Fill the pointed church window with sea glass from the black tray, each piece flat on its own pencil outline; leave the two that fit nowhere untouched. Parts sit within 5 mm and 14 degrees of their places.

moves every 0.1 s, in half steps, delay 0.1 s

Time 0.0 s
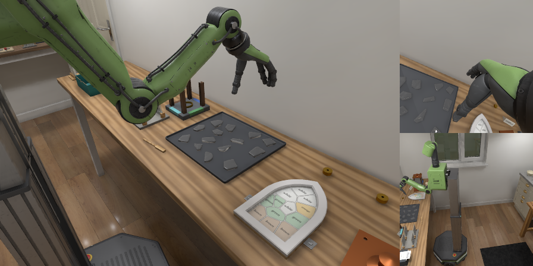C533 R534580438500600500588500547096t515488623i521606624m504606625r487607622e458566393

hold
Rm500498500
Ri498500500m500481499r500489501
Ri496500500m500456485r500458494
Ri495500500m502444462r502436467
Rm502457456r503447447
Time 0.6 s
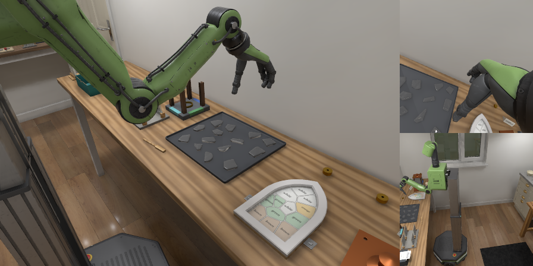C533 R534580438500600500588500547082t515488623i518606624m504563611r488565615e458566393

Ri498500500m502481467r502475456
Rr501496477
Rm500499493r500499493
Rt500501500i499499500m500500496r500500495
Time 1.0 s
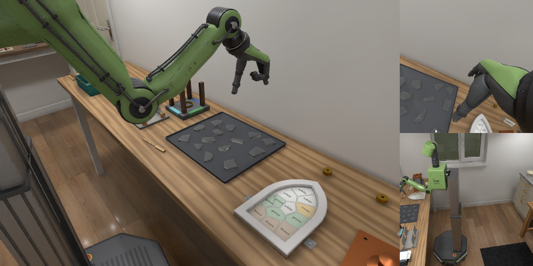C533 R534580438500600500588500547072t515488623i516605624m506544578r490539570e458566393

R501500494502502496500t500509501i499491501r500501496
R502500483504504489500t500512501i500489501
R500498466506506481500t500514500i500485497
R499494452509508471500t500512494i500487490
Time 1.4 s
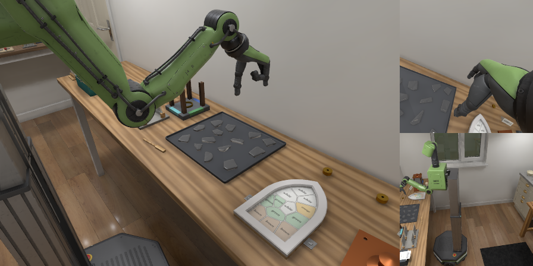C533 R535579435505600502589494545058t515497624i515595625m506544575r490540566e457567391

R493488434512508461500t500513487i501486483
R484482416513508455500t501513488i500492493
R474476406513504452500t500512497i501491499m500500497r500500498
R466472404513496452500t500502495i500499496m500500499r500499500
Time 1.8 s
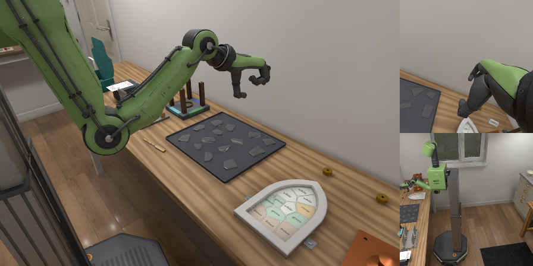C533 R533575417539591511583460538031t516516613i515578614m506544574r490540566e440573364

R461470413509486459500t499503496i500497497r500500499
R462470424504474468500t500509494i501492496m500500498r500500498
R465474442501464478500t500498500i500501500m500500501r500500501
R472478460496458486500t501503501i501496498m500500499r500500499
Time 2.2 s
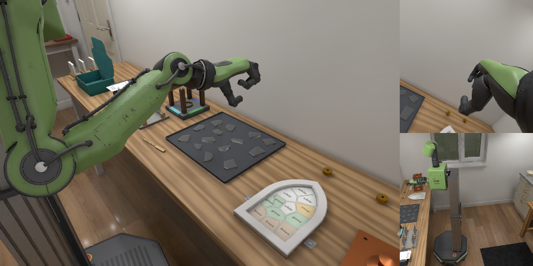C533 R525568401557579524563440549021t515522609i516572610m506544572r490540564e435557323

R479482472491456495500t500494498i499507498m500500502r500500502
R484484480487454502500
R488486484485454507500
R491484488483454511500t500498499
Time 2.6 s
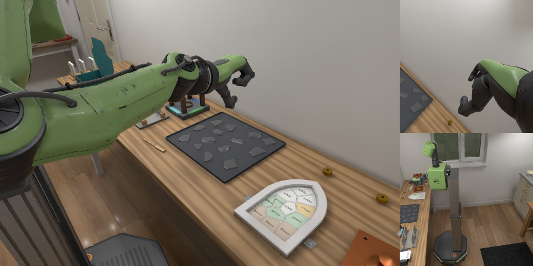C533 R521565397547581535542445572030t516516607i516578608m506544574r490540566e452523301

R494484490479456514500
R497484494475456516500
R498482495472458519500
R497478496471458520500
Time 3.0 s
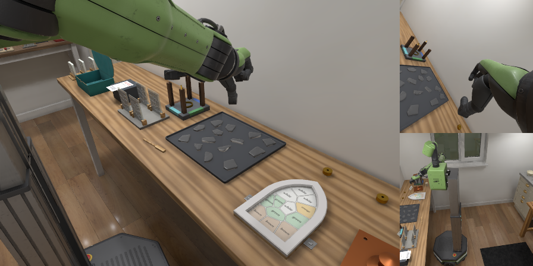C533 R519562395525592532521463591031t516516607i516579608m506544574r490540566e473488304

R496474498468460521500
R497472501467462523500
R496472503468466521500
R494474503473472517500
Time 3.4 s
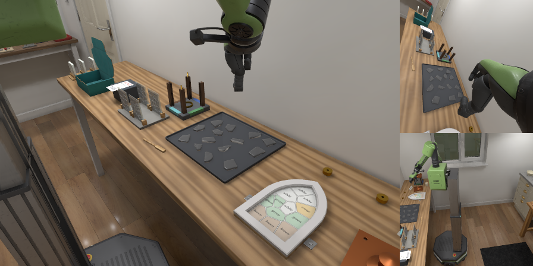C533 R518557394505599516500484599031t516516607i516579608m506544574r490540566e484466319

R494480503477480513500
R495486502485488507500
R497492501493492505500
R500496500496496503500
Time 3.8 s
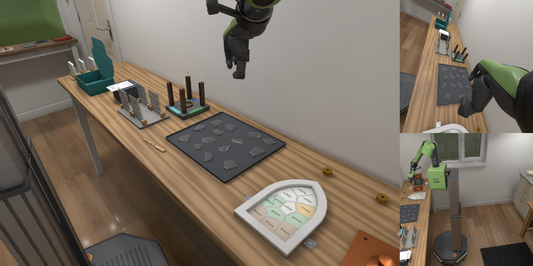C533 R516553394494600500487499599031t516516607i516579608m506544574r490540566e490453336

hold
hold
hold
B500500505
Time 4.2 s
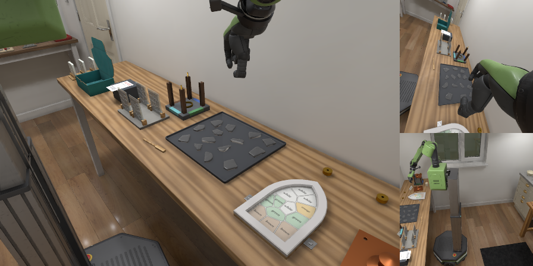C533 R516553394494600499487500599031t516516607i516579608m506544574r490540566e490452337

B500500519
B500500537
R500500504 B500500550
B500500554
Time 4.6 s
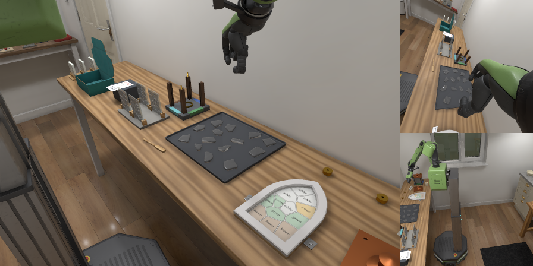C533 R516553406494600499477499597031t516516607i516579608m506544574r490540566e496452347

B500500547
B500500532
hold
hold
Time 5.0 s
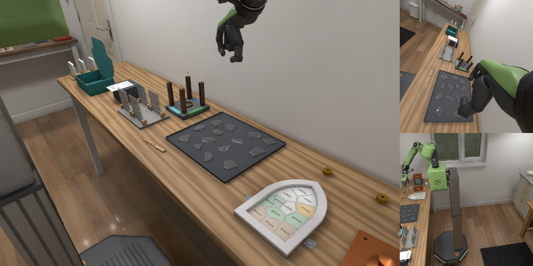C533 R515553420494600498467500595031t516516607i516579608m506544574r490540566e501452358

R500500496
R501500498
hold
hold
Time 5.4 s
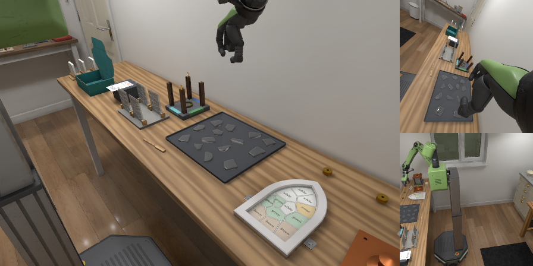C533 R516553419494600498468500595031t516516607i516579608m506544574r490540566e501452357

hold
hold
hold
R500504500
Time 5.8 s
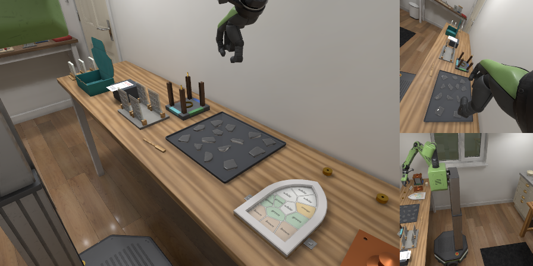C533 R516553418494600499468500595031t516516607i516579608m506544574r490540566e501452357

R499512502e500512500
R499520502e500522500
R500526500e500528500
R502532501e500532500
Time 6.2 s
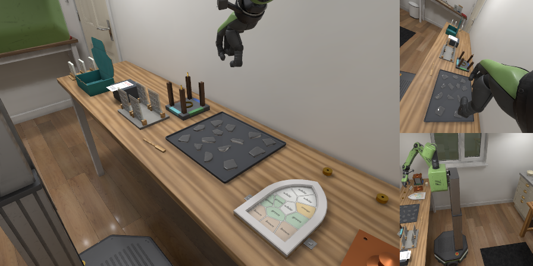C533 R515557419494600498468500595031t516516607i516579608m506544574r490540566e502456357

R500540500e500540500
R499546502e502544501
R499552502e502546501
R502550501e502546501
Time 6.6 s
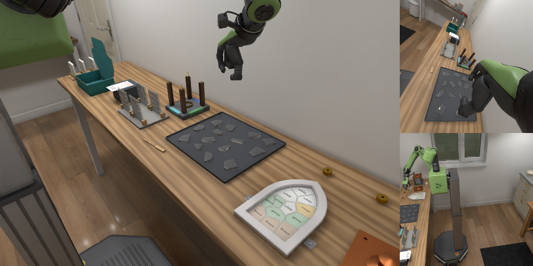C533 R515568418495600498468500595031t516516607i516579608m506544574r490540566e502466358

R502546501e500546500
R501546503e500544500
R501546503e500544500
R501546503e500544500
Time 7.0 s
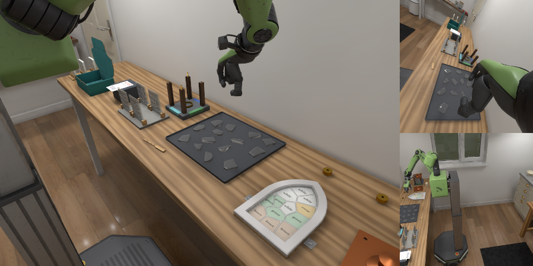C533 R516578418495600498468500595031t516516607i516579608m506544574r490540566e502476358

R501546503e500544500
R499546502e500544500
R499546502e500544500
R501546503e500544500
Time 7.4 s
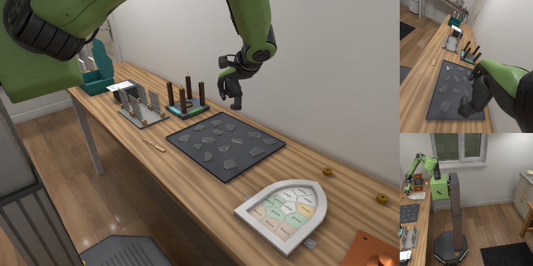C533 R515588418495600498468500595031t516516607i516579608m506544574r490540566e502486358

R501546503e500544500
R501546503e500544500
R501546503e500544500
R501546503e500544500
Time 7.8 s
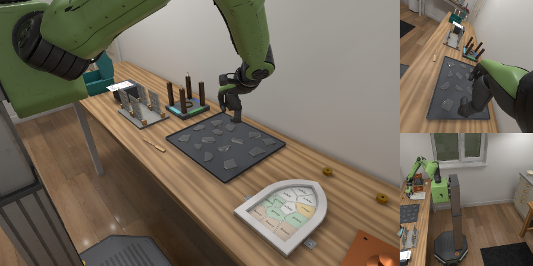C533 R515598418495600498468500595031t516516607i516579608m506544574r490540566e502496358

R501546503e500544500
R501546503e500544500
R501546503e500544500
R501544503e500544500
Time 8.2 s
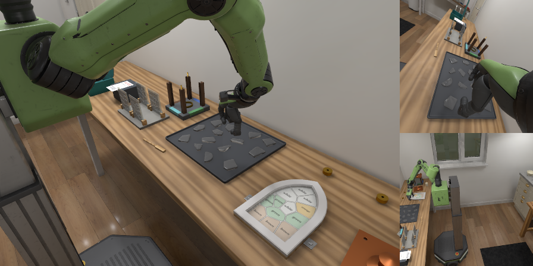C533 R516608418495600498468500595031t516516607i516579608m506544574r490540566e502506358

R501546503e500544500
R501544503e500544500
R499544502e500544500
R501546503e500544500
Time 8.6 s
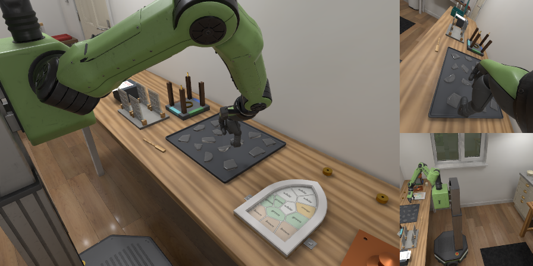C533 R516616418495600498468500595031t516516607i516579608m506544574r490540566e502514358

R501548503e500544500
R499546502e500544500
R499546502e500544500
R501544503e500544500
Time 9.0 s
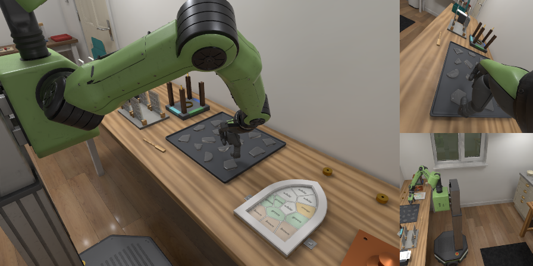C533 R515626418495600498468500595031t516516607i516579608m506544574r490540566e502523358

R501538503e498542499
R501530503e498536499
R502522501e498526499
R500514500e500516500
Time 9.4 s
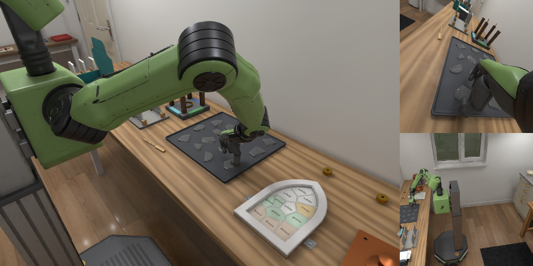C533 R516635419494600498468500595031t516516607i516579608m506544574r490540566e501534358

R498508499
hold
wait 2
R500502500
R500506500501500498500
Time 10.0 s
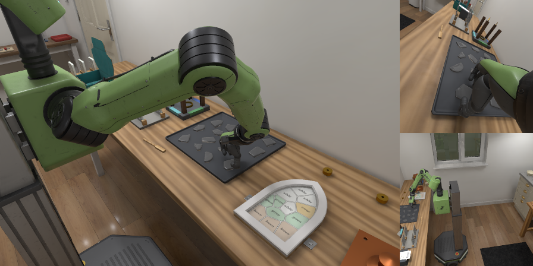C533 R516636419494600498468500595031t516516607i516579608m506544574r490540566e501535357

R500510500499500497500
R501512498499500497500
R501512498500500496500
R500512500500500496500
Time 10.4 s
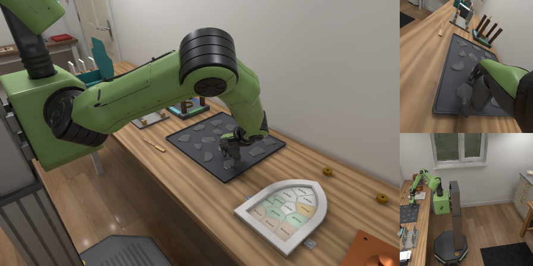C533 R516638418496600498468500595031t516516607i516579608m506544574r490540566e502535357

R500510500500500496500
R500508500502500496500
R500508500502500496500
hold
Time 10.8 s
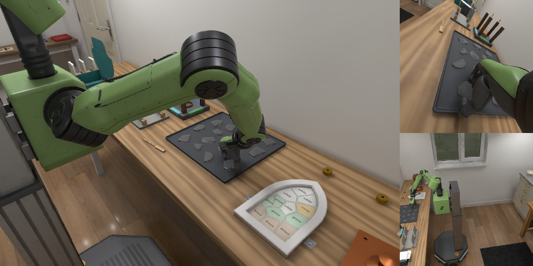C533 R516639418499600499468501595031t516516607i516579608m506544574r490540566e502536357

R499502502
Rt500502500i500496500
Rt501505500i501495500
hold
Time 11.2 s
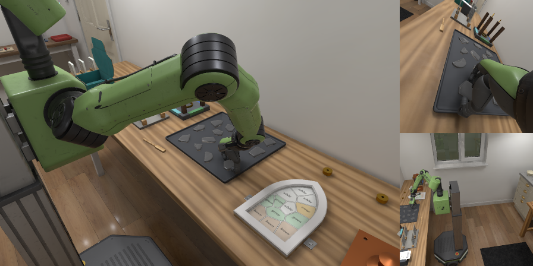C533 R516640418500600499468501595029t516517607i516577608m506544574r490540566e502537357

Rt501504500i501495500
Rt500503500i500495500
Rt500499499i500499499
Rt500503498i501495498m500499498r500500498
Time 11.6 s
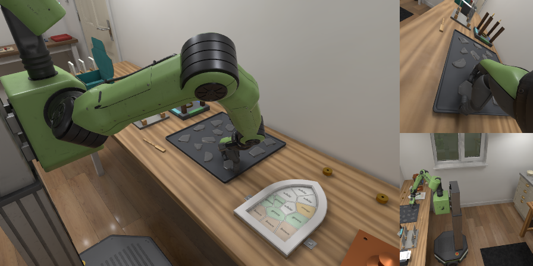C533 R516640418500600499468501595025t516519607i516573608m506544574r490540566e502537357

Rt500508497i501492497m500500497r500500497
Rt500510498i501491497
Rm500500497r500500497
Rm500500497r500500497
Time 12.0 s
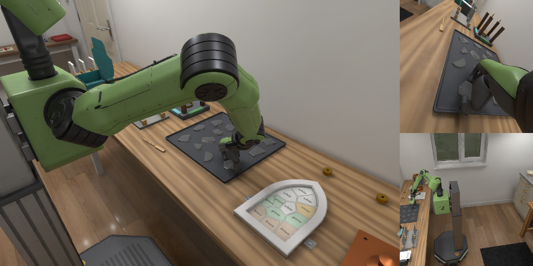C533 R516640418500600499468501595025t516519607i516573608m506544571r490540563e502537357

Rt501510497m500500497
Rm500500497r500500497
hold
R498496499499500502500m501500497r500501497
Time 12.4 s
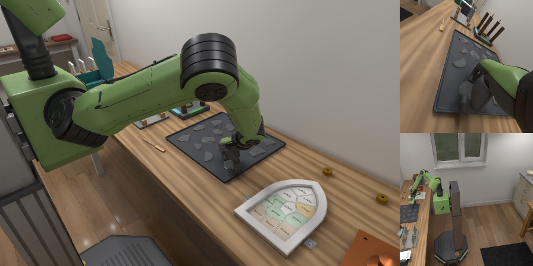C533 R516640418500600499468501595025t517519607i516573608m506544567r490540559e502537357

R498494499498500504500
R500488500499498506500t500510497m500500497r500501498
R504482500501498507500
R516472504500508504500
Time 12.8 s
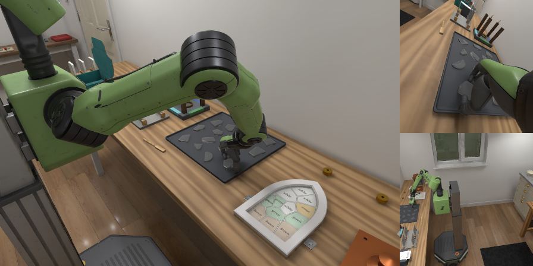C533 R516638418496600499467500594025t517519607i516573608m506544564r490541557e502536357

R533466507502518501500m500501498r500501499
R553466507503528499500
R570468502502540501500
R585480494502548501500
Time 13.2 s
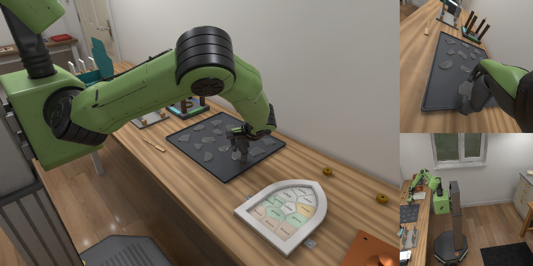C533 R527630419495600501488499599025t517519607i516573608m506545562r490542556e500534355

R595492486500554500500
R595502481500556500500
R590506481498554499500
R574510481498546499500
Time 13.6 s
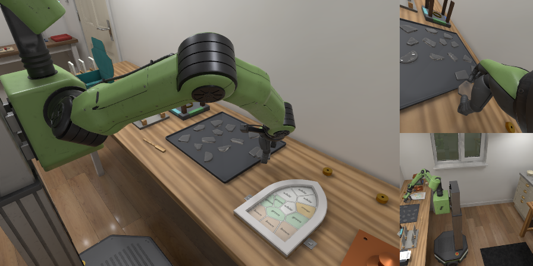C533 R544630416495600502523499597025t517519607i516573608m506545562r490542556e501536354

R556514485498538499500
R538514489498528499500
R525512491500518500500
R512506495500510500500
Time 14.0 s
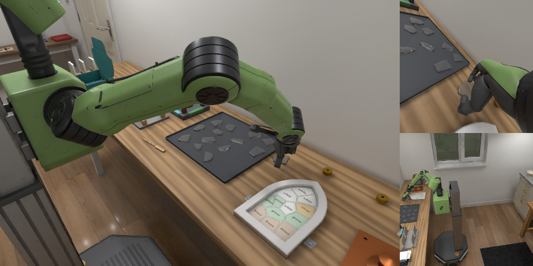C533 R556633412496600503549500587025t517519607i516573608m506545562r490542556e503539356

R503502499
hold
hold
hold
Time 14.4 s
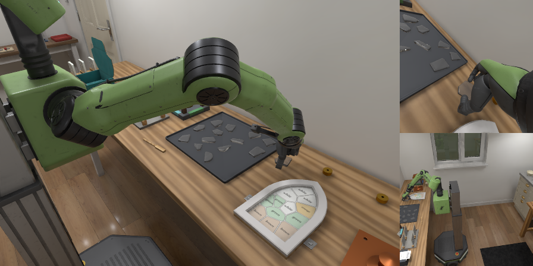C533 R557633412496600502550500586025t517519607i516573608m506545562r490542556e503539356

hold
B500500496
B500500484
R500500500 B500500466
R502500496 B500500450
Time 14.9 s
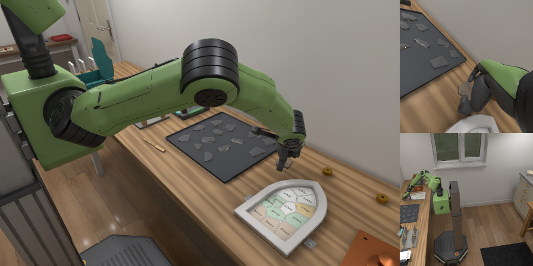C533 R557633407496600502553500585025t517519607i516573608m506545562r490542556e502538355

B500500440
R499500497 B500500437
B500500441
B500500451
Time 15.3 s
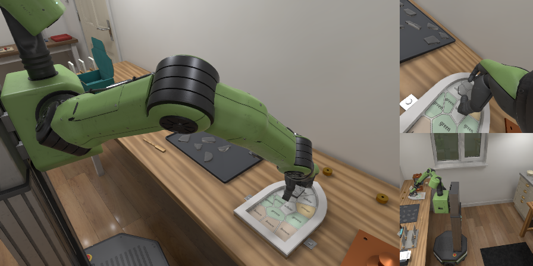C533 R554633373497600503569500573025t517519607i516573608m506545562r490542556e489539331

B500500466
B500500484
R502500505
hold
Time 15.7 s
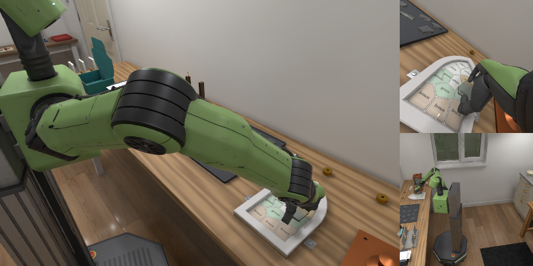C533 R552633362497600503573500568025t517519607i516573608m506545562r490542556e484539325

hold
hold
hold
R500500500500500500500
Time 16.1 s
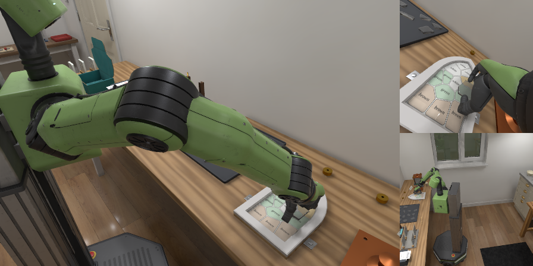C533 R552633363497600503573500568025t517519607i516573608m506545562r490542556e485539325

R500502496
R502504492500502500500
R502506492498502499500
R501508498496500498500
R500510500496500498500
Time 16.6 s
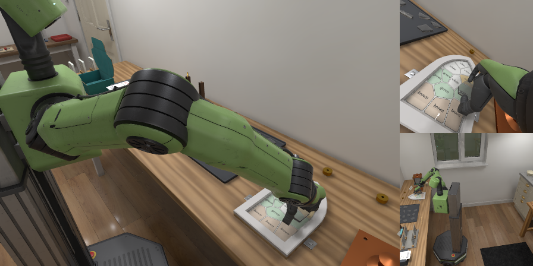C533 R552634361497600503574500568025t517519607i516573608m506545562r490542556e485539325

R499510502496500498500
R499512502495500497500
R499510502
R500508500496500498500
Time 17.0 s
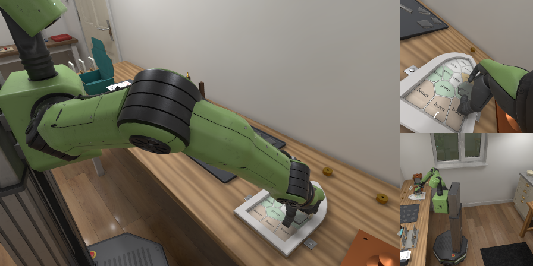C533 R552637362499600499574501568025t517519607i516573608m506545562r490542556e486540326

R500504500
R500502500
hold
hold
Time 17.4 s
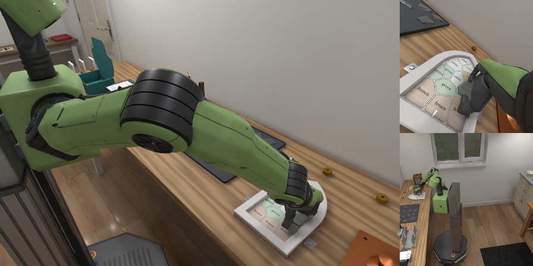C533 R552638361499600498574502568025t517519607i516573608m506545562r490542556e486540326

Rt499509497r500501500
Rt500504499i501496499
Rt500499500i500501500r500499500
Rt499498500i500502500r500499500
Rt498497501i499503500
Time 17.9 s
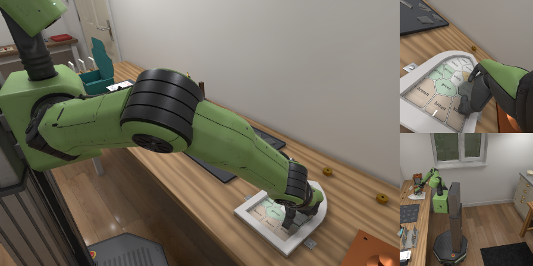C533 R552638361499600498574502568026t516519607i517573608m506545562r490542556e486540326

Rt500498500i499504500m500499503r500499502
Rm500499507r500499505
Rm500498508r500499505
Rt500499500m500499507r500499506
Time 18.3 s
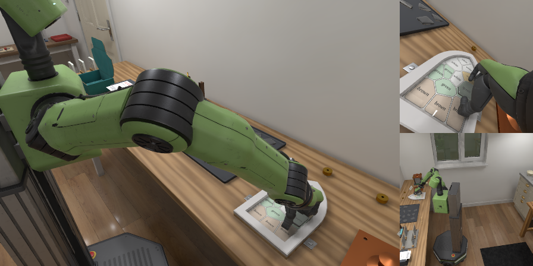C533 R552638361499600498574502568029t516517607i516577608m506543568r490541560e486540326

R500496500m500500505r500499505
R500492500502500501500r500499504
R500486500505500503500m500501502
R500480500507498504500t500501500i500499500r500500502
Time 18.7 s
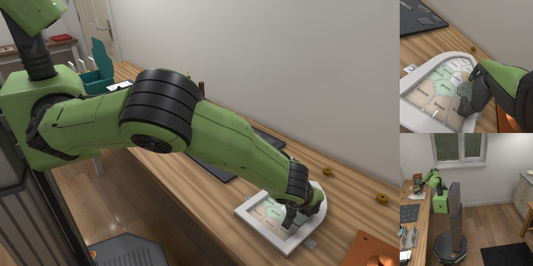C533 R552636361498600500574501568030t516516607i516578608m506543573r490540565e485540326

R499474497505492503500i501498499r500500501
R496470495504484500500t500500499i500499500m500500501
R490474490505476498500t500501499
R480482482505470498500
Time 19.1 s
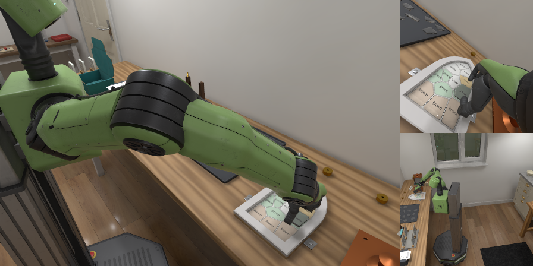C533 R551630360498600504566498576029t516517607i516576607m506544574r490540566e483539322

R478494481503472499500
R482506483500478500500
R487508491500486500500
R495504497500494500500
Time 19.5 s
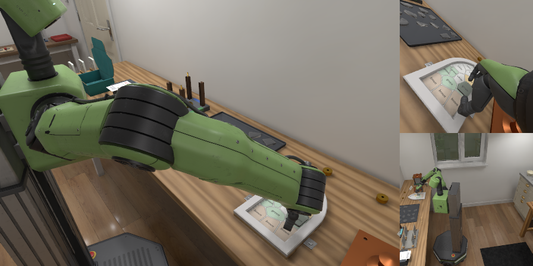C533 R547630357498600505552497585028t516517606i516577608m506544574r490540566e481542319

hold
hold
B500500501
B500500508
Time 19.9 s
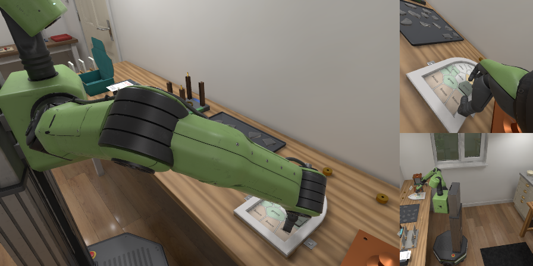C533 R547630357498600505551497586028t516517606i516577608m506544574r490540566e481542319

B500500521
B500500535
B500500546
R500498504 B500500556
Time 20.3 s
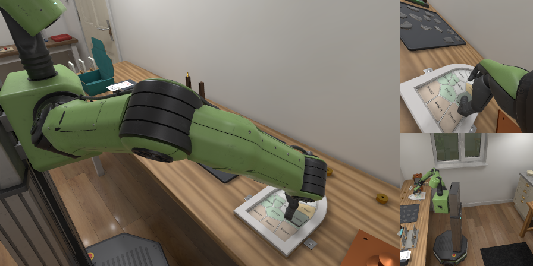C533 R551630372497600505543497590028t516517606i516577608m506544574r490540566e489542328

B500500564
B500500570
B500500574
R499500502 B500500576
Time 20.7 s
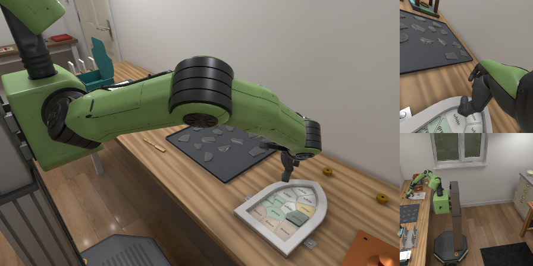C533 R554630407496600504523497597028t516517606i516577608m506544574r490540566e502542350

B500500575
B500500572
B500500567
B500500559
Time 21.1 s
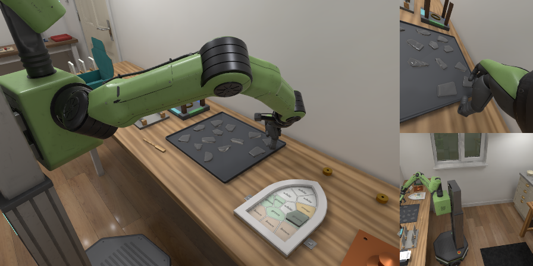C533 R549630443495600503502497600028t516517606i516577608m506544574r490540566e511541377

B500500550
R501500498 B500500539
B500500528
R501500498 B500500515
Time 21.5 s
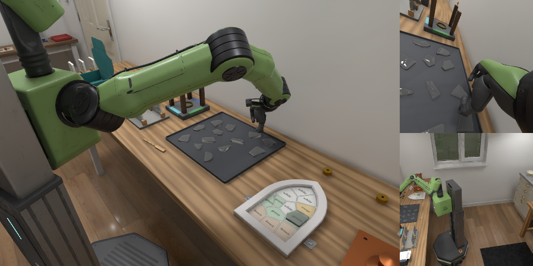C533 R543630463495600502489497599028t516517606i516577608m506544574r490540566e513542392

R502500496
hold
hold
hold
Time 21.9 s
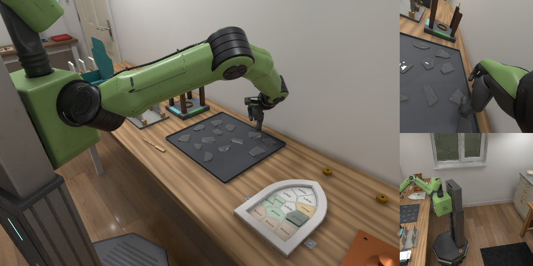C533 R543630463495600502488497599028t516518606i516577608m506544574r490540566e514542393

hold
R493516496499494497500
R489530492498490495500
R490532490498492495500
R493524492497494496500
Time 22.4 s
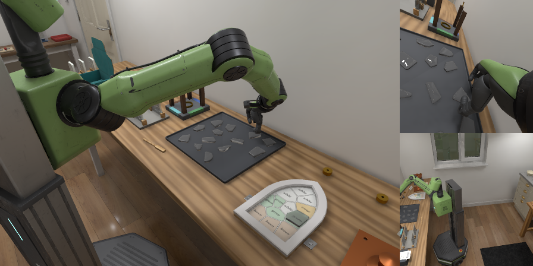C533 R542634462498600501484498599028t516518606i516577608m506544574r490540566e514543393

R494514494
hold
R500500500
hold
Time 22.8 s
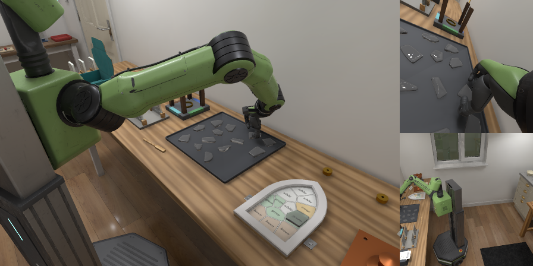C533 R541637461498600500482499598028t516518606i516577608m506544574r490540566e514544393

R500500500
R500504500499500497500
R500508500497498496500
R499510502498500495500
R499508502
R500506500499500497500
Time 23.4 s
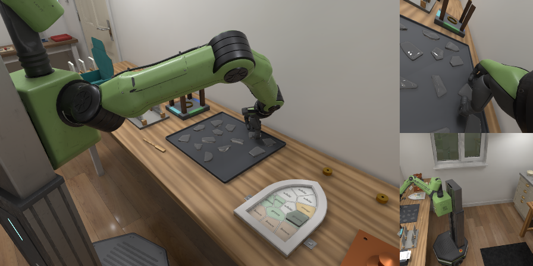C533 R541639461501600500482501598028t516518606i516577608m506544574r490540566e515544394

R498504499501500498500
R498502499501500498500
R500500500
hold
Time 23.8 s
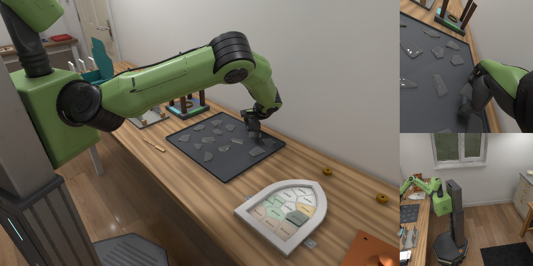C533 R541640461503600500482501598028t516518606i516577608m506544574r490540566e515544394

Rt500504500i500496500
Rt501505500i501495500
Ri501495500
Ri501495500
Ri500495500
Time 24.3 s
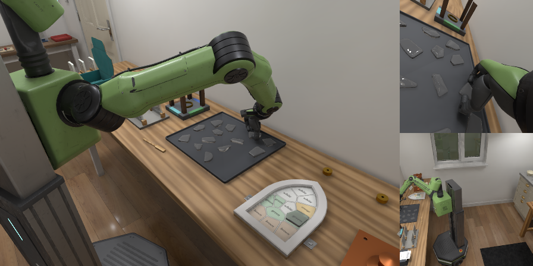C533 R541640461503600500482501598022t517522606i517572608m506544574r490540566e515544394

Rt499500500i500497499m500500499r500500499
Rt500504498i501494497m500500497r500500497
Rt500508498i501492496
Rm500500497r500500497
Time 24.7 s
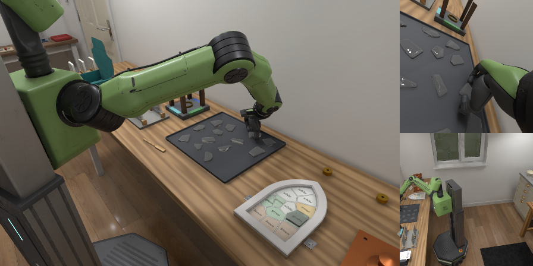C533 R541640461503600500482501598021t517521606i517571608m506544573r490540564e515544394

Rt501509498i502490497m500500497r500500497
Rm500500497
Rt501506499i501494499m500500497r500500497
Rt500505500m500500497r500501497
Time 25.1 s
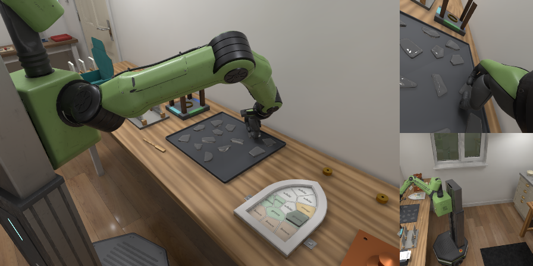C533 R541640461503600500482501598007t517530604i519561604m506544569r490540561e515544394

Ri500497500
Rt500497502i499503502m500500501r500500501
Rt499490502i498512503m500500505r500499505
R500496500501500503500t499484503i498517503r500499506
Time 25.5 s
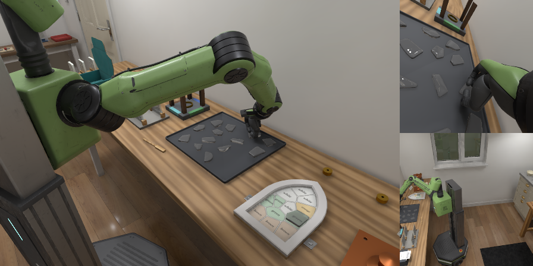C533 R541639461503600500482501598007t517531605i518562606m506544569r490540560e515544394

R500490500500500504500t499486502i498517502m500501504r500500506
R500484500501498507500t499491501i499511501m500500504
R500480500501498507500i499504500m500500503
R500484500t500499500
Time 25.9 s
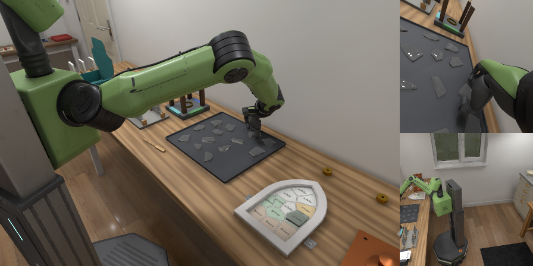C533 R541637461499600500481500598029t516517607i516578608m506544573r490540566e514544394

Ri500499500
Ri500499500
R500500500
R500500500
R499500502499498497500
R497500505501496494500
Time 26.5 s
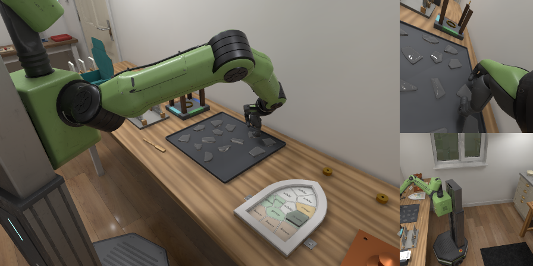C533 R541636461498600500481499598029t516517607i516577608m506544574r490540566e514543394

R497504505501496494500
R497508501500498496500
R498508499
hold
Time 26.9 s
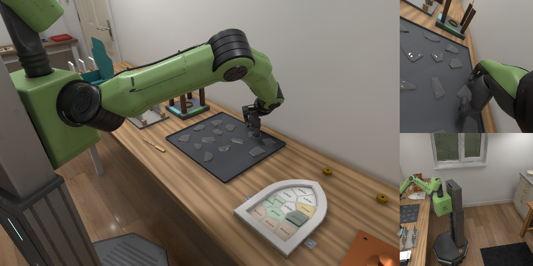C533 R541637462502600501478500598029t516517607i516577608m506544574r490540566e514543394

hold
hold
R500502500498500499500
R500506500
R500510500499500497500
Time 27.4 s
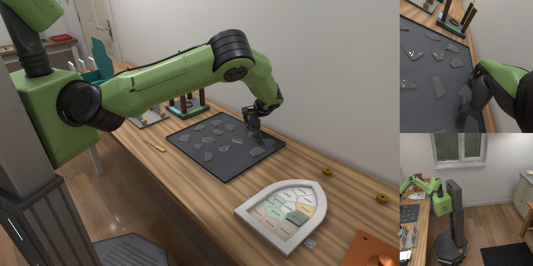C533 R541637462502600500478501598029t516517607i516577608m506544574r490540566e514543394

R498510499500500496500
R500508500
R500506500499500497500
R499504502501500498500
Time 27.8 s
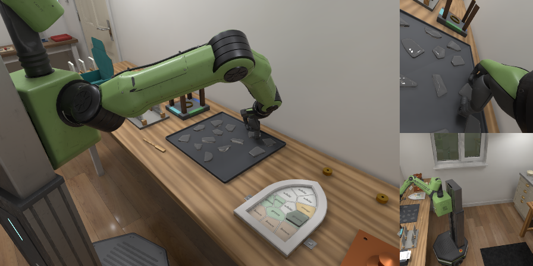C533 R541639462504600500479501598029t516517607i516577608m506544574r490540566e514544394

hold
R500500500
R500500500500500500500
Rt501506499i501495500
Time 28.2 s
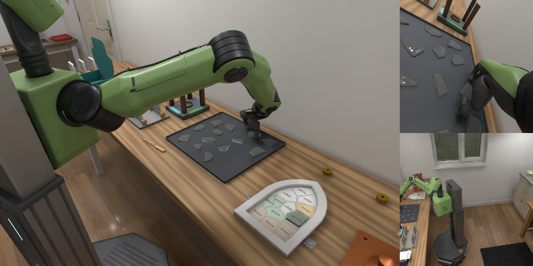C533 R541640462505600500479501598029t516517607i516577608m506544574r490540566e514544394

hold
Rt500505500i500495500
Rt500502500i500495500
Rt500498500i500499500
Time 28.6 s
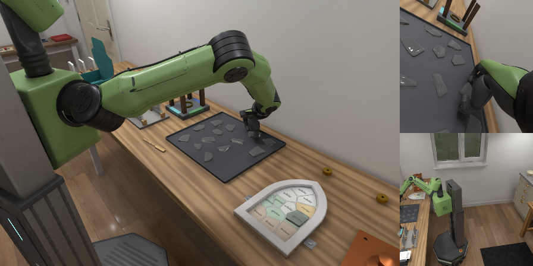C533 R541640462505600500479501598021t517522606i517573608m506544574r490540566e514544394

Rt500500499i501497498m500500499r500500499
Rt500505498i501494497m500500497r500500497
Rt500510498i501490497
Ri501490497m500500497r500500497
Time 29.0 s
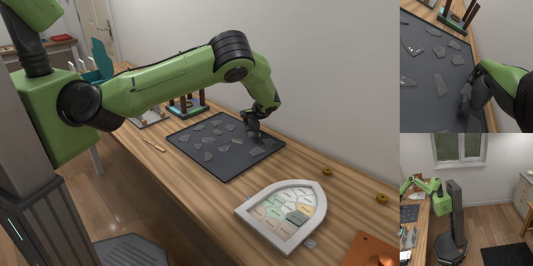C533 R541640462505600500479501598022t517521606i517571607m506544573r490540565e514544394

Rm500500497r500500497
Rt501510497m500500497
Rm500500497r500500497
Rm500500497r500501497
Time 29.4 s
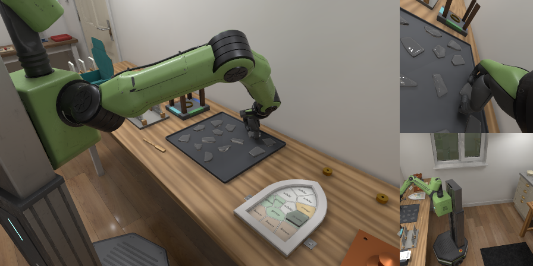C533 R541640462505600500479501598022t516521607i517571608m506544569r490540561e514544394

R500500500
R500496500499500502500m500500497r500501497
R500490500500498504500
R500484500500498504500m500500497r500501498
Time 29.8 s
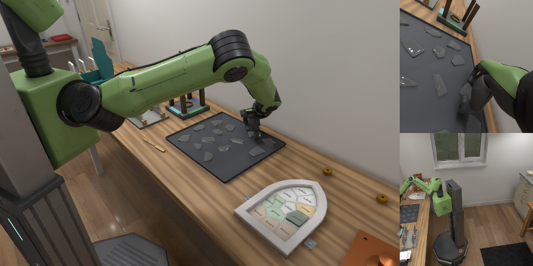C533 R541639462504600500478501598022t516521607i517571608m506544565r490541557e514544395

R500484500500500504500
R500490500501500503500
Rm500501499r500501499
hold
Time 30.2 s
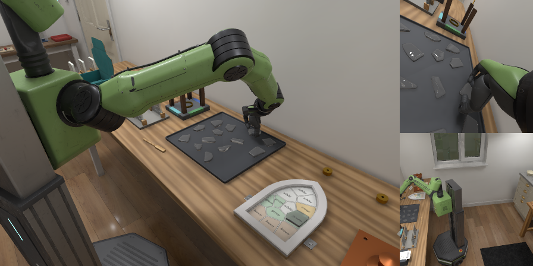C533 R541637462501600500478500597022t516521607i517571608m506544563r490542556e514543394

hold
R500496500
R500488500e499488502
R500474500e501472503
R498462499e499460502
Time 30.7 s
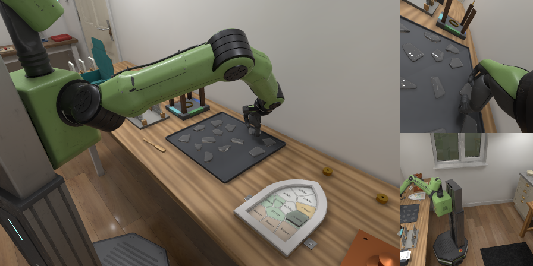C533 R541635462501600500478500597022t516521607i517571608m506545563r490543556e514540394

R498452499e500456500
R498444499e498452499
R498446499e500454500
R498450499e499454502
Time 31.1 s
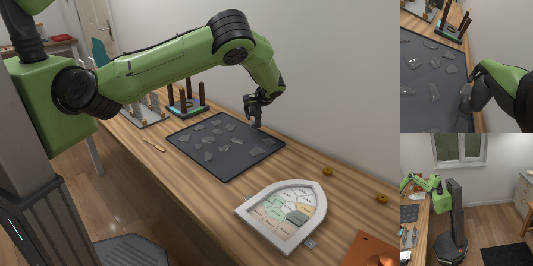C533 R541624462501600501477500597022t516521607i517571608m506545563r490543556e514530394

R498454499e499456502
R498454499e499456502
R499454497e500456500
R499454497e500456500
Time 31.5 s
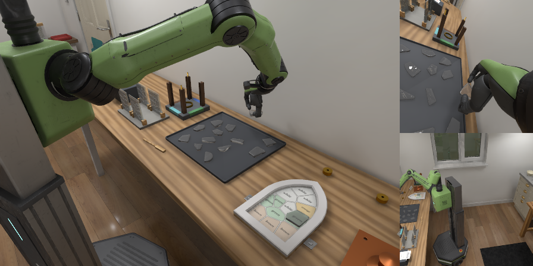C533 R541614462501600500477500597022t516521607i517571608m506545563r490543556e514520394

R498454499e500456500
R496454498e499456502
R498456499e500456500
R498462499e501458503
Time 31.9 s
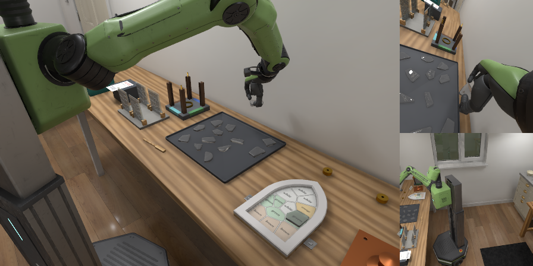C533 R541604462501600500477500597022t516521607i517571608m506545563r490543556e514510394

R498474499e501468503
Re502486501
hold
hold
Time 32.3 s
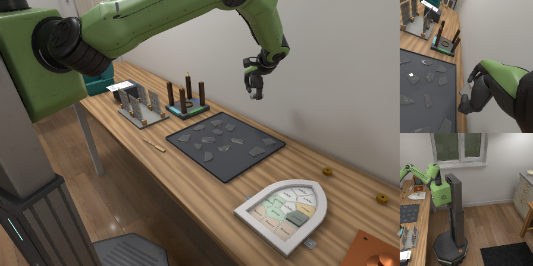C533 R541600462502600500478500597022t516521607i517571608m506545563r490543556e514506394

hold
hold
hold
R500498500 B500500491
B500500475
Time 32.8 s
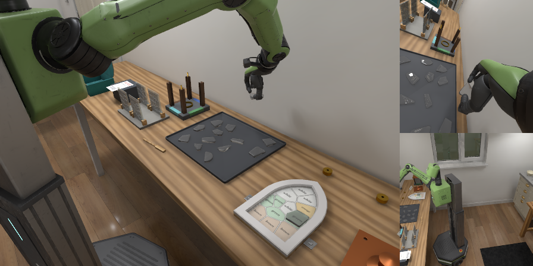C533 R541600462502600500478500598022t516521607i517571608m506545563r490543556e514506393

B500500456
R501498494 B500500444
B500500440
R501500498 B500500444
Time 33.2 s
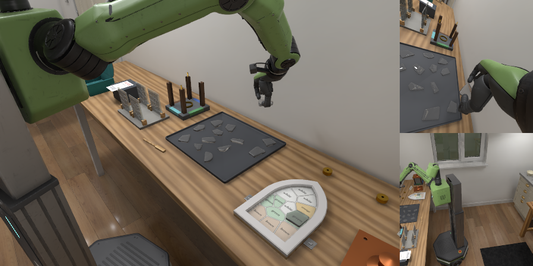C533 R548600440501600500491500600022t516521607i517571608m506545563r490543556e511506374

R499500502 B500500455
B500500472
R498498504
R499498506
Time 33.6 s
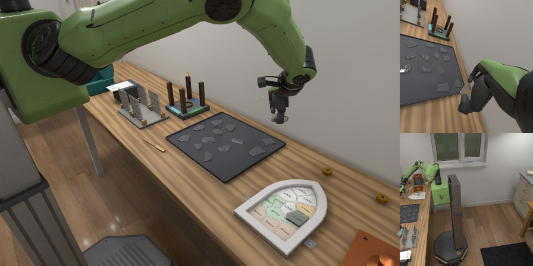C533 R551600421501600500503500600022t516521607i517571608m506545563r490543556e508506362

hold
hold
hold
hold
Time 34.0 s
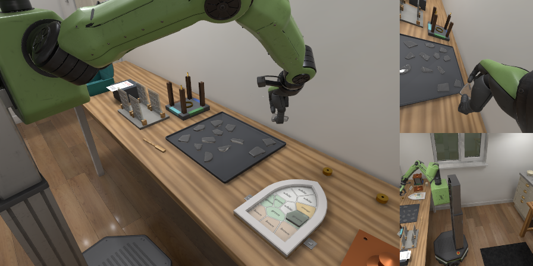C533 R550600422502600500503500600022t516521607i517571608m506545563r490543556e508506363

R503506495504508497500
R508514490509518496500
R511522483514526496500
R513526480517534493500
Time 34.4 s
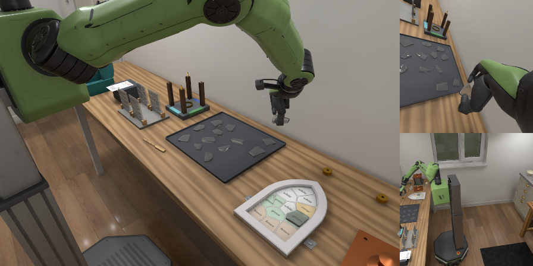C533 R552602421504600504512496599022t516521607i517571608m506545563r490543556e507510357

R517530477520542493500
R519530474523548492500
R515532472523550492500
R514530471520550493500
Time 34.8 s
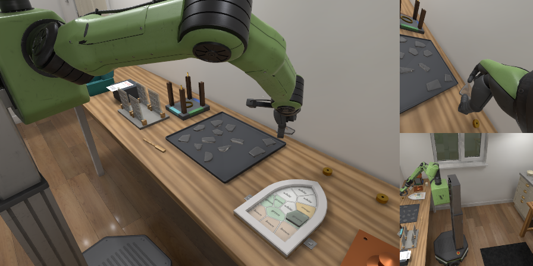C533 R556608416512598517542479588022t516521607i517571608m506545563r490543556e502523341

R515528469519550494500
R517524468519552494500
R516524467517554493500
R514522467516554495500
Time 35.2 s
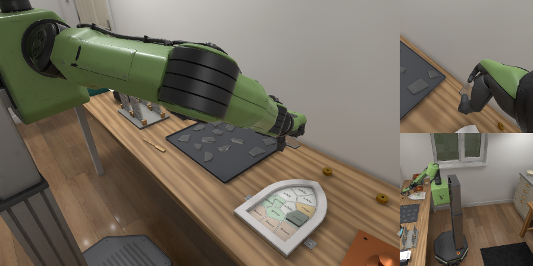C533 R560614409525594524571466562022t516521607i517571608m506545563r490543556e495541330

R515522465514552499500
R516522463513554501500
R518520462512554500500
R518520462511554501500
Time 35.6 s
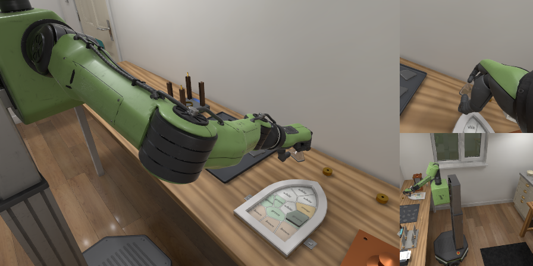C533 R563619401535591522588460525022t516521607i517571608m506545563r490543556e486560326

R518520462510556503500
R520520463509556505500
R521518466510556508500
R521516466509554509500
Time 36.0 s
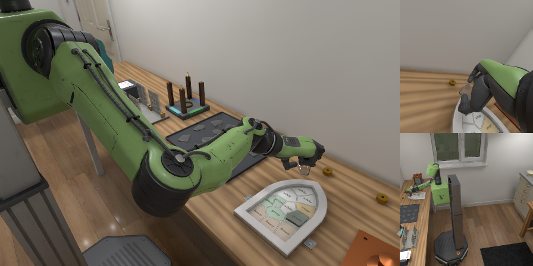C533 R568624393539591513592463484022t516521607i517571608m506545563r490543556e481578333

R519514465508554511500
R519512465507554513500
R516512467506554515500
R513510468507554517500t502510496i501491497
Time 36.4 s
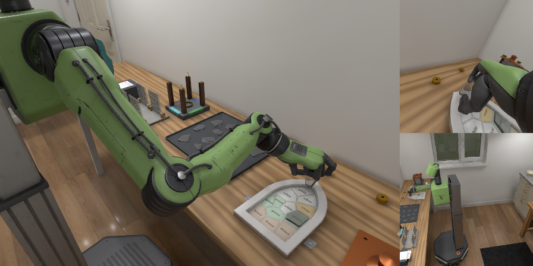C533 R571627386535594505582472450022t516521607i517571608m506545563r490543556e482587342

R510508469506554519500
R506508472507554520500
R500508475507554520500
R495508477506552522500
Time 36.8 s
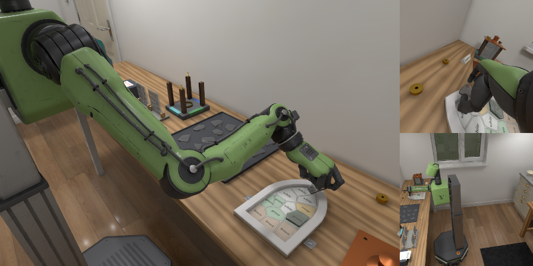C533 R573630379520598498554488417022t518522606i517571608m506545563r490543556e489591359

R488508480505550523500
R484508484505548523500
R482506490504540518500
R482504495503532515500
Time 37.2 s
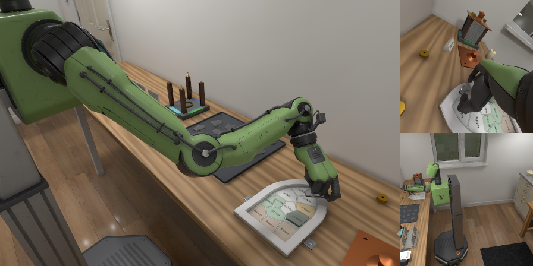C533 R570632376502600499521498402022t518522606i517571608m506545563r490543556e496588370

R486502497502522513500
R491500500501514507500
R494500499500508504500
hold
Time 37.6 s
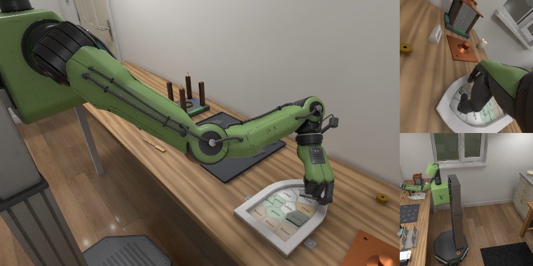C533 R567633375495600500506501400022t518522606i517571608m506545563r490543556e498586374

hold
hold
R500502500
R501506503501500498500
R501510503
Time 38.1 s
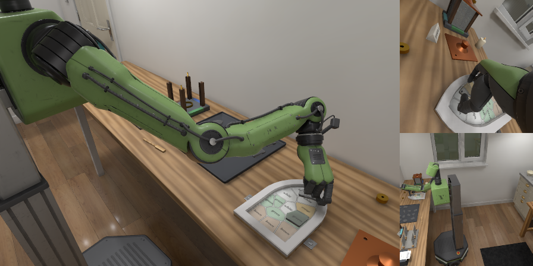C533 R567633375494600501505501400022t518522606i517571608m506545563r490543556e498586374

R501512503
R500510500
R500510500t500509497i502489496
R500508500
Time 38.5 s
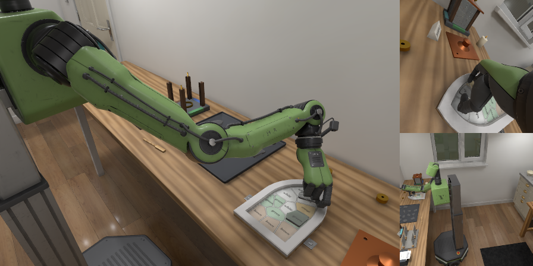C533 R567636375495600501505501400022t518522606i517571608m506545563r490543556e498586375

hold
hold
R500500500t499509497i501490496
Rt500504499i501495499
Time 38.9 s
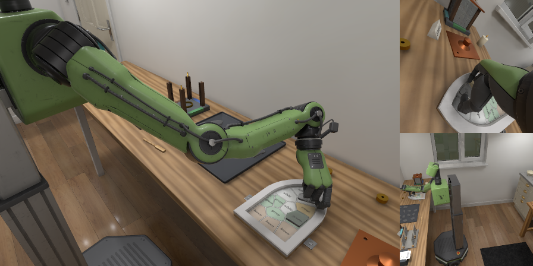C533 R567637375495600501506502400022t517522607i517571608m506545563r490543556e498587375

Rt501500500i501500500
Rt500498500i500502500
Rt500496500i500503500
Rt499496500i499505500m500499502r500499502
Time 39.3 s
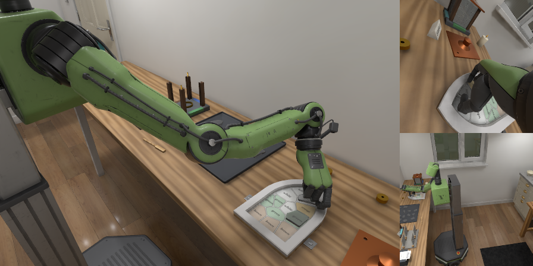C533 R567637375495600501505501400023t518521607i517572608m506545563r490543556e498587375

Ri499503499m500499506r500499505
Rr500499505
Rt499500500m500500506r500499505
R500496500m500500506r500499505
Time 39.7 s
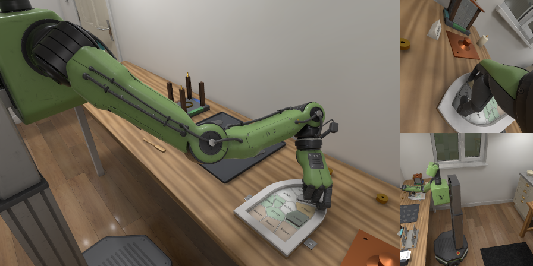C533 R567637375495600501505501400028t517517607i516576607m506544569r490542561e498587375

R500492500r500499505
R499486502m500500503
R499480502i500499500
R497482501498494499500t501505500i501495500m500500501
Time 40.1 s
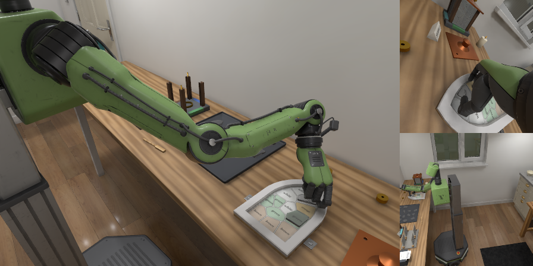C533 R567634375495600501505501400028t516518607i516576607m506544574r490541566e498586374

R495488502496486495500
R487492502493478492500t500503500i500498500
R480490503491470491500t500505499i500497499m500500498r500500498
R467490507490464490500t500498500i500499500m499500500r500499500
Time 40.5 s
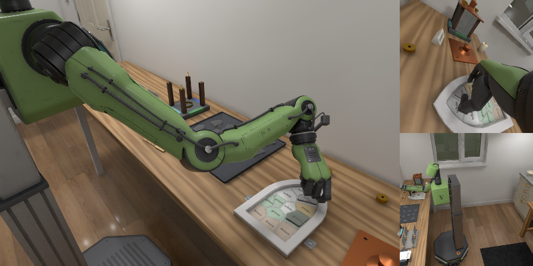C533 R565632376499600497518497402021t517522607i517572607m506544574r490541566e495588370

R450490512488460489500t500501499i501496499m500500499r500500499
R434494516489456492500t500498500i500500501m500500501r500500501
R421496519489454494500t500503499i500497499m501500500
R410498519491456495500t500500501i499502501m500500501r500500501
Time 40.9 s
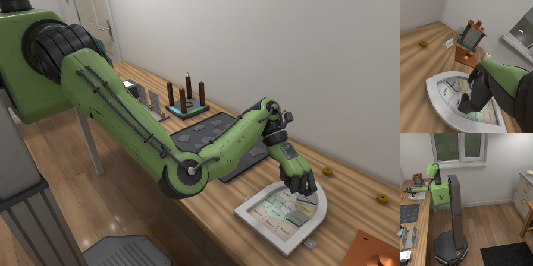C533 R554630378509599489547486413019t516522606i517569607m506544574r490540565e485593356

R401500519494456499500
R400500516494458503500
R405500514496464507500i500501500
R423500512499472506500
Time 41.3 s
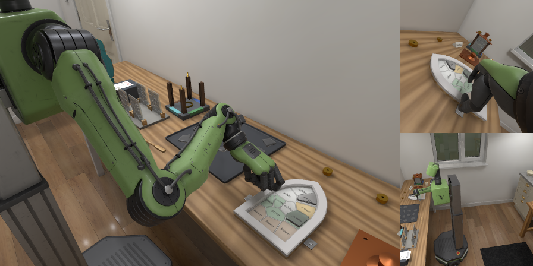C533 R530629381513598488574482435020t516523607i517571608m506544574r490540566e472591337

R441502508499480506500
R463502505500488504500
R485502503
R498502504499498502500
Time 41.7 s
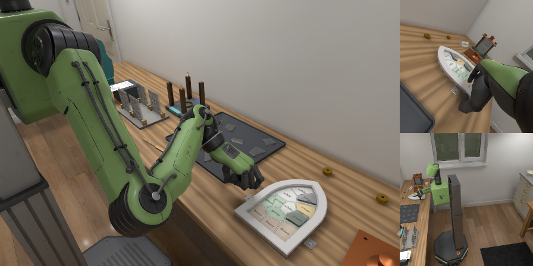C533 R521629382512599489581484444020t516523607i517571608m506544574r490540566e468589332

R501502503
hold
B500500504
B500500513
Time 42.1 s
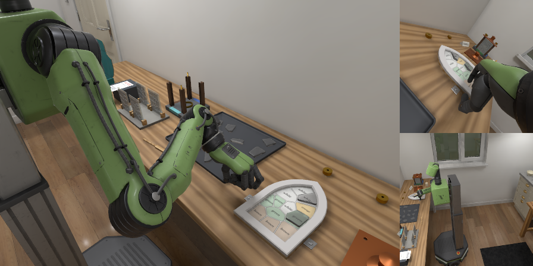C533 R522630383511599488582484444020t516523607i517571608m506544574r490540566e468590333

B500500527
R501500503 B500500541
B500500552
R501498503500500500500 B500500560
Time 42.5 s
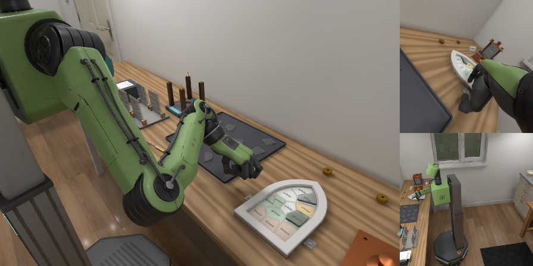C533 R523630398512599490587484454020t516523607i517571608m506544574r490540566e476590342

B500500567
R499500502 B500500573
B500500575
B500500574
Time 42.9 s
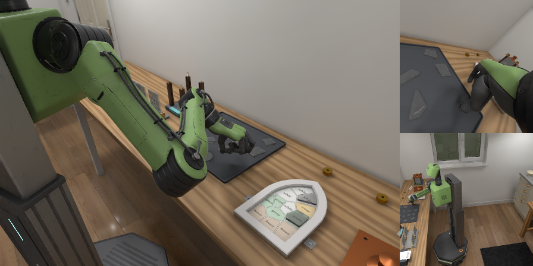C533 R521630427514599493595485474020t516523607i517571608m506544574r490540566e487590363

B500500571
B500500567
B500500560
B500500550
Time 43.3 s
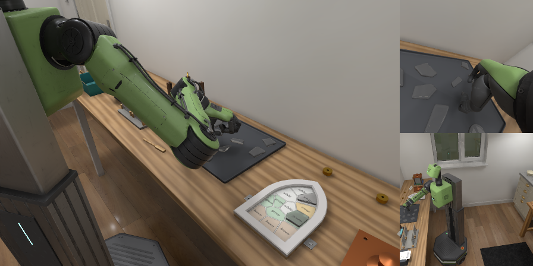C533 R514630453515599496599485494020t516523607i517571608m506544574r490540566e493590384

B500500538
R499500497 B500500525
B500500512
R501500498
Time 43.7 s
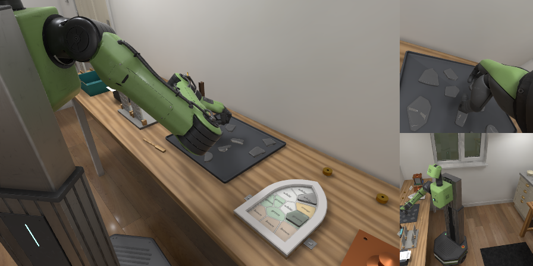C533 R509630463516599497599484502020t516523607i517571608m506544574r490540566e494590392

hold
hold
hold
R483502489499494502500
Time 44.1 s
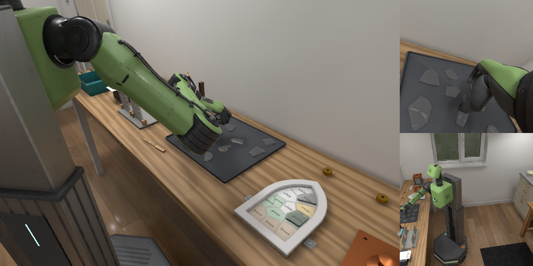C533 R509630463516599497599484502020t516523607i517571608m506544574r490540566e495590392

R465504476496486503500
R451510464494480506500
R443518455492476510500
R445526454492476511500
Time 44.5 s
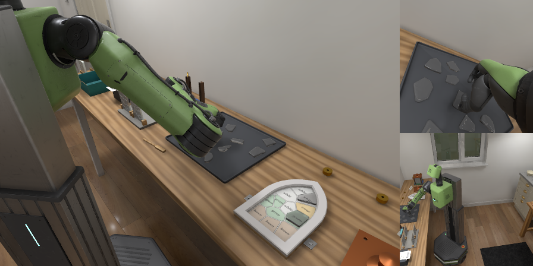C533 R502631457512599496598488513020t516523607i517571608m506544574r490540566e494588387

R452528458491480513500
R464522469492486510500
R476516478496492507500
R488508489498496504500
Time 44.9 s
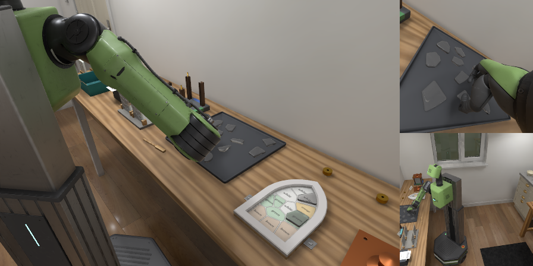C533 R492637448505599491596497527020t516523607i517571608m506544574r490540566e493583377

hold
hold
hold
hold
R498504499497500501500
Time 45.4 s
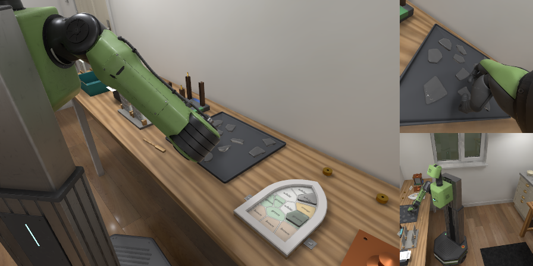C533 R491637448505599491596498528020t516523607i517571608m506544574r490540566e493583376

R498508499
R498510499497498501500
R498510499499498502500
R498508499
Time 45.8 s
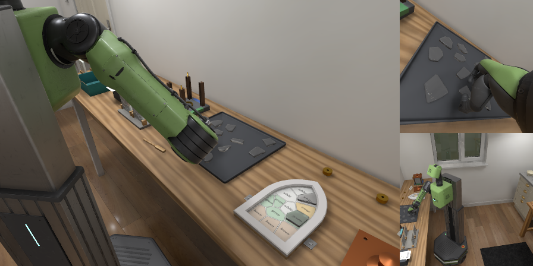C533 R491639448504599489596500529020t516523607i517571608m506544574r490540566e491584376

R500506500
R500504500
R500502500498500499500
hold
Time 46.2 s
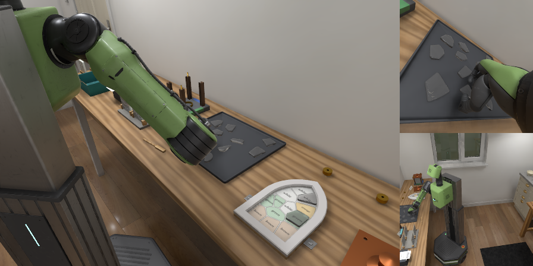C533 R491640448503599489596500529020t516523607i517571608m506544574r490540566e491585376

R500500500500500500500
Rt501505500i501495500
hold
hold
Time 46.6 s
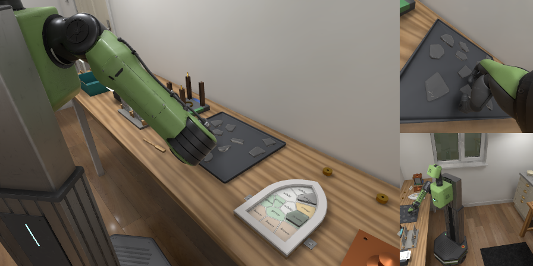C533 R491640448503599489596500529017t517525607i517569608m506544574r490540566e491585376

Ri500495500
Ri500495500
Rt500499499i500498499
Rt500504497i501495497m500500497r500500498
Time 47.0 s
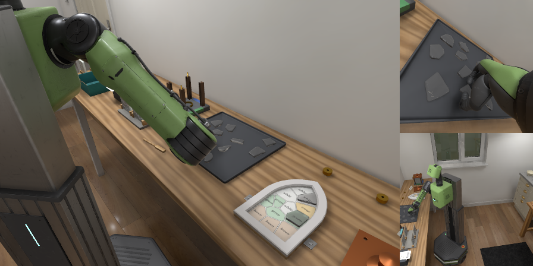C533 R491640448503599489596500529013t517526607i517565608m506544574r490540566e491585376

Rt500508496i501493496r500500497
Rm500500497
Rt501510496i502490496m500500497r500500497
Rm500500497r500500497
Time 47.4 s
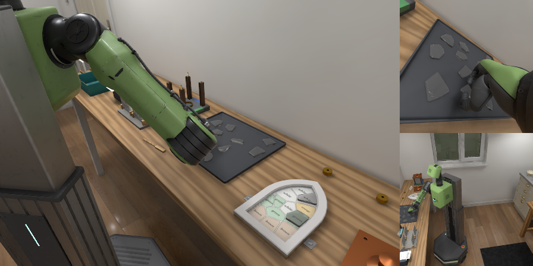C533 R491640448503599489596500529013t517527607i517565608m506544571r490540563e491585376

Rm500500497
Rm500500497r500500497
R499498502
R499496502m500500497r500501497
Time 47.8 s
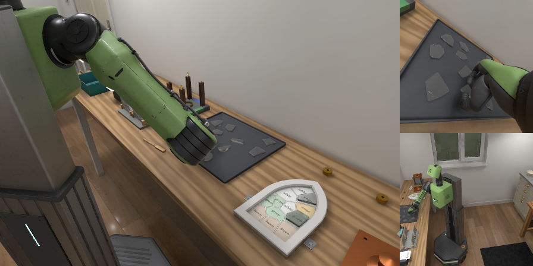C533 R491640448503599489596500529013t517527607i518565608m506544567r490540559e491585376

R498492499498500499500
R498484499499500497500i501489495m500500497r500501498
R501478507500500496500
R507476524503498495500
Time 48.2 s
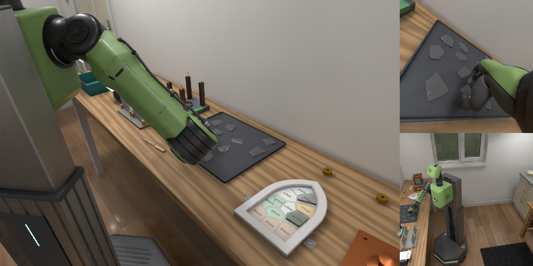C533 R491637448505599488596499529013t517527607i517565608m506544564r490541557e491585377

R514474544504494493500m500501499r500501499
R521468562504492493500
R527468572504492493500
R531476576503494495500
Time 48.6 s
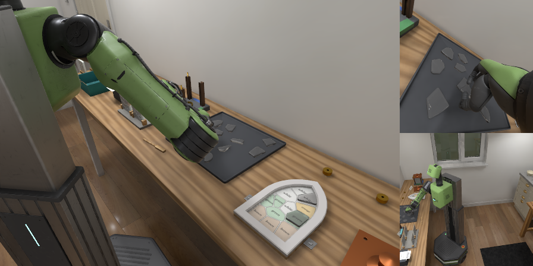C533 R495631459510599491594494533013t518527607i517565608m506545563r490542556e492590386

R531486572502494496500
R526494557
R517498539500496500500
R508498518
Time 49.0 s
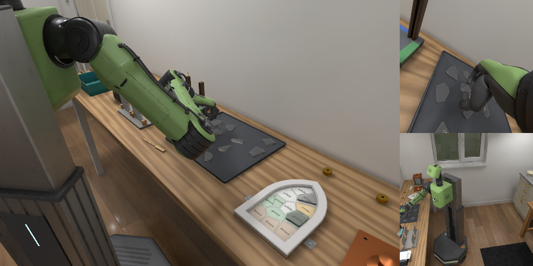C533 R500629472512599492593492536014t518527607i517565608m506545563r490543556e490596395

hold
hold
B500500499
B500500492
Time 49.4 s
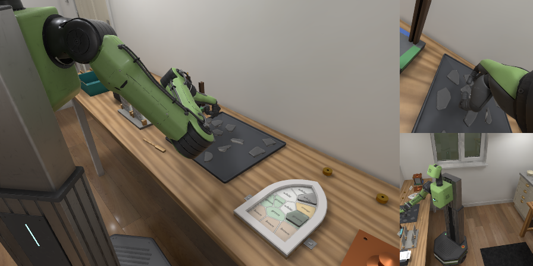C533 R501629474512599492592492537014t518527607i517565608m506545563r490543556e490597397

B500500481
R501500498 B500500469
B500500459
R501500498 B500500450
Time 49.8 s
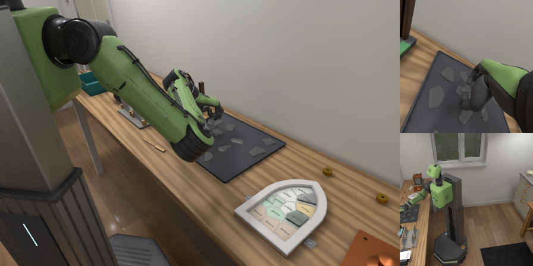C533 R506629466512599491595491531014t518527607i517565608m506545563r490543556e489596388

R501500498 B500500442
R501500498500502500500 B500500435
B500500428
B500500425
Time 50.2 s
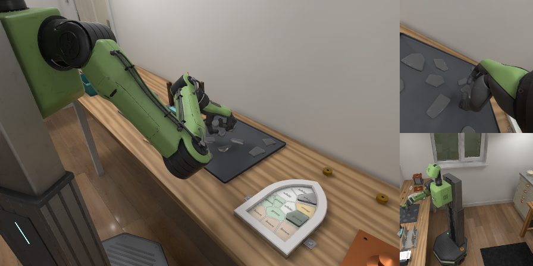C533 R516629444510599489599491512014t518527607i517565608m506545563r490543556e484596369

B500500422
R498498499 B500500421
B500500422
B500500425
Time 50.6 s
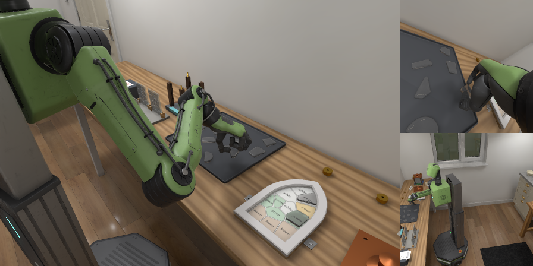C533 R521629412507599487599491489014t518527607i517565608m506545563r490543556e473596348

R500500500 B500500428
B500500434
B500500441
Rt500509496i502489495r500501500 B500500449
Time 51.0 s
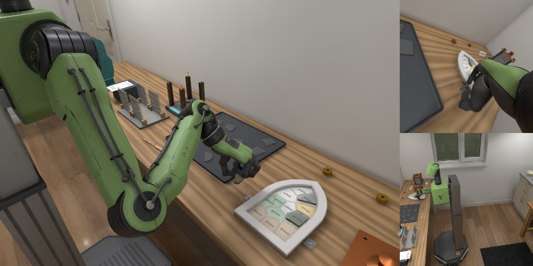C533 R520629384504599486594491468014t518527607i517565608m506545563r490543556e460596332

B500500457
R501498503 B500500468
B500500479
B500500490
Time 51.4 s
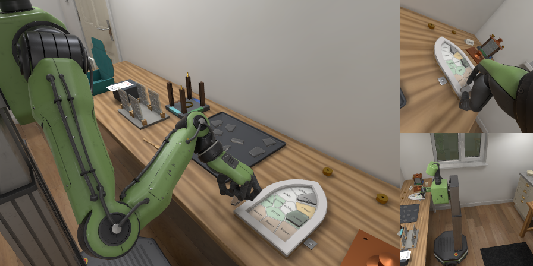C533 R517629370503599486590491458013t517527607i517565608m506545563r490543556e453596326

R501500503500498500500
hold
R500500500
hold
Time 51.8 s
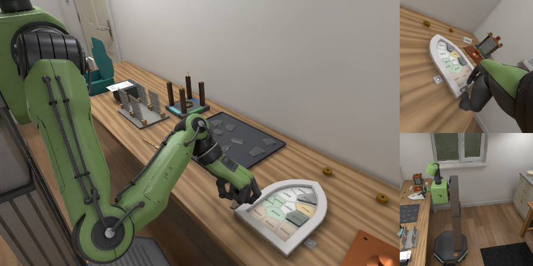C533 R517629368503599486590491457013t517527607i517565608m506545563r490543556e452596325

hold
R517500507
R536500513499498502500
R556500519499496502500
R567502523501494503500
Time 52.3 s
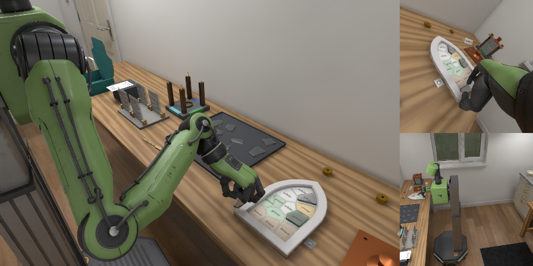C533 R522629370502599486590492458013t517527607i517565608m506545563r490543556e456599330

R579506527503494504500
R585508528502494505500
R575512525501494507500
R556514522502494505500
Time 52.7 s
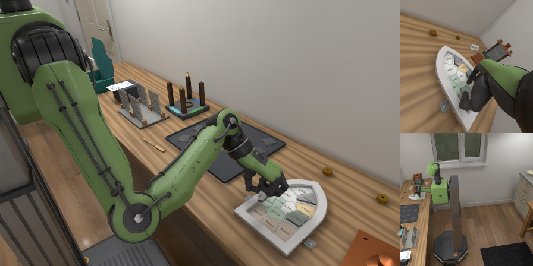C533 R537630375499599487592496461013t517527607i517565608m506545563r490543556e463602341

R538512514503496504500
R523506508501498503500
R510502503
R502502501500498500500
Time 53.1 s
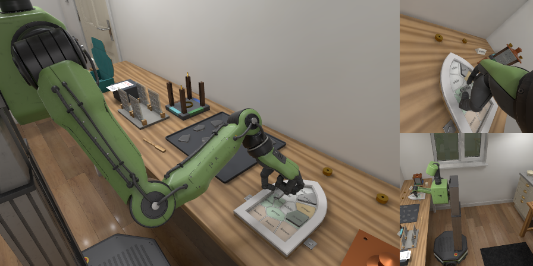C533 R546633378495599487593500464013t517527607i517565608m506545563r490543556e469603349

R500500500
hold
hold
hold
R498502499
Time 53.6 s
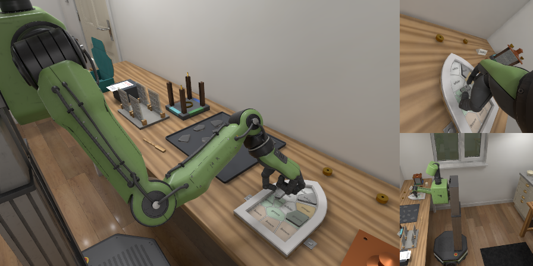C533 R547633378495599487594500465013t517527607i517565608m506545563r490543556e468603349

R499506497500502500500
R498508495
R498510495
R499512497501500498500
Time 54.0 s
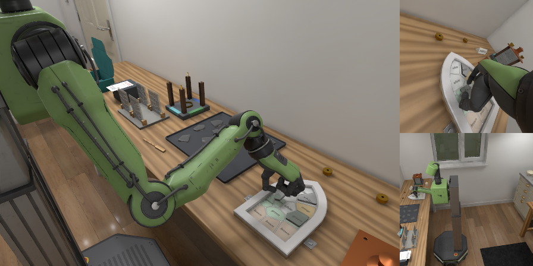C533 R546634378495599487593500464013t517527607i517565608m506545563r490543556e468603349

R500512500
R500510500
R499508502502500501500
R499506502
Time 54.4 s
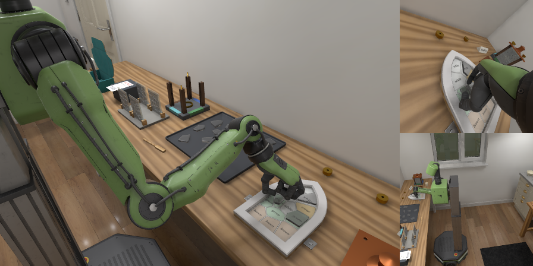C533 R546637377495599488593500464013t517527607i517565608m506545563r490543556e467604348

R500504500
hold
hold
Rt500508497i502490495
Rt500504499i501495498
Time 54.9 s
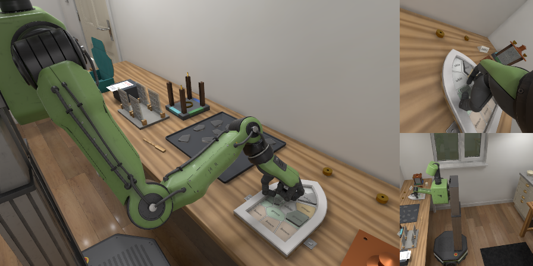C533 R546638377495599489593500464013t517527607i517565608m506545563r490543556e467604348

Rt500499500i500501500
Rt500498500i499502500
Rt500497500i499504500
Rt500497500i499505500m500499503r500499502
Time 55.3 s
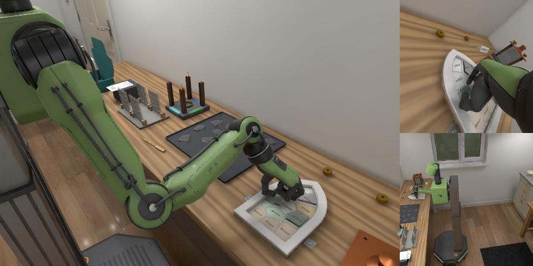C533 R546637377495599489593500464014t517526607i517566608m506545563r490543556e467604348

Ri500503500m500500506r500499505
Rt500500499m500500506r500499505
Rm500500506r500499505
R500496500500500500500m500499505r500499505
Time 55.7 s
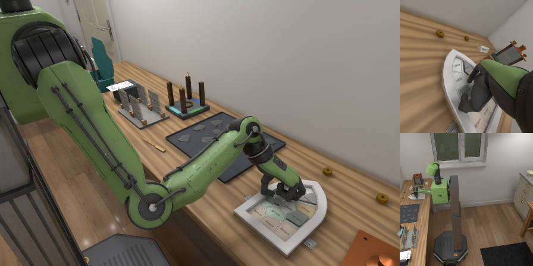C533 R546637377495599489593500464019t517524607i517570608m506544569r490542560e467604348

R500492500m500499505r500499504
R500486500498500499500r500499503
R499480502497500501500t500498500i500501500r500499502
R498476512501498498500t499492501i499508500
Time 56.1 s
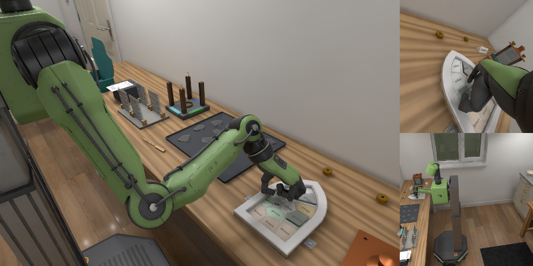C533 R546635377496599488593500464018t517524606i517570608m506543574r490541565e468603348

R495474527506496494500
R487476545511492492500
R478478561515490493500
R476486569518490492500t500499500
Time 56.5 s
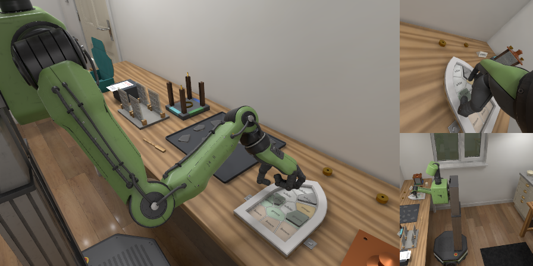C533 R545630385500600493595497468030t516516607i516578608m506543574r490540566e466605351

R476496569520488493500
R481504560519490494500
R484508546515494497500
R492508527
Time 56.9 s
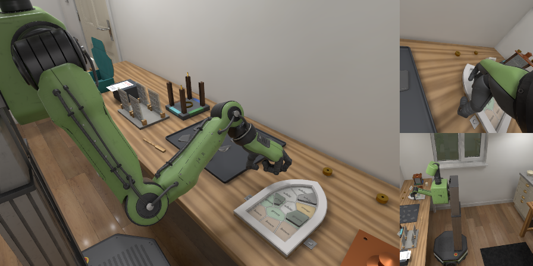C533 R540629399506600507597496475030t516516607i516578608m506543574r490540566e462609355

R496506511503498499500
hold
hold
hold
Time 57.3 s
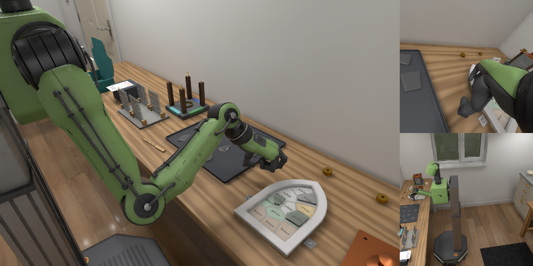C533 R540630401506599510597497476030t516516607i516578608m506543574r490540566e461610356

B500500504
B500500515
B500500529
R501500503500500500500 B500500543
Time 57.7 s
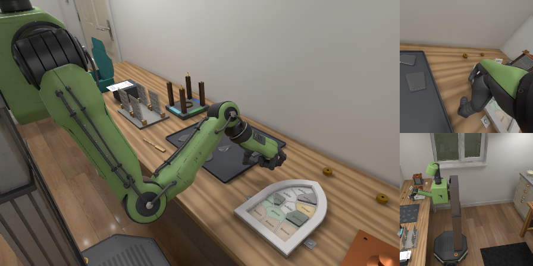C533 R539630407505599510598497480030t516516607i516578608m506543574r490540566e463610359

B500500554
B500500563
R499500502 B500500568
B500500572
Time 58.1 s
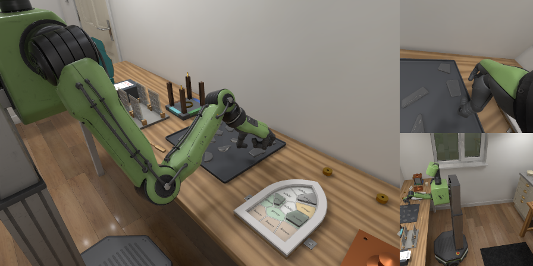C533 R537630431504599511600497496030t516516607i516578608m506543574r490540566e468610369

R499498502 B500500574
B500500573
B500500569
B500500562
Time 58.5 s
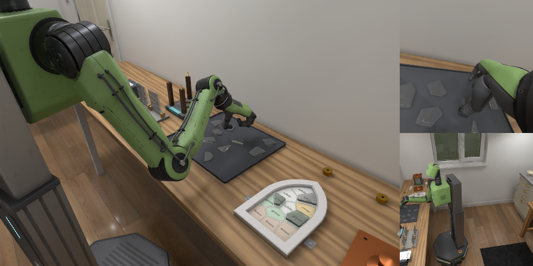C533 R526630467501599511598497520030t516516607i516578608m506543574r490540566e474610392

B500500554
B500500543
B500500530
R501500498 B500500517
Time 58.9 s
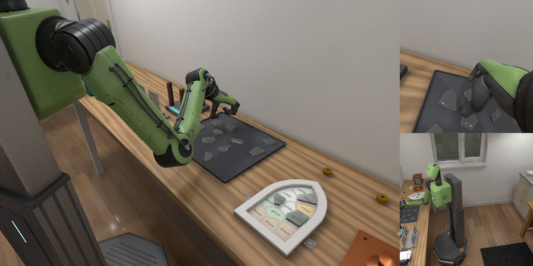C533 R517630484499599511595497532030t516516607i516578608m506543574r490540566e475610402

R502502496
hold
R498500499
hold
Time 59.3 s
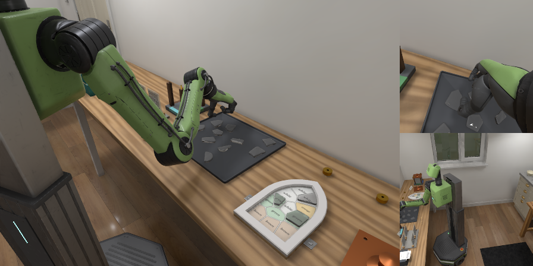C533 R515630486499599511594497534030t516516607i516578608m506543574r490540566e475610404

hold
hold
R488516505503498504500
R476532510506498506500
R475534509506498506500
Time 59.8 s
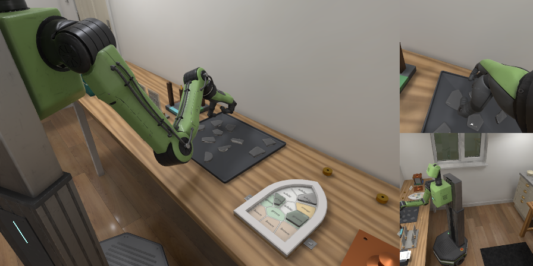C533 R514632486498599512594498535030t516516607i516578608m506543574r490540566e473611404

R480526507504498505500
R489516503
hold
R498500499500500500500
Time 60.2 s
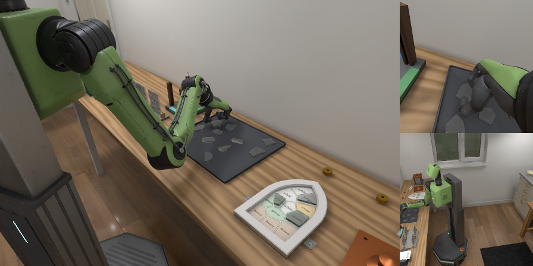C533 R510637488495599515593500536030t516516607i516578608m506543574r490540566e470612403

hold
R499500502
R500502500499502502500
R500504500
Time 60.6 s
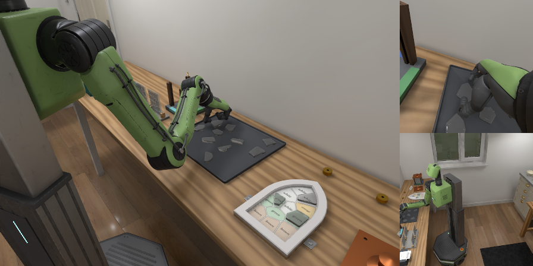C533 R510637488494599515593500536030t516516607i516578608m506543574r490540566e470612403

R500504500
R500506500
R498508499
R498508499502500501500
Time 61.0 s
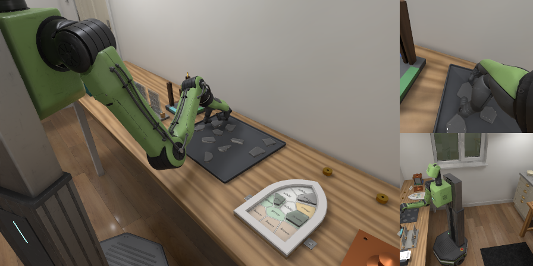C533 R510639488494599515594501535030t516516607i516578608m506543574r490540566e470613403

R500506500
R500506500
hold
hold
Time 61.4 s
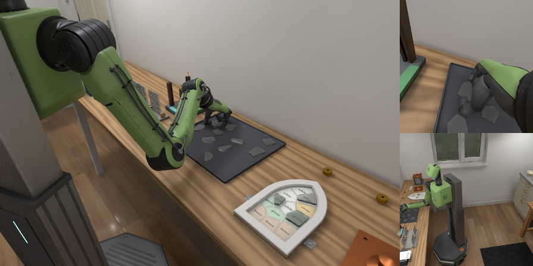C533 R510640488493599516594501535030t516516607i516578608m506543574r490540566e469613402

Rt500503499
Rt500504499
hold
Rt500501500
Rt500504499i500495499m500500499r500500499
Rt501508498i501492498m500500497r500500497
Rt501510498i501489497
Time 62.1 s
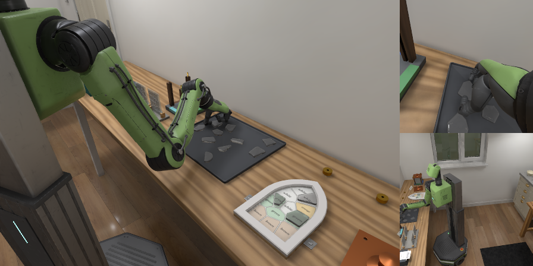C533 R510640487493599516594501535028t516518607i516579608m506543574r490540566e469613402

Rm500500497r500500497
Rm500500497r500500497
Rm500500497
Rm500500497r500500497
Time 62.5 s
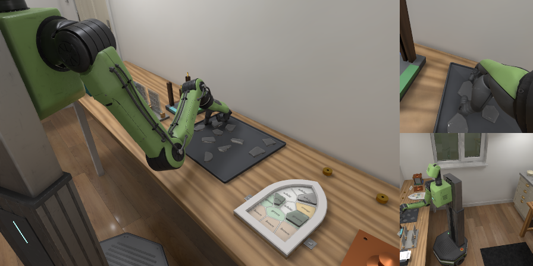C533 R510640487493599516594501535028t517518607i516578608m506543570r490540562e469613402

hold
R500496500m500500497r500501497
R500492500
R500486500498500499500t500510497m500500497r500501498
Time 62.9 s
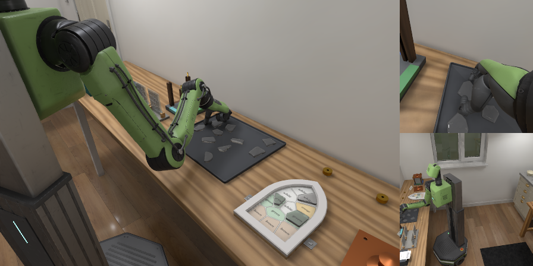C533 R510639487493599515594501535028t516518607i516578608m506543566r490541558e469613402

R503482499498502499500
R509478496500508500500m500501498r500501498
R519476490500514500500
R529472484500520500500
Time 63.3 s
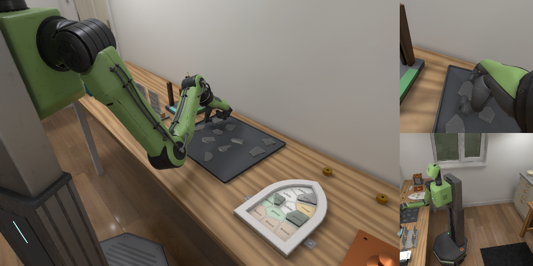C533 R511635487494599515595501531028t517518607i516579608m506544564r490542556e472611403

R533470482500524500500
R528476481500522500500
R522484485500516500500
R511492492500508500500
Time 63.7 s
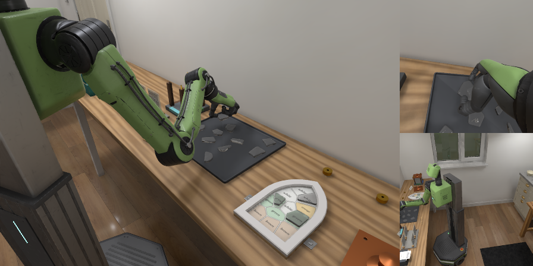C533 R517631483496599516598501517029t517518607i516579608m506544563r490542556e476609403

R504498497
hold
hold
B500500496
B500500485
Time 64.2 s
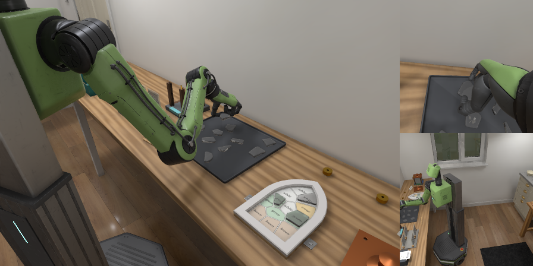C533 R519630482497599516599501514029t517518607i516579608m506544563r490542556e478608403

B500500469
B500500454
R500500496 B500500442
B500500434
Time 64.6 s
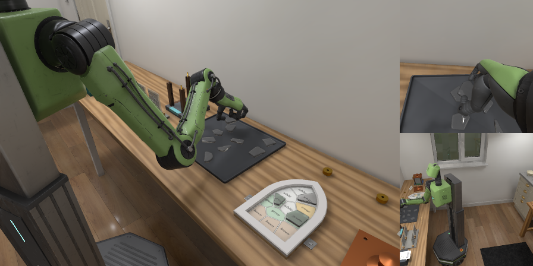C533 R525630471498599516600501506029t517518607i516579608m506544563r490542556e477608396

R501498498500502500500 B500500431
R500498500 B500500431
B500500436
B500500444
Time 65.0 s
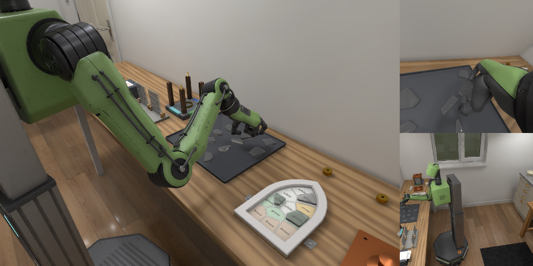C533 R536630442502599516599501484029t517518607i516579608m506544563r490542556e474608378

R499500502501500498500 B500500456
B500500470
B500500487
R501498503
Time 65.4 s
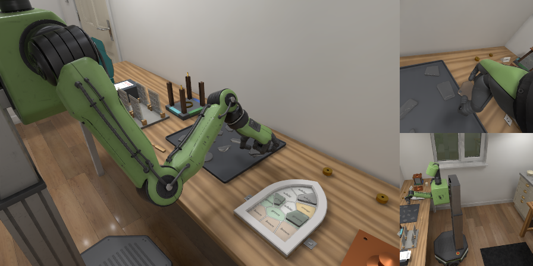C533 R540630420505598517596501470029t517518607i516579608m506544563r490542556e469608365

Rt499510497i502489497m500501499r500501500
hold
hold
hold
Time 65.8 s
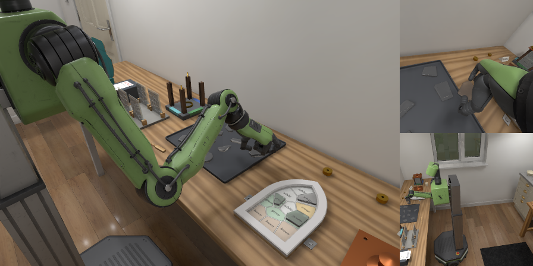C533 R540630421505599517596501471029t516518607i516579608m506545563r490543556e469608366

R506496489499508502500
R511494476499516502500
R517494461499526502500
R522494448499534502500
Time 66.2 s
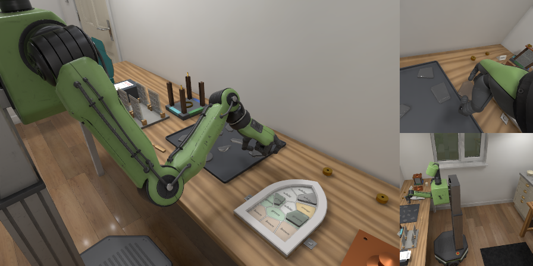C533 R541629417505599516593501463029t515518607i516579608m506545563r490543556e472607364

R526496437497542501500
R528500429497546501500
R529502427498548499500
R529502427498548499500
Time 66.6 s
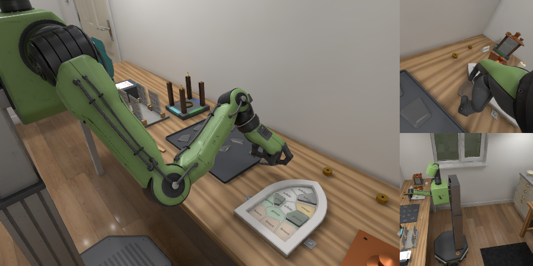C533 R546629405508599513579502439029t515518607i516579608m506545563r490543556e475603361

R527506430496548498500
R522510435499546497500
R516512445499540497500
R510512457498532499500
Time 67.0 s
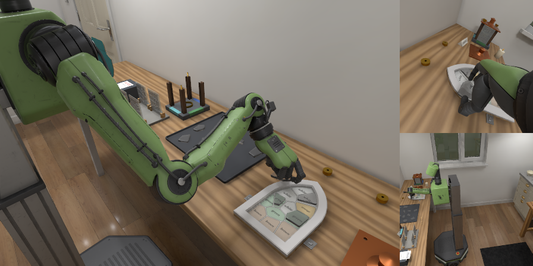C533 R553631389514599508549500413029t515518607i516579608m506545563r490543556e480599358

R506510469498522499500
R502506480498514499500
R500502491498508499500
hold
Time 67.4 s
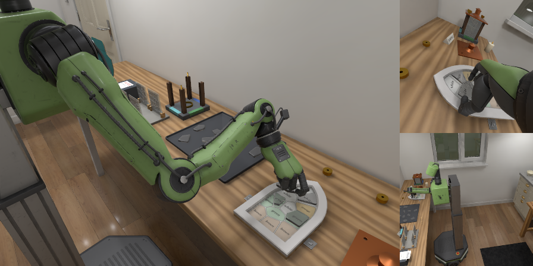C533 R554633383515599505535499406029t515518607i516579608m506545563r490543556e481598358

R500500500
hold
R498500499500500500500
R498504499
R499508497
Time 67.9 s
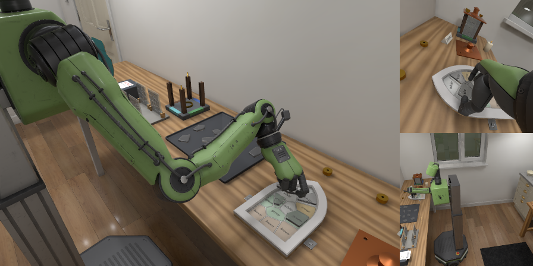C533 R554633383516599505535499406029t515518607i516579608m506545563r490543556e481598357

R499510497
R498510499
R500512500501500498500
R500510500
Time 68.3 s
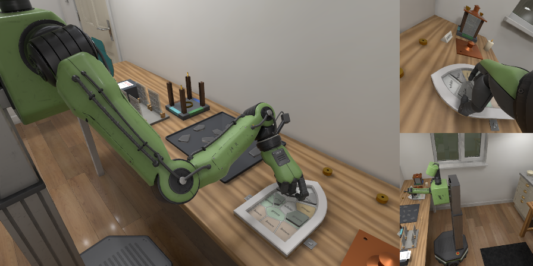C533 R554635382516599505535499406029t515518607i516579608m506545563r490543556e480598357

R500506500
R500504500500500500500
hold
hold
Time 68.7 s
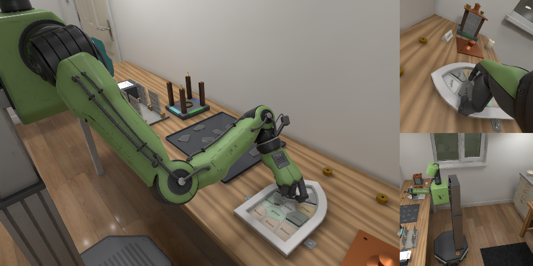C533 R554637382516599505535499406029t515518607i516579608m506545563r490543556e480599357

Rt501509497i501490497
Rt500504499i500495499
Rt500499500i500500501
Rt500498500i500502503
Rt500498501i500502504
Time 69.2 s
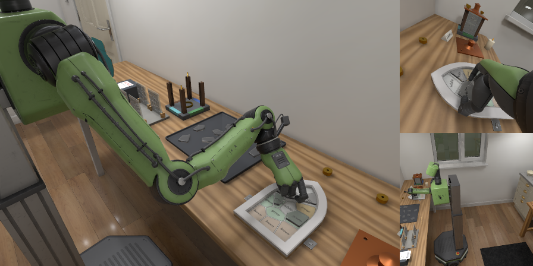C533 R554637382516599505535499406029t515518607i516578609m506545563r490543556e480599357

Rt500497503i500501501m500499503r500499503
Rt500497502i500499499m500499506r500498506
R499496502r500497506
R499494502m500500506r500499505
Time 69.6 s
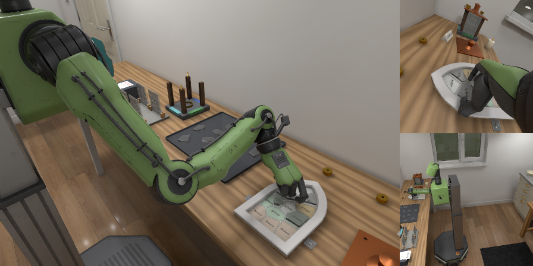C533 R554636382516599505535499406032t515516609i516579610m506544567r490542560e480599357

R500486500m500499504
R500478500498500499500t500501498i500499497m500499506r500500504
R495474502498498499500t500501500i499500500
R491474504497494496500t500504499i500497499m500500501r500500501
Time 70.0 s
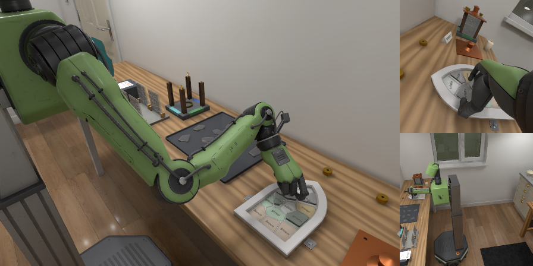C533 R554633382517599504535498406032t516515608i516578609m506543573r490541565e481598356

R477476508497488496500t500504498i500497499m500500501r500500501
R464482512497482496500t500503499m500500499
R462492511497482496500t501505499i501495498m500500497r500500498
R467500510499488497500t500500499i500499500m500501500r500499500
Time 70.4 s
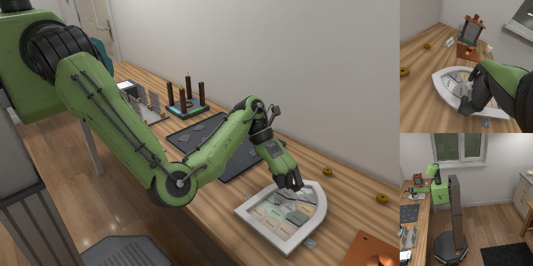C533 R548628384519598504544495410026t516518607i516576608m506543574r490540566e477598351

R480504507500494500500m500500501
R493504505r500500502
Rt500499500i500501500
R501500503500500500500
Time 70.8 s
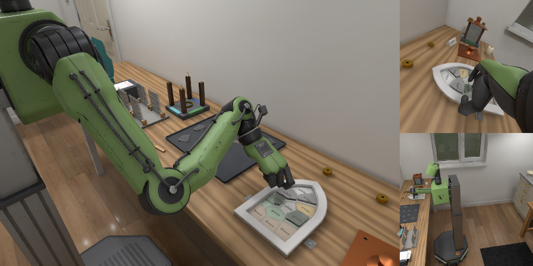C533 R545629385519598505548495412026t516519606i516575608m506543574r490540566e476598350

hold
B500500504
R500500500 B500500515
B500500529
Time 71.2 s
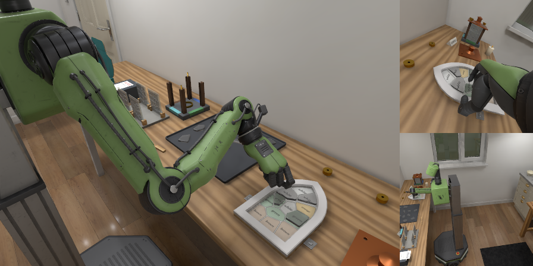C533 R545629388519598506549496413026t516518606i516575608m506543574r490540567e477598352

R501500503 B500500542
B500500553
R499498502500498500500 B500500562
R499498502 B500500569
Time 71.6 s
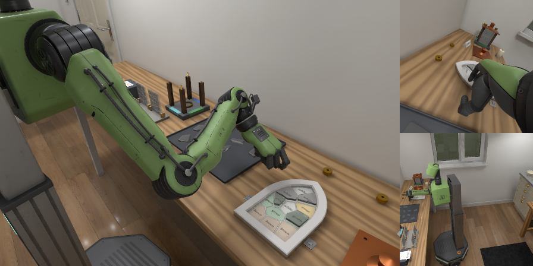C533 R546629412518598509562496422026t516518606i516575608m506543574r490540567e483599366

B500500573
R499500502 B500500575
B500500575
B500500572
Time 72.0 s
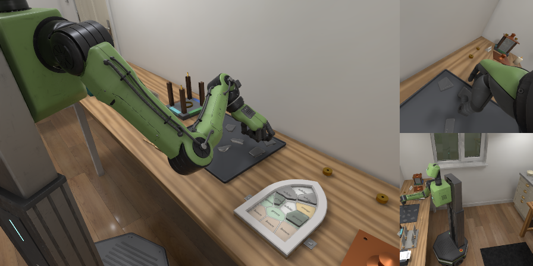C533 R540629447515598513579496438026t516518606i516575608m506543574r490540567e489599388

B500500565
B500500558
B500500548
R501500498 B500500536
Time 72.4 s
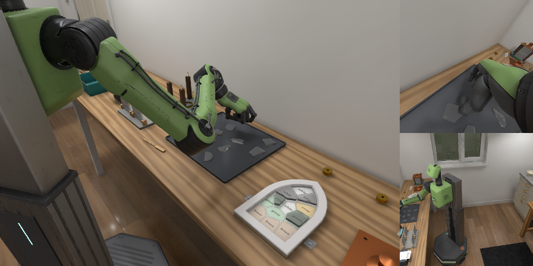C533 R529629474513598515588496453026t516518606i516575608m506543574r490540567e491599406

B500500523
B500500510
R501500498500502500500
hold
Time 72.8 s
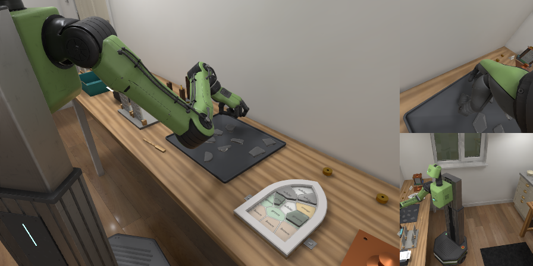C533 R526629479513598515590495457026t516518606i516575608m506543574r490540567e491598410

hold
hold
R492510498500498500500
R486520492501496503500
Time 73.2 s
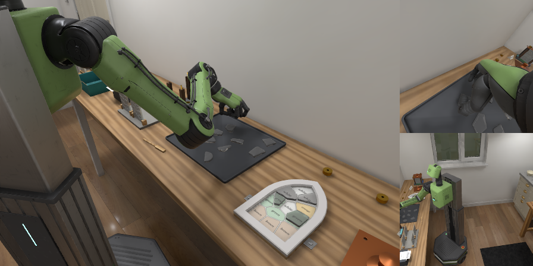C533 R526630479512598515590496457026t516518606i516575608m506543574r490540567e490599410

R482528490500496504500
R482532490
R487528491500498504500
R489520494
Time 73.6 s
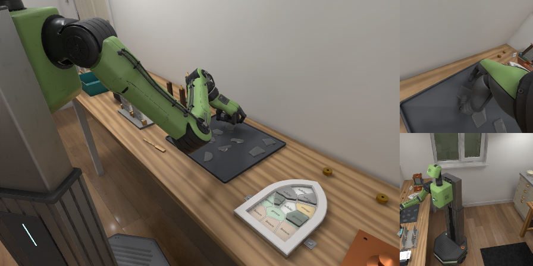C533 R523636477509598516591498459026t516518606i516575608m506543574r490540567e488601406

R495510497
hold
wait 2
R500500500
R501502498
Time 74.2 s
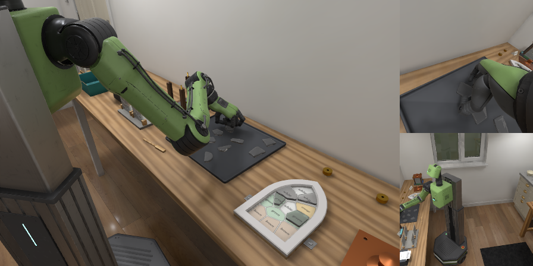C533 R522637476509598516591499459026t516518606i516575608m506543574r490540567e487601406

R502504496497502501500
R501506498
R500506500500500500500
R500508500
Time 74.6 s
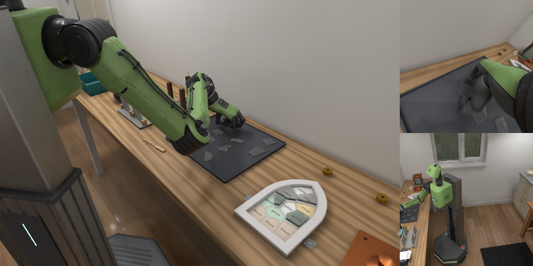C533 R522638476508599515591499458026t516518606i516575608m506543574r490540567e487601406

R500508500502500501500
R500506500503502499500
R500504500503502499500
hold
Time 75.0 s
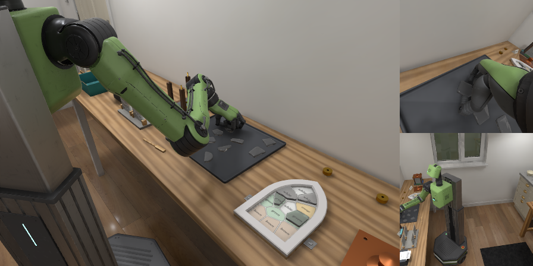C533 R522640476508598516591499458026t516518606i516575608m506543574r490540567e487601405

hold
Rt501504500i501496500
Rt501505500i501495500
hold
Ri500495500
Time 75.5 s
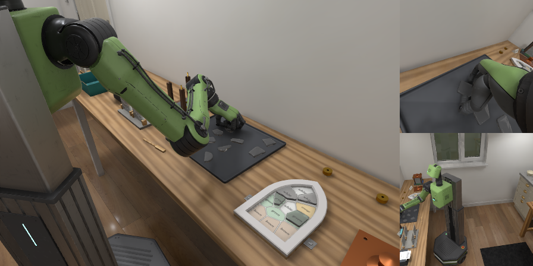C533 R522640476508598516591499458022t517521606i517572608m506543574r490540567e487601405

Ri500495500
Rt500497500i500499500
Rt500502499i501496498m500500498r500500498
Rt500507498i501494497m500500497r500500497
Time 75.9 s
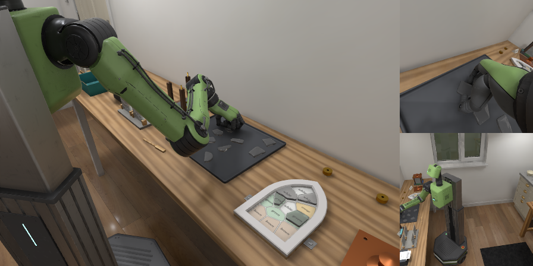C533 R522640476508598516591499458020t517521607i517569608m506543574r490540566e487601405

Rt500511497i501490496m500500497
Rm500500497r500500497
Ri502489496m500500497r500500497
Rt500509497m500500497
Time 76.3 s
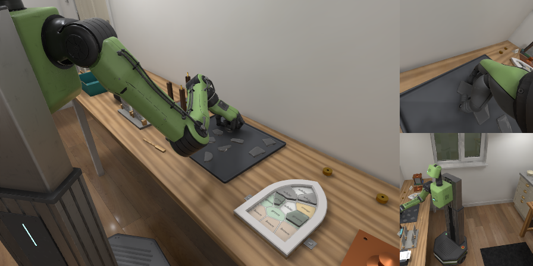C533 R522640476508598517591499458019t517522607i517569608m506543570r490540563e487601405

Rm500500497r500500497
R500500500
R500498500m500500497r500501497
R500494500
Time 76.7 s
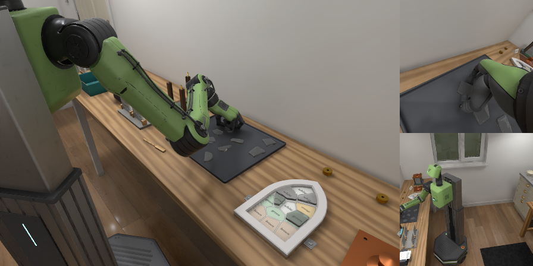C533 R522640476508598516591500458019t517522607i517569608m506543567r490540560e487601405

R500486500m500500497r500501498
R500480500499500497500
R504482502500492496500m500501498r500501498
R509488505502480492500
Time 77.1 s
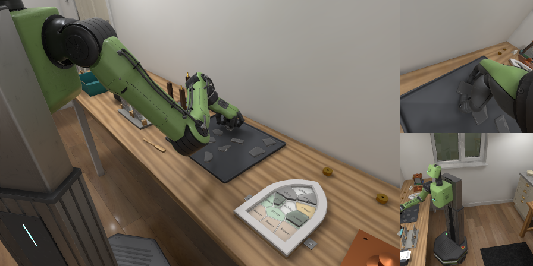C533 R523637476510598516591498458019t517522607i517569608m506544564r490542557e488600405

R513488509504470489500
R514482512503462486500
R510480515504456484500
R506480519504452484500
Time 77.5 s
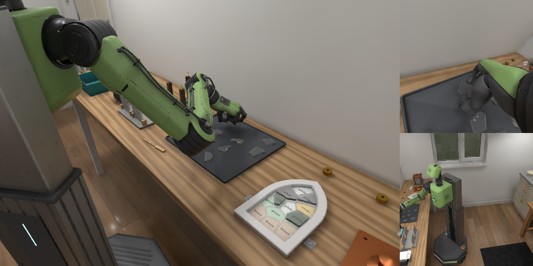C533 R526634478514597521598490481020t517522607i517569608m506544563r490542556e493595397

R500482521502450483500
R497484521501448485500
R493486521501448485500
R489488519501450487500
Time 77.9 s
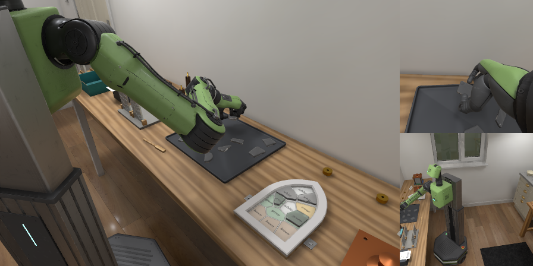C533 R526630483516595528597479514020t517522607i517569608m506544563r490542556e498587391

R487492520500450488500
R484492521499448490500
R482494520497448489500
R481494517496450491500
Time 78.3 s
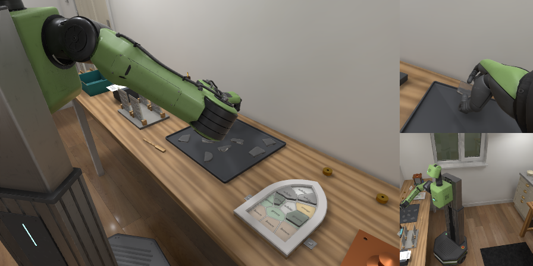C533 R523628488513593533579470553020t517522607i517569608m506544563r490542556e506571386

R480494516496450491500
R480494516495450493500
R483494514497454494500
R485494510496460495500
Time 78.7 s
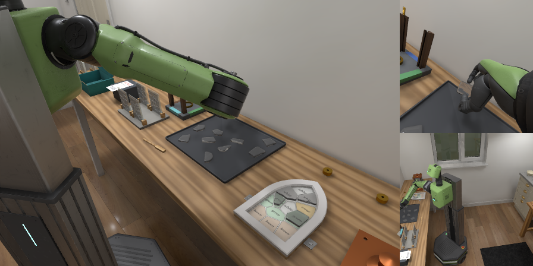C533 R519627491507594534555468577020t517522607i517569608m506544563r490542556e511561388

R487494507496468495500
R491496504497478496500
R496496503498488499500
hold
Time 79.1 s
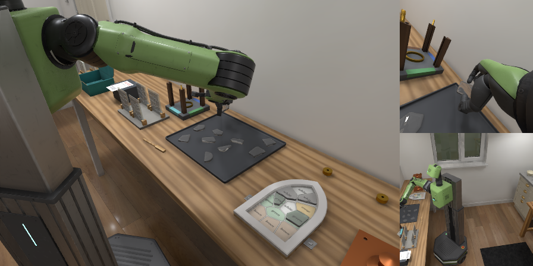C533 R516626493503595532533469589020t517522607i517569608m506544563r490542556e515551391

R500500500
hold
hold
B500500495
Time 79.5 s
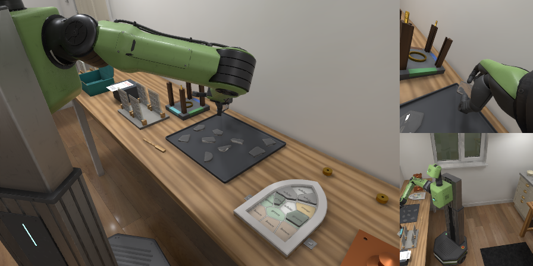C533 R516626493502595532532469590020t517522607i517569608m506544563r490542556e515551392

B500500486
B500500474
B500500463
R501500498 B500500454
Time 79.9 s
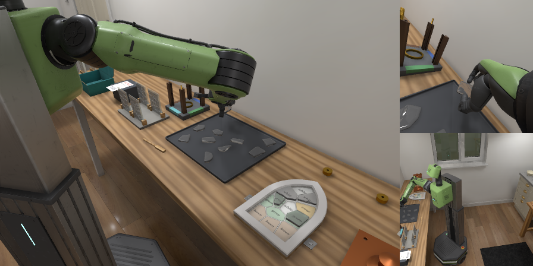C533 R521626486504595532537469588020t517522607i517569608m506544563r490542556e514551383

B500500446
R500500500500502500500 B500500439
B500500433
B500500428
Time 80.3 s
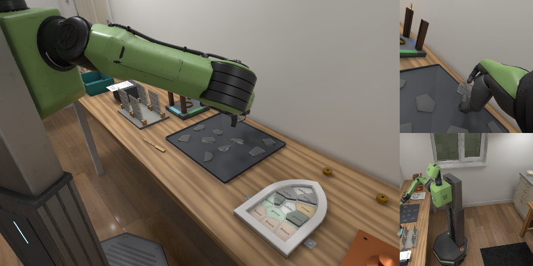C533 R533626462509595530552469580020t517522607i517569608m506544563r490542556e508552360

R500500500 B500500424
B500500421
B500500420
B500500421
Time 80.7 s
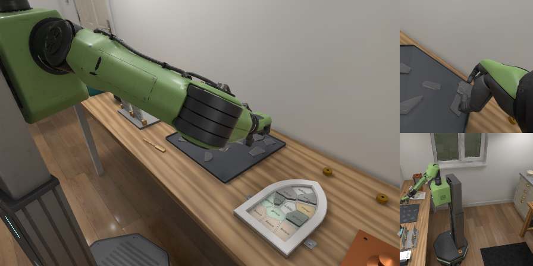C533 R542626432515595528567469568020t517522607i517569608m506544563r490542556e498552340

B500500423
B500500426
B500500430
B500500436
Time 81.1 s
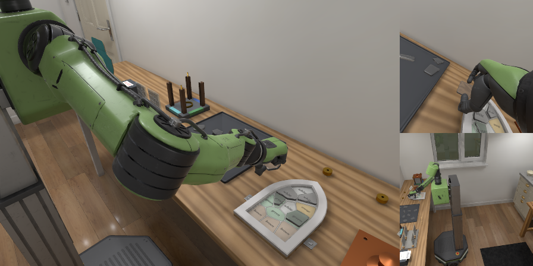C533 R544626391522595523582469548020t517522607i517569608m506544563r490542556e476552312

B500500444
B500500452
B500500461
R499498502 B500500471
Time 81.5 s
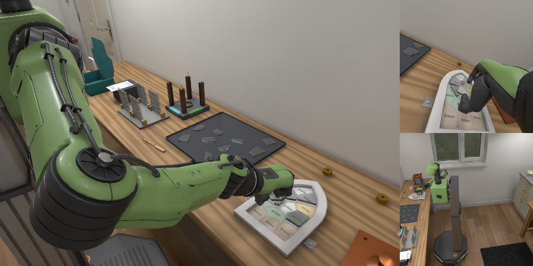C533 R540626366526595519589469534020t517522607i517569608m506544563r490542556e461552299

B500500481
B500500491
R501500503
hold
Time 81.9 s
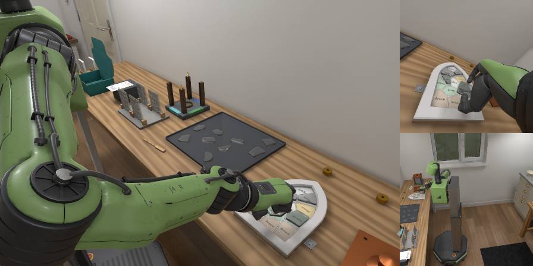C533 R537626358526595518591469529020t517522607i517569608m506544563r490542556e457551297

hold
hold
R500496504497490501500
R498494508496478500500
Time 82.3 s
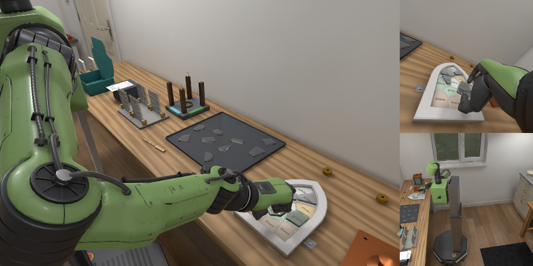C533 R537626359526595518590469530020t517522607i517569608m506544563r490542556e457552297

R498492512493468501500
R497488514492460502500
R494484515492452502500
R491480516489448503500
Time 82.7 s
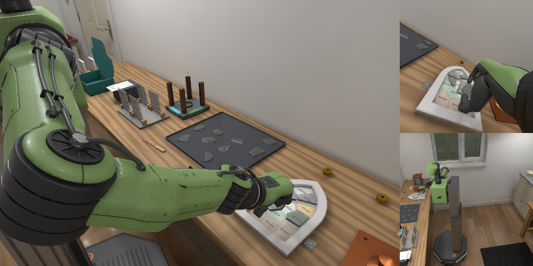C533 R536623362519596519576473559020t517522607i517569608m506544563r490542556e465540299

R491478513489446503500
R491474513489444503500
R490472510488444505500
R487470507487444507500
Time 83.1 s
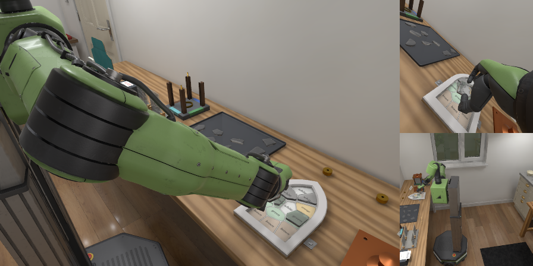C533 R534618364509598517546481587020t517522607i517569608m506544563r490542556e475527306

R488468505487444507500
R488466505489444508500
R488464505489446508500
R489462503489444508500
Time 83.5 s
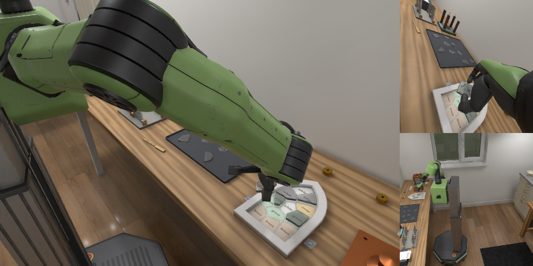C533 R531611365499600510507491599020t517522607i517569608m506544563r490542556e485516318

R488460505488444509500
R490460506488444509500
R494460511488446509500
R497462514490448510500t500510495i502489496m500501500r500501500
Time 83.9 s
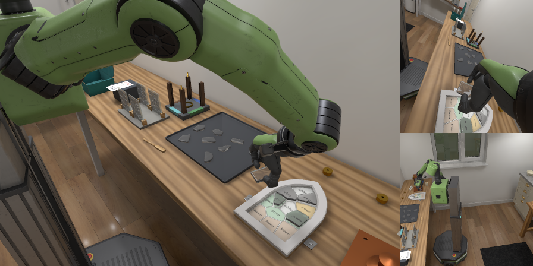C533 R529602366490600499466498594020t517522607i517569608m506544563r490542556e493508334

R497468514492456511500
R499474513493464508500
R500482512494474506500
R500488509498484504500
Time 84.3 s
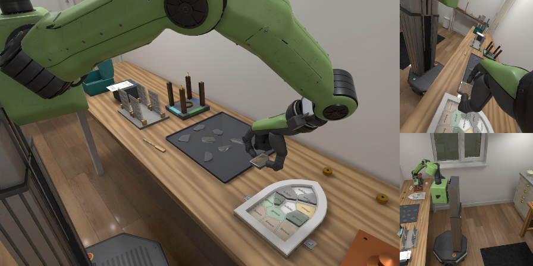C533 R529596369486598490441499581020t517523606i518570609m506545563r490543556e499506347

R498494504499492502500
hold
hold
hold
hold
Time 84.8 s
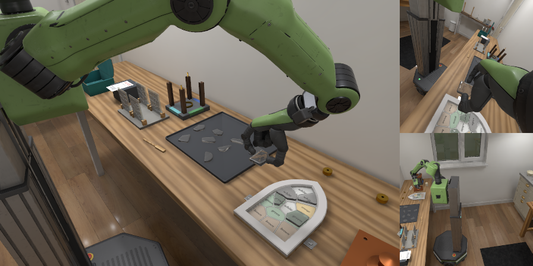C533 R529596369485598489438499579020t517523606i518570609m506545563r490543556e499506349

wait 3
R500502500t500508497
R500510500e502510501
R500524500e502524501
R500538500e502536501
R500548500e502544501
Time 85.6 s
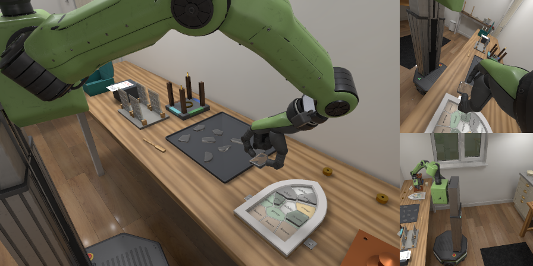C533 R529600369485598489438499579020t517523607i518570609m506545563r490543556e499510349

R500554500e502548501
R501550503e501546503
R501544503e499544502
R502542501e500544500
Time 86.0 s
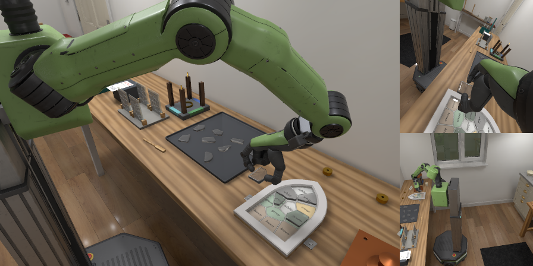C533 R529611369486598489438500579020t517523607i518570609m506545563r490543556e499521349

R500544500e500544500
R500544500e500544500
R502546501e500544500
R502546501e502544501
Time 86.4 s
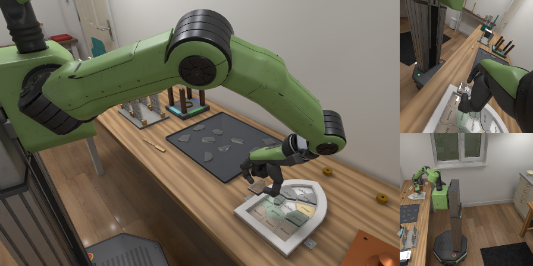C533 R529619369485598489438500579020t517523607i518570609m506545563r490543556e499528349

R499544502e500544500
R499540502e500542500
R502534501e498540499
R502522501e498530499
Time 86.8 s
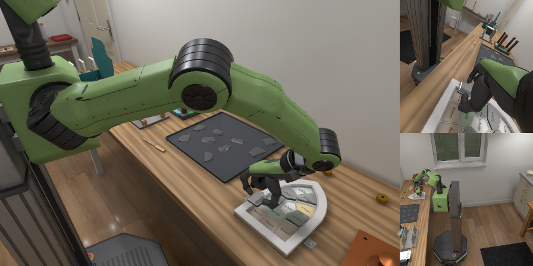C533 R529630369485598489438499579020t517523607i518570609m506545563r490543556e499540349

R500510500
hold
R497500501
hold
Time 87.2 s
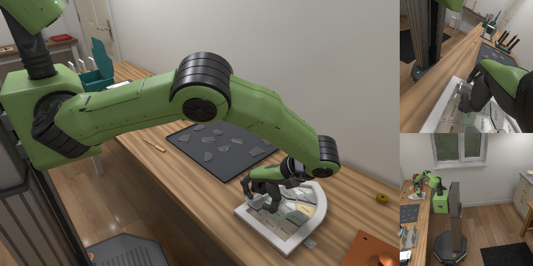C533 R529632369485598489438499579020t517523607i518570609m506545563r490543556e499542349

hold
R500500500
R500502496
R502504492499500502500
R502506492
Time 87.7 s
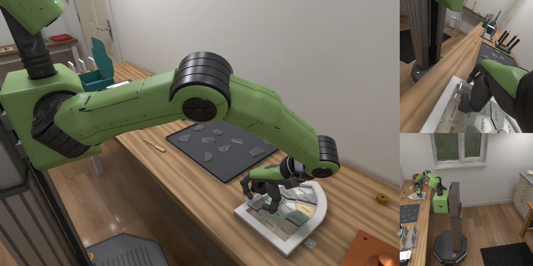C533 R529632369485598489438499579020t517523607i518570609m506545563r490543556e499543349

R500508496500500500500
R500510500
R499512502499500497500
R499512502
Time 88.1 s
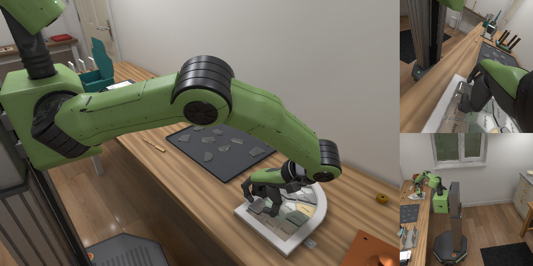C533 R529634368485598489438499579020t517523607i518570609m506545563r490543556e500544349

R500510500499500497500
R500508500
R500506500
hold
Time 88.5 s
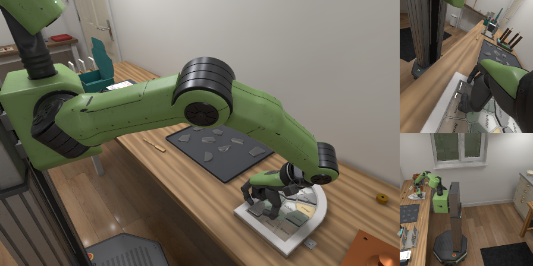C533 R529636368486598489438501579020t517523607i518570609m506545563r490543556e500544349

hold
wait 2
R499500502i501488494
hold
hold
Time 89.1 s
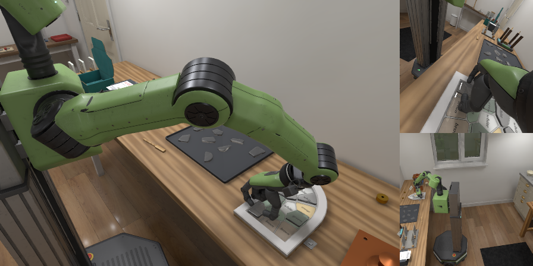C533 R529637368487598488438501579020t517523607i518570609m506545563r490543556e500544349

Rt500508498i502489495
Rt500504499i501494498
Rt500500499i500501500
Rt500499499i500502500
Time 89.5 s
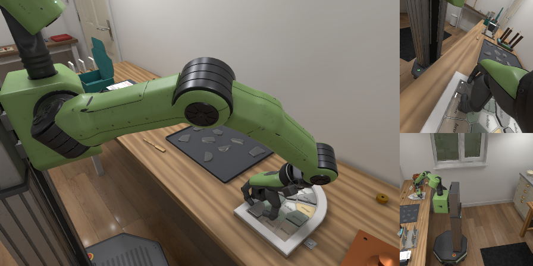C533 R529637368487598488438501579020t517522607i517569608m506545563r490543556e500544349

Rt499497500i499504500
Rt499496500i499506500m500499502r500499501
Rt499498500i499504500m500499505r500499505
Ri500502499m500500506r500497507
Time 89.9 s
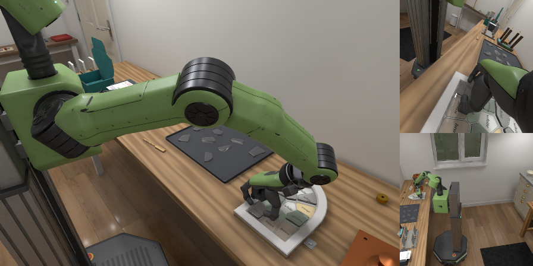C533 R529637368487598488438501579026t517519607i516574608m506545564r490543556e500544349

Rm500500506r500498507
R500498500m500500506r500499505
R500492500m500499505r500500503
R500486500501500503500r500500502
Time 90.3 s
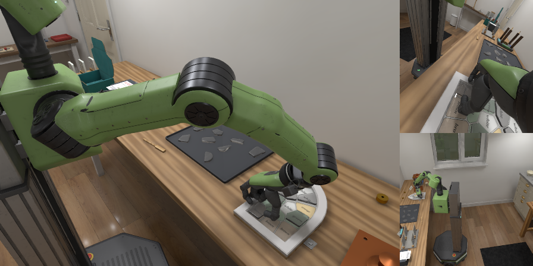C533 R529636368487598488438501579026t516519606i516575608m506544571r490540564e500544349

R500480500i500499500
R503478499502504501500m500500501
R507478499504512497500
R511480497505520491500
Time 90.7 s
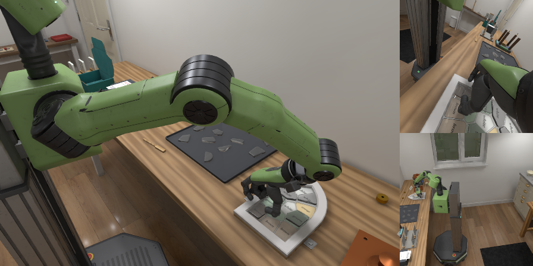C533 R530632368485598490440499580025t516519607i516574608m506544574r490540566e498542347

R516482495507526488500
R515488494506524489500
R511494497505520491500
R507498499503512495500
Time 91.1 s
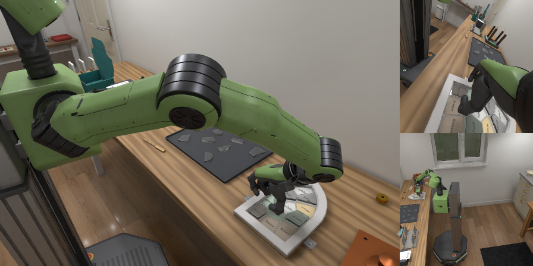C533 R533629367492600496455500589025t516519607i516574608m506544574r490540566e494540339

R503500499
hold
hold
hold
B500500504
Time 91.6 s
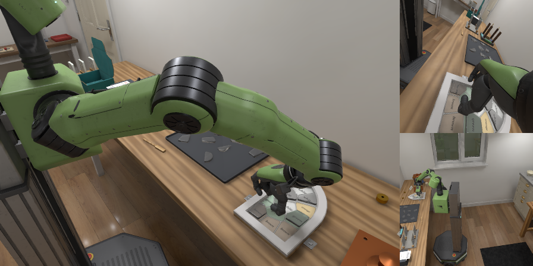C533 R534629367493600497458499591025t516519607i516574608m506544574r490540566e494540338

B500500515
B500500532
R500498504 B500500547
B500500558
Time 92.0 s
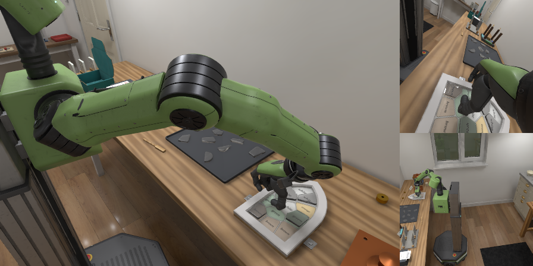C533 R536629376493600497452499588025t516519607i516574608m506544574r490540566e499540347

B500500566
B500500570
R499500502 B500500570
B500500567
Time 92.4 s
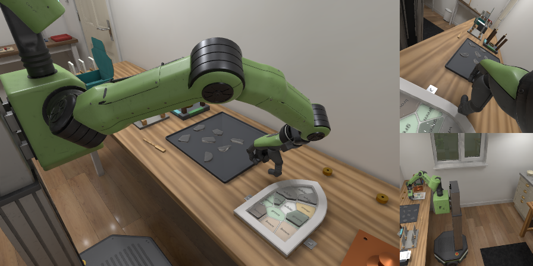C533 R539629407494600496436499577025t516519607i516574608m506544574r490540566e508540371

B500500560
B500500549
R501500498 B500500536
B500500521
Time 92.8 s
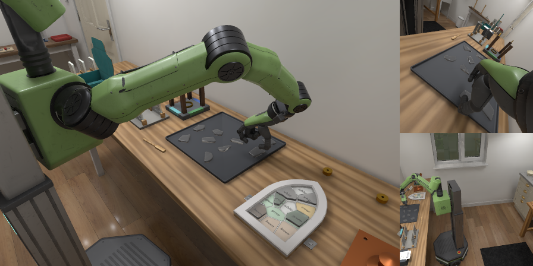C533 R536629430495600495424500566025t516519607i516574608m506544574r490540566e511540387

hold
R501500498
hold
hold
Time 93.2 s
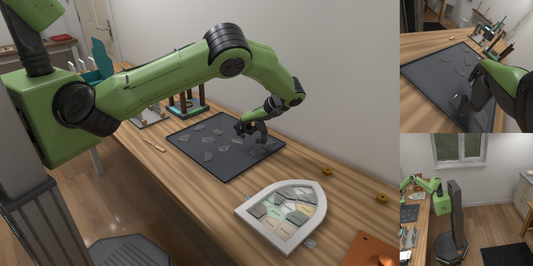C533 R535629435495600494422500563025t516519607i516574608m506544574r490540566e512540391

hold
R504500500503508499500
R509502500505516496500
R515506501507522495500
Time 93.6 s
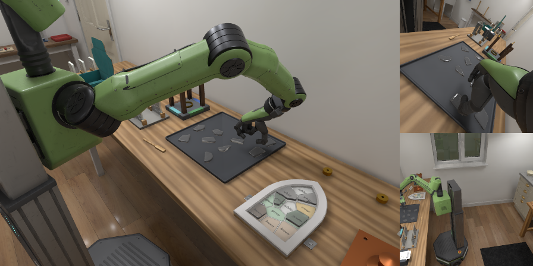C533 R536629435496600496425499566025t516519607i516574608m506544574r490540566e512540389

R517514502508526493500
R516526500508526493500
R514534496506522494500
R507530495503516495500
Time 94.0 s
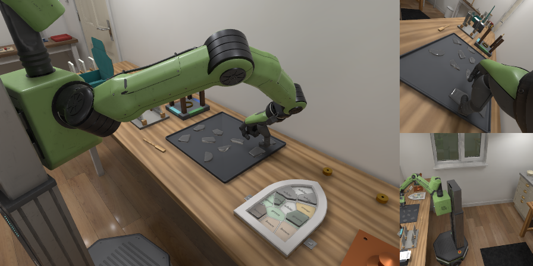C533 R540633435500600502438499579025t516519607i516574608m506544574r490540566e513543381

R505522496502510496500
R501512498
R498504499500502500500
hold
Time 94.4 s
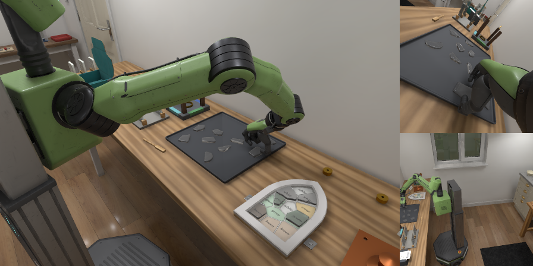C533 R541637435503600503443499582025t516519607i516574608m506544574r490540566e513544380

hold
hold
R503502499498502499500
R504504500496504500500
R503504499
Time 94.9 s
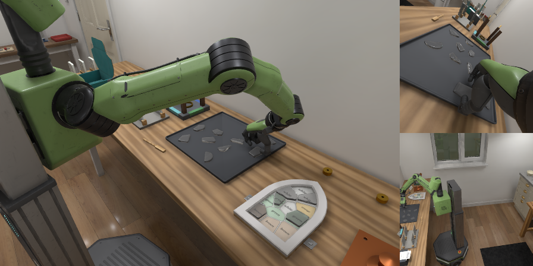C533 R541638434502600502444500583025t516519607i516574608m506544574r490540566e513544380

hold
R500504500502500496500
R500508500
R498508499
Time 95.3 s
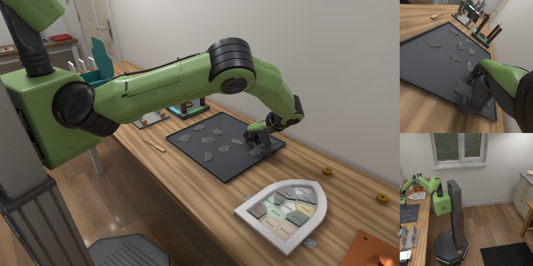C533 R541639434504600502445501584025t516519607i516574608m506544574r490540566e513545380

R499506502501500498500
R499502502
hold
Rt500504500i500496500
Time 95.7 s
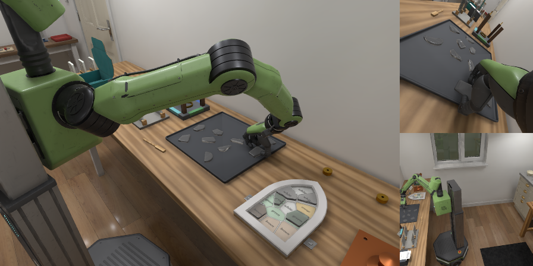C533 R541640434505600502445501584025t516519607i516574608m506544574r490540566e513545380

R500500500i501495500
hold
Ri501495500
Ri499500500
Rt500501499i500498499m500500499r500500499
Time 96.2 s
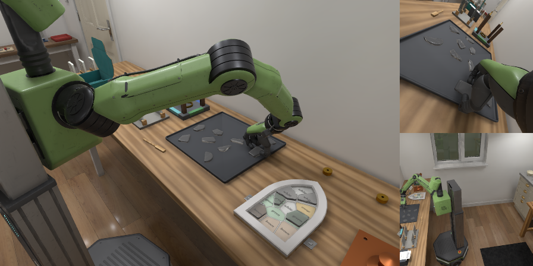C533 R541639434505600502445501584019t516522607i517569608m506544574r490540566e513545380

Rm500500497r500500497
R499500502t501502499i501497499
R497500505m500500497r500500497
R494500506501500498500m500500497r500501498
R494502506t500501500m500500498
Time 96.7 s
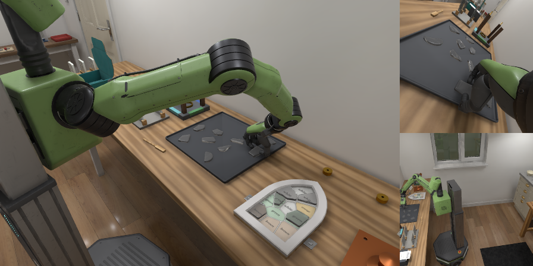C533 R541639435505600502445501584018t517524606i518568607m506544571r490540563e513545380

Rt500499500i500501500m500500501r500500501
Ri500503500
Rt499496501i499504501
Rt499495501i499505500
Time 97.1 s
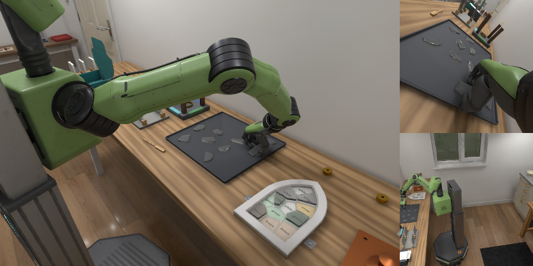C533 R540639436505600502445501584017t517524605i518568607m506544571r490541563e513545380

R500500500
hold
Rt500497501
hold
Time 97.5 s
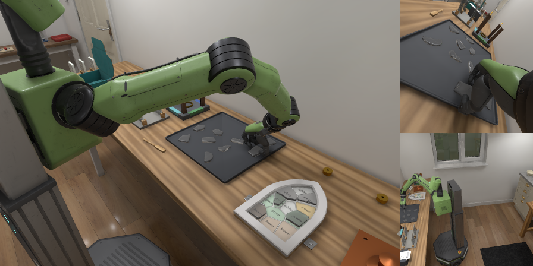C533 R540639436506600502445501584023t516520606i517573607m506544571r490541563e513544380

hold
Rt500499500i500501500m500500501
Rt500501500m500500502r500500502
R501500498
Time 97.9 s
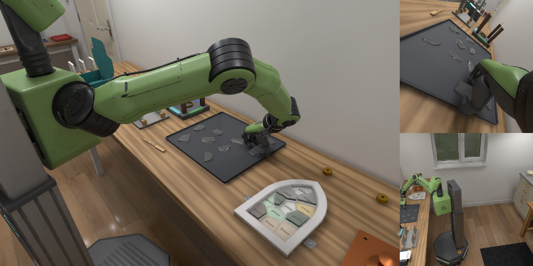C533 R540640436505600502445501584026t516518606i517573607m506544572r490541563e513545380

R502500496500502500500m500500502r500500502
R502500496499502502500t501504500i500496501r500500502
R501500498t501504500
Ri500496501
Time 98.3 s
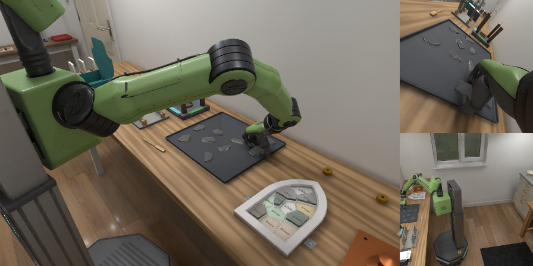C533 R541640435505600502446501584021t517522606i517571608m506544574r490541566e513545380

R500500500t500502500i500495500
Rt500500499i501498499
Rt500504499i501495498m500500498r500500498
Rt500508497i501492496m500500497r500500497
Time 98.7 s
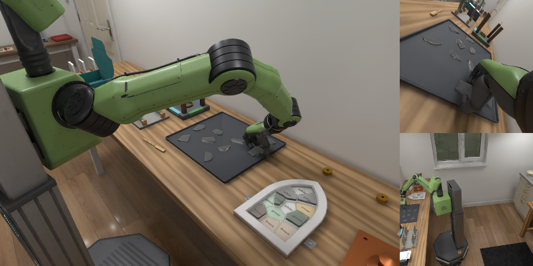C533 R541640435505600502446501584021t517522606i517569608m506544574r490541566e513545380

Rt500510497i501491496
Rt501511497i502490496m500500497r500500497
Rm500500497r500500497
Rm500500497
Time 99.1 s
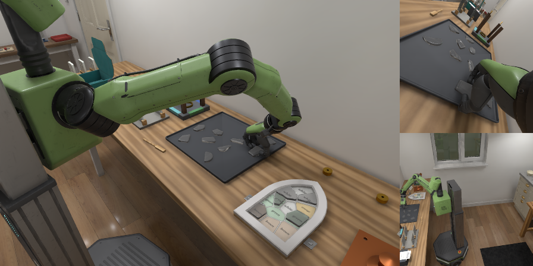C533 R541640435505600502446501584020t517522607i517570608m506544570r490541562e513545380

Rm500500497r500500497
hold
R500498500m500500497r500501497
R500496500
R500490500499500502500m500500497r500501498
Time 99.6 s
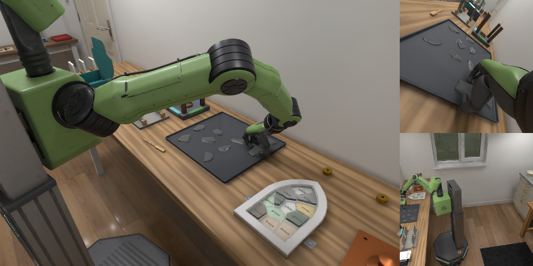C533 R541640435505600502446501584020t517522607i518570608m506544566r490541558e513545380

R500482500499498506500
R503474499500494504500m500501498r500501498
R508468498501488503500
R513466489502480501500
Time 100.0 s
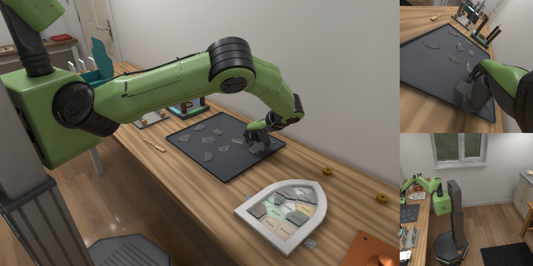C533 R541636435502600502444500583020t517522607i518570608m506544564r490542557e513544380

R519466478502470501500
R524478465503462499500
R528492454501458498500
R526504453500458500500
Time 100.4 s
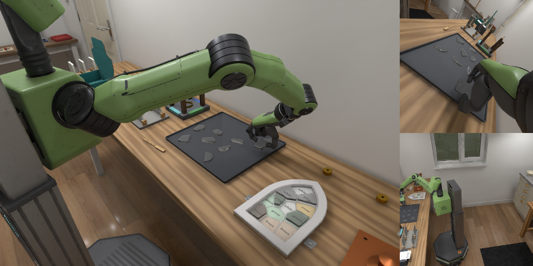C533 R546629429501600504425498566020t517522607i518570608m506545563r490543556e514545385

R520510463498464499500
R513514475498472499500
R510514482498482499500
R506510489500490500500
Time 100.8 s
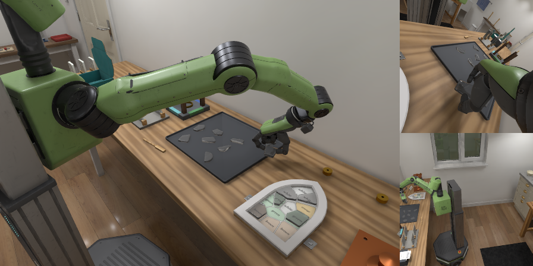C533 R550632421501600504411499546020t517522607i518570608m506545563r490543556e515550390

R502504496500496500500
hold
hold
B500500496
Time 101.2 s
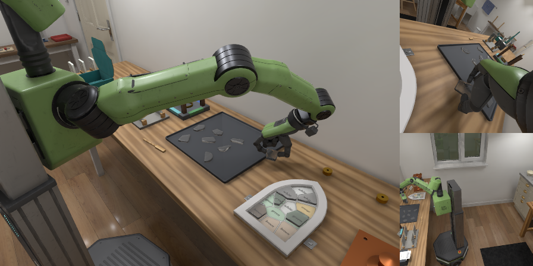C533 R550633420501600504410499543020t517522607i518570608m506545563r490543556e515550390

B500500485
R500500500500500500500 B500500469
R500500496 B500500454
B500500442
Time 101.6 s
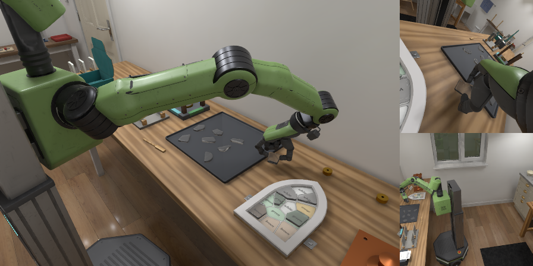C533 R551633414501600504412499547020t517522607i518570608m506545563r490543556e515550385

B500500435
B500500431
R500498500 B500500431
B500500436
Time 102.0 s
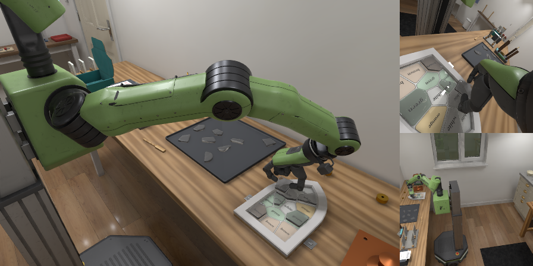C533 R549633378502600504424499565020t517522607i518570608m506545563r490543556e507551355

B500500444
B500500456
B500500470
R500500504 B500500487
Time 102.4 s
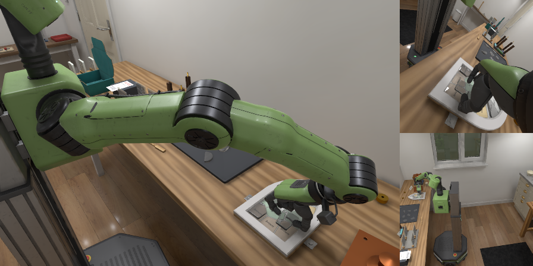C533 R543633353502600504435499576020t517522607i518570608m506545563r490543556e499551339

R502500505
hold
hold
hold
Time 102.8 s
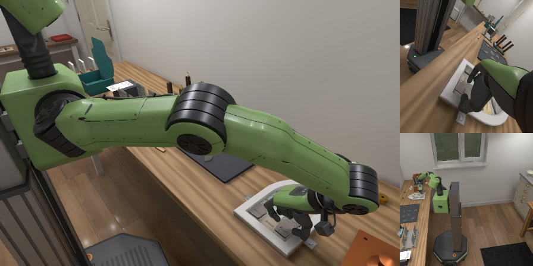C533 R543633352502600503436499577020t517522607i518570608m506545563r490543556e498550339

hold
R501500503
R501500507498498499500
R501502510499498497500
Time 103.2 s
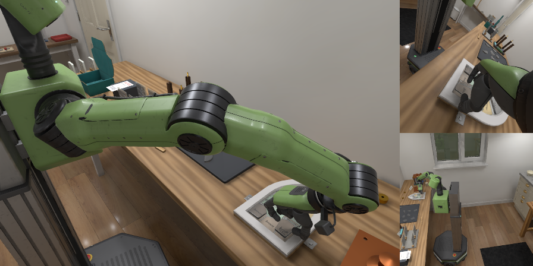C533 R543633352503600503436499577020t517522607i518570608m506545563r490543556e498550339

R500506509
R498508504
R500510500499500497500
R500510500
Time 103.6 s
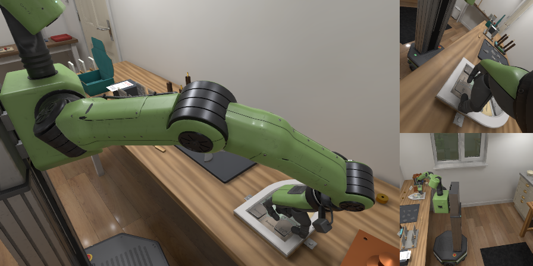C533 R543634353504600503435501576020t517522607i518570608m506545563r490543556e499550340

R500508500
R500508500
R500506500
R500504500500500500500
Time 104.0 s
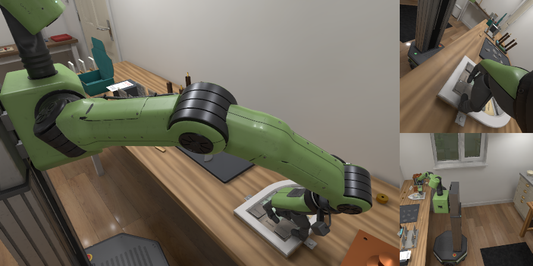C533 R543636353505600502435502576020t517522607i518570608m506545563r490543556e499551339

hold
hold
Rt501510496i501491497
Rt500505498i500495499
Rt500499500i500501500
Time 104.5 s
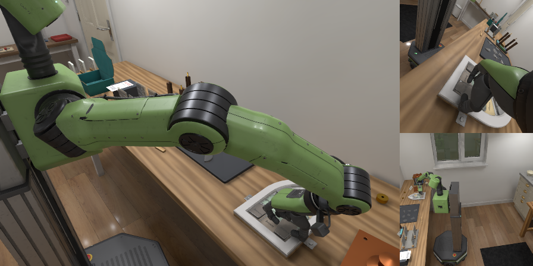C533 R543637353505600502435502576020t517522607i518570608m506545563r490543556e499551339

Rt499498500
Rt499496500i500503499
Ri499505500m500499503r500499503
Rm500499507r500498506
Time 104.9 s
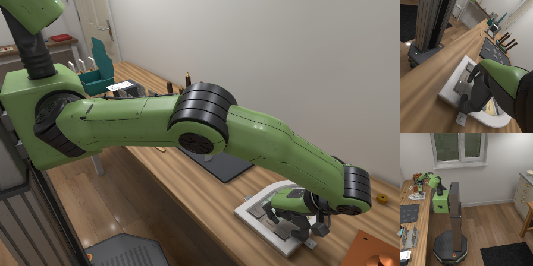C533 R543637353505600502435502576023t517521607i518571608m506545563r490543556e499551339

Ri499502500m500498508r500498508
Rm500499507
R499496502m500500505r500500504
R499492502r500500503
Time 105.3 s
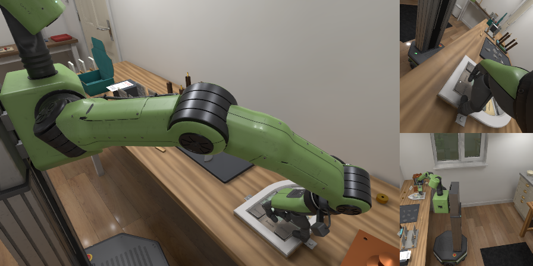C533 R543636353505600502435502576025t517519607i516575608m506543572r490540564e499551339

R500486500501500503500
R501480498501500503500i500501500
R502480501501504503500t500498500i500502500
R504486502500510500500
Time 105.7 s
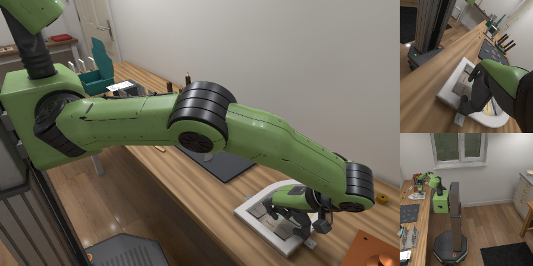C533 R543634353504600503435500576026t517519607i516575608m506543574r490540566e499550339

R505490503500514500500
R505492503501516498500
R503494504500512500500
hold
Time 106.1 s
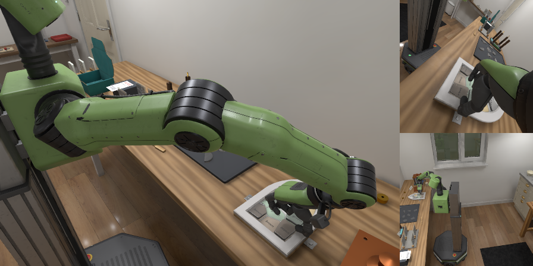C533 R544631354504600502443501582029t517517607i516577608m506543574r490540566e497548337

hold
hold
B500500504
B500500514
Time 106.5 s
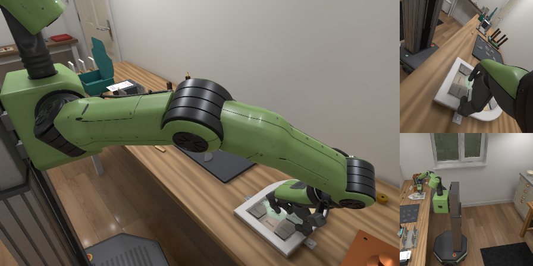C533 R544631354504600502445501583029t517517607i516577608m506543574r490540566e497548337

B500500529
R500500504 B500500544
B500500555
B500500564
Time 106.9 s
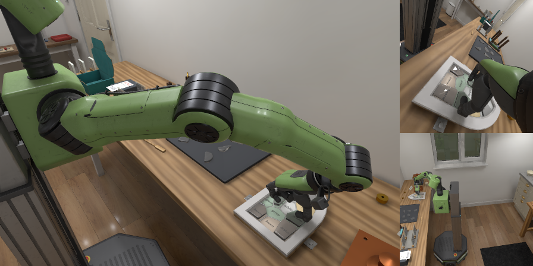C533 R548631370504600503437500577029t517517607i516577608m506543574r490540566e504548351

R501498503 B500500570
B500500573
B500500573
B500500570
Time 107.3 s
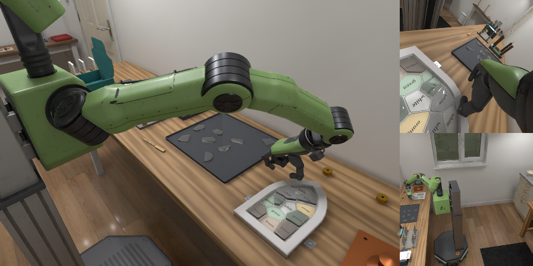C533 R552631404503600503422501562029t517517607i516577608m506543574r490540566e513548377

B500500564
B500500555
B500500543
R501500498 B500500531
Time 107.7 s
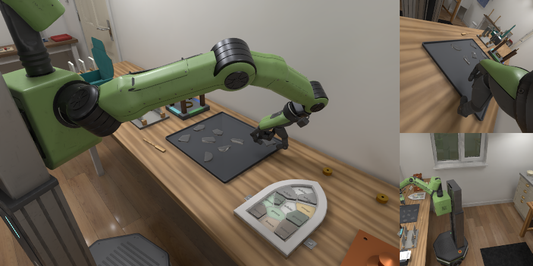C533 R549631435503600503412501547029t517517607i516577608m506543574r490540566e516548399

B500500516
R500500496
hold
R501500498
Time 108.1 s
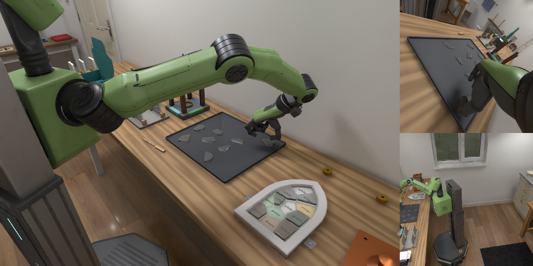C533 R547631441502600504410501543029t517517607i516577608m506543574r490540566e516548402

hold
hold
hold
R501496503500510500500
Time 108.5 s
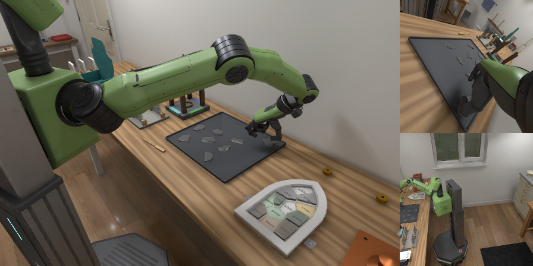C533 R548631441502600504410501543029t517517607i516577608m506543574r490540566e516548402

R503492506500520500500
R506492510501530498500
R508492514501540498500
R511494517502548501500
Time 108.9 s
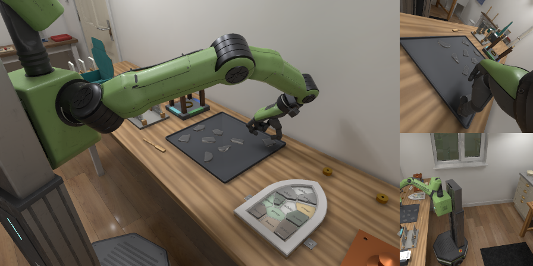C533 R549630442504600503419501558029t517517607i516577608m506543574r490540566e515546397

R513498523502554501500
R514506524502556501500
R514514521502552501500
R510526515502544501500
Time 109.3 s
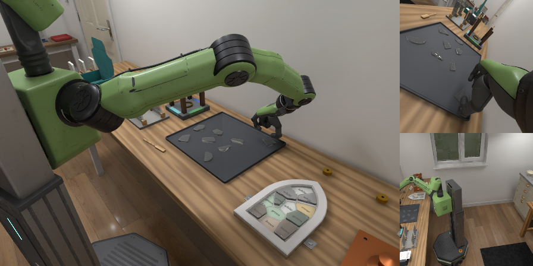C533 R552630447504600503448500585029t517517607i516577608m506543574r490540566e515546390

R506534506501536503500
R503530499499526502500
R501522498499516502500
hold
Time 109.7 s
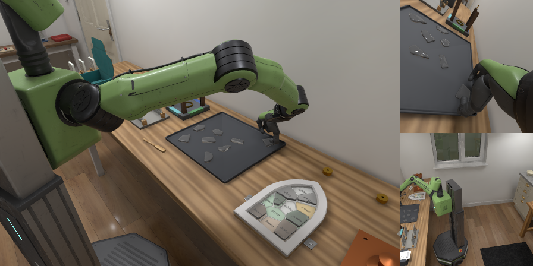C533 R553636448503600502469499595029t517517607i516577608m506543574r490540566e515548388

hold
hold
R500502500
R500508500499502497500
R500512500
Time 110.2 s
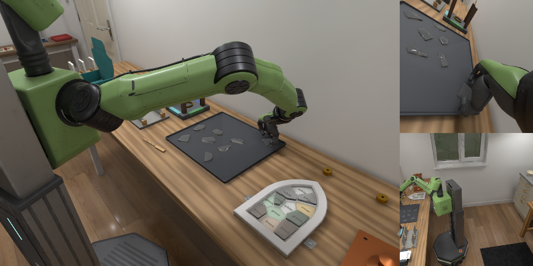C533 R553637448503600501472500596029t517517607i516577608m506543574r490540566e516548388

R500510500499502497500
R500508500
R499506502501500498500
hold
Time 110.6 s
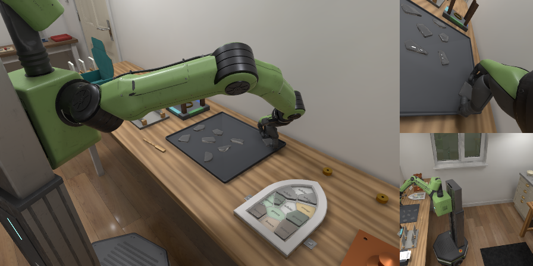C533 R553640448505600501473501596029t517517607i516577608m506543574r490540566e516549387

R500500500
hold
Rt500506500i500495500
hold
Ri500495500
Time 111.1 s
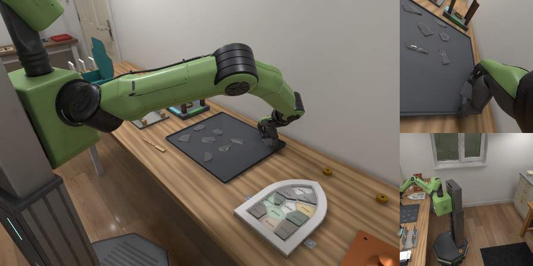C533 R553640448505600501473500596025t517519607i516574608m506543574r490540566e516549387

Ri501495500
Rt499497499i500499499
Rt500501499i501496498m500500499r500500499
Rt500506498i501493497m500500497r500500497
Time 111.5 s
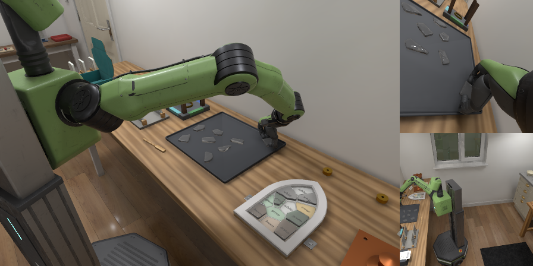C533 R553640448505600501473500596022t516520607i517571608m506543574r490540566e516549387

Rt501509498i502491497
Rm500500497r500500497
Rt501509498i502489497m500500497r500500497
R500504500500500500500t501507499m500500497
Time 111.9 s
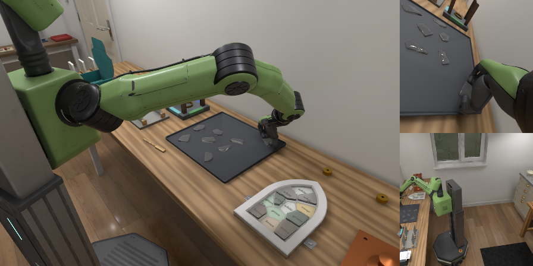C533 R553639448506600501473500596016t516524605i518567606m506543571r490540563e516549387

Rt501505500i501494499m500500497r500500497
Rt501505500i500496500m500500497r500500497
Rt501502500i500499500m500500499r500500498
Rt499495502i498507502m500500502r500500502
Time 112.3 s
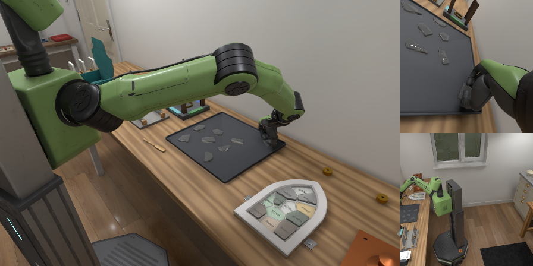C533 R553640448506600501473501596003t517533604i519558604m506544567r490541559e516549387

R500498500t498487504i498516503m500498504r500499506
R500492500501500503500t498485503i497517503m500500507
R500486500500500504500t498488502i498513501r500500505
R500480500499498506500t498491500
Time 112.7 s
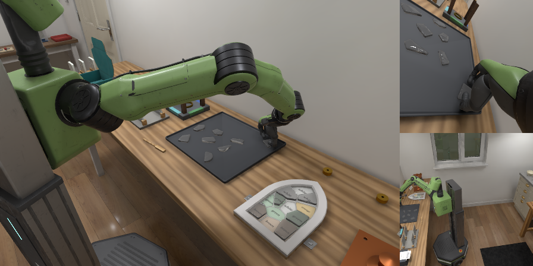C533 R553639448504600501473500596022t516521607i517573607m506542572r490539564e516548387

R500482500500498504500t499497500i500502500
Rt501499499
R500498500
Rt501500500
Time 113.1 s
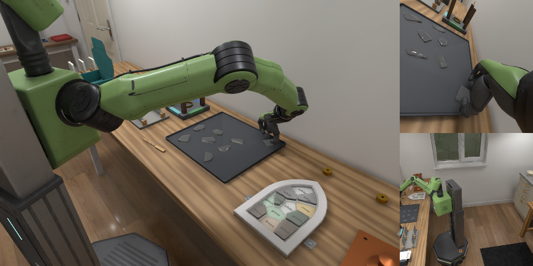C533 R553636448502600501472499596029t516517607i516577607m506543574r490540566e515548388

hold
R498498499500498500500
R497498496500494500500
R497498494501488498500
R495500493502484496500
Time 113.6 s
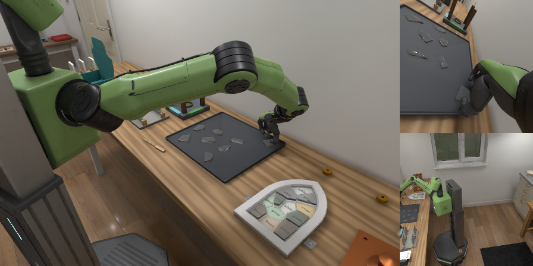C533 R553636447502600501469499595029t516517607i516577607m506543574r490540566e515548388

R493504492502484496500
R495508493501488498500
R497508494
R499506497500498500500
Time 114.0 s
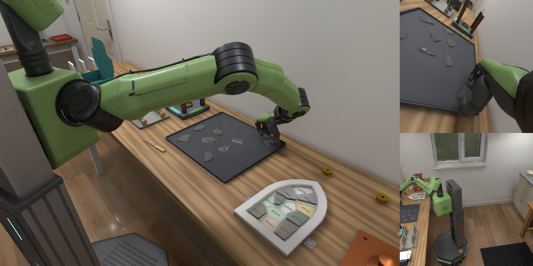C533 R552637446504600503460499592029t516517607i516577607m506543574r490540566e516549387

hold
hold
hold
R500502500498500499500
R499506502
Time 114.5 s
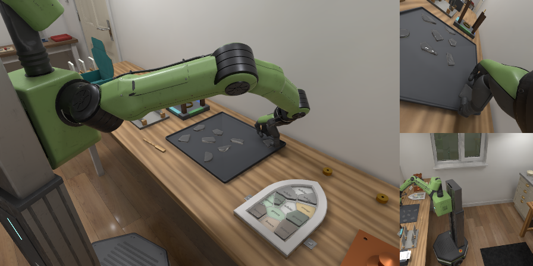C533 R552637445504600503460499591029t516517607i516577607m506543574r490540566e516549388

R499508502499500497500
R497508501
R498508499501500498500
R500506500501500498500
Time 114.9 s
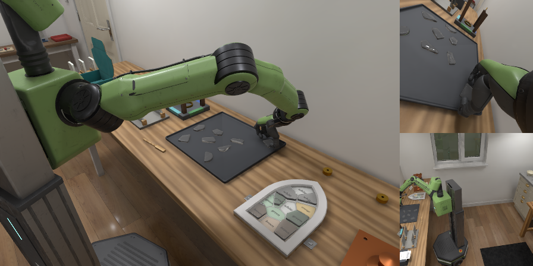C533 R551639446505600502459500591029t516517607i516577607m506543574r490540566e516549388

R500504500
hold
R500500500500500500500
Rt501505499i500496500
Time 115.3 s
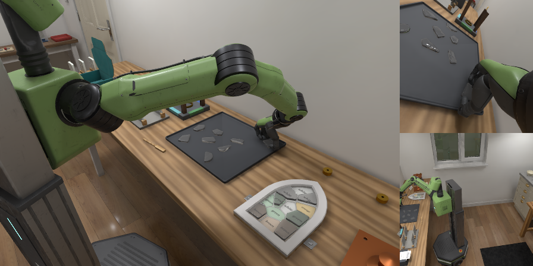C533 R552640445506600502460501591029t516517607i516577607m506543574r490540566e516549388

Rt501506499i500495500
hold
Ri501495500
Rt500499500i500498500
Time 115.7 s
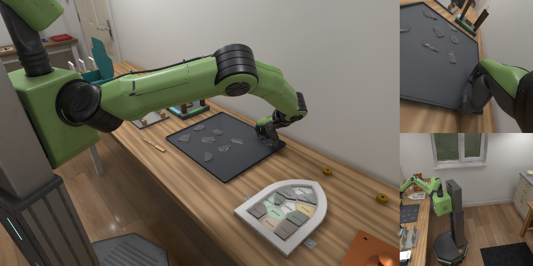C533 R552640445506600502460501591022t516521606i517573608m506543574r490540566e516549388

Rt500502499i501495498m500500498r500500498
Rt500506499i501492497m500500497r500500497
Rt500508499m500500497
Rt501509499i502490497m500500497r500500497
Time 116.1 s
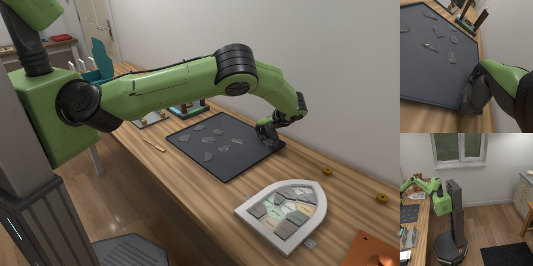C533 R552639445506600502460501591022t516521606i517571607m506544571r490540564e516549388

Rt501509498m500500497r500500497
Rm500500497
Rt501507499i501494499m500500497r500500497
Ri500496500m500500497
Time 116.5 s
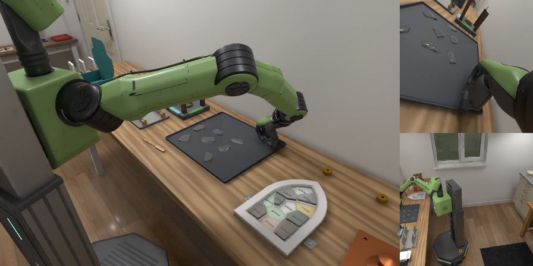C533 R552640445506600502460501591008t517530604i519562604m506544568r490540560e516549388

Rr500500498
Rt500497501i499503501m500500501r500500501
Rt498491503i498512503m500500505r500500504
R500496500499500502500t498485503i497517503m500500504r500499506
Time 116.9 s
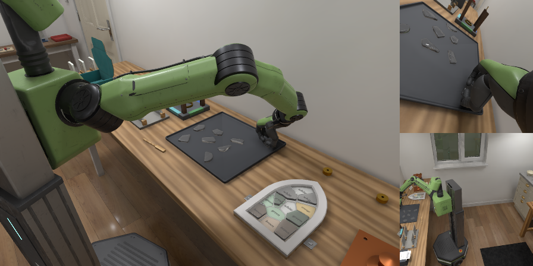C533 R552640445506600502460501591007t517531604i518562605m506543568r490540560e516549388

R500490500498500504500t499486502i498516502m500500506r500500506
R502484501500500504500t499490501i498512501
R502478501500500504500t500496500i500505500
R500484500i500501500
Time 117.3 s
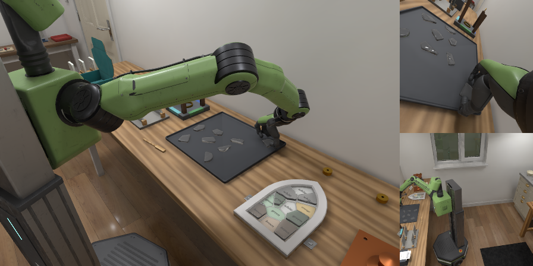C533 R552636445503600502459500591030t516517607i516579608m506543574r490540566e516548388

Ri500498500m500500501
R500500500500500500500
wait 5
R497498501
hold
hold
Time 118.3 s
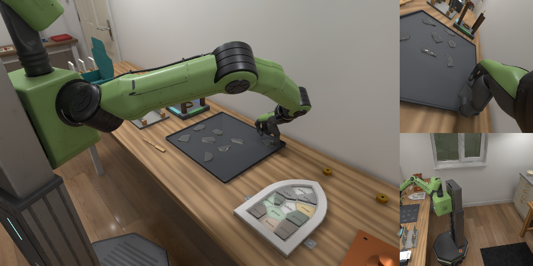C533 R552636446502600502459499591029t516517607i516577608m506543574r490540566e516548388

R500500500
R502500501500504500500t500502500i500498500
R504500502499510502500t500504499i500496499m500500498r500500498
R506498506498516504500t500501500i500498500m500500499r500500499
R509500509498524504500i500501500m500501500r499500500
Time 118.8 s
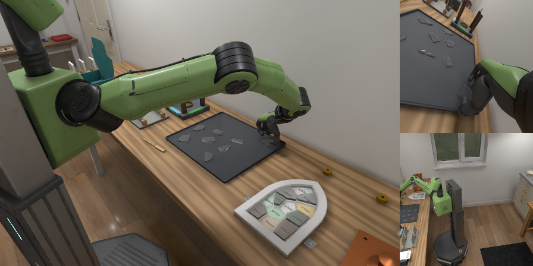C533 R552636446501600501464499593026t516519606i516575607m506543574r490540565e516548388

R510504508498526504500i500502500m500500501r500500501
R505508503498520504500i500501500
R503508499499512502500
hold
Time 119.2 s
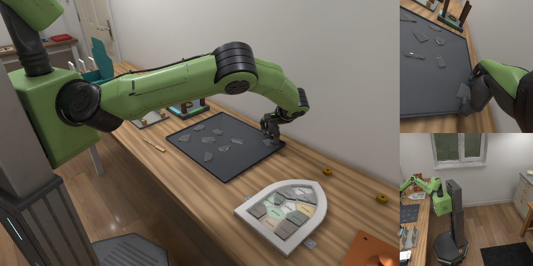C533 R554637447499600500480500598027t516518607i516576607m506544574r490540566e516548387

R500502500
hold
hold
R500502500
R500506500499500497500
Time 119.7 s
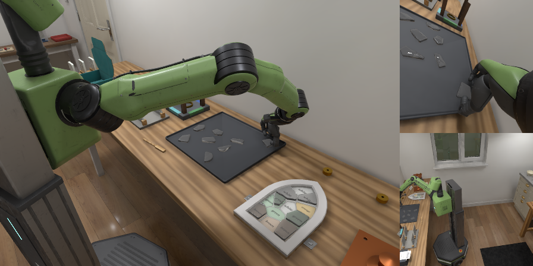C533 R554637447499600500480500598027t516518607i516576607m506543574r490540566e516549387

R500510500
R499510502499500497500
R499508502
R500506500501500498500
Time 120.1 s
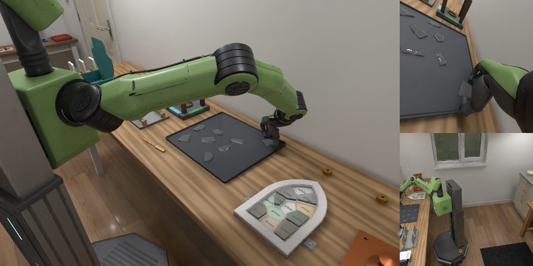C533 R554639447501600499481501598027t516518607i516576607m506543574r490540566e516549388

R500504500501500498500
hold
hold
Rt501504500i500496500
Rt501505499i500495500
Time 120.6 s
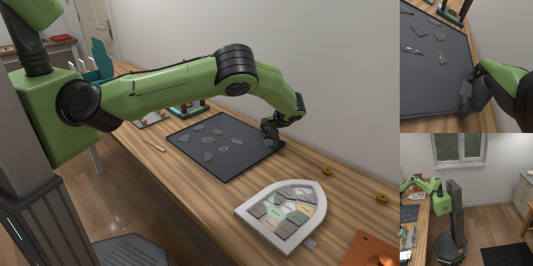C533 R554640447502600499481501598026t516518607i516576607m506543574r490540566e516549387

hold
Rt500503500i500495500
Rt500498500i500499500
Rt500501500i501496499m500500499r500500499
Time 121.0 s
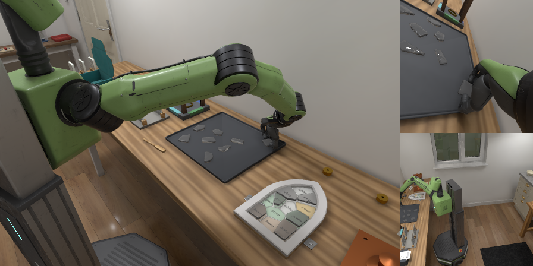C533 R554640447502600499481501598021t517522606i517572608m506543574r490540566e516549387

Rm500500497r500500498
Rt500504499i501495498r500500497
Rt500505499i501494498m500500497r500500497
Rt500505499i501493498m500500497r500500497
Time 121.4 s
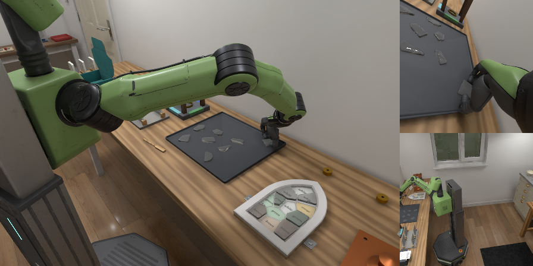C533 R554640447502600499481501598020t517522606i517571608m506544571r490540563e516549387

Rt500506499i501493498m500500497r500500497
Ri501492498m500500497
R500498500t500507498i501492497m500500497r500501498
R500496500
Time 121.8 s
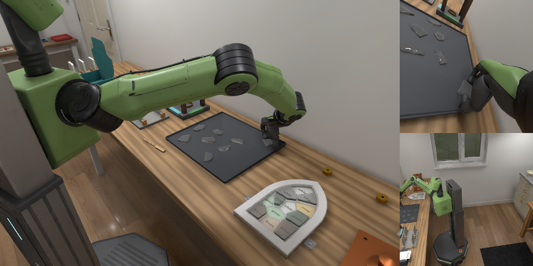C533 R554639447502600499481501598018t516524606i517569608m506544567r490540560e516549388

R500490500500498504500t501508498i501491497m500500497r500501498
R497480501502496505500t501505499i501495499m500501498r500501498
R494474503501488503500t501505500i501496500m500501498
R493478505500484500500t501499502i500499503m500500509r500499508
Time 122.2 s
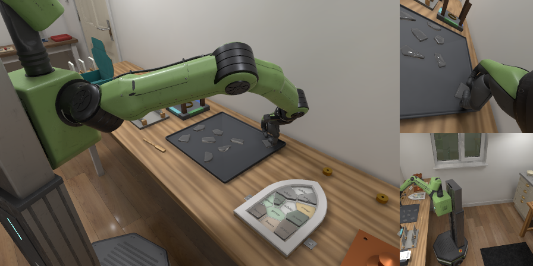C533 R553636447499600500476500597005t517532604i519559605m506544565r490542558e515548388

R495488504t500500502i500499503
Rt500502502i500498503
Ri500496501
Rt500504500i500495500
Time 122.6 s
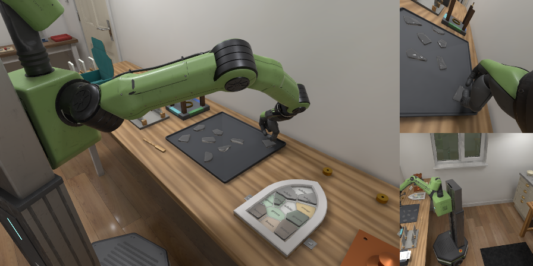C533 R553634448499600500472500596002t518534606i519557608m506544574r490540566e515547389

Rt500504500i500495500
Ri501495500
Rt500498500i500504500
R500504496500502500500t499489500i498515499
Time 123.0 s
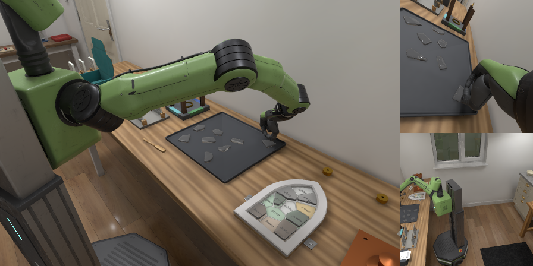C533 R553634448499600500472500596000t518537606i519553608m506544574r490540566e515547389

R501510494502504501500t499481501i497522500
R500512491502506501500t497484501i497518500
R499514493499504502500t498490500i498511500
R498510495
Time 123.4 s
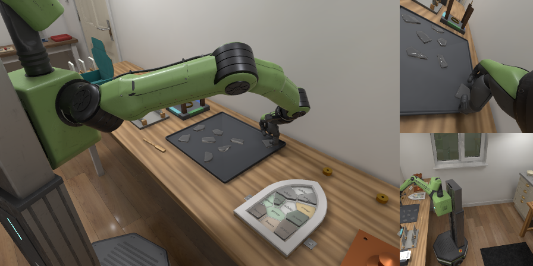C533 R553636446499600501475499597024t516520607i516574608m506544574r490540566e516548387

Rt501498499
hold
hold
hold
R501502503
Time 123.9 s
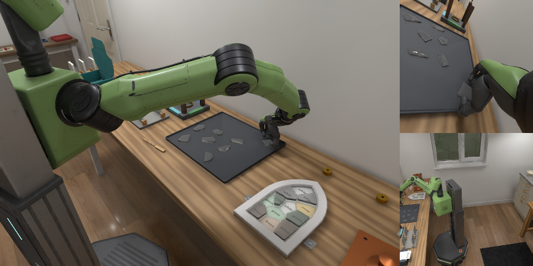C533 R553637446498600500476500597028t517517606i516577608m506544574r490540566e516549387

R501508503499502497500
R501510503499504497500
R498508499500502496500
R498506499
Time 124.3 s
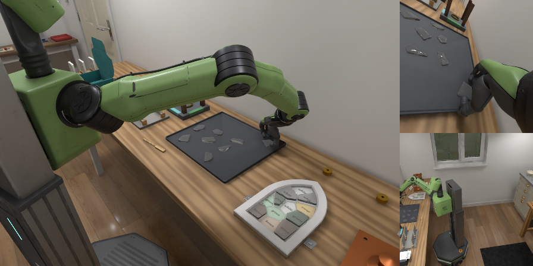C533 R553639446500600499477500597028t517517606i516577608m506544574r490540566e516549387

R498504499
R499504502500500500500
hold
hold
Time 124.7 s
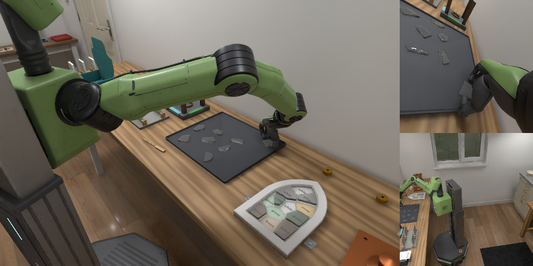C533 R553640446501600499477501597028t517517606i516577608m506544574r490540566e516549387

R500500500t500502500i501497500
Rt500505500i501495500
Ri501495500
Rt500504500i500495500
Ri500495500
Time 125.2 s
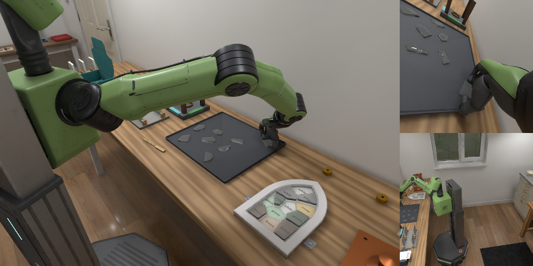C533 R553640446501600499477501597023t516521606i517572608m506544574r490540566e516549387

Rt500499500i500498499
Rt500503499i501495498m500500498r500500498
Rt500507497i501492496m500500497r500500497
Rt500509498m500500497
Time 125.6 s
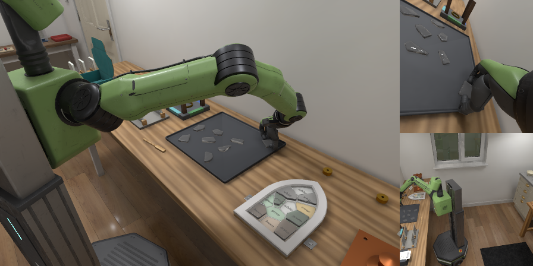C533 R553640446501600499477501597022t516521607i517570608m506544573r490541565e516549387

Rt501510497i502490496m500500497r500500497
Rt501510497m500500497r500500497
Rm500500497
Rm500500497r500500497
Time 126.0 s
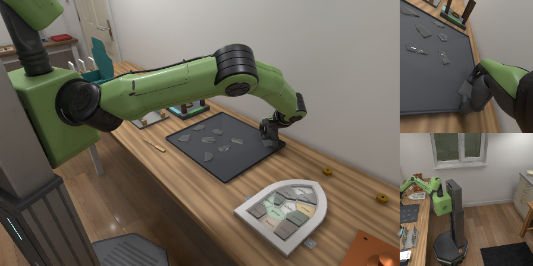C533 R553640446501600499477501597021t516521607i517570608m506544568r490541561e516549387

hold
R502498501m500500497r500501497
R502496501
R501488503501500503500
R499482502500498504500m500501498r500501498
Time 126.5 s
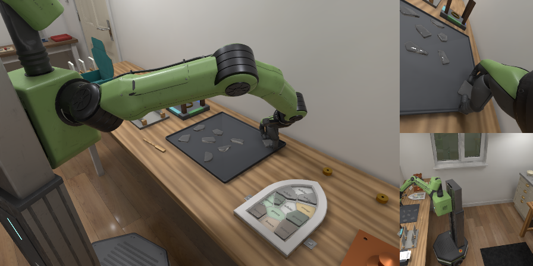C533 R553640446501600499477501597021t516521607i517570608m506544565r490541558e516549387

R496476503500490504500
R492472507500480500500
R484468509501466498500
R476466507502456496500
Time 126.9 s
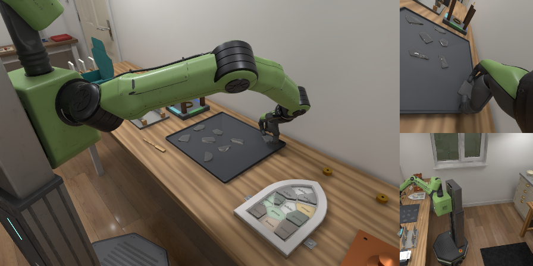C533 R552635447499600500470500595022t516521607i517570608m506545563r490542556e515547389

R470474504501448498500
R463486500498444499500
R462496498498440499500
R462498498500440500500
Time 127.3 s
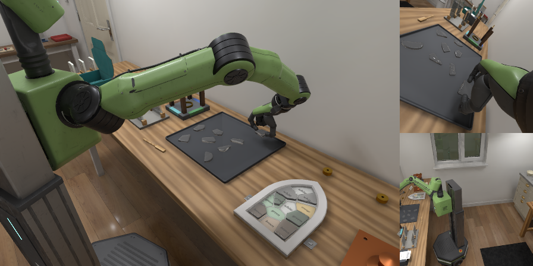C533 R545630448501600500433501574022t516521607i517570608m506545563r490542556e514544397

R462504499500442500500
R465506501499444502500
R471510502501450503500
R478512502501460503500
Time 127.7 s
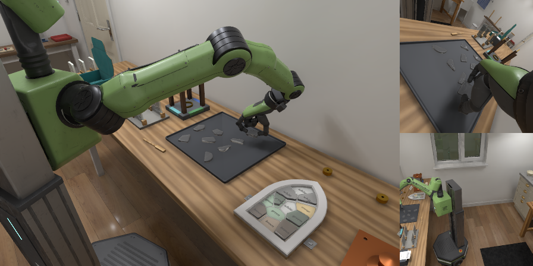C533 R539630448500600501410500543022t516521607i517570608m506545563r490542556e514544405

R484510500501472503500
R490506501500480500500
R495504502500490500500
hold
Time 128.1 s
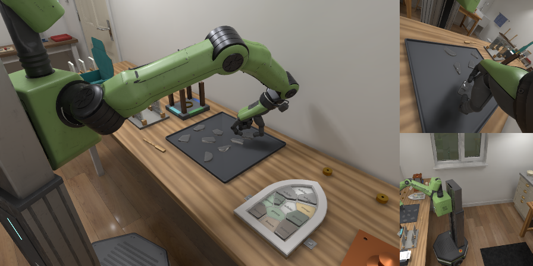C533 R535632449498600501402498520022t516521607i517570608m506545563r490542556e513545412

hold
hold
R500498500
B500500495
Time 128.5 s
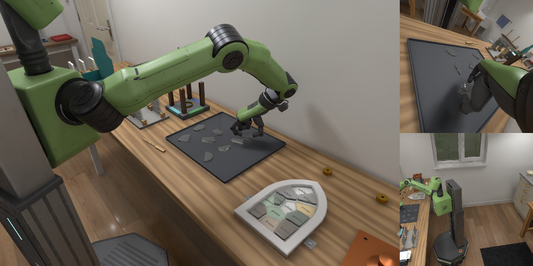C533 R535633449499600501402498519022t516521607i517570608m506545563r490542556e513544413

B500500484
B500500470
R501500498 B500500457
B500500446
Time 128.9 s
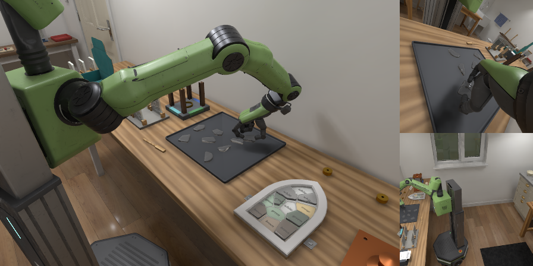C533 R537633440499600501403498525022t516521607i517570608m506545563r490542556e514544403

R501500498 B500500437
B500500431
B500500427
B500500425
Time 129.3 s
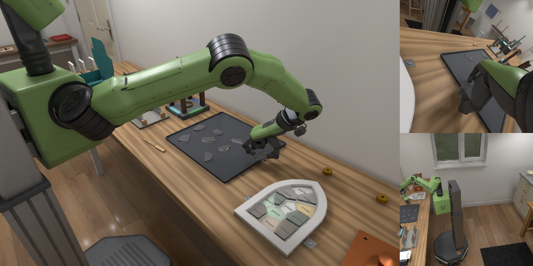C533 R541633410499600502410498543022t516521607i517570608m506545563r490542556e511544377

B500500426
B500500429
B500500435
Rt501511496i501490497m500500499r499501500 B500500443
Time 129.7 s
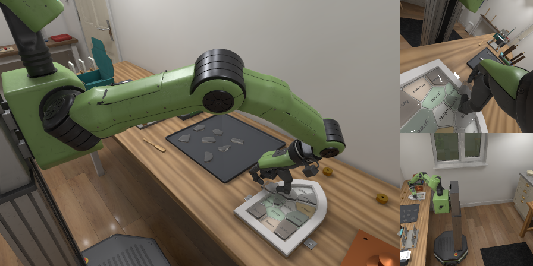C533 R540633380499600502420498560022t516521607i517570608m506545563r490542556e505544357

B500500453
B500500464
B500500477
R501500503 B500500490
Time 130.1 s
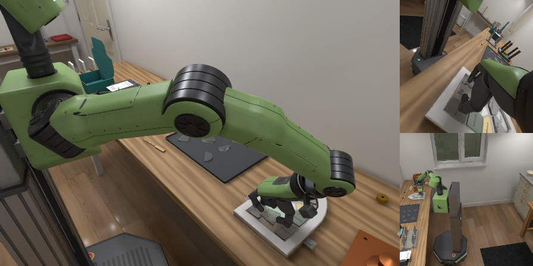C533 R534633356500600502431498572021t516522607i517571609m506545563r489543556e496544339

R502500505
hold
hold
hold
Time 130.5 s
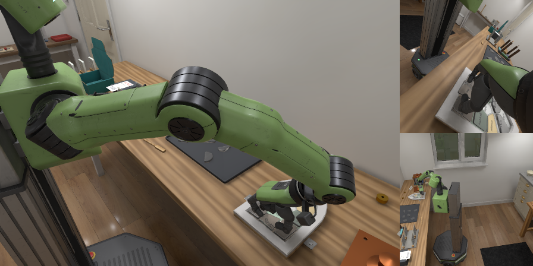C533 R534633356500600502431499573021t516522607i517571609m506545562r489543556e495544339

R500500500500500500500
R502500505498500499500
R501500510498498499500
R502502513497498496500
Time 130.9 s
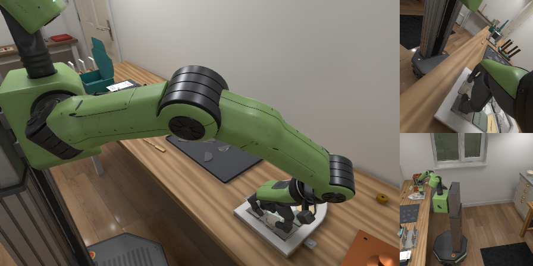C533 R534633357500600501431500572021t516522607i517571609m506545562r489543556e496544340

R503502511497498496500
R503502511497498496500
R503502511
R501506507
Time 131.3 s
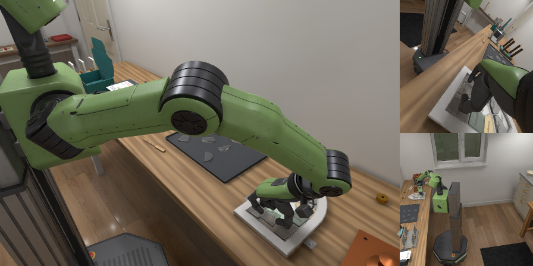C533 R535633359503600499430502571021t516522607i517571609m506545562r489543556e496543342

R501508503498500499500
R500510500
R500508500
R500506500501500498500
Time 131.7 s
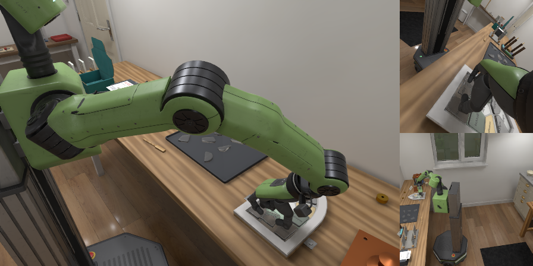C533 R535635359503600498430504571021t516522607i517571609m506545562r489543556e497543342

R500504500
R500504500500500500500
hold
hold
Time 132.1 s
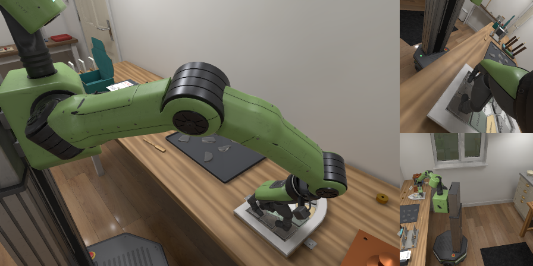C533 R535636359504600498430504571021t516522607i517571609m506545562r489543556e497544342

Rt501507498i502491497
Rt500502499i500497499
Rt500499500i500501500
Rt500498500i500502500
Rt499496500i500504500
Ri499504500
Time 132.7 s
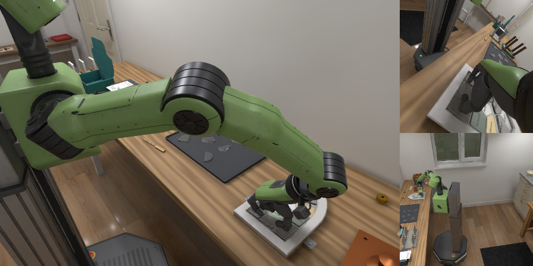C533 R535636359504600498430504571023t516521607i517572608m506545562r489543556e497544342

Ri499504500
Rt500499500i499503500
hold
R499496502i499502500
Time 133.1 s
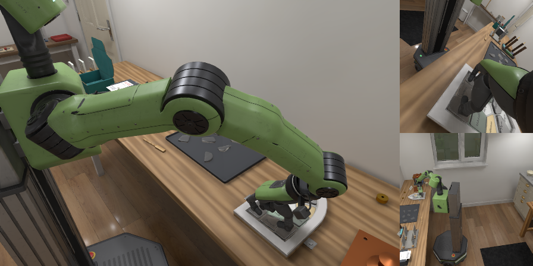C533 R535636359504600498430504571028t516518607i516576608m506545562r489543556e497544342

R500490500
R500484500502502501500i500501500m500499503r500499503
R499480502502502501500t501503500i501497500m500499512r501497510
R492480510502508501500i501496499m500499511r501497509
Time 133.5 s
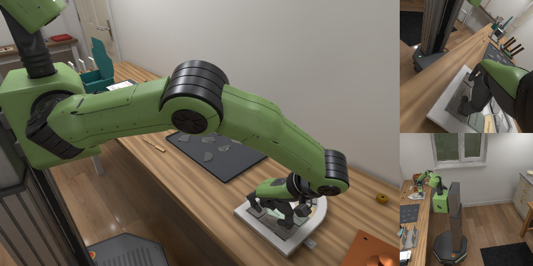C533 R535634359503600499430503572028t516518607i516577608m506544564r489543558e496543342

R487486520502514501500i500499500
R476488530502522501500i500498499
R469488540502528501500t500504499i500495499m500500498r500500499
R461490550502532501500t499499499i500498499m500500501r500500501
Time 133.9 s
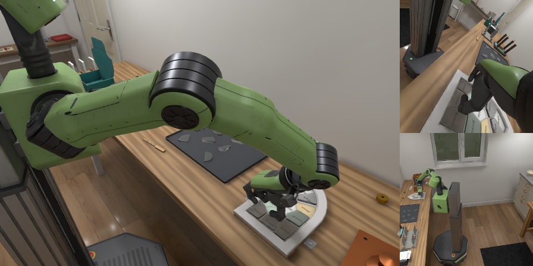C533 R530630366502600500442501582022t517521606i517573607m506544573r490540565e492537337

R456494556504534502500t500503499i501496499m500500499r500500499
R459498550504532502500t500498501i500502501m500500502r500500501
R465500543502528501500t500499501
R476504532500520500500
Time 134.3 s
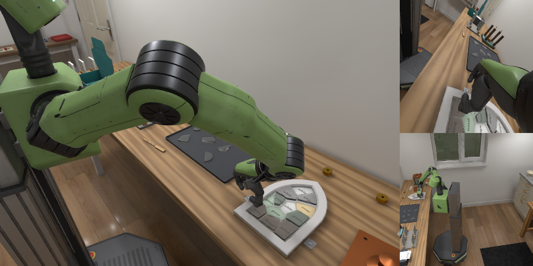C533 R523630375501600501461500592021t516522606i517571607m506544574r490540565e488533333

R482506520500514500500t500499500
R491504509502508501500
R496502503
hold
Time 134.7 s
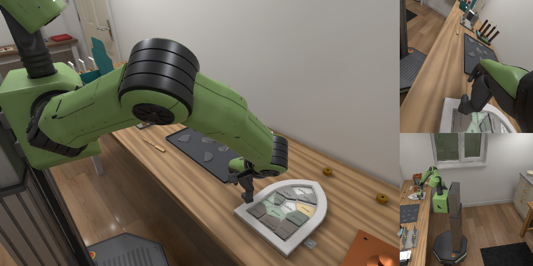C533 R519631379501600501470499595023t516521607i517573608m506544575r490540566e486532331

hold
hold
B500500505
B500500515
B500500528
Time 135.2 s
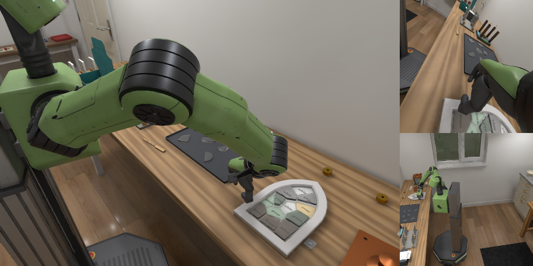C533 R520631381501600501468499595023t516521607i517573608m506544575r490540566e487532332

B500500539
B500500548
B500500556
R499498502 B500500564
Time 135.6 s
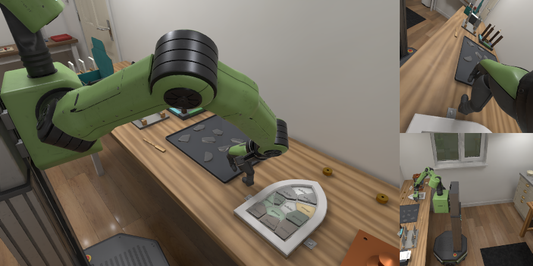C533 R522631397501600501457499590023t516521607i517573608m506544575r490540566e493532342

B500500570
B500500574
R499500502501500498500 B500500577
B500500578
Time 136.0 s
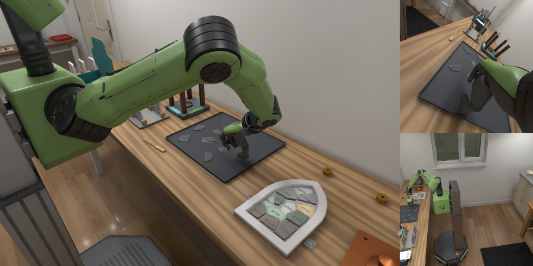C533 R520631426501600501439499579023t516521607i517573608m506544575r490540566e504532365

B500500578
B500500576
B500500572
B500500567
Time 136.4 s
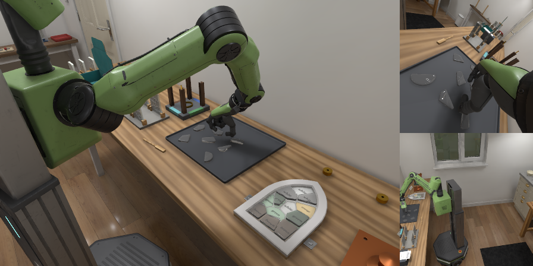C533 R510631459501600502421499561023t516521607i517573608m506544575r490540566e510532399

B500500561
B500500553
B500500543
R501500498 B500500533
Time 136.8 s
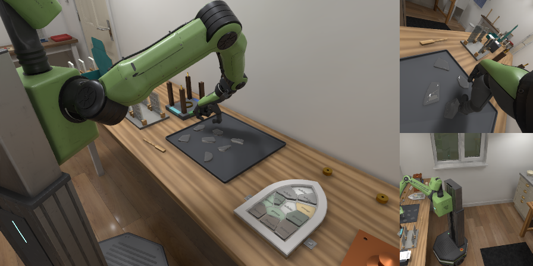C533 R499631478500600502412499547023t516521607i517573608m506544575r490540566e509532419

B500500523
B500500511
hold
R501500498
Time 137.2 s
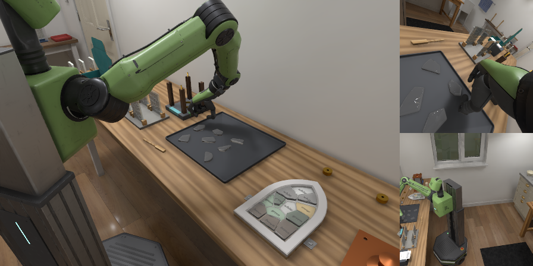C533 R496631483500600502410499543023t516521607i517573608m506544575r490540566e508532425

hold
hold
hold
R493506496497506501500
R488514493494512503500
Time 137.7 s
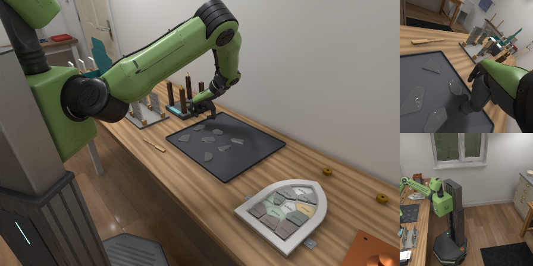C533 R496631482500600502410499544023t516521607i517573608m506544575r490540566e508532424

R485522490491514504500
R484526487491516504500
R486524488494514503500
R491518491496510503500
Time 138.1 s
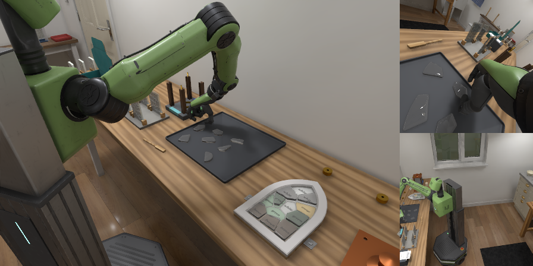C533 R492636480497600496415500553023t516521607i517573608m506544575r490540566e510535424

R496508495
R498502499
R500500500500500500500
hold
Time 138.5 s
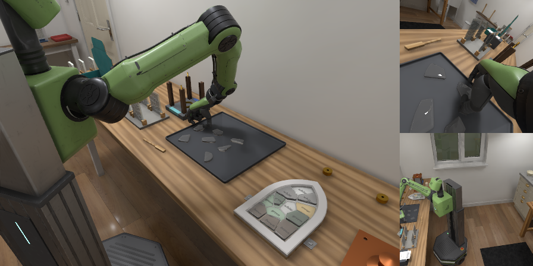C533 R492638479496600495417499556023t516521607i517573608m506544575r490540566e510535424

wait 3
R500504500499500497500
R500508500
R498510499502500496500
R498508499
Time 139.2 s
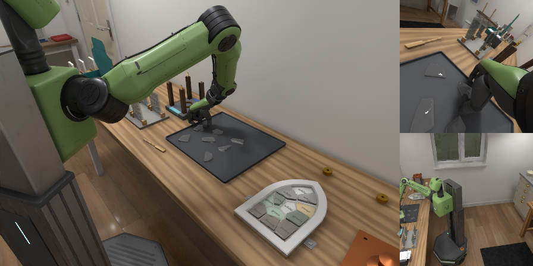C533 R492639479497600495417501556023t516521607i517573608m506544575r490540566e510536424

R498506499
R500504500501500498500
hold
hold
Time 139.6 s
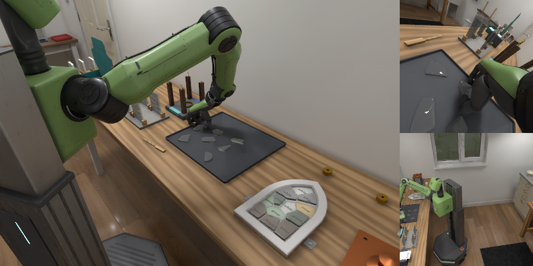C533 R492640479498600496417501556023t516521607i517573608m506544575r490540566e510536424

Rt501504500i500496500
Rt501505500i500495500
hold
Rt500502500
Rt500501499i501497499m500500499r500500499
Rm500500497r500500497
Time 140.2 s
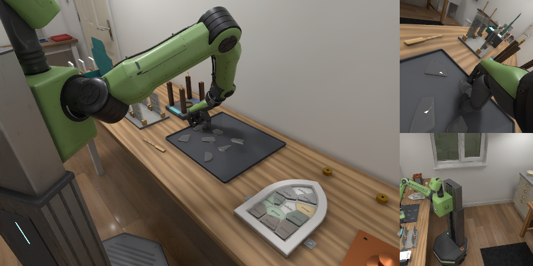C533 R492640479499600496417501556019t517523607i517570608m506544575r490540566e510536424

Rt500502499i501496499
R501500498m500500497r500500497
R504500497499498502500m500500497r500501498
R506500497496498503500
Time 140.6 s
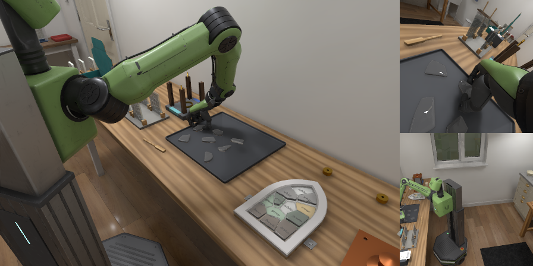C533 R492640479498600496417501556019t517523607i517569608m506544571r490540563e510536424

R506500497496500503500t500502499i500497499
R504500497496500503500t500501500i500499500m500500501
Rt500499500i500501500r500499501
Rt500497500i500502500
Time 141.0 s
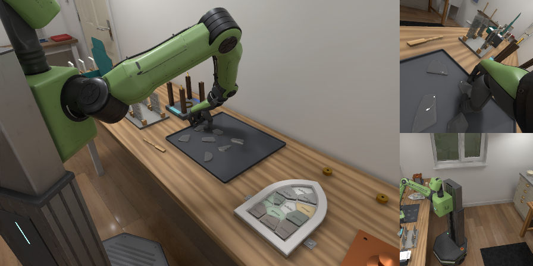C533 R493640478496600493417501555019t517523607i517569608m506544570r490541562e510537425

Rt500496501i500504500m500500501
Rt500498500m500500501r500500501
Rm500500502r500500502
Ri499501499m500500502r500500503
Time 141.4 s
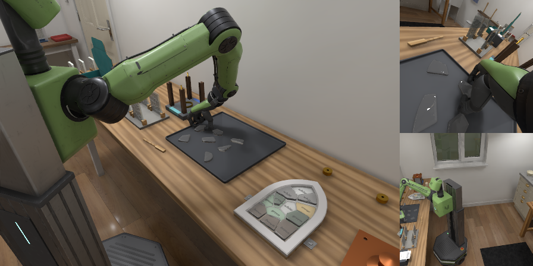C533 R493640478496600493417501555024t517520607i517573608m506544571r490540563e510537425

Rm500500502
Rm500500502
Rr500500501
hold
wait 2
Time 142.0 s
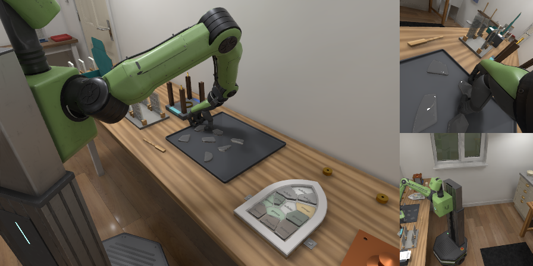C533 R493640478496600493417501555024t517520607i516574607m506544574r490540566e510537425

R497500501
R497500501501502498500t500506499i500495500
R497500501
hold
Rt500499500i500499500
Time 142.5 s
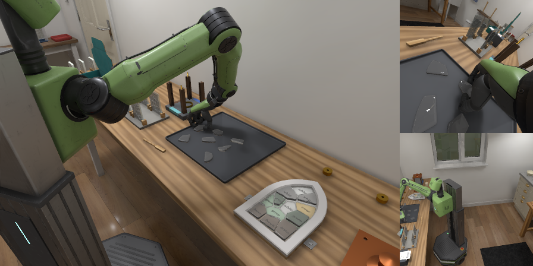C533 R492640478497600494417501556019t517524606i517570608m506544574r490540566e510537425

Rt500501499i501496498m500500499r500500499
Rt500505498i501493497m500500497r500500497
Rt500508497i501491496
Ri501492497m500500497r500500497
Rt501510497i502490497m500500497r500500497
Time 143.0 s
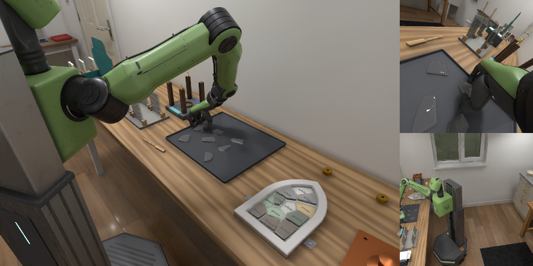C533 R492640478497600494417501556019t517523606i517570607m506544571r490540563e510537425

Rm500500497
Rm500500497r500500497
Rm500500497r500500497
hold
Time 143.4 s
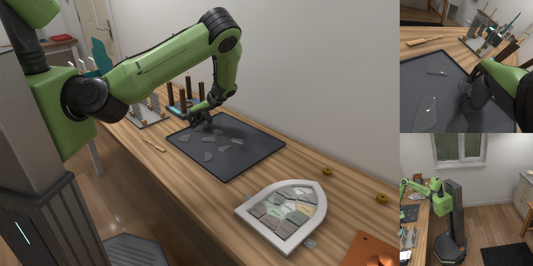C533 R492640478497600494417501556019t517523607i518569608m506544568r490540559e510537425

R500498500500500500500m500500497r500501498
R500496500499500502500
R500490500496500503500m500500497r500501498
R500484500495500504500
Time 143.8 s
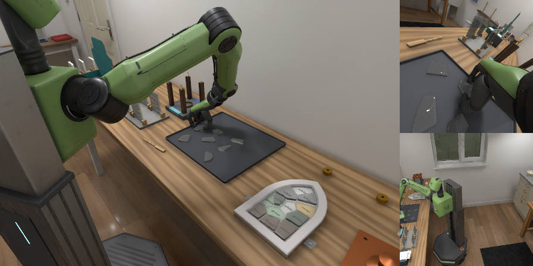C533 R493639478496600493417501556019t517523607i518569608m507544564r490541557e510536425

R500484500
R502492501499500502500m500501499r500502499
hold
hold
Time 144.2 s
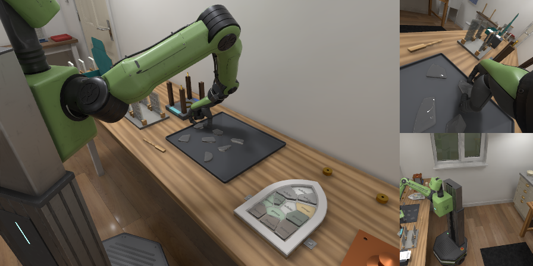C533 R493637478494599491417500556019t517523607i518569608m506545563r490543556e510536425

hold
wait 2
R498496499
R498488499e500488500
R500480500e500480500
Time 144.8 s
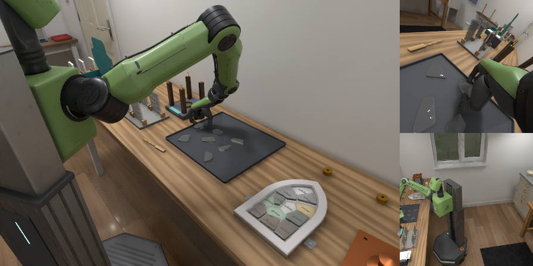C533 R493636478494599491417500556019t517523607i518569608m506545563r490543556e510534425

R500472500e500472500
R500462500e500464500
R500456500e500458500
R498450499e498454499
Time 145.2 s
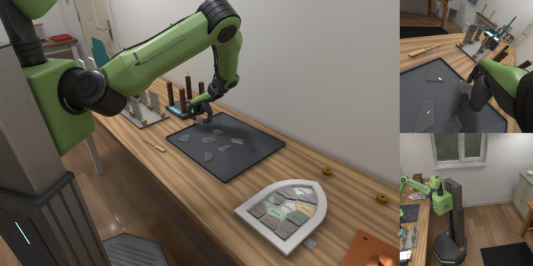C533 R493629478494599491417500556019t517523607i518569608m506545563r490543556e510527425

R498444499e498452499
R500446500e498452499
R501450498e500454500
R499456497e500456500
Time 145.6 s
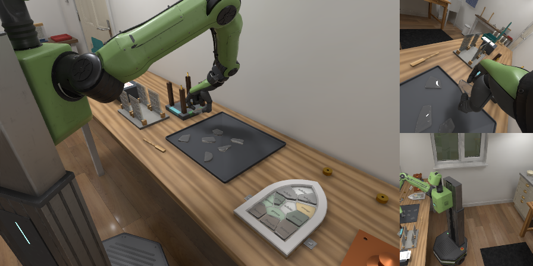C533 R493618478493599491417499555019t517523607i518569608m506545563r490543556e509516425

R499458497e500458500
R499454497e500456500
R499450497e500454500
R499452497e500456500
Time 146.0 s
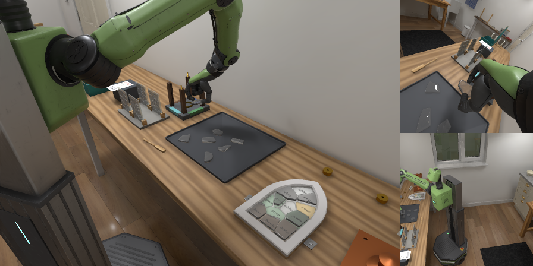C533 R493608478493599491417499555019t517523607i518569608m506545563r490543556e509506425

R499454497e500456500
R499454497e500456500
R501454498e500456500
R501454498e500456500
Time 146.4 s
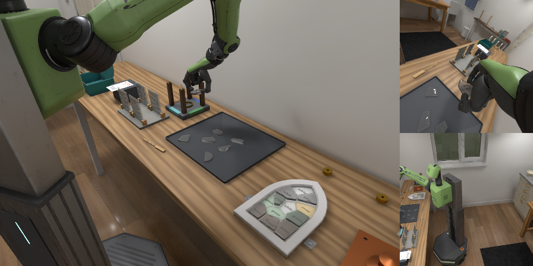C533 R492598478493599491417499555019t517523607i518569608m506545563r490543556e510496425

R499454497e500456500
R499454497e500456500
R499456497e500456500
R499454497e500456500
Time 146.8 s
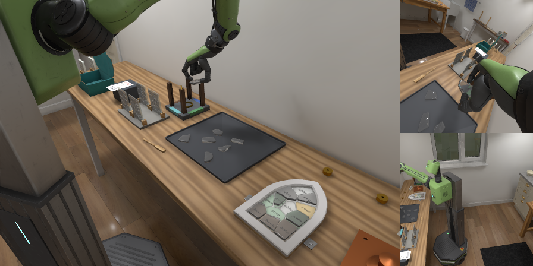C533 R492589478493599491417499555019t517523607i518569608m506545563r490543556e510489425

R499452497e500456500
R501452498e500456500
R501452498e500456500
R499454497e500456500
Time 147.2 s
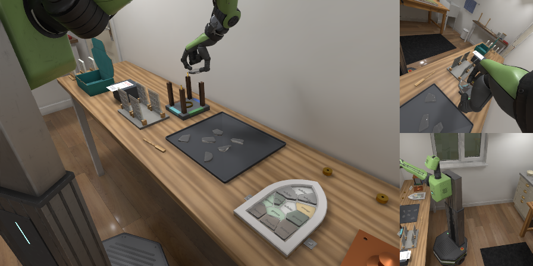C533 R493578478493599491417499555019t517523607i518569608m506545563r490543556e510476425

R499454497e500456500
R499456497e499456502
R499460497e501458503
R499468497e501462503
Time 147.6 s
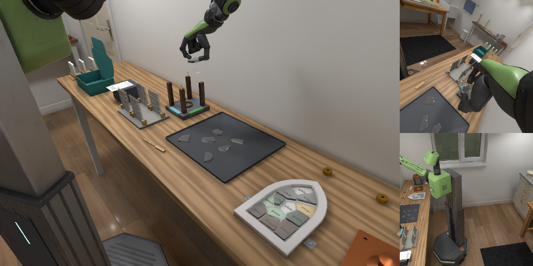C533 R493570478493599491417499555019t517523607i518569608m506545563r490543556e510469425

R500476500e501472503
R500484500e500486500
hold
hold
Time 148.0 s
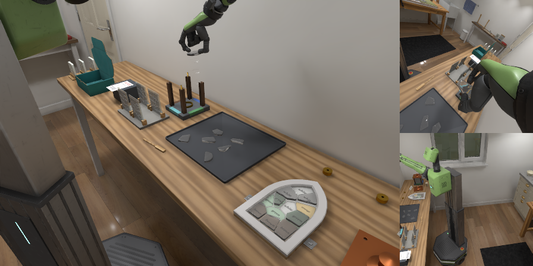C533 R492564478494599491417500556019t517523607i518569608m506545563r490543556e510463425

hold
hold
hold
R499498502 B500500494
B500500481
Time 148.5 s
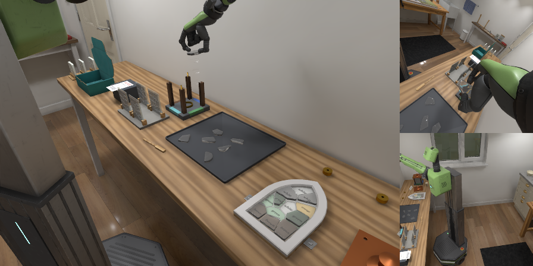C533 R493564478494599491417500556019t517523607i518569608m506545563r490543556e510462424

B500500466
R502498496 B500500453
B500500442
R501500498 B500500434
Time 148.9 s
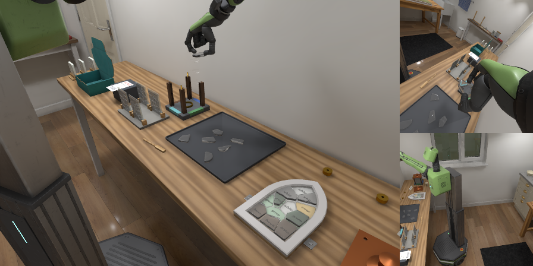C533 R500564466493599492424500565019t517523607i518569608m506545563r490543556e512462408

B500500429
B500500427
B500500428
B500500432
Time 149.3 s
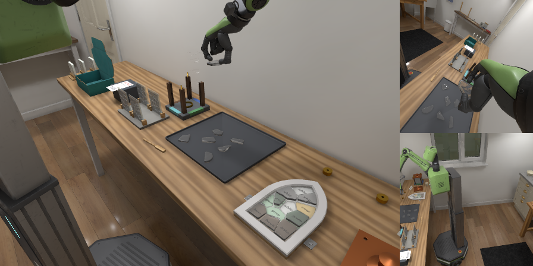C533 R511564440491599494439500579019t517523607i518569608m506545563r490543556e510463381

B500500439
B500500449
B500500461
B500500475
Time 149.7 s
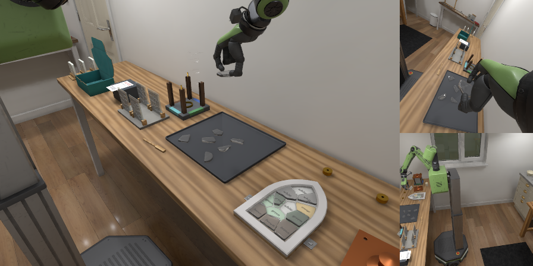C533 R516564418490599495454500589019t517523607i518569608m506545563r490543556e505463362

B500500489
R498498504
hold
hold
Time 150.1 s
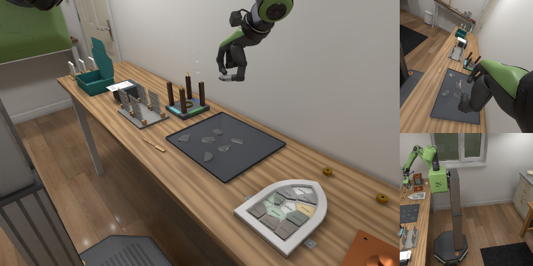C533 R516564414490599496457500590019t517523607i518569608m506545563r490543556e504462360

hold
hold
R504508497502510501500
R507516495506520501500
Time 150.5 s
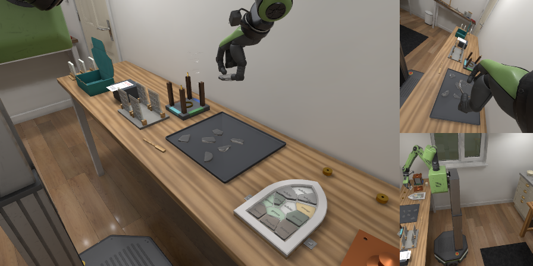C533 R516564415490599496457500591019t517523607i518569608m506545563r490543556e504463359

R508524490508530502500
R509530487510540503500
R512538486511548504500
R513540484514554503500
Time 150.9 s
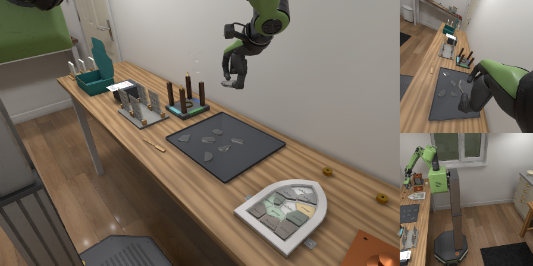C533 R518570413488599505482493598019t517523607i518569608m506545563r490543556e502472346

R516540484513556505500
R517540482513556505500
R515540481511556504500
R516538479511556504500
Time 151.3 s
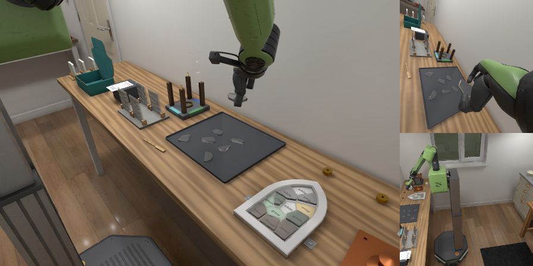C533 R522579409490597520524483595019t517523607i518569608m506545563r490543556e496488330

R517536477511556506500
R518536476511556506500
R519536474511556506500
R518534471511558506500
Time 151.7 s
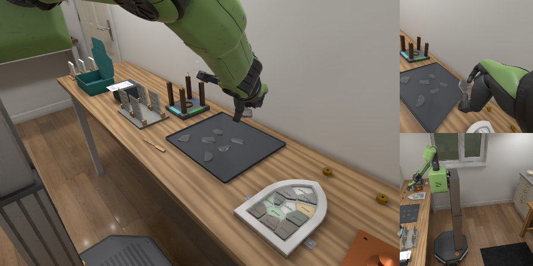C533 R526587404497595531562478575019t517523607i518569608m506545563r490543556e486504318

R518534467510558508500
R519534465510556508500
R521536466510556508500
R522536464508556507500
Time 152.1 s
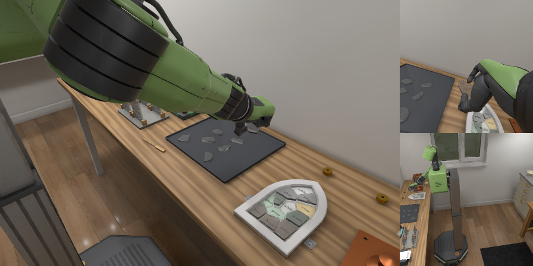C533 R530595397506592538589478540019t517523607i518569608m506545563r490543556e473521313

R521536461507556508500
R521536461507558508500
R521538461506558510500
R521540461506556510500
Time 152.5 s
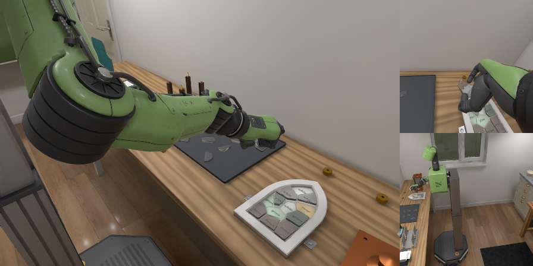C533 R535602390515591538598482503019t517523607i518569608m506545563r490543556e465534314

R523538462506556510500
R525538463505558512500
R524538465505556512500
R523538467505556512500t502510496i501491496
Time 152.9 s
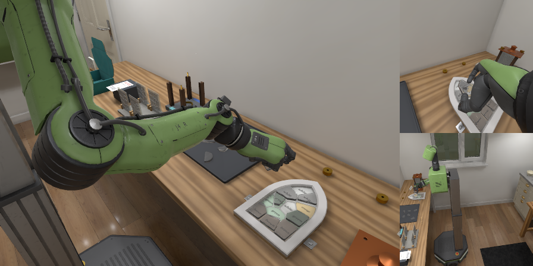C533 R540611380524591534589493455019t517523607i518569608m506545563r490543556e458552323

R523536467502556513500
R522534469502556513500
R518532471502558513500
R515532472501558514500
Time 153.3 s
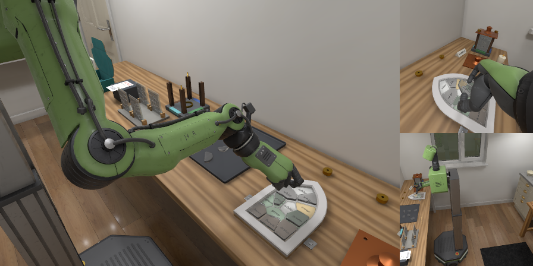C533 R545620373528593525563502422019t519523607i517569608m506545563r490543556e460562336

R513530475501556514500
R512526479501556514500
R506522481499556515500
R501520485499556515500
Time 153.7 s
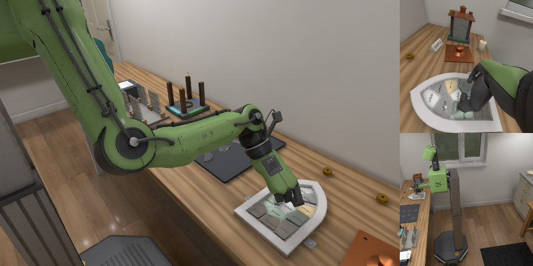C533 R548627368526595515524509403019t519523607i517569608m506545563r490543556e467566350

R497518489499556515500
R492516493497556514500
R488512498496554516500
R482510504494552515500t499510497
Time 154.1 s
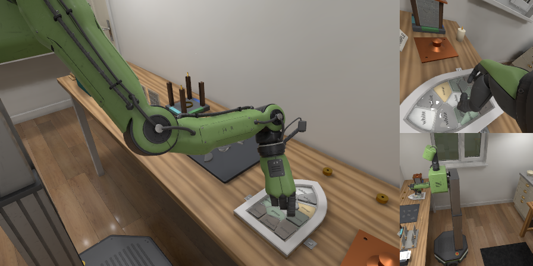C533 R546631366519598504481508402019t519523607i517569608m506545563r490543556e476566364

R481506506495544513500
R482504508494534511500
R485500507495524509500
R488500505497516505500
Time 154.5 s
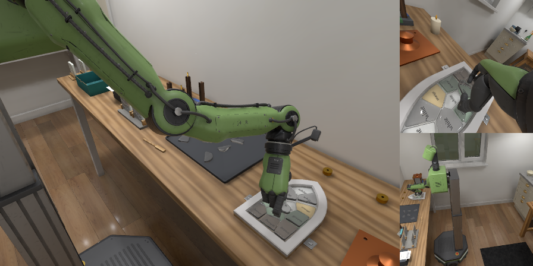C533 R542633367509599496452501412019t518523607i517569608m506545563r490543556e483563373

R494500503498508504500
hold
hold
hold
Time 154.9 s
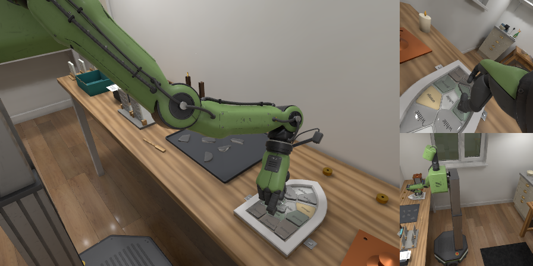C533 R541633367507600494447499415019t518523607i517569608m506545563r490543556e484562374

hold
hold
R503500499
hold
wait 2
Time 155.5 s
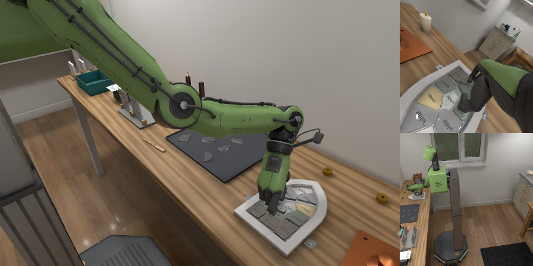C533 R541633367507600494447499415019t518523607i517569608m506545563r490543556e484562374

R500502500
R498506499
R497510501500500500500
R497512501
R500512500
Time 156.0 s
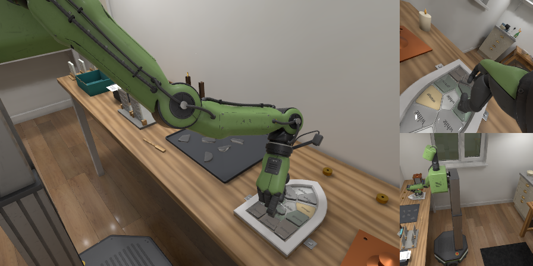C533 R541634367507600495447499415019t518523607i517569608m506545563r490543556e484562375

R500510500500500500500
R500506500
R500504500500500500500
hold
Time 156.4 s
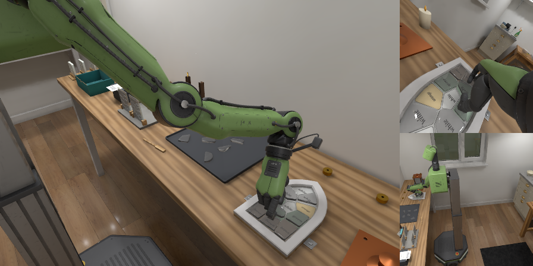C533 R541636367507600495447500415019t518523607i517569608m506545563r490543556e484562375

hold
Rt499508497i501492497
Rt499504499i500496499
Rt500499500i500501500
Rt500498500i500502500
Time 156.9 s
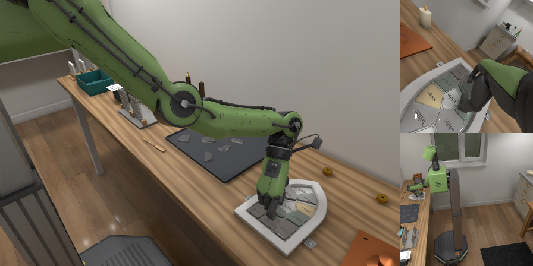C533 R541636367507600496447500415019t518523607i517569608m506545563r490543556e484562376

Rt500496501i500504500
Rt500497500i500504500m500499503r500499502
Rt499498500m500499507r500498506
Rm500498507r500497507
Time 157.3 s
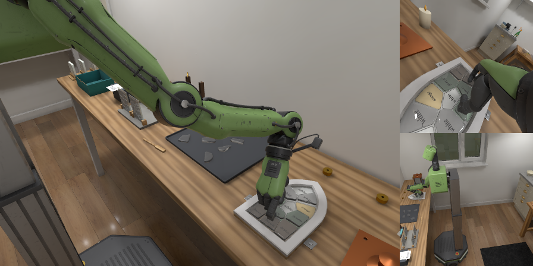C533 R541636367507600496447500415024t518520608i517573608m506545563r490543556e484562376

Rt499500499m500499507r500498507
R500496500m500500505r500499505
R500490500498500499500m500501504
R500484500
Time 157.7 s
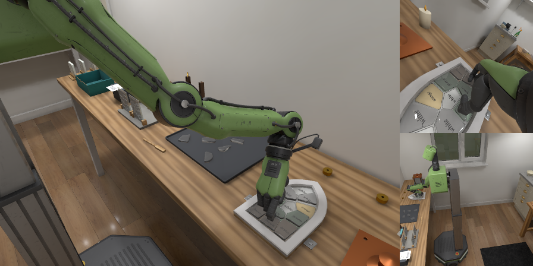C533 R541636367507600495447500415024t517520606i517574608m506543573r490540565e484562375

R499480502498500499500t499498500i499503499
R495478504497496501500t499496501i499505500
R489478508498490504500i499504500
R479484514500484504500
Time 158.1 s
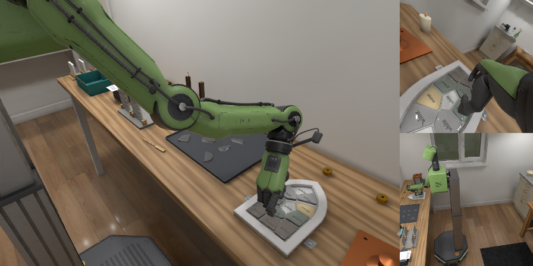C533 R540631367507600494449498414029t516517607i516577608m506544574r490540565e482563372

R468492517502480505500t500499500
R465500517503480504500
R469506515504484502500
R482506508504490502500
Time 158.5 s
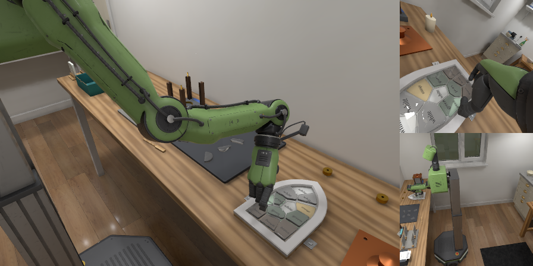C533 R534630371505600497461499408031t516516607i516578608m506544574r490540565e474568368

hold
R501500503
hold
R500500500500500500500
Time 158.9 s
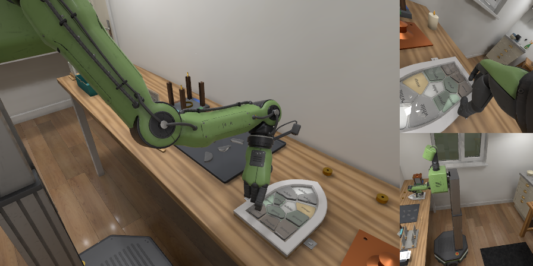C533 R532631372504600498464499407031t516516607i516578608m506544574r490540565e473568368

hold
B500500502
B500500509
B500500521
R501498503 B500500534
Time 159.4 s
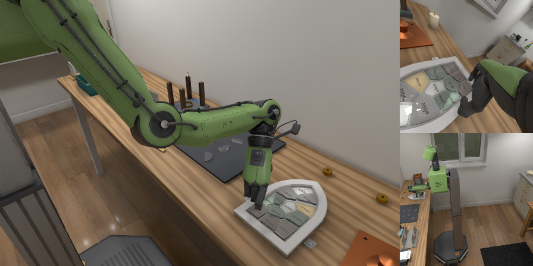C533 R533631373504600498465499406031t516516607i516578608m506544574r490540565e474568368

R500498504 B500500545
B500500555
B500500563
B500500569
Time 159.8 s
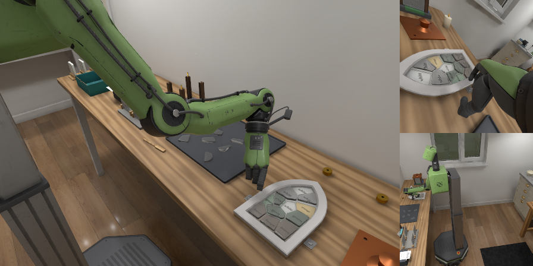C533 R536631396505600498480499402031t516516607i516578608m506544574r490540565e479568384

R499500502 B500500574
B500500577
B500500577
B500500575
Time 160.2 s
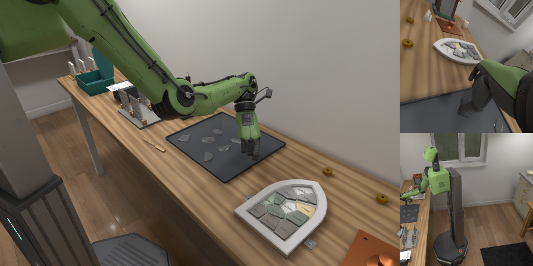C533 R534631429505600500502500400031t516516607i516578608m506544574r490540565e481568405

B500500571
B500500566
B500500559
R500500500 B500500549
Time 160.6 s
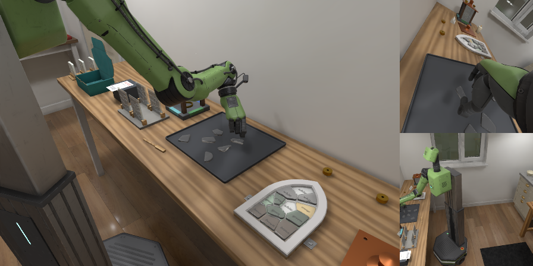C533 R525631459505600501523499403031t516516607i516578608m506544574r490540565e478568424

B500500538
R501500498 B500500527
B500500515
R501500498
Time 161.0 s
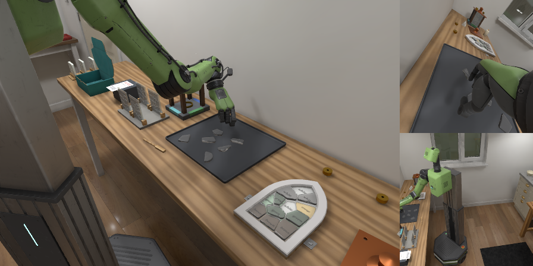C533 R519631472505600501533499406031t516516607i516578608m506544574r490540565e477568431

hold
hold
hold
hold
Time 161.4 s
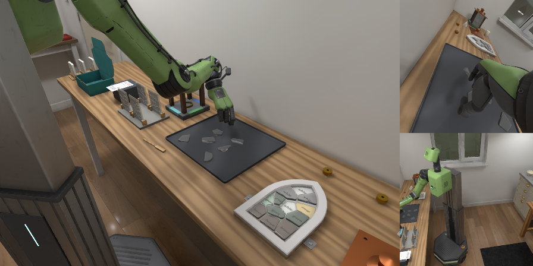C533 R519631473505600501534499406031t516516607i516578608m506544574r490540565e476568431

R489508494499498502500
R481516489
R475524484499496502500
R471526482500496504500
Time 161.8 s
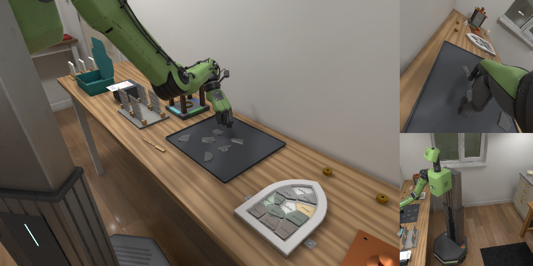C533 R515634471504600501535499406031t516516607i516578608m506544574r490540565e475570429

R476522485
R485516490
R493508496499500502500
hold
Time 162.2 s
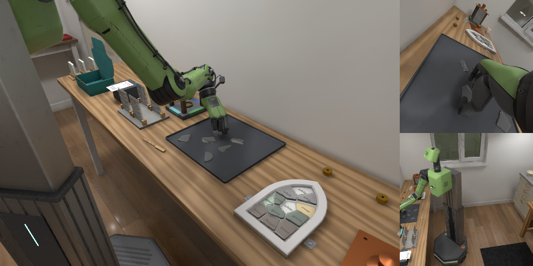C533 R511637468502600500536499407031t516516607i516578608m506544574r490540565e473572427

R499500502
hold
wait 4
R497498501
hold
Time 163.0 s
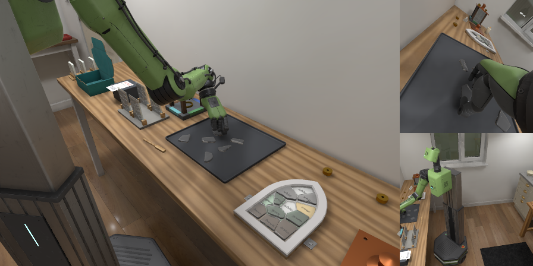C533 R511637468502600500536499407031t516516607i516578608m506544574r490540565e472572427

R500500500
hold
R500502500502498501500
R499506502
R499510502502498501500
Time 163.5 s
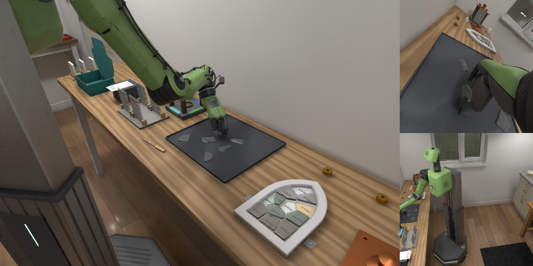C533 R511638469501600501537500407031t516516607i516578608m506544574r490540565e472572427

R499510502
R498510499
R500506500
R500504500500500500500
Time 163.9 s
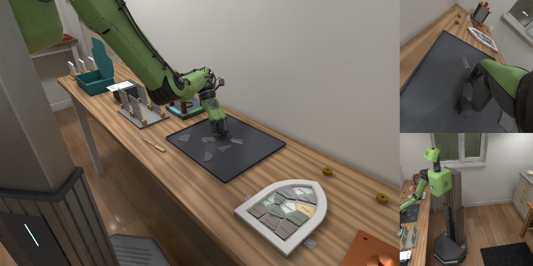C533 R511640469501600501537501407031t516516607i516578608m506544574r490540565e472572427

hold
hold
Rt500502500i500497500
Rt501505500i501495500
hold
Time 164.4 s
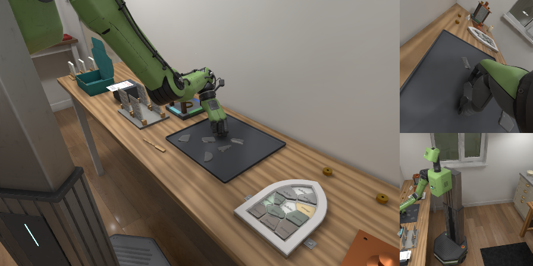C533 R511640469501600501537501407028t516517607i516576608m506544574r490540565e472572427

Rt501505500i501495500
Rt500500499i500498499
Rt500504498i500495498m500500499r500500499
R500500500t500508497i501492497m500500497r500500497
Rt500510497i501491497
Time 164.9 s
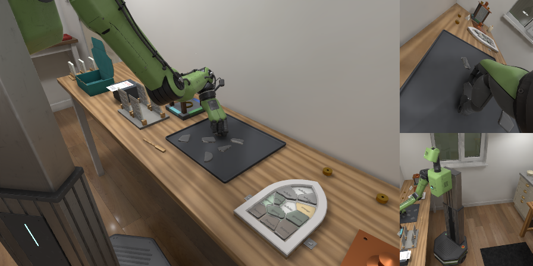C533 R511640469501600501537501407026t516519607i516574607m506544574r490540565e472572427

Rm500500497r500500497
Ri502490497m500500497r500500497
Rm500500497
Rm500500497r500500497
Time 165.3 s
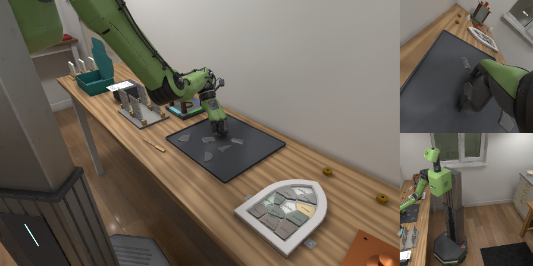C533 R511640469501600501537501407025t516519607i516574608m506544570r490540562e472572427

hold
Rm500500497r500501497
R500498500
R500494500
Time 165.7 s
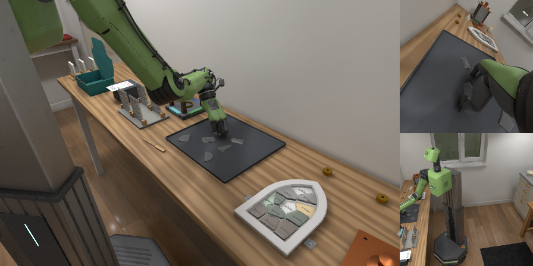C533 R511640469501600501537501407025t516519607i517574608m507544566r490541558e472572427

R500488500t501509497m500500497r500501499
R500482500501498498500
R514480492502490496500
R530480482503480495500m500501499r499501499
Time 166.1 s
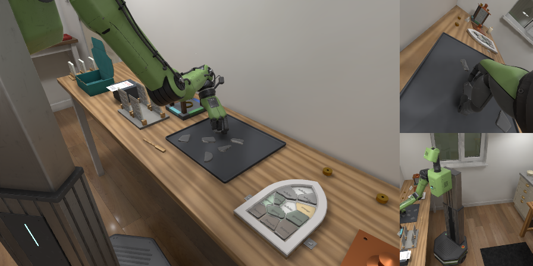C533 R512637468502600502540501409025t517519607i517574608m507544563r490542557e473572424

R543476476504468493500
R551472469502458492500
R553474461501450489500
R551480457500444488500
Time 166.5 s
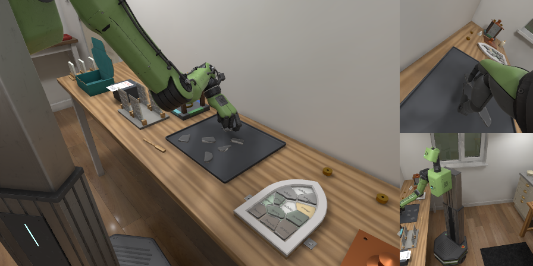C533 R523631461507600505566499425025t517519607i517574608m507545562r489543556e480569409

R547488453499442490500
R545494452497442489500
R543498451496442491500
R544500453495442493500
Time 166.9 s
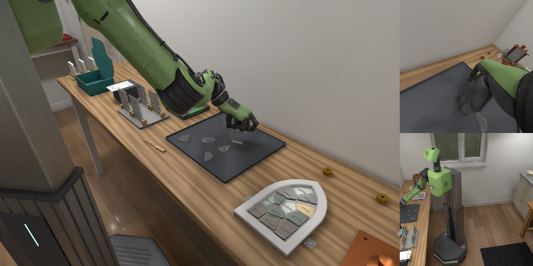C533 R533630451512599507591492460025t517519607i517574608m507545562r489543556e488558390

R545502456492444493500
R547502460493444496500
R546502461492446498500
R545502463490448501500
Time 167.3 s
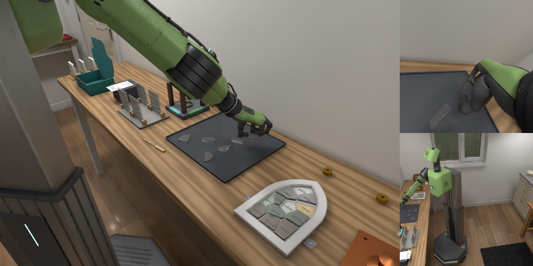C533 R543630442512599506599488502025t517519607i517574608m507545562r489543556e497542379

R541502463491448504500
R536502463492450507500
R528506458492452510500
R521508454492456511500
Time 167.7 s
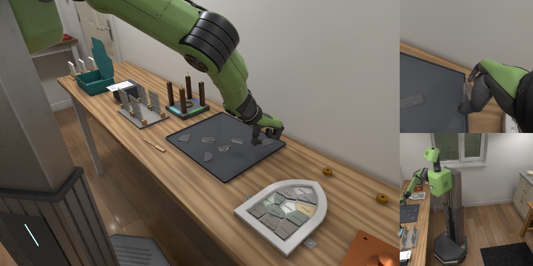C533 R551631433505600503592494540025t517519607i517574608m507545562r489543556e504529378

R512508454493462512500
R502506458494470511500
R499504465496480507500
R499502477497486505500
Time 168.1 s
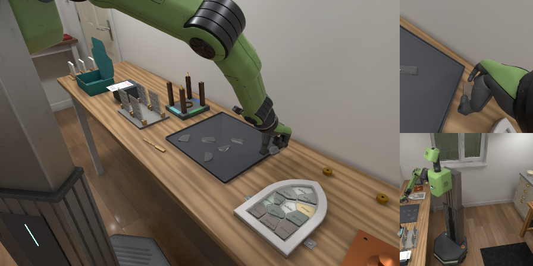C533 R552633424498600498580503560025t517519607i517574608m507545562r489543556e506525377

R500500488
hold
hold
hold
B500500492
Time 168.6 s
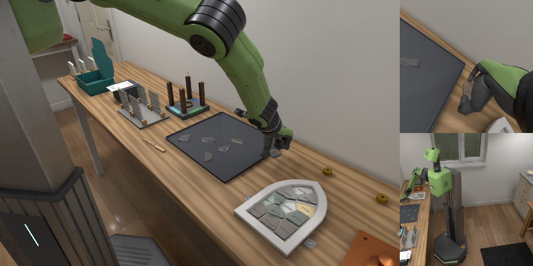C533 R552633422497600498578504562025t517519607i517574608m507545562r489543556e506524377

B500500476
R499500497 B500500457
B500500444
R500500496 B500500438
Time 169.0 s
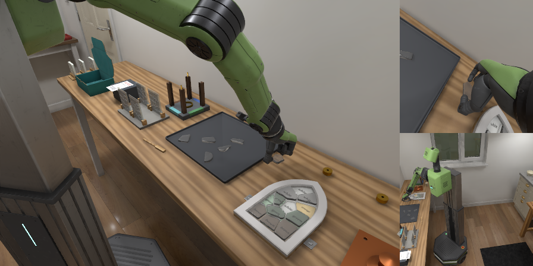C533 R553633411496600498582504557025t517519607i517574608m507545562r489543556e504524370

B500500438
B500500443
B500500455
R499500502 B500500471
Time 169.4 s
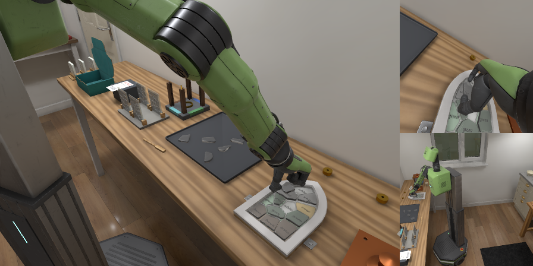C533 R551633377496600499592504539025t517519607i517574608m507545562r489543556e494524346

hold
R500498504
hold
hold
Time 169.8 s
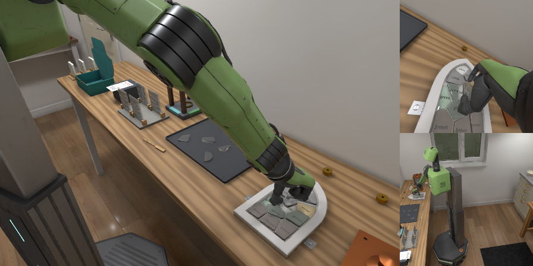C533 R550633372496600499593504536025t517519607i517574608m507545562r489543556e492524344

hold
hold
hold
R499504497
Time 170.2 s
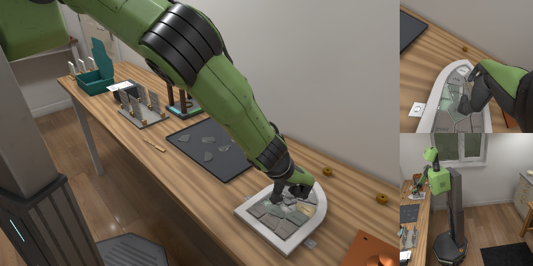C533 R550633373496600499593504536025t517519607i517574608m507545562r489543556e493524344

R497508496501500498500
R497510496
R499510497503500499500
R500510500504500497500
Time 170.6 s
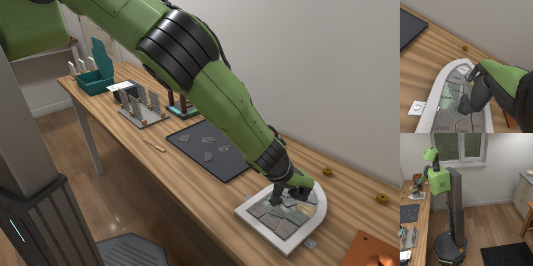C533 R550635372497600499593503536025t517519607i517574608m507545562r489543556e490527343

R500508500
hold
R500502500
hold
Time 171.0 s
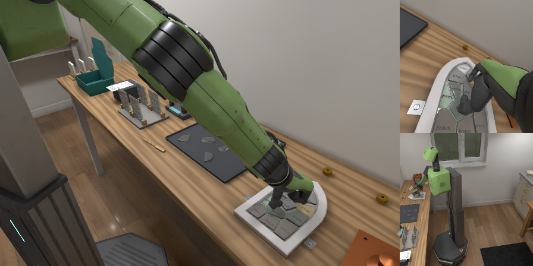C533 R550636372498600501593502536025t517519607i517574608m507545562r489543556e489529343

hold
Rt500509498
Rt500504499i500495498
Rt500499500i500501500
Rt500499500i500502500
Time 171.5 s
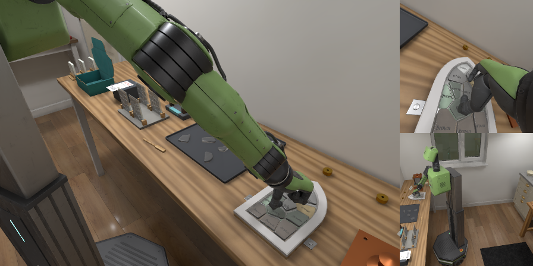C533 R550636372498600501593502536026t517519607i517574608m507545562r489543556e489530343

Rt499497501i500504500
Rt500497501i500504500m500499502r500499502
Ri499503500m500499506r500499505
Rt500499500r501498507
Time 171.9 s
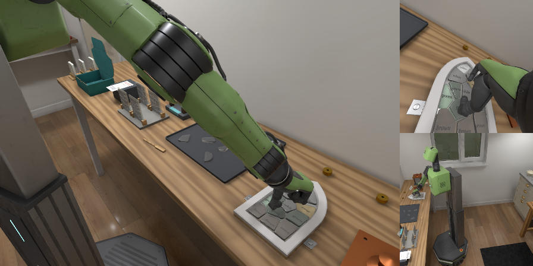C533 R550636372498600501593502536030t516516608i517578608m507544563r489542557e489530343

Rm500500506r501498506
R499496502m500500506r500499505
R499492502499500502500m500500505
R500486500498500504500m500500504r500500502
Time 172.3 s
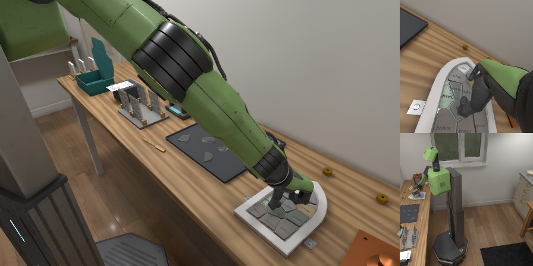C533 R550636372498600501593502536031t516516608i516579608m507544572r490540564e490528343

R500480500497500505500i500499500
R496480507497494505500t500504499i500495500r500500501
R489484519497484505500
R476488530496474507500i500495500
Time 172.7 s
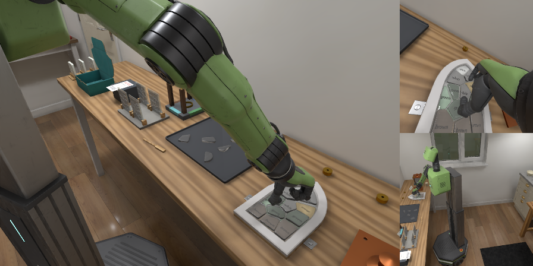C533 R549632373494600499592506539028t516517607i516576608m507544574r490540566e494522344

R462490541498464508500i500499499
R447492551500458509500t500504499i500496499m500500498r500500498
R433494559501456510500t500500499i500498500m499500500r501500500
R431496563507458508500t500503499i500495499m500500498r500500499
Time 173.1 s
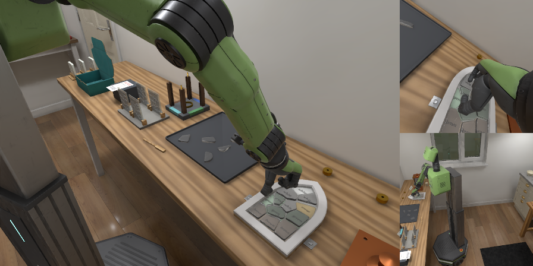C533 R540630383489599495577512563022t516521606i517572607m506544573r490540565e498517346

R437496561511464506500t501500500i500501500m500500501r500500501
R448498549511472501500t500501500i500498499
R459502532509482500500t500499501i499503501
R474504518507490499500i500502501
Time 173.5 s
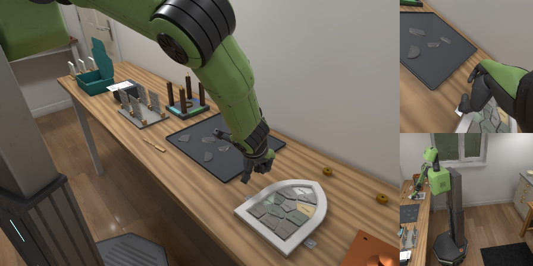C533 R527630394487599498559509580020t517522606i517570607m506544574r490540566e496519345

R487502507
hold
hold
hold
hold
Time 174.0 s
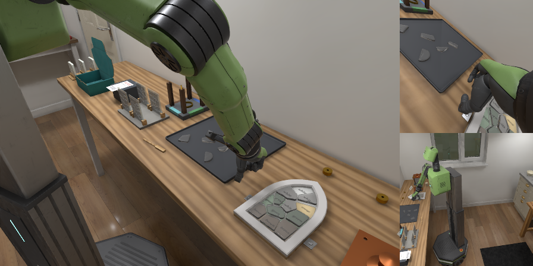C533 R525630396487599500557507582022t516521607i517572608m506544574r490540566e495520344

hold
R501500498
hold
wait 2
B500500504
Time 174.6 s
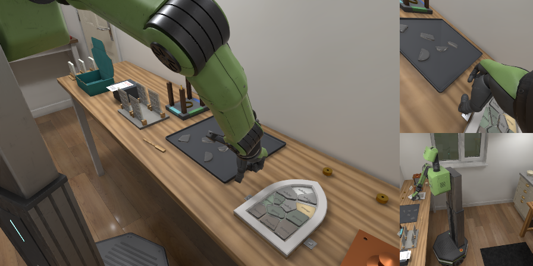C533 R525630396488599500557507582022t516521607i517572608m506544574r490540566e495520344

B500500515
B500500530
B500500544
R500498504 B500500555
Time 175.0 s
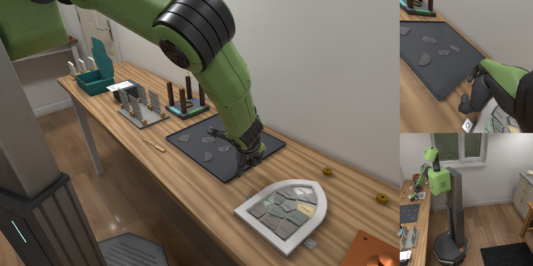C533 R525631406488599499550507586022t516521607i517572608m506544574r490540566e499520353

B500500564
B500500570
R497498501 B500500573
B500500572
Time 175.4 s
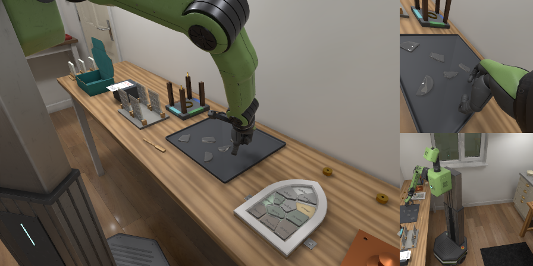C533 R522630435488599497531507595022t516521607i517572608m506544574r490540566e508520377

B500500568
B500500561
B500500551
R501500498 B500500539
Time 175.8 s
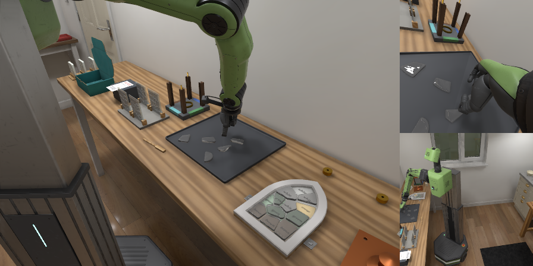C533 R513630459489599494513507599022t516521607i517572608m506544574r490540566e511519400

B500500525
R502500496 B500500511
hold
hold
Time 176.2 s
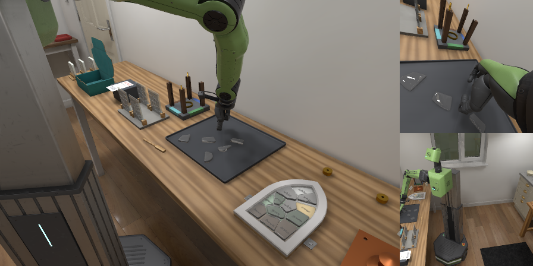C533 R511630465489599494508507599022t516521607i517572608m506544574r490540566e511520405

hold
hold
R498500499500500500500
hold
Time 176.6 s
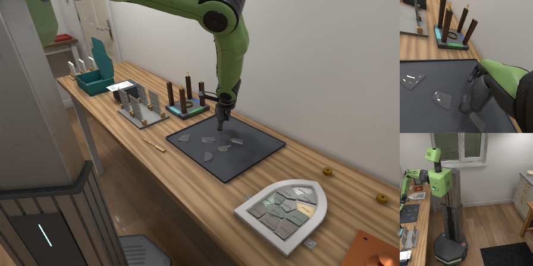C533 R511630464489599494509507599022t516521607i517572608m506544574r490540566e511520405

hold
hold
R485506494502498501500
R471514486506494501500
R463524475508494502500
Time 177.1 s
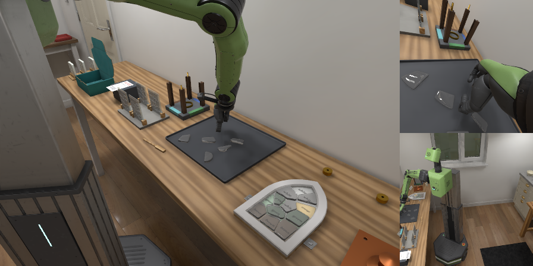C533 R508632463488599495506505600022t516521607i517572608m506544574r490540566e509522402

R463528468508496502500
R470524472
R479516480502500501500
R490508492502500501500
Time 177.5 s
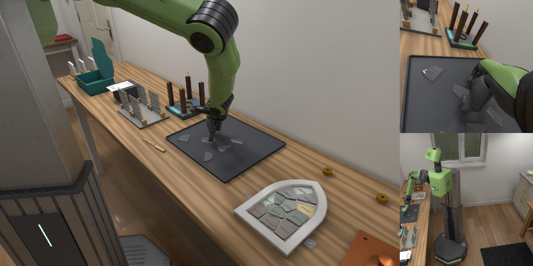C533 R501637457488599499505501600022t516521607i517572608m506544574r490540566e504528394

R496502498
hold
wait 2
R501502498
R502504496498502499500
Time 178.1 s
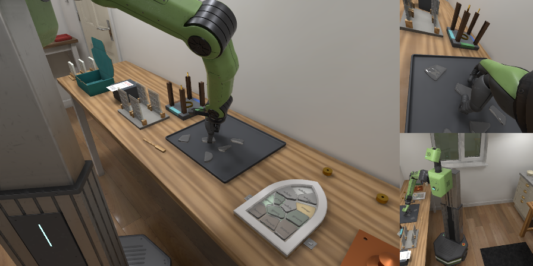C533 R501637457487599500505501600022t516521607i517572608m506544574r490540566e504529394

R502504496499502497500
R498506499
R498506499500502496500
R500508500500502496500
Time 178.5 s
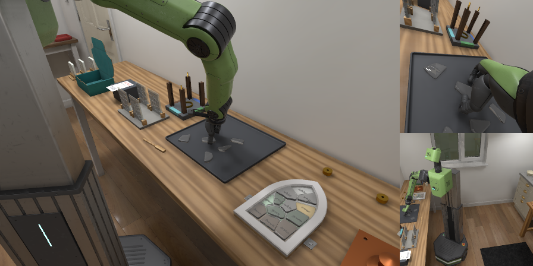C533 R501638457489599500506501600022t516521607i517572608m506544574r490540566e503530393

R500506500500500496500
R500506500500500496500
hold
hold
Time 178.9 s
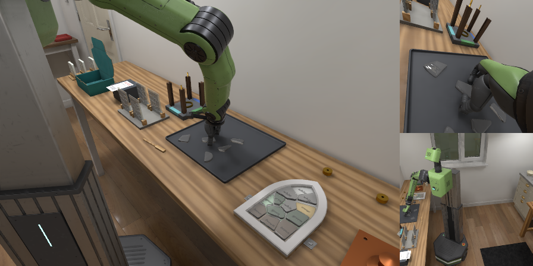C533 R501640457492600500507501600022t516521607i517572608m506544574r490540566e501532392

hold
Rt501505500i500495500
hold
Ri501495500
Ri501495500
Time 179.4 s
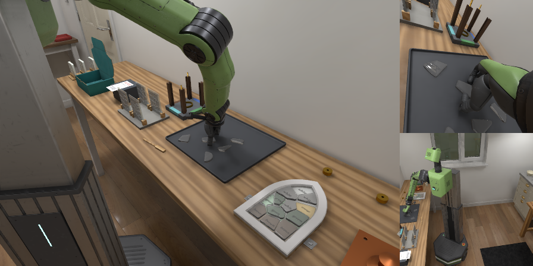C533 R501640457492600500507501600016t517525607i517568608m506544574r490540566e501532392

Rt500501500i501495500
Rt500500499i500497499
Rt500505498i501495497m500500497r500500497
Rt500509496i501492495
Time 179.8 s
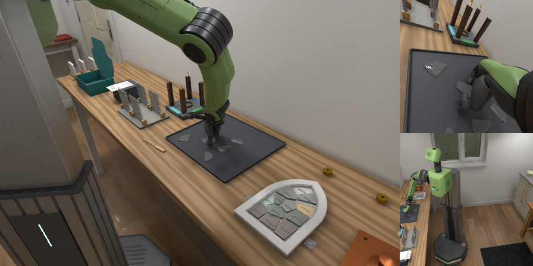C533 R501640457492600500507501600016t517525607i518566608m506544574r490540565e501532392

Rm500500497r500500497
Rt501510496i502489496m500500497r500500497
Ri502489496m500500497
Rm500500497r500500497
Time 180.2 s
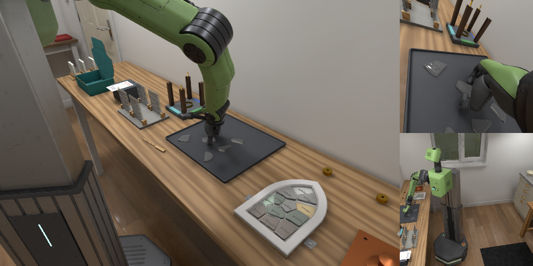C533 R501640457492600500507501600015t517525607i518567608m506544570r490540562e501532392

Rm500500497r500501497
R500498500
R500496500499500502500m500500497r500501497
R499490502498498504500
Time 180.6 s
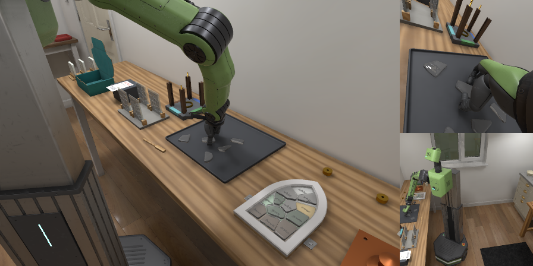C533 R501640457492600500507501600015t518525607i518566608m506544567r490541558e502532392

R499484502497498505500m500500497r500501498
R502482508495502504500
R507486524497510501500
R511488542500518496500m500501499r500501499
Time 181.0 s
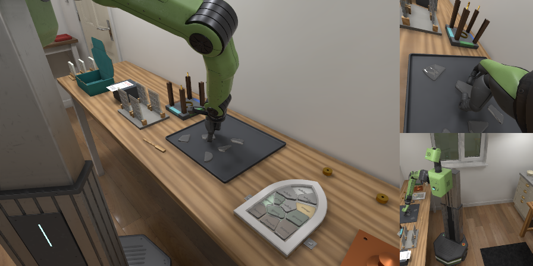C533 R502637458489599497507503600015t518525607i518566608m506544563r490542556e504528394

R516486554501524494500
R522482560502532492500
R525480562501538489500
R524480552503540490500
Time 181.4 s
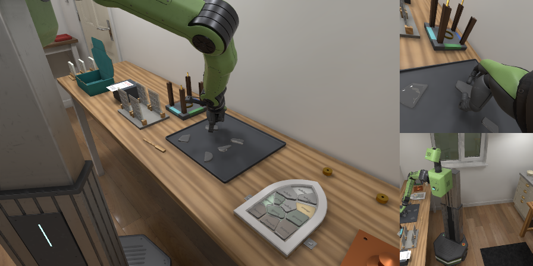C533 R507633471495600500532502595016t518525607i518566608m506545563r490543555e506530400

R523486538504538493500
R521492525503532495500
R516494516503524495500
R510496510502516496500
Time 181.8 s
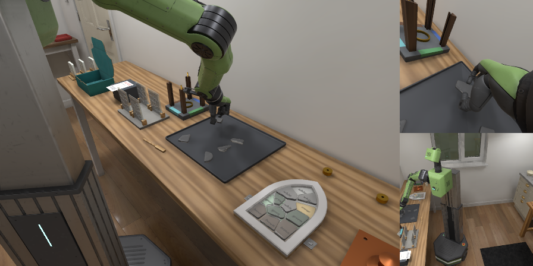C533 R512630478499600503554498584016t518525607i518566608m506545563r490543555e505533401

hold
hold
hold
B500500497
B500500488
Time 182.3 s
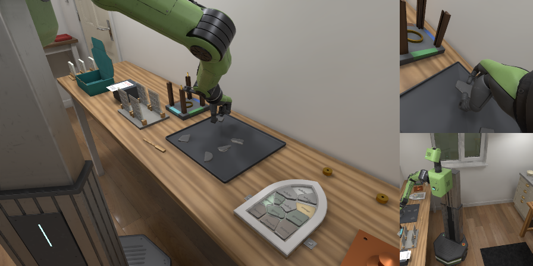C533 R512630478500600503556498583016t518525607i518566608m506545563r490543555e504534401

B500500476
R501500498 B500500463
R502500496500500500500 B500500452
B500500442
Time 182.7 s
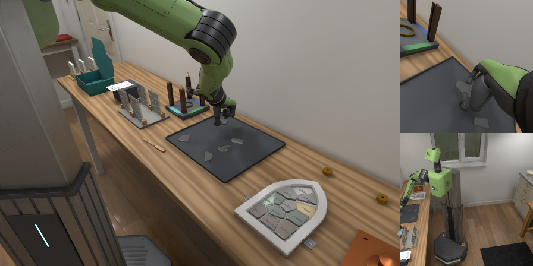C533 R518630468500600503563498578016t518525607i518566608m506545563r490543555e503534389

B500500434
B500500429
B500500425
B500500424
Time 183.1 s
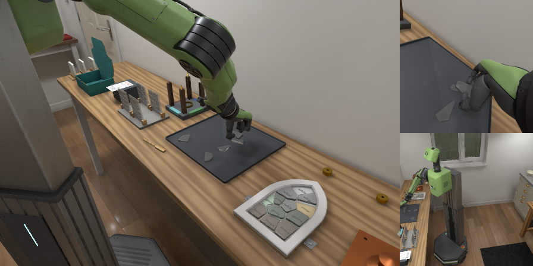C533 R528630440501600503577498563016t518525607i518566608m506545563r490543555e498534365

B500500425
B500500427
B500500432
B500500439
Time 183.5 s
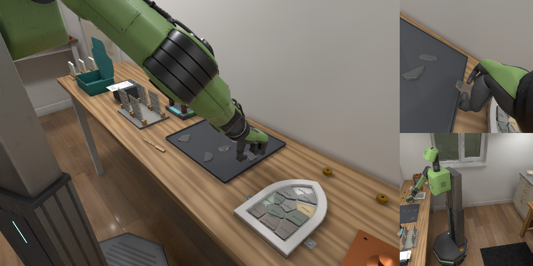C533 R533630408501600502590498545016t518525607i518566608m506545563r490543555e487534342

B500500449
B500500459
B500500471
B500500483
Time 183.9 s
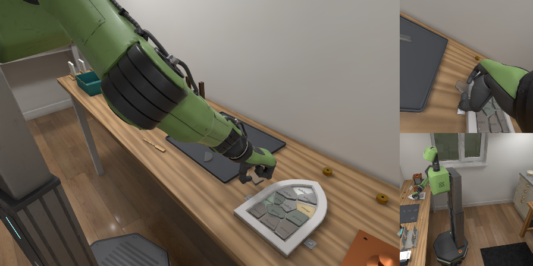C533 R532630386502600502595498531016t518525607i518566608m506545563r490543555e478534330

R500498504
hold
R499500502
hold
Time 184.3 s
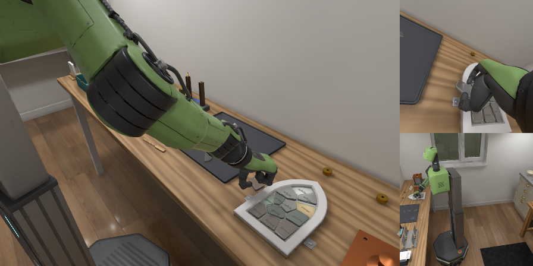C533 R532630384502600502596497529016t518525607i518566608m506545563r490543555e477534329

hold
R507498499499510497500
R514498499499520497500
R523498496500530496500
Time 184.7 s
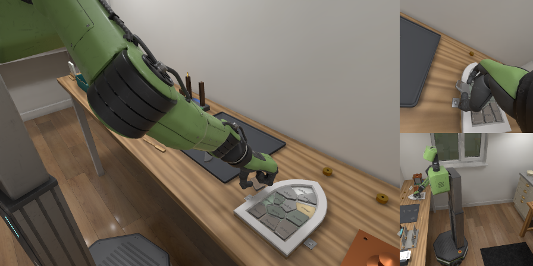C533 R533630384503600502597496522016t518525607i518566608m506545563r490543555e476535330

R531498494499540493500
R536500492499548493500
R542500491500554491500
R545498493502556492500
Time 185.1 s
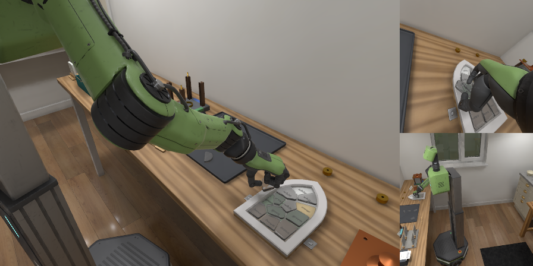C533 R541630382508600500599492487016t518525607i518566608m506545563r490543555e474545335

R547498494502556492500
R549498495501556494500
R550496496503556495500
R549496497503558495500
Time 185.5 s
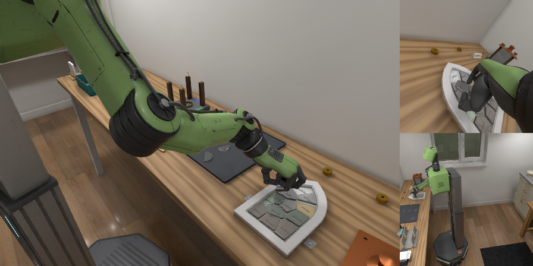C533 R550630381512599498587488452016t518525607i518566608m506545563r490543555e475553343

R547496498505558496500
R542496498505556498500
R538496498505556498500
R531500501507556499500
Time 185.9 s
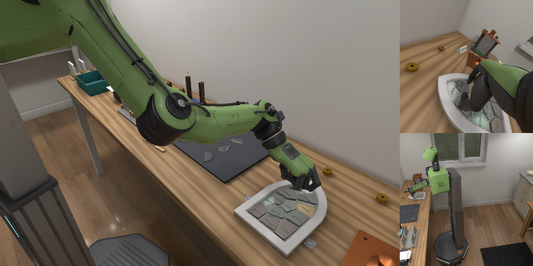C533 R561630381512599496554490416016t518525607i518566608m506545563r490543555e483560364

R523502504506554501500
R513504505507552504500
R506506506505550503500
R498508508505544503500
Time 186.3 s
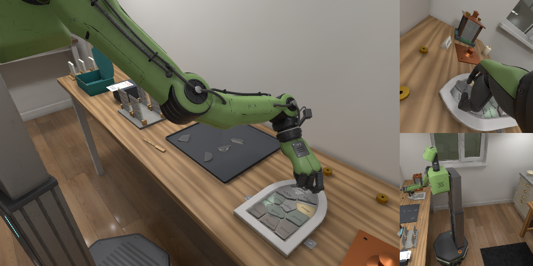C533 R564632382509600497517496402016t518525607i518566608m506545563r490543555e491559381

R492506510504534502500t499510496i502489494
R492502507502524501500
R493502505502516501500
hold
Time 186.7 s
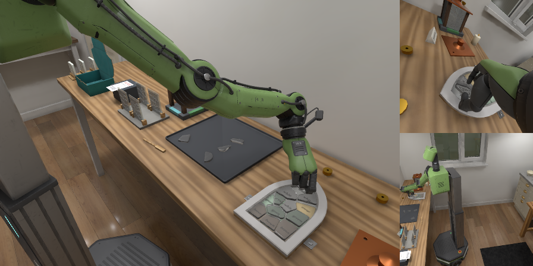C533 R563633384508600498497498400016t517525607i518566608m506545563r490543555e495556390

hold
hold
R499500502
R499502506500496500500
R498504508502494501500
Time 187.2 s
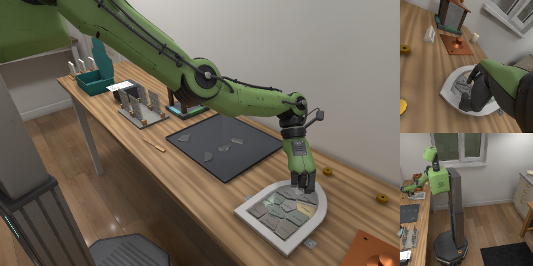C533 R563633384507600498496499400016t517525607i518566608m506545563r490543555e495556390

R500508504
R499510502503498499500
R500510500
R500508500
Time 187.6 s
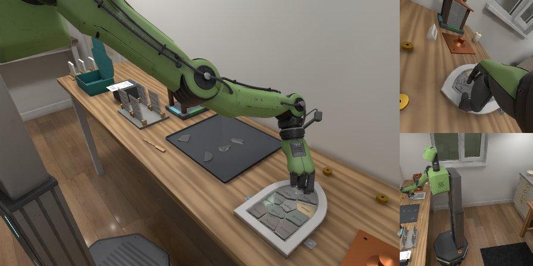C533 R563635385507600500499500400016t517525607i518566608m506545563r490543555e494556390

R500504500
R499504502501500498500
hold
hold
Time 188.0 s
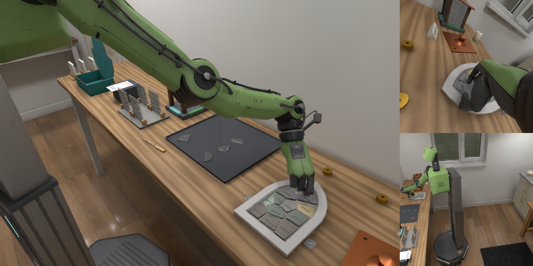C533 R563636385508600501499501400016t517525607i518566608m506545563r490543555e494556391

hold
R500500500t500506497i501493497
Rt500501500i500499500
Rt500499500i500501500
Rt500497500i500503500
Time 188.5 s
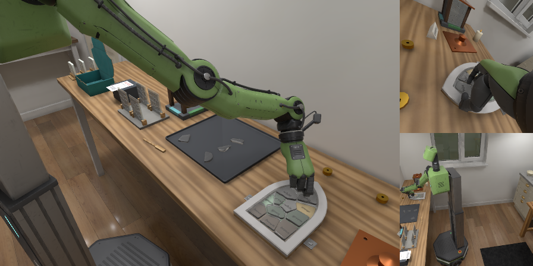C533 R563636385508600501499501400016t517525608i518566608m506545563r490543555e494556391

Rt500495501i500504500
Rt500497500i499505500m500499504r500498504
Rt500499499i499503499m500499506r500499505
Rm500500507r500499505
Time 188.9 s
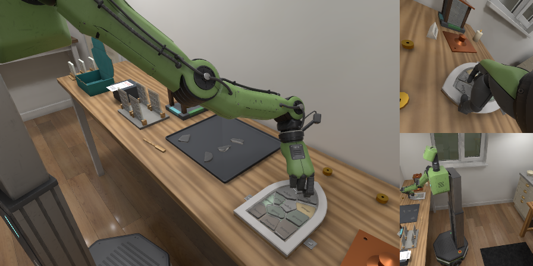C533 R563636385508600501499501400022t517521607i517571608m506544566r490542558e494556391

R500498500t500501499m500500506r500499506
R500494500m500500505r500499505
R500488500497500501500m500499504r500499505
R500482500496500500500
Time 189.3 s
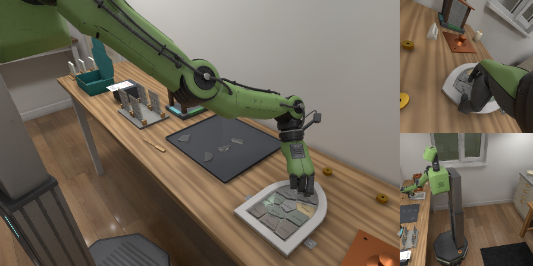C533 R563635385508600500499500400021t517522607i517572607m506544573r490541565e494556390

R496478503496500500500t500501500i500499500
R487482507496502500500t500504499i500496499m500500499r500500499
R476486514496502500500t500501500i500499500m500501500r500499500
R459488521494502499500t500504499i500496499m500500499r500500499
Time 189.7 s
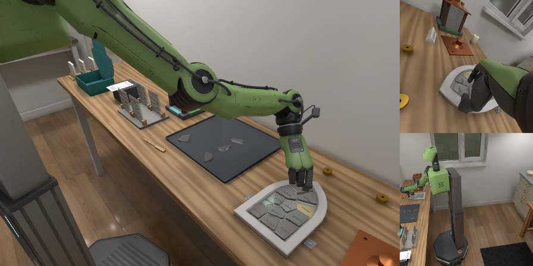C533 R560631387508600497499497400017t517524606i517569607m506543573r490540565e492559387

R444490527494502499500t500499500i500501500m500500501r500500501
R428494531496502500500
R420496534498502499500i500502501
R424498531500502496500
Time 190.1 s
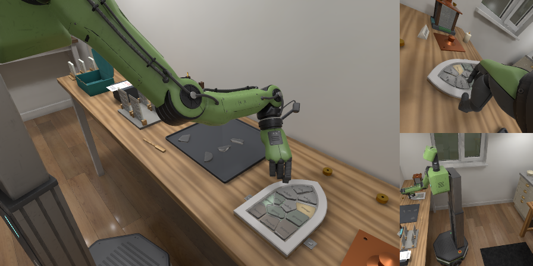C533 R546629393509599493497494400018t517524606i517570607m506543574r490540566e483565381

R434500528502504496500
R449502522504504497500
R465504517
hold
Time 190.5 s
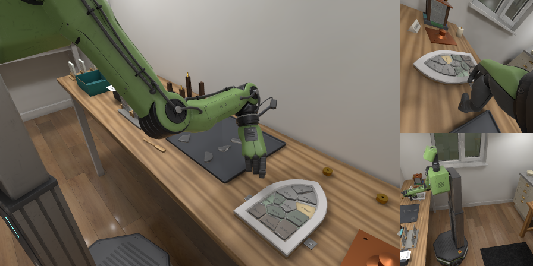C533 R535629397512599495495495400019t517524606i517570608m506543574r490540566e477569378

hold
R499500502
R499500502
B500500503
B500500514
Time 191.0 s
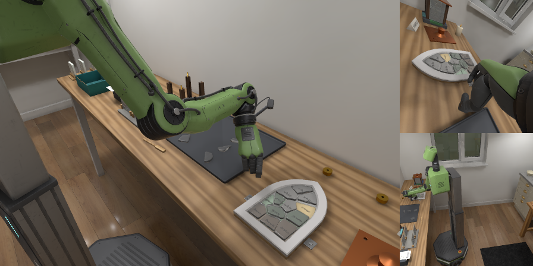C533 R534629398512599495495496400019t517524606i517570608m506543574r490540566e476569378

B500500531
B500500547
R500500504 B500500559
R498500504500500500500 B500500564
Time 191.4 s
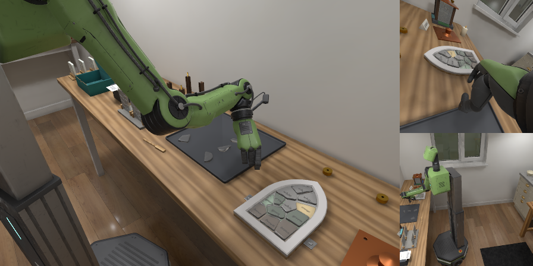C533 R534629413512599497505496400019t517524606i517570608m506543574r490540566e478569389

R499498502 B500500562
B500500554
B500500541
R501500498 B500500525
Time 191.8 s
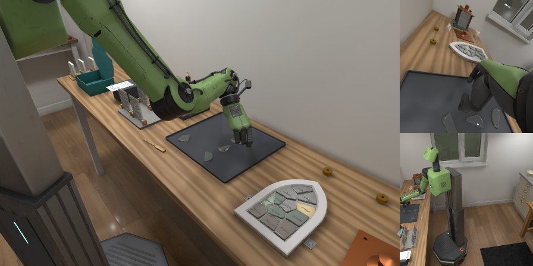C533 R529629439512599499523496403019t517524606i517570608m506543574r490540566e480569404

hold
R500502496
hold
hold
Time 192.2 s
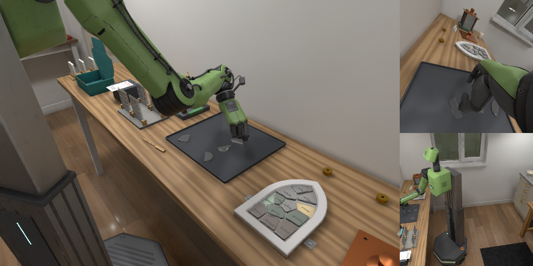C533 R528630442512599499526496403019t517524606i517570608m506543574r490540566e480569405

hold
hold
R479508500502502501500
R458516498504504500500
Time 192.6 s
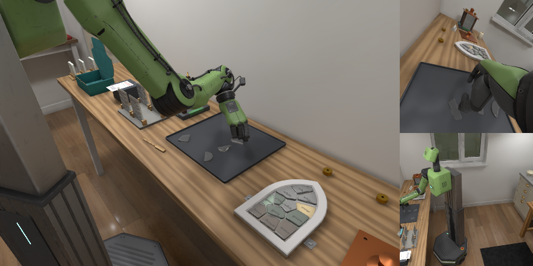C533 R529630442513599499525496403019t517524606i517570608m506543574r490540566e480569405

R441526491504504502500
R439530487503504504500
R449528488503504504500
R467520493501504503500
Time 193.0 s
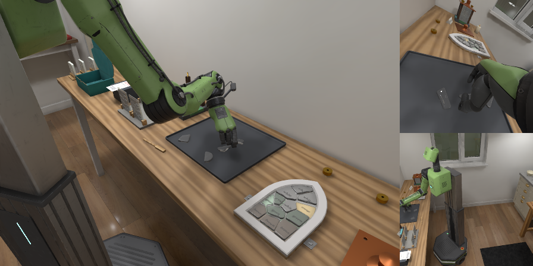C533 R516635440511599501522499403019t517524606i517570608m506543574r490540566e472573401

R483510498
hold
hold
hold
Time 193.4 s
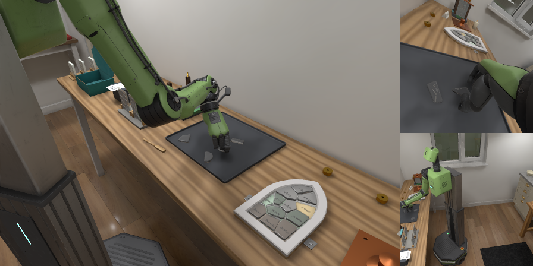C533 R513637440510600501521499402019t517524606i517570608m506543574r490540566e471574400

hold
R499500502
R498502504503502499500
R498504504
R499506502
R499506502
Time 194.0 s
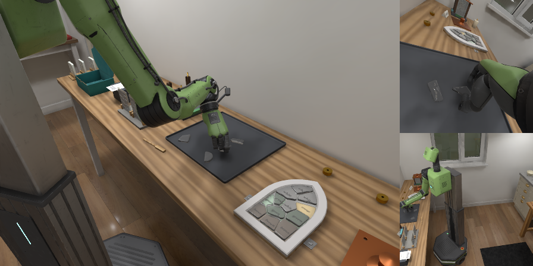C533 R513638440510599502520500402019t517524606i517570608m506543574r490540566e470574401

R500508500
R500508500
R500506500
R500504500500500500500
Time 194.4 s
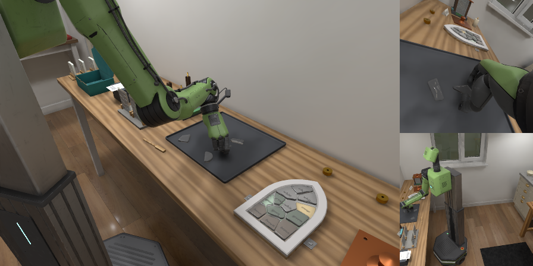C533 R513640440510599503520501402019t517524606i517570608m506543574r490540566e470574401

hold
hold
R499500502t500504500i500496500
Ri500495500
Rt500504500i500495500
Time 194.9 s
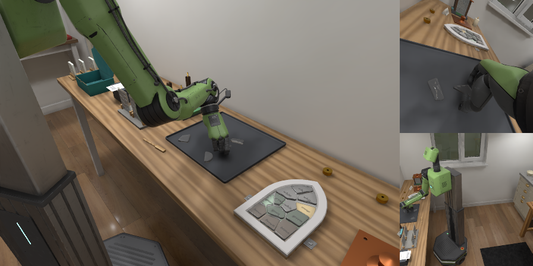C533 R513640440510599503520501402016t517525606i517569608m506543574r490540566e470574401

Rt501503500i501495500
Ri501495500
Rt500499500i500499500
Rt500501499i501497498m500500499r500500499
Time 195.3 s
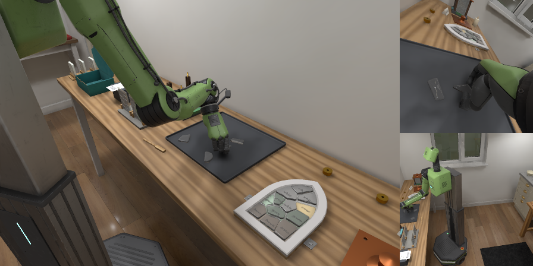C533 R513640440510599503520501402012t518527607i518564608m506543574r490540566e470574401

Rt500505497i501494496m500500497r500500497
Rt500508497i501492496
R500500500m500500497r500500497
Rt501509497i502489496m500500497r500500497
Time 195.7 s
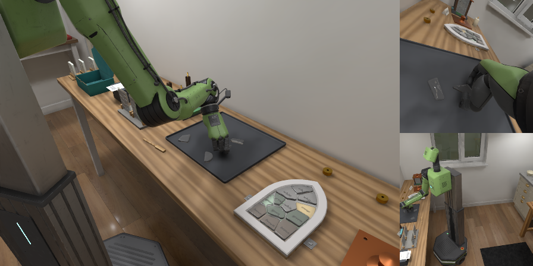C533 R513640440510599503520501402012t517528606i518565608m506543572r490540564e470574401

Rt501509496m500500497
Rm500500497r500500497
hold
R500498500m500500497r500501497
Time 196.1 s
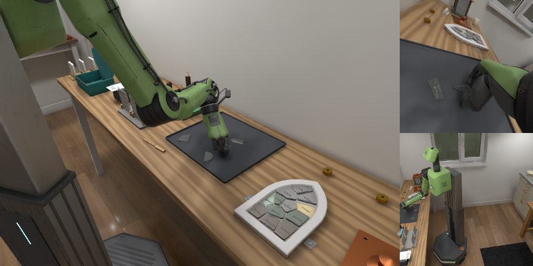C533 R513640440510599503520501402011t517528607i518564609m506543568r490540561e470574401

R500494500
R500488500499500497500
R503480499499498497500m500501497r500501498
R514472503501490498500
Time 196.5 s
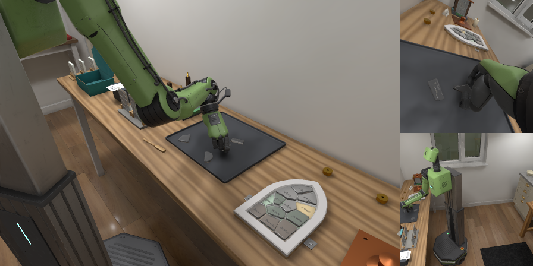C533 R513638440511599503520501402011t517528607i518564609m506543565r490541558e470574400

R527466505501478498500
R539462503500466500500m500501499r500501499
R545466502500456500500
R548478499500448500500
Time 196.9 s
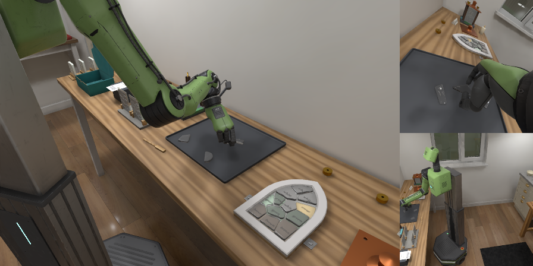C533 R518632441510599505535501406012t517528607i518564609m506545563r490542556e474572397

R549492497500442500500
R551502498498440499500
R549506502499444497500
R540512502499452497500
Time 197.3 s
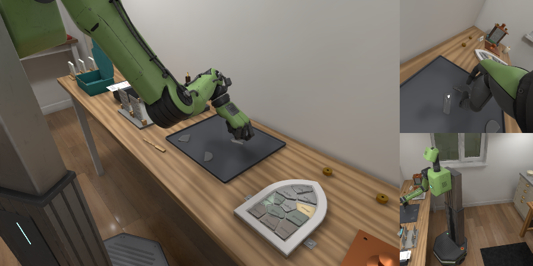C533 R529629441507599508570501429012t517528607i518564609m506545563r490543556e480567388

R528514499498462499500
R517512498498474499500
R510510499501482498500
hold
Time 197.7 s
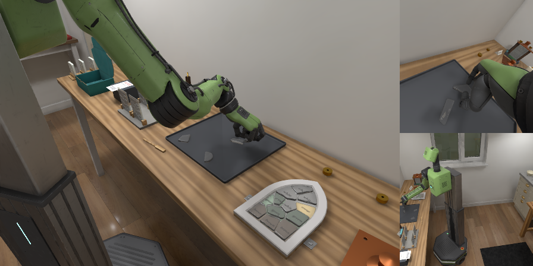C533 R536632441506599509588499452012t517528607i518564609m506545562r490543556e482564383

hold
hold
R500500500500500500500
B500500499
B500500492
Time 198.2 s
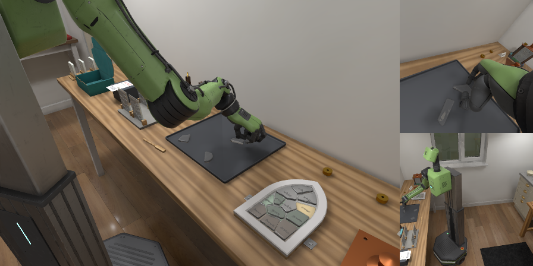C533 R536633441506599509590499456012t517528607i518564609m506545562r490543556e482563382

B500500477
B500500461
R499498497 B500500447
B500500438
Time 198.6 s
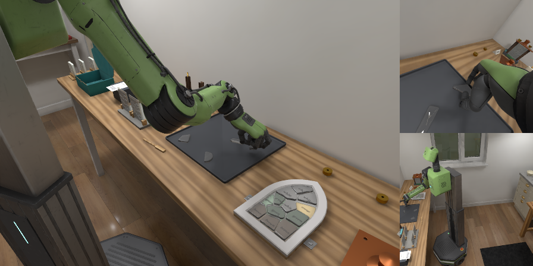C533 R539633425507599509585499447012t517528607i518564609m506545562r490543556e479563372

R499500497 B500500431
B500500430
B500500432
B500500438
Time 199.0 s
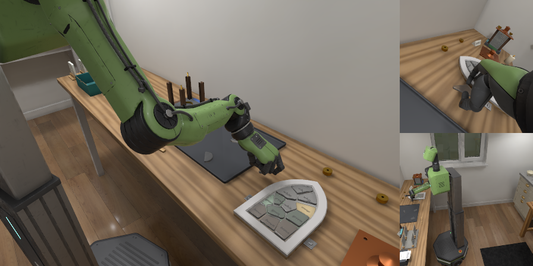C533 R540633393508599507572499430012t517528607i518564609m506545562r490543556e471563354

B500500448
B500500462
B500500477
R501498503
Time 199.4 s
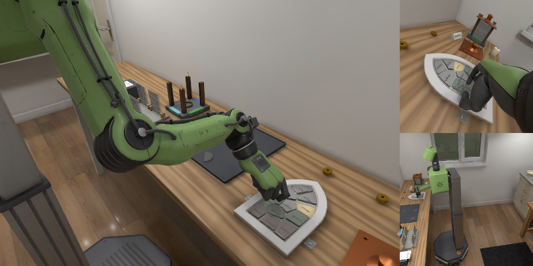C533 R538633375509599506562499422012t517528607i518564609m506545562r490543556e464563344

R500498504
hold
hold
hold
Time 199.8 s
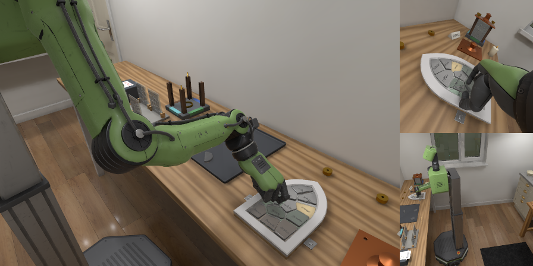C533 R538633375509599506562499422012t517528607i518564609m506545562r490543556e464563344

hold
R499502502500502500500
R501508503501504503500
R500510504501506503500
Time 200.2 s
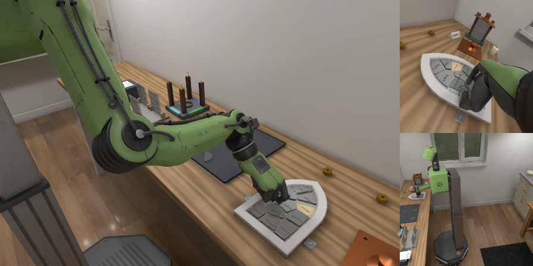C533 R538633375508599506561500421012t517528607i518564609m506545562r490543556e464564345

R499510502
R500512500502502501500
R500510500
R500506500
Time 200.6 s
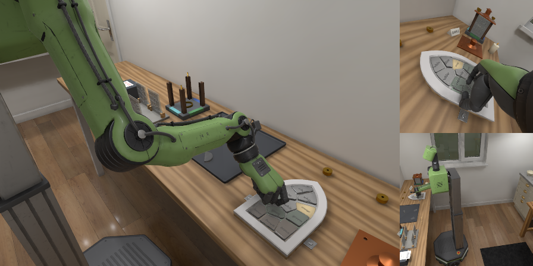C533 R538636376508599507560501420012t517528607i518564609m506545562r490543556e464565347

hold
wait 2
Rt501505498i501494497
Rt499500500i500499500
Rt500498500i500502500
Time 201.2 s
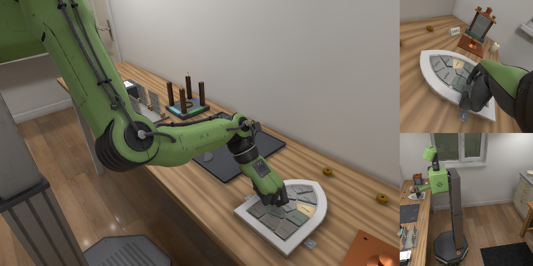C533 R538636376508599507560501420012t518528607i518564609m506545562r490543556e464565347

Rt500497500i500503500
Rt500495500i500505500
Rt500498500i499504500m500499505r500498504
Ri499502499m500498507r500497506
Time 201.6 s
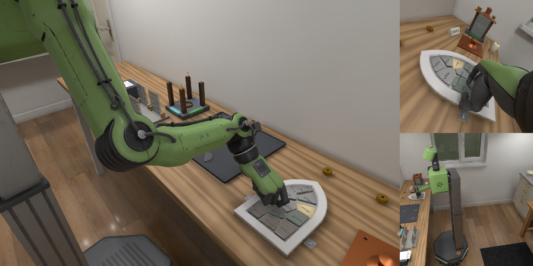C533 R538636376508599507560501420018t517524607i518568609m506545563r490543556e464565347

Rm500499508r500498508
R500498500m500500506
R500494500m500500505r500500504
R499488502499500497500
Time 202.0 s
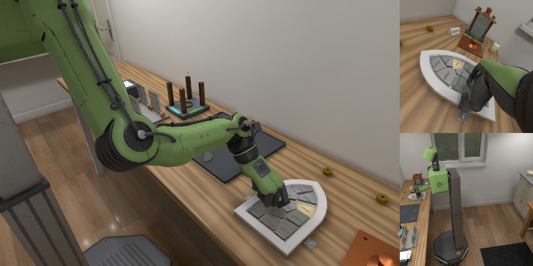C533 R538636376508599507560501420017t517524607i517569608m506544572r490540564e464565347

R497480501
R497482501499500497500r500500501
hold
hold
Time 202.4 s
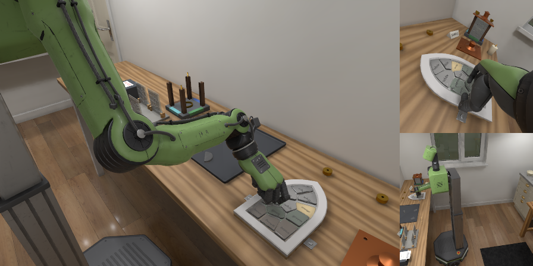C533 R538632376510599507560500420017t517524607i517569608m506543574r490540566e464564345

hold
R500496500
R500484500e502484501
R500466500e501466503
R500452500e502454501
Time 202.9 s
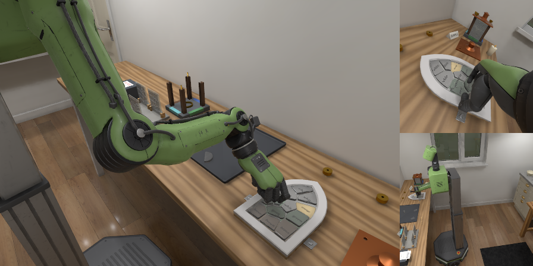C533 R538630376509599507560500420017t517524607i517569608m506543574r490540566e464560345

R500446500e502452496
R501444498e502452496
R501452498e501456498
R500462500e499458502
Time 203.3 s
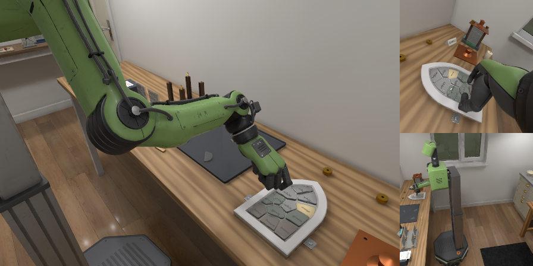C533 R538618376510599506560499420017t517524607i517569608m506543574r490540566e465549345

R500474500e499466506
hold
hold
hold
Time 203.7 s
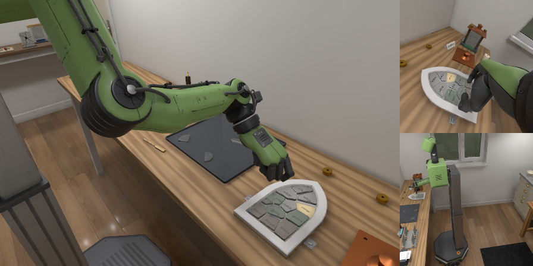C533 R538614376509599507560500420017t517524607i517569608m506543574r490540566e464545345

hold
hold
R488504505501508503500t499494500i499506500
R477510513502520505500t498491501i499509500
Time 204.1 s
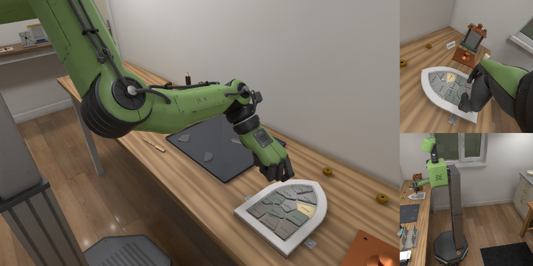C533 R538614376509599507559500419017t517524607i517569608m506543574r490540566e464546346

R466518520505530507500t498492500
R461526526504536509500
R449530534505542512500t500499500
R442532543505546512500
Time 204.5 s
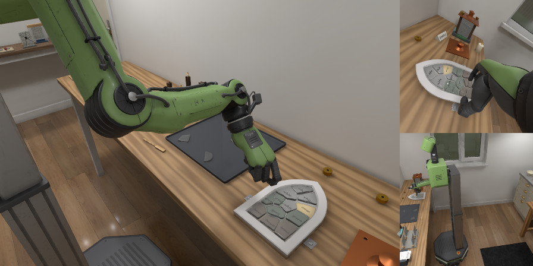C533 R531618379506600508542505409030t515516607i516578608m506543574r490540566e463550352

R437532548502546513500
R436530550499546513500
R442526548499542511500
R451522544497536510500
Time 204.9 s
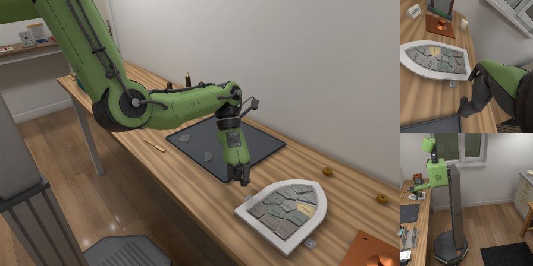C533 R516626391499600509503509400030t516516607i516578608m506543574r490540566e459557369

R463518534498528508500
R472512526497520505500
R485506515
hold
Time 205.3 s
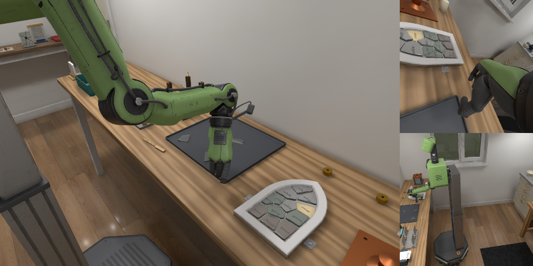C533 R509629397496600508484507402030t516516607i516578608m506543574r490540566e458559376

R499500502500500500500
hold
R500500500
B500500507
B500500520
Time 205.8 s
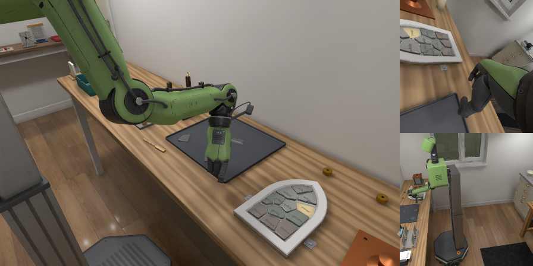C533 R508629398496600508484507401030t516516607i516578608m506543574r490540566e459559377

B500500535
R501500503 B500500548
B500500559
B500500567
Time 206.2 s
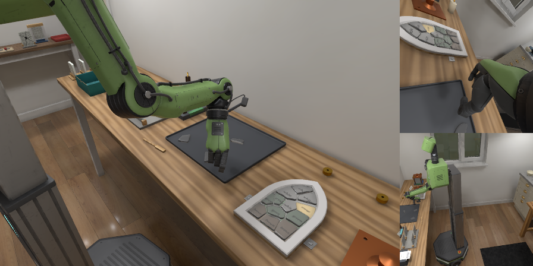C533 R508629414495600507498507400030t516516607i516578608m506543574r490540566e462559386

R499498502 B500500571
B500500573
B500500573
B500500570
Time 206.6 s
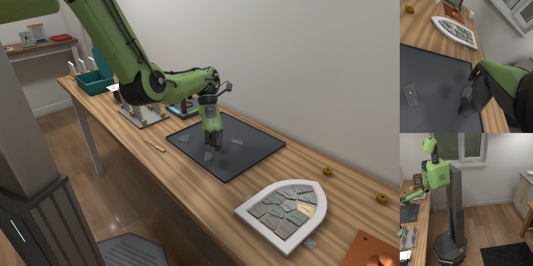C533 R503629440493600506520507402030t516516607i516578608m506543574r490540566e464559403

B500500563
B500500554
B500500542
B500500529
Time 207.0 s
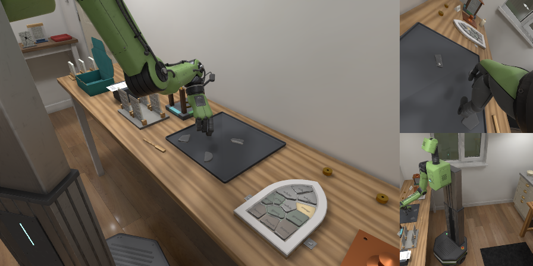C533 R495629459492600504536507407030t516516607i516578608m506543574r490540566e463559415

R499502497 B500500515
hold
R501500498
hold
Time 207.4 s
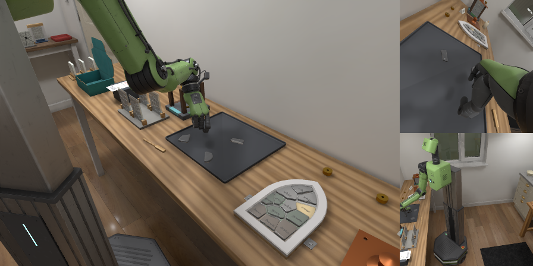C533 R494629461492600504538507408030t516516607i516578608m506543574r490540566e462559417

hold
hold
R483508502497508501500
R467516502495518502500
R452526501493524501500
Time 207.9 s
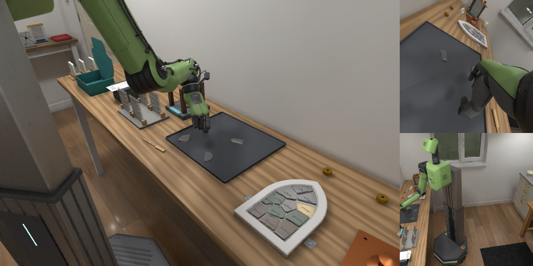C533 R491630461492600503534506406030t516516607i516578608m506543574r490540566e461559419

R445532497491526500500
R453528495493520501500
R469518494496512500500
R486510497497506501500
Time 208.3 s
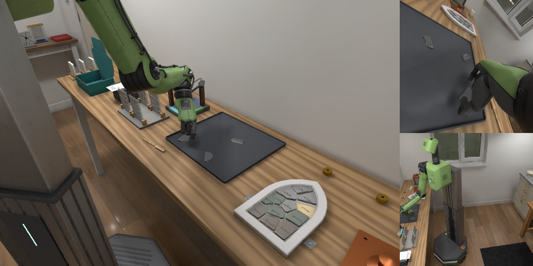C533 R481636461492600499519501402030t516516607i516578608m506543574r490540566e455560423

hold
hold
hold
R497500501
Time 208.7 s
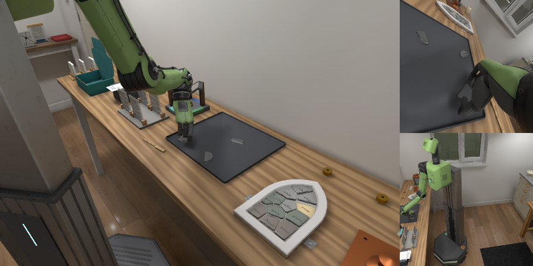C533 R480637460492600499517500401030t516516607i516578608m506543574r490540566e455560424

hold
R497500501
hold
hold
hold
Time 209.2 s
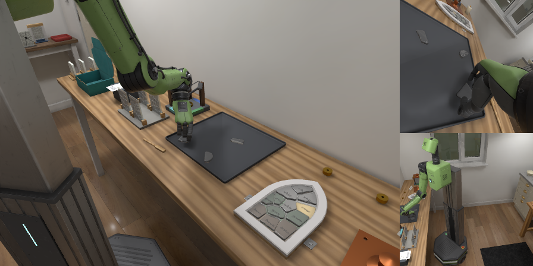C533 R480637461491600499517500401030t516516607i516578608m506543574r490540566e455560424

R500502500
R500508500501502498500
R497510501
R499510502
R500508500500500500500
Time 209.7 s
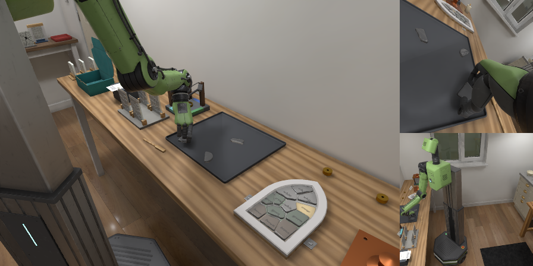C533 R480639461492600499516501401030t516516607i516578608m506543574r490540566e455560425

R500506500
R500504500
R500502500
hold
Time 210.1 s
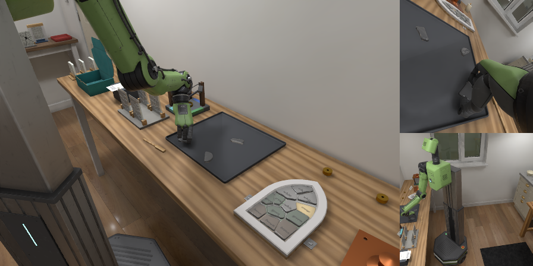C533 R480640461492600499516501401030t516516607i516578608m506543574r490540566e455560426

Rt501501499i500498500
Rt501504499i500496500
Ri500495500
Rt500505500i500495500
Rt500501499i500499499
Rt500505499i501495498m500500499r500500499
Rt500508498i501492497m500500497r500500497
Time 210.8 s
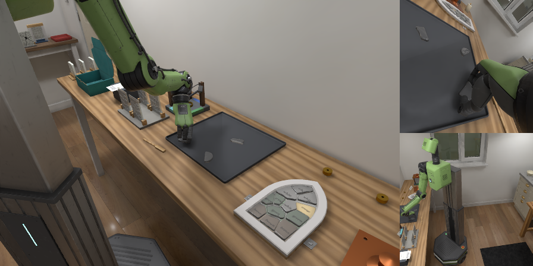C533 R480640461492600499516501401027t516518607i516575608m506543574r490540566e455560426

Rt500510498i501490497
Rm500500497r500500497
Rt501511497i502490497m500500497r500500497
Rm500500497
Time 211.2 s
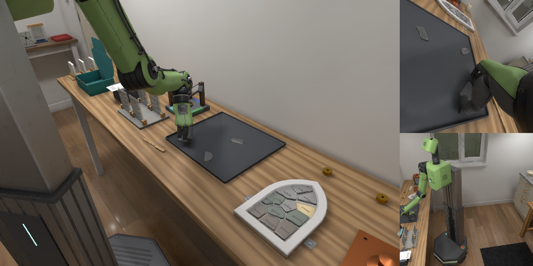C533 R480640461492600499516501401026t516518607i516575608m506543570r490540563e455560426

Rm500500497r500500497
hold
Rt501510497m500500497r500501497
hold
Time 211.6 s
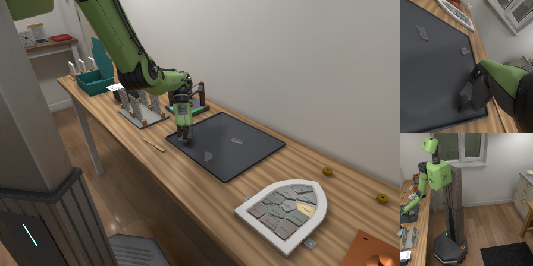C533 R480640461492600499516501401026t516519607i517575608m506544567r490540559e455560426

hold
Rm500501498r500501498
R503502499
hold
Rm500501499r500501499
hold
R500500500
R500498500
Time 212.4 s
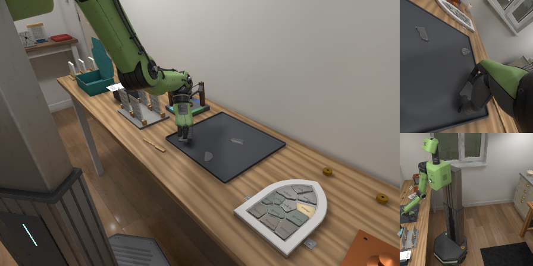C533 R480640461492600499516501401027t517519607i517575608m506545563r490543556e455560426

R500492500
R500484500
R505480503500496500500
R520480509504490502500
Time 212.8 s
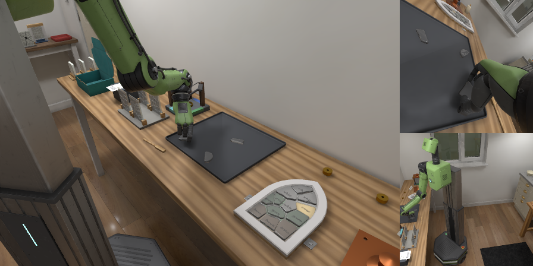C533 R481637461492600499517501401027t517519607i517575608m506545563r490543556e455560424

R537480516504480505500
R552478522508472507500
R562474525508466507500
R559478521508464507500
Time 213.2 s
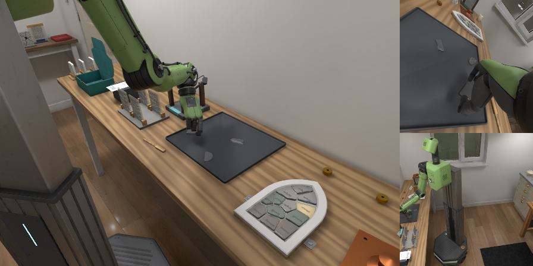C533 R491632465488599502536506407027t517519607i517575608m506545563r490543556e461558424

R549482518506466506500
R539488512504472505500
R526494507504480502500
R512498502
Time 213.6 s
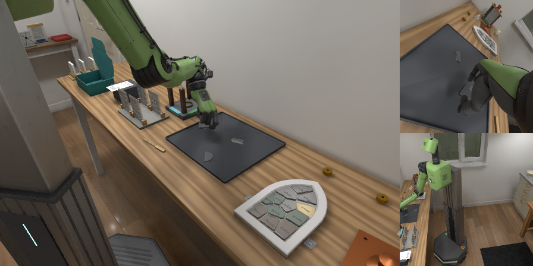C533 R499630468483599503554512417027t517519607i517575608m506545563r490543556e466557423

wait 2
R498500499500500500500
B500500495
R500500500 B500500485
B500500471
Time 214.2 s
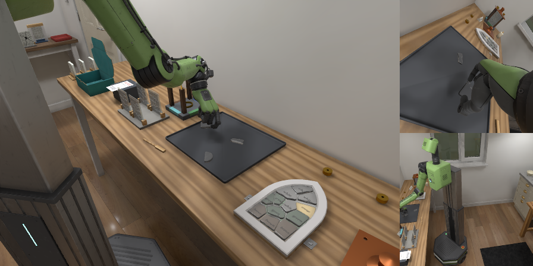C533 R500630467483599503554512417027t517519607i517575608m506545563r490543556e466557421

B500500458
R501500498 B500500447
B500500438
B500500432
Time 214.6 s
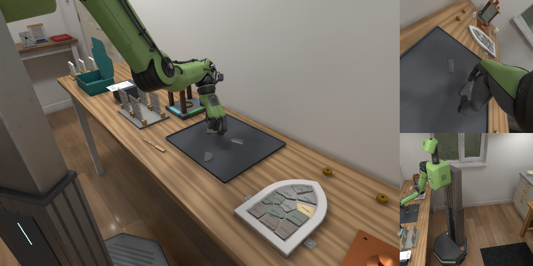C533 R508630451484599505542512410027t517519607i517575608m506545563r490543556e468557409

R498500499 B500500428
B500500425
B500500424
B500500426
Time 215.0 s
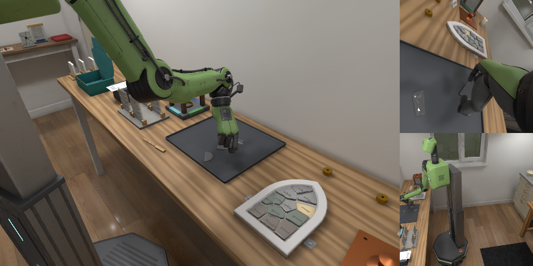C533 R516630424485599508522512403027t517519607i517575608m506545563r490543556e467557391

B500500432
B500500439
B500500447
B500500458
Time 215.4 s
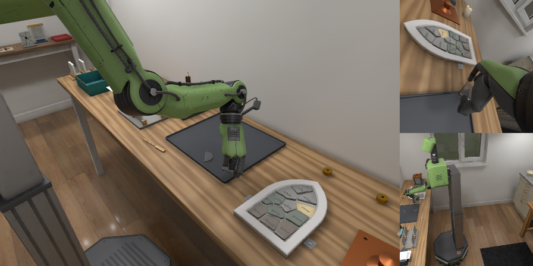C533 R517630398487599511502512401027t517519607i517575608m506545563r490543556e464557377

B500500470
B500500483
R501498503
hold
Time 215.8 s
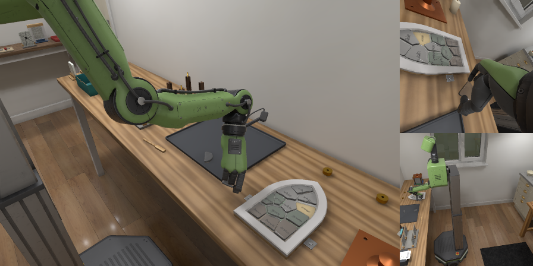C533 R516630388488599512494512401027t517519607i517575608m506545563r490543556e462557372

hold
hold
hold
R510498494502490501500
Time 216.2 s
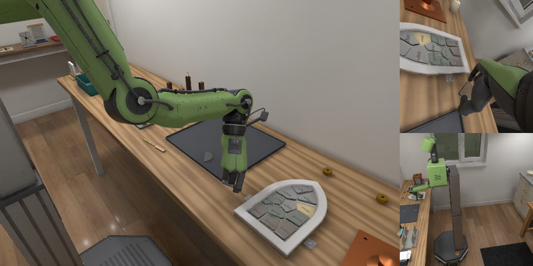C533 R516630388488599512494512401027t517519607i517575608m506545563r490543556e462557373

R524498490504480500500
R536498483505472498500
R546500479505464498500
R556500473505454498500
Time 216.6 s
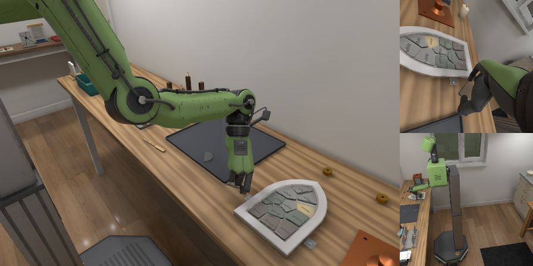C533 R522629386486598513511515402027t517519607i517575608m506545563r490543556e464555369

R564500471504448497500
R568500471502446496500
R569500474501446494500
R567500473499446493500
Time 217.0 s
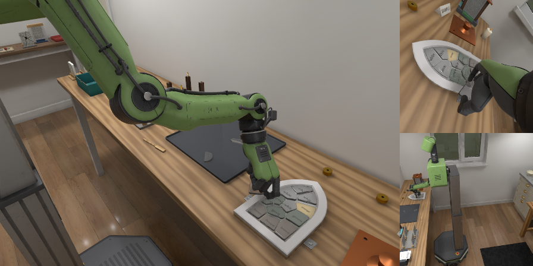C533 R534630380483598511543517411027t517519607i517575608m506545563r490543556e468553366

R566500475498446492500
R564500476497446489500
R557502479495446488500
R550504480492448489500
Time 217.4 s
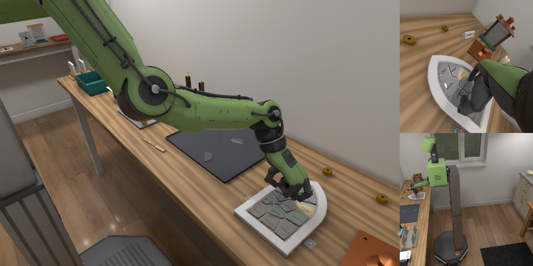C533 R550630374487599502579512440027t517519607i517575608m506545563r490543556e473549363

R544506483492452489500
R534506489492458489500
R523506492493466492500
R513506493495476493500
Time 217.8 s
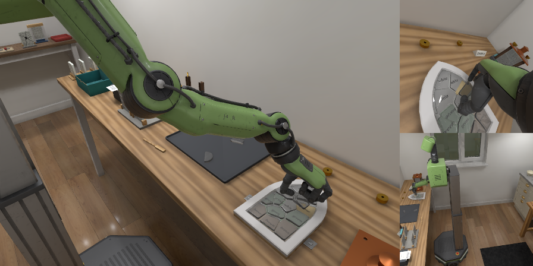C533 R559632371494600494594504467027t517519607i517575608m506545563r490543556e475548363

R507504495497486496500
R504502497499494497500
hold
hold
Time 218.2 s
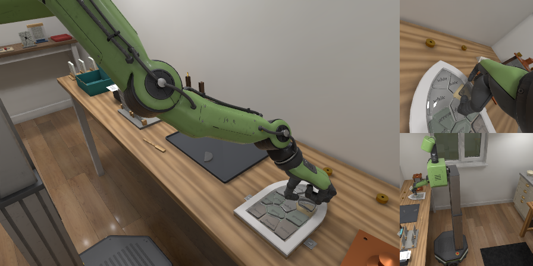C533 R561633369498600491598500479027t517519607i517575608m506545563r490543556e476547363

hold
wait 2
R498498499
hold
hold
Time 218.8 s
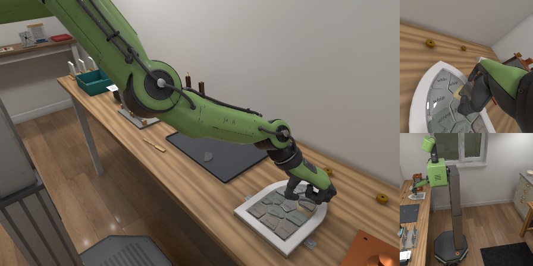C533 R561633369499600491598499479027t517519607i517575608m506545563r490543556e475547362

hold
R499502502499498502500
R501506503
R500510504
R501510503
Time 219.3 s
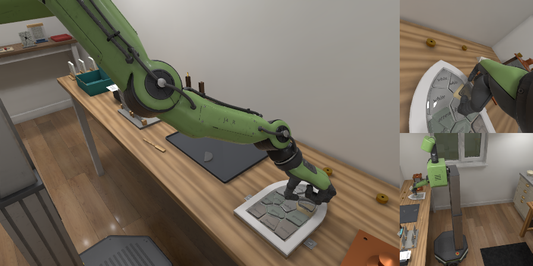C533 R561633369498600490598500479027t517519607i517575608m506545563r490543556e476547364

R501510503503498499500
R500510500
R500506500
R500502500
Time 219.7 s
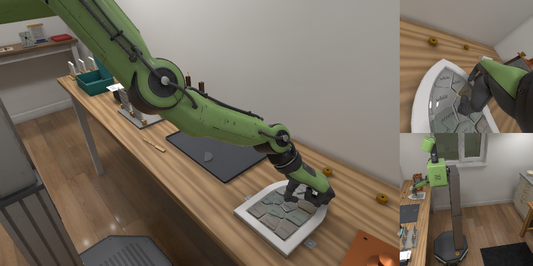C533 R561636370498600492598500480027t517519607i517575608m506545563r490543556e477547366

hold
hold
Rt501509497i500491497
Rt500504499i500496499
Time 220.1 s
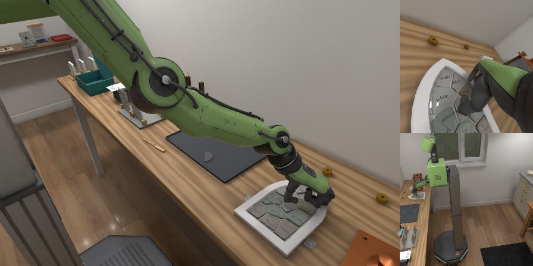C533 R561636370498600492598500480027t517519607i517575608m506545563r490543556e477547366

Rt500499500i500501500
Rt499498501i501502500
Rt499497501i500503500
Rm500499504r500499503
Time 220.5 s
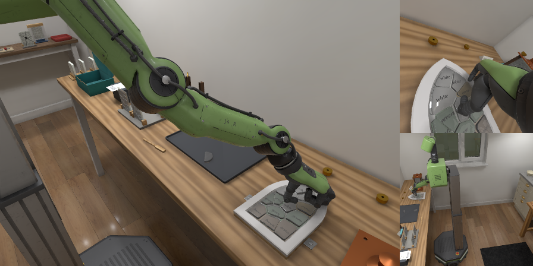C533 R561636370498600492598500480029t516517608i517577608m506545563r490543556e477547366

Rt499498500m500498507r500499505
Rm500498507r500499505
Rt500500499m500500506r500499506
R500496500m500500504r500499505
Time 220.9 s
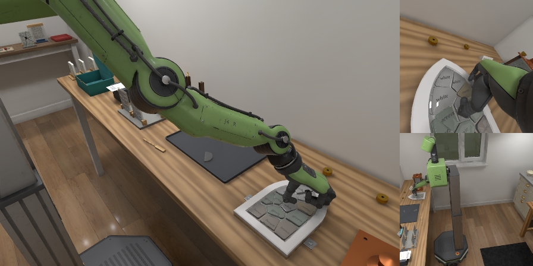C533 R561636370498600492598500480031t516515608i516578608m506543571r490541561e477547366

R500490500498500499500m500500503r500499505
R500484500m500500502
R500480500497500501500
R504478497492498502500
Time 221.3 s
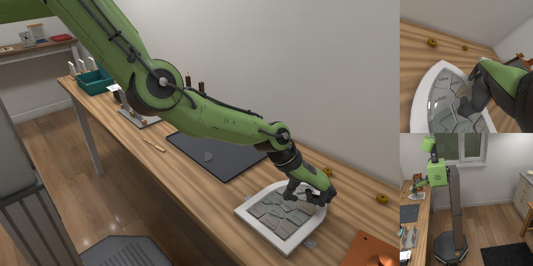C533 R561634370499600491598500480030t516516607i516578608m506543574r490540566e476547364

R509476496488496505500
R517466493482492508500
R525452488477490513500
R528438481473490515500
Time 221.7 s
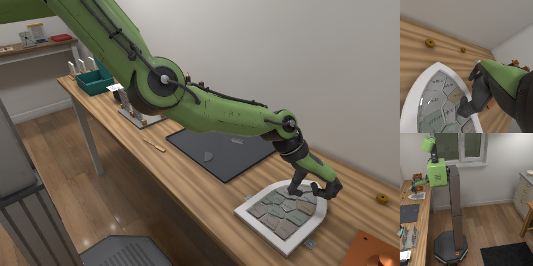C533 R564625367493597477599504485031t516516607i516578608m506544574r490540566e479545363

R531428476470488518500
R532422474472486519500
R530420475474486518500
R520430479477488517500
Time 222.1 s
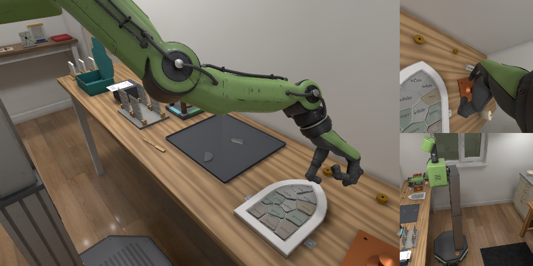C533 R571609361484589457599515493031t516516607i516578608m506544574r490540566e487539364

R514442483482490515500
R508458486487492511500
R505472491492494507500
R503486495
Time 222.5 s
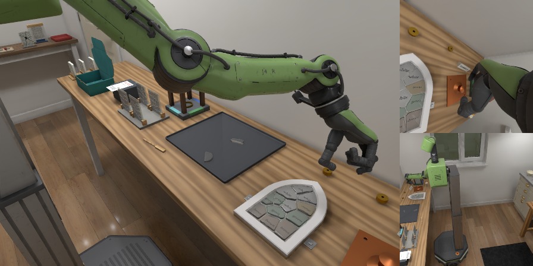C533 R573599358479582447597523498031t516516607i516578608m506544574r490540566e490536364

R501496498499500502500
hold
R499500502
hold
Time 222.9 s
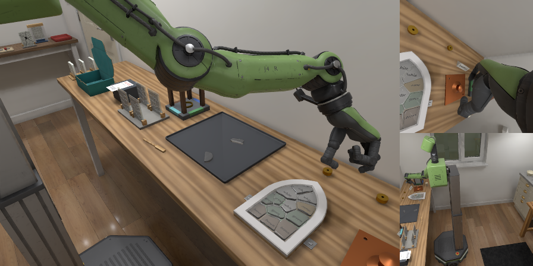C533 R573598358479582447597524498031t516516607i516578608m506544574r490540566e491535365

hold
hold
hold
hold
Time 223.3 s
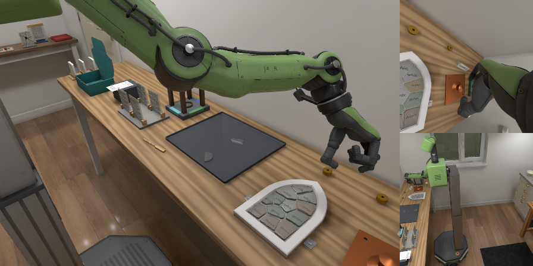C533 R573598358479582447597524498031t516516607i516578608m506544574r490540566e491535365

hold
hold
hold
hold
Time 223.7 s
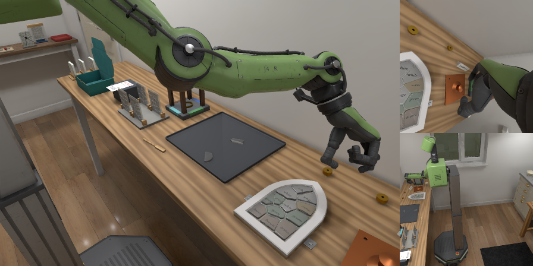C533 R573598358479582447597524498031t516516607i516578608m506544574r490540566e491535365

done
